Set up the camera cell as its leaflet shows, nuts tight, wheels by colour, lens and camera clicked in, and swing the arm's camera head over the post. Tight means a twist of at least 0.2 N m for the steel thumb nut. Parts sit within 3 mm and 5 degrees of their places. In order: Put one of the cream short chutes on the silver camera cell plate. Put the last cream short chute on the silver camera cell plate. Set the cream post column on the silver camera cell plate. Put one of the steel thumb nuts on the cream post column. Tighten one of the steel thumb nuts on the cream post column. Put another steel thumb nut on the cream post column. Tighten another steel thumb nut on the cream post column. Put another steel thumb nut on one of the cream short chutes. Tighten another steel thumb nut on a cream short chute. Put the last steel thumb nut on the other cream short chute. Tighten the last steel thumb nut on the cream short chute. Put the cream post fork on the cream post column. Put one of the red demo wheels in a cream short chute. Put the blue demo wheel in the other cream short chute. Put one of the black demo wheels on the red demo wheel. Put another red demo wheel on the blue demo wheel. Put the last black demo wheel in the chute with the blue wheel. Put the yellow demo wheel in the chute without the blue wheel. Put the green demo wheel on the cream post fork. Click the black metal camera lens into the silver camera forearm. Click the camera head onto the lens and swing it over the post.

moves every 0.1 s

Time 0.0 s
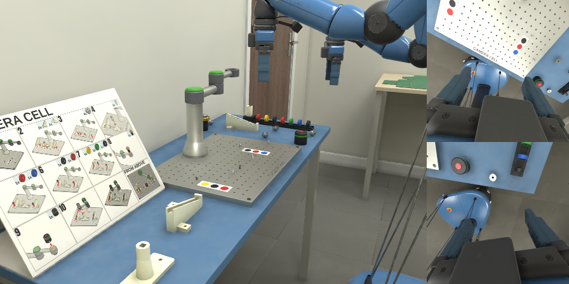C518 R609559604500600500513500599094e660526547 L536543528500600500513500599094e597504479

hold
B502501499
B507504497
B513508495
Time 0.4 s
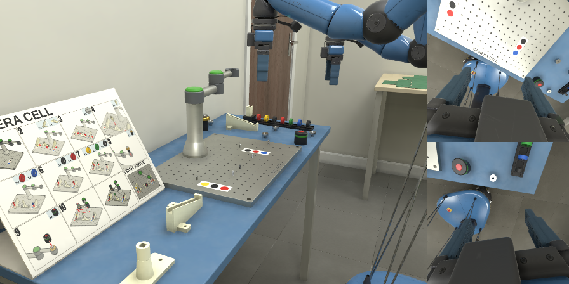C518 R608559603499600500514500599094e658526547 L535543528500600500514500599094e595504479

R498500499 B520512492
B525515490
B529517489
B532518488
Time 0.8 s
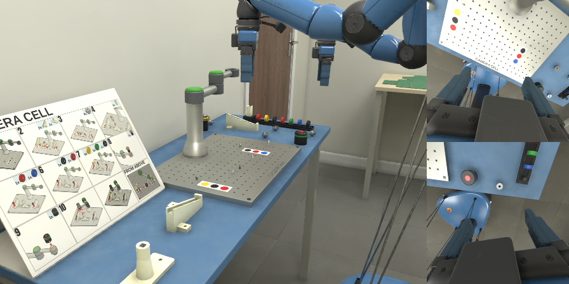C518 R598559600500600500517500599094e649526542 L522543527500600500517500599094e584503477

B533519487
B533519486
B531518487
L501499500 B528517489
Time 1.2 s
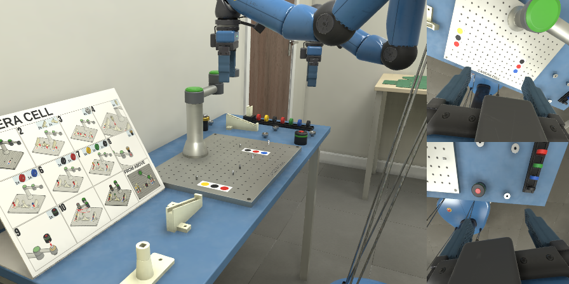C518 R587560596500600500521500598094e635526537 L508543526500600500521500598094e567503474

B524514491
B519511492
B513508495
B506504497
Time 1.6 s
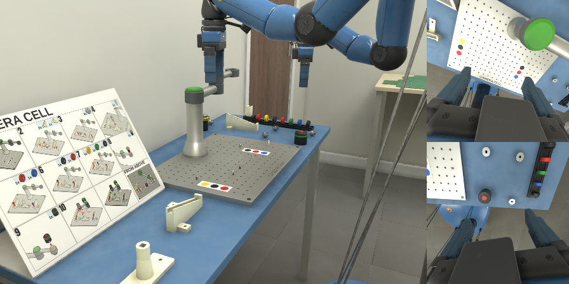C518 R581560595500600500523500597094e627526534 L501543526500600500523500597094e557503472

hold
hold
hold
hold
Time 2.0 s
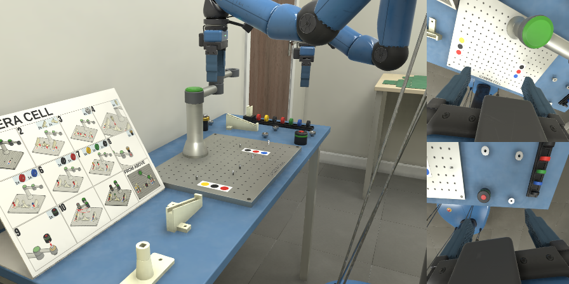C518 R582559595500600500523500597094e627526533 L502543527500600500523500597094e557503472

hold
hold
hold
hold
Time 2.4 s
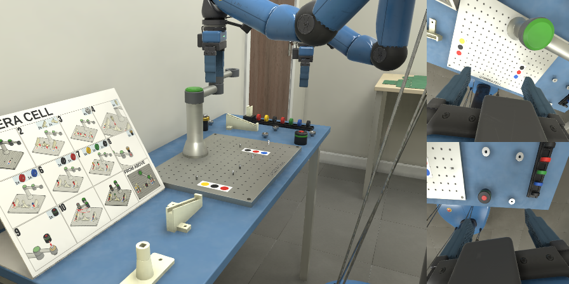C518 R581559595500600500523500597094e627526533 L501543526500600500523500597094e557504472

L500503493500497500460
L497509484500492500460
L493517472500486500460
L491523462500481500500
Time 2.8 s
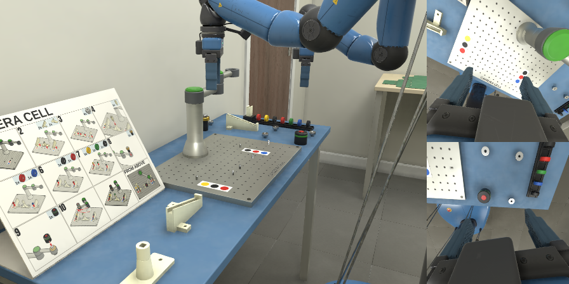C518 R582560595500600500523500597094e627526533 L500547520500600500511500599087e558507468

L489528454500478500460
L488530449500476500471
L489531448500475500500
L489531449500474501500
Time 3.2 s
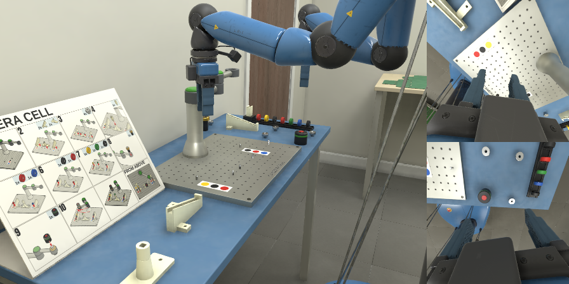C518 R582559595500600500523500597094e627526533 L494562495500600500470500595044e561514455

L488531449500474501500
L488532448500474500500
L488531448499475500500
L488531449499475500500
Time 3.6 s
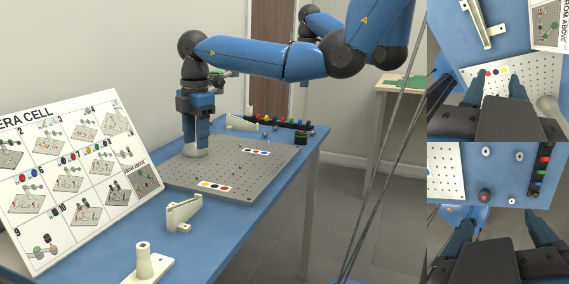C518 R582559595500600500523500597094e627526533 L488577472500600500435500576044e563517445

L488531449500475500500
L489531451500476501500
L491528459499480501500
L493525469499485500500
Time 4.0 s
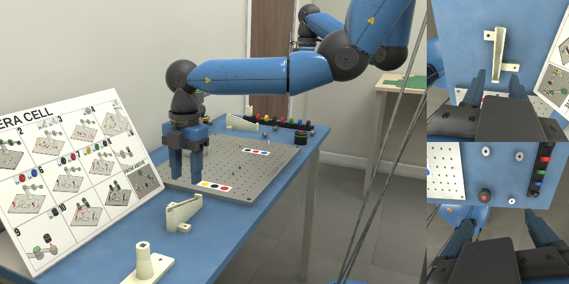C518 R582559595500600500523500597094e627526533 L484590452500600500413500549044e561517438

L496518481500490501500
L498511491500495501500
L499505497
hold
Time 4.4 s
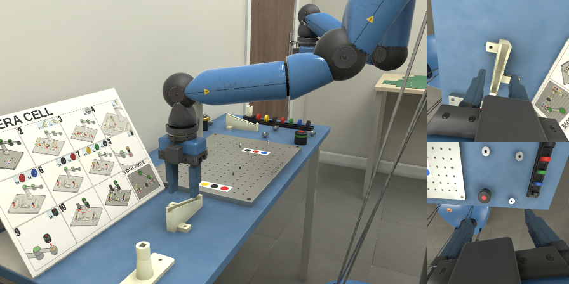C518 R582559595500600500523500597094e627526533 L483595448500600500410500543044e560516436

hold
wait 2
L500502500
L500506501
L499512501
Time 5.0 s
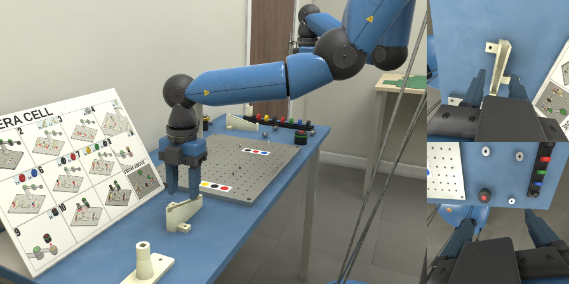C518 R582559595500600500523500597094e627526533 L483596448500600500410500543044e559516437

L499517501
L500519500
L500518500
L500514500
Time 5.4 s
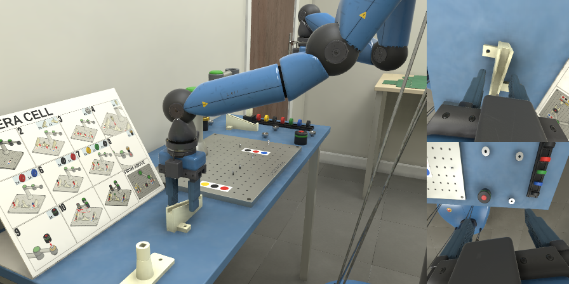C518 R582559595500600500523500597094e627526533 L482603448500600500410500543044e555514437

L500509500
hold
hold
L500500500500500500460
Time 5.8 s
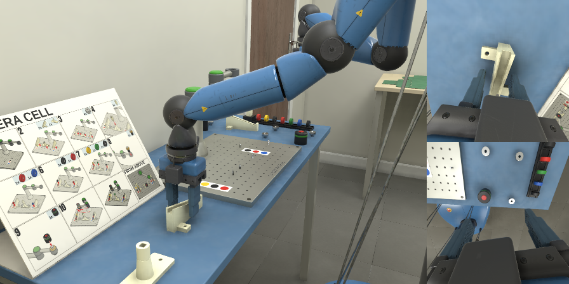C518 R582559595500600500523500597094e627526533 L482607448500600500410500543044e554513437

L500500500500500500460
L500500500500500500460
hold
hold
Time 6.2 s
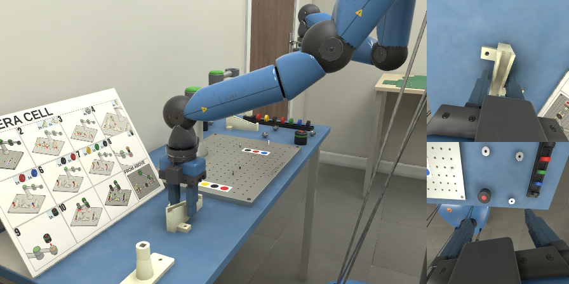C518 R582559595500600500523500597094e627526533 L482607448500600500410500543025e554513437

L500499500500500500467
hold
hold
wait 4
L501496502500502500500
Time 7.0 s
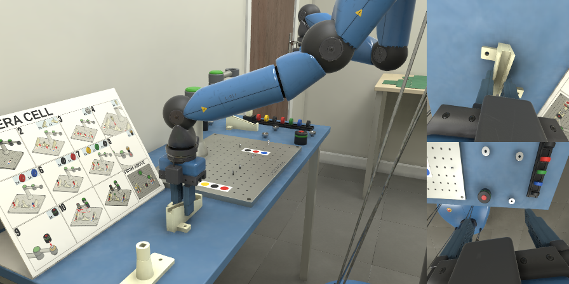C518 R582559595500600500523500597094e627526533 L482607448500600500410500543019e554513437

L502492505500505500500
L505490513500513500500
L508488522500521500500
L511489531500529500500
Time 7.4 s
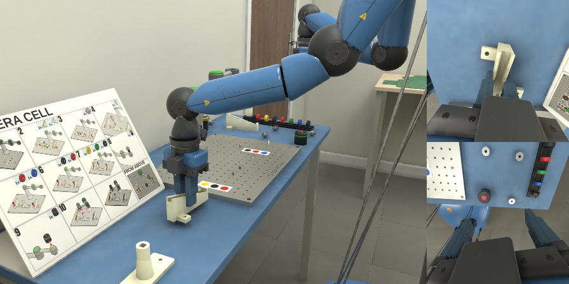C518 R582559595500600500523500597094e627526533 L484602454500600500420500560019e558515439

L513491538500535500500
L515492541500539500500
L515493541500540500500
L515493542500540499500
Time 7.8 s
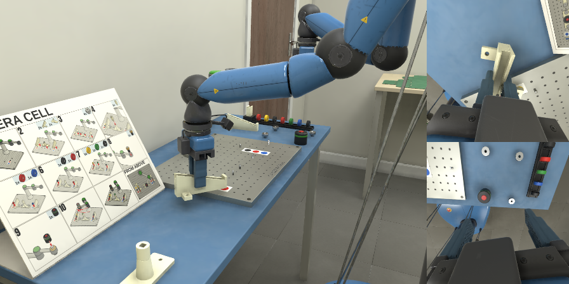C518 R582559595500600500523500597094e627526533 L491599472499600500467500594019e563517445

L515493542500540499500
L514493541500539500500
L513495538501536500500
L510499530501529500500
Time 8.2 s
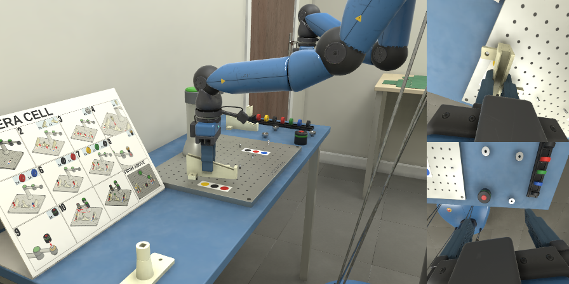C518 R582559595500600500523500597094e627526533 L497596490500600500526500597019e564516451

L508502522500521500500
L505503513500512500500
L502503505500505500500
L501502501
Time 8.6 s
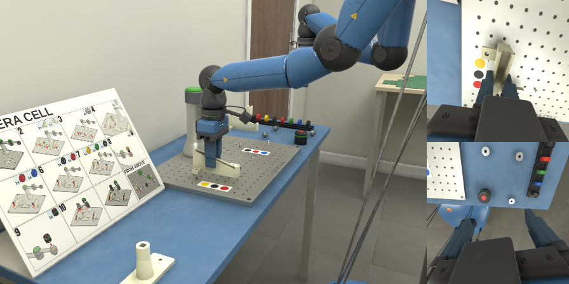C518 R582560595500600500523500597094e627526533 L500597496500600500546501589018e564515455

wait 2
L500500500
hold
L499502500
L499504499500501500500
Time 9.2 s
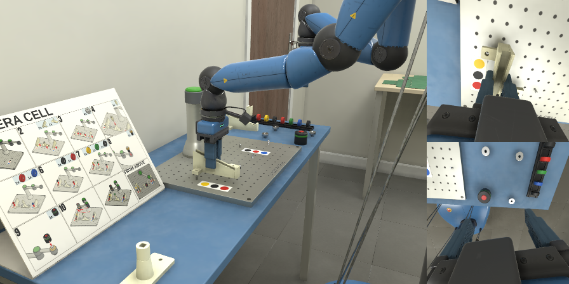C518 R582559595500600500523500597094e627526533 L500598497500600500546500589018e563515455

L500507499
L501509500
L501509500
L500507500
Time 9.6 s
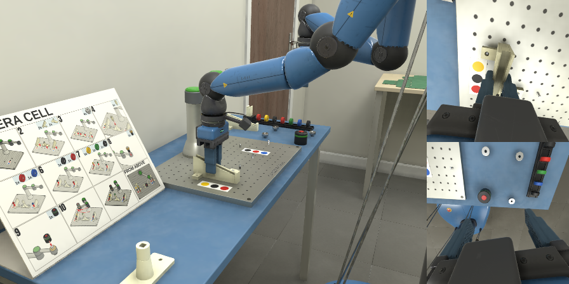C518 R582559595500600500523500597094e627526533 L500602496500600500547501588018e562514456

L499503500
L500501500
hold
hold
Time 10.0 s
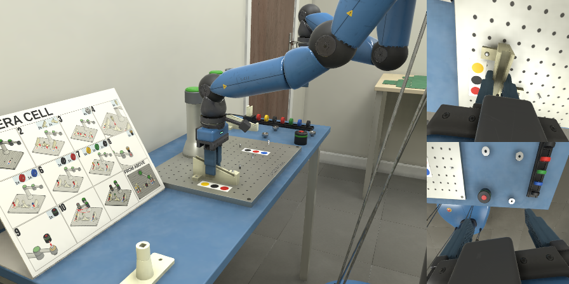C518 R582559595500600500523500597094e627526533 L500603496500600500547500588018e561513456

R493504504500501501460 L500501500500500500514
R485509510501502503460 L500500500
R474515517501502505460 L500495500
R463520523502503507500 L500488500
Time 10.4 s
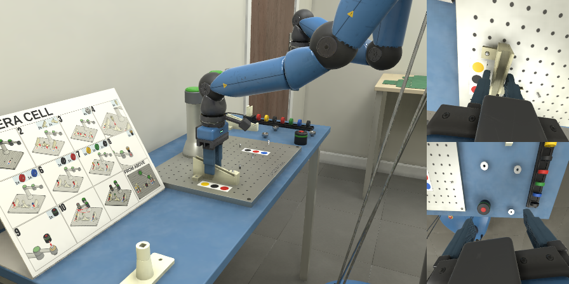C518 R573565600494600502526500597082e624526537 L500601496500600500547500588033e562514456

R456525528502504508460 L500480500
R453527531503505509470 L500474500
R451527532503505510500 L501477500
R451527531503505510500 L501484500
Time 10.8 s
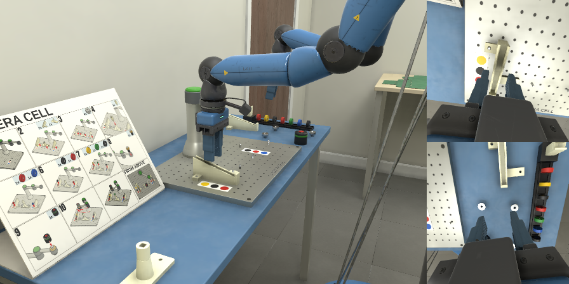C518 R552577614482598506533501594044e615525548 L500591496499600500547500588032e565516454

R452528531504505509500 L501493499
R453527531504505509500 L500498500
R459525526503504508500
R468523521503503506500
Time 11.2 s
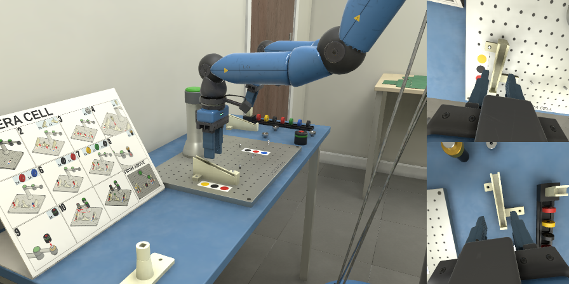C518 R534588625472595511539501592044e603520560 L500590496500600500547500588032e565516453

R481517513503502504500
R491510506
R497504502
R499500500500500501500
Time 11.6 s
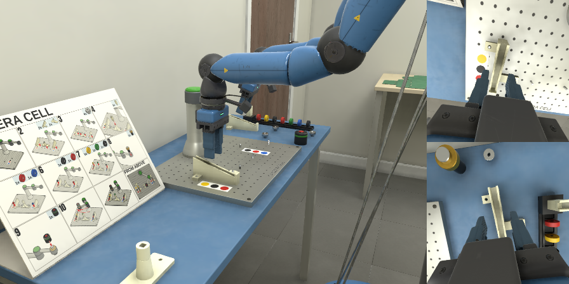C518 R529593629469594514540500592044e599518564 L500590496500600500547500588032e565516453

hold
hold
R499503501
R499507501
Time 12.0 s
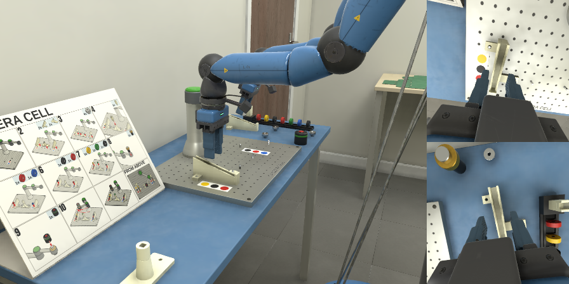C518 R529595630468594513540500592044e599517564 L500590496500600500547500588032e565516453

R498511501
R497516501500501500500
R496518502
R496518502
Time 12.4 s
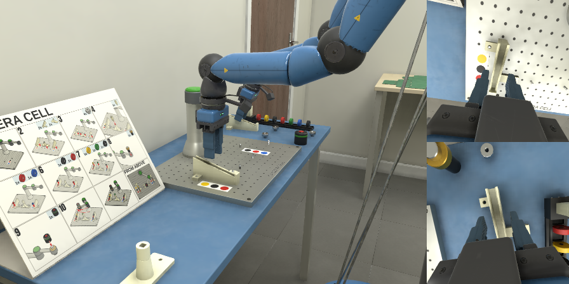C518 R527602630469594514541500591044e596515568 L500590496500600500547500588032e565516453

R497514502
R499509501
R500504500
hold
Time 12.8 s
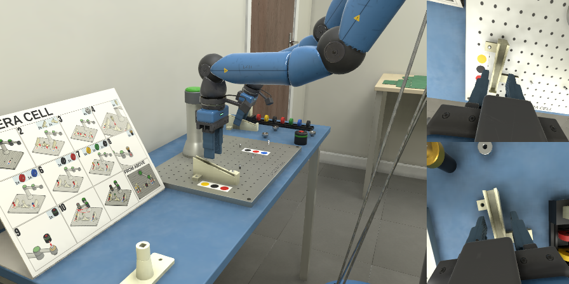C518 R526606631469594514541500591044e593513571 L500590496500600500547500588032e565516453

hold
R500499500500500500460
R500500500500500500460
R500500500500500500460
hold
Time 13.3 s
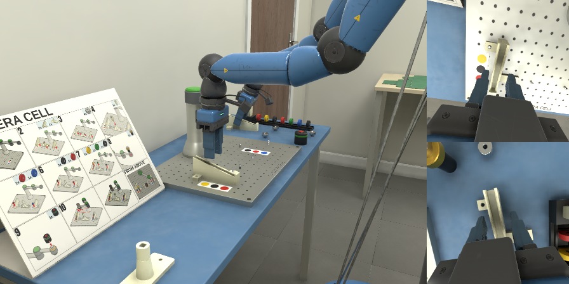C518 R526606631469594514541500591038e593513571 L500590496500600500547500588032e565516453

R500499500500500500462
hold
hold
hold
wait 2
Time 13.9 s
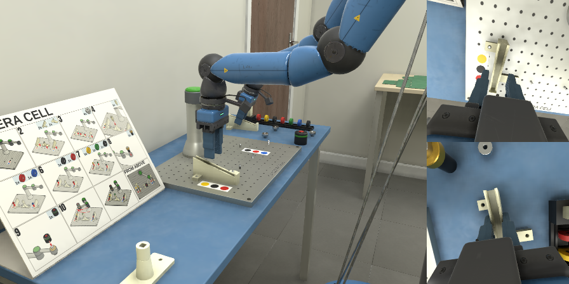C518 R526606631469594514541500591018e593513571 L500590496500600500547500588032e565516453

R501495497
R503490492
R505487481500501500500
R507485470500502500500
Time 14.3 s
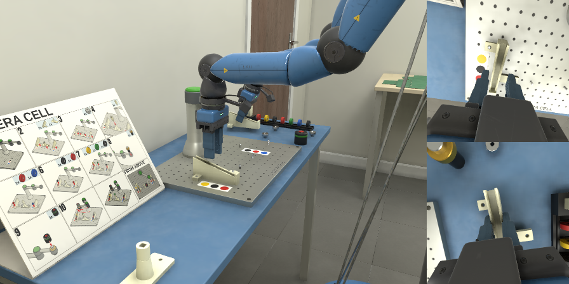C518 R528601625469594514542500591018e597517565 L500590497500600500547500588032e565516453

R508486457
R508490447500501500500
R508494442
R509495441
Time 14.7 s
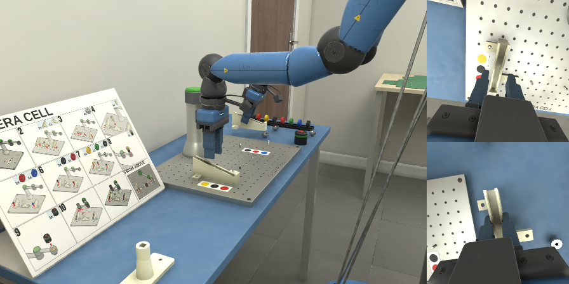C518 R531597601469594515543500590018e610524547 L500590496500600500547500588032e565516453

R509496441500501500500
R508497441
R505497442
R502497447499501501500
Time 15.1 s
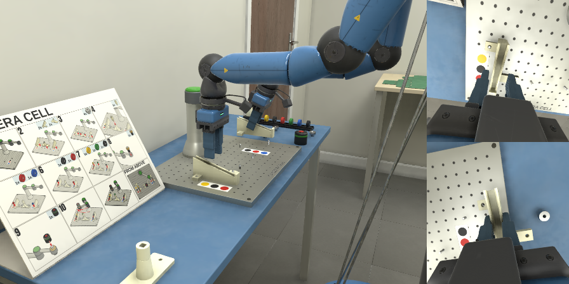C518 R534595576469594516545499589018e623526536 L500590496500600500547500588032e565516453

R499500457
R497503468499501500500
R496504481
R498505492
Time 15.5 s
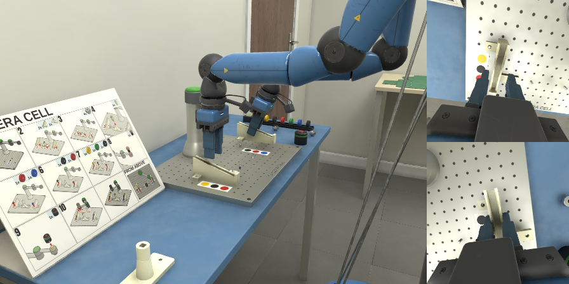C518 R533596564469594516546500589018e627526535 L500590496500600500547500588032e565516453

R499503498
hold
hold
R501499499500501500500
R501500499
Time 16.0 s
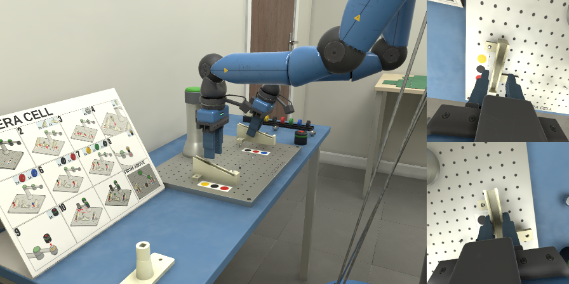C518 R533597564469594516547500588018e627526535 L500590496500600500547500588032e565516453

R500502500
R500503500
R501506500
R501509499
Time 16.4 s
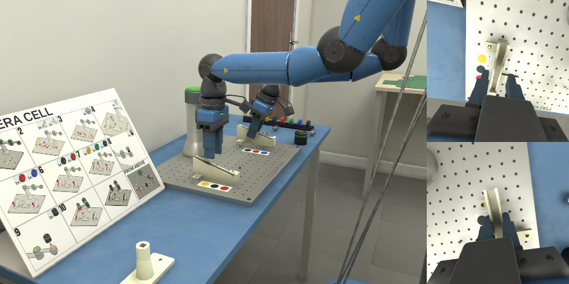C518 R533598563470594516547500588018e627526535 L500590496500600500547500588032e565516453

R500509500
R500507500
R500504500
hold
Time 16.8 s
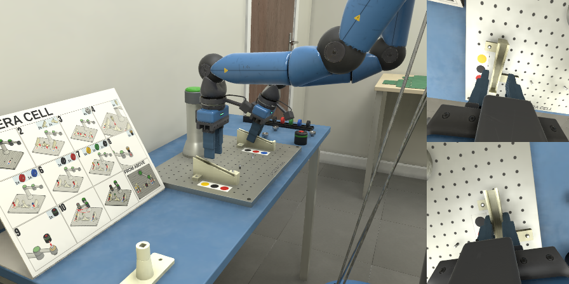C518 R533602563470594516547500588018e626526535 L500590496500600500547500588032e565516453

hold
R500501500500500500514 L497500492500499500513
R500500500 L494499483501497501500
R500495500 L491499470501495502500
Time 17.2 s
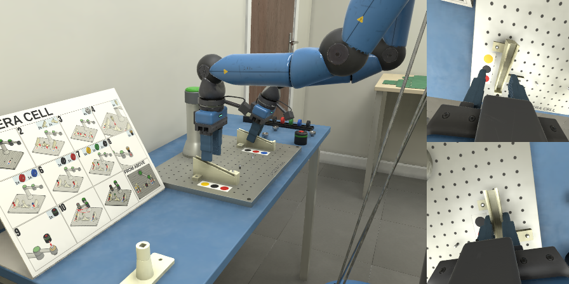C518 R533601563470594516547500588018e626526535 L498590491499600501544500590046e566517451

R500488499 L488499458501493502500
R500479499 L486499449501492502500
R501474500 L484498445501491503500
R501477500 L483498443501491504500
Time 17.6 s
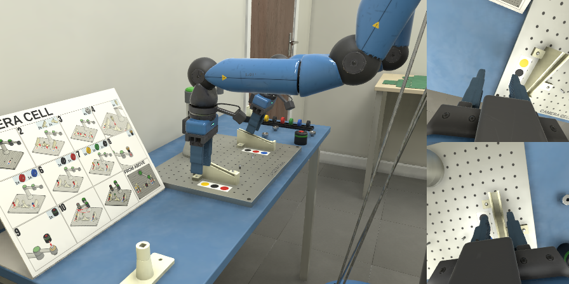C518 R533592563469594516547500588032e628526535 L491589468495600502532499595045e569520442

R501484500 L483498442501491503500
R500492500 L483498442500491503500
L483499442500491504500
L483499443500491504500
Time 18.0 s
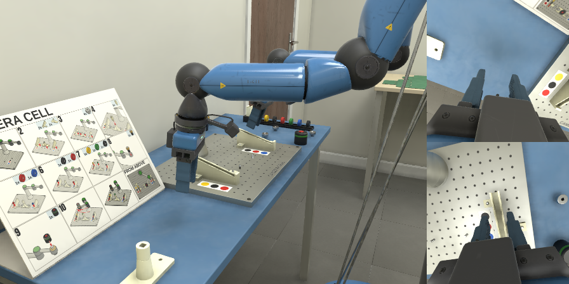C518 R533589563470594516547500588032e628526534 L483589442489599503519499598045e569521434

L483498442500491503500
L483498442500491503500
L483498442499491503500
L483498443499491504500
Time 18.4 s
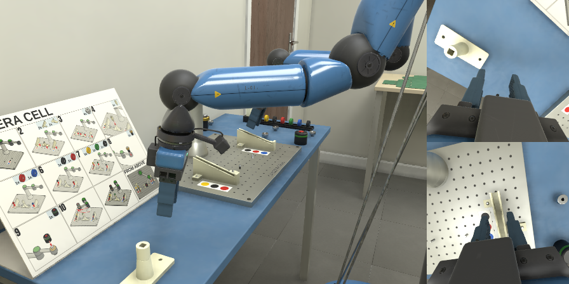C518 R533589563469594516547500588032e628526534 L477588419485599502507499600045e564519427

L483499446500491504500
L486502455500493503500
L489505465499495502500
L493506479499496501500
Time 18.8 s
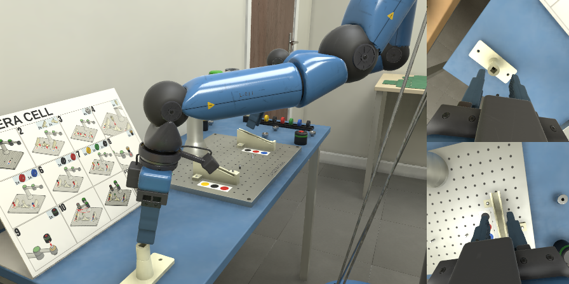C518 R533589563470594516547500588032e628526534 L470590398481598500495499600045e557515419

L496505491
hold
L500500500
hold
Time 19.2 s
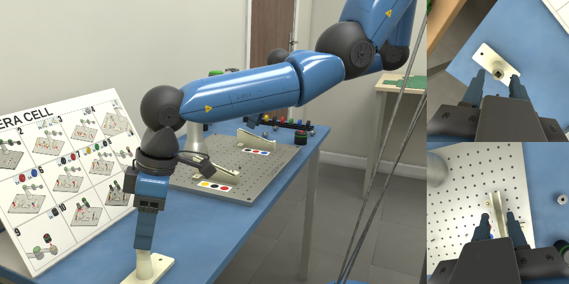C518 R533589563470594516547500588032e628526534 L469591396480598499494500600045e555513418

hold
L500504500
L499509500
L498515500
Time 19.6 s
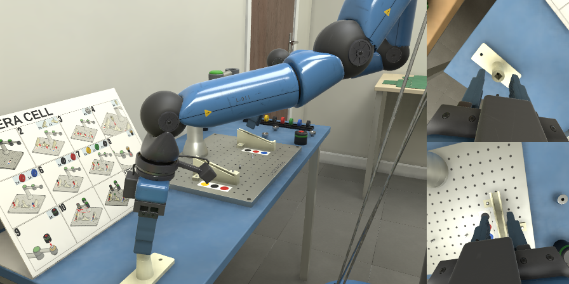C518 R533589563470594516547500588032e628526535 L469594396480598499494500600045e554513417

L498519501
L498516500
L498511500
L499505500
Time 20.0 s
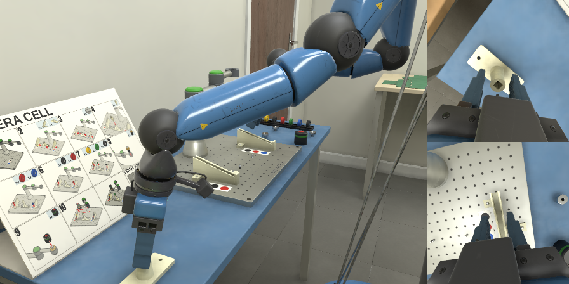C518 R533589563470594516547500588032e628526534 L468601396481598499494500600045e550510416

hold
hold
L500499500500500500460
L500500500500500500460
L500500500500500500460
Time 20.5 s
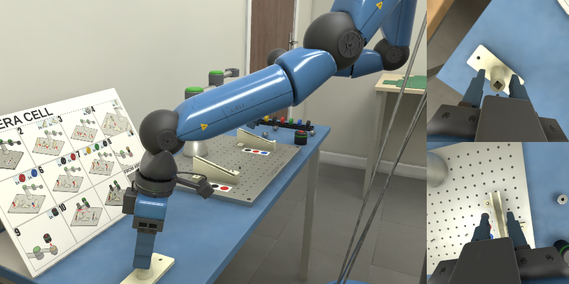C518 R533589563470594516547500588032e628526534 L468601397480598499494500600039e550509416

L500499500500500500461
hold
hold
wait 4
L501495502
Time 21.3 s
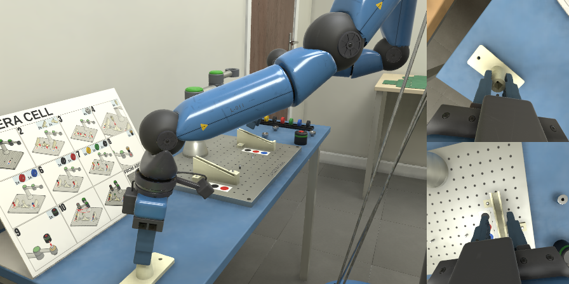C518 R533589563470594516547500588032e628526535 L468600397480598499494500600023e550510416

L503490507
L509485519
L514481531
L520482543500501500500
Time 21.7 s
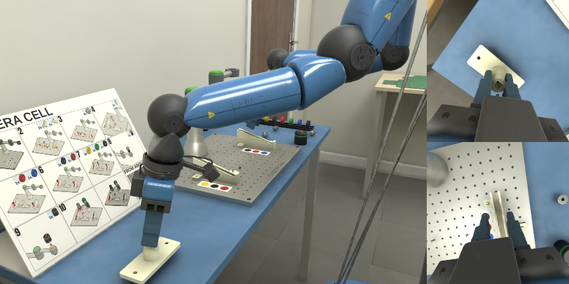C518 R533589563470594516547500588032e628526534 L471594404480598499494500600024e559516421

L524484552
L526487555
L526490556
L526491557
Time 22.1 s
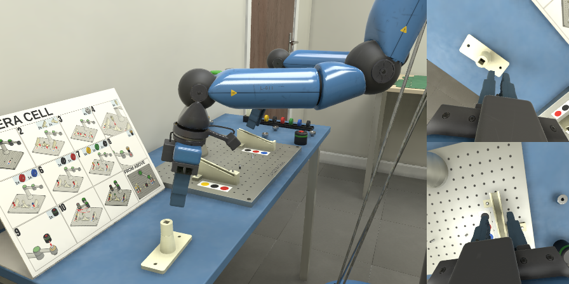C518 R533589563470594516547500588032e628526535 L483588428480598499494500600006e574522430

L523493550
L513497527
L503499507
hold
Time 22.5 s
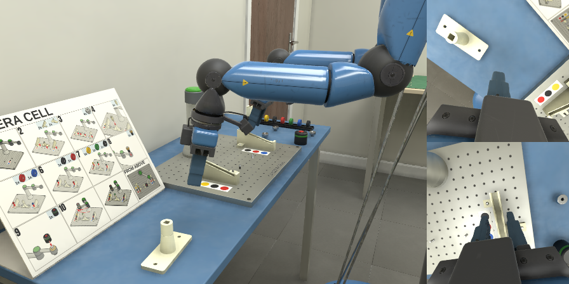C518 R533589563469594516547500588032e628526534 L489586441480598499494500600000e580524433

hold
L498500494500499499540
L495501488500499497540
L490502479500498495540
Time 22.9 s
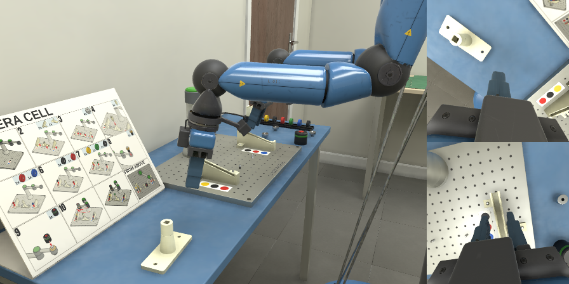C518 R533589563469594516547500588032e628526534 L488586438483598499494500600006e577523432

L485502469501497493540
L482504462501497492500
L481506460501496492500
L485507467501496493500
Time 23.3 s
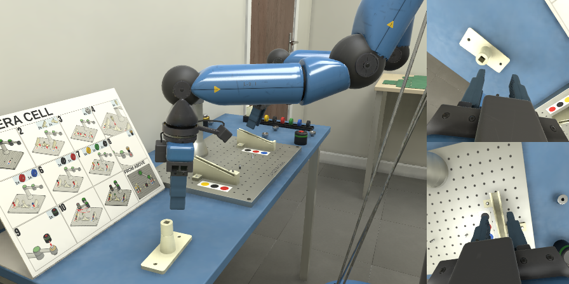C518 R533589563470594516547500588032e628526534 L480589423494600500488499599046e562518428

L489507476500498494500
L494506486
L498504494500499499500
L500502498
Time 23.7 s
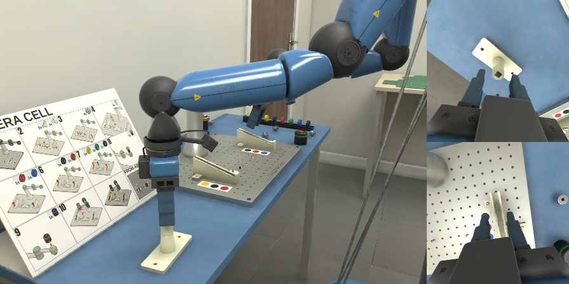C518 R533589563470594516547500588032e628526534 L477592415500600500486500599046e554513425

hold
hold
L500504501
L500509501
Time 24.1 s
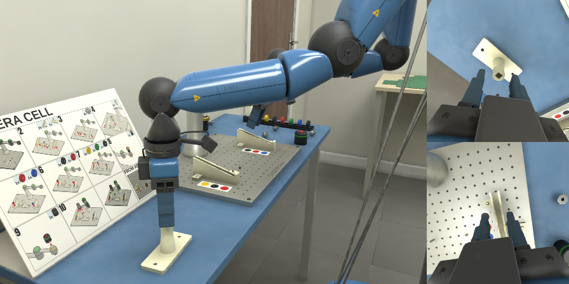C518 R533589563470594516547500588032e628526534 L477592415500600500486500599046e553513425

L500515501
L500519501
L500516501
L500511501
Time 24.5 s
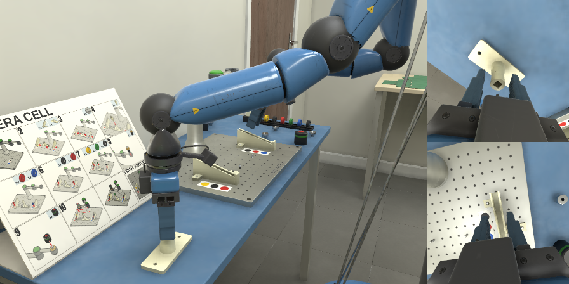C518 R533589563470594516547500588032e628526535 L477600416500600500486500599046e550511424

L500506500
hold
hold
L501499500500500500460
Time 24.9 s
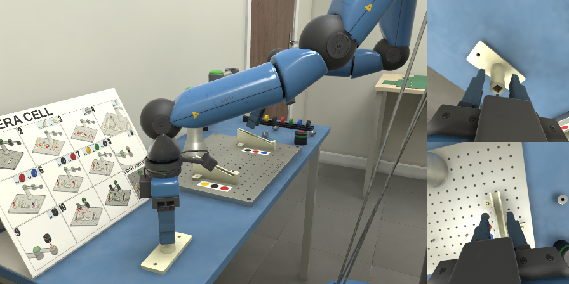C518 R533589563470594516547500588032e628526534 L477601416500600500486500599046e550511424

L501500500500500500460
L500500500500500500460
hold
hold
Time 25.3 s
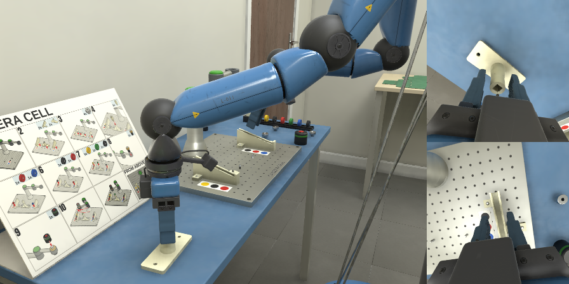C518 R533589563470594516547500588032e628526535 L477601416500600500486500599044e550511424

L500500500500500500464
hold
hold
hold
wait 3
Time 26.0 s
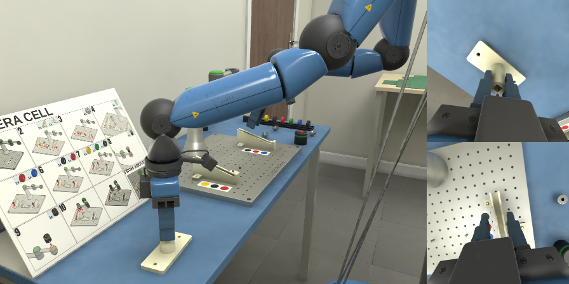C518 R533589563470594516547500588032e628526535 L477601416500600500486500599023e549511424

L502495503
L503490507
L507485517500501500500
L513482528
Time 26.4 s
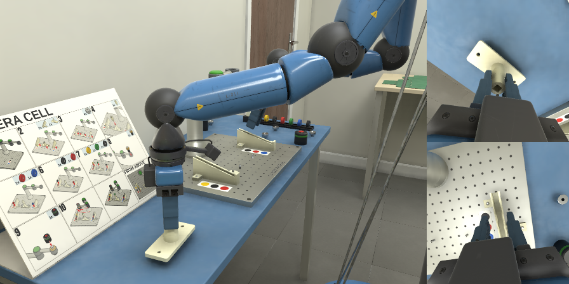C518 R533589563470594516547500588032e628526534 L479596421500600500487500599023e554514426

L518481539500501500500
L522481548500502500500
L524481552
L524482552500501500500
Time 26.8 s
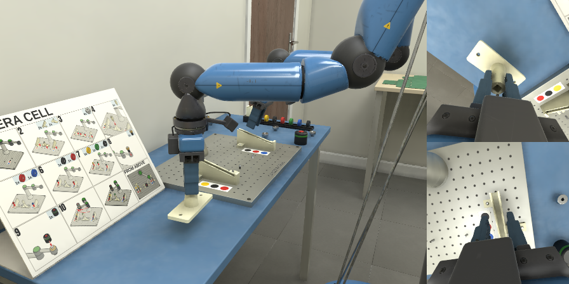C518 R533589563470594516547500588032e628526535 L489588442499600500489500599023e567520433

L523483553500502499500
L524484553
L524486553501502500500
L525490554501502500500
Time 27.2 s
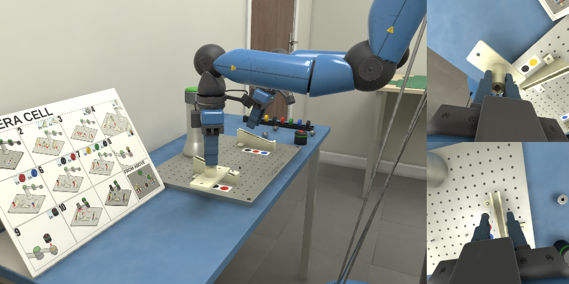C518 R533589563470594516547500588032e628526534 L500581466499600500492500600023e575522439

L525493555
L525496555500501499500
L525500555500502500500
L525503555501502500500
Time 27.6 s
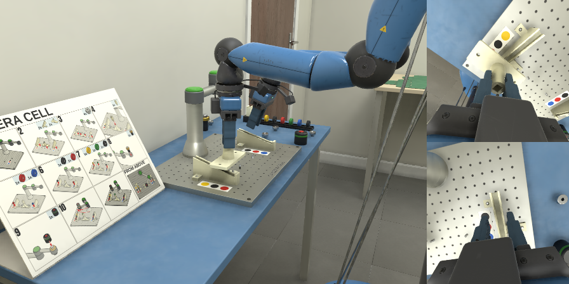C518 R533589563470594516547500588032e628526534 L511580490500600499494501600023e577522445

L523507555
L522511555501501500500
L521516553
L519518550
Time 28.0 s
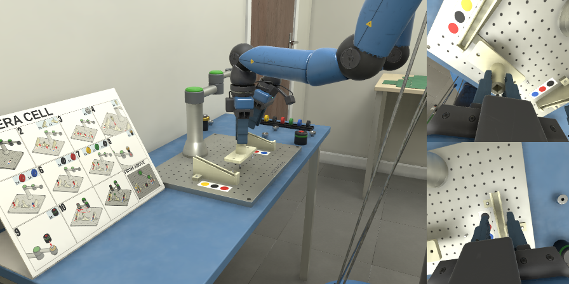C518 R533589563470594516547500588032e628526534 L521586513500600499495501600023e576520455

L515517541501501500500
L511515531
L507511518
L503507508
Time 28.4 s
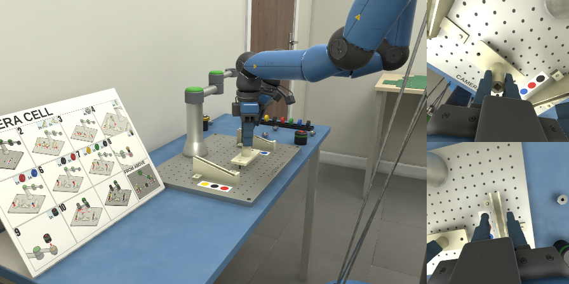C518 R533589563470594516547500588032e628526535 L525592525500600500496500600023e574516463

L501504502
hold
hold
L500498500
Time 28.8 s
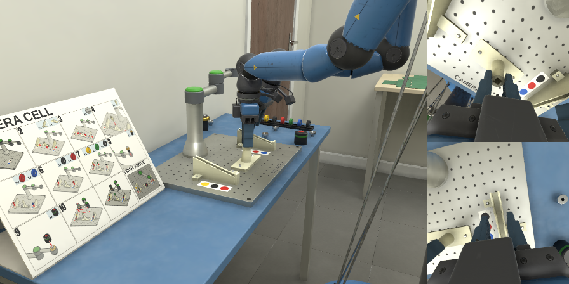C518 R533589563470594516547500588032e628526534 L525593525500600500496500600023e574516464

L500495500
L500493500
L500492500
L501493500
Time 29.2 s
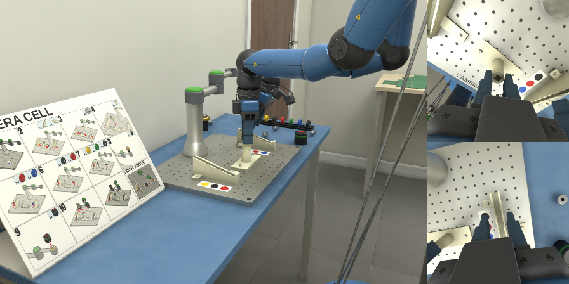C518 R533589563470594516547500588032e628526534 L525590525500600500496500600010e574516464

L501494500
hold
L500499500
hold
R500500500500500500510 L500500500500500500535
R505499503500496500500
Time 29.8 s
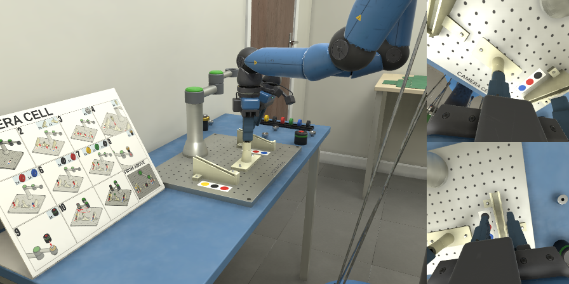C518 R533589563470594516547500588032e628526534 L526589525500600500496500600000e575516463

R512498507500491500500
R523498513499483498500 L500497497
R534500520499474496500 L500494492
R539503524499468495500 L499492482500501500500
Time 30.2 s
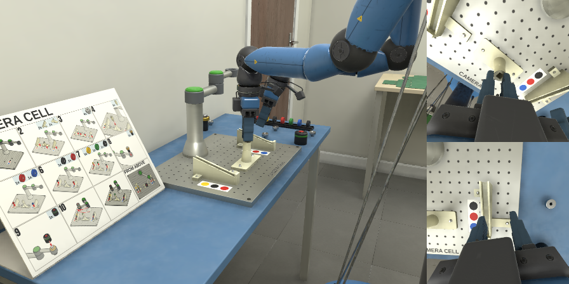C518 R543589569469595506522500598042e633526532 L525588524500600500496500600023e575517462

R541506525500465493500 L497490472
R541508527502462491500 L496489463500502500500
R543509529503459489500 L495488453
R546510531505458489500 L494487446499502500500
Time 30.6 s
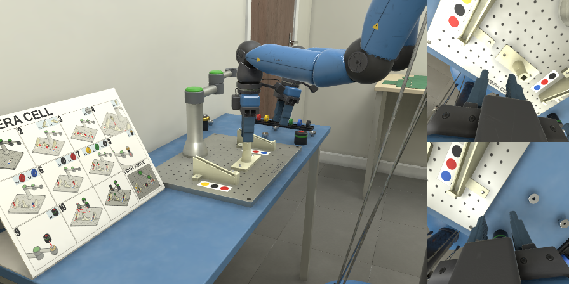C518 R562592581482598493465500594042e630526531 L524583507500600501498499600035e580522450

R547510533507457490500 L494486443499503500500
R547511534507460491500 L495486443
R547512534507467493500 L495486443499502500500
R544514530506476495500 L494486443499503500500
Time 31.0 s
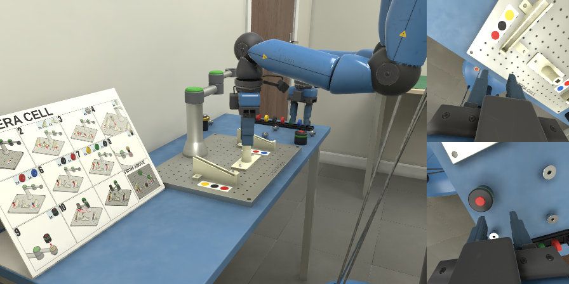C518 R583597596497600496418499558042e628526532 L521576482499600501502499600035e588525438

R537516524504486497500 L493486443
R527516518502494498500 L493487443499502500500
R516513511 L494487443499503500500
R507508505501499499500 L494487445
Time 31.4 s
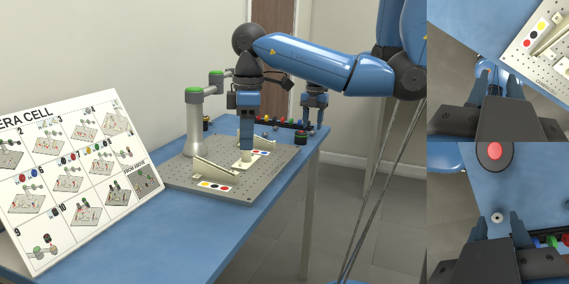C518 R595604604499600499412500547042e626526533 L518570457500600501506499600035e593526433

L494488451499502499500
L496490460
L497493472499501500500
L498496483
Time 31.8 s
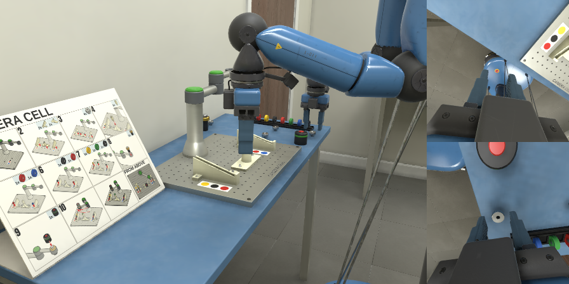C518 R595604604500600499411500546042e626526533 L516566439500600501508499600035e593526431

L499498493
hold
hold
R500503500
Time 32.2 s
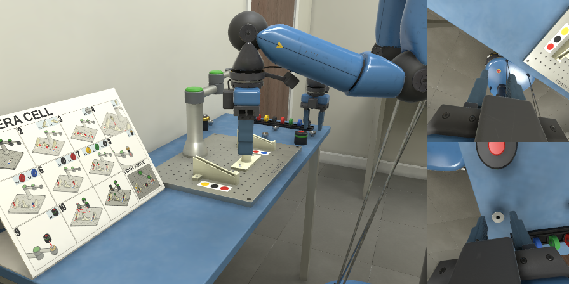C518 R595604604500600500411500546042e626526533 L516565437500600500508500600035e593526431

R500506501
R501508501
R501510500
R500510500501500500500 L500500500
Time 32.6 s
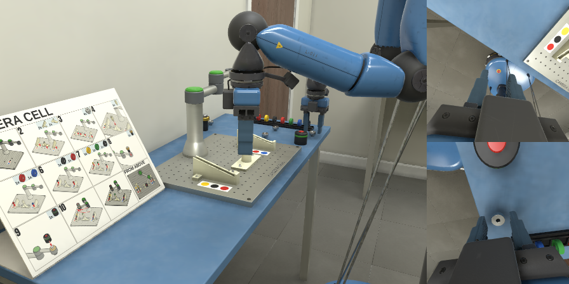C518 R596607604500600499411500546042e626526534 L516565437500600500508500600035e593526431

R500507500
R500503500
hold
R500500500
R500500500500500500460
R500500500500500500460
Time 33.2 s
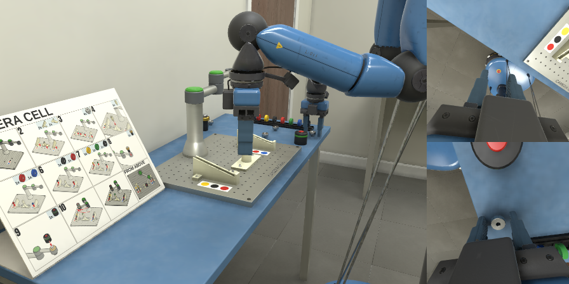C518 R596610604500600500411500546042e626526534 L516565437500600500508500600035e593526431

R500500501500500500460
hold
R500499500500500500463
hold
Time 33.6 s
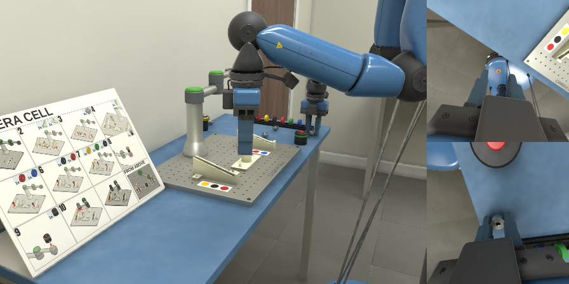C518 R596610604500600500411500546023e626526534 L516565437500600500508500600035e593526431

hold
hold
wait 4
R498494498500499500500
R495488495500497500500
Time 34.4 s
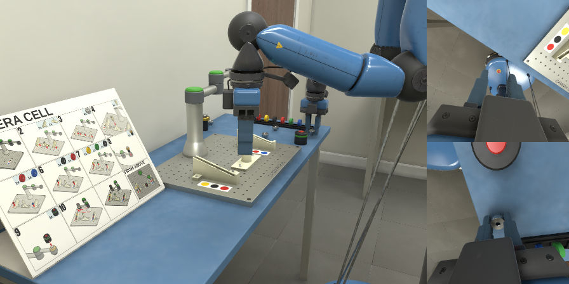C518 R595609604500600500411500546023e626526534 L516565437500600500508500600035e593526431

R488480487500492500500
R481472479500487500500
R473468472499482500500
R467467466499478500500
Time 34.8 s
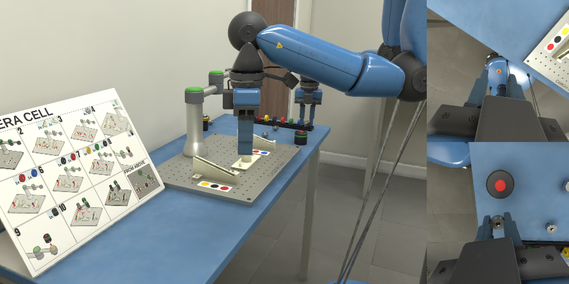C518 R585596594500600501403500524023e629526529 L516565437500600500508500600035e593526431

R464468463499476500500
R464473461499477500500
R462480459499480501500
R461487456499483501500
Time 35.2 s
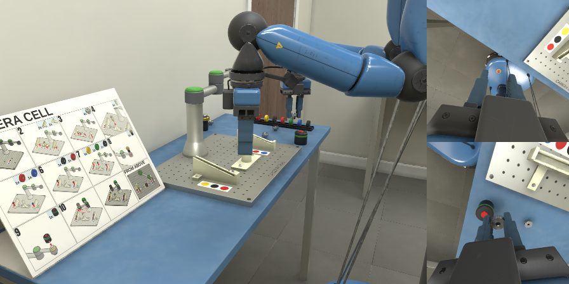C518 R568585576500600501400500491023e633526529 L516565437500600500508500600035e593526431

R460493454499484501500
R459497453499485500500
R458499453499486500500
R458499453499486501500
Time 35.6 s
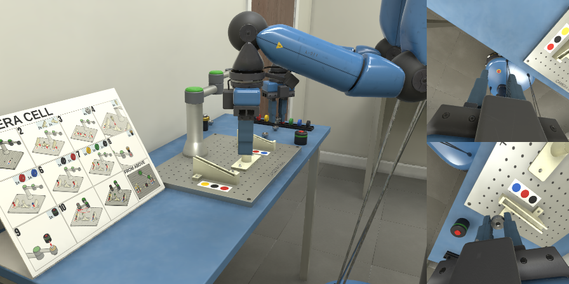C518 R550584555500600501405501468023e629526534 L516565437500600500508500600035e593526431

R459498452499486501500
R459498452499486500500
R459498453499486500500
R459499453499486500500
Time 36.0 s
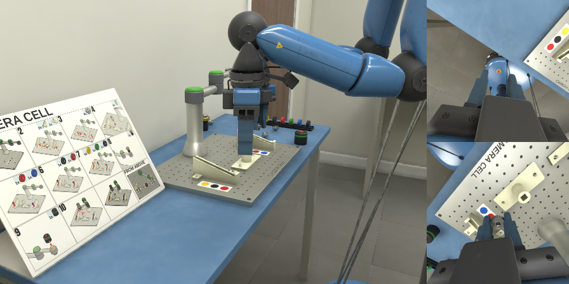C518 R532583534501600501414501449023e614526535 L516565437500600500508500600035e593526431

R462501455499484500500
R466503460499480501500
R475510468499474501500
R485517477500469500500
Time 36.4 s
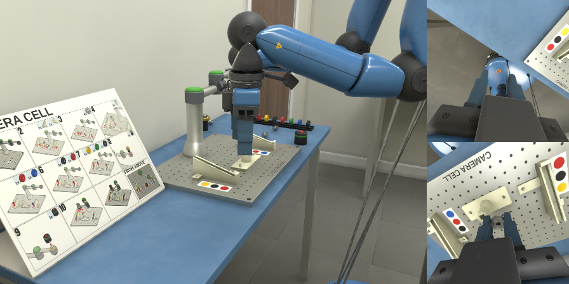C518 R519587518501600500437501422023e599522531 L516565437500600500508500600035e593526431

R495524485500464500500
R501528492499461501500
R502527495499466501500
R502522496500475500500
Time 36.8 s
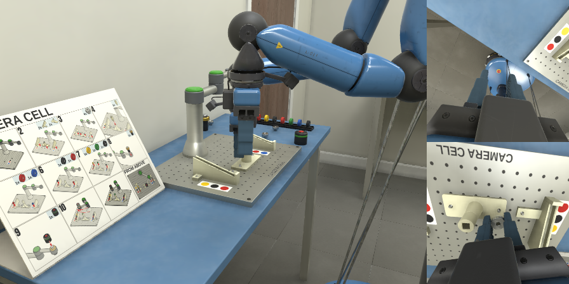C518 R519598515500600500486500401023e596521530 L516565437500600500508500600035e593526431

R501515498500485500500
R501510499500493501500
hold
hold
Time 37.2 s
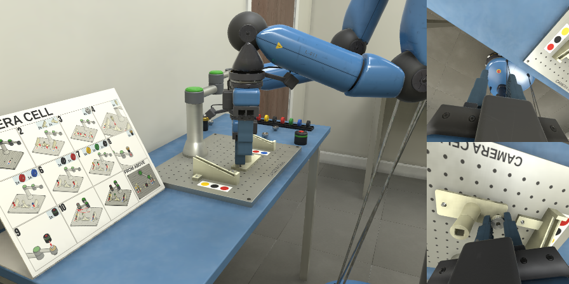C518 R519602514500600500496500400023e595521529 L516565437500600500508500600035e593526431

hold
R500500500
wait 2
R499500500
R499501500
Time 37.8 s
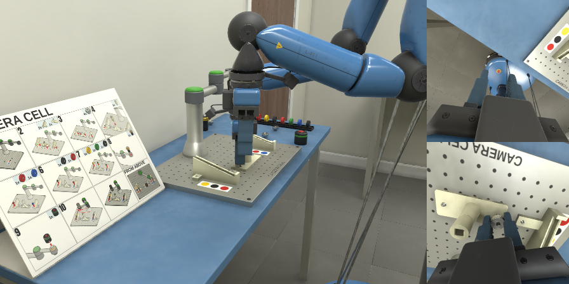C518 R519602514500600500496500400023e595521529 L516565437500600500508500600035e593526431

R500502501
R500503501
R499504500
hold
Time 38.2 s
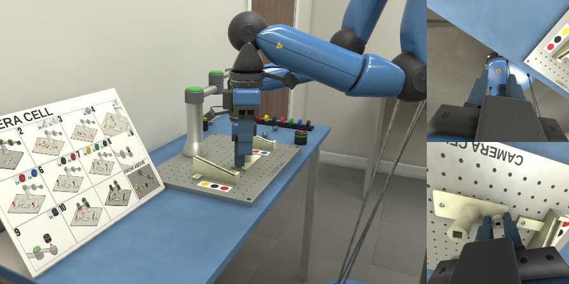C518 R519603514500600500496500400023e594520529 L516565437500600500508500600035e593526431

hold
hold
R500501501500525500500
R500501501500550500500
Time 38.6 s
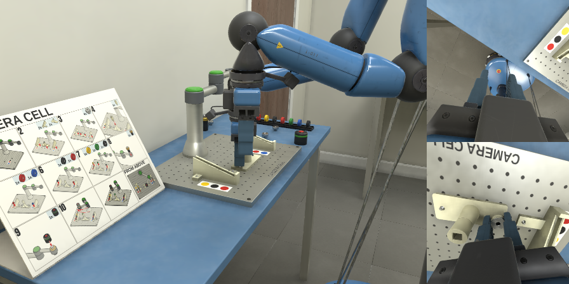C518 R519604514500600500480500402023e594520529 L516565437500600500508500600035e593526431

R500501501500557500500
R500501501500558500500
R500501501500559500500
R500501501500558500500
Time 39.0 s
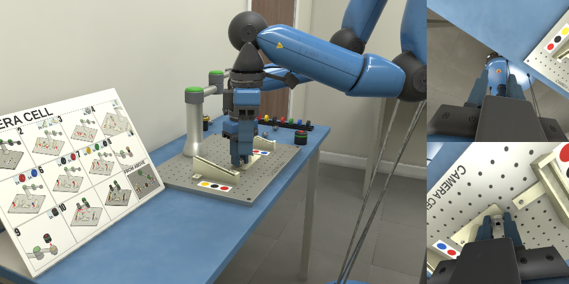C518 R519604514500600500417500444023e594520529 L516565437500600500508500600035e593526431

R500501501500558500500
R500501500500559500500
R500501500500558500500
R500501500500558500500
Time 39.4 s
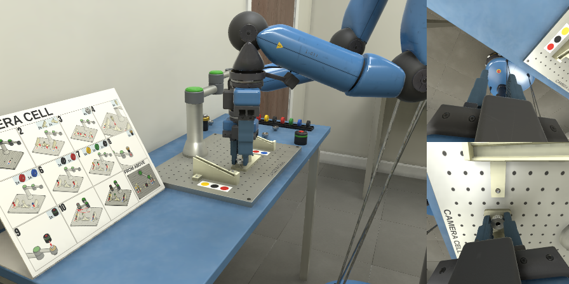C518 R520604514501600500408500539023e594521529 L516565437500600500508500600035e593526431

R500501500500559500500
R500501500500559500500
R500502500500558500500
R499502500500558500500
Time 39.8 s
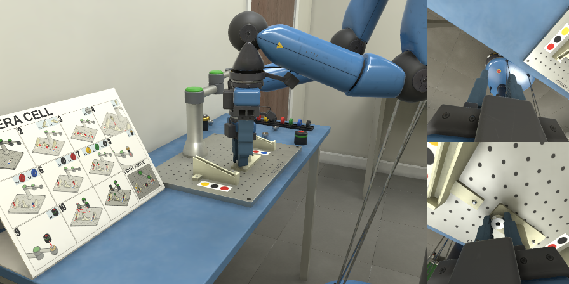C518 R520604514500600500473500596023e594521529 L516565437500600500508500600035e593526431

R499502500500558500500
R499502500500559500500
R499502500500559500500
R499502500500558500500
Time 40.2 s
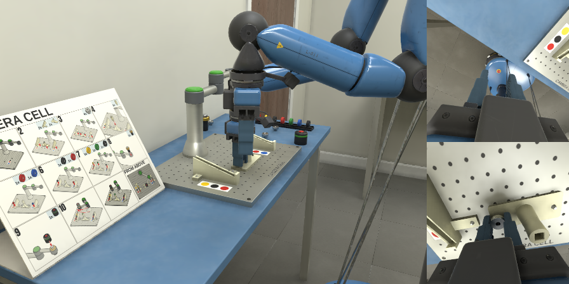C518 R520604514500600499558500581023e594521529 L516565437500600500508500600035e593526431

R499502500500558500500
R499502500500558500500
R499502500500558500500
R499502500500559500500
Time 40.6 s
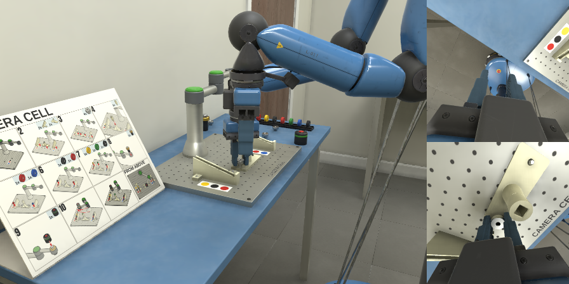C518 R519604514500600500600500506023e594521529 L516565437500600500508500600035e593526431

R499502501500559500500
R499502501500558500500
R499502501500558500500
R499502501500554500514
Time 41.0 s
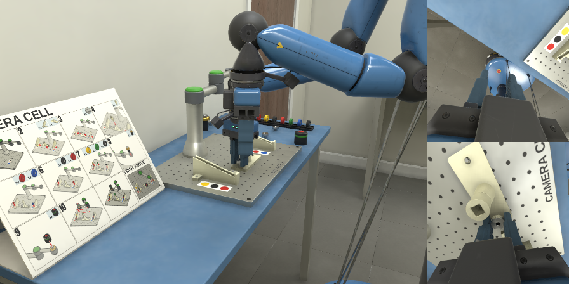C518 R519604514500600500567500426023e594521529 L516565437500600500508500600035e593526431

R499502501500534500510
hold
hold
R500500500500496500500
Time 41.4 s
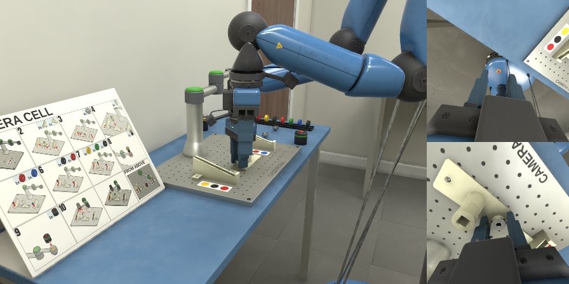C518 R519604514500600500543500410033e594520529 L516565437500600500508500600035e593526431

R501499499500476500500
R501499499500454500500
R501499500500444500500
R501500500500442500500
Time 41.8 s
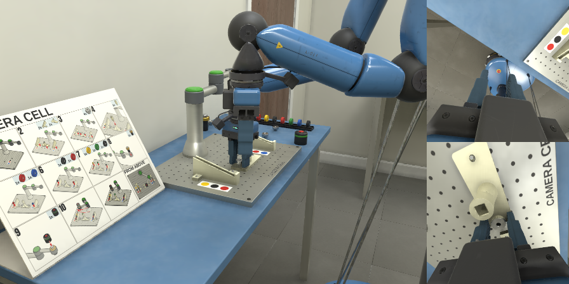C518 R519604514500600500586500449033e594521529 L516565437500600500508500600035e593526431

R501500500500442500500
R501500500500443500500
R501500500500442499500
R501500500500442499500
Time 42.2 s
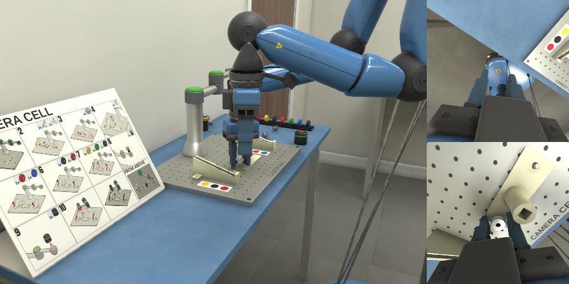C518 R520604514500600500594500535033e594521529 L516565437500600500508500600035e593526431

R500500500500443500500
R500500501500443500500
R500499501500442500500
R500499500500442500500
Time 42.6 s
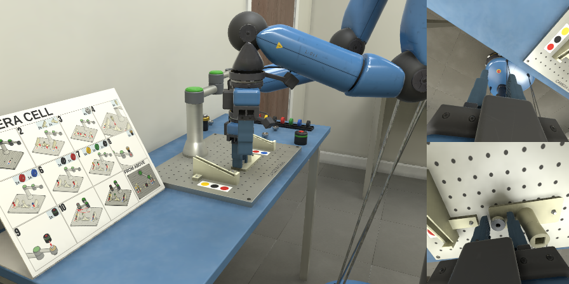C518 R519604514500600500532500595033e594521529 L516565437500600500508500600035e593526431

R500500500500442500500
R500500500500442500500
R500500501500443500500
R500500501500443500500
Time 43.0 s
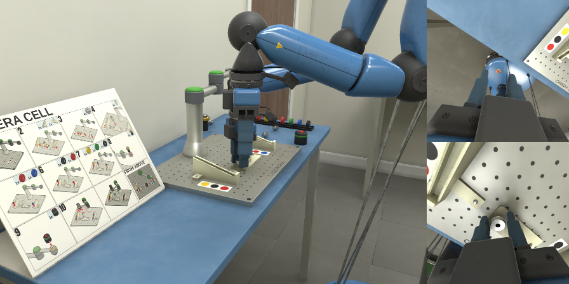C518 R519604514500600500446500584033e594521529 L516565437500600500508500600035e593526431

R500500500500442500500
R500500500500442500500
R500500500500442500500
R500499500500443500500
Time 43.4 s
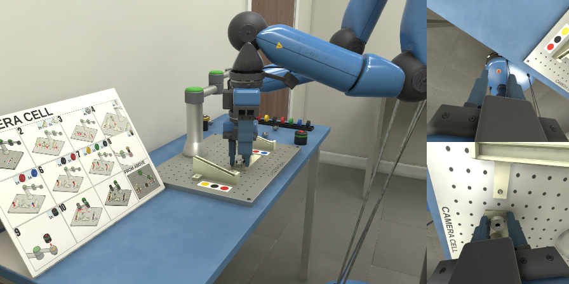C518 R519604514500600500401500510033e594521529 L516565437500600500508500600035e593526431

R500499500500443500500
R500500500500442500500
R500500499500442500500
R500499499500443500500
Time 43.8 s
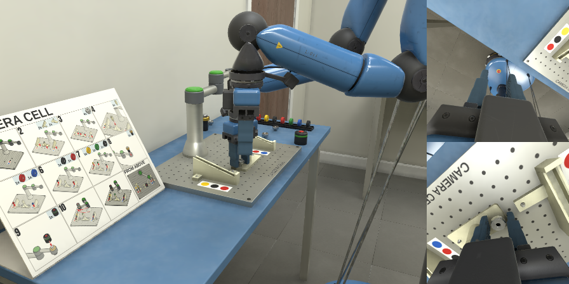C518 R519604514500600500429500429033e594520529 L516565437500600500508500600035e593526431

R500499500500443500500
R500500500500446500467
R500500500500467500500
R500500500500489500500
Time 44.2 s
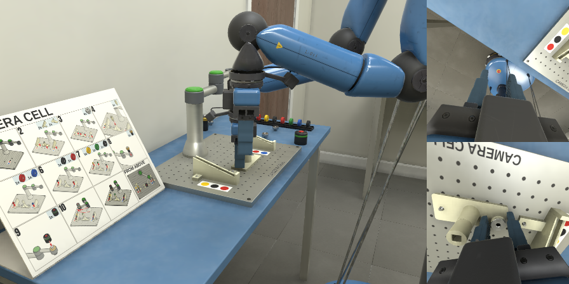C518 R519604514500600500494500400033e594520529 L516565437500600500508500600035e593526431

hold
hold
hold
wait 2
R500500500500525501500
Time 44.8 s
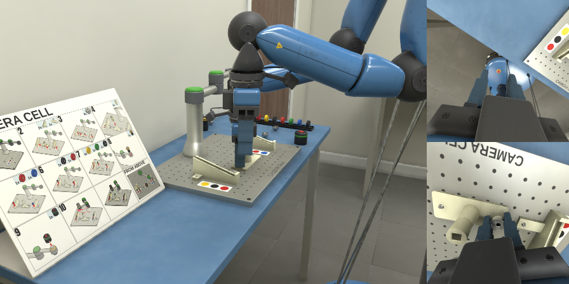C518 R519604514500600500495500400023e593520529 L516565437500600500508500600035e593526431

R500500500500549501500
R500500500500556500500
R500500500500557500500
R500500500500558500500
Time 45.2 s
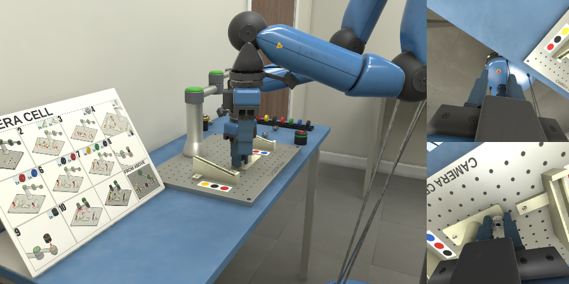C518 R519604514500600500424500435023e594520529 L516565437500600500508500600035e593526431

R500500500500558500500
R500500500500558500500
R500500500500558500500
R500500500500558500500
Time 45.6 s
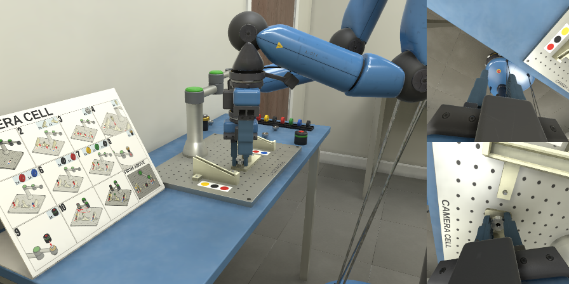C518 R520604514500600500402500519023e594520529 L516565437500600500508500600035e593526431

R499500500500558500500
R499500500500558500500
R499500500500557500500
R499500500500557500500
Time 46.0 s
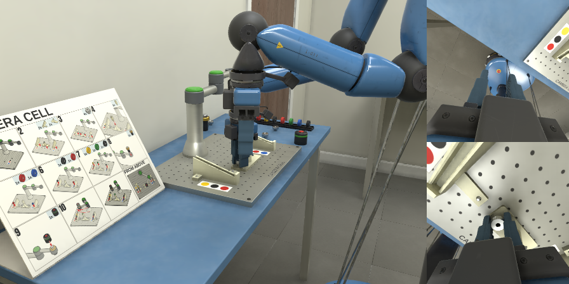C518 R520604514500600500453500588023e594520529 L516565437500600500508500600035e593526431

R499500500500558500500
R499500500500558500500
R499500500500558500500
R499500500500558500500
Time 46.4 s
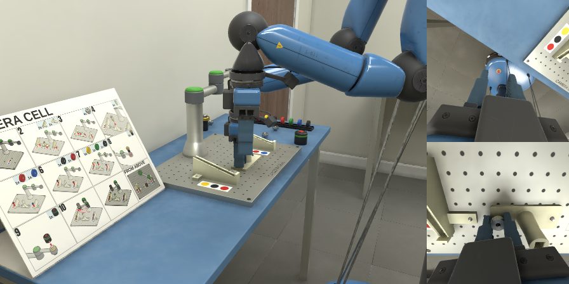C518 R520604514500600500539500592023e594521529 L516565437500600500508500600035e593526431

R499500501500558500500
R499500501500558500500
R499500501500557500500
R499500501500557500500
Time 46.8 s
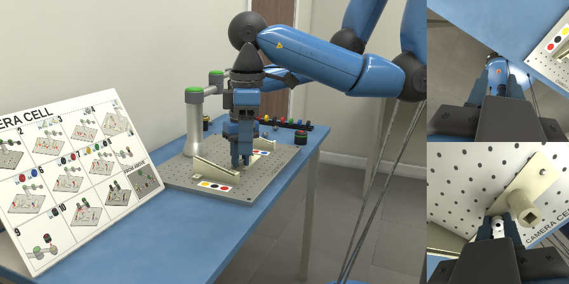C518 R520604514500600499592500538023e594521529 L516565437500600500508500600035e593526431

R499500501500558500500
R499500501500558500500
R500500501500558500500
R500500501500558500500
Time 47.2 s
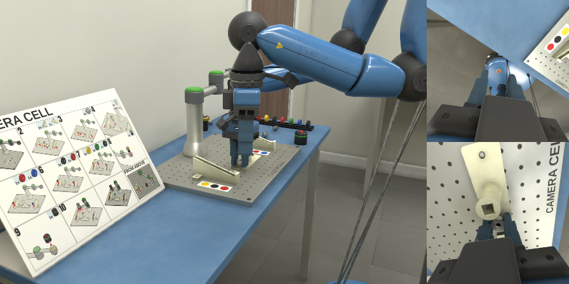C518 R519604514500600500582500442023e594521529 L516565437500600500508500600035e593526431

R500500501500553499515
R500500501500533499510
R500500501500511500500
hold
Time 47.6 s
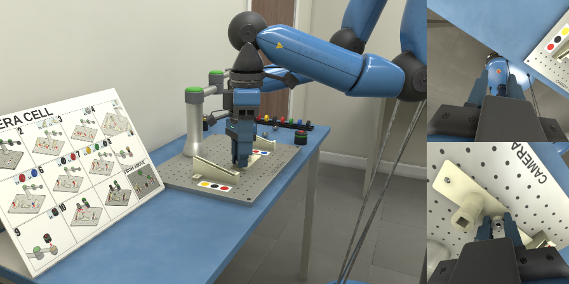C518 R519604514500600500542500409031e594520529 L516565437500600500508500600035e593526431

hold
hold
R500500499500496500500
R500500499500475500500
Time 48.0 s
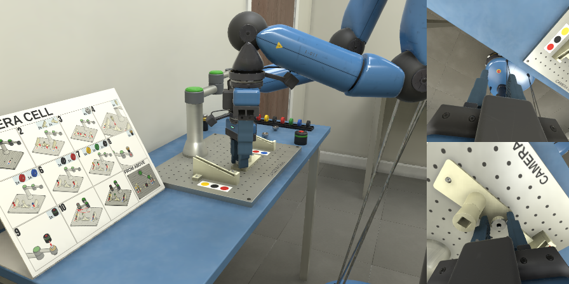C518 R519605514500600500543500410033e594520529 L516565438500600500508500600035e593526431

R500499500500453500500
R500499500500444500500
R501500500500443500500
R501500500500443500500
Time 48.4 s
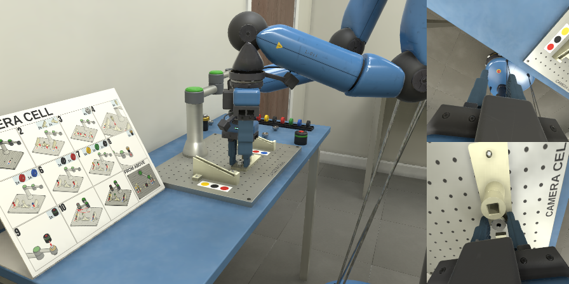C518 R519605514500600500595500470033e594520529 L516565437500600500508500600035e593526431

R500500500500442500500
R500500500500442500500
R500500500500443500500
R500500500500443500500
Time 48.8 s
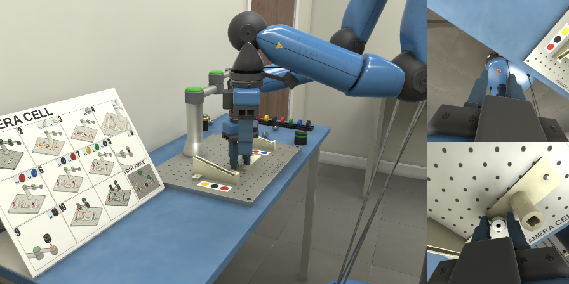C518 R519605514500600500584500555033e594520529 L516565437500600500508500600035e593526431

R500499500500442500500
R500499500500442500500
R500500500500442500500
R500500500500442500500
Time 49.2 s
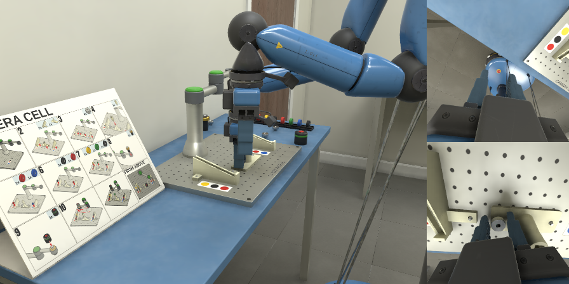C518 R519605514500600500509500600033e594520529 L516565437500600500508500600035e593526431

R500500500500443500500
R500500500500443500500
R500499500500442500500
R500499500500442500500
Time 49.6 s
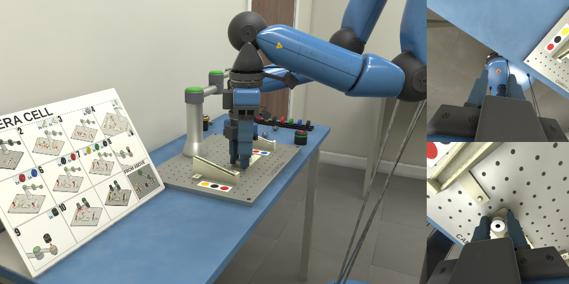C518 R519605514500600500428500570033e594520529 L516565437500600500508500600035e593526431

R501500500500443500500
R501500500500443500500
R500500500500442500500
R500500500500442500500
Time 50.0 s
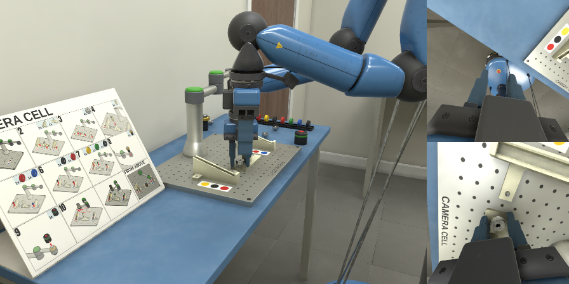C518 R519605514500600500401500488033e593520529 L516565437500600500508500600035e593526431

R500499500500442500500
R500499500500442500500
R500500500500443501500
R500500500500443501500
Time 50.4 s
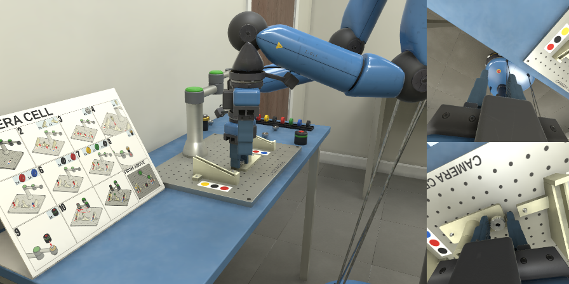C518 R519605514500600500447500415033e594520529 L516565437500600500508500600035e593526431

R500500500500446500467
R500500500500467500500
R500500500500489500500
hold
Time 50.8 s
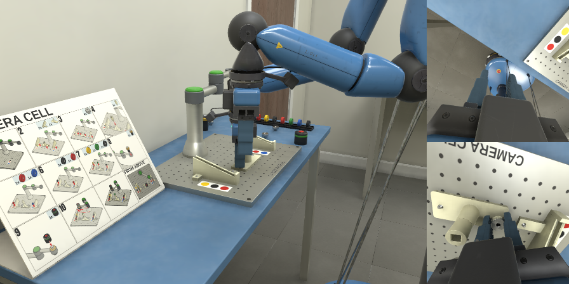C518 R519605514500600500496500400023e594520529 L516565437500600500508500600035e593526431

hold
hold
R500500500500525500500
R500500500500550500500
R500500500500557500500
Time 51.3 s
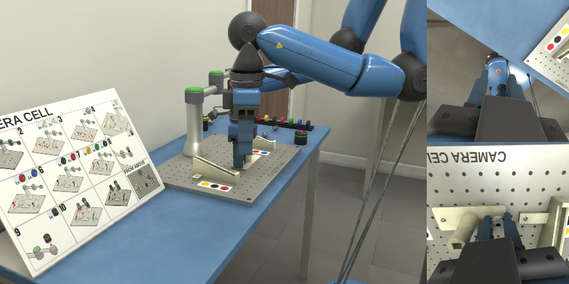C518 R519605514500600500459500409023e594520529 L516565437500600500508500600035e593526431

R500500500500557500500
R500500500500558500500
R500500500500558500500
R500500500500558500500
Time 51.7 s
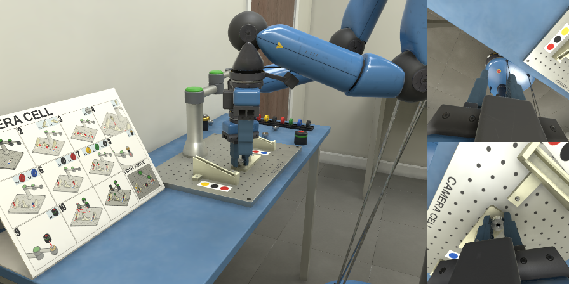C518 R519605514500600500403500474023e594520529 L516565437500600500508500600035e593526431

R500500500500558500500
R500500500500558500500
R499500499500558500500
R499500500500557500500
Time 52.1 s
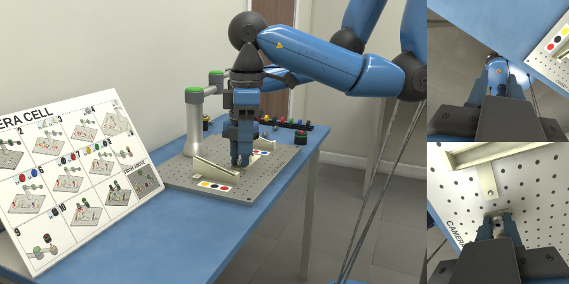C518 R520605514500600500420500559023e594520529 L516565437500600500508500600035e593526431

R499500500500557500500
R499500500500558500500
R499500500500558500500
R499500500500558500500
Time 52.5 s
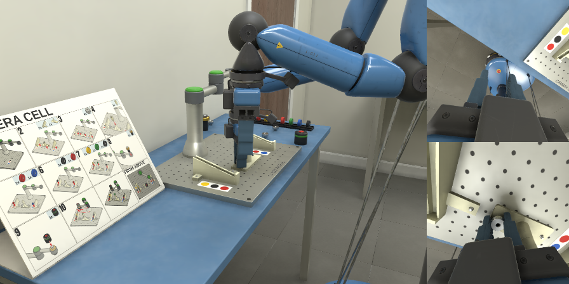C518 R520605514500600500496500600023e594520529 L516565437500600500508500600035e593526431

R499500500500558500500
R499500500500558500500
R499500501500557500500
R499500501500557500500
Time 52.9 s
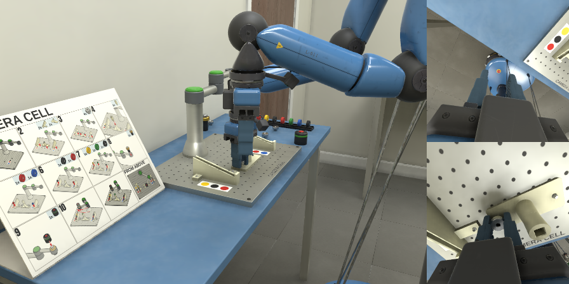C518 R520605514500600500575500566023e594521529 L516565437500600500508500600035e593526431

R499500501500558500500
R499500501500558500500
R499500501500558500500
R499500501501558500500
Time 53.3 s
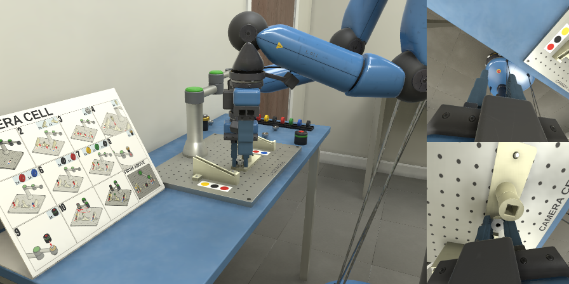C518 R519605514500600499599500483023e594521529 L516565437500600500508500600035e593526431

R500500501501558500500
R500500501500558500500
R500500501500553500515
R500500501500533500510
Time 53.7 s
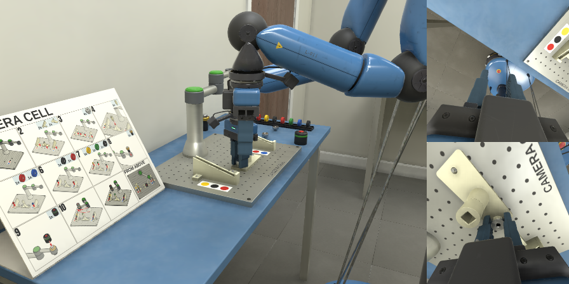C518 R519605514500600500551500414023e594520529 L516565437500600500508500600035e593526431

R500500501500511500500
hold
hold
hold
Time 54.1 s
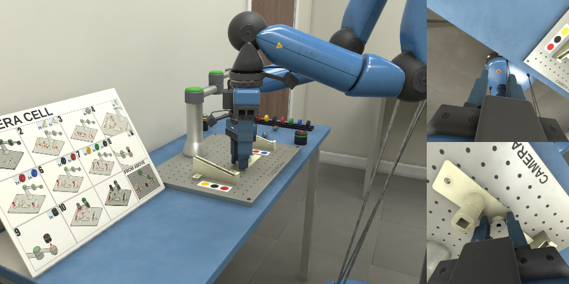C518 R519605514500600500542500409033e594520529 L516565437500600500508500600035e593526431

R500500500500496500500
R500500499500475500500
R500499499500453500500
R501499500500444500500
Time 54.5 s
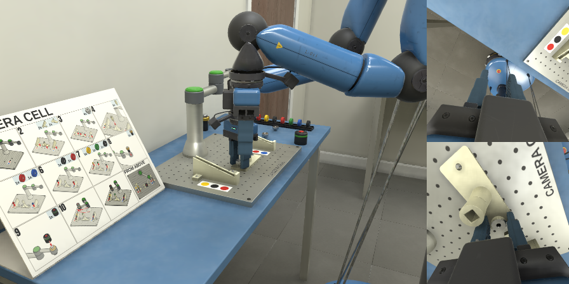C518 R519605514500600500573500431033e593520529 L516565437500600500508500600035e593526431

R501500500500443500500
R500500500500443500500
R500500500500443500500
R500500500500443500500
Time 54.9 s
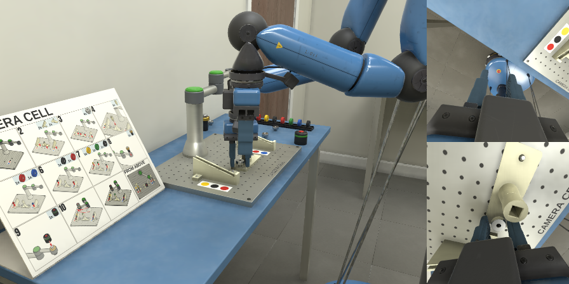C518 R519605514500600500599500513033e594520529 L516565437500600500508500600035e593526431

R500500500500442500500
R500499500500442500500
R500499500500442500500
R500500500500443500500
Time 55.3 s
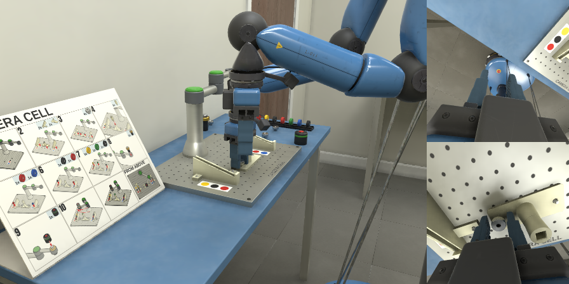C518 R519605514500600500552500585033e594520529 L516565437500600500508500600035e593526431

R500500500500447499467
R500500500500467500500
R500500500500489500500
hold
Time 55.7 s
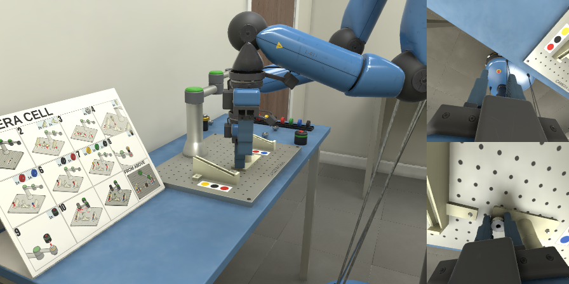C518 R519605514500600500503500600023e593520529 L516565437500600500508500600035e593526431

R501499500500504500500
R501500500500525500500
R501500500500547500500
R501500500500556500500
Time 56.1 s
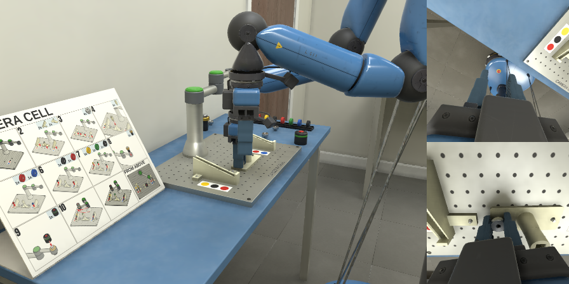C518 R519605514500600500540500592023e594520529 L516565437500600500508500600035e593526431

R500500500500557500500
R500500500500557500500
R500500500500558500500
R500500500500558500500
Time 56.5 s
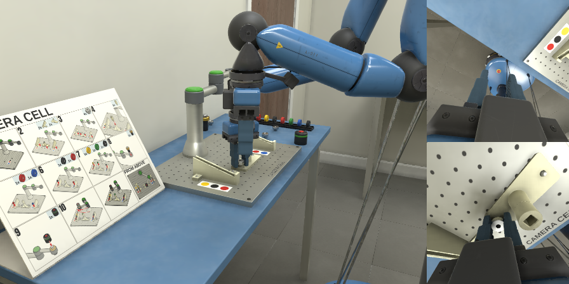C518 R519605514500600500593500538023e594520529 L516565437500600500508500600035e593526431

R500500499500558500500
R500500499500558500500
R499500500500558500500
R499500500500558500500
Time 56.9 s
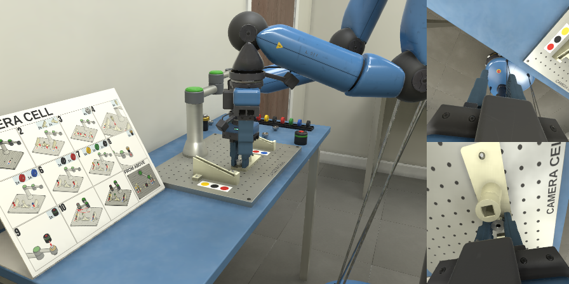C518 R520605514500600500582500443024e594520529 L516565437500600500508500600035e593526431

R499500500500554500500
R499500500500533500500
R500499501500512500500
hold
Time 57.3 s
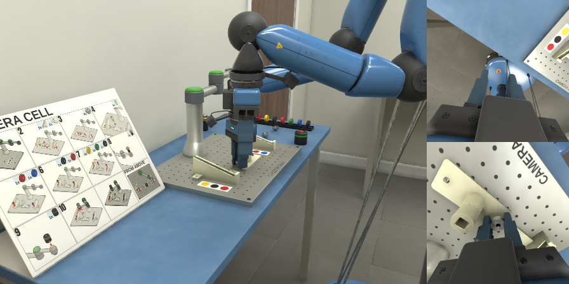C518 R519605514500600500543500410023e593520529 L516565437500600500508500600035e593526431

hold
R500499501500502500500
R500499501500505500500
R500499501500505500500
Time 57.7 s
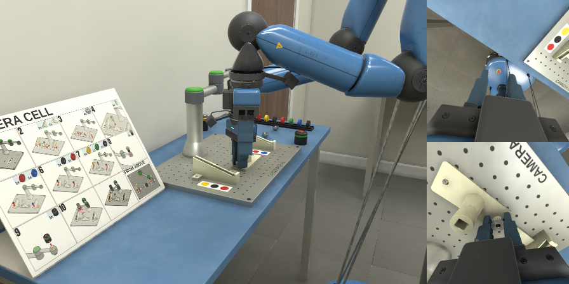C518 R519605514500600500539500408023e594520529 L516565437500600500508500600035e593526431

R500499500500504500500
R500499500500503500500
R500499500500502500500
hold
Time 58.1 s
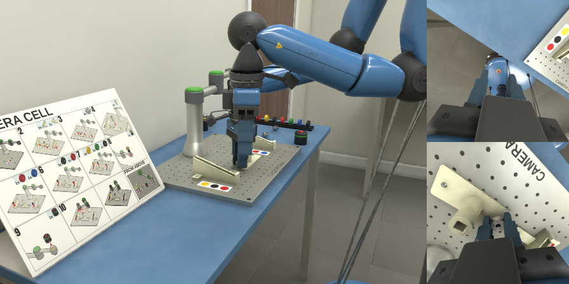C518 R519605514500600500535500406023e594520529 L516565437500600500508500600035e593526431

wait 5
R500499501500500500514
R500499500500500500512
hold
hold
hold
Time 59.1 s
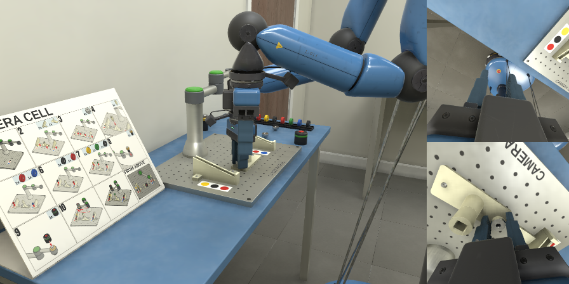C518 R519605514500600500535500406035e594520529 L516565437500600500508500600035e593526431

hold
R500497500
R500492501
R501486502500496500507
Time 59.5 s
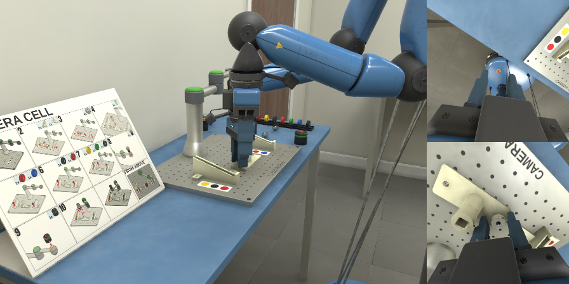C518 R519603514500600500535500406035e594521529 L516565437500600500508500600035e593526431

R502481504500489500500
R503477507500480500500
R503474509500471500500
R504474512500464500500
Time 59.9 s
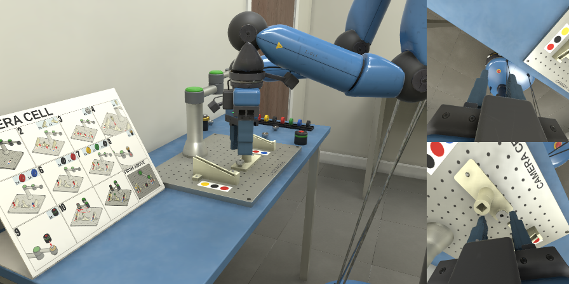C518 R520593517500600500561500421042e598522531 L516565437500600500508500600035e593526431

R505475516501460500500
R509479521501459499500
R513484527500459499500
R516489533500458500500
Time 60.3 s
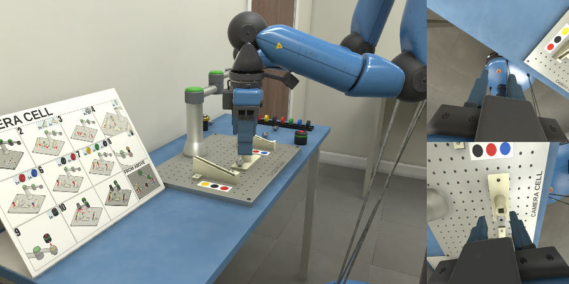C518 R524584526500600500596500472042e604524533 L516565437500600500508500600035e593526431

R520493539500458500500
R522495543500458499500
R522495543500458500500
R523495543501457500500
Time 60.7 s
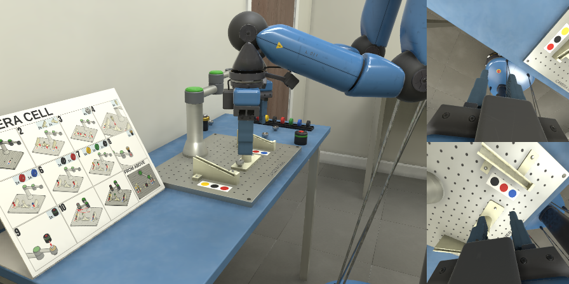C518 R534581545500600499593501536042e613526537 L516565437500600500508500600035e593526431

R523496544501457500500
R522497544501458500500
R521498543501458500500
R518502541501458499500
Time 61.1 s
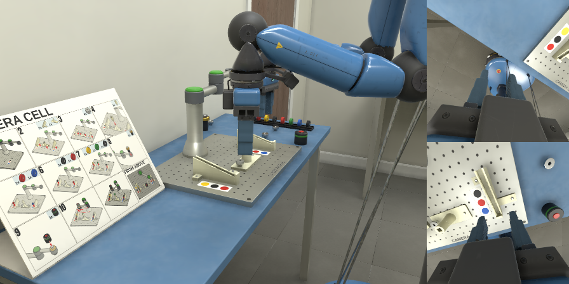C518 R544579564499600499552501585042e619526538 L516565437500600500508500600035e593526431

R514508538501458499500
R509514535501458500500
R504519532501458500500
R502523530501458500500
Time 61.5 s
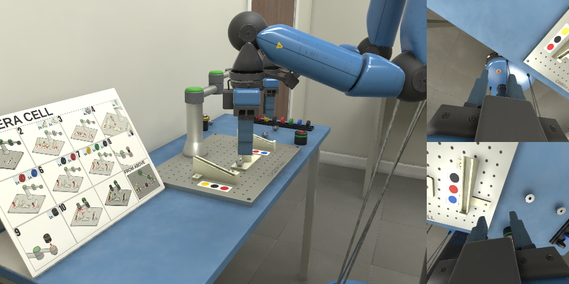C518 R548585580500600499490501599042e617526540 L516565437500600500508500600035e593526431

R502524530501458500500
R502524530501458500500
R501524529500459500500
R501523526500463500500
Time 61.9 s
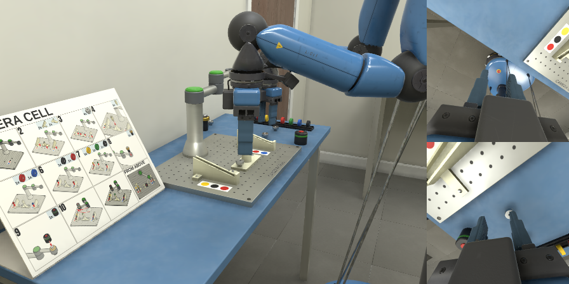C518 R549596593500600499432501574042e612525545 L516565437500600500508500600035e593526431

R501521520501470500500
R501518514501480500500
R500512507501489501500
R500507503
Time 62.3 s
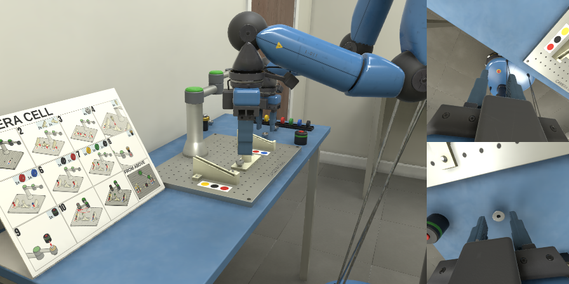C518 R550604599500600500412500547042e608524550 L516565438500600500508500600035e593526431

R500503501500499500500
R500500500
hold
hold
hold
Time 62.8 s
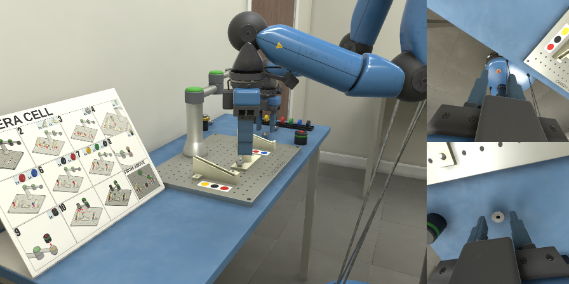C518 R550605600500600500412500547042e608523550 L516565437500600500508500600035e593526431

R500502500
R500505500
R500508500
R500510500
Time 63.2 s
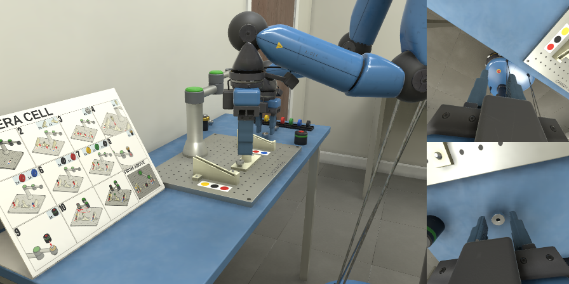C518 R550608600500600500412500547042e607523550 L516565437500600500508500600035e593526431

R500509500
R500506500
R500503500
hold
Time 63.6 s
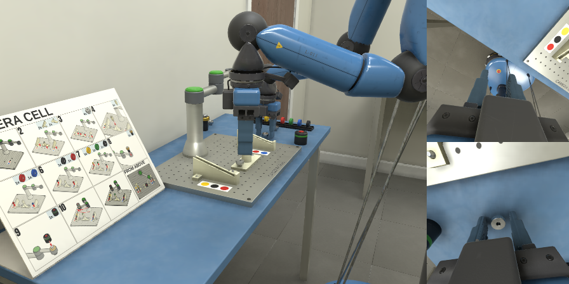C518 R550610600500600500412500547042e607523551 L516565437500600500508500600035e593526431

hold
R500500500500500500460
R500500500500500500460
R500500500500500500460
hold
R500499500500500500465
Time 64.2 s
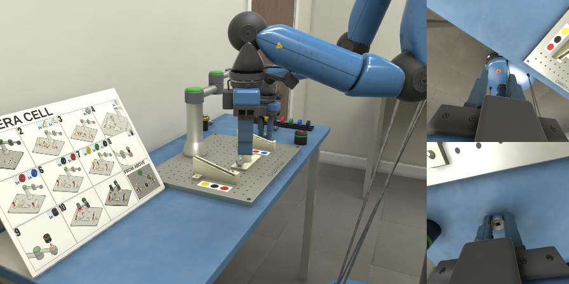C518 R550610599500600500412500547023e606523551 L516565437500600500508500600035e593526431

hold
hold
R500500500
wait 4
R500494498500497500500
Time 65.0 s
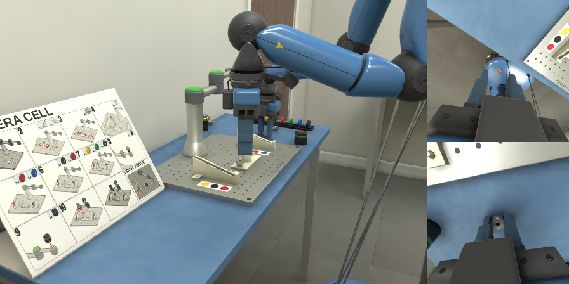C518 R550610599500600500411500546023e606523551 L516565437500600500508500600035e593526431

R499488494500494500500
R496482486500486500500
R494476477500477500500
R491472468500467500500
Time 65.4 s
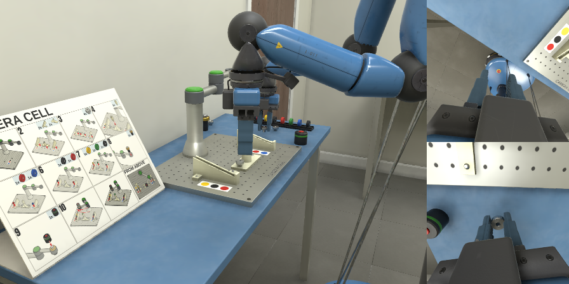C518 R547601592500600500402500520023e610524547 L516565438500600500508500600035e593526431

R490472462500461500500
R488475457500461500500
R486481454499464500500
R485490452499469500500
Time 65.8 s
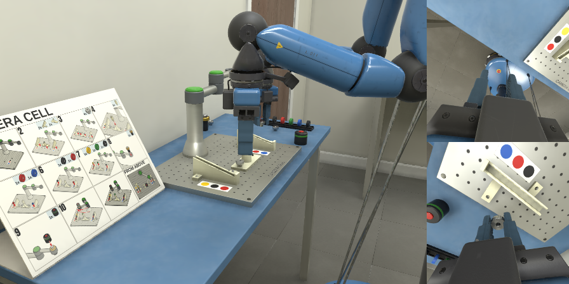C518 R541591572500600501407500463023e614526540 L516565437500600500508500600035e593526431

R484499449499473500500
R484506449499473500500
R485511451499470500500
R487514454499465500500
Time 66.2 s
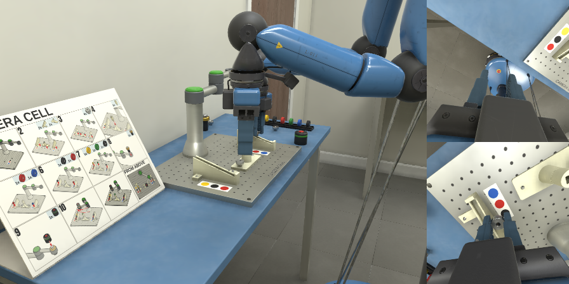C518 R535594550500600500432501426023e613526538 L516565437500600500508500600035e593526431

R489515459499462500500
R492515467499467500500
R494515475500475500500
R496512486500485501500
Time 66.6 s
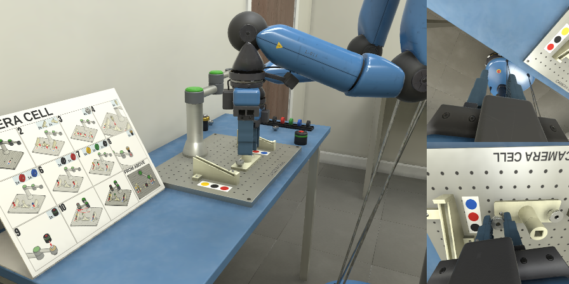C518 R531601537501600501471501404023e609525536 L516565437500600500508500600035e593526431

R498507494499494501500
R500503498499498500500
hold
R500500500
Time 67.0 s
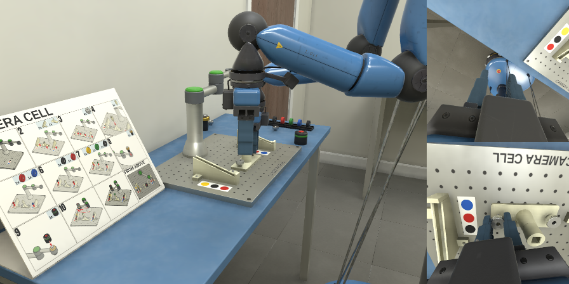C518 R531602536500600500475500403023e609525535 L516565437500600500508500600035e593526431

hold
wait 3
R500500500
R500501500
R500503500
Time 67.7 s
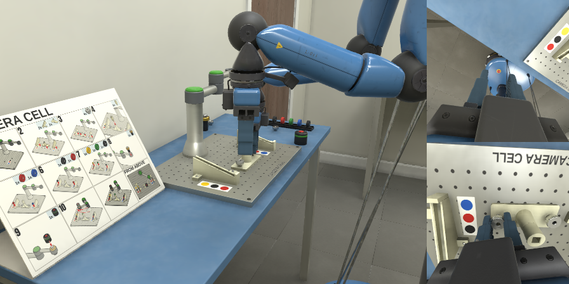C518 R531602536500600500475500403023e608525535 L516565437500600500508500600035e593526431

R500504500
R500503500
hold
hold
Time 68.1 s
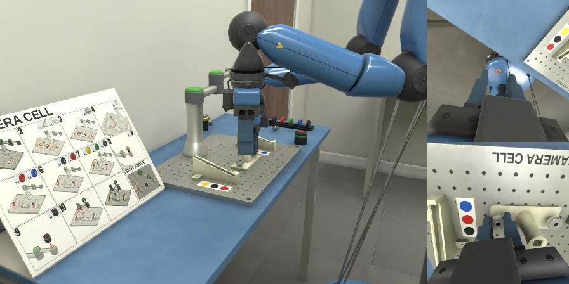C518 R531603536500600500475500403023e608525535 L516565437500600500508500600035e593526431

R500501500500525500500
R500501500500550500500
R500501500500557500500
R500501500500558500500
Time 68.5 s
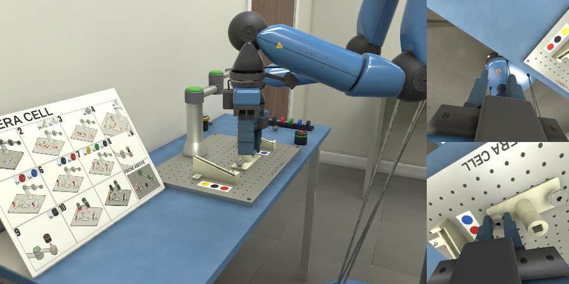C518 R531603536500600500425500434023e608525535 L516565437500600500508500600035e593526431

R500501500500558500500
R500501500500558500500
R500501500500558500500
R500501500500558500500
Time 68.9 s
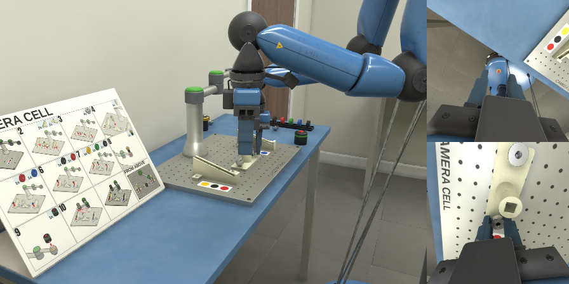C518 R531603536500600500401500517023e608525536 L516565437500600500508500600035e593526431

R500501500500559500500
R500501500500559500500
R500501500500558500500
R500501500500558500500
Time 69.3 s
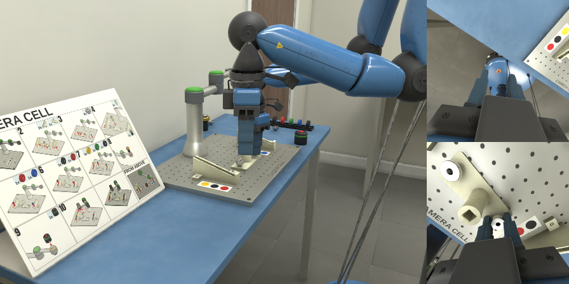C518 R531603536500600500451500587023e609525535 L516565437500600500508500600035e593526431

R500501499500558500500
R499501499500558500500
R499501500500559500500
R499501500500559500500
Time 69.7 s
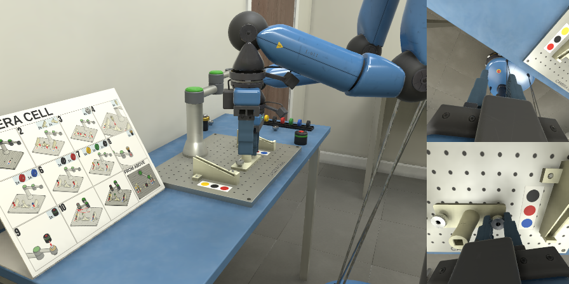C518 R531604536500600500537500593023e609525535 L516565437500600500508500600035e593526431

R499501500500558500500
R499501500500558500500
R499501500500559500500
R499501500500558500500
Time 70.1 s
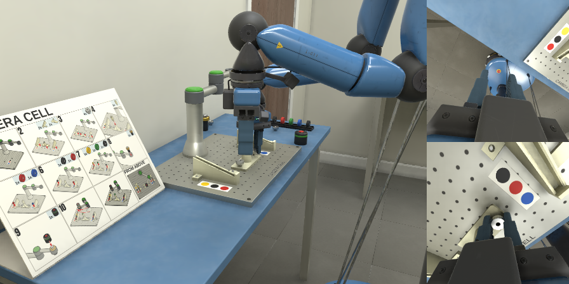C518 R531604536500600500592500540023e608525535 L516565437500600500508500600035e593526431

R499501500500558500500
R499501500500559500500
R499501500500559500500
R499501500500558500500
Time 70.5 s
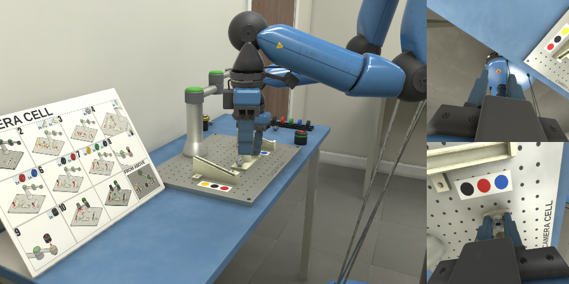C518 R531604536500600500583500444023e608525535 L516565437500600500508500600035e593526431

R499501500500558500500
R499501500500554500514
R499501500500534500510
R499501500500512500500
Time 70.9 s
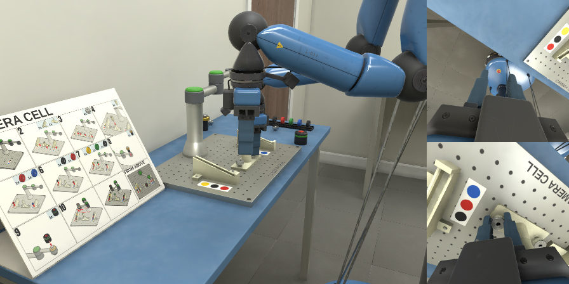C518 R531604536500600500527500404023e608525535 L516565437500600500508500600035e593526431

hold
hold
hold
R501500500500496500500
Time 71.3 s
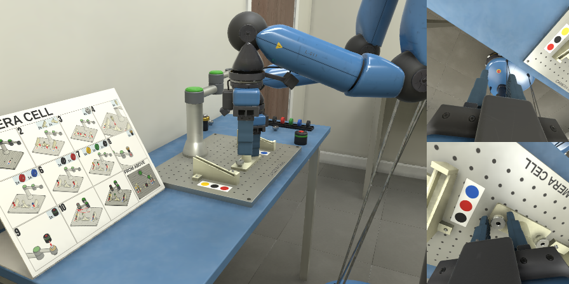C518 R531604536500600500523500403033e608525535 L516565437500600500508500600035e593526431

R501500500500475500500
R501500500500454500500
R501500500500445500500
R500500500500442500500
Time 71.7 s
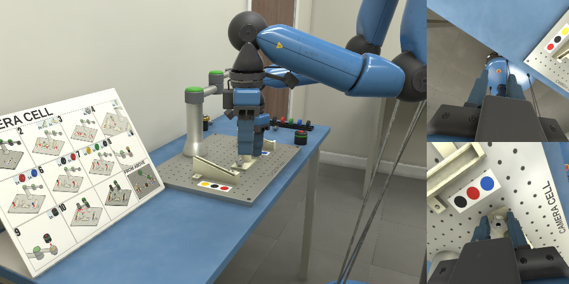C518 R531604536500600500573500432033e608525535 L516565437500600500508500600035e593526431

R500500500500442500500
R500499500500442500500
R501499500500442500500
R501500500500443500500
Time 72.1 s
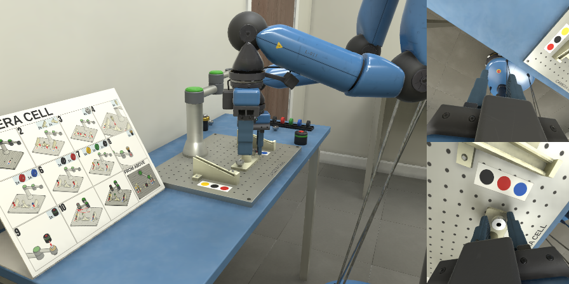C518 R531604536500600500599500515033e608525535 L516565437500600500508500600035e593526431

R500500500500443500500
R500500500500442500500
R500500500500442499500
R500500500500443499500
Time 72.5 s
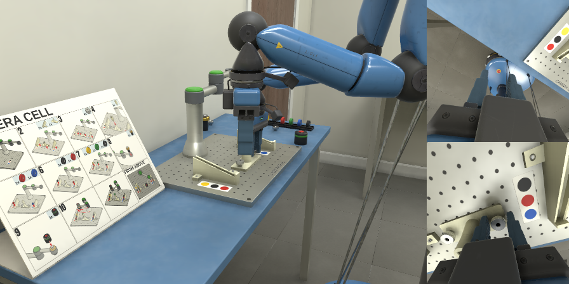C518 R531604536500600500551500586033e608525535 L516565437500600500508500600035e593526431

R500499500500442500500
R500500500500442500500
R500500500500443500500
R500499500500443500500
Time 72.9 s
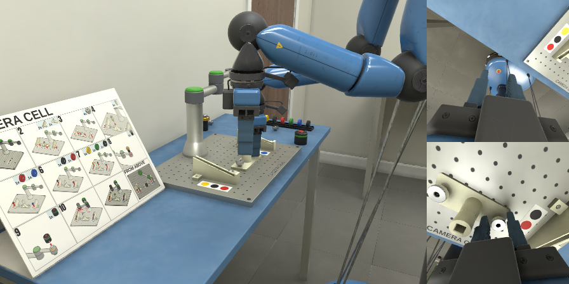C518 R531604536500600500465500594033e608525535 L516565437500600500508500600035e593526431

R500500500500442500500
R500500500500442500500
R500500500500442500500
R500500500500443500500
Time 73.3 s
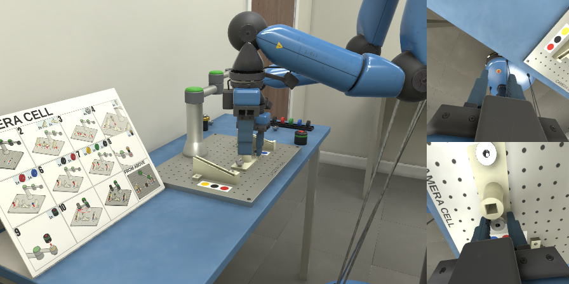C518 R531604536500600500405500531033e608525535 L516565437500600500508500600035e593526431

R500500500500443500500
R500499500500442500500
R500499500500442500500
R500500500500442500500
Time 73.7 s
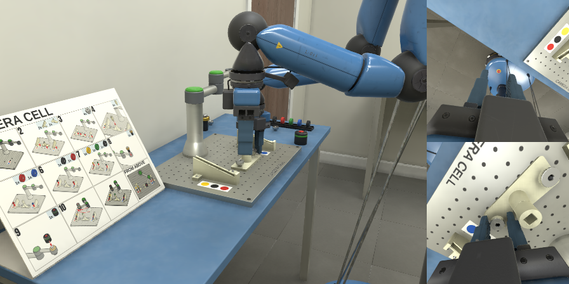C518 R531604536500600500416500446033e608525535 L516565437500600500508500600035e593526431

R501500500500442500500
R500500500500447500467
R500500500500467500500
hold
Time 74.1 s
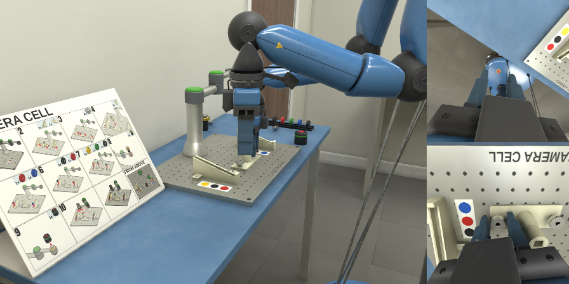C518 R531604536500600500474500404032e608525535 L516565437500600500508500600035e593526431

hold
hold
hold
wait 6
R501500500500524500500
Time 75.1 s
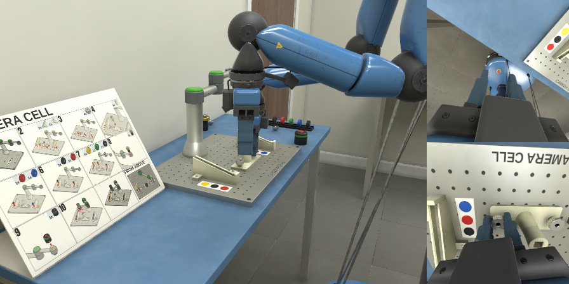C518 R531604536500600500474500403023e608525535 L516565437500600500508500600035e593526431

R501500500500549500500
R501500500500557500500
R500500499500558500500
R500500499500558500500
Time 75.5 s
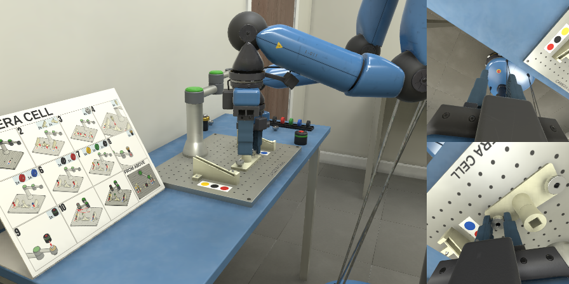C518 R531604537500600500412500453023e608525535 L516565437500600500508500600035e593526431

R500500499500557500500
R500500499500557500500
R500501499500558500500
R499501499500558500500
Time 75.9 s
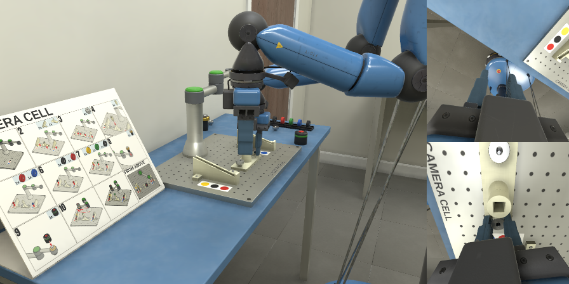C518 R531604537500600500404500528023e608525536 L516565438500600500508500600035e593526431

R499501499501558500500
R499501499501557500500
R499501499500557501500
R499501499500558501500
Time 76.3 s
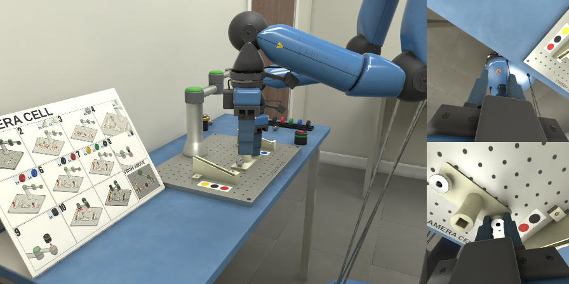C518 R531604536500600500472500596023e608525535 L516565437500600500508500600035e593526431

R499501500500558500500
R499501500500557500500
R499501500500557501500
R499501500500558501500
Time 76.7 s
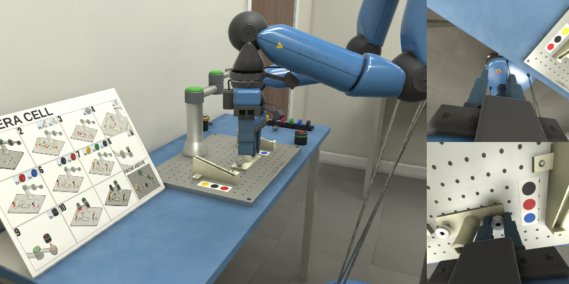C518 R531604536500600500557500582023e608525535 L516565437500600500508500600035e593526431

R499501500500558500500
R499501501500558500500
R499501501500558500500
R499501501500557500500
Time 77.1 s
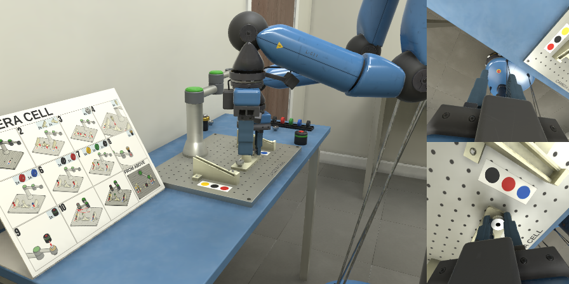C518 R531604536500600500600500507023e608525535 L516565437500600500508500600035e593526431

R499501501500557500500
R500501501500558500500
R500501501500558500500
R500501501500558500500
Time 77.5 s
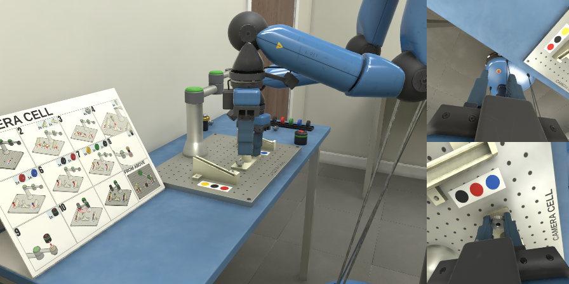C518 R531604536500600500568500427023e608525535 L516565437500600500508500600035e593526431

R500501501500554500515
R500501501500533500510
hold
hold
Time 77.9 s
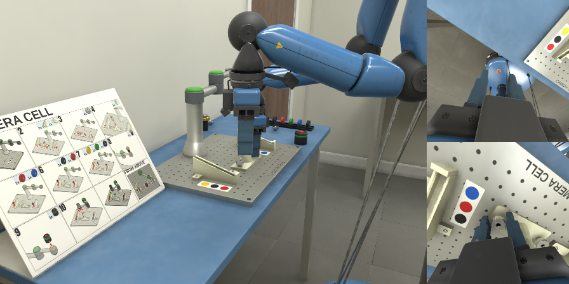C518 R531605536500600500523500403033e608525535 L516565437500600500508500600035e593526431

R500499500500496500500
R500499499500475500500
R500500499500453500500
R500500500500444500500
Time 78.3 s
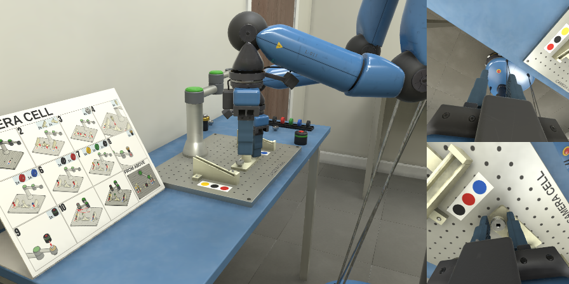C518 R531605536500600500557500418033e608525535 L516565437500600500508500600035e593526431

R500499501500443500500
R500499500500442500500
R500500500500442500500
R500500500500443500500
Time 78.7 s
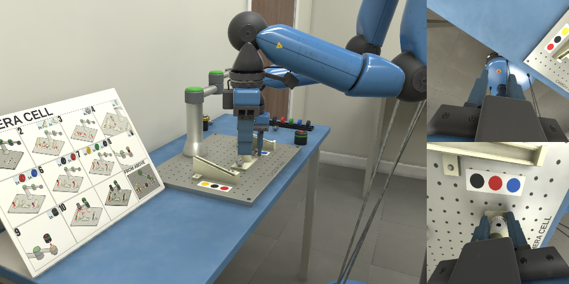C518 R531604536500600500600500493033e608525535 L516565437500600500508500600035e593526431

R500500500500443500500
R500500500500442500500
R501500500500442500500
R501500500500442500500
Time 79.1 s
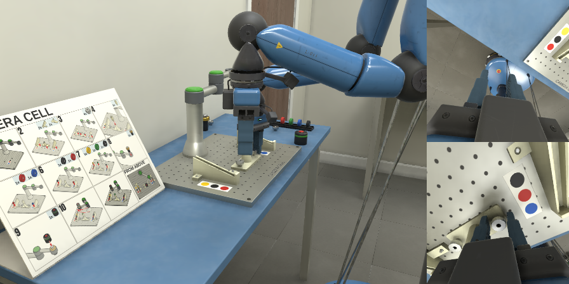C518 R531605536500600500568500573033e608525535 L516565437500600500508500600035e593526431

R500500500500442500500
R500500500500443500500
R500499500500443500500
R500499500500442500500
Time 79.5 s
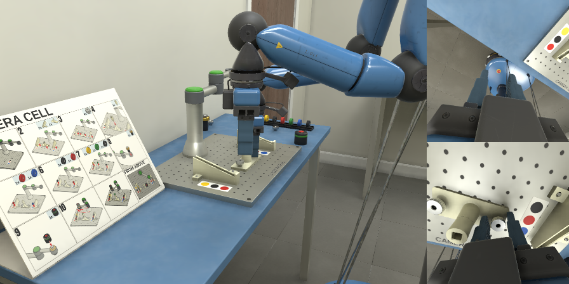C518 R531605536500600500486500599033e608525535 L516565437500600500508500600035e593526431

R500500500500442500500
R500500500501443500500
R500500500501443500500
R500500500500442500500
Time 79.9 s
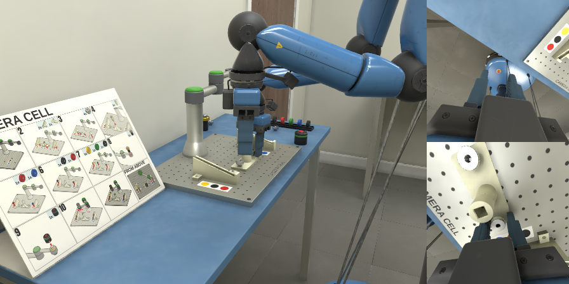C518 R531605536500600500414500551033e608525535 L516565437500600500508500600035e593526431

R500500500500442500500
R500499500500443500500
R500499500500442500500
R500500500500442500500
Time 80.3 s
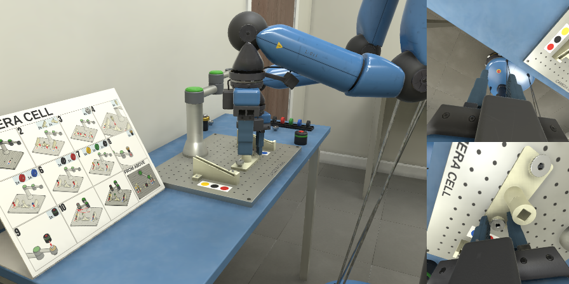C518 R531604536500600500406500465033e608525535 L516565437500600500508500600035e593526431

R500500500500443500500
R500500500500442500500
R500500500500446500467
R500500500500467500500
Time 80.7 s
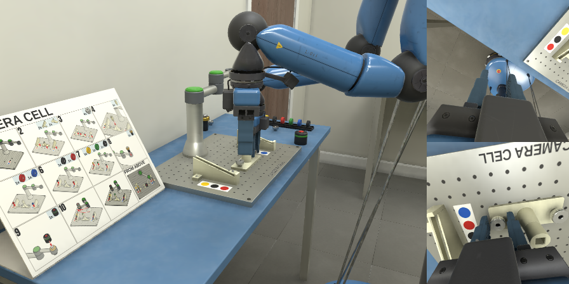C518 R531605536500600500466500406033e608525535 L516565437500600500508500600035e593526431

hold
R501499500500499500500
hold
hold
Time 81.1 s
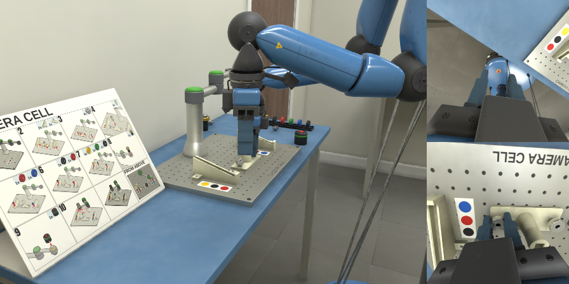C518 R531605536500600500475500403023e608525535 L516565437500600500508500600035e593526431

R500499500500525500500
R500499500500550500500
R500499500500557500500
R500499499500557500500
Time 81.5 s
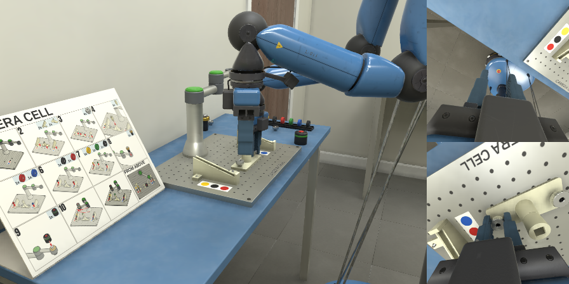C518 R531605536500600500425500434023e608525535 L516565437500600500508500600035e593526431

R500499499500558500500
R500499499500558500500
R500499499500558500500
R500499499500557500500
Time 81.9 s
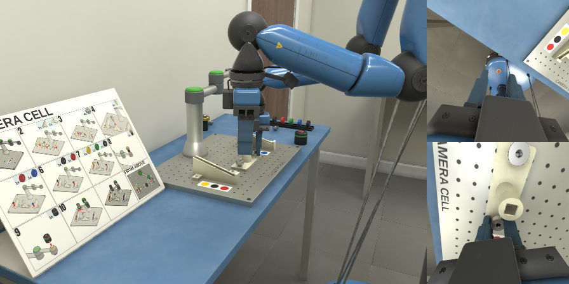C518 R531605537500600500400500506023e608525535 L516565438500600500508500600035e593526431

R500500499500557500500
R499500499500558500500
R499500499500558500500
R499500499500558500500
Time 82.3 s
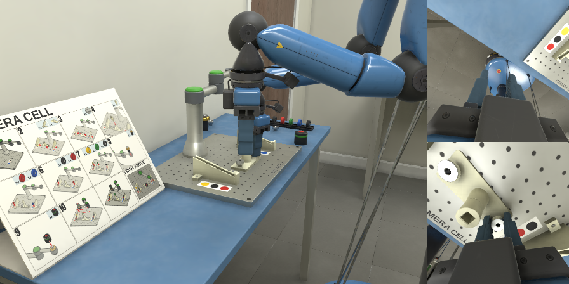C518 R531605536500600500451500587023e608525535 L516565437500600500508500600035e593526431

R499500500500558500500
R499500500500558500500
R499500500500558500500
R499500500500557500500
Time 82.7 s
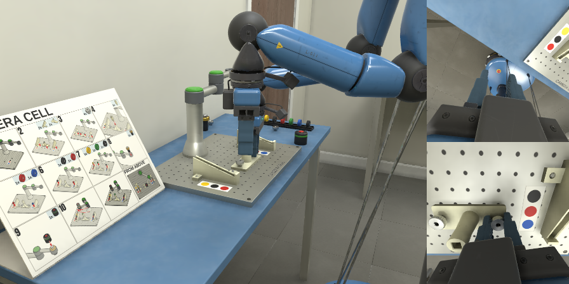C518 R531605536500600500538500593023e608525535 L516565437500600500508500600035e593526431

R499500500500557500500
R499500500500558500500
R499500501500558500500
R499500501500558500500
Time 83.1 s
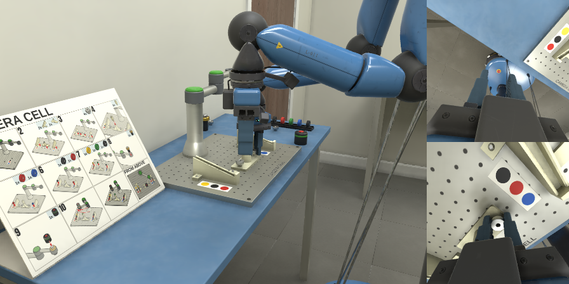C518 R531605536500600500596500529023e608525535 L516565437500600500508500600035e593526431

R499500501500558500500
R500500501500558500500
R500500501500558500500
R500500501500558500500
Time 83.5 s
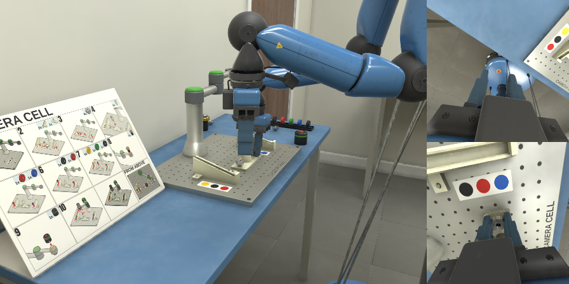C518 R531605536500600500582500443023e608525535 L516565437500600500508500600035e593526431

R500500501500558500500
R500500501500553500515
R500500500500533500510
hold
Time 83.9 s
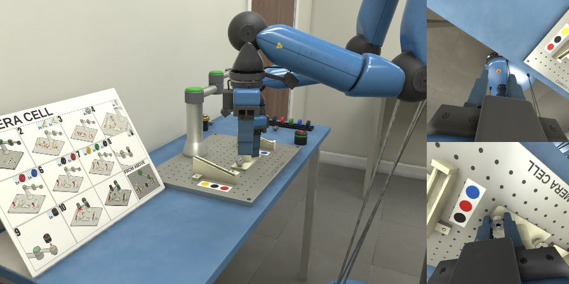C518 R531605536500600500524500403030e608525535 L516565437500600500508500600035e593526431

hold
R501500500500500500500
hold
R500499500500496500500
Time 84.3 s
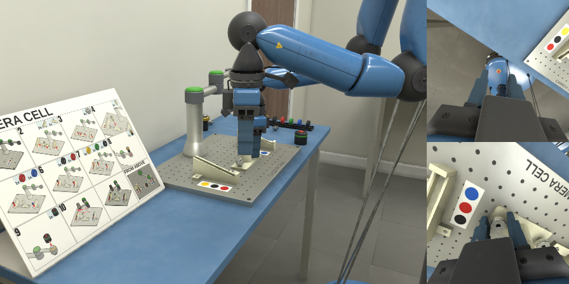C518 R531605536500600500523500403033e608525535 L516565437500600500508500600035e593526431

R500499500500475500500
R500500500500453500500
R500500500500444499500
R500500500500443499500
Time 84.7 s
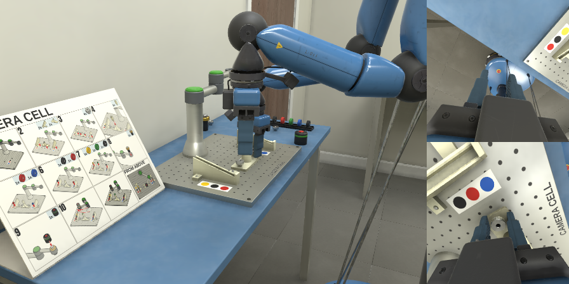C518 R531605536500600500574500432033e608525535 L516565437500600500508500600035e593526431

R500500500500443500500
R500500500500442500500
R500499500500442500500
R500499500500442500500
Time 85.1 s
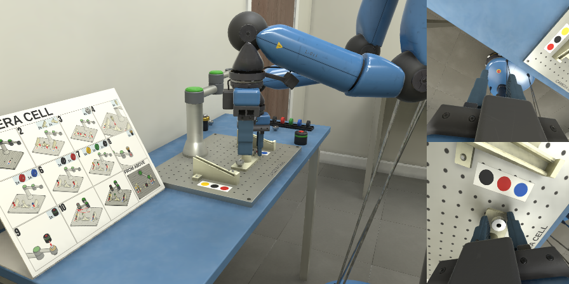C518 R531605536500600501599500515033e608525535 L516565437500600500508500600035e593526431

R501500500500443500500
R500500500500443500500
R500500500500442500500
R500500500500446499467
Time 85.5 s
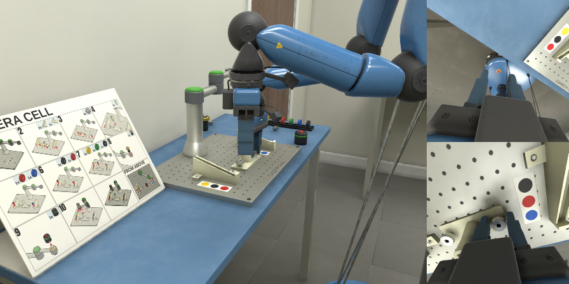C518 R531605536500600500551500586033e608525535 L516565437500600500508500600035e593526431

R500500500500467499500
R500499500500489500500
hold
hold
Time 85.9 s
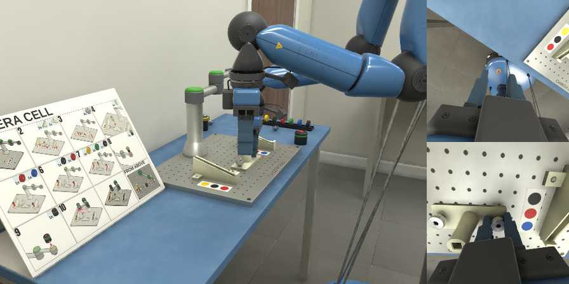C518 R531605536500600500523500597023e608525535 L516565437500600500508500600035e593526431

hold
R500500500500504500500
R500500500500525500500
R500500500500547500500
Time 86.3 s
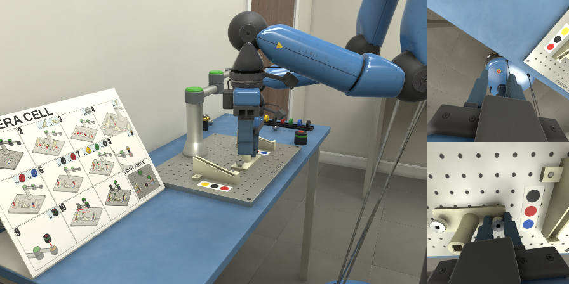C518 R531605536500600500539499592023e608525535 L516565437500600500508500600035e593526431

R500500500500556500500
R500500500500557500500
R500500499500558501500
R500500499500558501500
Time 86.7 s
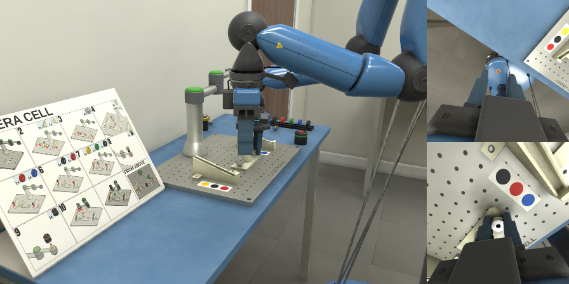C518 R531605537500600500596500528023e608525535 L516565437500600500508500600035e593526431

R500500499500557500500
R500500499500557500500
R500500499500558500500
R499500499500558501500
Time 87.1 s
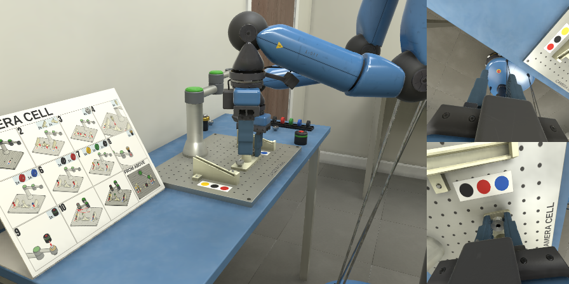C518 R531605536501600500583500444023e608525535 L516565437500600500508500600035e593526431

R499500500500558501500
R500500500500555500500
R501500500500534500500
R501500500500512500500
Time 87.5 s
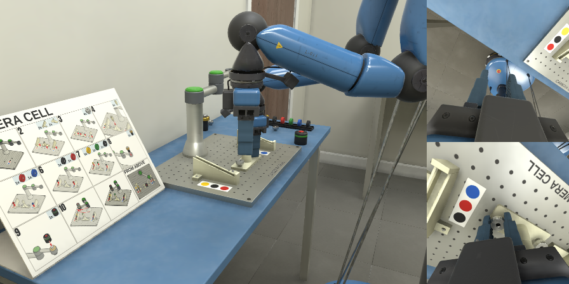C518 R531605536500600500525500403023e608525535 L516565437500600500508500600035e593526431

hold
hold
R500500500500500500515
R500500500500500500512
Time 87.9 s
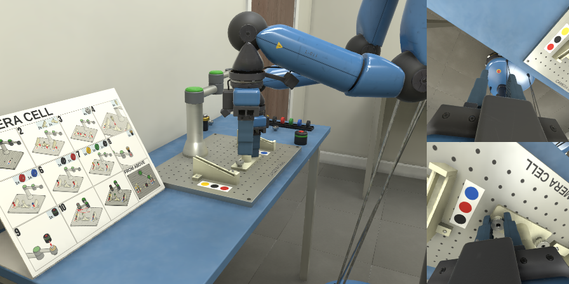C518 R531605536500600500523500403023e608525535 L516565437500600500508500600035e593526431

hold
hold
hold
hold
R500499500
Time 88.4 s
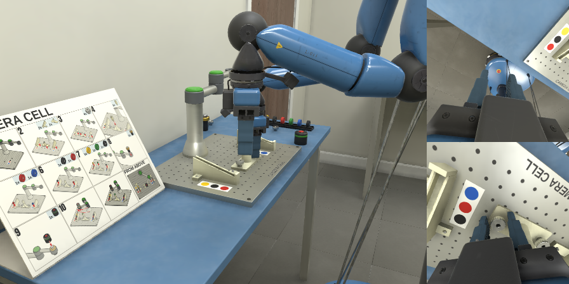C518 R531605536500600500523500403035e608525535 L516565437500600500508500600035e593526431

R501495500
R502490501500498500507
R504486504500492500500
R507484508500484500500
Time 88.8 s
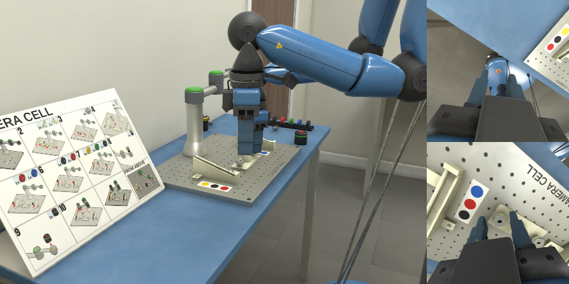C518 R532600538500600500532500405042e610525536 L516565437500600500508500600035e593526431

R512486512500474500500
R517490516500466499500
R519492518500461499500
R519493519500458500500
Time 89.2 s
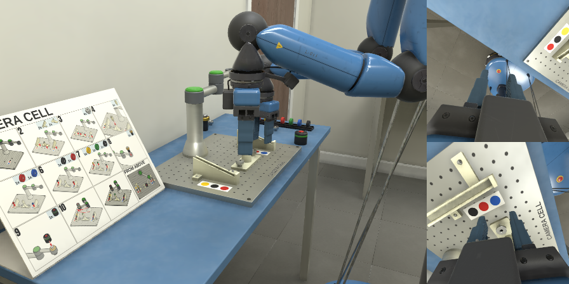C518 R540596545500600500576500435042e617526536 L516565437500600500508500600035e593526431

R519494520500457500500
R519495522501456500500
R518497525501456500500
R517498528500457500500
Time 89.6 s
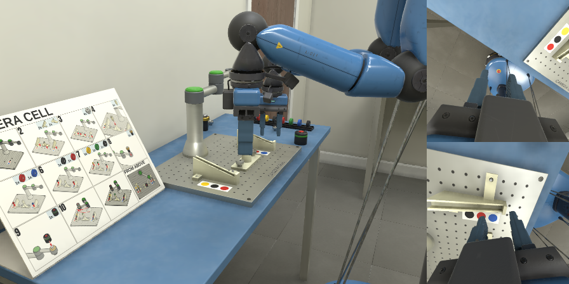C518 R548594555500600500600500497042e625526535 L516565437500600500508500600035e593526431

R515500531500457499500
R515501533501457499500
R514501535501457500500
R514502535500456500500
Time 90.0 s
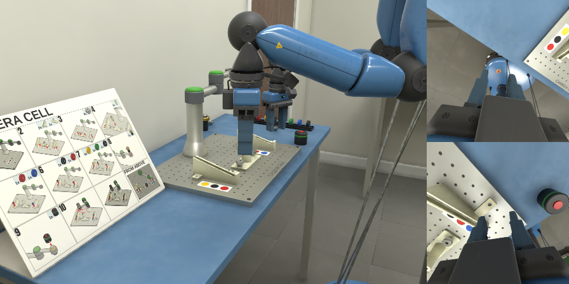C518 R555594570500600500581500559042e626526535 L516565437500600500508500600035e593526431

R514502535500456500500
R514502535501457500500
R514502535501457500500
R513502535501457499500
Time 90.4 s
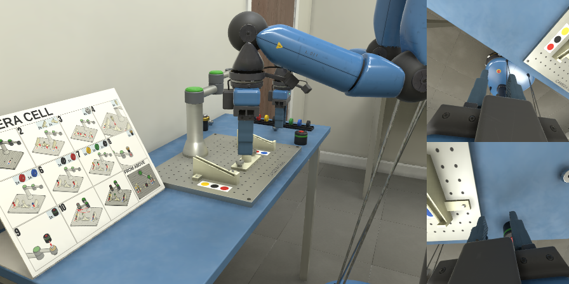C518 R561595586499600499527501596042e624526536 L516565437500600500508500600035e593526431

R510503537501456499500
R507504539501456500500
R503506540501457500500
R500507541501457500500
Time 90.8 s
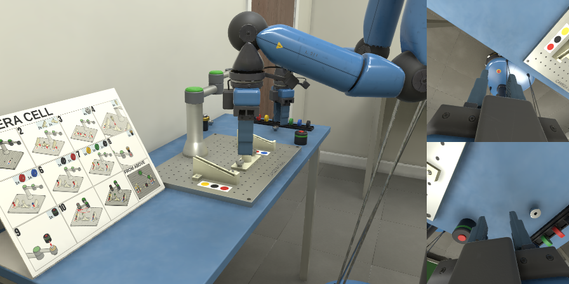C518 R564598603500600500461500592042e618526543 L516565437500600500508500600035e593526431

R499508541500457499500
R499508539501459499500
R499509533501466500500
R499511525500474500500
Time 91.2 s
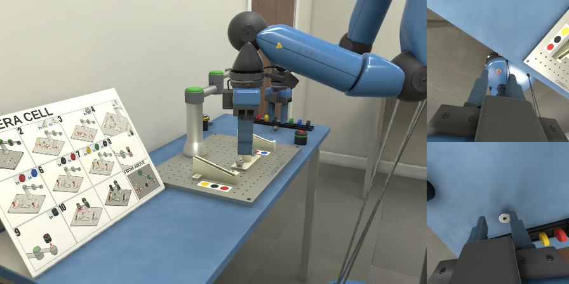C518 R563602619500600500418500557042e610523556 L516565438500600500508500600035e593526431

R499509515500484500500
R500507507501492500500
hold
hold
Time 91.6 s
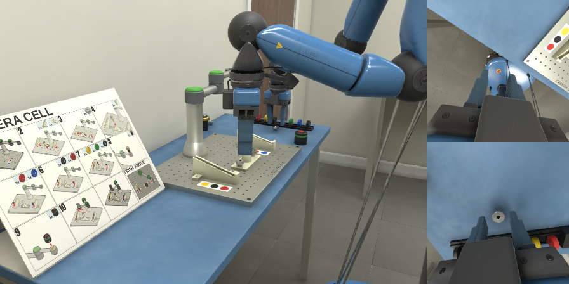C518 R563605622500600500412500547042e607521560 L516565437500600500508500600035e593526431

hold
R500500500
hold
R500503500
R500505500
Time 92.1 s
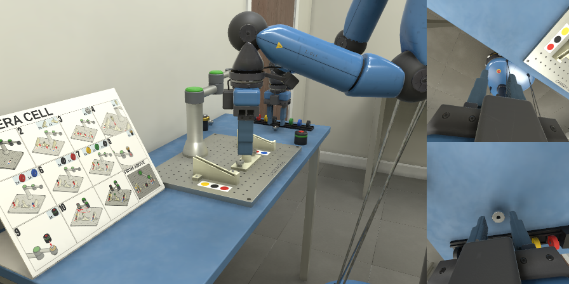C518 R563605622500600500412500547042e607521560 L516565437500600500508500600035e593526431

R499508500
R499510501500499501500
R500509500
R500506500500500500500
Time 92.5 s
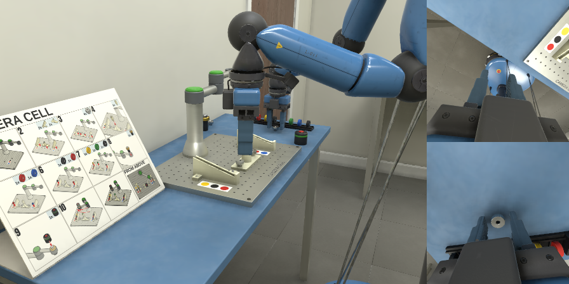C518 R563609622500600500411500546042e606520562 L516565437500600500508500600035e593526431

R500503500
hold
hold
R500500500500500500460
R500500500500500500460
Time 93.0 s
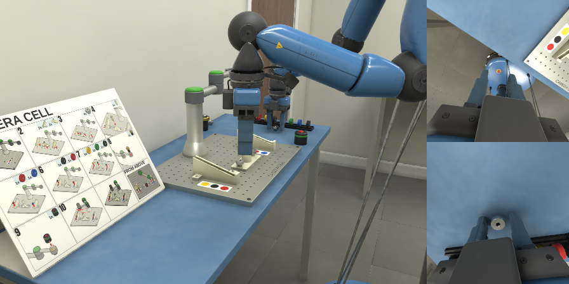C518 R563610622500600500411500546042e606520562 L516565437500600500508500600035e593526431

R500500500500500500460
R500500500500500500462
hold
hold
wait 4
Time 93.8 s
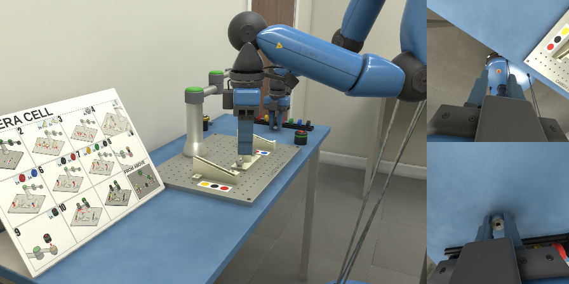C518 R563610622500600500411500546023e606520562 L516565437500600500508500600035e593526431

R500495497500498500500
R498491492500494500500
R495489482500486500500
R492488470500478500500
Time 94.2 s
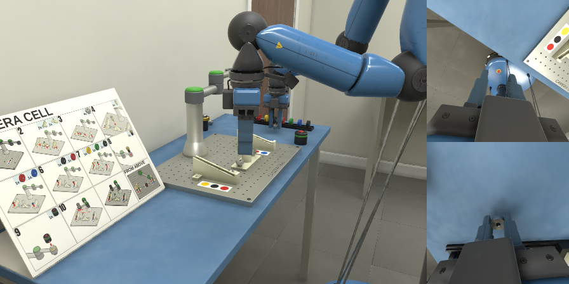C518 R562607618500600500407500536023e608522558 L516565438500600500508500600035e593526431

R489488458500469500500
R486490449500462500500
R485492445499458500500
R485493444499458500500
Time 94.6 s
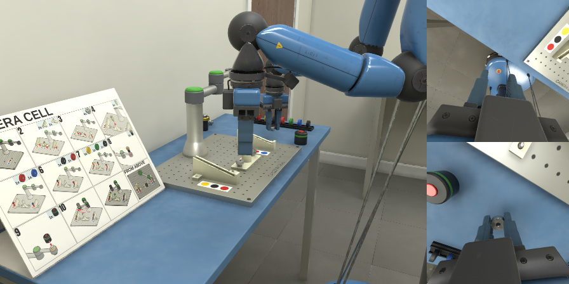C518 R555602594500600501404501474023e614525545 L516565437500600500508500600035e593526431

R485493445499459500500
R486494448499461500500
R488498458499467501500
R492502469499476500500
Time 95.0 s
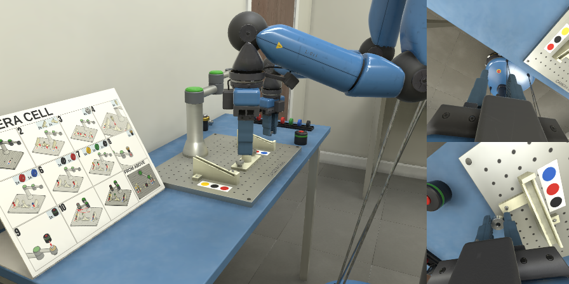C518 R549600573500600501431500427023e619526538 L516565437500600500508500600035e593526431

R495504481499486500500
R498504492499493500500
R499502498
hold
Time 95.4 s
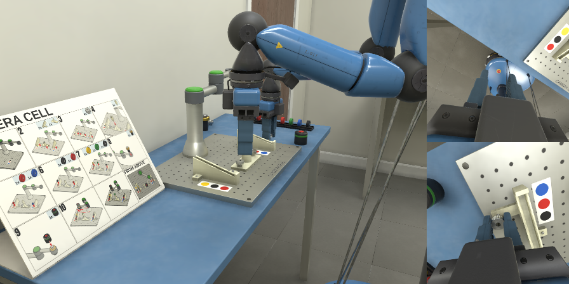C518 R548602570500600500439500421023e620526538 L516565437500600500508500600035e593526431

R500500500
hold
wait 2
R500500499
R500502499
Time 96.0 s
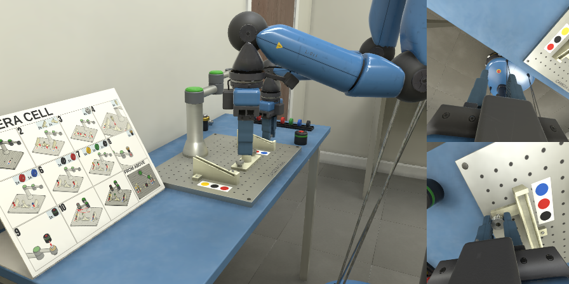C518 R548602570500600500439500421023e620526538 L516565437500600500508500600035e593526431

R501503500
R500503500
R500504500
hold
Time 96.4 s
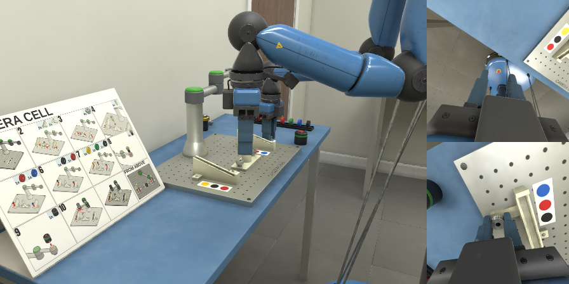C518 R548603570500600500439500421023e619526538 L516565437500600500508500600035e593526431

hold
hold
R500502500500525500500
R500502500500550500500
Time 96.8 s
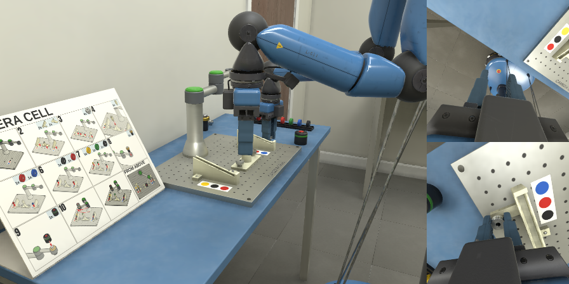C518 R548603570500600500427500432023e619526538 L516565437500600500508500600035e593526431

R500502499500557500500
R500502499500558500500
R500502499500558500500
R500502499500558500500
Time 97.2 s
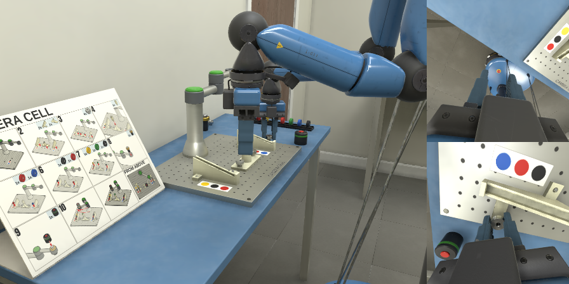C518 R548603570500600500401500513023e619526538 L516565437500600500508500600035e593526431

R500502499500558500500
R500502499500558500500
R499502500500559500500
R499502500500559500500
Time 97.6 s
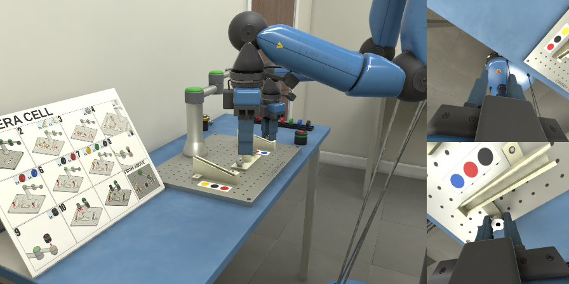C518 R549603570500600500448500585023e619526538 L516565437500600500508500600035e593526431

R499502500500558501500
R499502500500558501500
R499502500500558500500
R499502500500558500500
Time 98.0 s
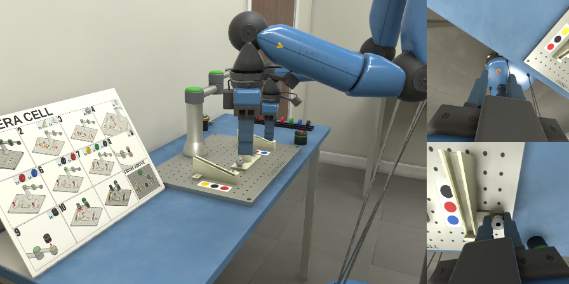C518 R549603569500600500533500594023e620526538 L516565437500600500508500600035e593526431

R499502500500559500500
R499502500500559500500
R499502500500558501500
R499502501500558501500
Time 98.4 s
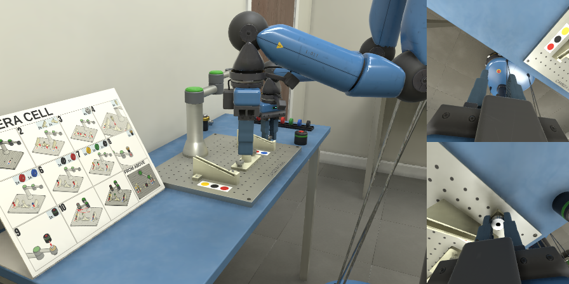C518 R548603569500600500594500533023e620526538 L516565437500600500508500600035e593526431

R500502501500558500500
R500502501500558500500
R500502501500559500500
R500502500500559500500
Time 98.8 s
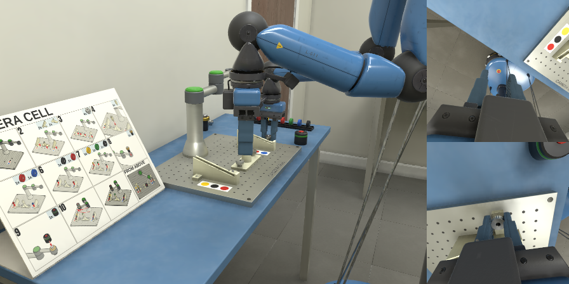C518 R548603569500600500585500447023e619526538 L516565437500600500508500600035e593526431

R500502500500558500500
R500502500500558501500
R500502500500558500500
R500503500500554500515
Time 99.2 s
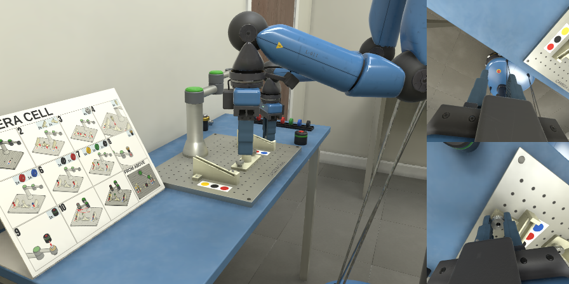C518 R548603569500600500512500401023e619526538 L516565437500600500508500600035e593526431

R501503500500534500510
R501502500500512500500
hold
hold
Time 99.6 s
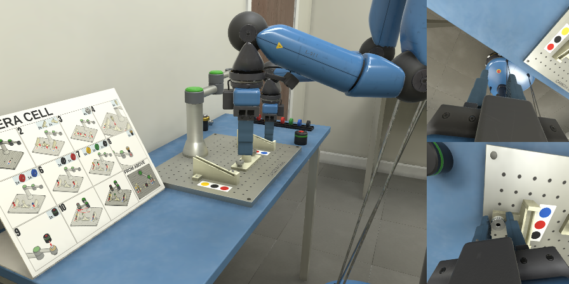C518 R549604569500600500482500402033e619526538 L516565437500600500508500600035e593526431

hold
R500500500500496500500
R500500500500476500500
R500500500500454500500
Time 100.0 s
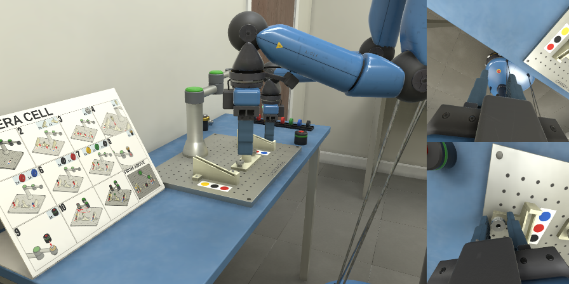C518 R549604569500600500499500400033e619526538 L516565437500600500508500600035e593526431

R500500500500444500500
R500500500500442500500
R500499500500442500500
R500499500500442500500
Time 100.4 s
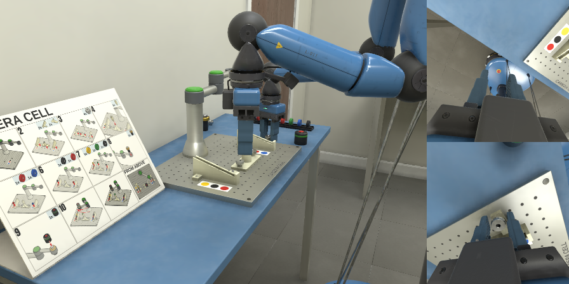C518 R548604570500600500576500435033e619526538 L516565437500600500508500600035e593526431

R500500500500442500500
R500500500500443500500
R500500500500443500500
R500500500500442500500
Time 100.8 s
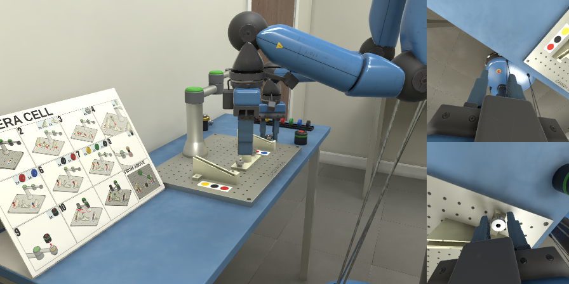C518 R548604569500600500598500518033e620526538 L516565437500600500508500600035e593526431

R500500500500442500500
R500500500500443500500
R501500500500443500500
R500499500500442500500
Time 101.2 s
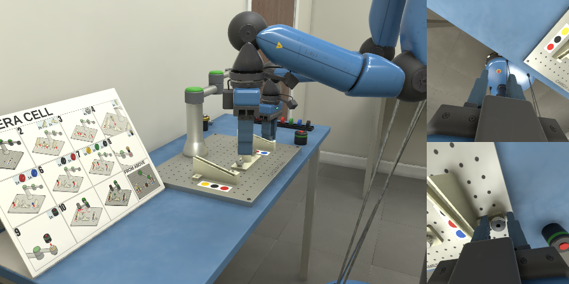C518 R548604570499600500548500588033e620526538 L516565437500600500508500600035e593526431

R500499500501442500500
R500500500501442500500
R500500500500442500500
R500500500500443500500
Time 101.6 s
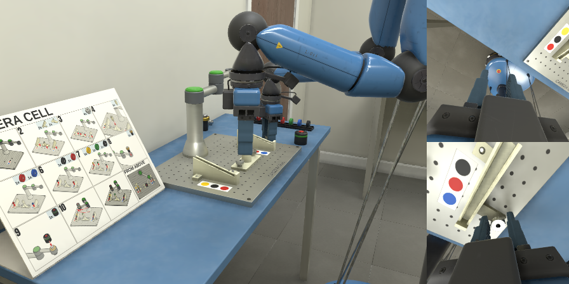C518 R548604570499600500461500592033e620526538 L516565437500600500508500600035e593526431

R500500500500443500500
R500500500501442500500
R500499500501442500500
R501500500500442500500
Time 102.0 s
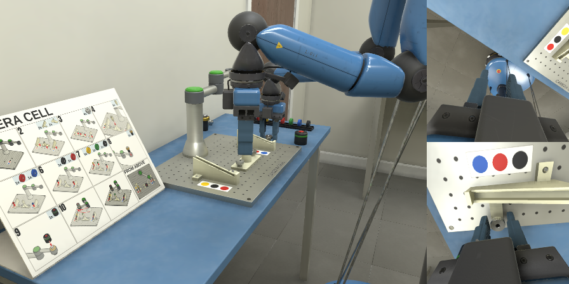C518 R548604570500600500404500527033e620526538 L516565437500600500508500600035e593526431

R500500500500442500500
R500500500500443500500
R500500500500443500500
R500500500500446500467
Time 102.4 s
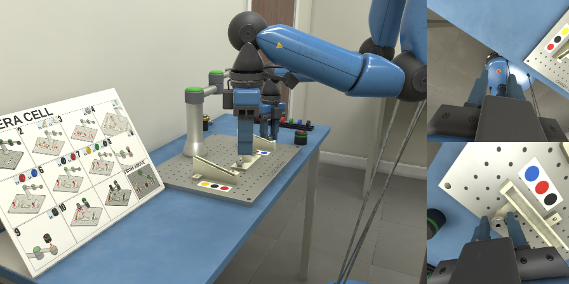C518 R548604570500600500418500443033e619526538 L516565437500600500508500600035e593526431

R500499500501467500500
R500499500501489500500
hold
hold
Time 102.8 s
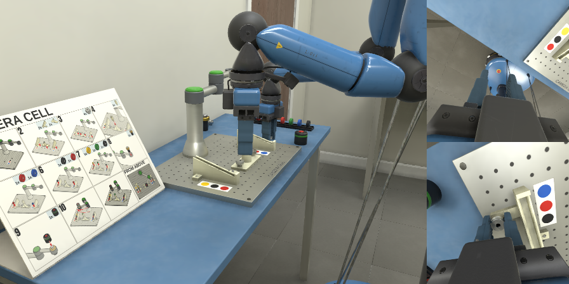C518 R548604570500600501439500421024e619526538 L516565437500600500508500600035e593526431

hold
hold
hold
R500500500499525500500
R500500500499550500500
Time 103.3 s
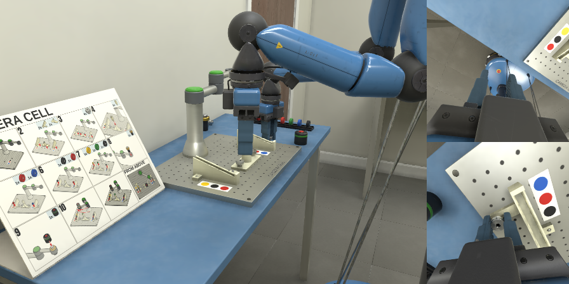C518 R548604570500600500420500440023e619526538 L516565437500600500508500600035e593526431

R500500500500557500500
R500500500500557500500
R500500500500557500500
R500500500500557500500
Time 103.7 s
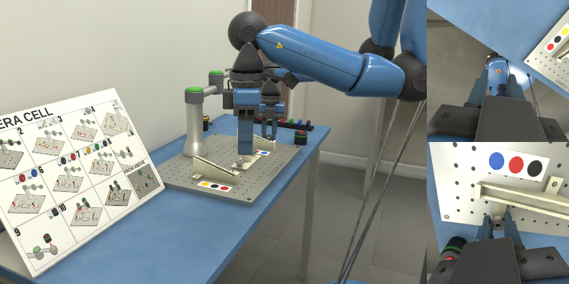C518 R548604570500600500403500524023e619526538 L516565437500600500508500600035e593526431

R500500500500558500500
R500500500500558500500
R500500500500558500500
R500500500500558500500
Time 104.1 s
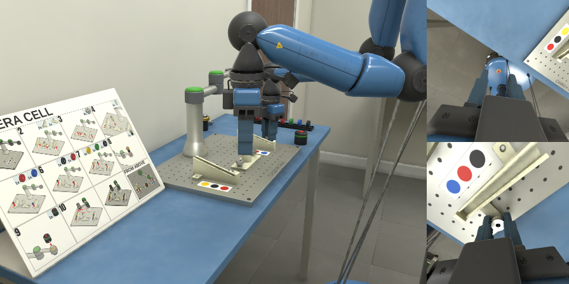C518 R549604570500600500458500591023e619526538 L516565437500600500508500600035e593526431

R500500500500558500500
R500500500500557500500
R500500500500557500500
R500500500500558500500
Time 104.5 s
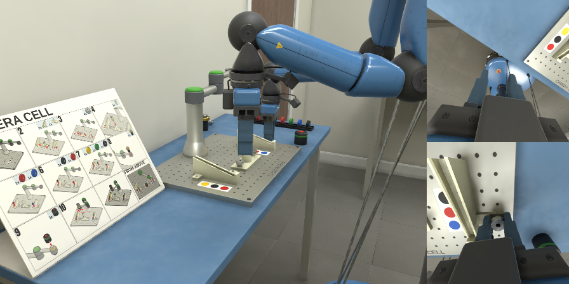C518 R549604569500600500544500590023e619526538 L516565437500600500508500600035e593526431

R500500500500558500500
R500500500500558500500
R500500500500558500500
R500500500500557500500
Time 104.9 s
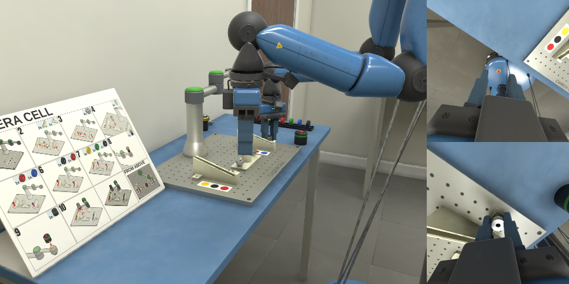C518 R548604569500600500598500522023e620526538 L516565437500600500508500600035e593526431

R500500501500557500500
R500500501500558500500
R500500501500558500500
R500500500500558500500
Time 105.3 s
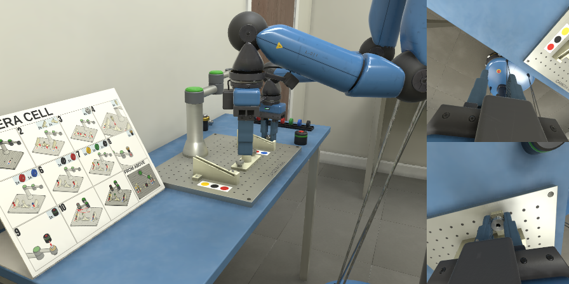C518 R548604569500600500578500438023e619526538 L516565437500600500508500600035e593526431

R500500500500558500500
R500500500500557500500
R500500500500557500500
R500500500500554500515
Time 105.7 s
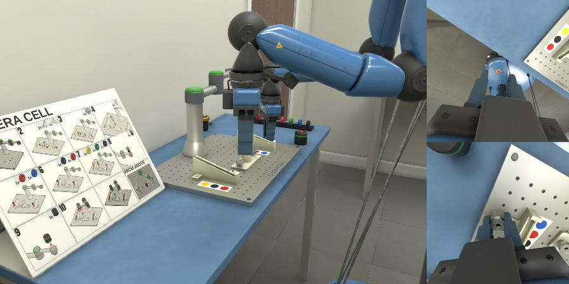C518 R548604569500600500502500400023e619526538 L516565437500600500508500600035e593526431

R501500500500533500510
R501500500500511500500
hold
R500500500
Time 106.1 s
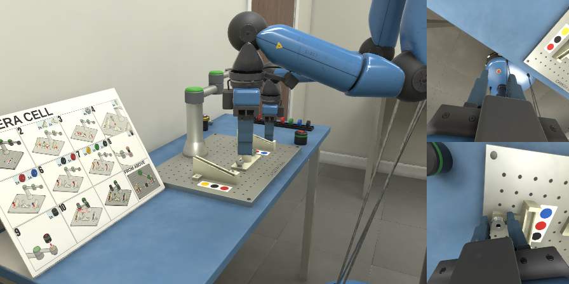C518 R549604570500600500482500402033e619526538 L516565437500600500508500600035e593526431

hold
R500500500500496500500
R500500500500475500500
R500500500500453500500
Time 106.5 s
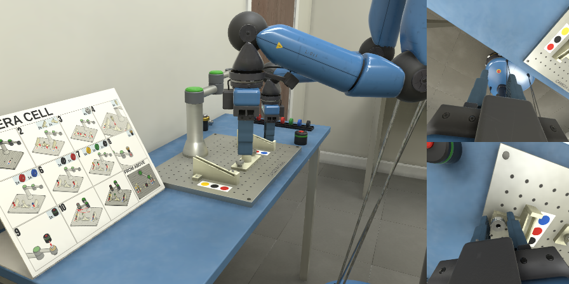C518 R548604570500600500499500400033e619526538 L516565437500600500508500600035e593526431

R500500500500444500500
R500500500500443500500
R500499500500443500500
R500499500500443500500
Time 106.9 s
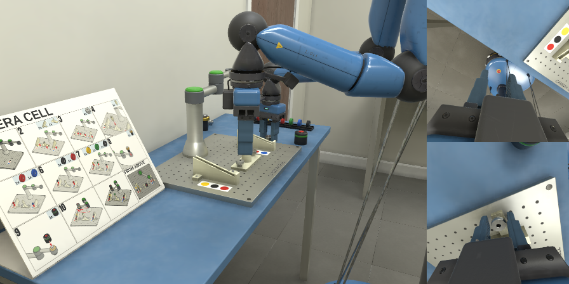C518 R548604570500600500576500435033e619526538 L516565437500600500508500600035e593526431

R500500500500442500500
R500500500500442500500
R501500500500442500500
R501500500500442500500
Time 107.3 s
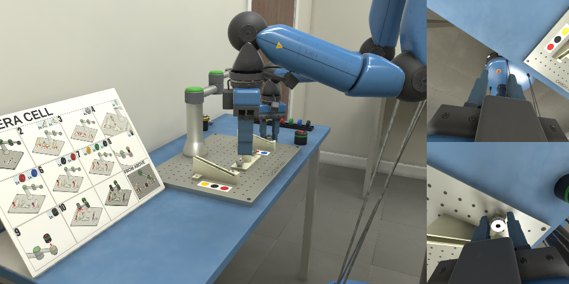C518 R549604570499600500595501530033e620526538 L516565437500600500508500600035e593526431

R500500500500443500500
R500499500500443500500
R500499500501442500500
R500500500501442500500
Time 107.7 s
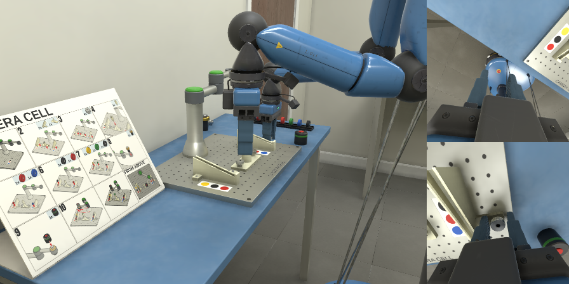C518 R548604570499600500537500593033e620526538 L516565437500600500508500600035e593526431

R500500500500442499500
R500500500500442499500
R500500500500443500500
R500500500500443500500
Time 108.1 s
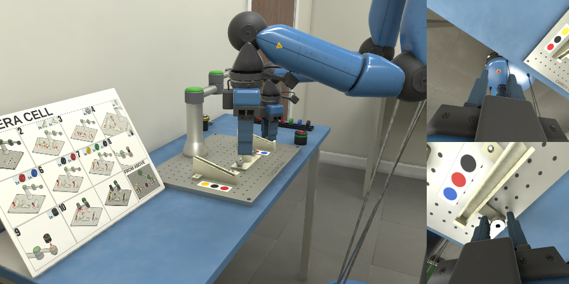C518 R548604570500600500451500587033e619526538 L516565437500600500508500600035e593526431

R500499500500442500500
R500499500500442500500
R500500500500443500500
R500500500500442500500
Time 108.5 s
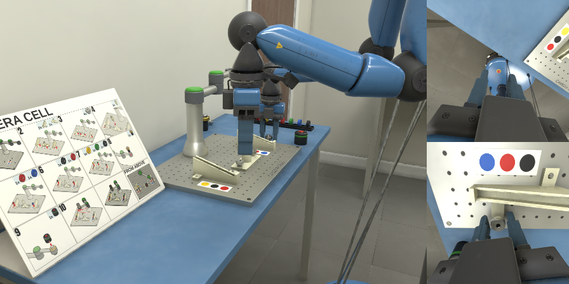C518 R548604570500600500401500517033e619526538 L516565437500600500508500600035e593526431

R500500500500442500500
R500500500500442500500
R500500500500442501500
R500499500500447501467
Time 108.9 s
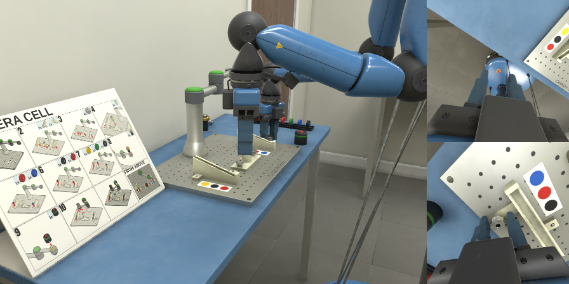C518 R548604570500600500425500434033e619526538 L516565437500600500508500600035e593526431

R501499500500468500500
R501500500500489500500
hold
R500500500
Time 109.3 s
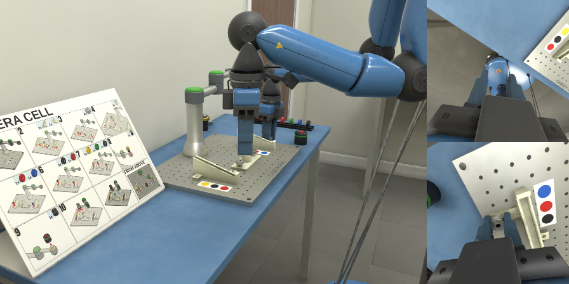C518 R548604570500600500439499421023e619526538 L516565437500600500508500600035e593526431

hold
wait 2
R500500500500525500500
R500500500500550500500
R500500500500557500500
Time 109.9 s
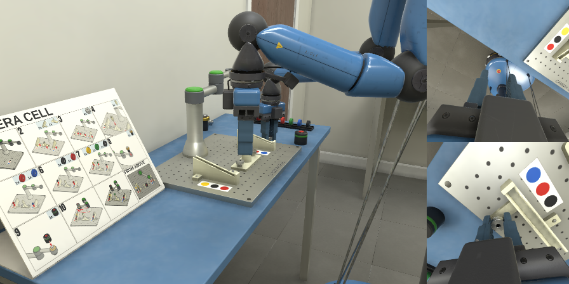C518 R548604570499600500409499459023e619526538 L516565437500600500508500600035e593526431

R500500500500557500500
R500500500500558500500
R500500500500558500500
R500500500500558500500
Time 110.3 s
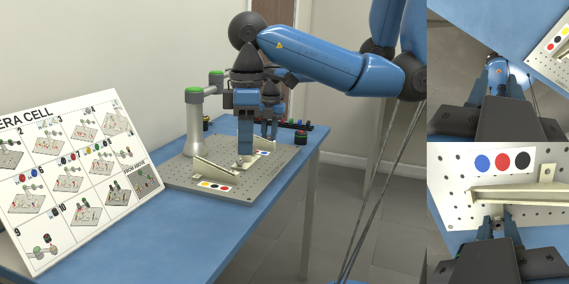C518 R548604570500600500406499535023e620526538 L516565437500600500508500600035e593526431

R500500500499558500500
R500500500499557500500
R500500500500558500500
R500500500500558500500
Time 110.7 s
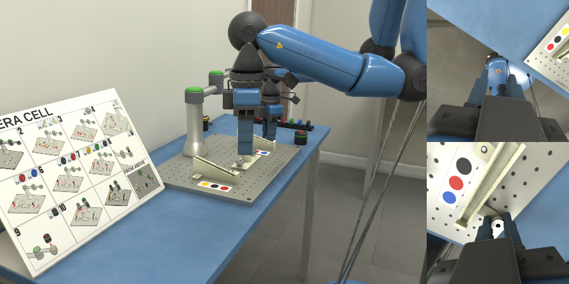C518 R549604570500600500479500598023e620526538 L516565437500600500508500600035e593526431

R500500500500558500500
R500500500500558500500
R500500500500558500500
R500500500500557500500
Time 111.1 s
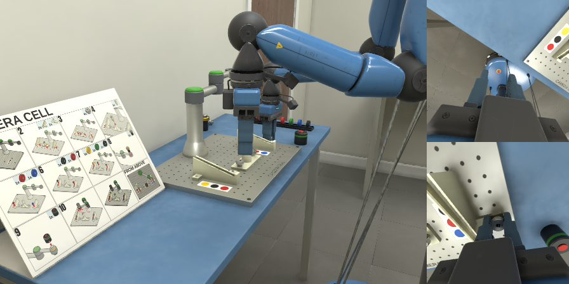C518 R549604569500600500563500577023e619526538 L516565437500600500508500600035e593526431

R500500500500557500500
R500500500500558501500
R500500500500558501500
R500500500500558500500
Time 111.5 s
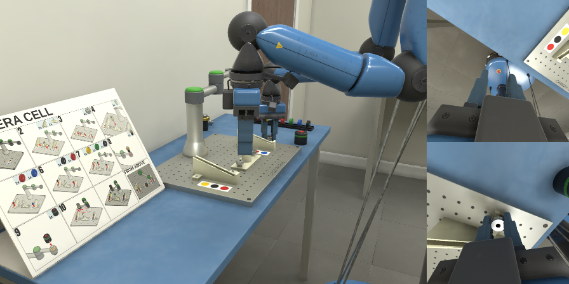C518 R548604569500600501600500499023e619526538 L516565437500600500508500600035e593526431

R500500500500558500500
R500500500500558501500
R500500500500558501500
R500500500500558500500
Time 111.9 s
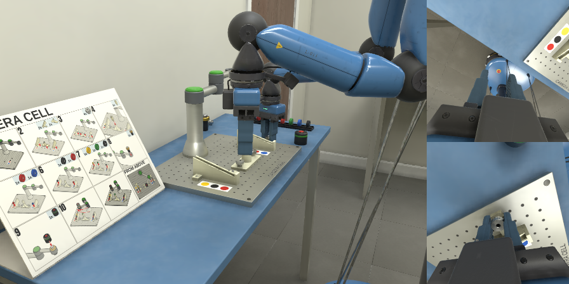C518 R548604569500600500562500421023e619526538 L516565437500600500508500600035e593526431

R500500500500557500500
R500500500500557501500
R500500500500554501515
R500500500500533500510
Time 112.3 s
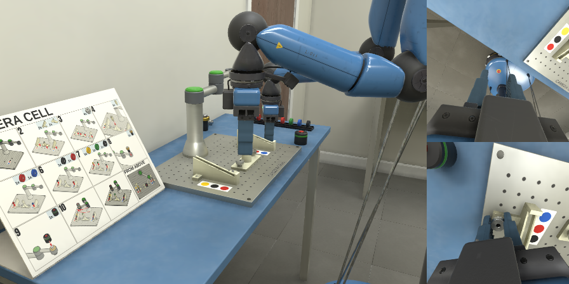C518 R548604570500600500486500401023e619526538 L516565437500600500508500600035e593526431

R500500500500511500500
hold
hold
hold
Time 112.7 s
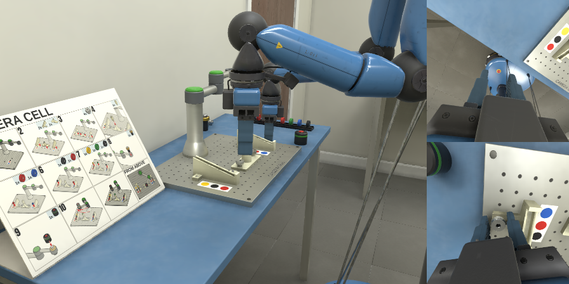C518 R548605570500600500482500402033e619526538 L516565437500600500508500600035e593526431

R500500500500496500500
R501500500500476500500
R500500500500454500500
R500500500500444500500
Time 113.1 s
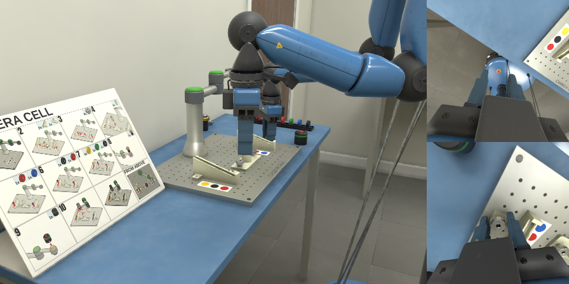C518 R548605570500600500518500402033e619526538 L516565437500600500508500600035e593526431

R500500500500442500500
R500500500500442500500
R500500500500442500500
R500499500500443500500
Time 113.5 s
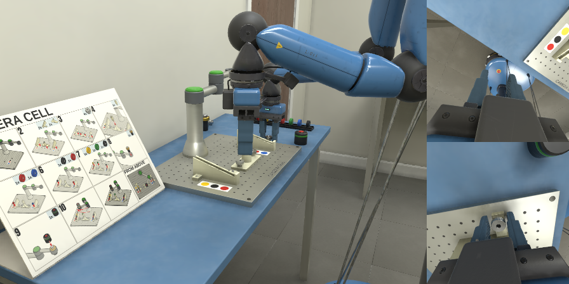C518 R548605570500600500593500463033e619526538 L516565437500600500508500600035e593526431

R500499500500443500500
R501500500500443500500
R501500500500442500500
R500500500500442500500
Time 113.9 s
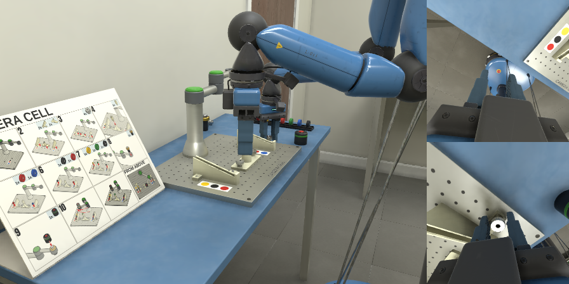C518 R549605570500600500587500549033e619526538 L516565437500600500508500600035e593526431

R500500500501447500467
R500500500501467500500
hold
hold
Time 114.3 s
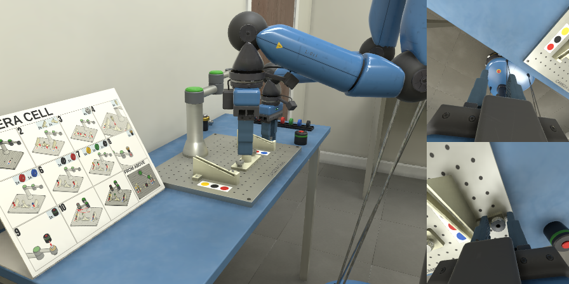C518 R548605570500600501561500579029e620526538 L516565437500600500508500600035e593526431

hold
hold
R500499500500504500500
R500499500500524500500
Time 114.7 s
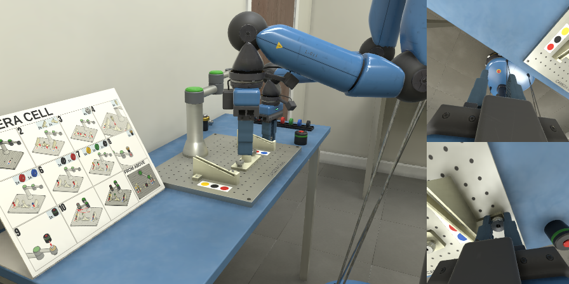C518 R548605570500600501567500574023e619526538 L516565437500600500508500600035e593526431

R500499500500546500500
R500499500500556500500
R500499500499558500500
R500499500499558500500
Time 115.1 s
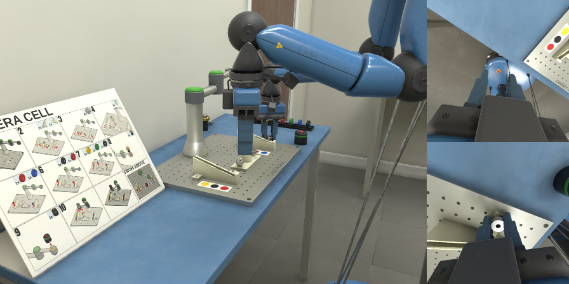C518 R548605570500600500600500498023e619526538 L516565437500600500508500600035e593526431

R500500500500557500500
R500500500500557500500
R500500500500558500500
R500500500500558500500
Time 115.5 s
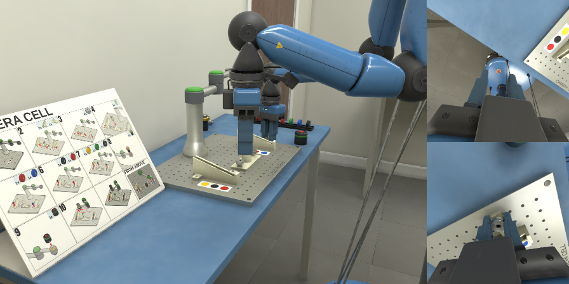C518 R548605570500600500562500422023e619526538 L516565437500600500508500600035e593526431

R500500500500558500500
R500500500500558500500
R500500500500554500500
R500500500501534500500
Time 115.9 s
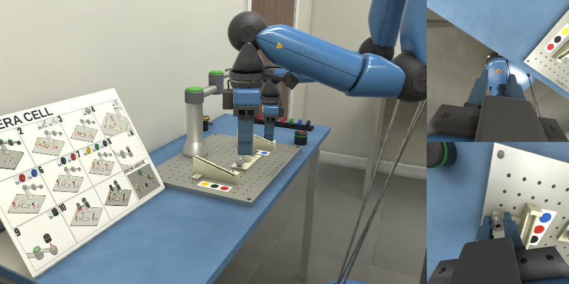C518 R548605569500600500486500401023e619526538 L516565437500600500508500600035e593526431

R500500500500512500500
hold
hold
R501499500500500500514
R501499500500500500512
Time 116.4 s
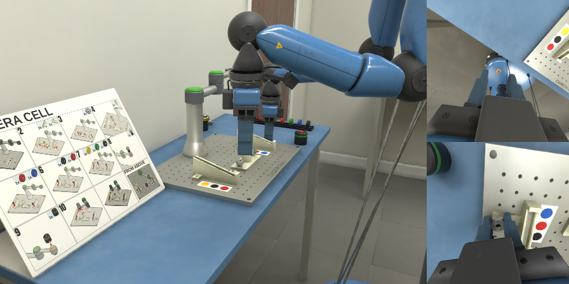C518 R548605570500600500482500402023e619526538 L516565437500600500508500600035e593526431

hold
hold
hold
R500500500
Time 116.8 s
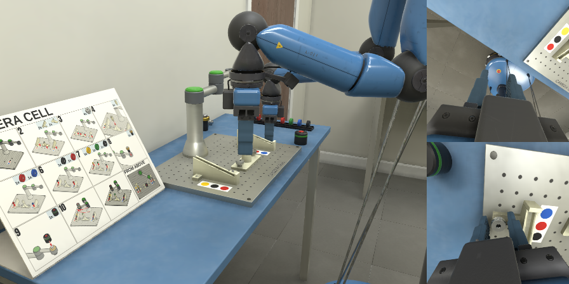C518 R549605570500600500482500402035e619526538 L516565437500600500508500600035e593526431

R500497500
R501492500
R508485498
R519479495
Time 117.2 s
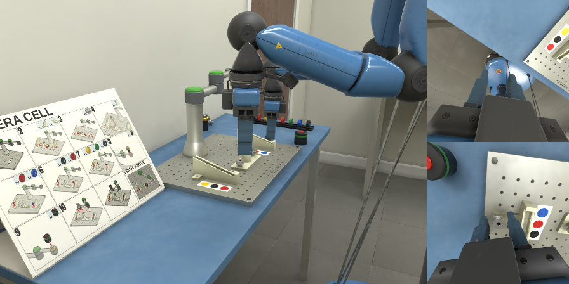C518 R551600569500600500482500402035e622526537 L516565438500600500508500600035e593526431

R531477492
R541479490
R540483491
R531489493
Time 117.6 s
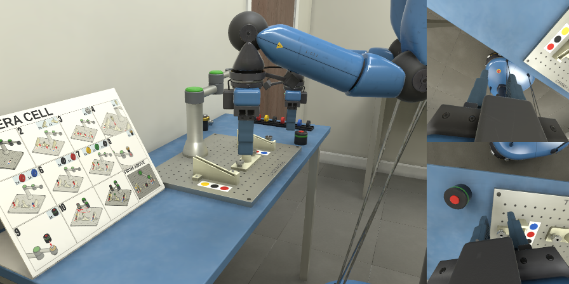C518 R567591565499600500482500402035e637525529 L516565437500600500508500600035e593526431

R518495496
R506498499
hold
R500500500
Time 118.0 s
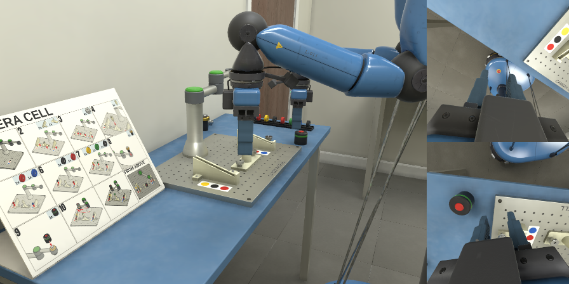C518 R570590564500600500482500402035e641525527 L516565437500600500508500600035e593526431

hold
B500496504
B501486516
B503473533
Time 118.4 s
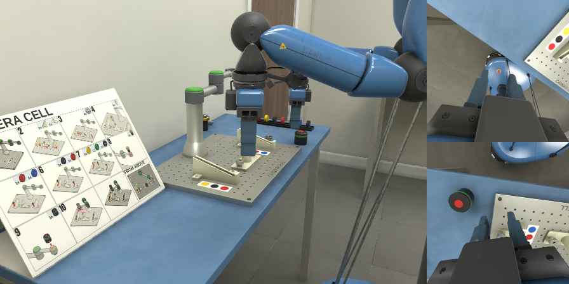C518 R568590565500600501485501401035e640525530 L518565436500600501504499600035e594526433

B505462546
B505456553
B505455554
B505459549
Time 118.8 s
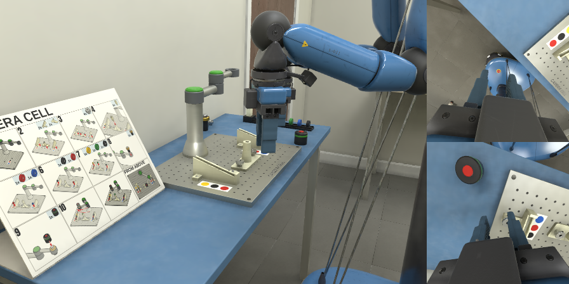C518 R557591575500600500501500400035e634525549 L528565440500600500488500599035e604526446

B504468539
B502481524
hold
hold
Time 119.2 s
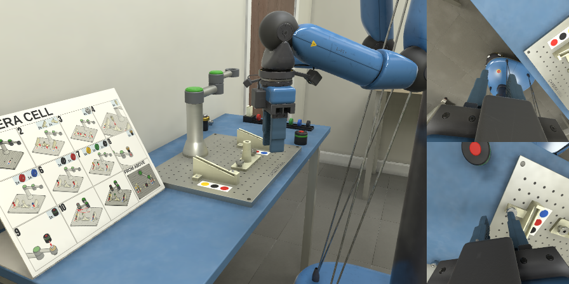C518 R551591577500600500507500400035e629525558 L531565440500600500482500598035e607526453

hold
hold
hold
hold
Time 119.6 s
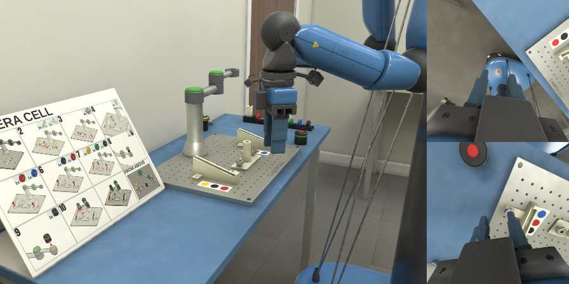C518 R552590576500600500507500400035e629525558 L531565440500600500483500598035e607526453

hold
hold
hold
hold
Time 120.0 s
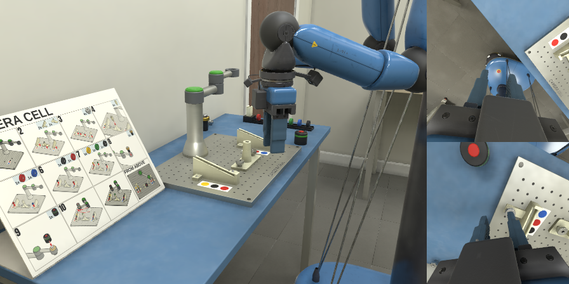C518 R552590576500600500507500400035e629525558 L531565440500600500483500598035e607526453

R499500505500494498507
R498500513501487495500
R496500522502479491500
R495500530504470488500
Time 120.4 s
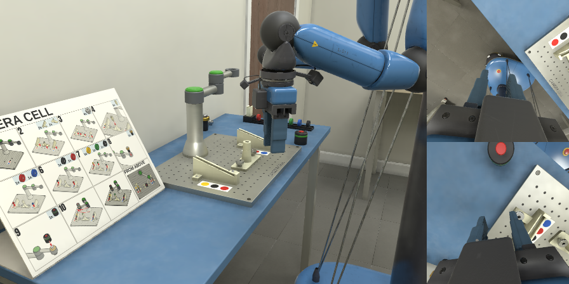C518 R551590582507600502526500404042e623526559 L531565440500600500483500598035e607526453

R493500536507464486500
R492500541510461486500
R491500544511459488500
R490500547512458491500
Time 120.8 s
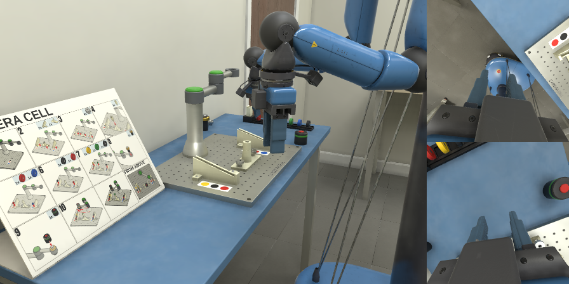C518 R547591602520594527581500441042e612526562 L531565440500600500483500598035e607526453

R490502550512458493500
R489504550512457496500
R481504547512456499500
R473505543511456500500
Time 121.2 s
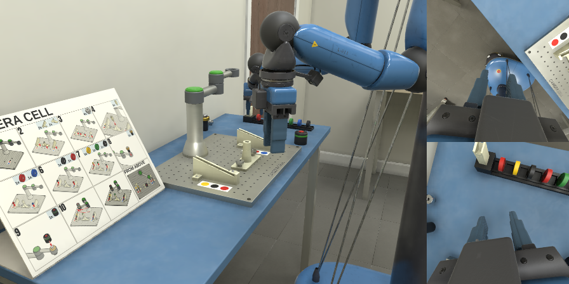C518 R540593624498587550600500504042e612526562 L531565440500600500483500598035e607526453

R461507536509456502500
R450509528506457503500
R447509522504460503500
R449508518503463503500
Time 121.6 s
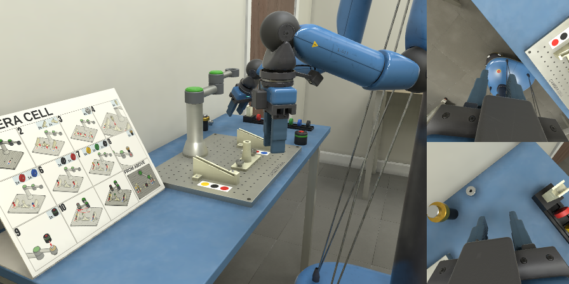C518 R519597636465582545578500562042e605526567 L531565440500600500483500598035e607526453

R453508515503466503500
R456509513502470503500
R466509510501478503500
R479507507500488502500
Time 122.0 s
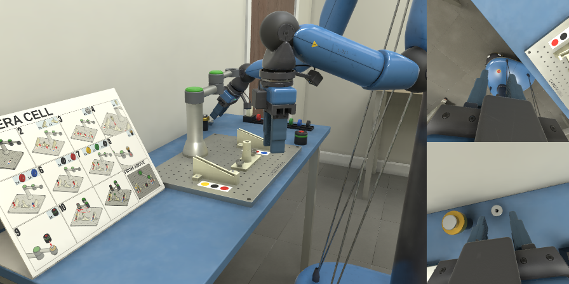C518 R502601641448580530549500587042e592523578 L531565440500600500483500598035e607526453

R490504503500495501500
R496501501
hold
hold
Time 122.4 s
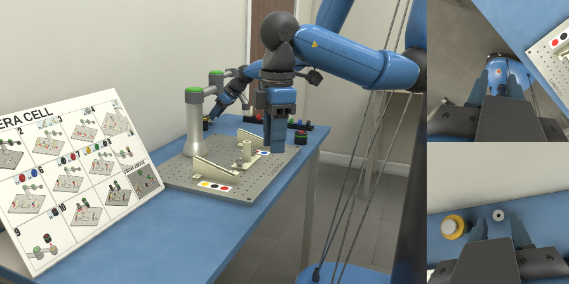C518 R500602642447580528546500589042e588521581 L531565440500600500483500598035e607526453

hold
R498502501
R496506502
R494510504
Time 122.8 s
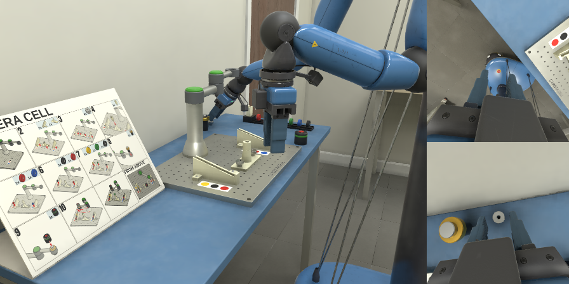C518 R499604643446580528546500589042e587521582 L531565440500600500483500598035e607526453

R492513504
R492510504
R495507503
hold
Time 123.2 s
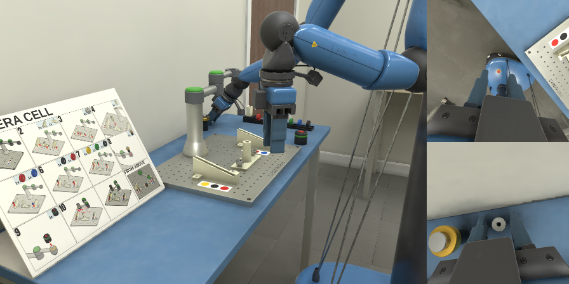C518 R496608644446580528546500589042e580517587 L531565440500600500483500598035e607526453

R500501500
hold
R500499500500500500460
R500499500500500500460
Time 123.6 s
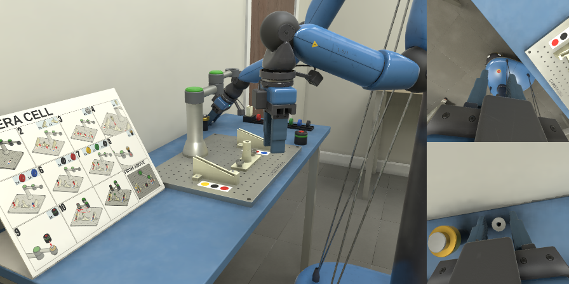C518 R496608644446580528546500589042e580517587 L531565440500600500483500598035e607526453

R500500500500500500460
R500500500500500500462
hold
hold
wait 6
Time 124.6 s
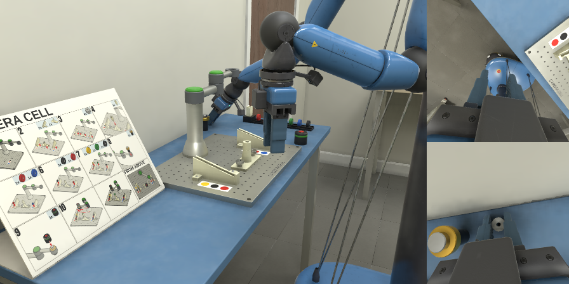C518 R496608644446580528546500589023e580517587 L531565440500600500483500598035e607526453

R505495499
R512490498
R522484496
R530480493
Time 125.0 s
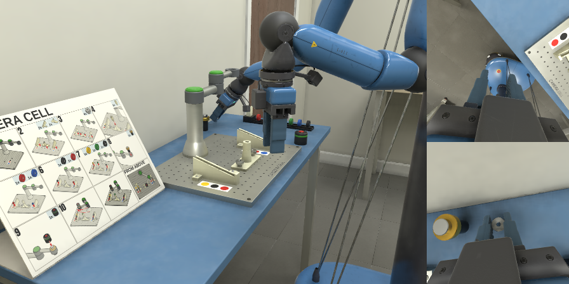C518 R501604643447580528546500589023e588521582 L531565440500600500483500598035e607526453

R531480482
R526483470
R515489456
R504493445
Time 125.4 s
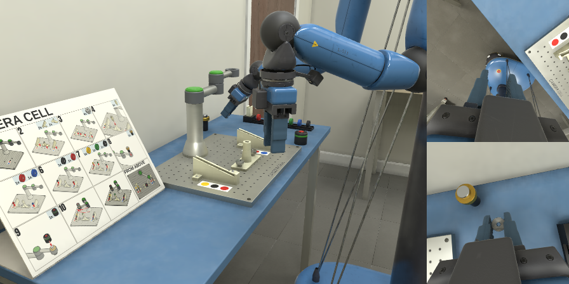C518 R512596627447580529547500588023e604526568 L531565440500600500483500598035e607526453

R499495438
R498496436
R499496437
R499495437
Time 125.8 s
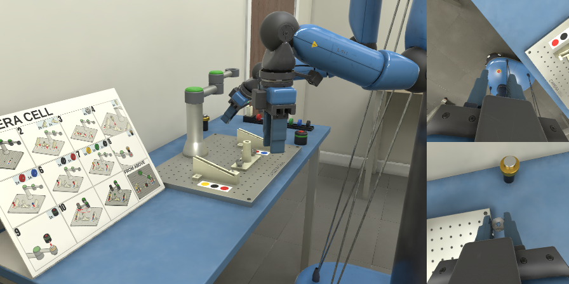C518 R512594599447580529547499588023e616526561 L531565440500600500483500598035e607526453

R498495436
R498496436
R498496436
R498496436
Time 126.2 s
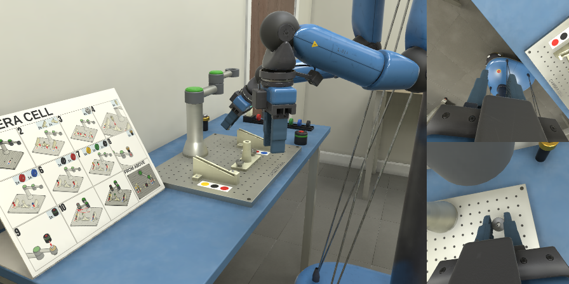C518 R511592571446579529547499588023e620526563 L531565440500600500483500598035e607526453

R498496436
R498496436
R498495436
R498495435
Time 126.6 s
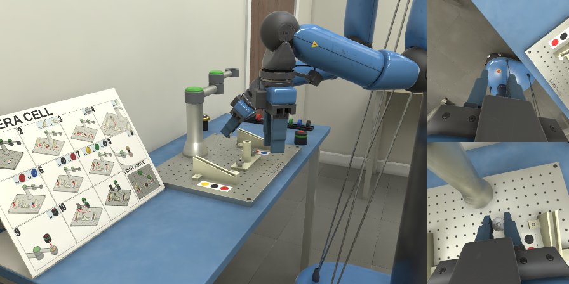C518 R510590543446579529547500588023e613526562 L531565440500600500483500598035e607526453

R498497436
R499499437
R501505439
R504513444
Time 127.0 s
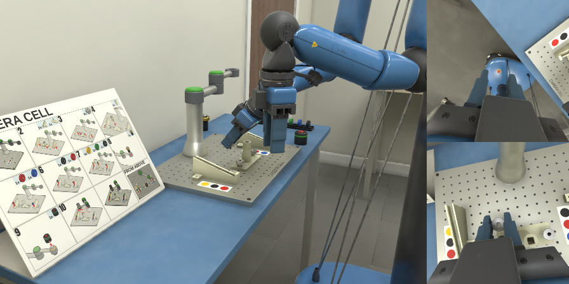C518 R510591516446579529547500588023e601525553 L531565440500600500483500598035e607526453

R505519455
R505522468
R504518482
R502511492
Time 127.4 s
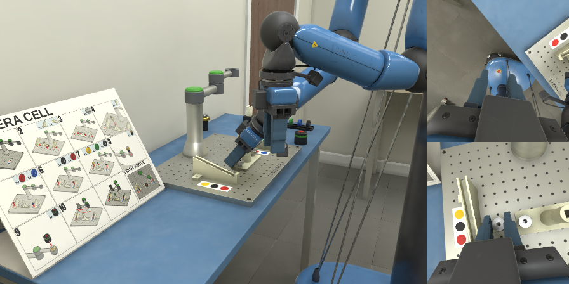C518 R512599504446579529547499588023e594522542 L531565440500600500483500598035e607526453

R501505497
hold
hold
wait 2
R500500501
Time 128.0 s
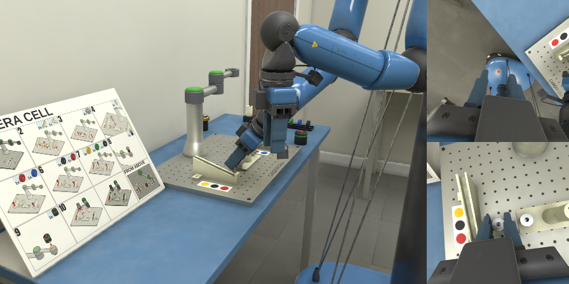C518 R512600504446580528546500589023e593522542 L531565440500600500483500598035e607526453

R500501501
R500502501
R500503500
R500504500
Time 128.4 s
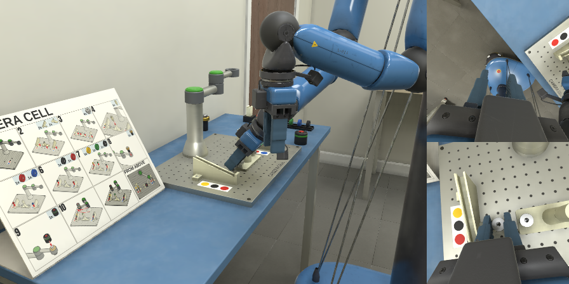C518 R512601504446580528546500589023e593522541 L531565440500600500483500598035e607526453

hold
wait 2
R500501501500500500515
R500501501500500500513
hold
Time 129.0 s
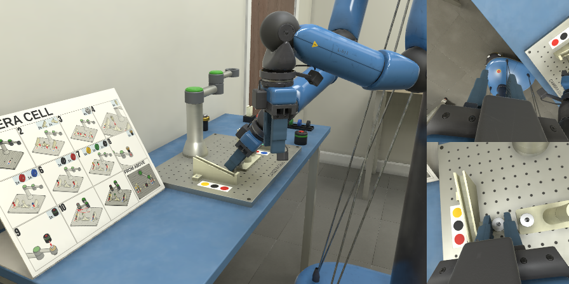C518 R512601504446580528546500589023e593522541 L531565440500600500483500598035e607526453

hold
hold
R500500500
R500498500
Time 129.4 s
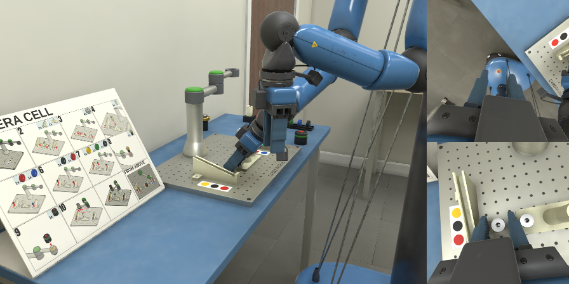C518 R512601504446580528546500589036e593522541 L531565440500600500483500598035e607526453

R500495500
R500492499500496500500
R500489498499490499500
R499490498499482497500
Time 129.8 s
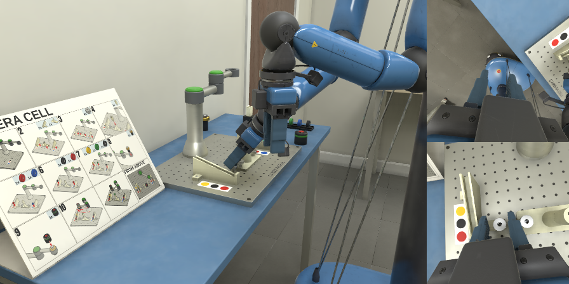C518 R512598504445580524540500592036e595523544 L531565440500600500483500598035e607526453

R499494497499473495500
R500497496499467494500
R501499495500464494500
R501500495500463495500
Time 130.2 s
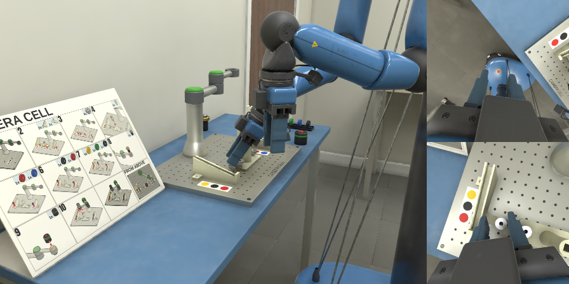C518 R512596502448585497493500600036e602525553 L531565440500600500483500598035e607526453

R501501496501463495500
R502501497503463495500
R503500497504462495500
R503500497504460495500
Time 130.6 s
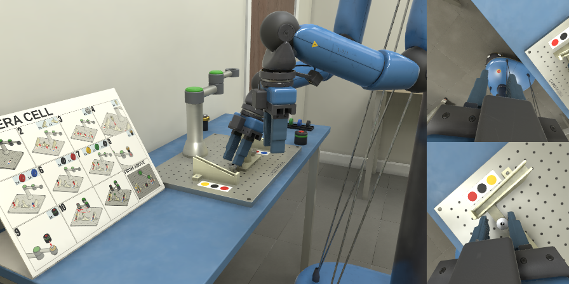C518 R513597500464589474440499580036e601525555 L531565440500600500483500598035e607526453

R503501498505459495500
R504500500506458496500
R504500500507458497500
R503500501507458498500
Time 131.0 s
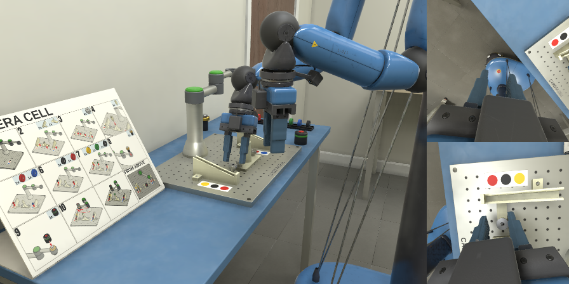C518 R514597500490594467404500528036e591523552 L531565440500600500483500598035e607526453

R503500502507458499500
R503500502507458501500
R502500503507458502500
R501500503507458503500
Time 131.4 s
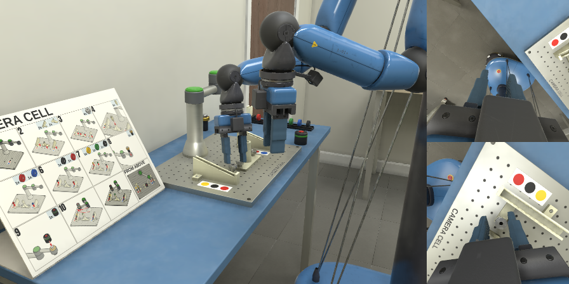C518 R515597501507596475404499472036e580519547 L531565440500600500483500598035e607526453

R500500503507458504500
R500500503506458504500
R499499503505458505500
R498499503503458506500
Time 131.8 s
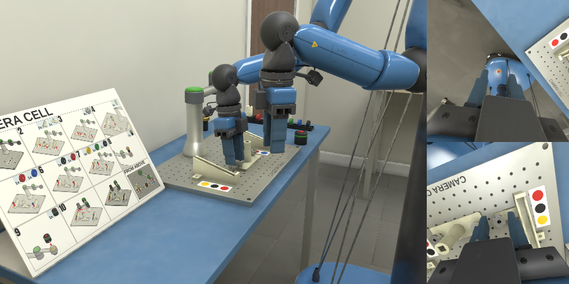C518 R515597502512599493448500415036e576517543 L531565440500600500483500598035e607526453

R498500502502458507500
R498500502501459507500
R498502501501463506500
R498505500500469505500
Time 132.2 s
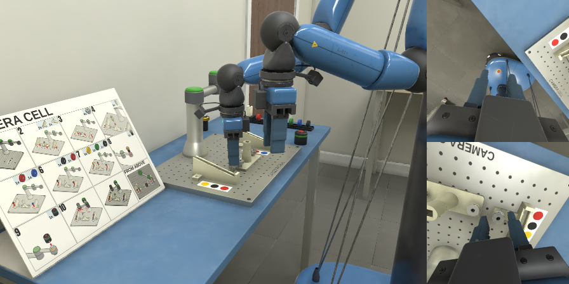C518 R514598503504600500507500400036e578517542 L531565440500600500483500598035e607526453

R499508500499479504500
R500510501499488502500
R500509500500495501500
R499507500500499501464
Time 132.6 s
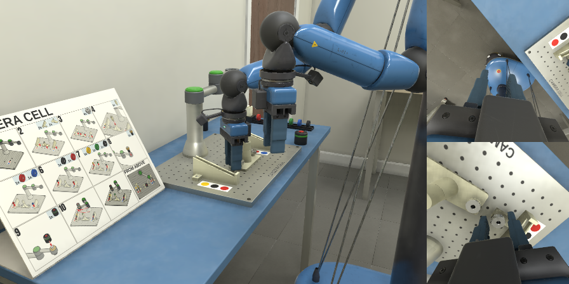C518 R514602503500600500529500404036e579518542 L531565440500600500483500598035e607526453

R500504500
hold
hold
hold
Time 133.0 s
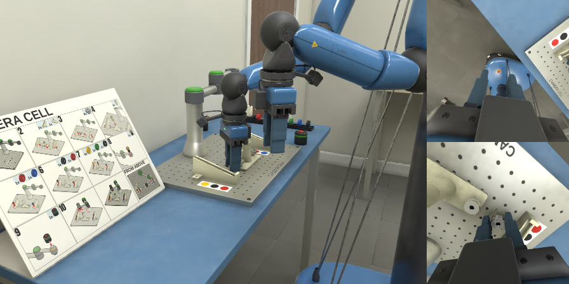C518 R514603503500600500529500404024e579517542 L531565440500600500483500598035e607526453

hold
hold
hold
R501500500500525500500
R501500500500549500500
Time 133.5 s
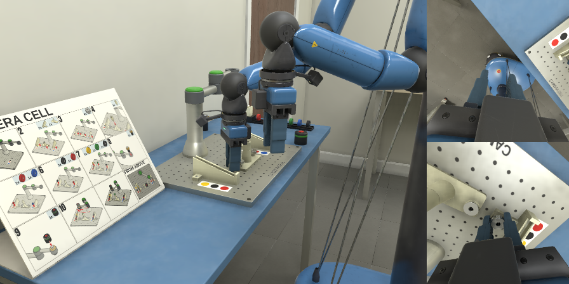C518 R514603503500600500513500401023e579518542 L531565440500600500483500598035e607526453

R501500500500556500500
R501500500500557500500
R501500500500558500500
R501500500500558500500
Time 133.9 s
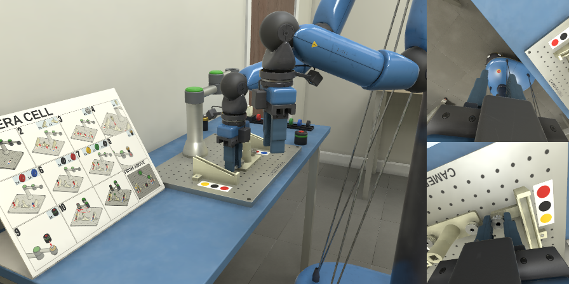C518 R514603503500600500441500419023e579517542 L531565440500600500483500598035e607526453

R500500500500558500500
R500500500500558500500
R500500500500558500500
R500500500500557500500
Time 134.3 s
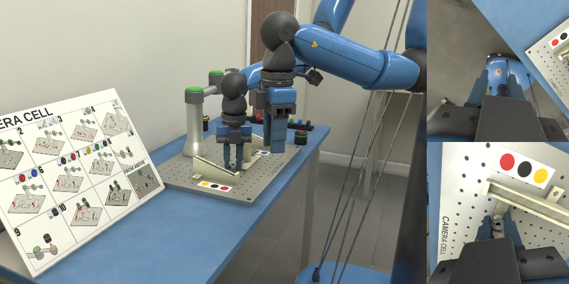C518 R514603503500600500400500507023e578517542 L531565440500600500483500598035e607526453

R500500500500557500500
R500500500500558500500
R500500500500558500500
R500500500500558500500
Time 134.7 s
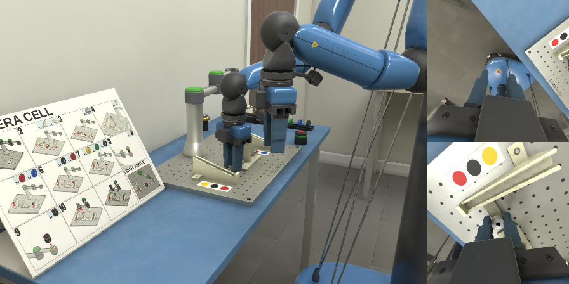C518 R514603503500600500442500582023e578517542 L531565440500600500483500598035e607526453

R500500500500558501500
R500500500500557501500
R500500500500557500500
R500500500500558500500
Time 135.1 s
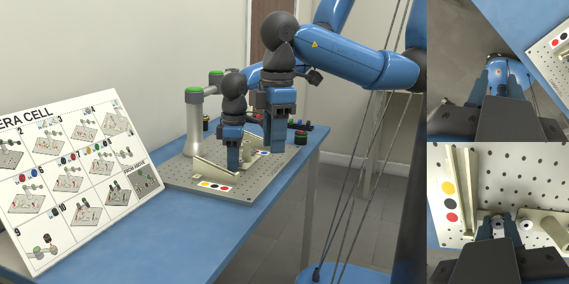C518 R514603503500600500527500596023e578517542 L531565440500600500483500598035e607526453

R500500500500558500500
R500500500500558500500
R500500500500558500500
R500500500500558500500
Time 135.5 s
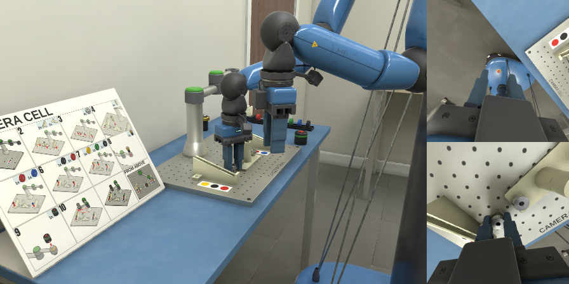C518 R514603503500600500587500549023e578517542 L531565440500600500483500598035e607526453

R500500500500558501500
R500500500500557501500
R500500500500557500500
R500500500500554500514
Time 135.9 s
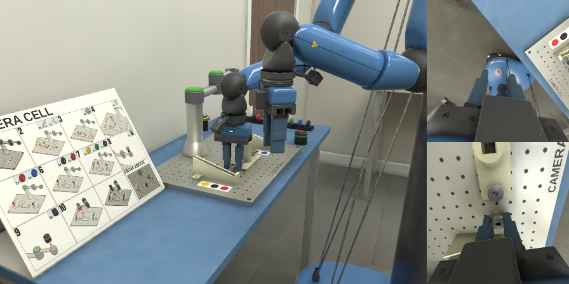C518 R514603503500600500588500453023e578517542 L531565440500600500483500598035e607526453

R500500500500533500510
R500500500500511500500
hold
R501500500500496500500
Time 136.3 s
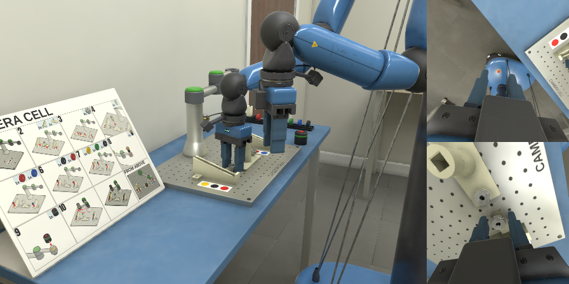C518 R514603503500600500570500429037e578517542 L531565440500600500483500598035e607526453

R501500500500475500500
R500500500500453500500
R500499500500444500500
R500499500500443500500
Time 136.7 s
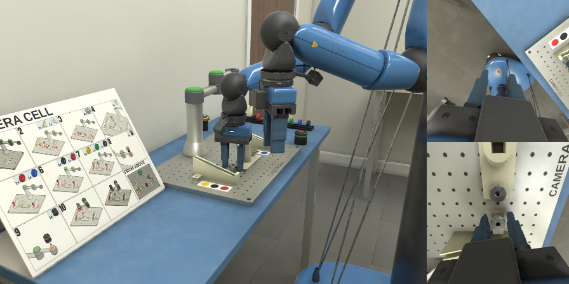C518 R514603503500600500598500481033e578517542 L531565440500600500483500598035e607526453

R500500500500442500500
R500500500500442500500
R500500500500442500500
R501500500500442500500
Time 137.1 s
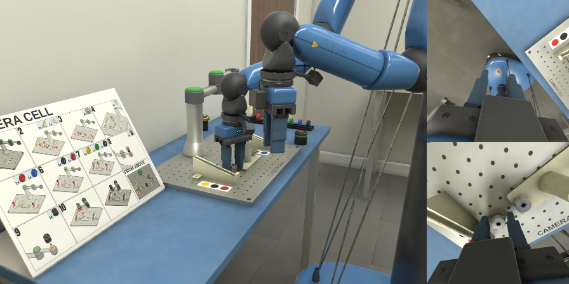C518 R514603503500600500583500556033e578517542 L531565440500600500483500598035e607526453

R501500501500443500500
R500500500500443500500
R500499500500442500500
R500499500500442500500
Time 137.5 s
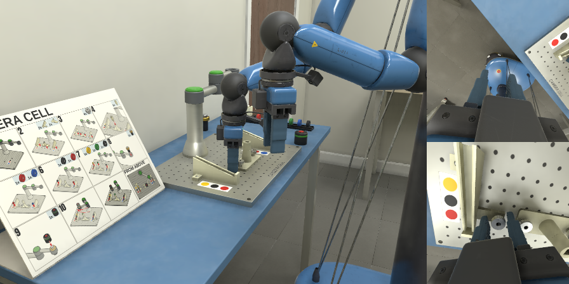C518 R514603503500600500498500600033e579518542 L531565440500600500483500598035e607526453

R500500500500442500500
R500500500500443500500
R500500500501443500500
R500500500501442500500
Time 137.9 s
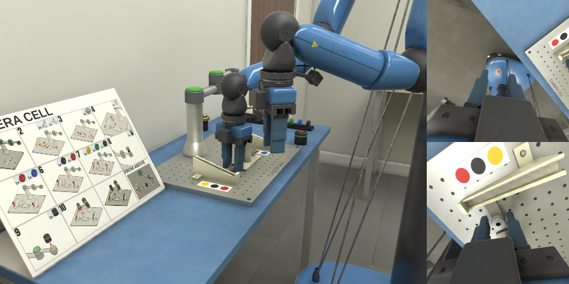C518 R514603503500600500421500561033e578517542 L531565440500600500483500598035e607526453

R500499500500442500500
R500499500500443500500
R500500500500443500500
R500500500500442500500
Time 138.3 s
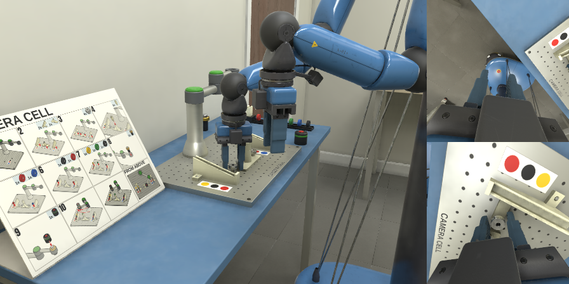C518 R514603503500600500403500477033e578517542 L531565440500600500483500598035e607526453

R500500501500442500500
R501500500500442500500
R501500500500442500500
R500499500500443500500
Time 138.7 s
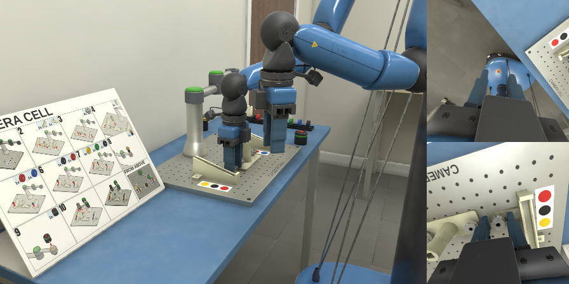C518 R514603503500600500457500410033e578517542 L531565440500600500483500598035e607526453

R500499500500443500500
R500500500500446500467
R500500500500467500500
R500500500500489500500
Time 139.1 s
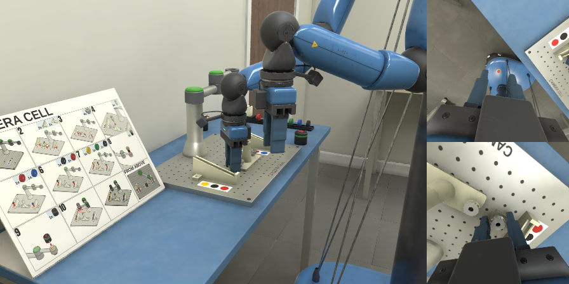C518 R514603503500600500528500404025e578517542 L531565440500600500483500598035e607526453

hold
hold
hold
R500500500500525500500
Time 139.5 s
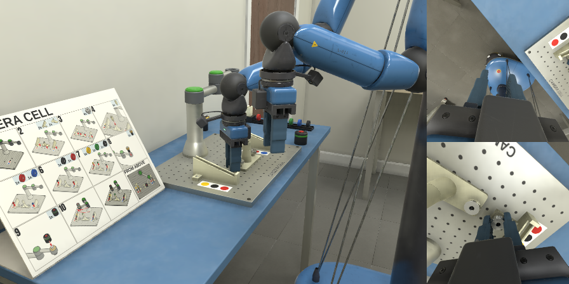C518 R514603503500600500524500403023e578517542 L531565440500600500483500598035e607526453

R500500500500550500500
R500500500500557501500
R500500500500557501500
R500500500500557500500
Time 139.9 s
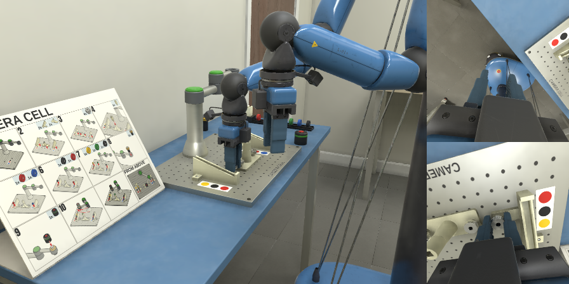C518 R514603503500600500450500413023e578517542 L531565440500600500483500598035e607526453

R500500500500558500500
R500500500500558500500
R500500500500558500500
R500500500500558500500
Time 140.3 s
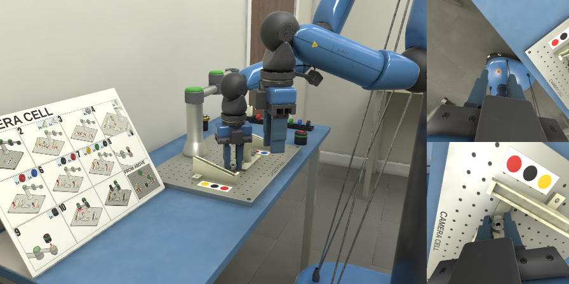C518 R514603503500600500400500496023e578517542 L531565440500600500483500598035e607526453

R500500500500558500500
R500500500500557500500
R500500500500557501500
R500500500500558501500
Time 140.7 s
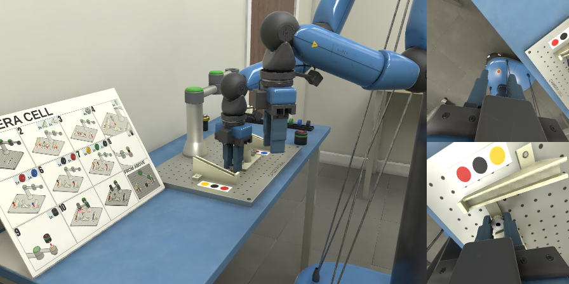C518 R514603503500600500434500575023e578517542 L531565440500600500483500598035e607526453

R500500500500558500500
R500500500500558500500
R500500500500558500500
R500500500500558500500
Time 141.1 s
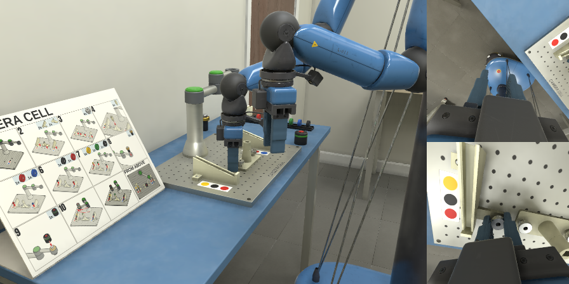C518 R514603503500600500517500599023e578517542 L531565440500600500483500598035e607526453

R500500500500557500500
R500500500500558500500
R500500500500558500500
R500500500500558500500
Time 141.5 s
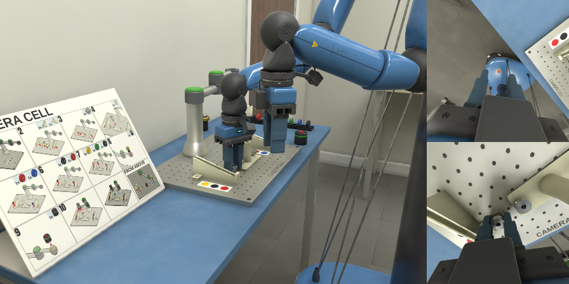C518 R514603503500600500581500558023e578517542 L531565440500600500483500598035e607526453

R500500500500558500500
R500500500500557500500
R500500500500557500500
R500500500500558500500
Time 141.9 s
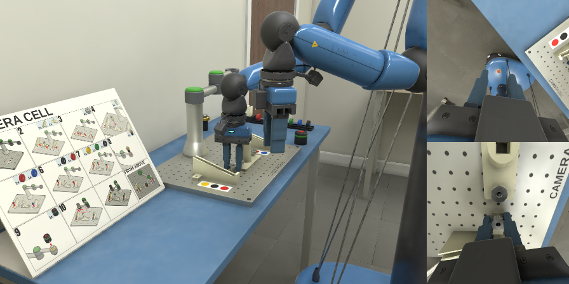C518 R514603503500600500593500463023e578517542 L531565440500600500483500598035e607526453

R500500500500554500515
R500500500500533500510
R500500500500511500500
hold
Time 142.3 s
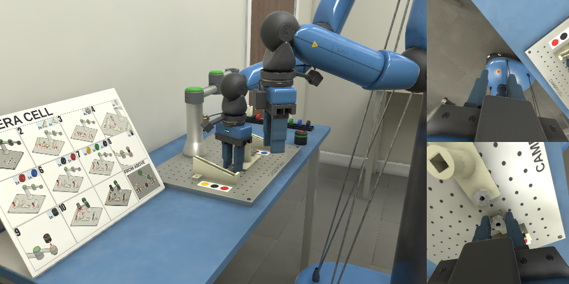C518 R514603503500600500570500429034e578517542 L531565440500600500483500598035e607526453

hold
hold
R500500500500496500500
R501500500500475500500
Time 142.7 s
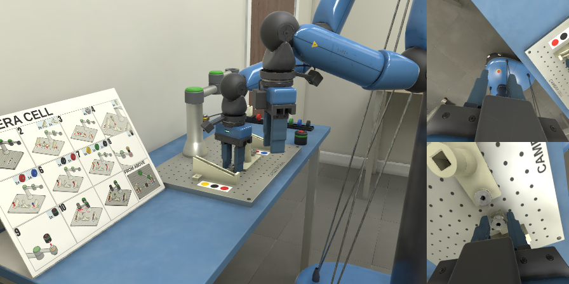C518 R514603503500600500576500435033e578517542 L531565440500600500483500598035e607526453

R501499500500453500500
R500499500500444500500
R500500500500443500500
R500500500500443500500
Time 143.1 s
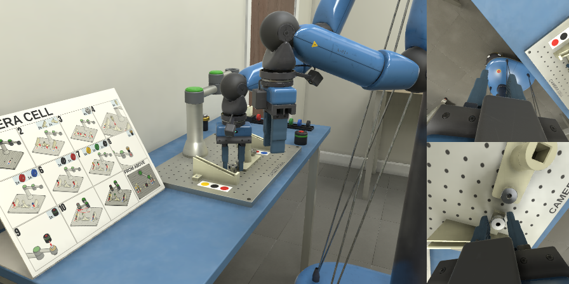C518 R514603503500600500599500514033e578517542 L531565440500600500483500598035e607526453

R500500500500442500500
R500500500500442500500
R500500500500443500500
R500500500500443500500
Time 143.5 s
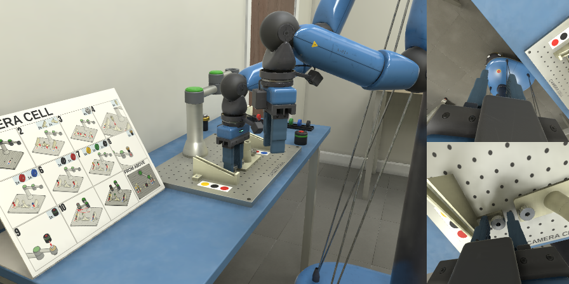C518 R514603503500600500561500580033e578517542 L531565440500600500483500598035e607526453

R500499500500442500500
R500499500500442500500
R501500500500442500500
R501500500500443500500
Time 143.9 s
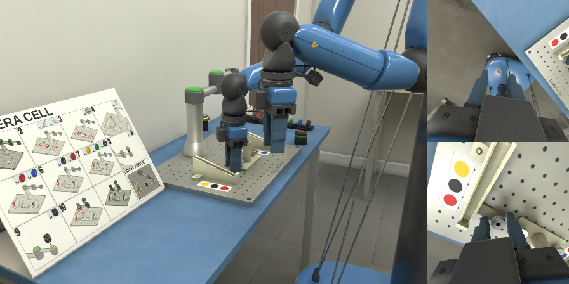C518 R514603503500600500465500594033e578517542 L531565440500600500483500598035e607526453

R500500500500443500500
R500500500500442500500
R500500500500442500500
R500499500501442500500
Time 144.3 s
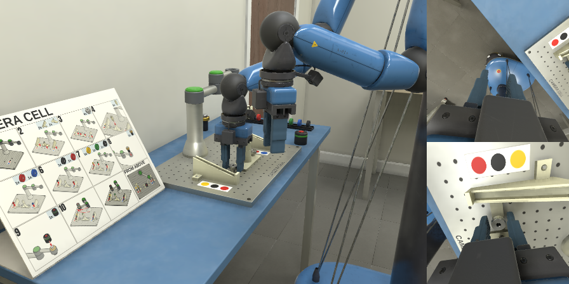C518 R514603503500600500409500542033e578517542 L531565440500600500483500598035e607526453

R500499500500442500500
R500500500500443500500
R500500501500443501500
R500500500500442500500
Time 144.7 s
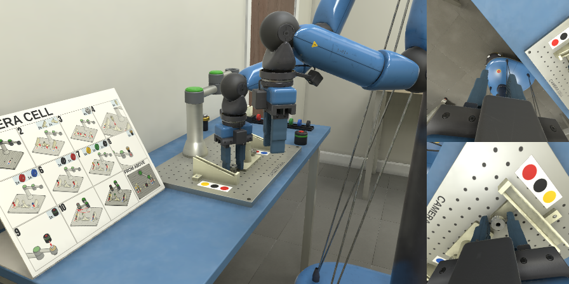C518 R514603503500600500416500446033e578517542 L531565440500600500483500598035e607526453

R500500500500442500500
R500499500500443500500
R500499500500443500500
R500500500500442500500
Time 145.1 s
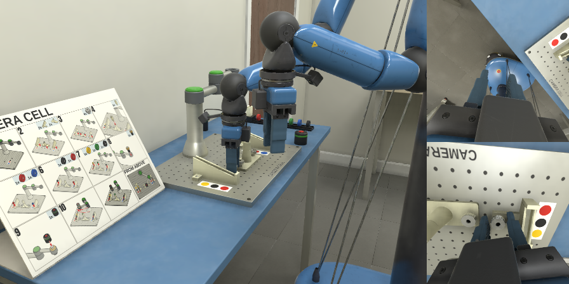C518 R514603503500600500489500401033e578517542 L531565440500600500483500598035e607526453

R501500500500446500467
R501500500500467500500
R500500500500489500500
hold
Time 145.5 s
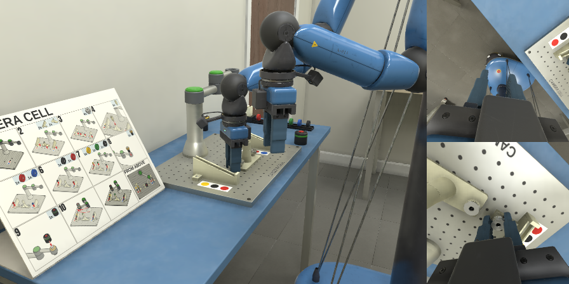C518 R514603503500600500530500404023e578517542 L531565440500600500483500598035e607526453

hold
hold
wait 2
R500499500500525500500
R500499500500550500500
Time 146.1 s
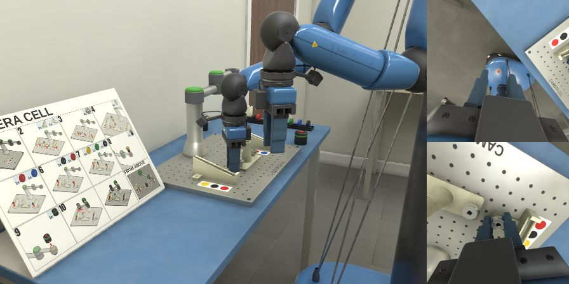C518 R514603503500600500503500400023e578517542 L531565440500600500483500598035e607526453

R500499500500557500500
R500499500500557501500
R500499500500557501500
R500500500500558500500
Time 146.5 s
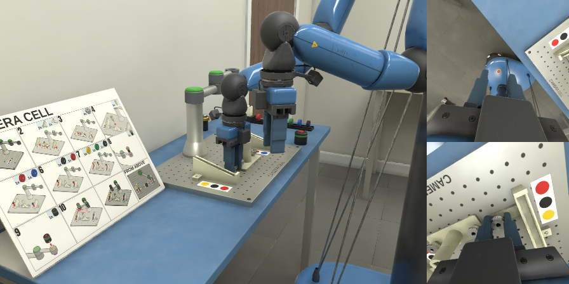C518 R514604503500600500425500434023e578517542 L531565440500600500483500598035e607526453

R500500500500558500500
R500500500500558500500
R500500500500558500500
R500500500500557500500
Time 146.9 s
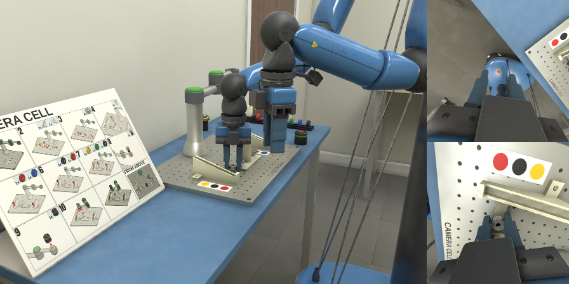C518 R514604503500600500402500518023e578517541 L531565440500600500483500598035e607526453

R500500500500557500500
R500500500500558501500
R501500500500558501500
R501500500500557500500
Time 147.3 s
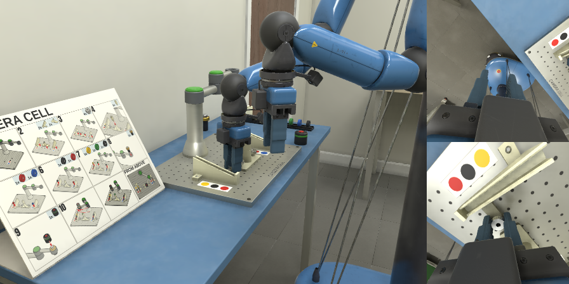C518 R514604503500600500452500588023e578517542 L531565440500600500483500598035e607526453

R501500500500557500500
R501500500500558500500
R501500500500558500500
R501500500500558500500
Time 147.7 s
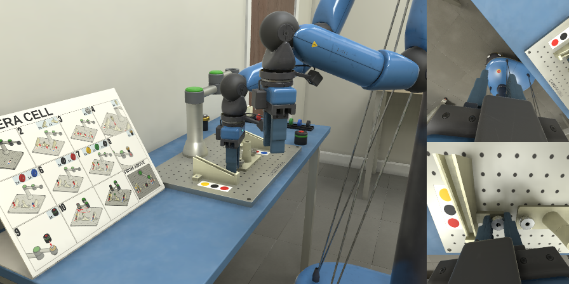C518 R514604503500600500527500596023e578517542 L531565440500600500483500598035e607526453

R501500500500558500500
R501500500500558500500
R501500500500558500500
R501500499500557500500
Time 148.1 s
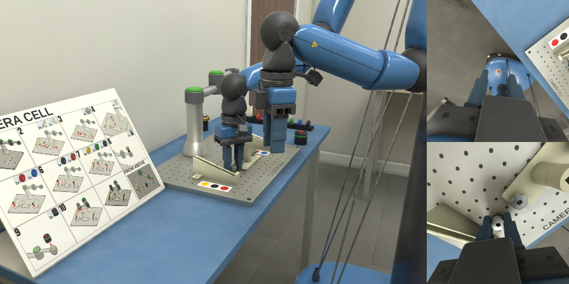C518 R514604503500600500596500528023e578517542 L531565440500600500483500598035e607526453

R501500499500557500500
R500500499500558500500
R500500499500558501500
R500500499500553501515
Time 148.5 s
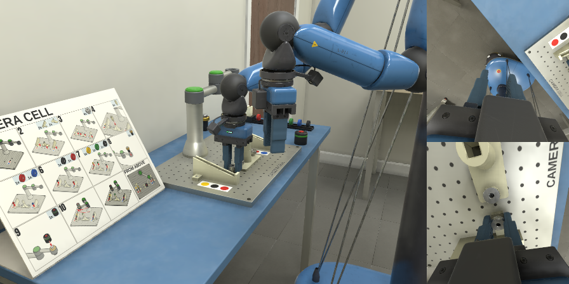C518 R514604503500600500588500453023e578517542 L531565440500600500483500598035e607526453

R500500499500533500510
hold
hold
R500500500500500500500
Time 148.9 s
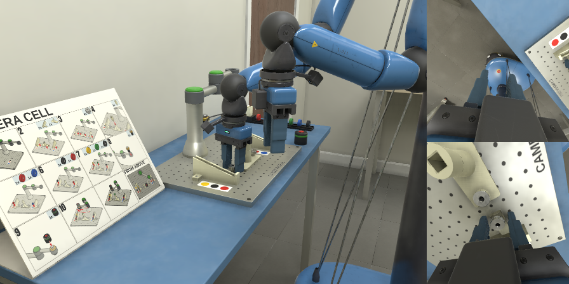C518 R514604503500600500571500429033e578517541 L531565440500600500483500598035e607526453

hold
R500499500500496500500
R500499500500475500500
R500499500500453500500
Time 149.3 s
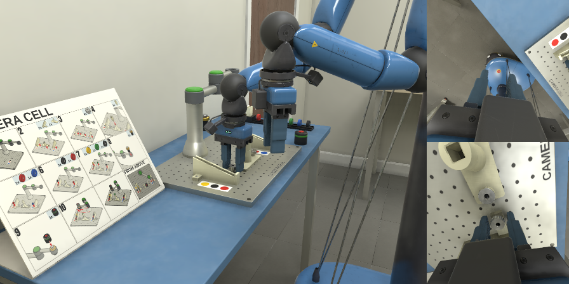C518 R514604503500600500587500450033e578517541 L531565440500600500483500598035e607526453

R500500500500444500500
R500500500500443500500
R500500500500443500500
R500500500500442500500
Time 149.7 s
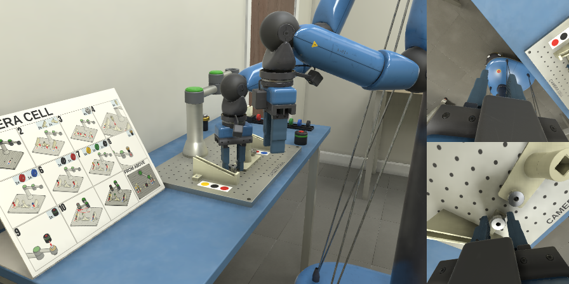C518 R514604503500600500593500536033e578517541 L531565440500600500483500598035e607526453

R500500501500442500500
R500500501500442500500
R500499500500442500500
R501499500500443500500
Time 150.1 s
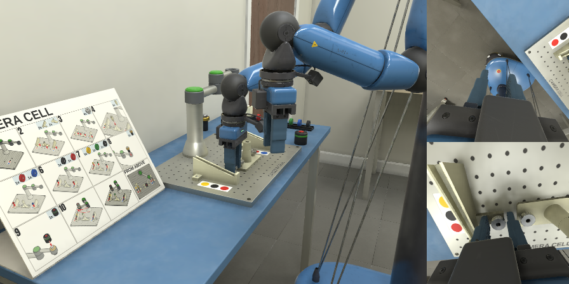C518 R514604503499600500531500595033e578517542 L531565440500600500483500598035e607526453

R501500500500443499500
R500500500500446499467
R500500500500467500500
R500500500
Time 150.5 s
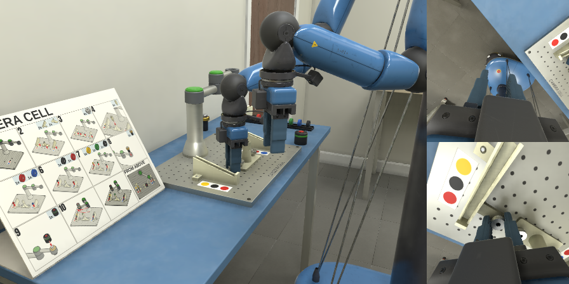C518 R514604503500600500469500595024e578517542 L531565440500600500483500598035e607526453

R500500500500499500500
R500500500500504500500
R500500500500525500500
R500500500500547500500
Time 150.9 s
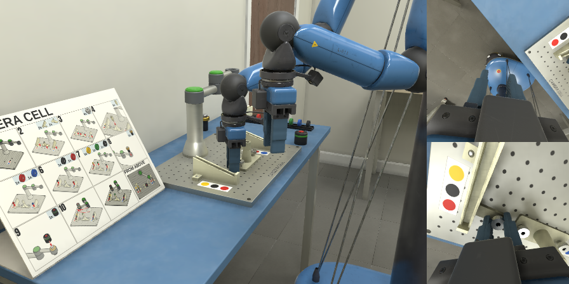C518 R514604503500600500495500600023e578517542 L531565440500600500483500598035e607526453

R500500500500556500500
R500500500500557500500
R500500500500557500500
R500500500500558500500
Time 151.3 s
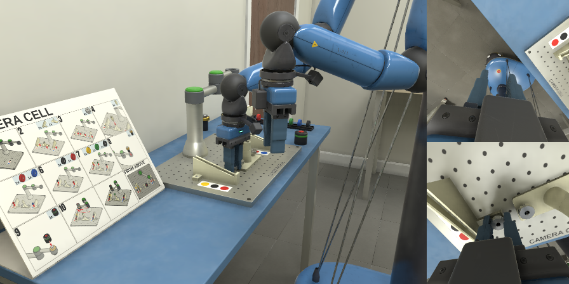C518 R514604503500600500574500567023e578517542 L531565440500600500483500598035e607526453

R500500500500558500500
R500500500500557500500
R500500500500558500500
R500500500500558500500
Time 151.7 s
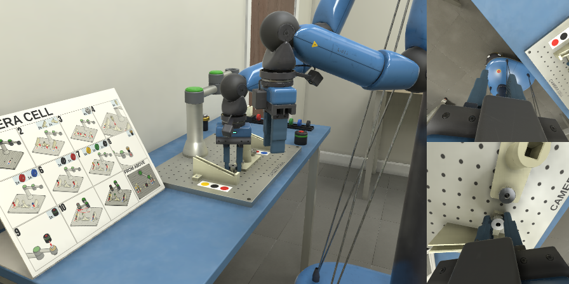C518 R514604503500600500599500485024e578517542 L531565440500600500483500598035e607526453

R500500500500558500500
R500500500500555500500
R500500500500534500500
R500500500500512500500
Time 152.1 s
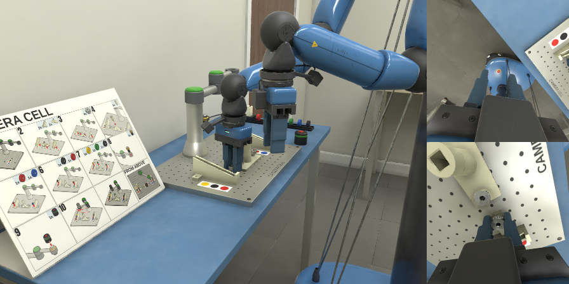C518 R514604503500600500571500430023e578517542 L531565440500600500483500598035e607526453

hold
hold
R501500500500500500515
R501500500500500500512
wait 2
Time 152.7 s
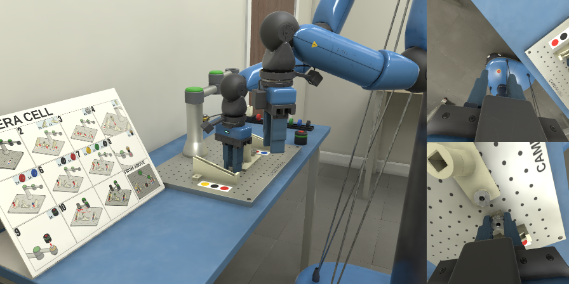C518 R514604503500600500571500429030e578517542 L531565440500600500483500598035e607526453

hold
R500499500
hold
R500495501
R501489503500500500507
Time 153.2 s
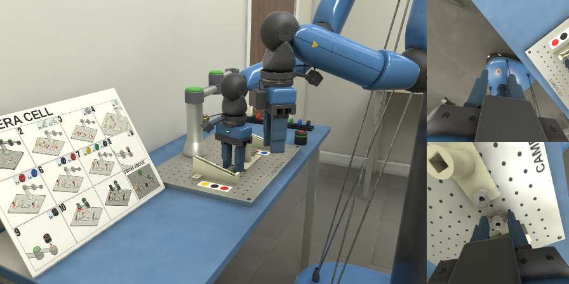C518 R514603503500600500571500429035e578517542 L531565440500600500483500598035e607526453

R504482511
R508476521
R513473533
R516471543
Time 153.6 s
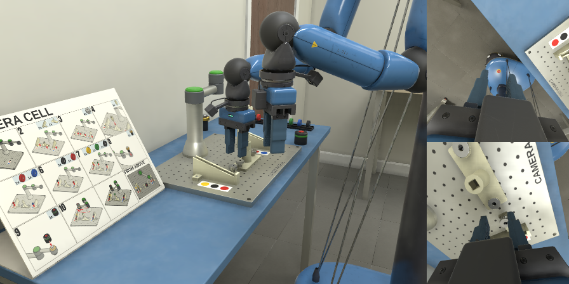C518 R517593512500600500571500429035e587522549 L531565440500600500483500598035e607526453

R518471549
R520472552
R520472552
R519472552
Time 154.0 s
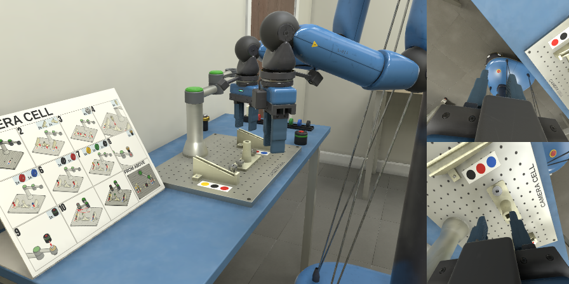C518 R526580534500600499571500429042e602526559 L531565440500600500483500598035e607526453

R519472552
R520472552
R520472553
R519473553501501500500
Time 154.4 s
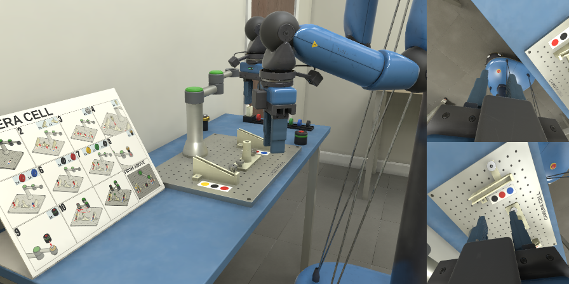C518 R533569554500600499571500429042e612526562 L531565440500600500483500598035e607526453

R518480553501506502500
R518488554502512503500
R518498556501520500500
R518508557500527497500
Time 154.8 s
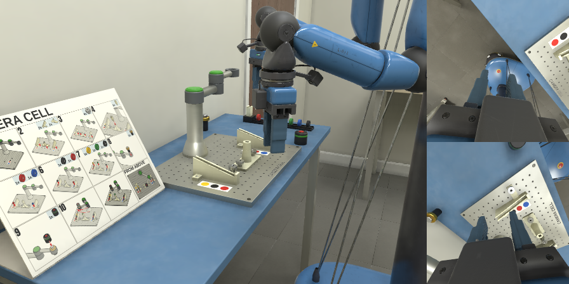C518 R543562581497600500556501417042e618526560 L531565440500600500483500598035e607526453

R517515557500531497500
R516518558501534498500
R516519558501535499500
R516519558501535500500
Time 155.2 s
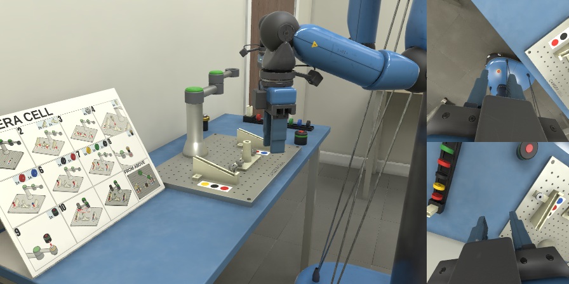C518 R549568603500600499516499401042e614526561 L531565440500600500483500598035e607526453

R512520558501532499500
R506520557501528499500
R495520556501523500500
R485520555501517500500
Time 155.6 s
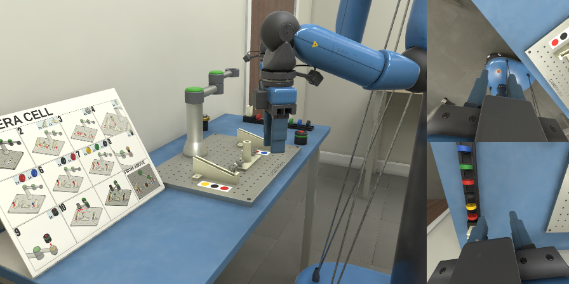C518 R553578631500600499467499405042e604526571 L531565440500600500483500598035e607526453

R478520553501512500500
R475521551502509500500
R477520543502507500500
R483518532501505500500
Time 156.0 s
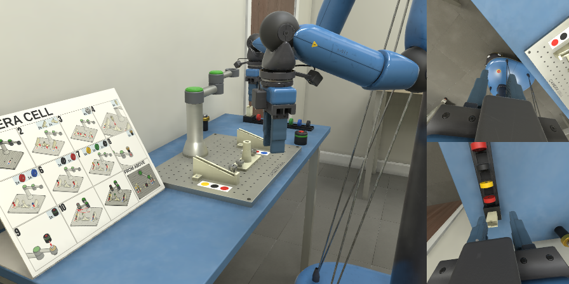C518 R544586650500600499455500411042e591520589 L531565440500600500483500598035e607526453

R490514520
R495509510501501500500
R497504503
R499501501
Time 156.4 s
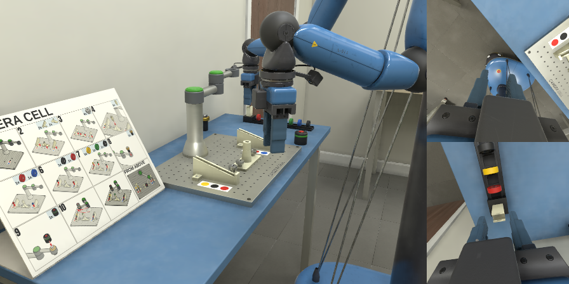C518 R540592658500600500451500413042e587516596 L531565440500600500483500598035e607526453

hold
R500500500
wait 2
R500500500
hold
R500500501
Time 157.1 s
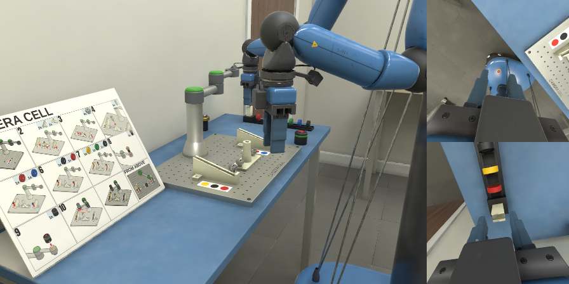C518 R540592658500600500451500413042e587516596 L531565440500600500483500598035e607526453

hold
hold
hold
R500503499
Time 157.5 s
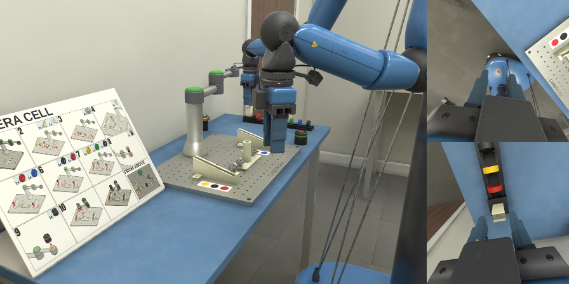C518 R540592658500600500451500413042e587516596 L531565440500600500483500598035e607526453

R500507499
R500512499
R499515500
R499513500
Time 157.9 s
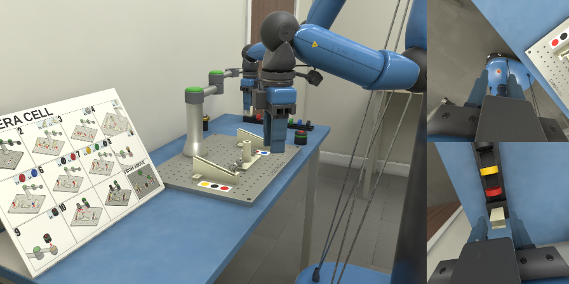C518 R540597658500600500451500413042e586515597 L531565440500600500483500598035e607526453

R500509500
hold
hold
R500500500500500501460
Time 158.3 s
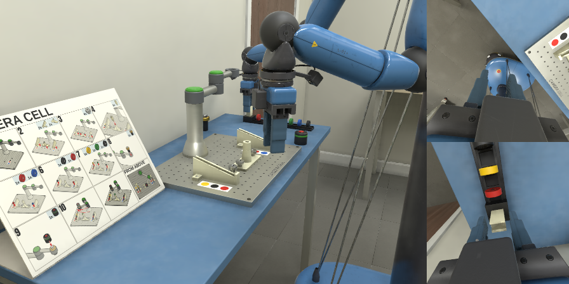C518 R540600658500600500451500413042e585515598 L531565440500600500483500598035e607526453

R500500500500500501460
R501500500500500500460
R500500500500500500465
hold
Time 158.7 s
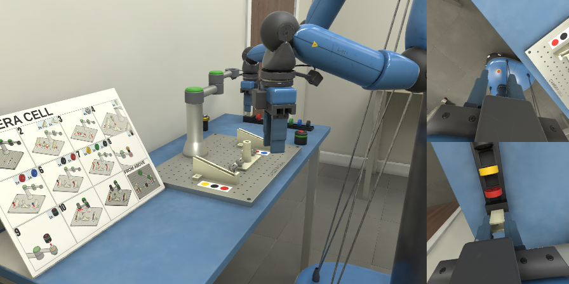C518 R540600658500600500451500413024e585515598 L531565440500600500483500598035e607526453

hold
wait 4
R500497500
R500493500
R501488499
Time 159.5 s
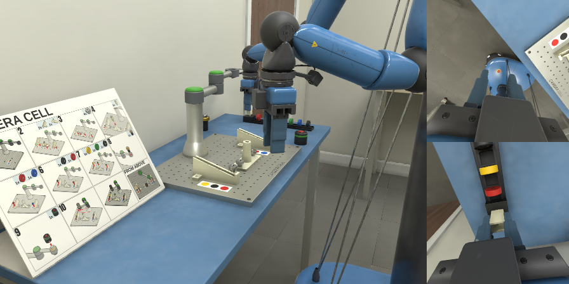C518 R540598658499600500451500413023e586515597 L531565440500600500483500598035e607526453

R501483497
R501479490500497500500
R503478480500492499500
R505477466500487499500
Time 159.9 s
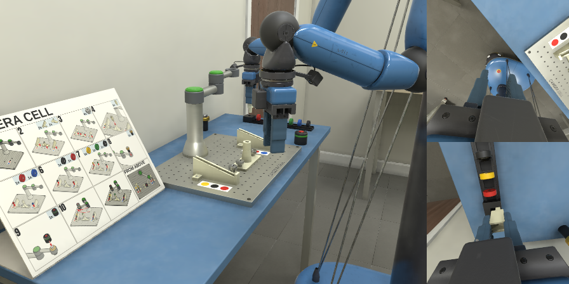C518 R540588652500600501459501409023e589519591 L531565440500600500483500598035e607526453

R506476455499483500500
R507476447499480500500
R507477442499479500500
R505479441499478500500
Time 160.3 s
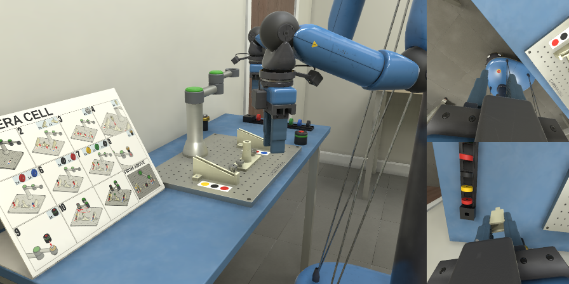C518 R543578628499600501488501401023e600525574 L531565440500600500483500598035e607526453

R502482441499477499500
R497487440499477499500
R492492439499477500500
R489495438499476500500
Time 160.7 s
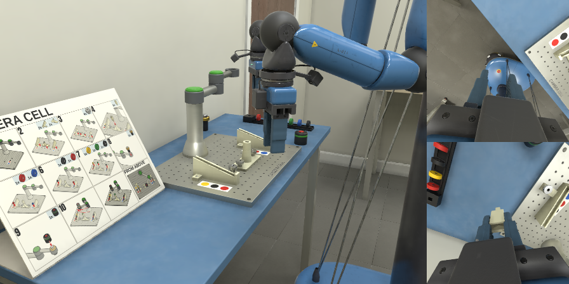C518 R541572601500600501523501403023e609526564 L531565440500600500483500598035e607526453

R487497437499475500500
R486498437499475500500
R486499438499475500500
R486499438499476500500
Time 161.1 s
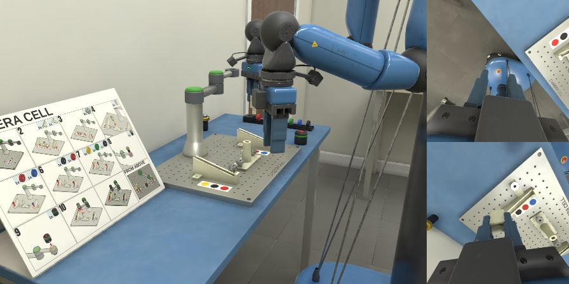C518 R535571574500600501558501418023e613526562 L531565440500600500483500598035e607526453

R486499438499476500500
R486500437499478500500
R487503438499481500500
R488506438499483500500
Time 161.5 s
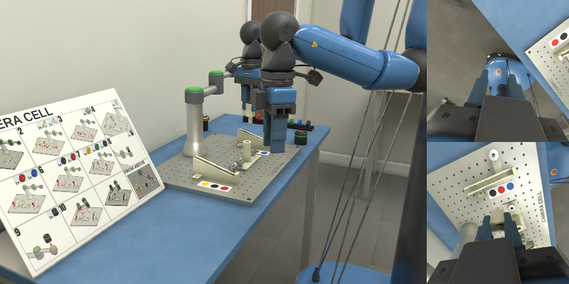C518 R530572550500600501578500438023e607526561 L531565440500600500483500598035e607526453

R489509441499486501500
R491511451499490500500
R494512463499493500500
R496510477499496500500
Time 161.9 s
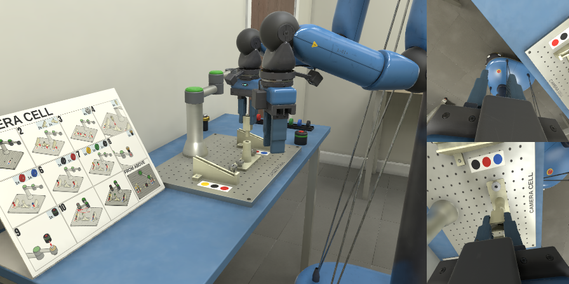C518 R526576528500600501588500452023e600525557 L531565440500600500483500598035e607526453

R498507490499498500500
R499503497
R500501499
hold
hold
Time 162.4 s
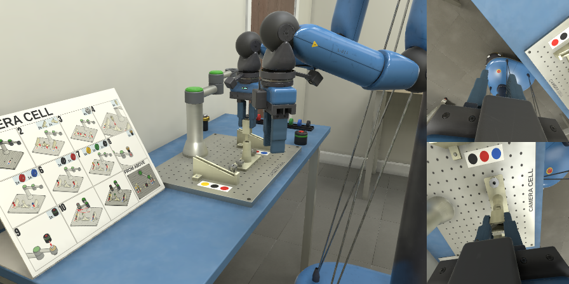C518 R525578525500600500588500453023e598525556 L531565440500600500483500598035e607526453

hold
R500500500
R500502500500499500500
R500505499
R500509499
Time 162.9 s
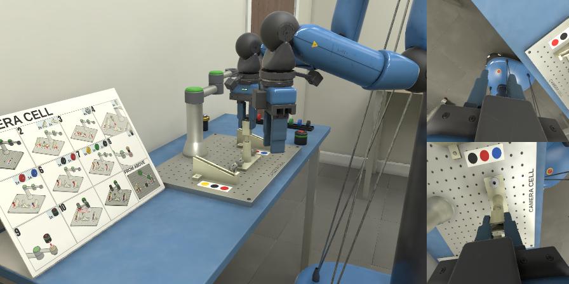C518 R525580525500600500589500454023e598525556 L531565440500600500483500598035e607526453

R500513500
R500513500
R501510500
R501505500
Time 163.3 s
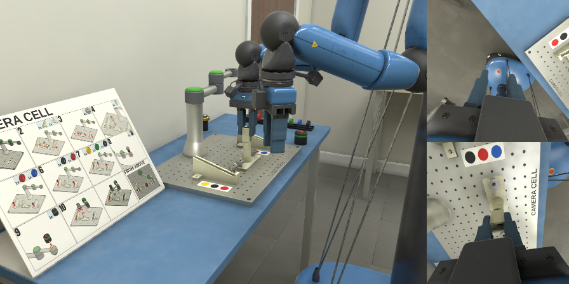C518 R525585525500600500589500454023e598525556 L531565440500600500483500598035e607526453

hold
hold
R500502500500500500515
R500502500500500500511
hold
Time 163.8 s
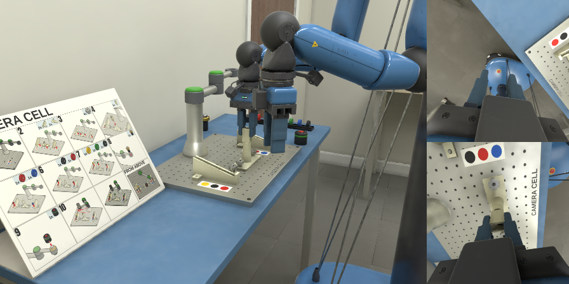C518 R525585525500600500589500454023e599525556 L531565440500600500483500598035e607526453

hold
hold
hold
R500496500
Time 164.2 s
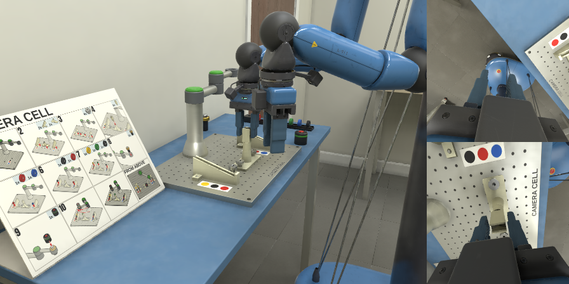C518 R525585525500600500589500454034e599525556 L531565440500600500483500598035e607526453

R501491500
R502486504500500500489
R504481512
R507479524
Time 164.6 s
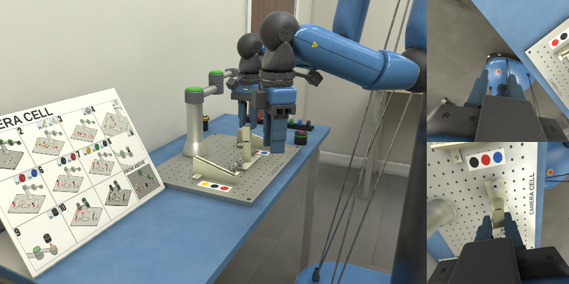C518 R526578529500600500589500454024e600525557 L531565440500600500483500598035e607526453

R512480537
R517484549
R519488556500501500500
R520489559
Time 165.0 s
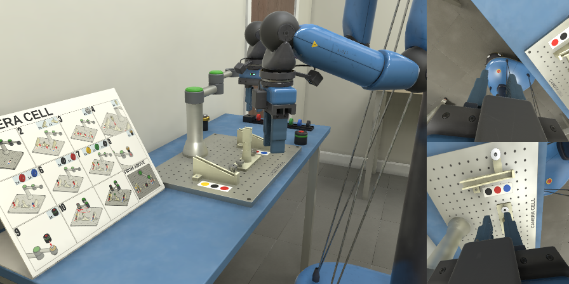C518 R534571551499600499588500453023e611526562 L531565440500600500483500598035e607526453

R520489560
R520491559
R521493559
R520499559
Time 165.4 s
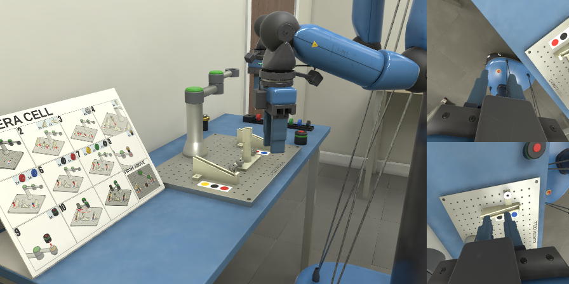C518 R543568577499600499588500453023e619526561 L531565440500600500483500598035e607526453

R517506558
R513514558502501499500
R508520559
R504524560
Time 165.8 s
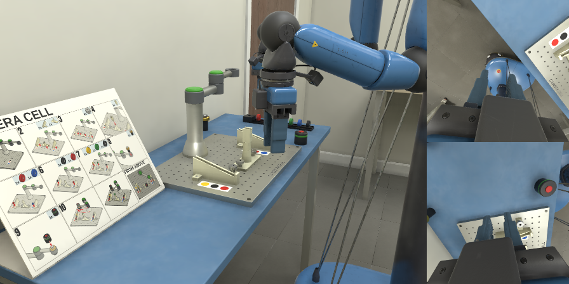C518 R548573599500600499588500452023e616526560 L531565440500600500483500598035e607526453

R501525560
R501525559
R501525559501501500500
R501525559
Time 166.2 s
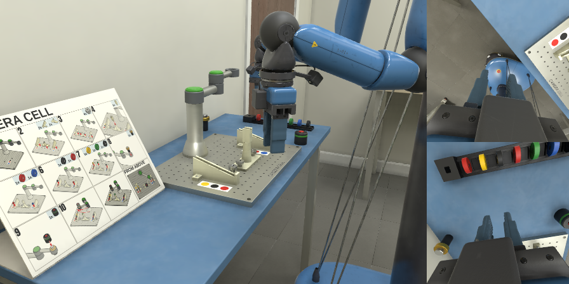C518 R549586629500600499588500452023e605526569 L531565440500600500483500598035e607526453

R501525559
R501524553
R500523544
R500519531
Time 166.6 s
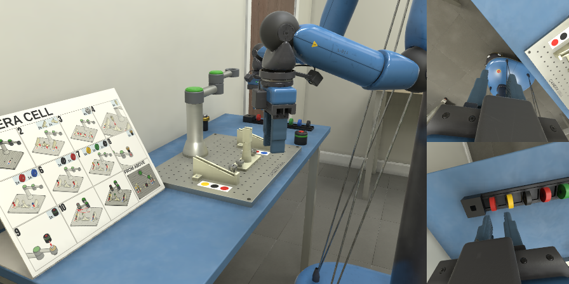C518 R549597650500600499588500452023e595522585 L531565440500600500483500598035e607526453

R500514517
R500508507
hold
hold
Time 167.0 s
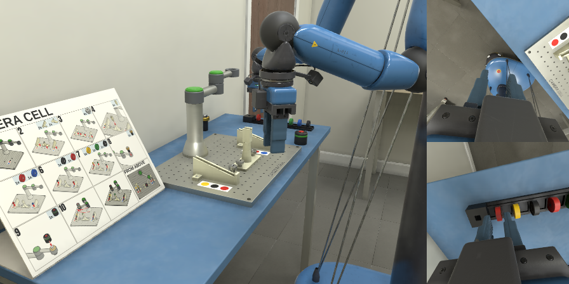C518 R549599653500600500588500452023e593520589 L531565440500600500483500598035e607526453

hold
hold
R500503500
R500506500
R500509499500501500500
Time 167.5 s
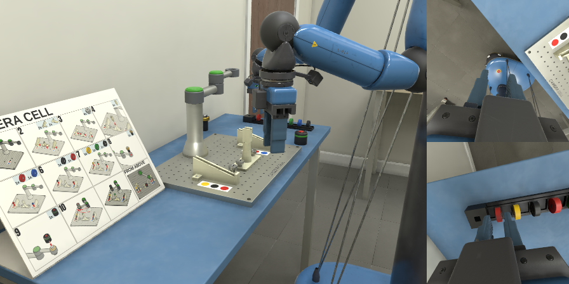C518 R549601653500600500588500452023e593520589 L531565440500600500483500598035e607526453

R500510499
R500510499
R500507500
R500504500
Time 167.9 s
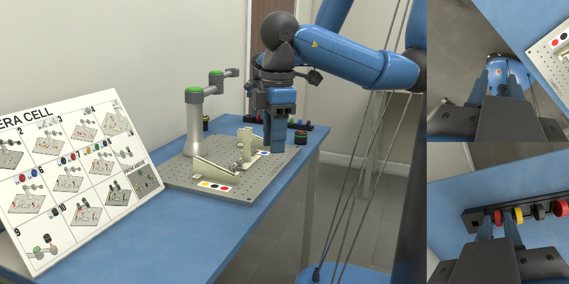C518 R549605652500600500587500451023e592519591 L531565440500600500483500598035e607526453

hold
hold
R501501500500500500476
hold
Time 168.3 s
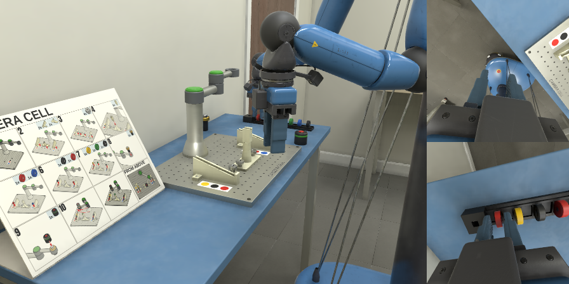C518 R549605652499600500587501451024e592520590 L531565440500600500483500598035e607526453

hold
hold
hold
hold
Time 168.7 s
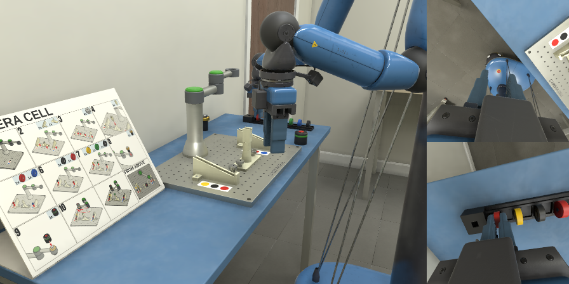C518 R549605652500600500587501451009e592520590 L531565440500600500483500598035e607526453

hold
hold
R500496500
R500492499500499500500
R499487495500497500500
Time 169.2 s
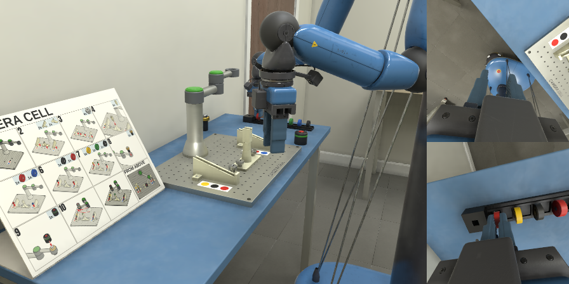C518 R549604652500600500587500452009e593520590 L531565440500600500483500598035e607526453

R499483489501493499500
R497481476504486498500
R496482463506479498500
R494484452508472498500
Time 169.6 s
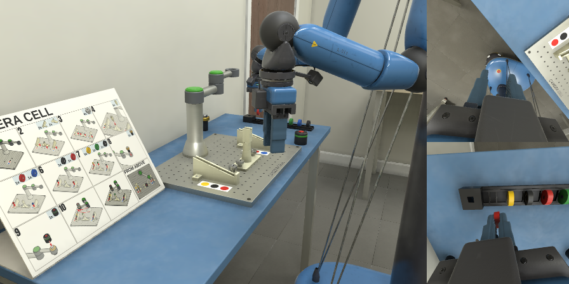C518 R548596642501600506596501471009e598524578 L531565440500600500483500598035e607526453

R492485444509467498500
R492485441509465500500
R492486441509466501500
R492488440508470502500
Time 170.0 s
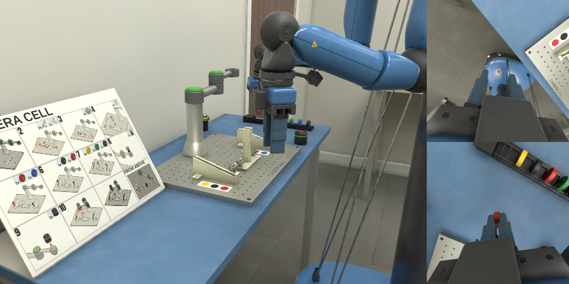C518 R545590620497598519599500515009e613526561 L531565440500600500483500598035e607526453

R492490439505474502500
R494494438502480501500
R495497437500487500500
R496499436498491500500
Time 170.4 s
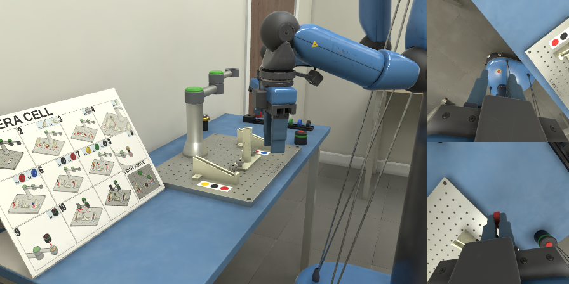C518 R541586589488596523587499550009e627525559 L531565440500600500483500598035e607526453

R498500436496493499500
R498500436496495498500
R498500436497495498500
R498500435497494498500
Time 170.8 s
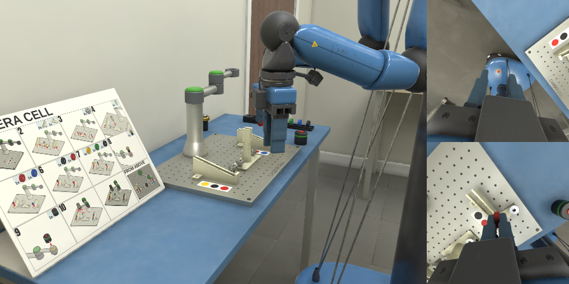C518 R540585565488597519583499556009e626525565 L531565440500600500483500598035e607526453

R498500435496494498500
R497500435496495498500
R496500436497494498500
R491501438498493499500
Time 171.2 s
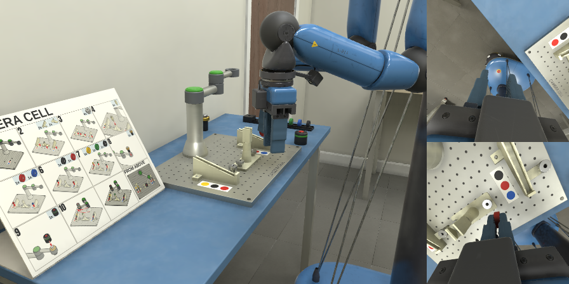C518 R539585533488598514576500565009e615526564 L531565440500600500483500598035e607526453

R484503441499491500500
R475506445501488502500
R466508449502486503500
R461510452503485504500
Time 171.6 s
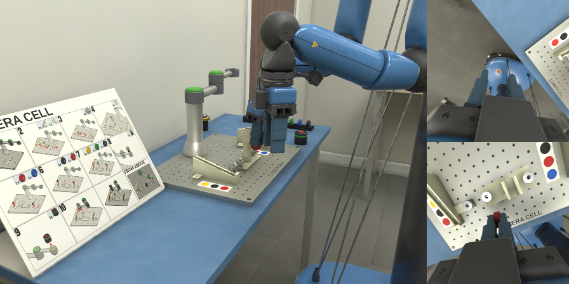C518 R528588509484598514564499577009e599525551 L531565440500600500483500598035e607526453

R460510454503485505500
R466511461502487505500
R474511471501490504500
R485509483500494503500
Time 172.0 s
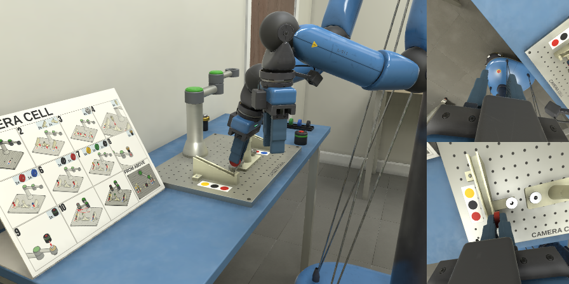C518 R513593492475596515549499587009e585518537 L531565440500600500483500598035e607526453

R493506492
hold
hold
hold
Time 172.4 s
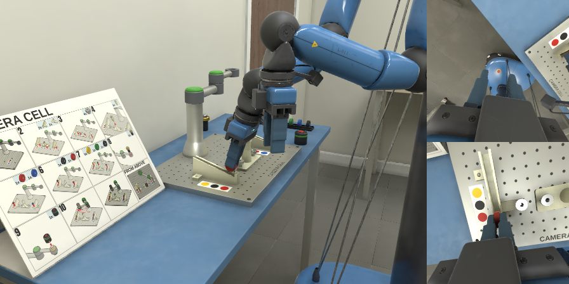C518 R512595490474596514547500588009e583517535 L531565440500600500483500598035e607526453

hold
hold
R499501500
hold
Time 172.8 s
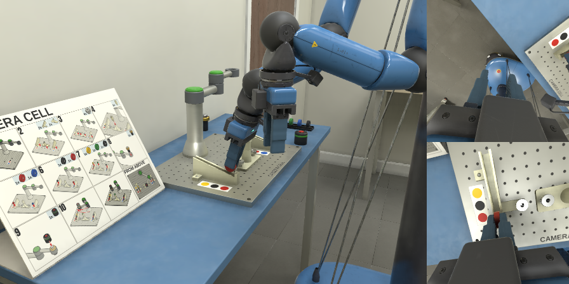C518 R511595490474596514547500588009e583517535 L531565440500600500483500598035e607526453

R500502500
R500505500
R500507500
R500507499
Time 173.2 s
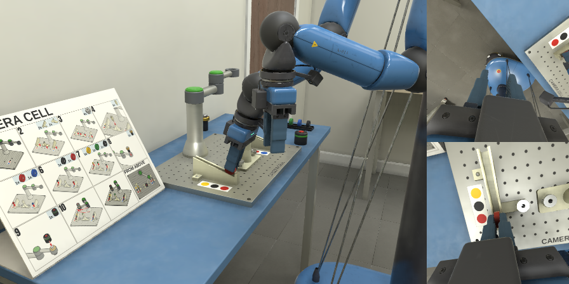C518 R511598490474596514547500588009e582517534 L531565440500600500483500598035e607526453

R500506499
R500503500500499500500
hold
hold
R500500500500500500514
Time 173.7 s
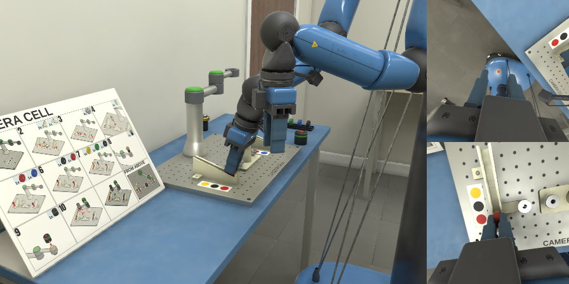C518 R511599490474596513546500589009e582516534 L531565440500600500483500598035e607526453

R500500500500500500512
hold
hold
hold
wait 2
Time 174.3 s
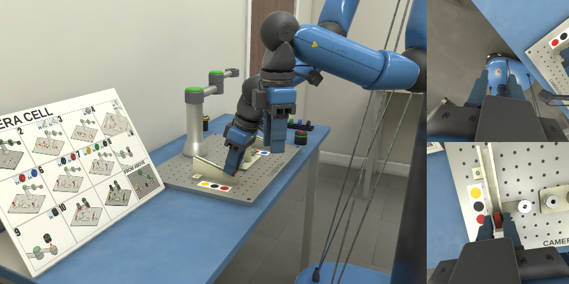C518 R511599490474596513546500589021e582516534 L531565440500600500483500598035e607526453

hold
R500499500
R500495501
R500488502500500500503
R499478508
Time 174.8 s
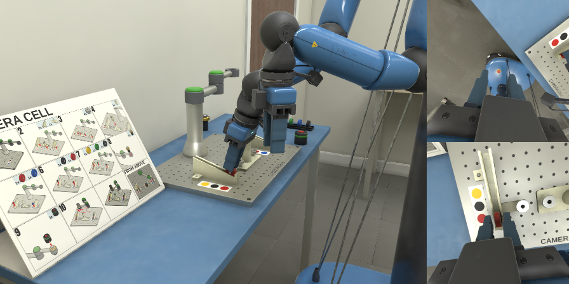C518 R511595491474596513546500589021e583517535 L531565440500600500483500598035e607526453

R498469516500498500500
R497463527500496500500
R495459536501495500500
R494457542501495500500
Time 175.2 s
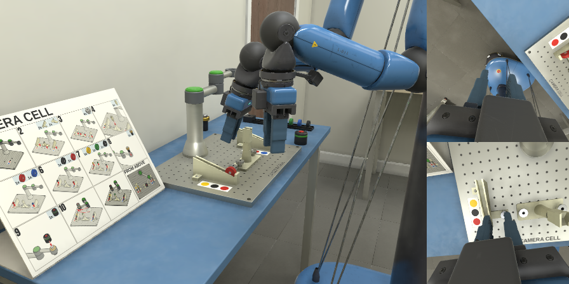C518 R509578504473596512540500591024e589521544 L531565440500600500483500598035e607526453

R493457544500495500500
R493457545500495500500
R493457545501494500500
R495458545501493499500
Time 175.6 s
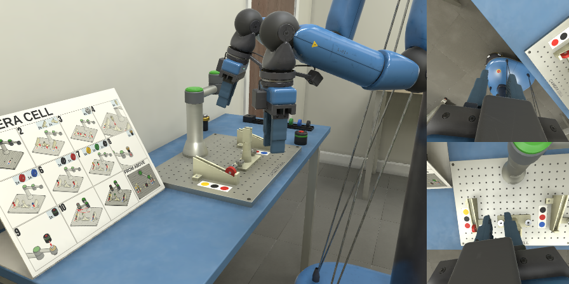C518 R507559523472596508532501595024e592524552 L531565440500600500483500598035e607526453

R499462546501492499500
R506473548501488499500
R515484549501483498500
R525495550500479497500
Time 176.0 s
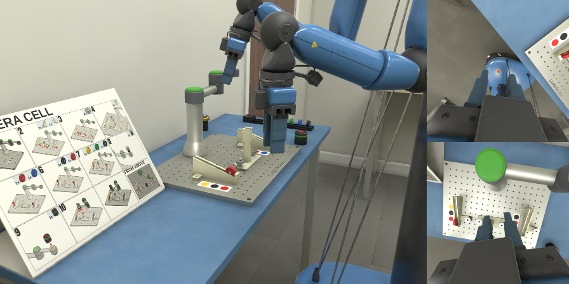C518 R511548545473596502511501599024e597525558 L531565440500600500483500598035e607526453

R532504551500476496500
R535507552501474496500
R536507552502474496500
R536508552502474496500
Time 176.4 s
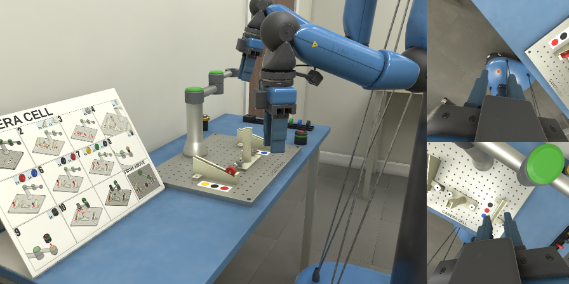C518 R527551568479598493472500596024e610526562 L531565440500600500483500598035e607526453

R535508552502474496500
R534508552504474498500
R534508553506474500500
R535508554507474500500
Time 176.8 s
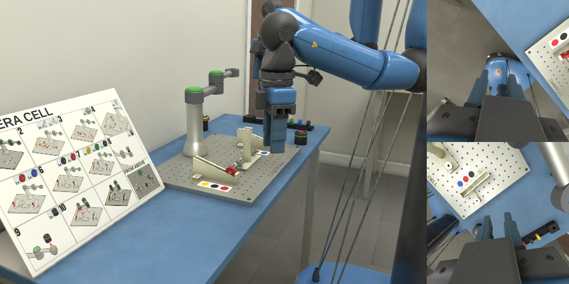C518 R542554591484598491436496577024e616526560 L531565440500600500483500598035e607526453

R535508554508475500500
R536513551507478498500
R536518546506481496500
R537527539502487494500
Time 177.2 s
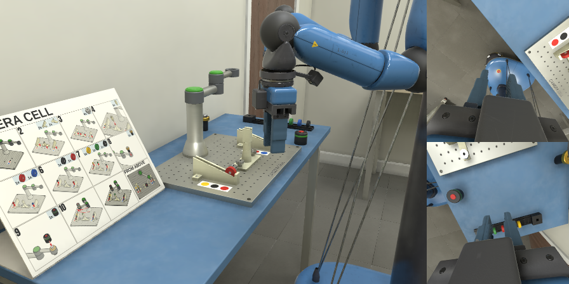C518 R558561612489599495415493553024e616526558 L531565440500600500483500598035e607526453

R538535532497493493500
R538541527497496495500
R538545524
R538546523
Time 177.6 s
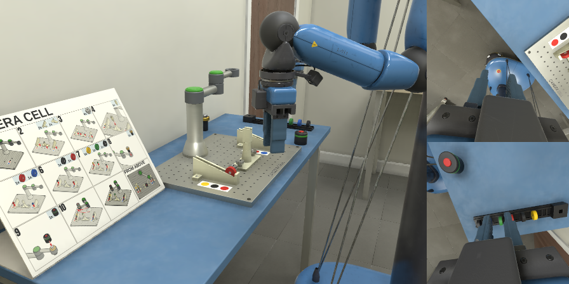C518 R573577622494599490412500548024e614526558 L531565440500600500483500598035e607526453

R537545522
R531542519
R523536514
R514525509
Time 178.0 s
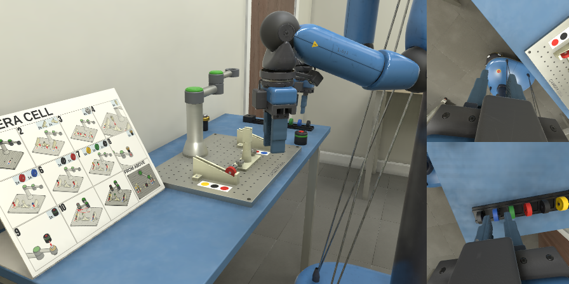C518 R587595630494599490412500548024e613526560 L531565440500600500483500598035e607526453

R507515505
R503507502
R501502500
hold
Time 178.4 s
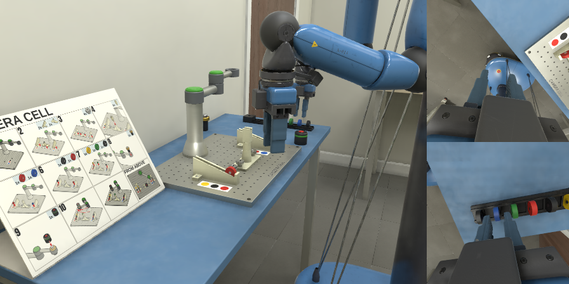C518 R588599631495599491412500548024e612526561 L531565440500600500483500598035e607526453

hold
R500503500
R501506500
R501509500
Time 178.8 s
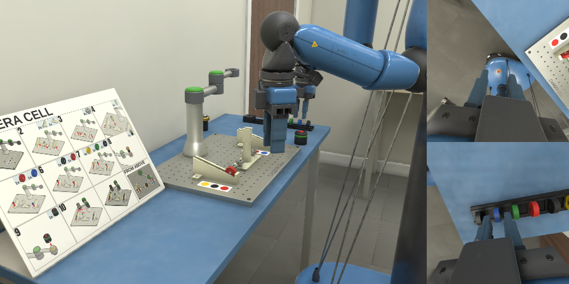C518 R589601631495599491412500548024e612526561 L531565440500600500483500598035e607526453

R501511500
R501510500
R500507500
hold
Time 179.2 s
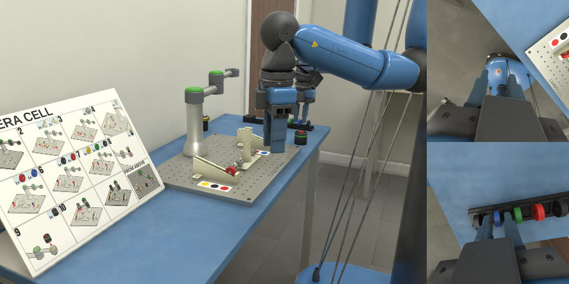C518 R589605631495599491412500548024e612526562 L531565440500600500483500598035e607526453

R500501500
R500500500500500500476
hold
hold
hold
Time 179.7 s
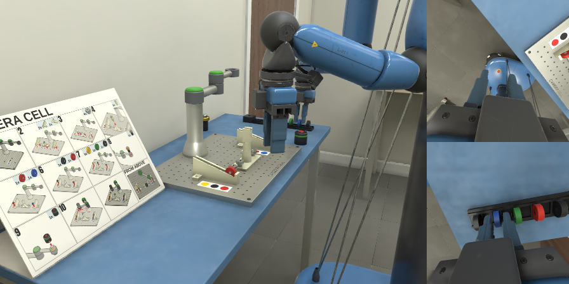C518 R589605631495599491412500548013e612526562 L531565440500600500483500598035e607526453

hold
hold
hold
hold
R500496500
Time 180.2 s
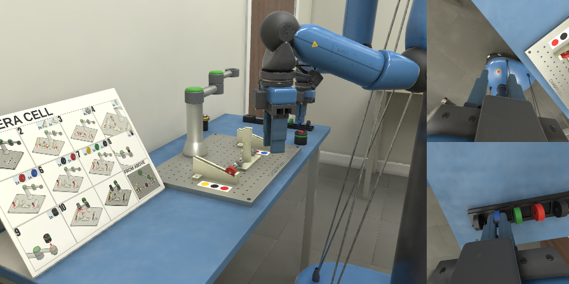C518 R589605631495599491412500548009e612526562 L531565440500600500483500598035e607526453

R500491500
R499483500
R498474500
R496462500
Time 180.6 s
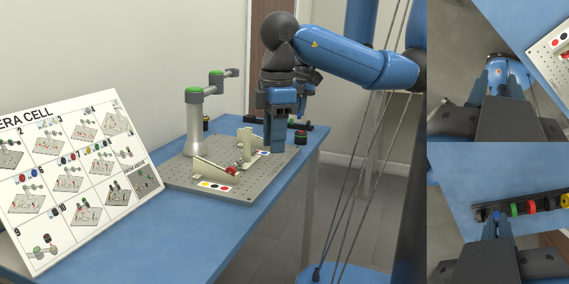C518 R588596631495599491412500548009e613526560 L531565440500600500483500598035e607526453

R493453499500501500500
R487452496500503500500
R481455490499506500500
R473467479498511500500
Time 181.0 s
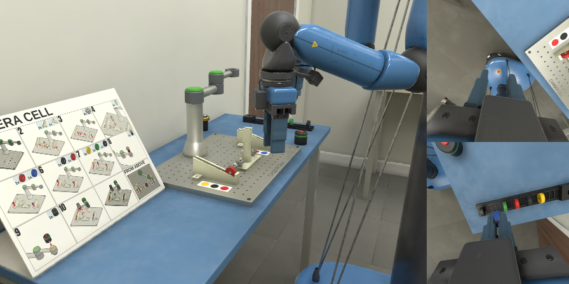C518 R581575628494600492416500555009e613526559 L531565440500600500483500598035e607526453

R465480469498517501500
R458490462498521502500
R455496457498524502500
R454498455498525502500
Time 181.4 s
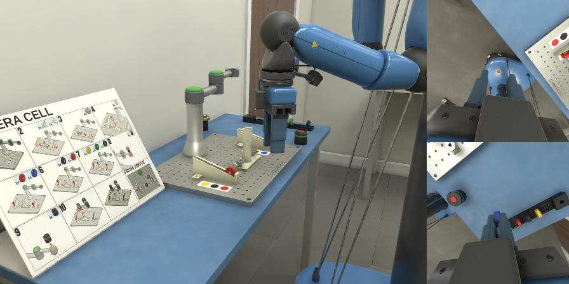C518 R563571611491599493439500579009e618526555 L531565440500600500483500598035e607526453

R454498455498525502500
R454498455498525503500
R455499455498525503500
R462503455498525503500
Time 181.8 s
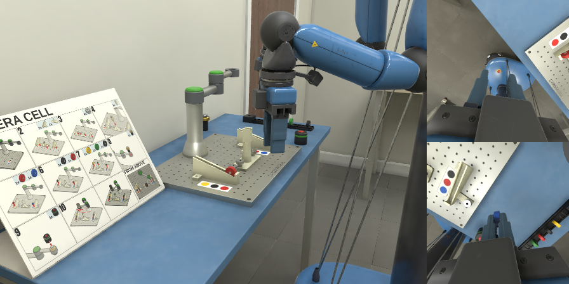C518 R543570591486599496472500596009e621526557 L531565440500600500483500598035e607526453

R473509455499526504500
R489519455499527505500
R503527455499528506500
R512532457500528507500
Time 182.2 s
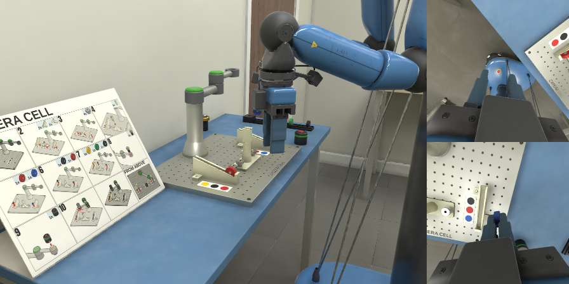C518 R539580571479598504514499599009e629525559 L531565440500600500483500598035e607526453

R518534459500526507500
R517533466500522505500
R513529474500518504500
R508521483500511503500
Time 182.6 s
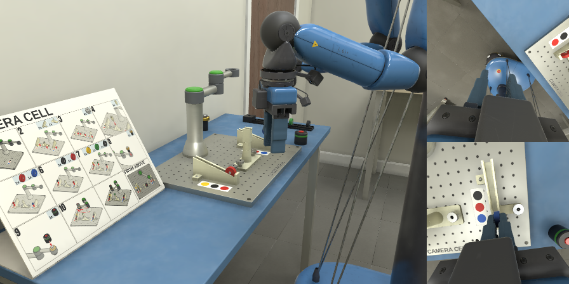C518 R546593558474596513544500590009e638523567 L531565440500600500483500598035e607526453

R504513492500505501500
R502506497
hold
hold
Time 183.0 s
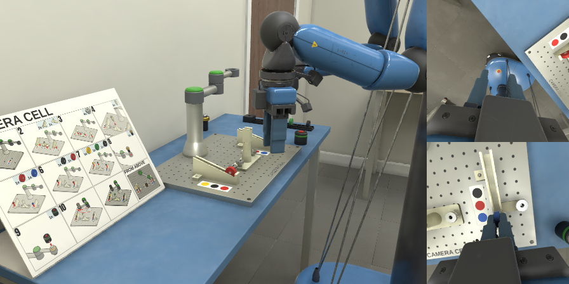C518 R546595557474596514546500589009e637523569 L531565440500600500483500598035e607526453

R500500500
hold
hold
R500501500
hold
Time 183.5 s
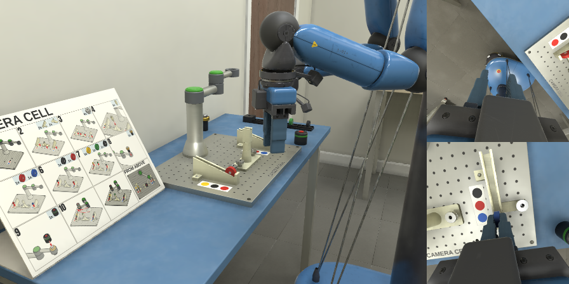C518 R546596557474596514546500589009e637523569 L531565440500600500483500598035e607526453

R501501500
R501504500
R501507500
R500507500
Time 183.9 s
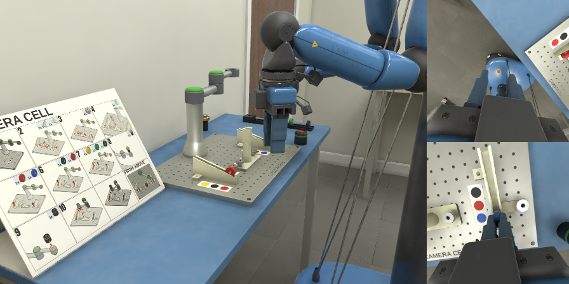C518 R547598557474596514546500589009e637523569 L531565440500600500483500598035e607526453

R500506500
R500504500
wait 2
R501500500500500500515
R500500500500500500512
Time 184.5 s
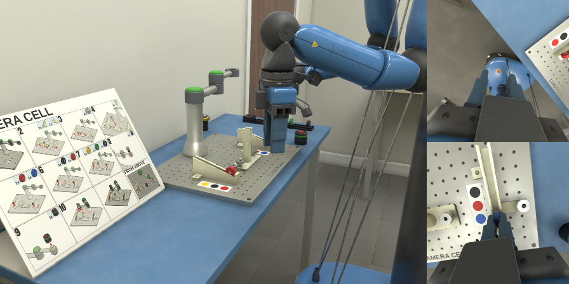C518 R547599557474596514546500589009e637523569 L531565440500600500483500598035e607526453

hold
hold
hold
hold
R501499500
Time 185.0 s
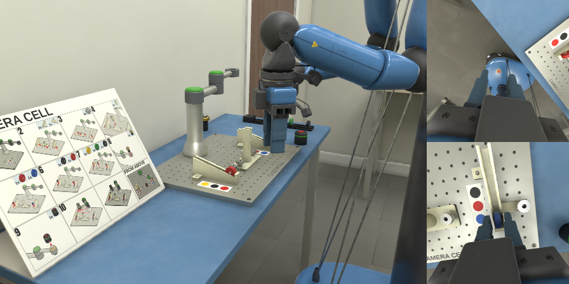C518 R546599557474596514546500589024e637523569 L531565440500600500483500598035e607526453

R501495500
R500491502500499500503
R497486509500495500500
R495483517500489500500
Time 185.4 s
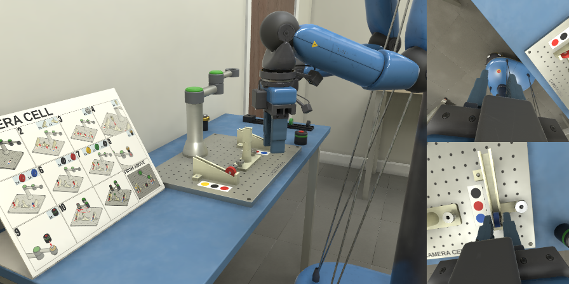C518 R546595558473596513543500590023e638522568 L531565440500600500483500598035e607526453

R494484527500483500500
R493487535500478500500
R491490539501475500500
R491492541501473500500
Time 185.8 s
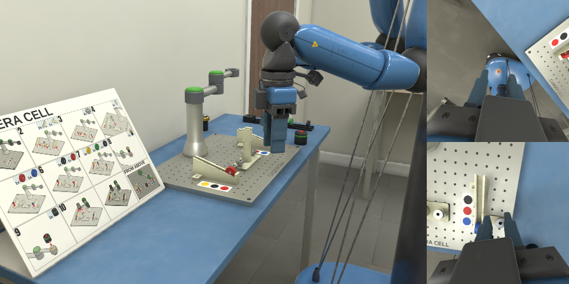C518 R544590570471596504517501598024e638522558 L531565440500600500483500598035e607526453

R491493542501473500500
R493494542501471500500
R495495543501467500500
R503498539501464499500
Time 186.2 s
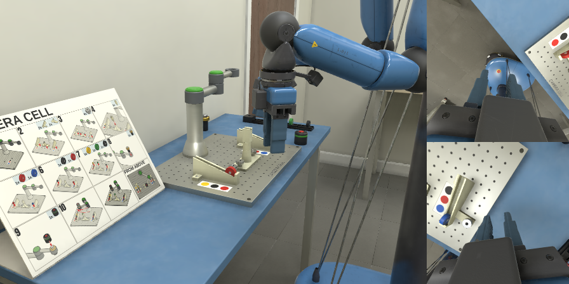C518 R540587589471595492474500596024e624525555 L531565440500600500483500598035e607526453

R515503531501462499500
R527507524501462499500
R538510518501466499500
R546510517502474499500
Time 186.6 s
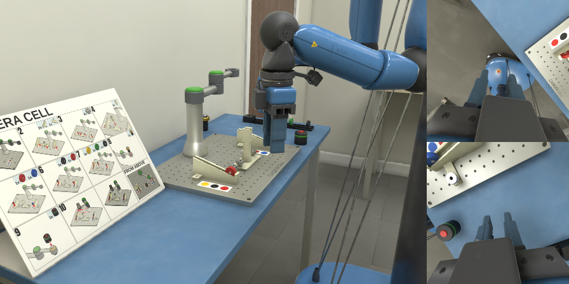C518 R551589603482596477422500563024e616526558 L531565440500600500483500598035e607526453

R550509521502483499500
R551508526501491499500
R552507529
R552506530
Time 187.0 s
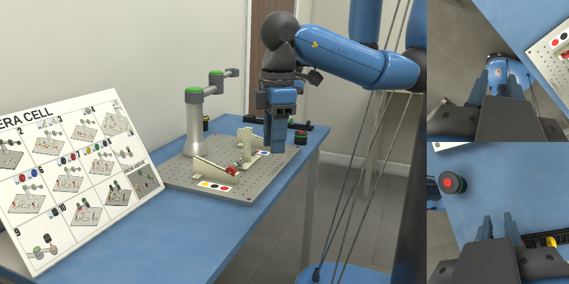C518 R574593614485596476413499549024e615526556 L531565440500600500483500598035e607526453

R552506530
R547508526
R537510520
R525510513
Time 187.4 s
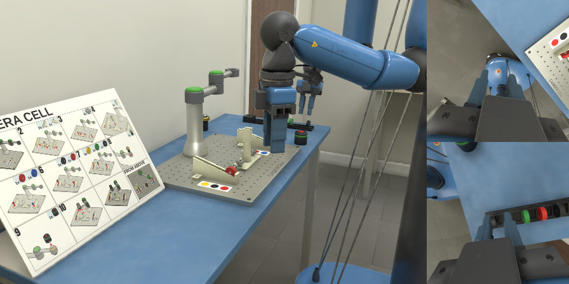C518 R594596625485596476413499549024e612526562 L531565440500600500483500598035e607526453

R513508507
R506506503
hold
hold
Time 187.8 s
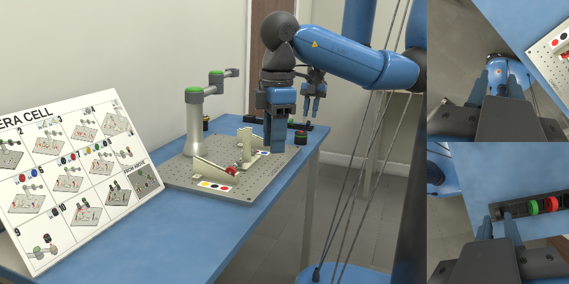C518 R597599627486596476413500549024e612526564 L531565440500600500483500598035e607526453

hold
R499503499
R499506499
R499510499
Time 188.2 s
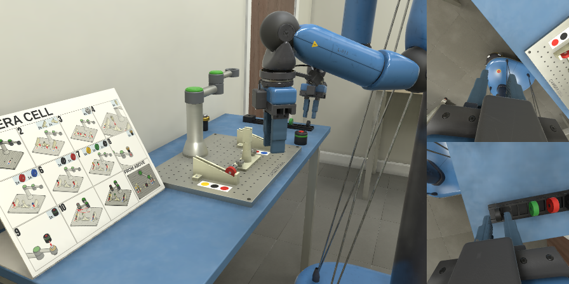C518 R597600627486596476413500549024e612526563 L531565440500600500483500598035e607526453

R499513499
R499511498
R499508499
R500504499
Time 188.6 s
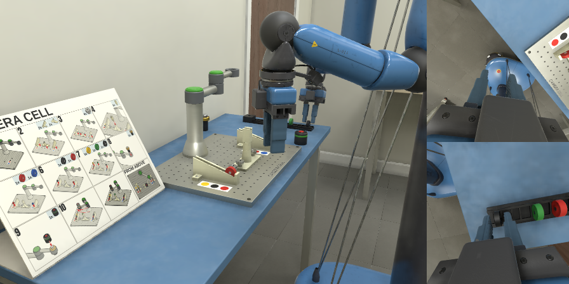C518 R597605626486596476413500549024e612526564 L531565440500600500483500598035e607526453

hold
hold
R500500500500499500476
hold
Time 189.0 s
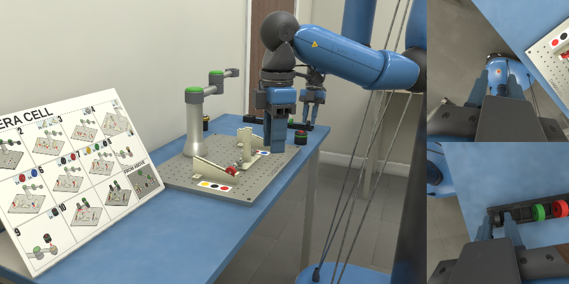C518 R597605626486596476413500549024e612526564 L531565440500600500483500598035e607526453

hold
hold
hold
hold
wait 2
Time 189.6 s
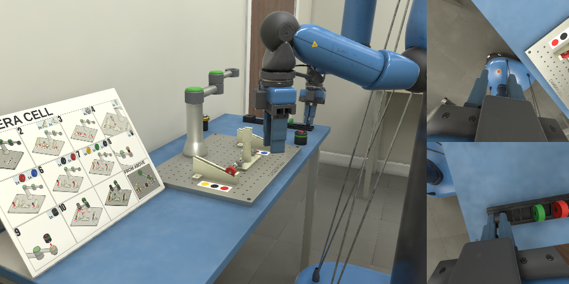C518 R597605626486596476412500548009e612526564 L531565440500600500483500598035e607526453

R500496500
R500491500500501500500
R497485499500503500500
R492478497500505500500
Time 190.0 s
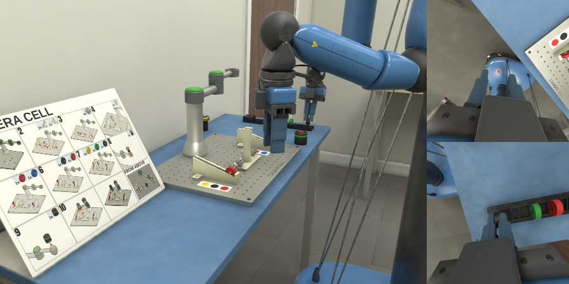C518 R596601626486596476414500550009e612526563 L531565440500600500483500598035e607526453

R484469494500510500500
R475463492499516500500
R466458490499522500500
R461455488500526501500
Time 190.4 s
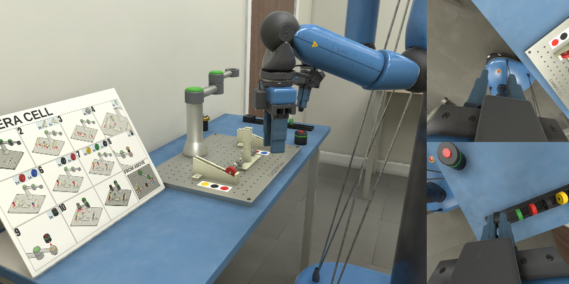C518 R586585623482596481428500569009e613526557 L531565440500600500483500598035e607526453

R459455487499527501500
R459454487499527501500
R459454487499527501500
R459455487499527501500
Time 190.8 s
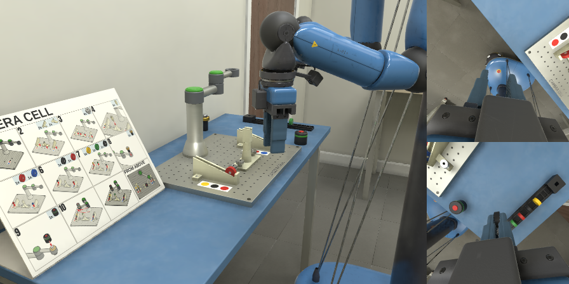C518 R568565618475596490462500593009e616526553 L531565440500600500483500598035e607526453

R460457486499527501500
R462461482500525501500
R467470473500520501500
R472481463499515501500
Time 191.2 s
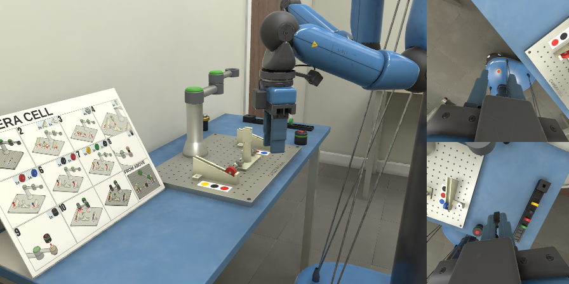C518 R551548609473596500498499600009e617526557 L531565440500600500483500598035e607526453

R477492452499510501500
R481500444499506501500
R483504440499505501500
R484506440499505501500
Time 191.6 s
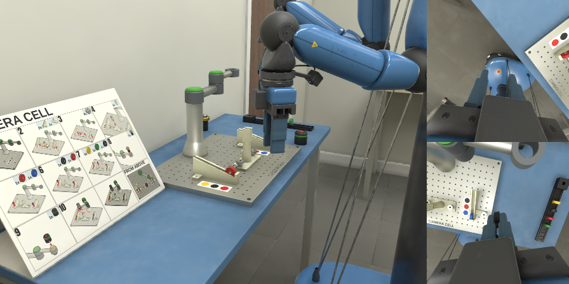C518 R542547585472596504511499599009e625525557 L531565440500600500483500598035e607526453

R484506440500504501500
R483506440499504500500
R482505440499504500500
R482506440499504500500
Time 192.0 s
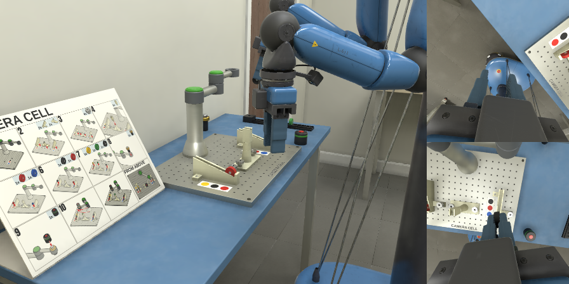C518 R536549562472596506517499599009e623526563 L531565440500600500483500598035e607526453

R483509441499504501500
R482512443499504501500
R481519446499505500500
R479527450499506500500
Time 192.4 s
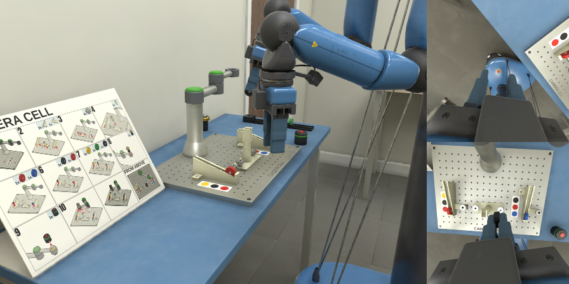C518 R527555534472596508525499597009e611526561 L531565440500600500483500598035e607526453

R478533454499506500500
R477537456500507500500
R477539456500507501500
R477539457499506501500
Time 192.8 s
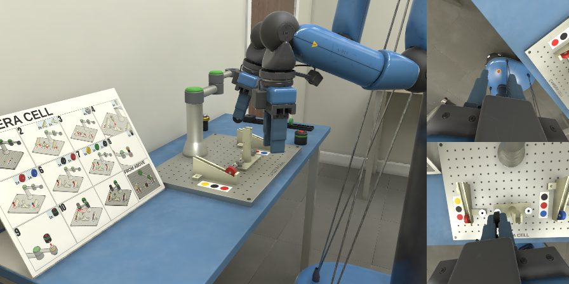C518 R517571514473596512536499593009e598525552 L531565440500600500483500598035e607526453

R478539458499506500500
R479538459499506500500
R483533466499505501500
R487528475499504501500
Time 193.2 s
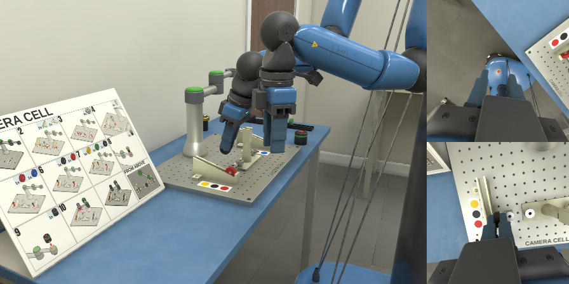C518 R507587497474596514544499590009e584519539 L531565440500600500483500598035e607526453

R493519485
R497511494500501500500
R499505499
hold
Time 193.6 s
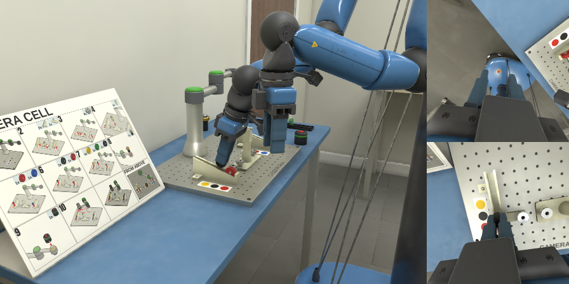C518 R505593493474596514547500588009e580516535 L531565440500600500483500598035e607526453

R500500500
hold
hold
hold
R500500500
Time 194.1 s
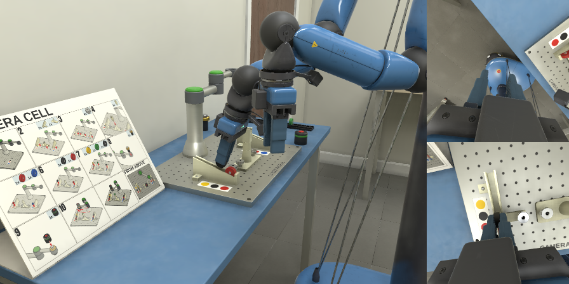C518 R505593493474596514546500589009e579516535 L531565440500600500483500598035e607526453

R499501500
R499502501
R499504501
R500506500
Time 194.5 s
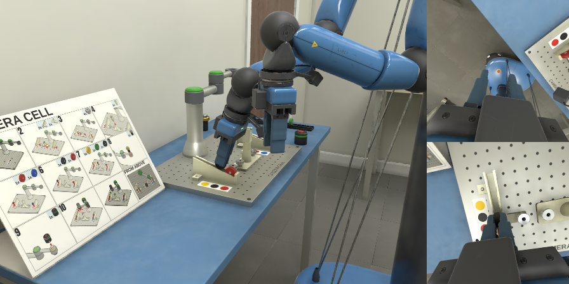C518 R505595493474596514547499589009e579515534 L531565440500600500483500598035e607526453

R500506500
R500506500
hold
hold
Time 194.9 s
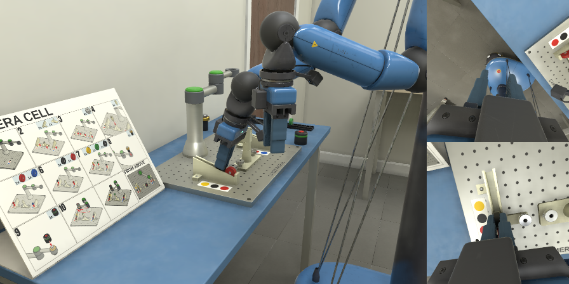C518 R505597493474596514547500588009e578515534 L531565440500600500483500598035e607526453

hold
R500500500500500500515
R500500500500500500512
hold
hold
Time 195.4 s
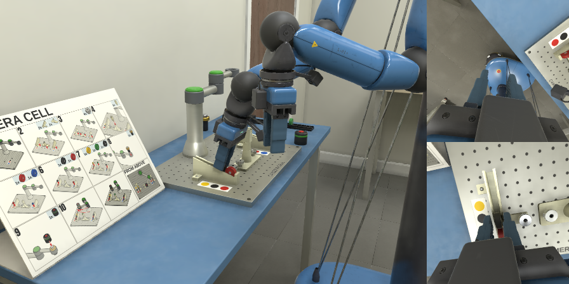C518 R505597493474596514547500588021e578515534 L531565440500600500483500598035e607526453

R501497500
R501493501
R501487506500502500503
R503482515500506500500
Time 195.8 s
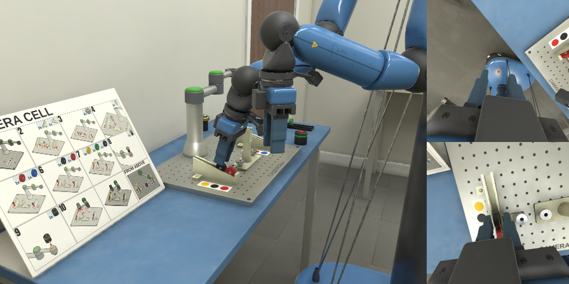C518 R505593495474596515549500587021e580516535 L531565440500600500483500598035e607526453

R505480527500511500500
R508480541500516500500
R510482551500520500500
R511484557500523500500
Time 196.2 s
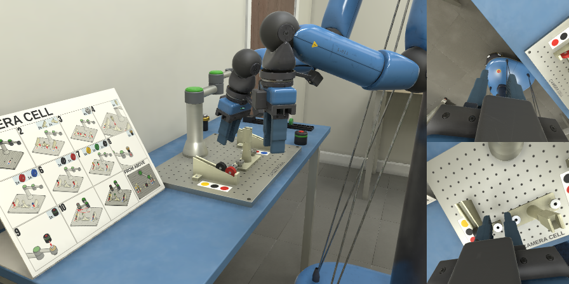C518 R509584514479596520570500572024e587521545 L531565440500600500483500598035e607526453

R514485559501525500500
R518487558502526500500
R523490556502528501500
R529493555503530501500
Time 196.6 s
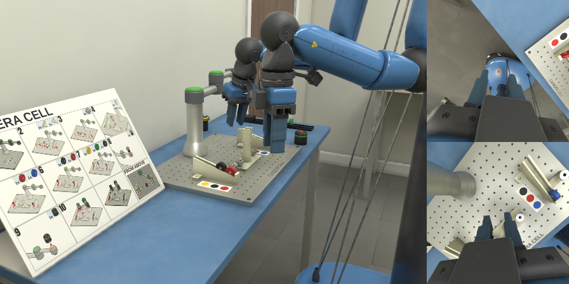C518 R518579540488595528593501538024e597525555 L531565440500600500483500598035e607526453

R534495554504531500500
R536495553504531500500
R537496553504532500500
R537497552504532500500
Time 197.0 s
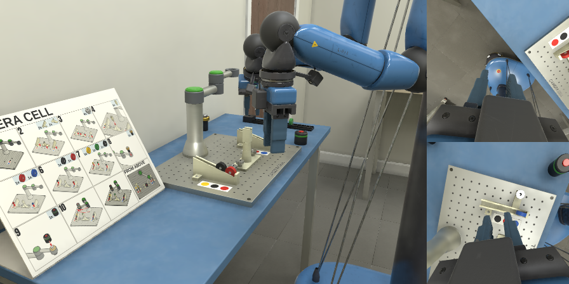C518 R534577563503594535600500491024e608526561 L531565440500600500483500598035e607526453

R536499552504528499500
R534503552504523499500
R530507552503517499500
R527512553502511499500
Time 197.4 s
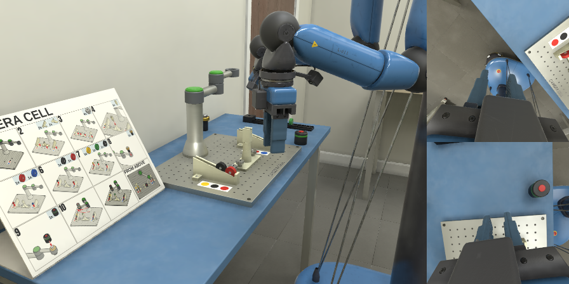C518 R548579586515592535592500460024e618526562 L531565440500600500483500598035e607526453

R526515554501506500500
R525516554501503500500
R524517554501502500500
R524517554501502500500
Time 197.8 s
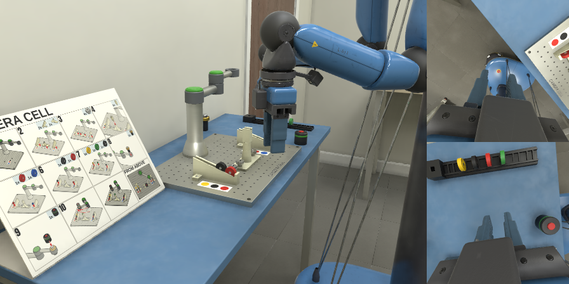C518 R558585607517592534590500456024e622526558 L531565440500600500483500598035e607526453

R524517554501502500500
R523517554501502500500
R521518548501502500500
R517517540501502500500
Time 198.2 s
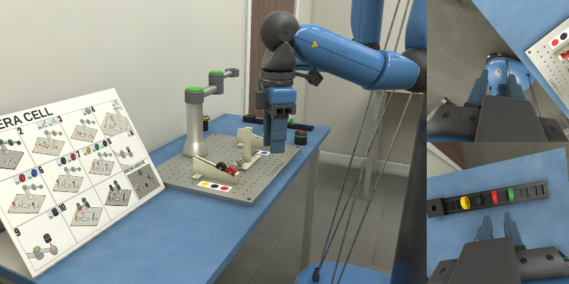C518 R569594631518593533588500452024e617526558 L531565440500600500483500598035e607526453

R512515528
R507511516
R503506507
R501502502
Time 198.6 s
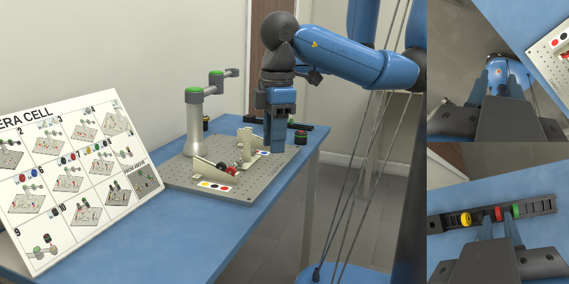C518 R572598638518592534588500452024e614526560 L531565440500600500483500598035e607526453

hold
hold
R501504501
R501508502
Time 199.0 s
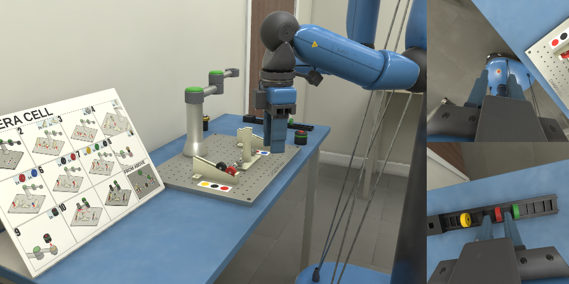C518 R572599638519592534588500452024e614526560 L531565440500600500483500598035e607526453

R501511503
R501514503501501500500
R502512502
R501508502
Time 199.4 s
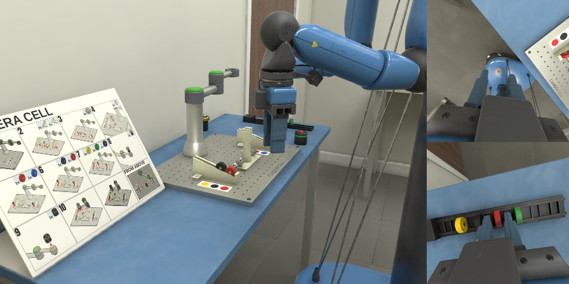C518 R573605639519592534587500451024e612526562 L531565440500600500483500598035e607526453

R501504501
hold
hold
R500500500500500500476
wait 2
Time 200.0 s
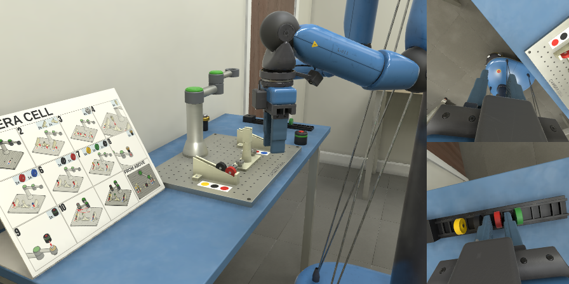C518 R573606639519592534587500451024e612526562 L531565440500600500483500598035e607526453

hold
hold
hold
hold
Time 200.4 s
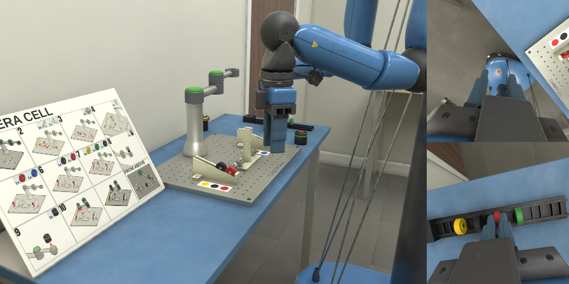C518 R573606639519592534587500451009e612526562 L531565440500600500483500598035e607526453

hold
R500496500
R500492499
R498485497
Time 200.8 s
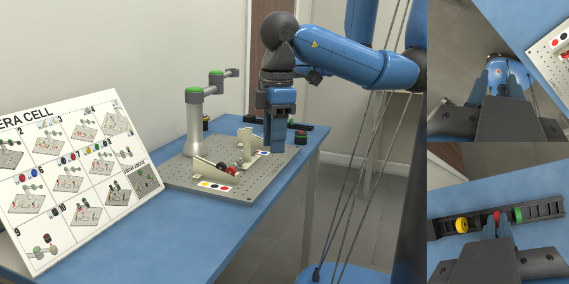C518 R573604639519592534587500451009e613526562 L531565440500600500483500598035e607526453

R495477493
R490470485
R485465476499499499500
R480464468499497499500
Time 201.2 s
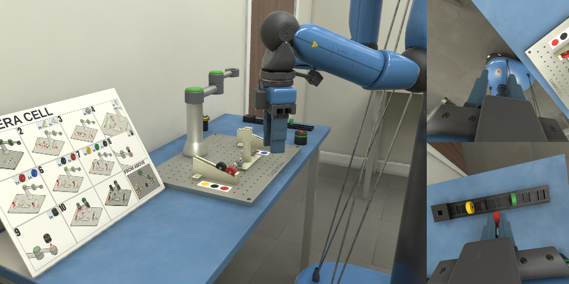C518 R567589631519592535588500452009e616526559 L531565440500600500483500598035e607526453

R477466462499494500500
R477475458499485501500
R477486455498475501500
R478497453497466500500
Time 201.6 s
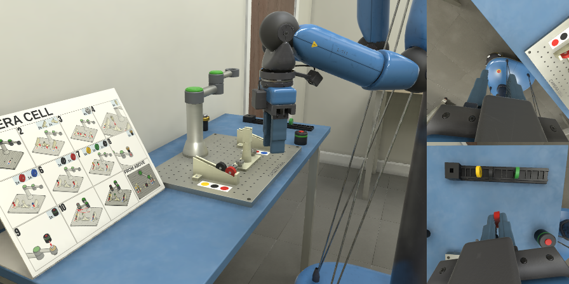C518 R557579612508593537598500479009e623525556 L531565440500600500483500598035e607526453

R479504451497460500500
R479507449497457500500
R479508448496456500500
R479508448496455499500
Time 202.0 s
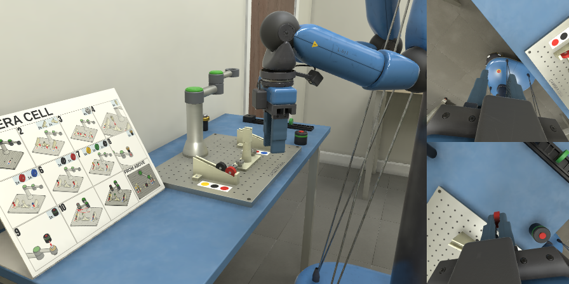C518 R547582589486594531590499543009e634524558 L531565440500600500483500598035e607526453

R480509447497456498500
R483511447497460498500
R486514450497466499500
R491517458498477499500
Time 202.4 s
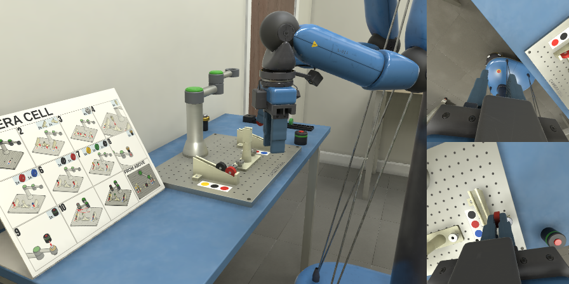C518 R541588567475595517554499584009e635523563 L531565440500600500483500598035e607526453

R496519468499487500500
R499516481499493500500
R500510492
R500505497
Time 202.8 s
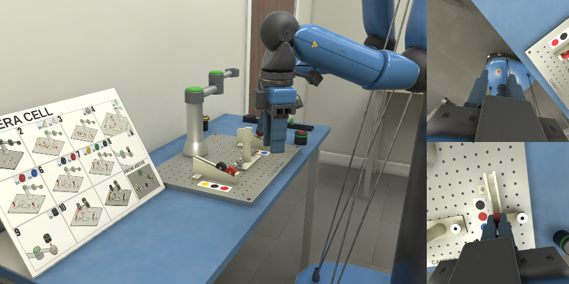C518 R540593560474596514546499589009e633524566 L531565440500600500483500598035e607526453

hold
R500500500
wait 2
R500500500
R500501500
R500504500
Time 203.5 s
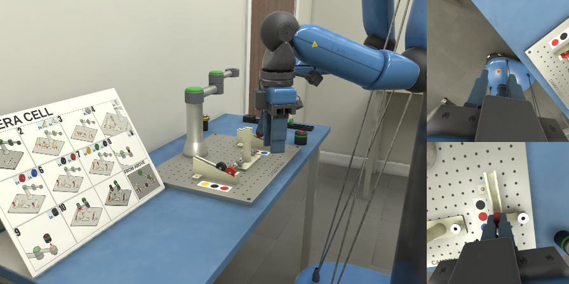C518 R540594560474596514546500589009e633524566 L531565440500600500483500598035e607526453

R500506500
R500507500
R500506500
R500504500
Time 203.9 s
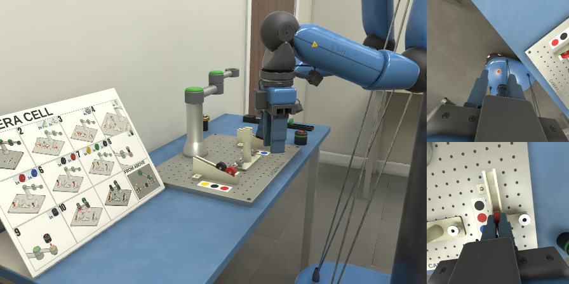C518 R540597560474596514546500589009e632524566 L531565440500600500483500598035e607526453

hold
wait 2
R500499500500500500515
R500500500500500500512
hold
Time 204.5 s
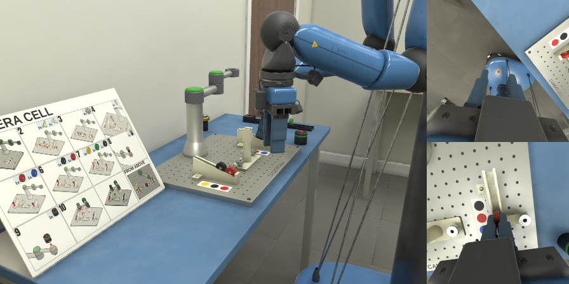C518 R540597560474596514546500589009e632524566 L531565440500600500483500598035e607526453

hold
hold
hold
R501497500
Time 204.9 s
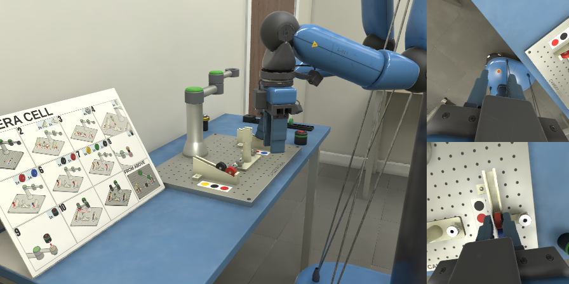C518 R540597560474596514546500589021e632524566 L531565440500600500483500598035e607526453

R501492501
R501488506500497499503
R503485515499493499500
R506486528499488498500
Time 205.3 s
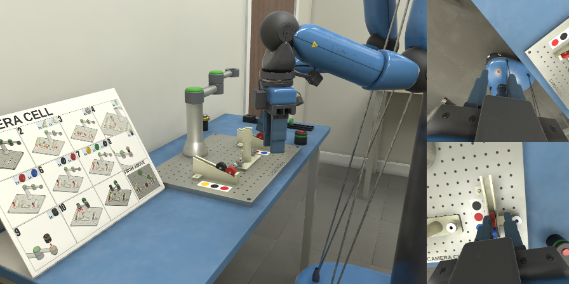C518 R541591565474596511539500592024e634524564 L531565440500600500483500598035e607526453

R509489542499482496500
R512494550499478495500
R514499553499476494500
R515502552500476494500
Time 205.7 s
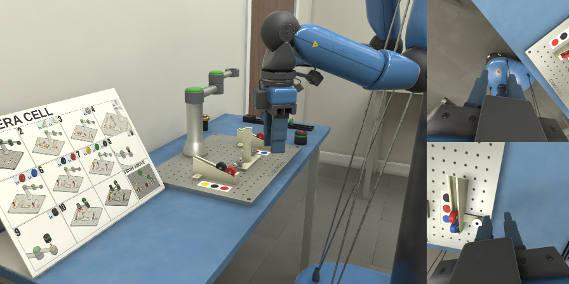C518 R547589587480598501506501600024e632524554 L531565440500600500483500598035e607526453

R511503535501484496500
R504502513
hold
hold
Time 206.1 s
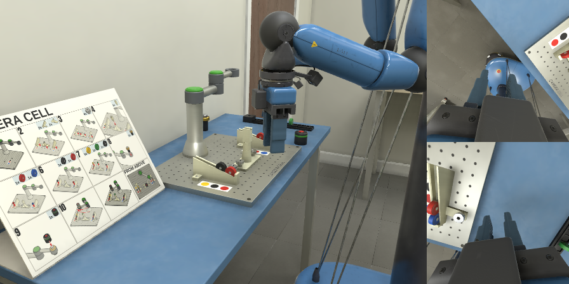C518 R549590593482598499496500600024e628524553 L531565440500600500483500598035e607526453

hold
R500500500500500500500
R499500503500499500500
R497500510500496500500
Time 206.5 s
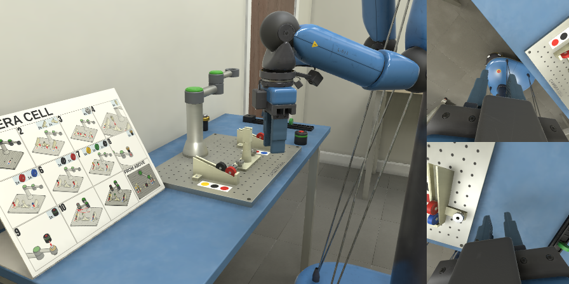C518 R548590594482598499495500600024e628525553 L531565440500600500483500598035e607526453

R497501520500491499500
R501502534500483498500
R508504547501475496500
R517506554502469494500
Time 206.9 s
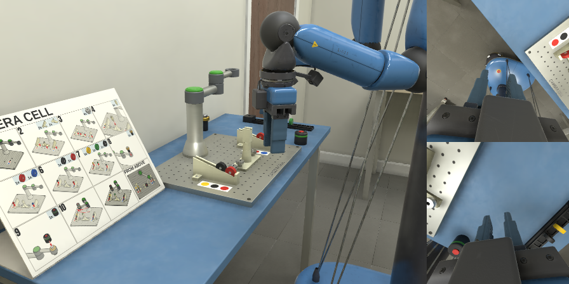C518 R550592611487599495465500594024e617526557 L531565440500600500483500598035e607526453

R523507558503465494500
R526508560505463494500
R525509557506465494500
R521510548505471495500
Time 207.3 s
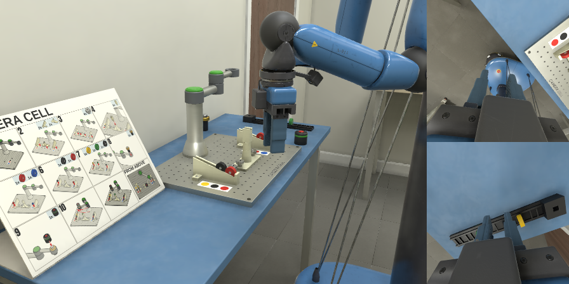C518 R561596636497600497422500563024e607526570 L531565440500600500483500598035e607526453

R516511535504478497500
R510510520503487498500
R504507509502494499500
R501503503
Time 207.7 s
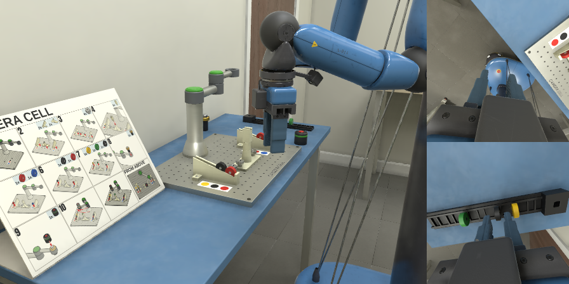C518 R565600644500600500412500548024e604525576 L531565440500600500483500598035e607526453

hold
hold
R500503500
R500506500
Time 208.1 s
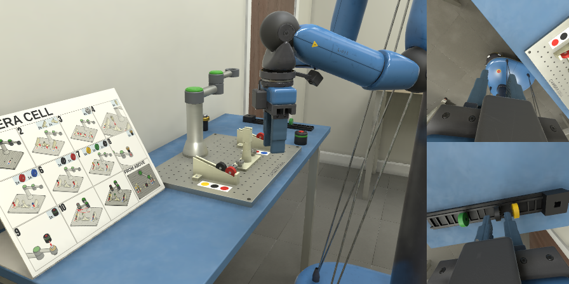C518 R565600644500600500412500548024e604525576 L531565440500600500483500598035e607526453

R500508500
R500510499
R500510499
R500507500
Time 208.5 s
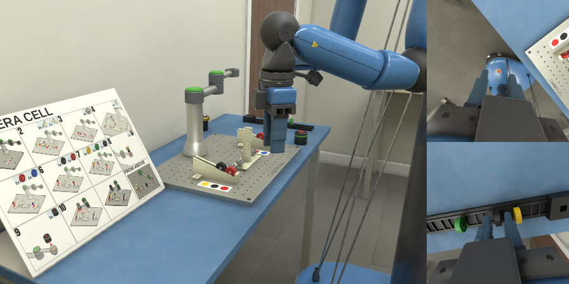C518 R565605644500600500412500548024e604525577 L531565440500600500483500598035e607526453

R501503500
R501501500
hold
R500500500500500500476
hold
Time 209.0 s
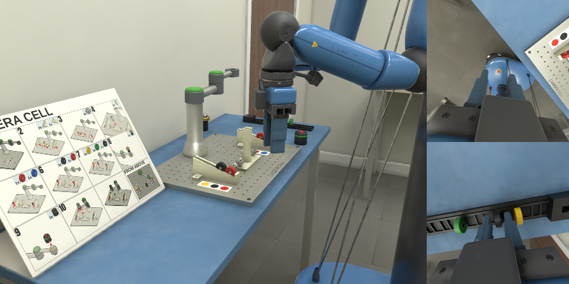C518 R565605644500600500412500548024e604525577 L531565440500600500483500598035e607526453

hold
hold
hold
hold
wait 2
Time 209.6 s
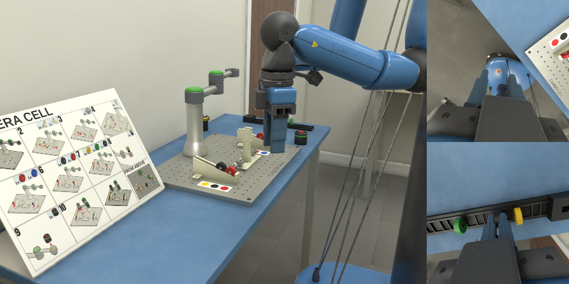C518 R565605644500600500412500548009e604525577 L531565440500600500483500598035e607526453

R500496500
R500492499500501500500
R498488495500503500500
R496485490499505500500
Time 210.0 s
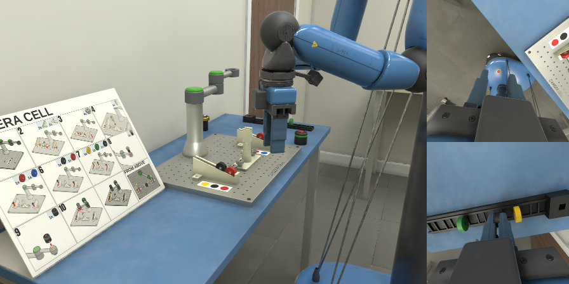C518 R565602643500600500414500550009e604525576 L531565440500600500483500598035e607526453

R492485478498511501500
R488487465497518503500
R483489453496525504500
R480492445495529504500
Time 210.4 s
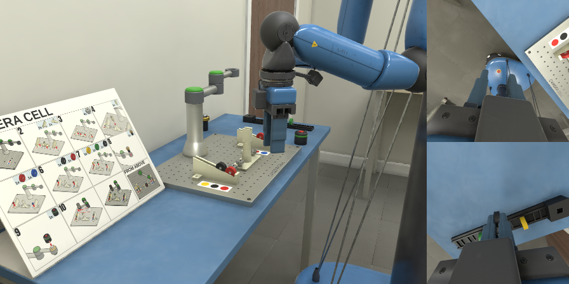C518 R559596628496600497430499571009e609526566 L531565440500600500483500598035e607526453

R478493443496531505500
R478493442496531506500
R478494442497531506500
R478494444497531507500
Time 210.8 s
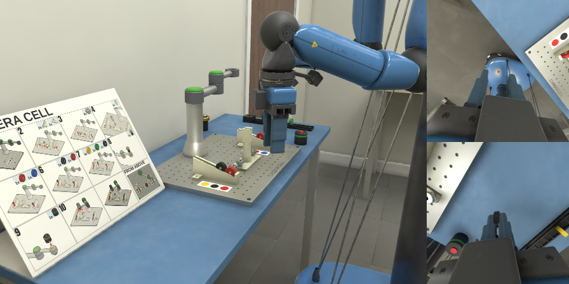C518 R549593603487599497471499596009e620526556 L531565440500600500483500598035e607526453

R478494446498530507500
R479494448499529506500
R480494450499528506500
R481495452500527506500
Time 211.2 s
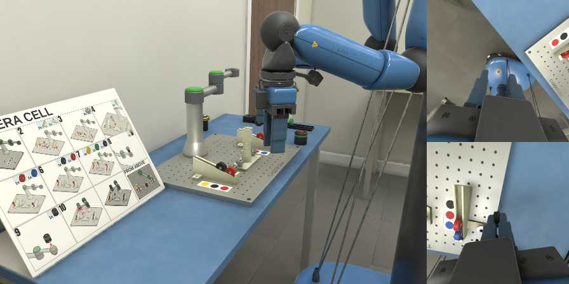C518 R540590580478597504516499599009e630524557 L531565440500600500483500598035e607526453

R483497457500524506500
R486501465500520505500
R490503477500513503500
R494504488500506501500
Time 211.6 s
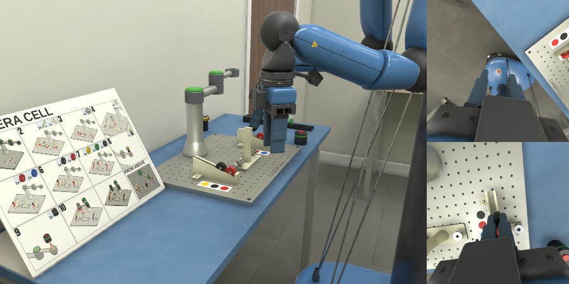C518 R534590564474596513544500590009e629525563 L531565440500600500483500598035e607526453

R498504495500502500500
hold
hold
hold
hold
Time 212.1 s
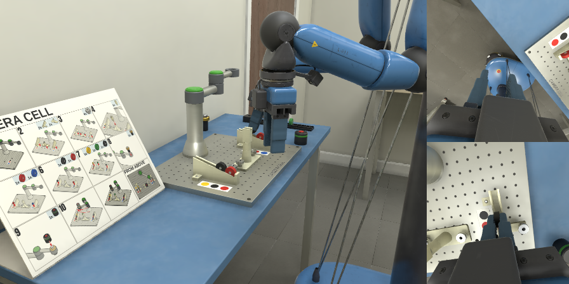C518 R534591563474596514546500589009e628525564 L531565440500600500483500598035e607526453

R500501500
R500504500
R500506500
R500507501
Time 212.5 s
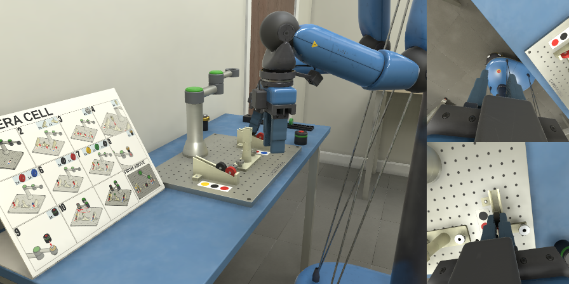C518 R534593563474596514546500589009e628525564 L531565440500600500483500598035e607526453

R500508501
R500505500
hold
hold
R500500500500501500515
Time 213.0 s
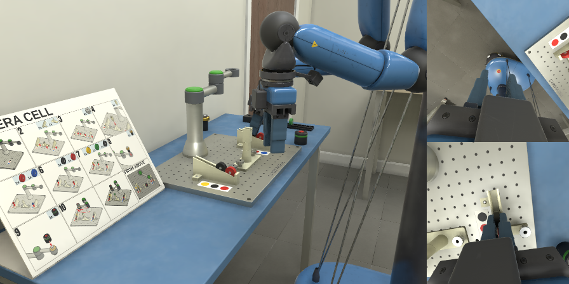C518 R534595563474596514546500589009e627525564 L531565440500600500483500598035e607526453

R500500500500501500512
hold
hold
hold
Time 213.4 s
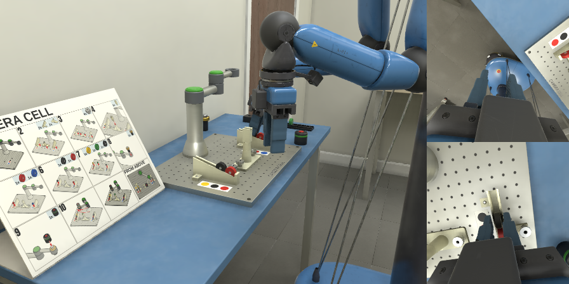C518 R534595563474596514547500588021e627525564 L531565440500600500483500598035e607526453

hold
R500499500
R500495500
R501490502500499500503
R504485508
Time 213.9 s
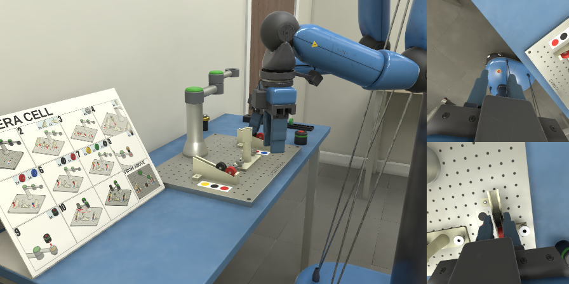C518 R534594563474596514546500589021e628525564 L531565440500600500483500598035e607526453

R507482517500498500500
R512485529499492498500
R515491539499485497500
R515498544499479496500
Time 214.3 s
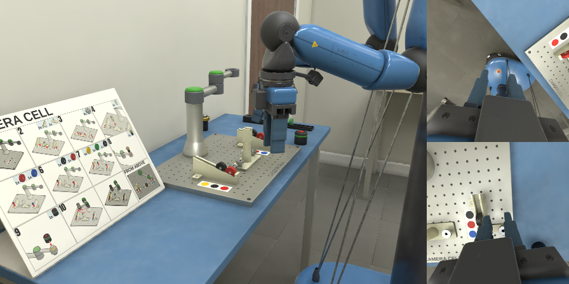C518 R539587576475596509534500594024e632524559 L531565440500600500483500598035e607526453

R513503545499474495500
R511506546500470494500
R512508548501468494500
R513509550502466493500
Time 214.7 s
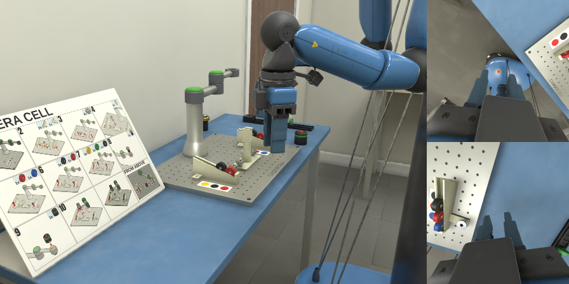C518 R544588593480598499497500600024e623525555 L531565440500600500483500598035e607526453

R514509554503463492500
R515509557504461493500
R515509558504461493500
R514509558505464494500
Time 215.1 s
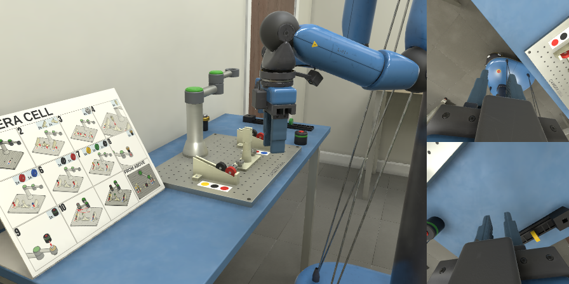C518 R551593621493600495437500578024e609526565 L531565440500600500483500598035e607526453

R513508557505470495500
R512508552505477496500
R509508543504485498500
R506509531502493499500
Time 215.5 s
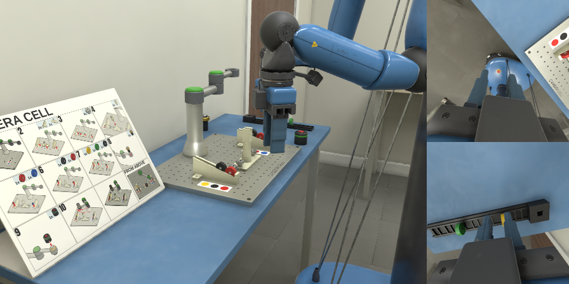C518 R556597643499600499414500551024e601524578 L531565440500600500483500598035e607526453

R504508518
R501505508501499500500
R500502502
hold
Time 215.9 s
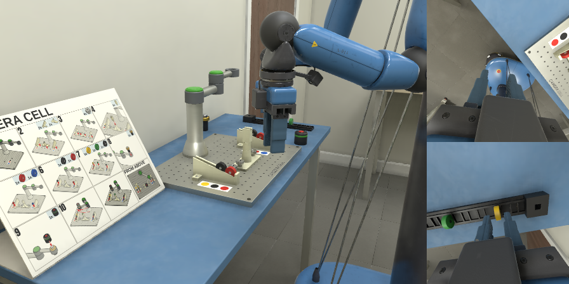C518 R557600648500600500413500548024e599523582 L531565440500600500483500598035e607526453

hold
hold
R500503500
R500506500
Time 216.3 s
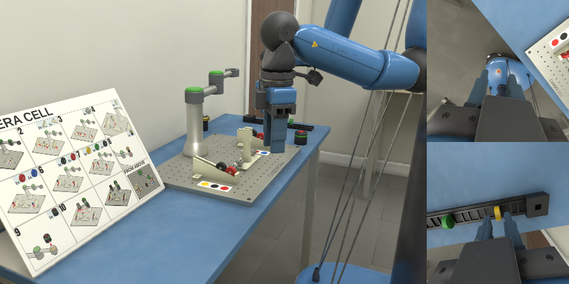C518 R557600648500600500413500549024e599523582 L531565440500600500483500598035e607526453

R500509500
R500510500
R500509500
R500507501
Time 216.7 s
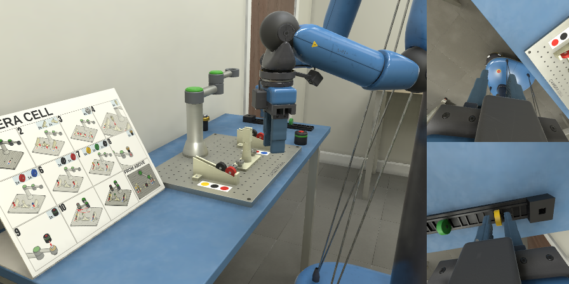C518 R557604648500600500413500549024e599523583 L531565440500600500483500598035e607526453

R500504500
hold
hold
R500499500500500500476
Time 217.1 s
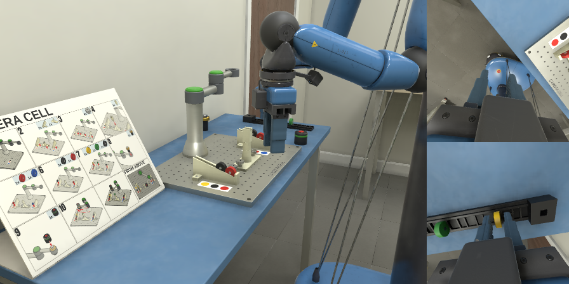C518 R557605648500600500413500549024e598523584 L531565440500600500483500598035e607526453

hold
hold
hold
hold
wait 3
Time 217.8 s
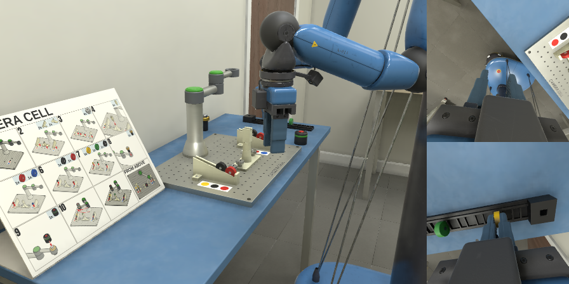C518 R557605648500600500413500549009e598523584 L531565440500600500483500598035e607526453

R500497500
R500493500
R499487496500502500500
R497483491499504500500
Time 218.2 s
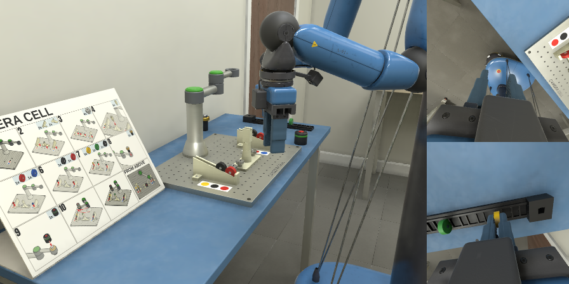C518 R557603648500600500413500549009e599523582 L531565440500600500483500598035e607526453

R492481480498509501500
R487480468496514502500
R482479458495518503500
R479481450495522504500
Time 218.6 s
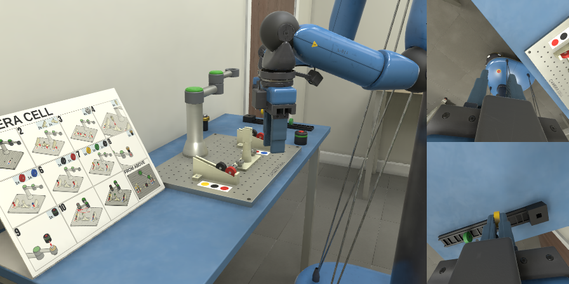C518 R551593634496600496425500566009e603525574 L531565440500600500483500598035e607526453

R478484446496522505500
R477486445496521505500
R477489445496520504500
R477492445497518504500
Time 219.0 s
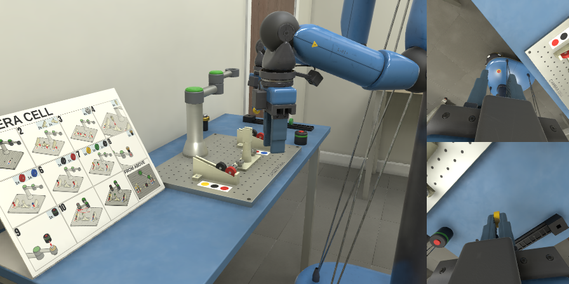C518 R541587610488599494450499587009e610526564 L531565440500600500483500598035e607526453

R477495444497516504500
R477496443497515504500
R477496444498515504500
R477496444498516504500
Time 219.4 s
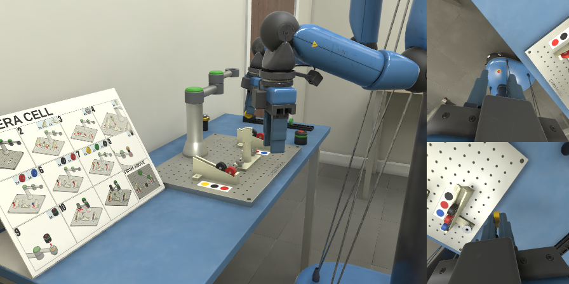C518 R531585586482598495472499596009e617526560 L531565440500600500483500598035e607526453

R477496444498516504500
R477496444499515504500
R477496444499515504500
R478497444499515504500
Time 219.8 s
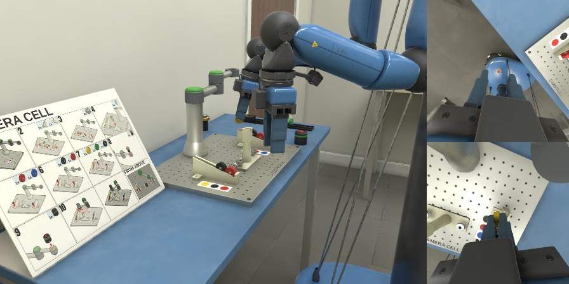C518 R521583561476597500496499600009e615526562 L531565440500600500483500598035e607526453

R478498444499515503500
R479500444499514502500
R480503443499513502500
R481506443500513502500
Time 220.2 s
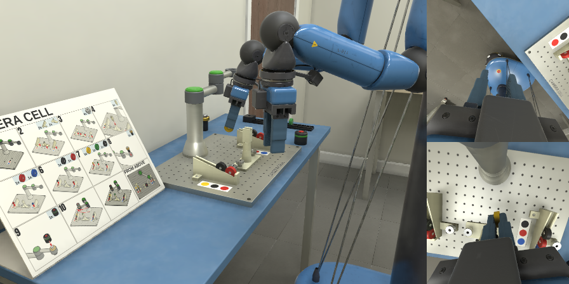C518 R512583536472596506518500598009e603526559 L531565440500600500483500598035e607526453

R481507443500512501500
R482507444499512500500
R483507445499511500500
R484508448500510501500
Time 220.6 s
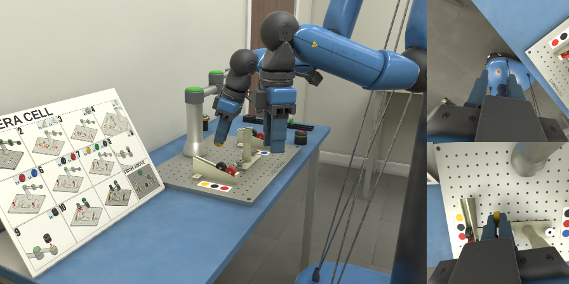C518 R503586512473596511536500593009e587521547 L531565440500600500483500598035e607526453

R487509458500509501500
R491509469499507500500
R495507482
R498505493499501500500
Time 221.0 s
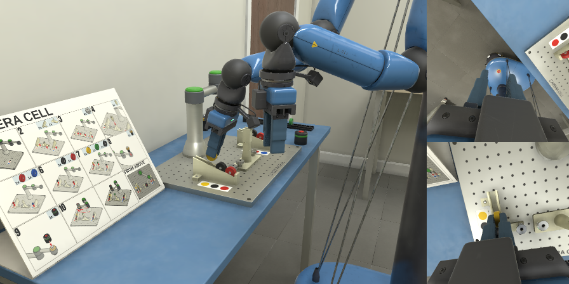C518 R499590497474596514546499589009e576515535 L531565440500600500483500598035e607526453

R500503498
hold
hold
hold
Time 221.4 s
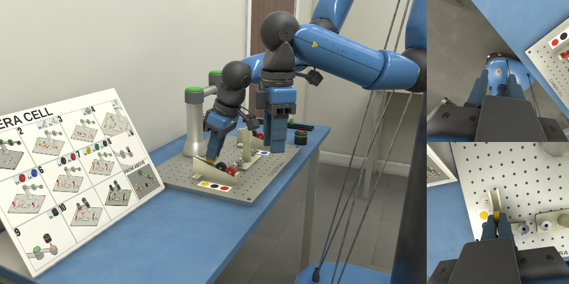C518 R499591497474596513546500589009e576514535 L531565440500600500483500598035e607526453

hold
R499501501
R499503501
R500505500
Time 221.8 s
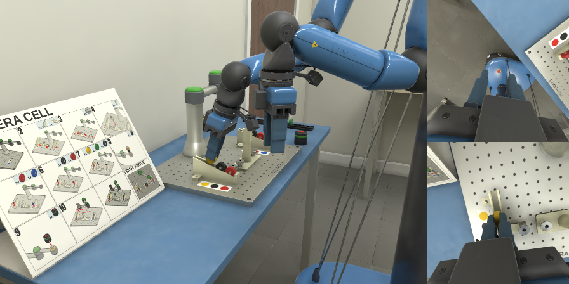C518 R499592497474596513546500589009e576514535 L531565440500600500483500598035e607526453

R500507500
R500508500
hold
hold
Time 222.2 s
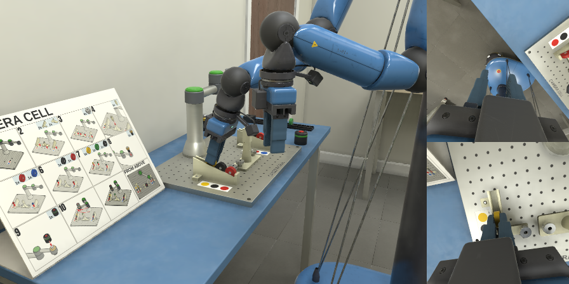C518 R498595497474596513546500589009e575513534 L531565440500600500483500598035e607526453

hold
R501500500500500500514
R501500500500500500512
hold
hold
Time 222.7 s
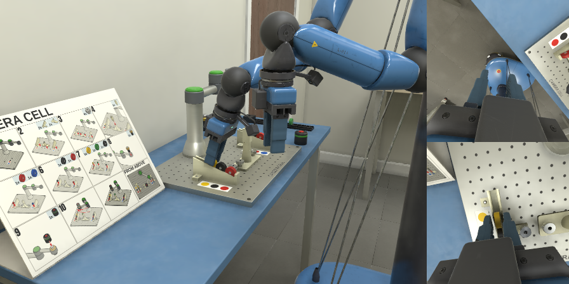C518 R499595497474596513546500589021e575514534 L531565440500600500483500598035e607526453

R500497501
R500493501
R502486504500497500503
R507478510500492500500
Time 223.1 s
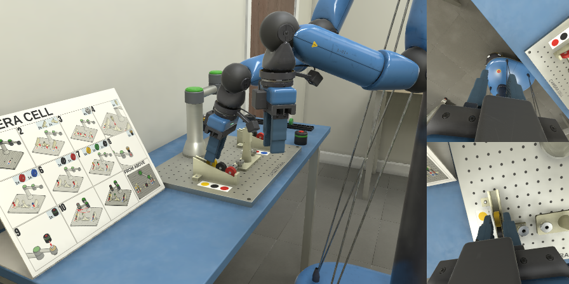C518 R499592498474596513544500590021e577515536 L531565440500600500483500598035e607526453

R513473519500486500500
R520471529500479499500
R525470536500473499500
R528469540500470499500
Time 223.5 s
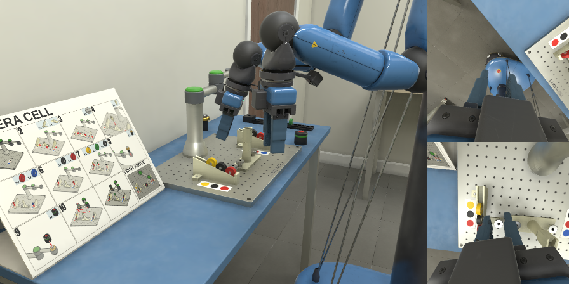C518 R507579509472596504515501599024e592523549 L531565440500600500483500598035e607526453

R530470541501469498500
R529472542501469498500
R528478544501472497500
R526486548502475495500
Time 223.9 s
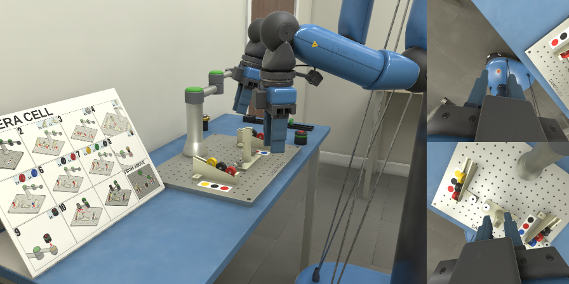C518 R520567528476597492470500595024e608526560 L531565440500600500483500598035e607526453

R524494552503479494500
R522501556504482493500
R521506558506484492500
R520508559506486492500
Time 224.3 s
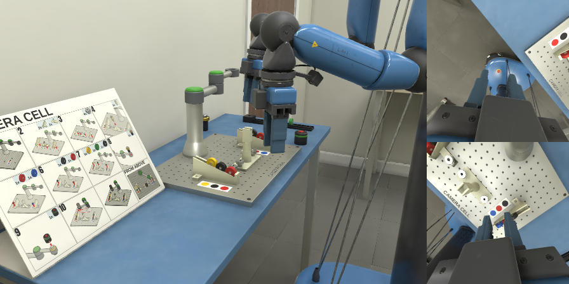C518 R529566549486599491446501584024e615526562 L531565440500600500483500598035e607526453

R521509559506487493500
R523511558506487494500
R526513555505489496500
R528516552504491497500
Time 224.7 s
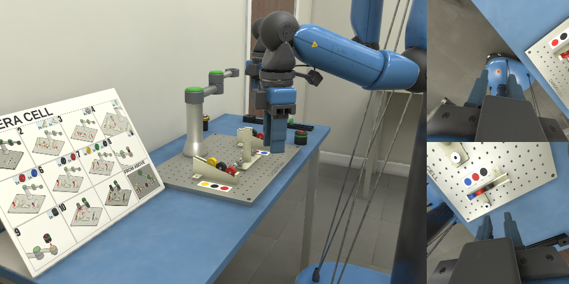C518 R541571577497600497429500570024e619526560 L531565440500600500483500598035e607526453

R530519550503492498500
R533521548502493499500
R534521548502494500500
R534521548502494499500
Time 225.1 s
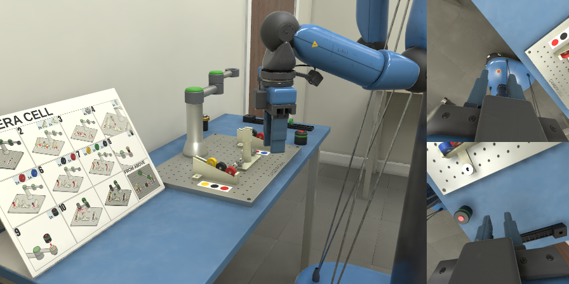C518 R555579598499600499422500562024e622526556 L531565440500600500483500598035e607526453

R533521547501494499500
R533522548501494500500
R533522548502494500500
R533521546502495499500
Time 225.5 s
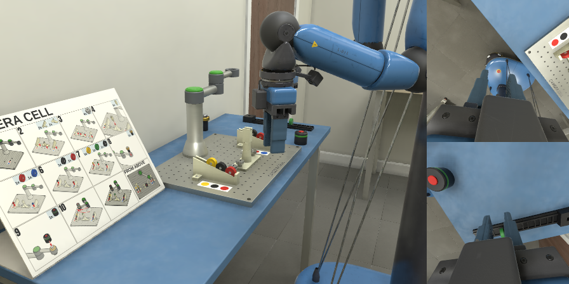C518 R568588616499600499417500556024e617526555 L531565440500600500483500598035e607526453

R530521542501495499500
R524520534501496499500
R517517523501497499500
R509512512
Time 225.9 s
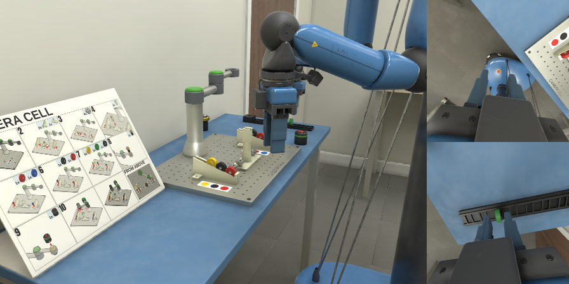C518 R580598633500600499413500549024e612526562 L531565440500600500483500598035e607526453

R504507506
R502503502
hold
hold
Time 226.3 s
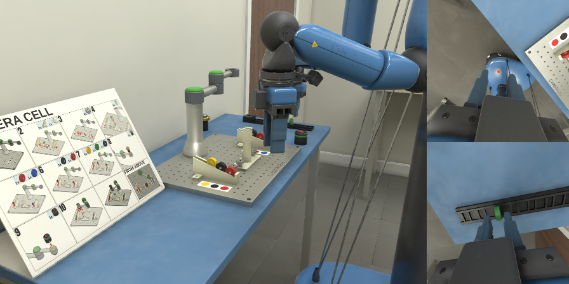C518 R581599635500600500413500549024e612526563 L531565440500600500483500598035e607526453

R500503500
R500506501
R500509501
R500511500
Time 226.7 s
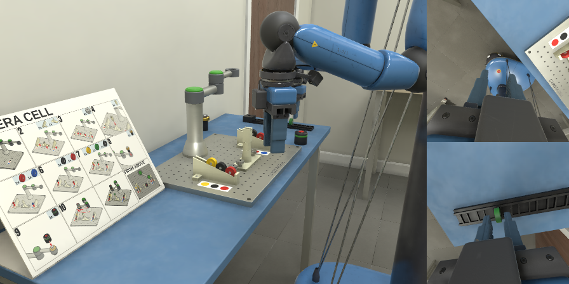C518 R581602635500600500413500549024e612526563 L531565440500600500483500598035e607526453

R500509500501499500500
R500506501
R500504500500500500500
hold
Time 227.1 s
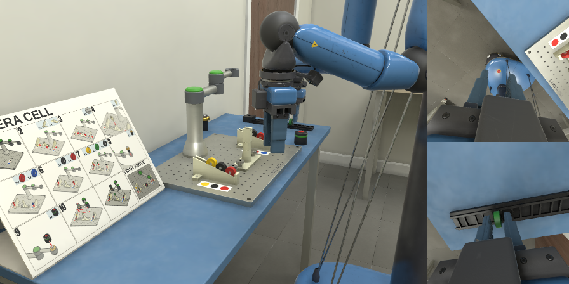C518 R581605635500600500413500549024e611526564 L531565440500600500483500598035e607526453

hold
R500499500500500500476
hold
hold
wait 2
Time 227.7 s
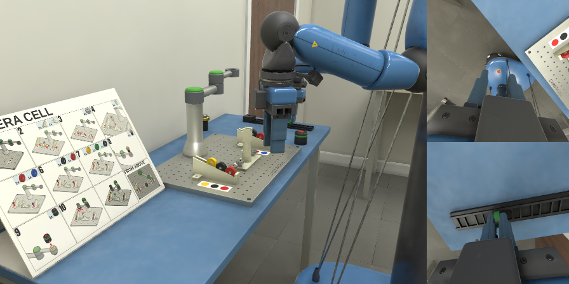C518 R581605635500600500413500549009e611526564 L531565440500600500483500598035e607526453

hold
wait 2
R500497500
R500492500
R497484497500502500500
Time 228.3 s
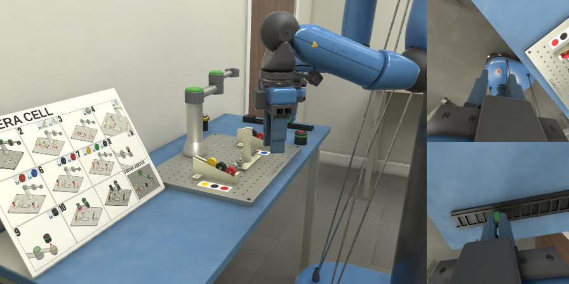C518 R581604635500600500413500549009e612526563 L531565440500600500483500598035e607526453

R493478493500504500500
R485472486499509501500
R477466479498514501500
R470463473498517501500
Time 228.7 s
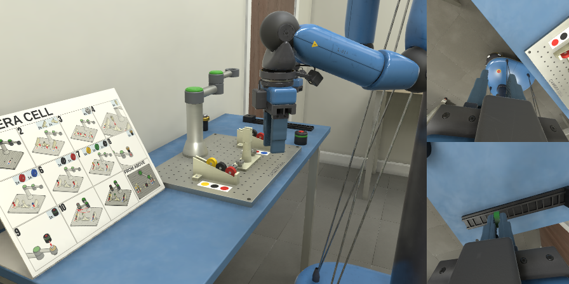C518 R576593631499600500418500558009e613526560 L531565440500600500483500598035e607526453

R465462468498520502500
R462461467498521502500
R462460467498521502500
R462460467497521502500
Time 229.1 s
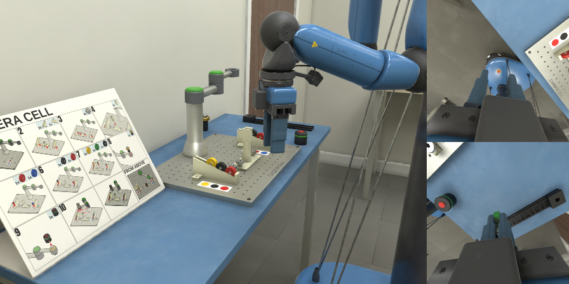C518 R558573615497600499443499582009e615526559 L531565440500600500483500598035e607526453

R463462466497521503500
R465468463498518503500
R467476458498514503500
R471488452498509503500
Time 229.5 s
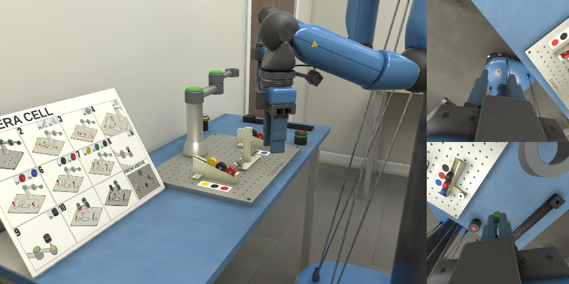C518 R543559598492600498467499594009e613526562 L531565440500600500483500598035e607526453

R474498447498504504500
R476505443498500504500
R478508440498499504500
R479510440497499504500
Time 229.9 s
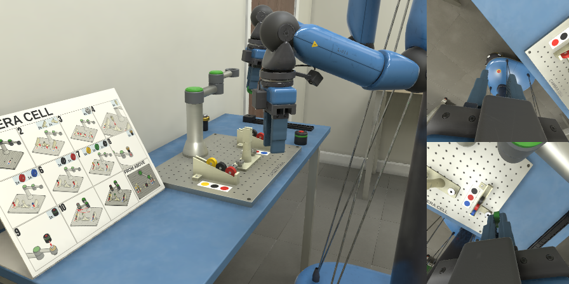C518 R532560574487599497469499595009e614526562 L531565440500600500483500598035e607526453

R479510440497499504500
R480510442498501505500
R482510444498505505500
R489510449498515505500
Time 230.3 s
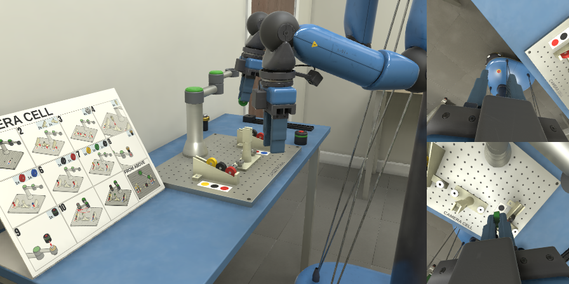C518 R523565548481598495472499596009e611526562 L531565440500600500483500598035e607526453

R496510456498525505500
R503510462499534505500
R507510468500538505500
R507511475500533504500
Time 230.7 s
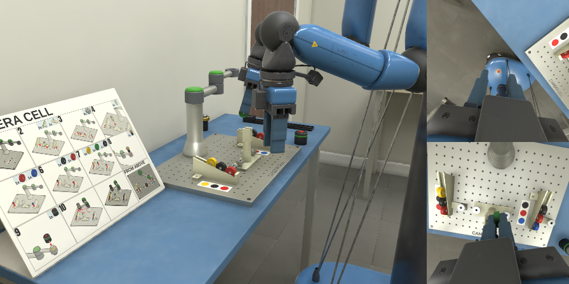C518 R524569531474596507520499598009e610526561 L531565440500600500483500598035e607526453

R506511481500526503500
R504510489500516501500
R501507495500507500500
R500503498499503500500
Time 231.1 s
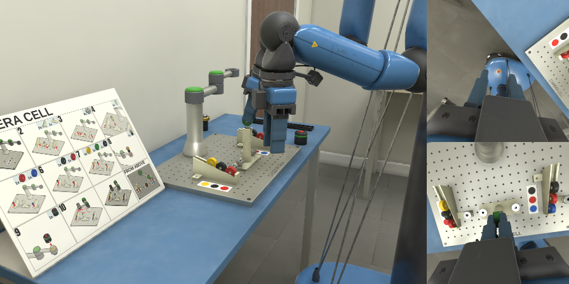C518 R525574525474596514546499589009e608526559 L531565440500600500483500598035e607526453

hold
hold
hold
R500500500
R500501500
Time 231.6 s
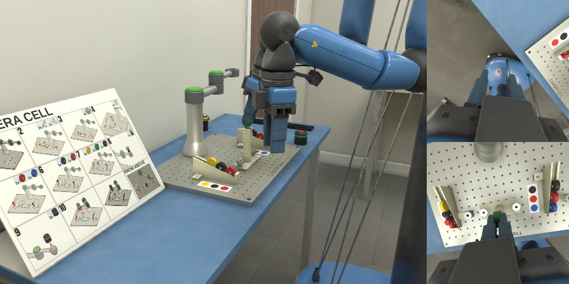C518 R525574525474596514547500589009e608526559 L531565440500600500483500598035e607526453

R501503500
R501506500
R500507500
R500507500
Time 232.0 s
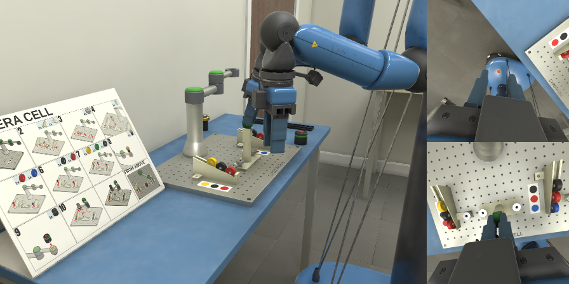C518 R525576525474596514546500589009e608526559 L531565440500600500483500598035e607526453

hold
hold
hold
R501500500500500500515
R501500500500500500512
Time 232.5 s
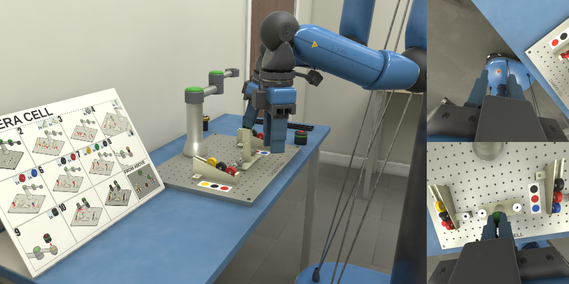C518 R526577525474596514546500589009e608526560 L531565440500600500483500598035e607526453

R500500500
hold
hold
hold
R500497500
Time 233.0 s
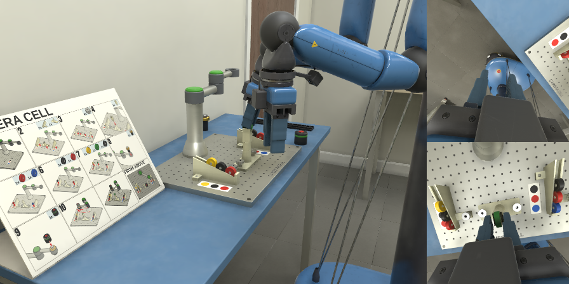C518 R526578525474596514546500589021e608526560 L531565440500600500483500598035e607526453

R500492501500499500500
R502485503501495501540
R504479506501489502540
R507476512501481502540
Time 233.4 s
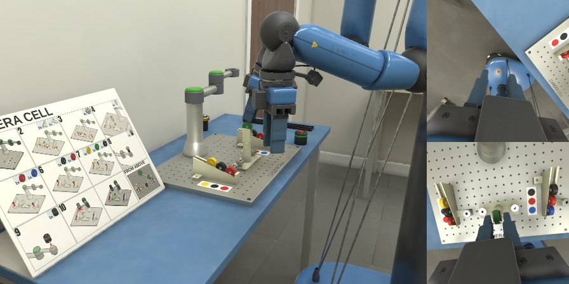C518 R526571526472595512539500592025e610526561 L531565440500600500483500598035e607526453

R510478521501474503537
R509485531501473504500
R507495540500476504500
R504505548500482503500
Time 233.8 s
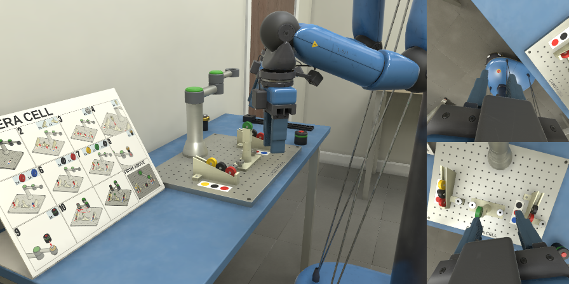C518 R530565539464593500501500600062e624525567 L531565440500600500483500598035e607526453

R501513555501487503500
R500516557501490503500
R500517558500491503500
R500518559500492503500
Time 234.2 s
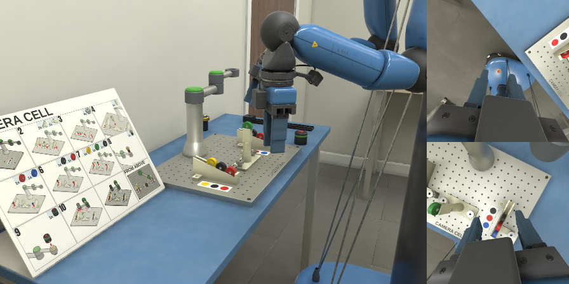C518 R531571564461592493483501598062e633524560 L531565440500600500483500598035e607526453

R499518559500492503500
R499518559500491503500
R500518559500491502500
R500518559500492502500
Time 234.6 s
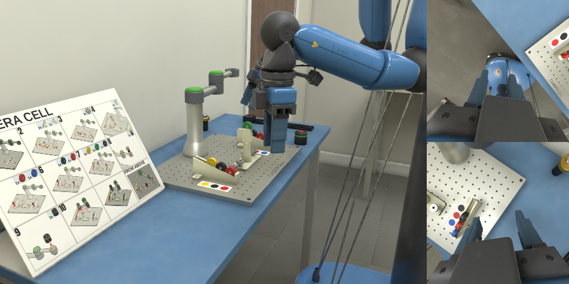C518 R531579590458590486469501595062e622526555 L531565440500600500483500598035e607526453

R499518559500492502500
R494516555500492502500
R486513548500493501500
R473509537500495500500
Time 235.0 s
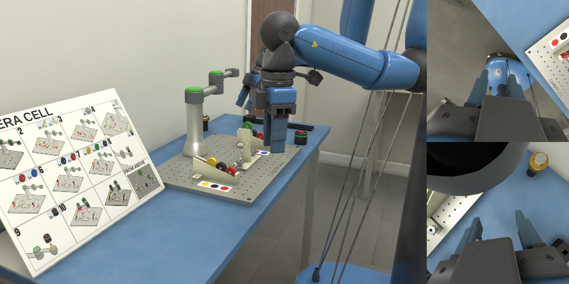C518 R528586614457588480458500591062e607526568 L531565440500600500483500598035e607526453

R458505525501497500500
R448502516501499500500
R443500512
R446501508
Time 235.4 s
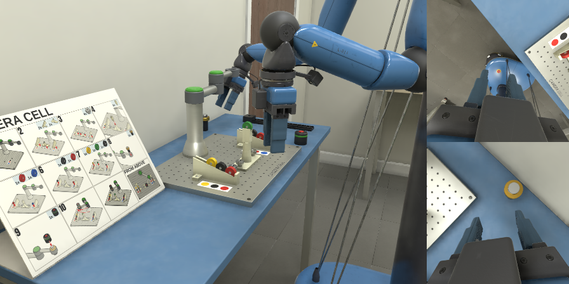C518 R506588623457588479455500589062e589521583 L531565440500600500483500598035e607526453

R455504506
R469506504
R482505501
R492504499
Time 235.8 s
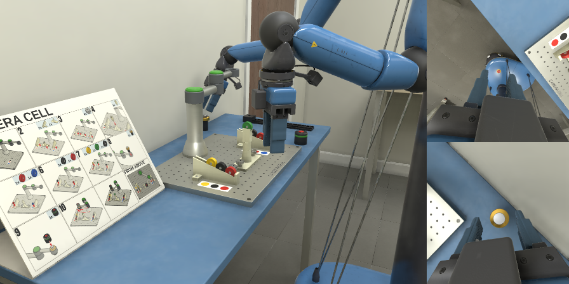C518 R491590625457588479455500589062e576514590 L531565440500600500483500598035e607526453

hold
hold
hold
hold
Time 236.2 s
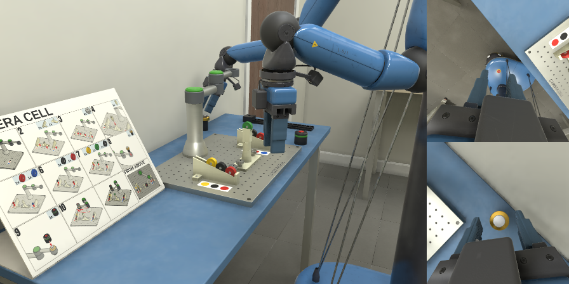C518 R491591625457588479456500590062e576514591 L531565440500600500483500598035e607526453

R499503500
R499507500
R498512499
R497515498
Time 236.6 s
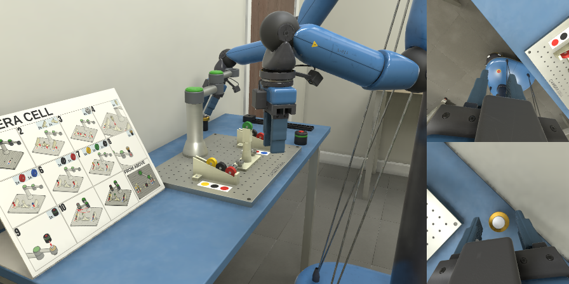C518 R490594625457588479455500590062e574512592 L531565440500600500483500598035e607526453

R497512499
R498508499
R499504499
hold
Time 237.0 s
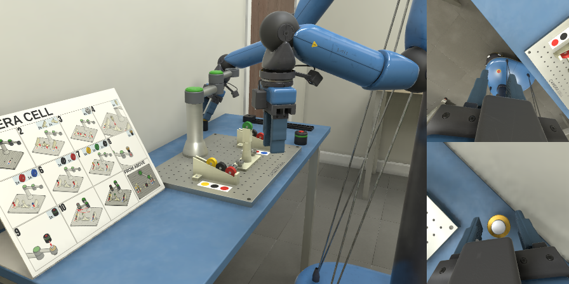C518 R489598624457588479456500590062e571510593 L531565440500600500483500598035e607526453

hold
R500499500500500500460
R500500500500500500460
R500500500500500500460
hold
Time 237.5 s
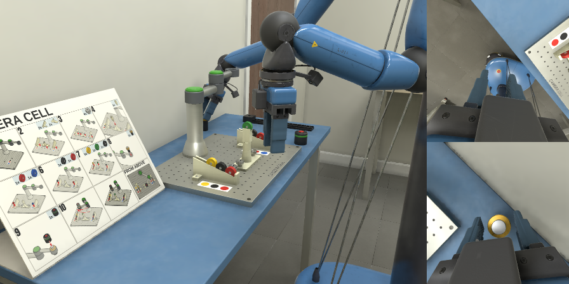C518 R489598624457588479456500590049e571510593 L531565440500600500483500598035e607526453

R500500500500500500460
R500500500500500500490
R500500500500500500490
R500500500500500500490
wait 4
R502493501
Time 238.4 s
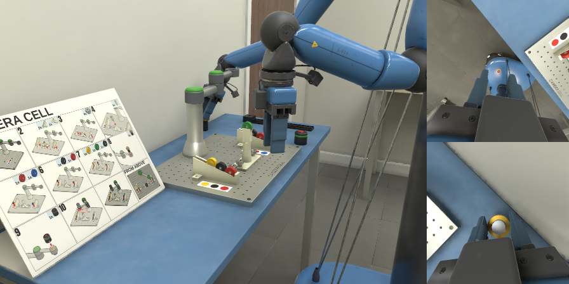C518 R489598624457588479456500590041e571510593 L531565440500600500483500598035e607526453

R504485502
R508472502500502500500
R511459501500503500500
R514449501500504500500
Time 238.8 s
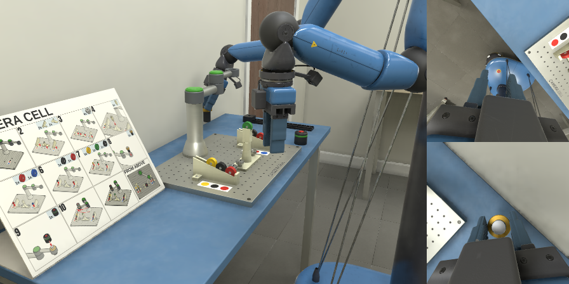C518 R492586625457588480458499591041e579516588 L531565440500600500483500598035e607526453

R515443501499505500500
R515441501499506500500
R515440501499506500500
R516441500499508500500
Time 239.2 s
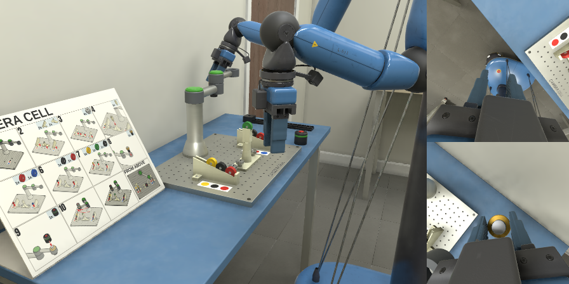C518 R498564625455588484465500594041e586520584 L531565440500600500483500598035e607526453

R516442498500512500500
R516443493500518500500
R517447486499524500500
R518460478499524500500
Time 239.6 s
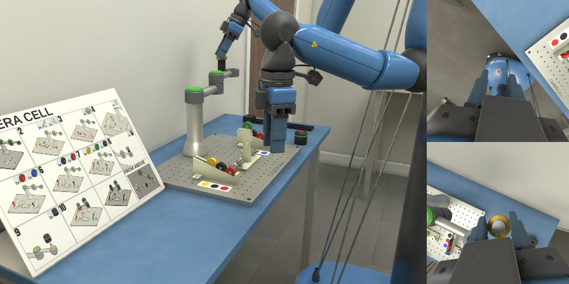C518 R507535622452588497493500600041e590522580 L531565440500600500483500598035e607526453

R519475472500521500500
R516492472500514500500
R512505476500507500500
R507509485
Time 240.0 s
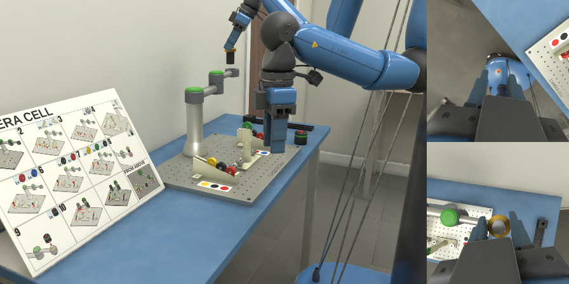C518 R514530611453588508516499599041e597525571 L531565440500600500483500598035e607526453

R503507493
R501504497499500500500
hold
hold
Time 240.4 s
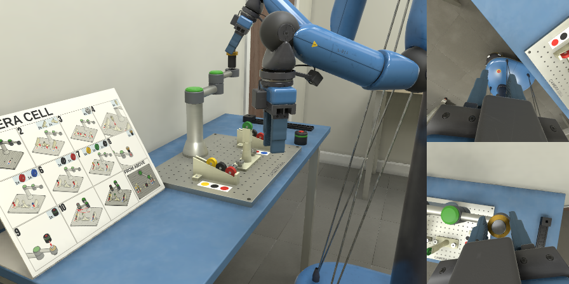C518 R515533609453588508516500599041e600525570 L531565440500600500483500598035e607526453

hold
hold
R501500500
R501501500
R501502500
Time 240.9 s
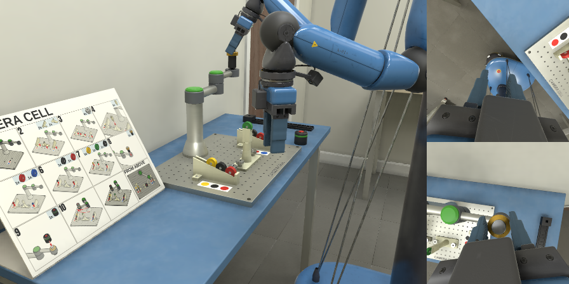C518 R515533609453588508516500599041e600525570 L531565440500600500483500598035e607526453

R501506499
R501510499
R501513500
R500516500
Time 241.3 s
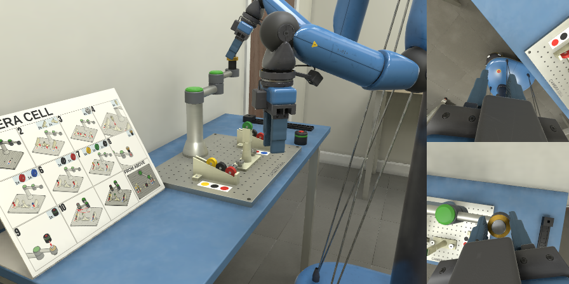C518 R515538609453588508516500599041e602526568 L531565440500600500483500598035e607526453

R500518500
R500517500
R501513500
R501509500
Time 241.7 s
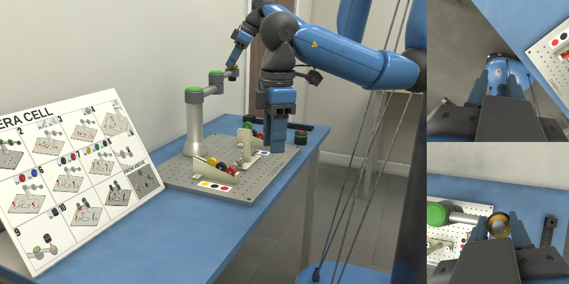C518 R515545609453588508516500599041e605526566 L531565440500600500483500598035e607526453

hold
R500502500
R500502500
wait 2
R500501500
R500499500
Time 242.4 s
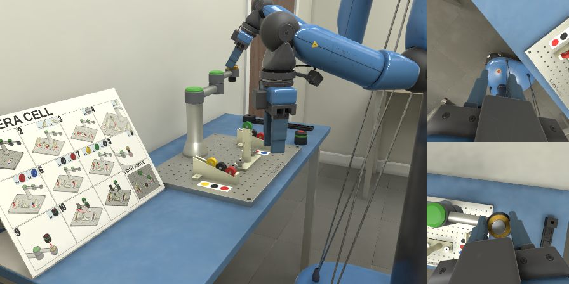C518 R515545608453588508516500599041e606526566 L531565440500600500483500598035e607526453

R500498500
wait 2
R500498500500500500514
R500498500500500500512
hold
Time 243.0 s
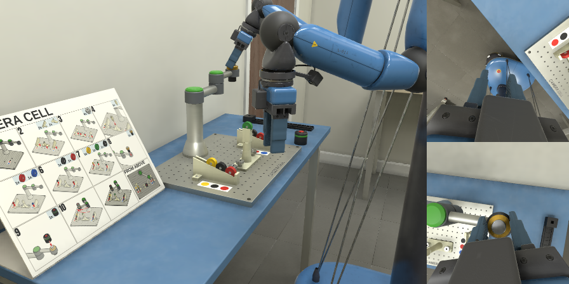C518 R515545608453588508516500599041e605526566 L531565440500600500483500598035e607526453

hold
hold
hold
R501499500
R501496500
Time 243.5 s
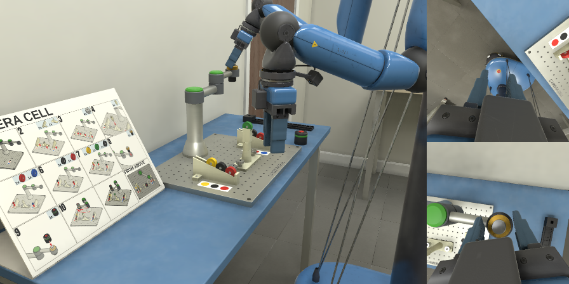C518 R515545608453588508516500599053e605526566 L531565440500600500483500598035e607526453

R500492500
R500489500
R500487500
R500488500
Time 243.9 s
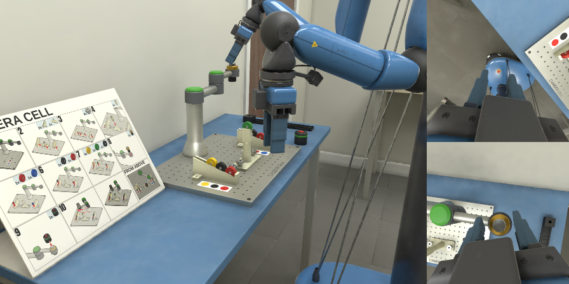C518 R515540609453588508516500599053e603526567 L531565440500600500483500598035e607526453

R500490500
hold
hold
hold
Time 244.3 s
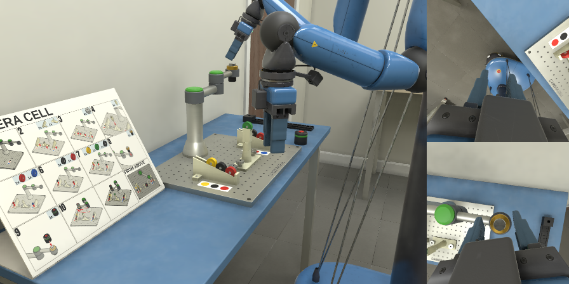C518 R515538609453588508516500599053e602526568 L531565440500600500483500598035e607526453

B497501498
B487505492
B473510484
B461515478
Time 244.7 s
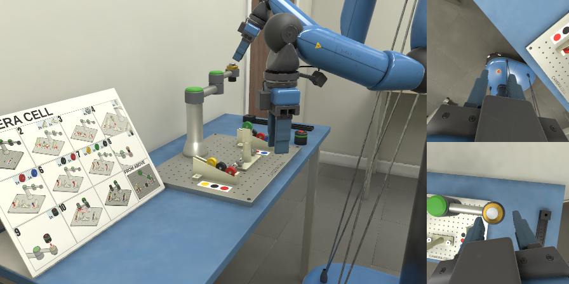C518 R525539610454588509520500598053e610526567 L535566441501600500486500599035e612526452

B453518473
R507495498 B449520471
B450519471
B456517474
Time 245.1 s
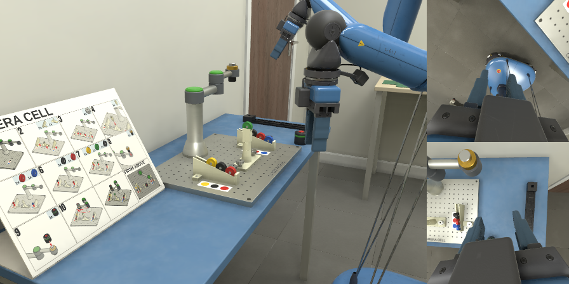C518 R560537610454588514528500596053e637526560 L555565441500600500495500600035e629526445

B465514479
B477509486
hold
hold
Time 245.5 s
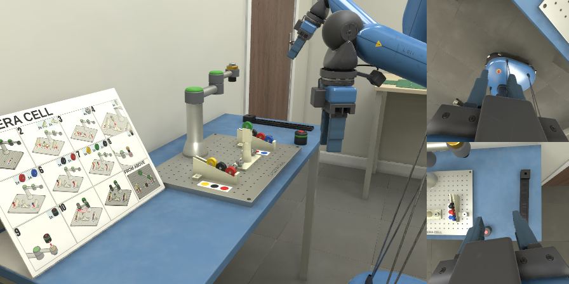C518 R571537609454588515531500595053e650526556 L560565440500600500498500600035e637526442

hold
hold
hold
hold
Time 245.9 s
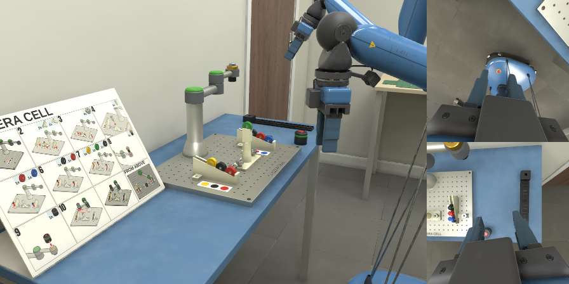C518 R570538610455588515531500595053e649526556 L559565441500600500498500600035e636526442

R504505495500495500515
R503515492500489499500
R503527488500481498500
R505537483500473497500
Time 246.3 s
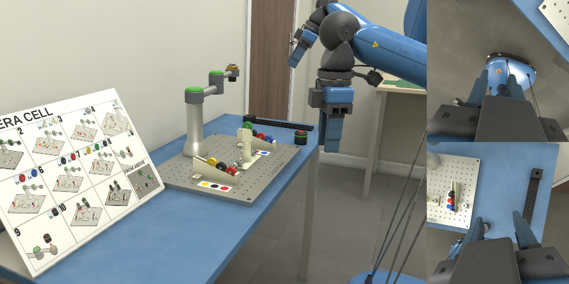C518 R572547605455589505509499600056e652526554 L559565441500600500498500600035e637526442

R508545479500466496500
R510550476500462496500
R512552475501461496500
R512552475502461497500
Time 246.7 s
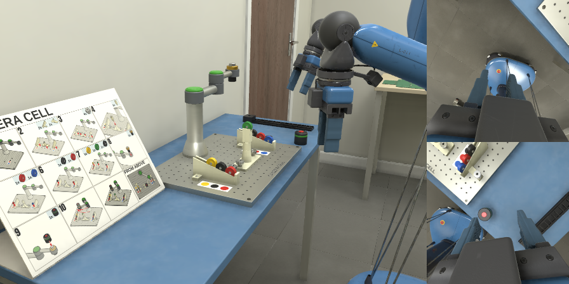C518 R576569595465592481453500588068e655526552 L559565441500600500498500600035e637526442

R511551476502462497500
R511549479503464497500
R509543482503470498500
R507535486502478499500
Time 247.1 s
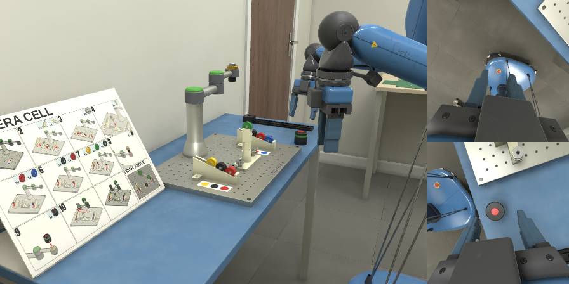C518 R580590586481593470416500554068e653526553 L559565441500600500498500600035e637526442

R504523491501487499500
R502513496501494500500
R501505499
R500501500
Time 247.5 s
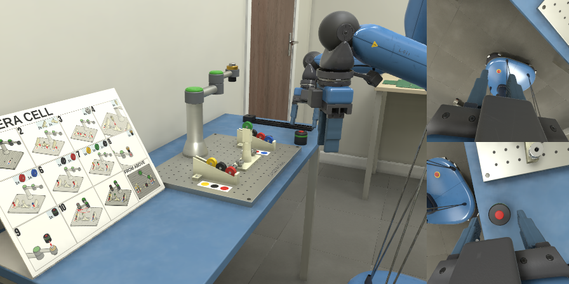C518 R581596584484594470411499546068e653526553 L559565441500600500498500600035e637526442

R500500500500500500500
hold
R500500500
R499502500
R498506499
R498511498
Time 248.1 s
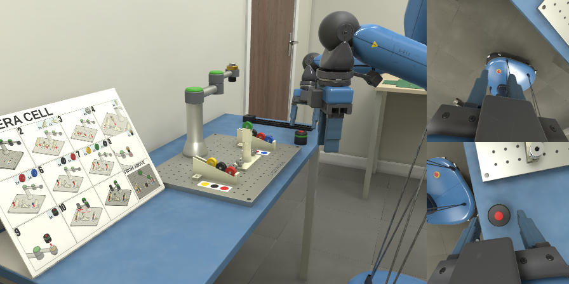C518 R580597584484594469411500546068e652526554 L559565441500600500498500600035e637526442

R498516498
R498518498
R498518497
R498514497
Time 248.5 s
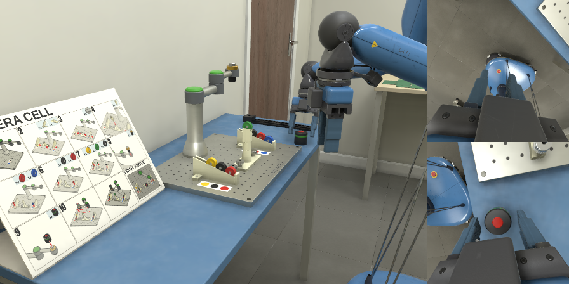C518 R579605582484594469411500546068e650526555 L559565441500600500498500600035e637526442

R499508498
R500503499
R500501500
hold
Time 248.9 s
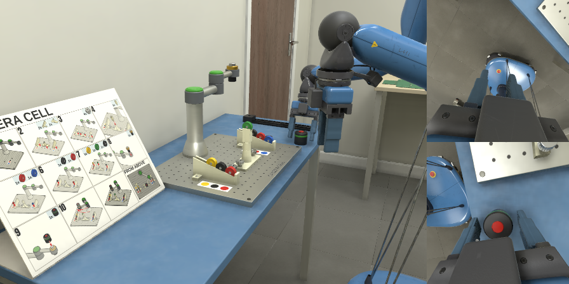C518 R579607582484594469411500546068e650526555 L559565441500600500498500600035e637526442

R500499500500500500460
R500499500500500500460
R500500500500500500460
hold
R500500500500500500460
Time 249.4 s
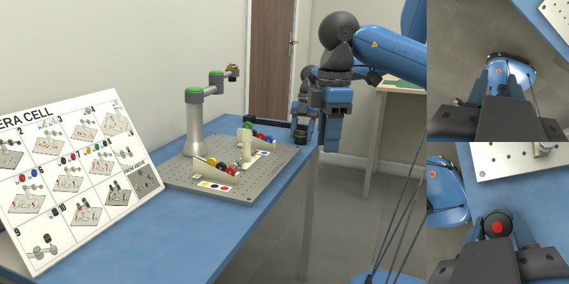C518 R579607582484594469411500546045e650526555 L559565441500600500498500600035e637526442

R500500500500500500460
R500500500500500500490
R500500500500500500490
R501500500500500500490
hold
R500500500
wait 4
R499499500
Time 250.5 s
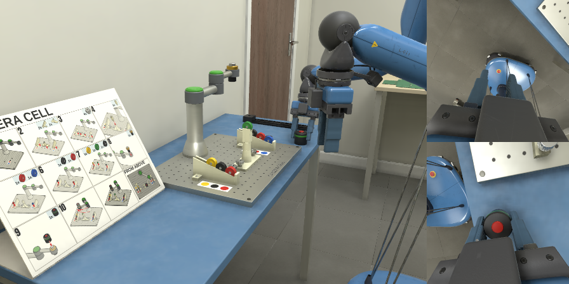C518 R579607582484594469411500546045e650526555 L559565441500600500498500600035e637526442

hold
hold
hold
R499494502
R497486505
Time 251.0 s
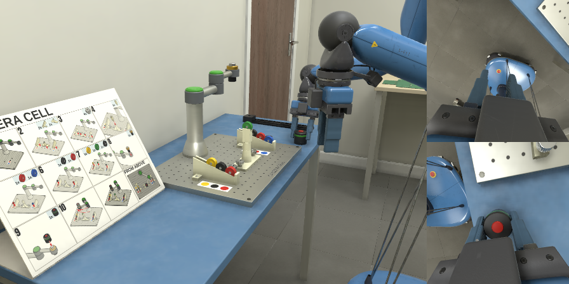C518 R579606582484594469411500546045e649526555 L559565441500600500498500600035e637526442

R490475509
R483464513500499500500
R476457515500497499500
R470453516500495499500
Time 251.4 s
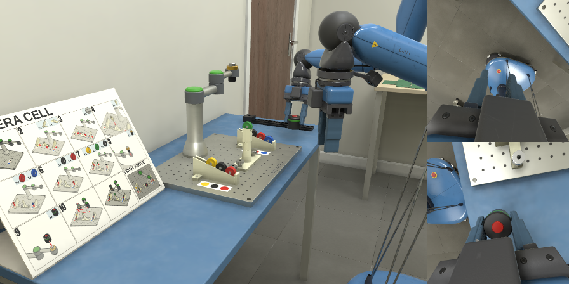C518 R573594587484594470411499545045e645525559 L559565441500600500498500600035e637526442

R467451516500494500500
R467450516500494500500
R467449516500493500500
R467450515499493500500
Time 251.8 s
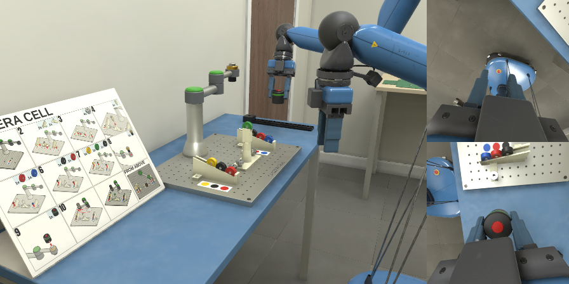C518 R557569595488594469407500536045e630520568 L559565441500600500498500600035e637526442

R467450515499493500500
R467450515500493501500
R466452515501494502500
R463456514502494503500
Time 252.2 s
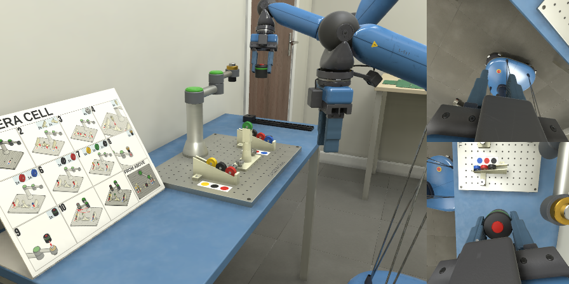C518 R542547602490594467403498526045e613509578 L559565441500600500498500600035e637526442

R459462512501494501500
R456471509499495498500
R460482506499496498500
R468492504
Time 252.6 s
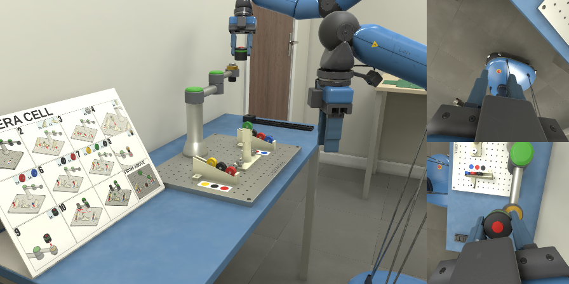C518 R523534606494594466402500517045e595489586 L559565441500600500498500600035e637526442

R481499502
R492502501500500501500
hold
hold
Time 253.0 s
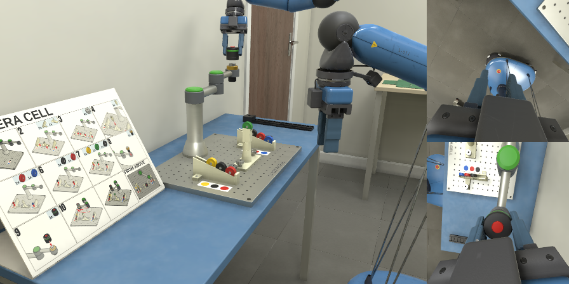C518 R518535607494594466401500517045e591483587 L559565441500600500498500600035e637526442

hold
hold
R499501500
hold
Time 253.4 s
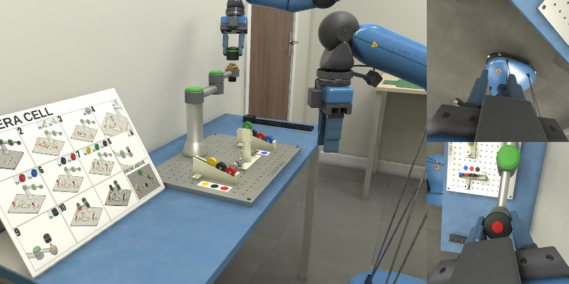C518 R518535607494594466401499517045e591483587 L559565441500600500498500600035e637526442

R500501500
R500503501
R500507501
R500511500
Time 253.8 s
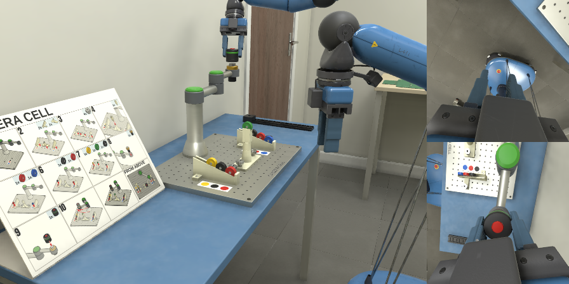C518 R518537607494594466401500517045e591482588 L559565441500600500498500600035e637526442

R500512500
R500509500
R500504500501500500500
hold
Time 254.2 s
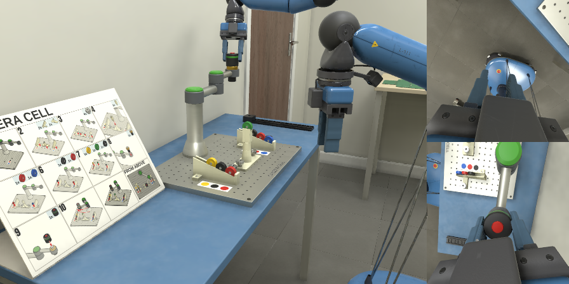C518 R518540607494594466401499517045e591482588 L559565441500600500498500600035e637526442

hold
R500502500
R500500500
hold
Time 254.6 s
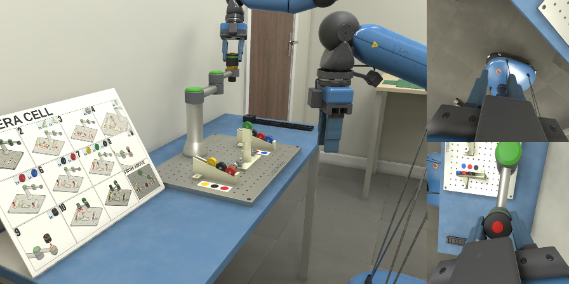C518 R518540607494594466401500517045e591482587 L559565441500600500498500600035e637526442

R500499500
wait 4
R500498500
hold
hold
R505499498501504500500
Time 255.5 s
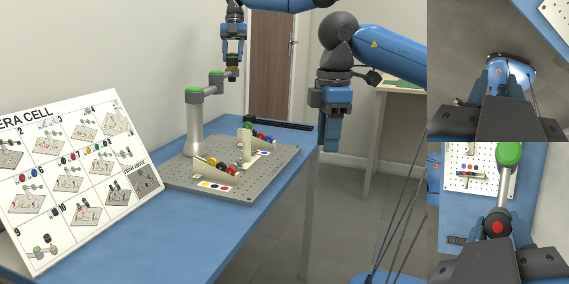C518 R518540607494594466401500517045e591483587 L559565441500600500498500600035e637526442

R509501495501509500500
R513501492501512500500
R516501489501515500500
R519501485500517500500
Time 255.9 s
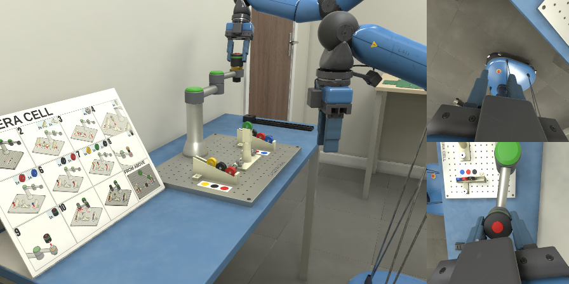C518 R522540605489594468405499531045e599495583 L559565441500600500498500600035e637526442

R520501482500519500500
R521501479500521500500
R522502476500522500500
R522502472500524500500
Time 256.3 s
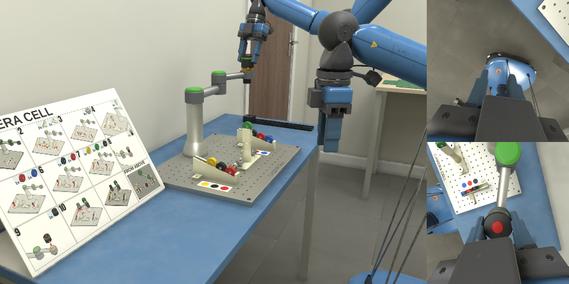C518 R531540595478594474421499562045e611509574 L559565441500600500498500600035e637526442

R521502468500526500500
R519502464500527500500
R516502462500528500500
R513502459500529500500
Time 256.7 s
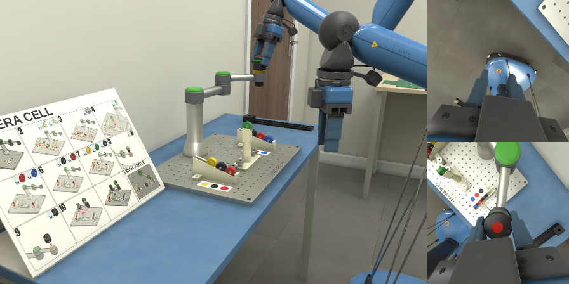C518 R540540581469594485454499589045e625519562 L559565441500600500498500600035e637526442

R510502457500530500500
R506502455500530500500
R503503455500530500500
R498503456500529500500
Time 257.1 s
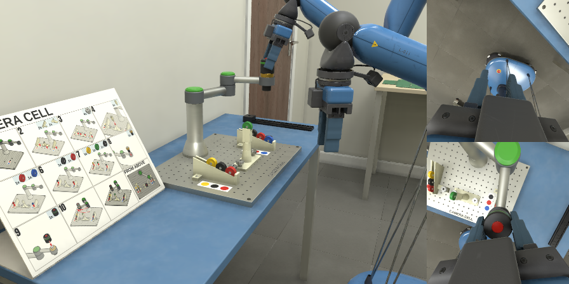C518 R543540564466594499495499600045e633523552 L559565441500600500498500600035e637526442

R494503457500529500500
R490503460500529500500
R488503462500528500500
R485503465500527500500
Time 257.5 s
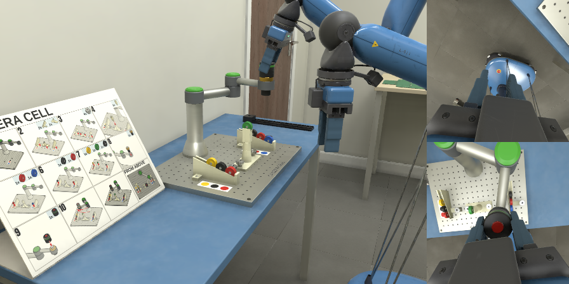C518 R539540544470594516546499589045e628521545 L559565441500600500498500600035e637526442

R484503469500525500500
R484503474500523500500
R484503477500521500500
R484503481500518500500
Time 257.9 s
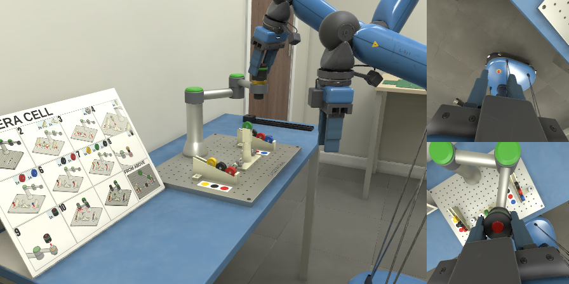C518 R532540533478594526575499566045e616515537 L559565441500600500498500600035e637526442

R486503486500515500500
R492503492500509500500
hold
R500503499
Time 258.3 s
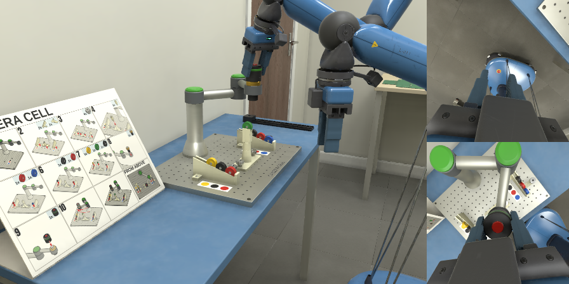C518 R528540529482594529584499554045e611512534 L559565441500600500498500600035e637526442

hold
hold
R499503499501500500500
R498503498500502500500
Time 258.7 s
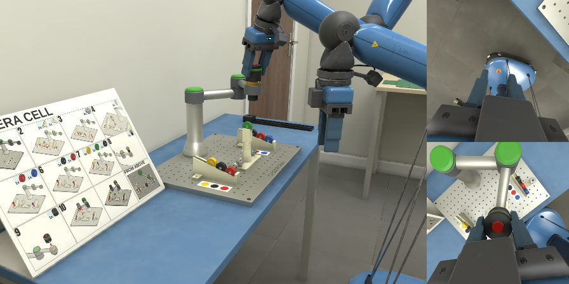C518 R528540529482594529584499554045e611511534 L559565441500600500498500600035e637526442

R496503497500504500500
R494503495501505500500
R494503495500506500500
R494503495500506500500
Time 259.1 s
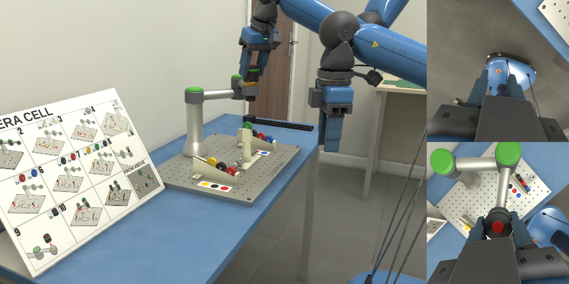C518 R526540527484594531588500547045e608509533 L559565441500600500498500600035e637526442

R495503496500504500500
R497503497500502500500
R498503499500501500500
hold
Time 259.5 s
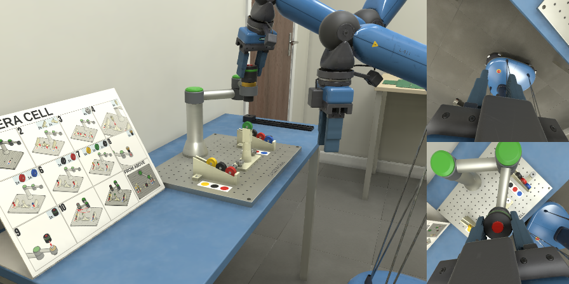C518 R525540526486594531590499543045e606508532 L559565441500600500498500600035e637526442

hold
R500504500500500500515
R500504500500500500512
hold
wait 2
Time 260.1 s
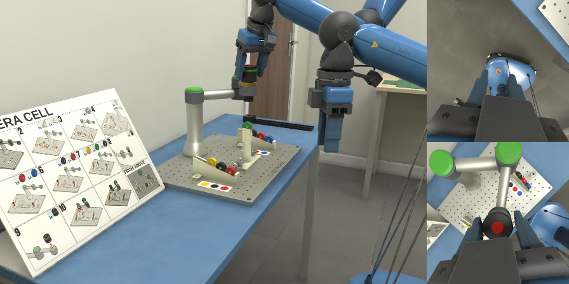C518 R525541526486594531590499543057e606508532 L559565441500600500498500600035e637526442

hold
R500498500
R500495500501500501500
R500490501502500501500
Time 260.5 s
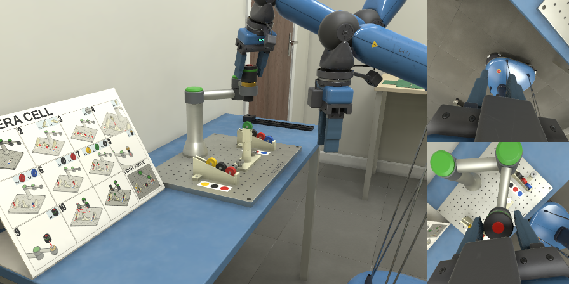C518 R525541526485594532590500543057e606508531 L559565441500600500498500600035e637526442

R500484500504500502500
R501478497505500503500
R502476489505500505500
R503477479504500506500
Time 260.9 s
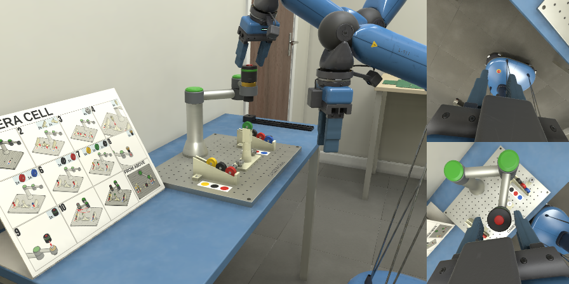C518 R525533525482591537590501543057e606507529 L559565441500600500498500600035e637526442

R502484467502500506500
R498493459500500504500
R494499459501500499500
R491503463502500494500
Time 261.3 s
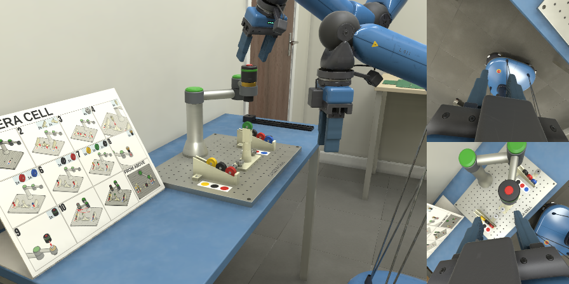C518 R524527508476588540590505543057e604502520 L559565441500600500498500600035e637526442

R491504474501500495500
R492503485500500498500
R496501493
hold
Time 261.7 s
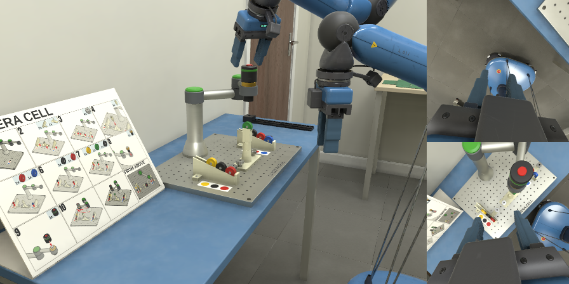C518 R521529499481589542590499543057e599495514 L559565440500600500498500600035e637526442

hold
hold
hold
hold
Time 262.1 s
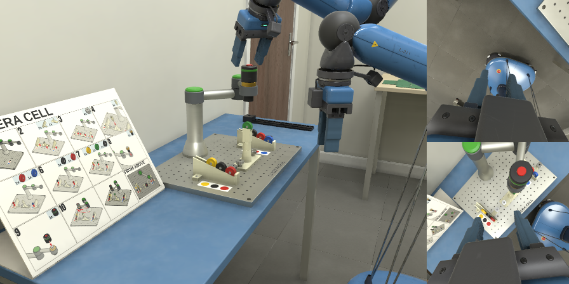C518 R521529499481589541590500543057e599495514 L559565441500600500498500600035e637526442

R499501500
hold
hold
hold
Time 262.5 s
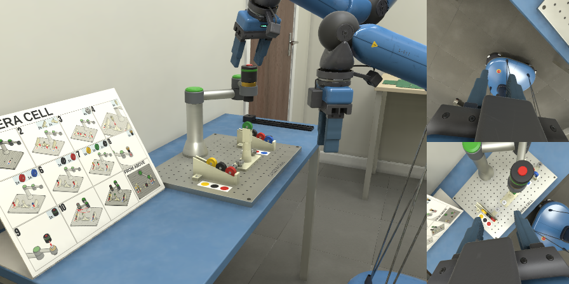C518 R521529499481589541590500543057e599495514 L559565441500600500498500600035e637526442

hold
hold
hold
hold
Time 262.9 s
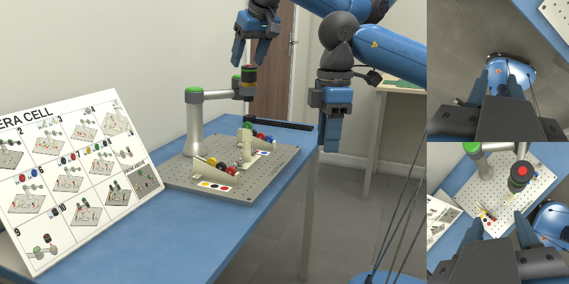C518 R521529499481589541590500543057e599495514 L559565441500600500498500600035e637526442

hold
hold
hold
hold
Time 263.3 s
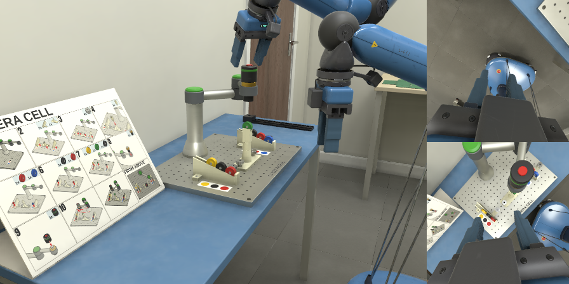C518 R521529499481589541590500543057e599495514 L559565441500600500498500600035e637526442

done
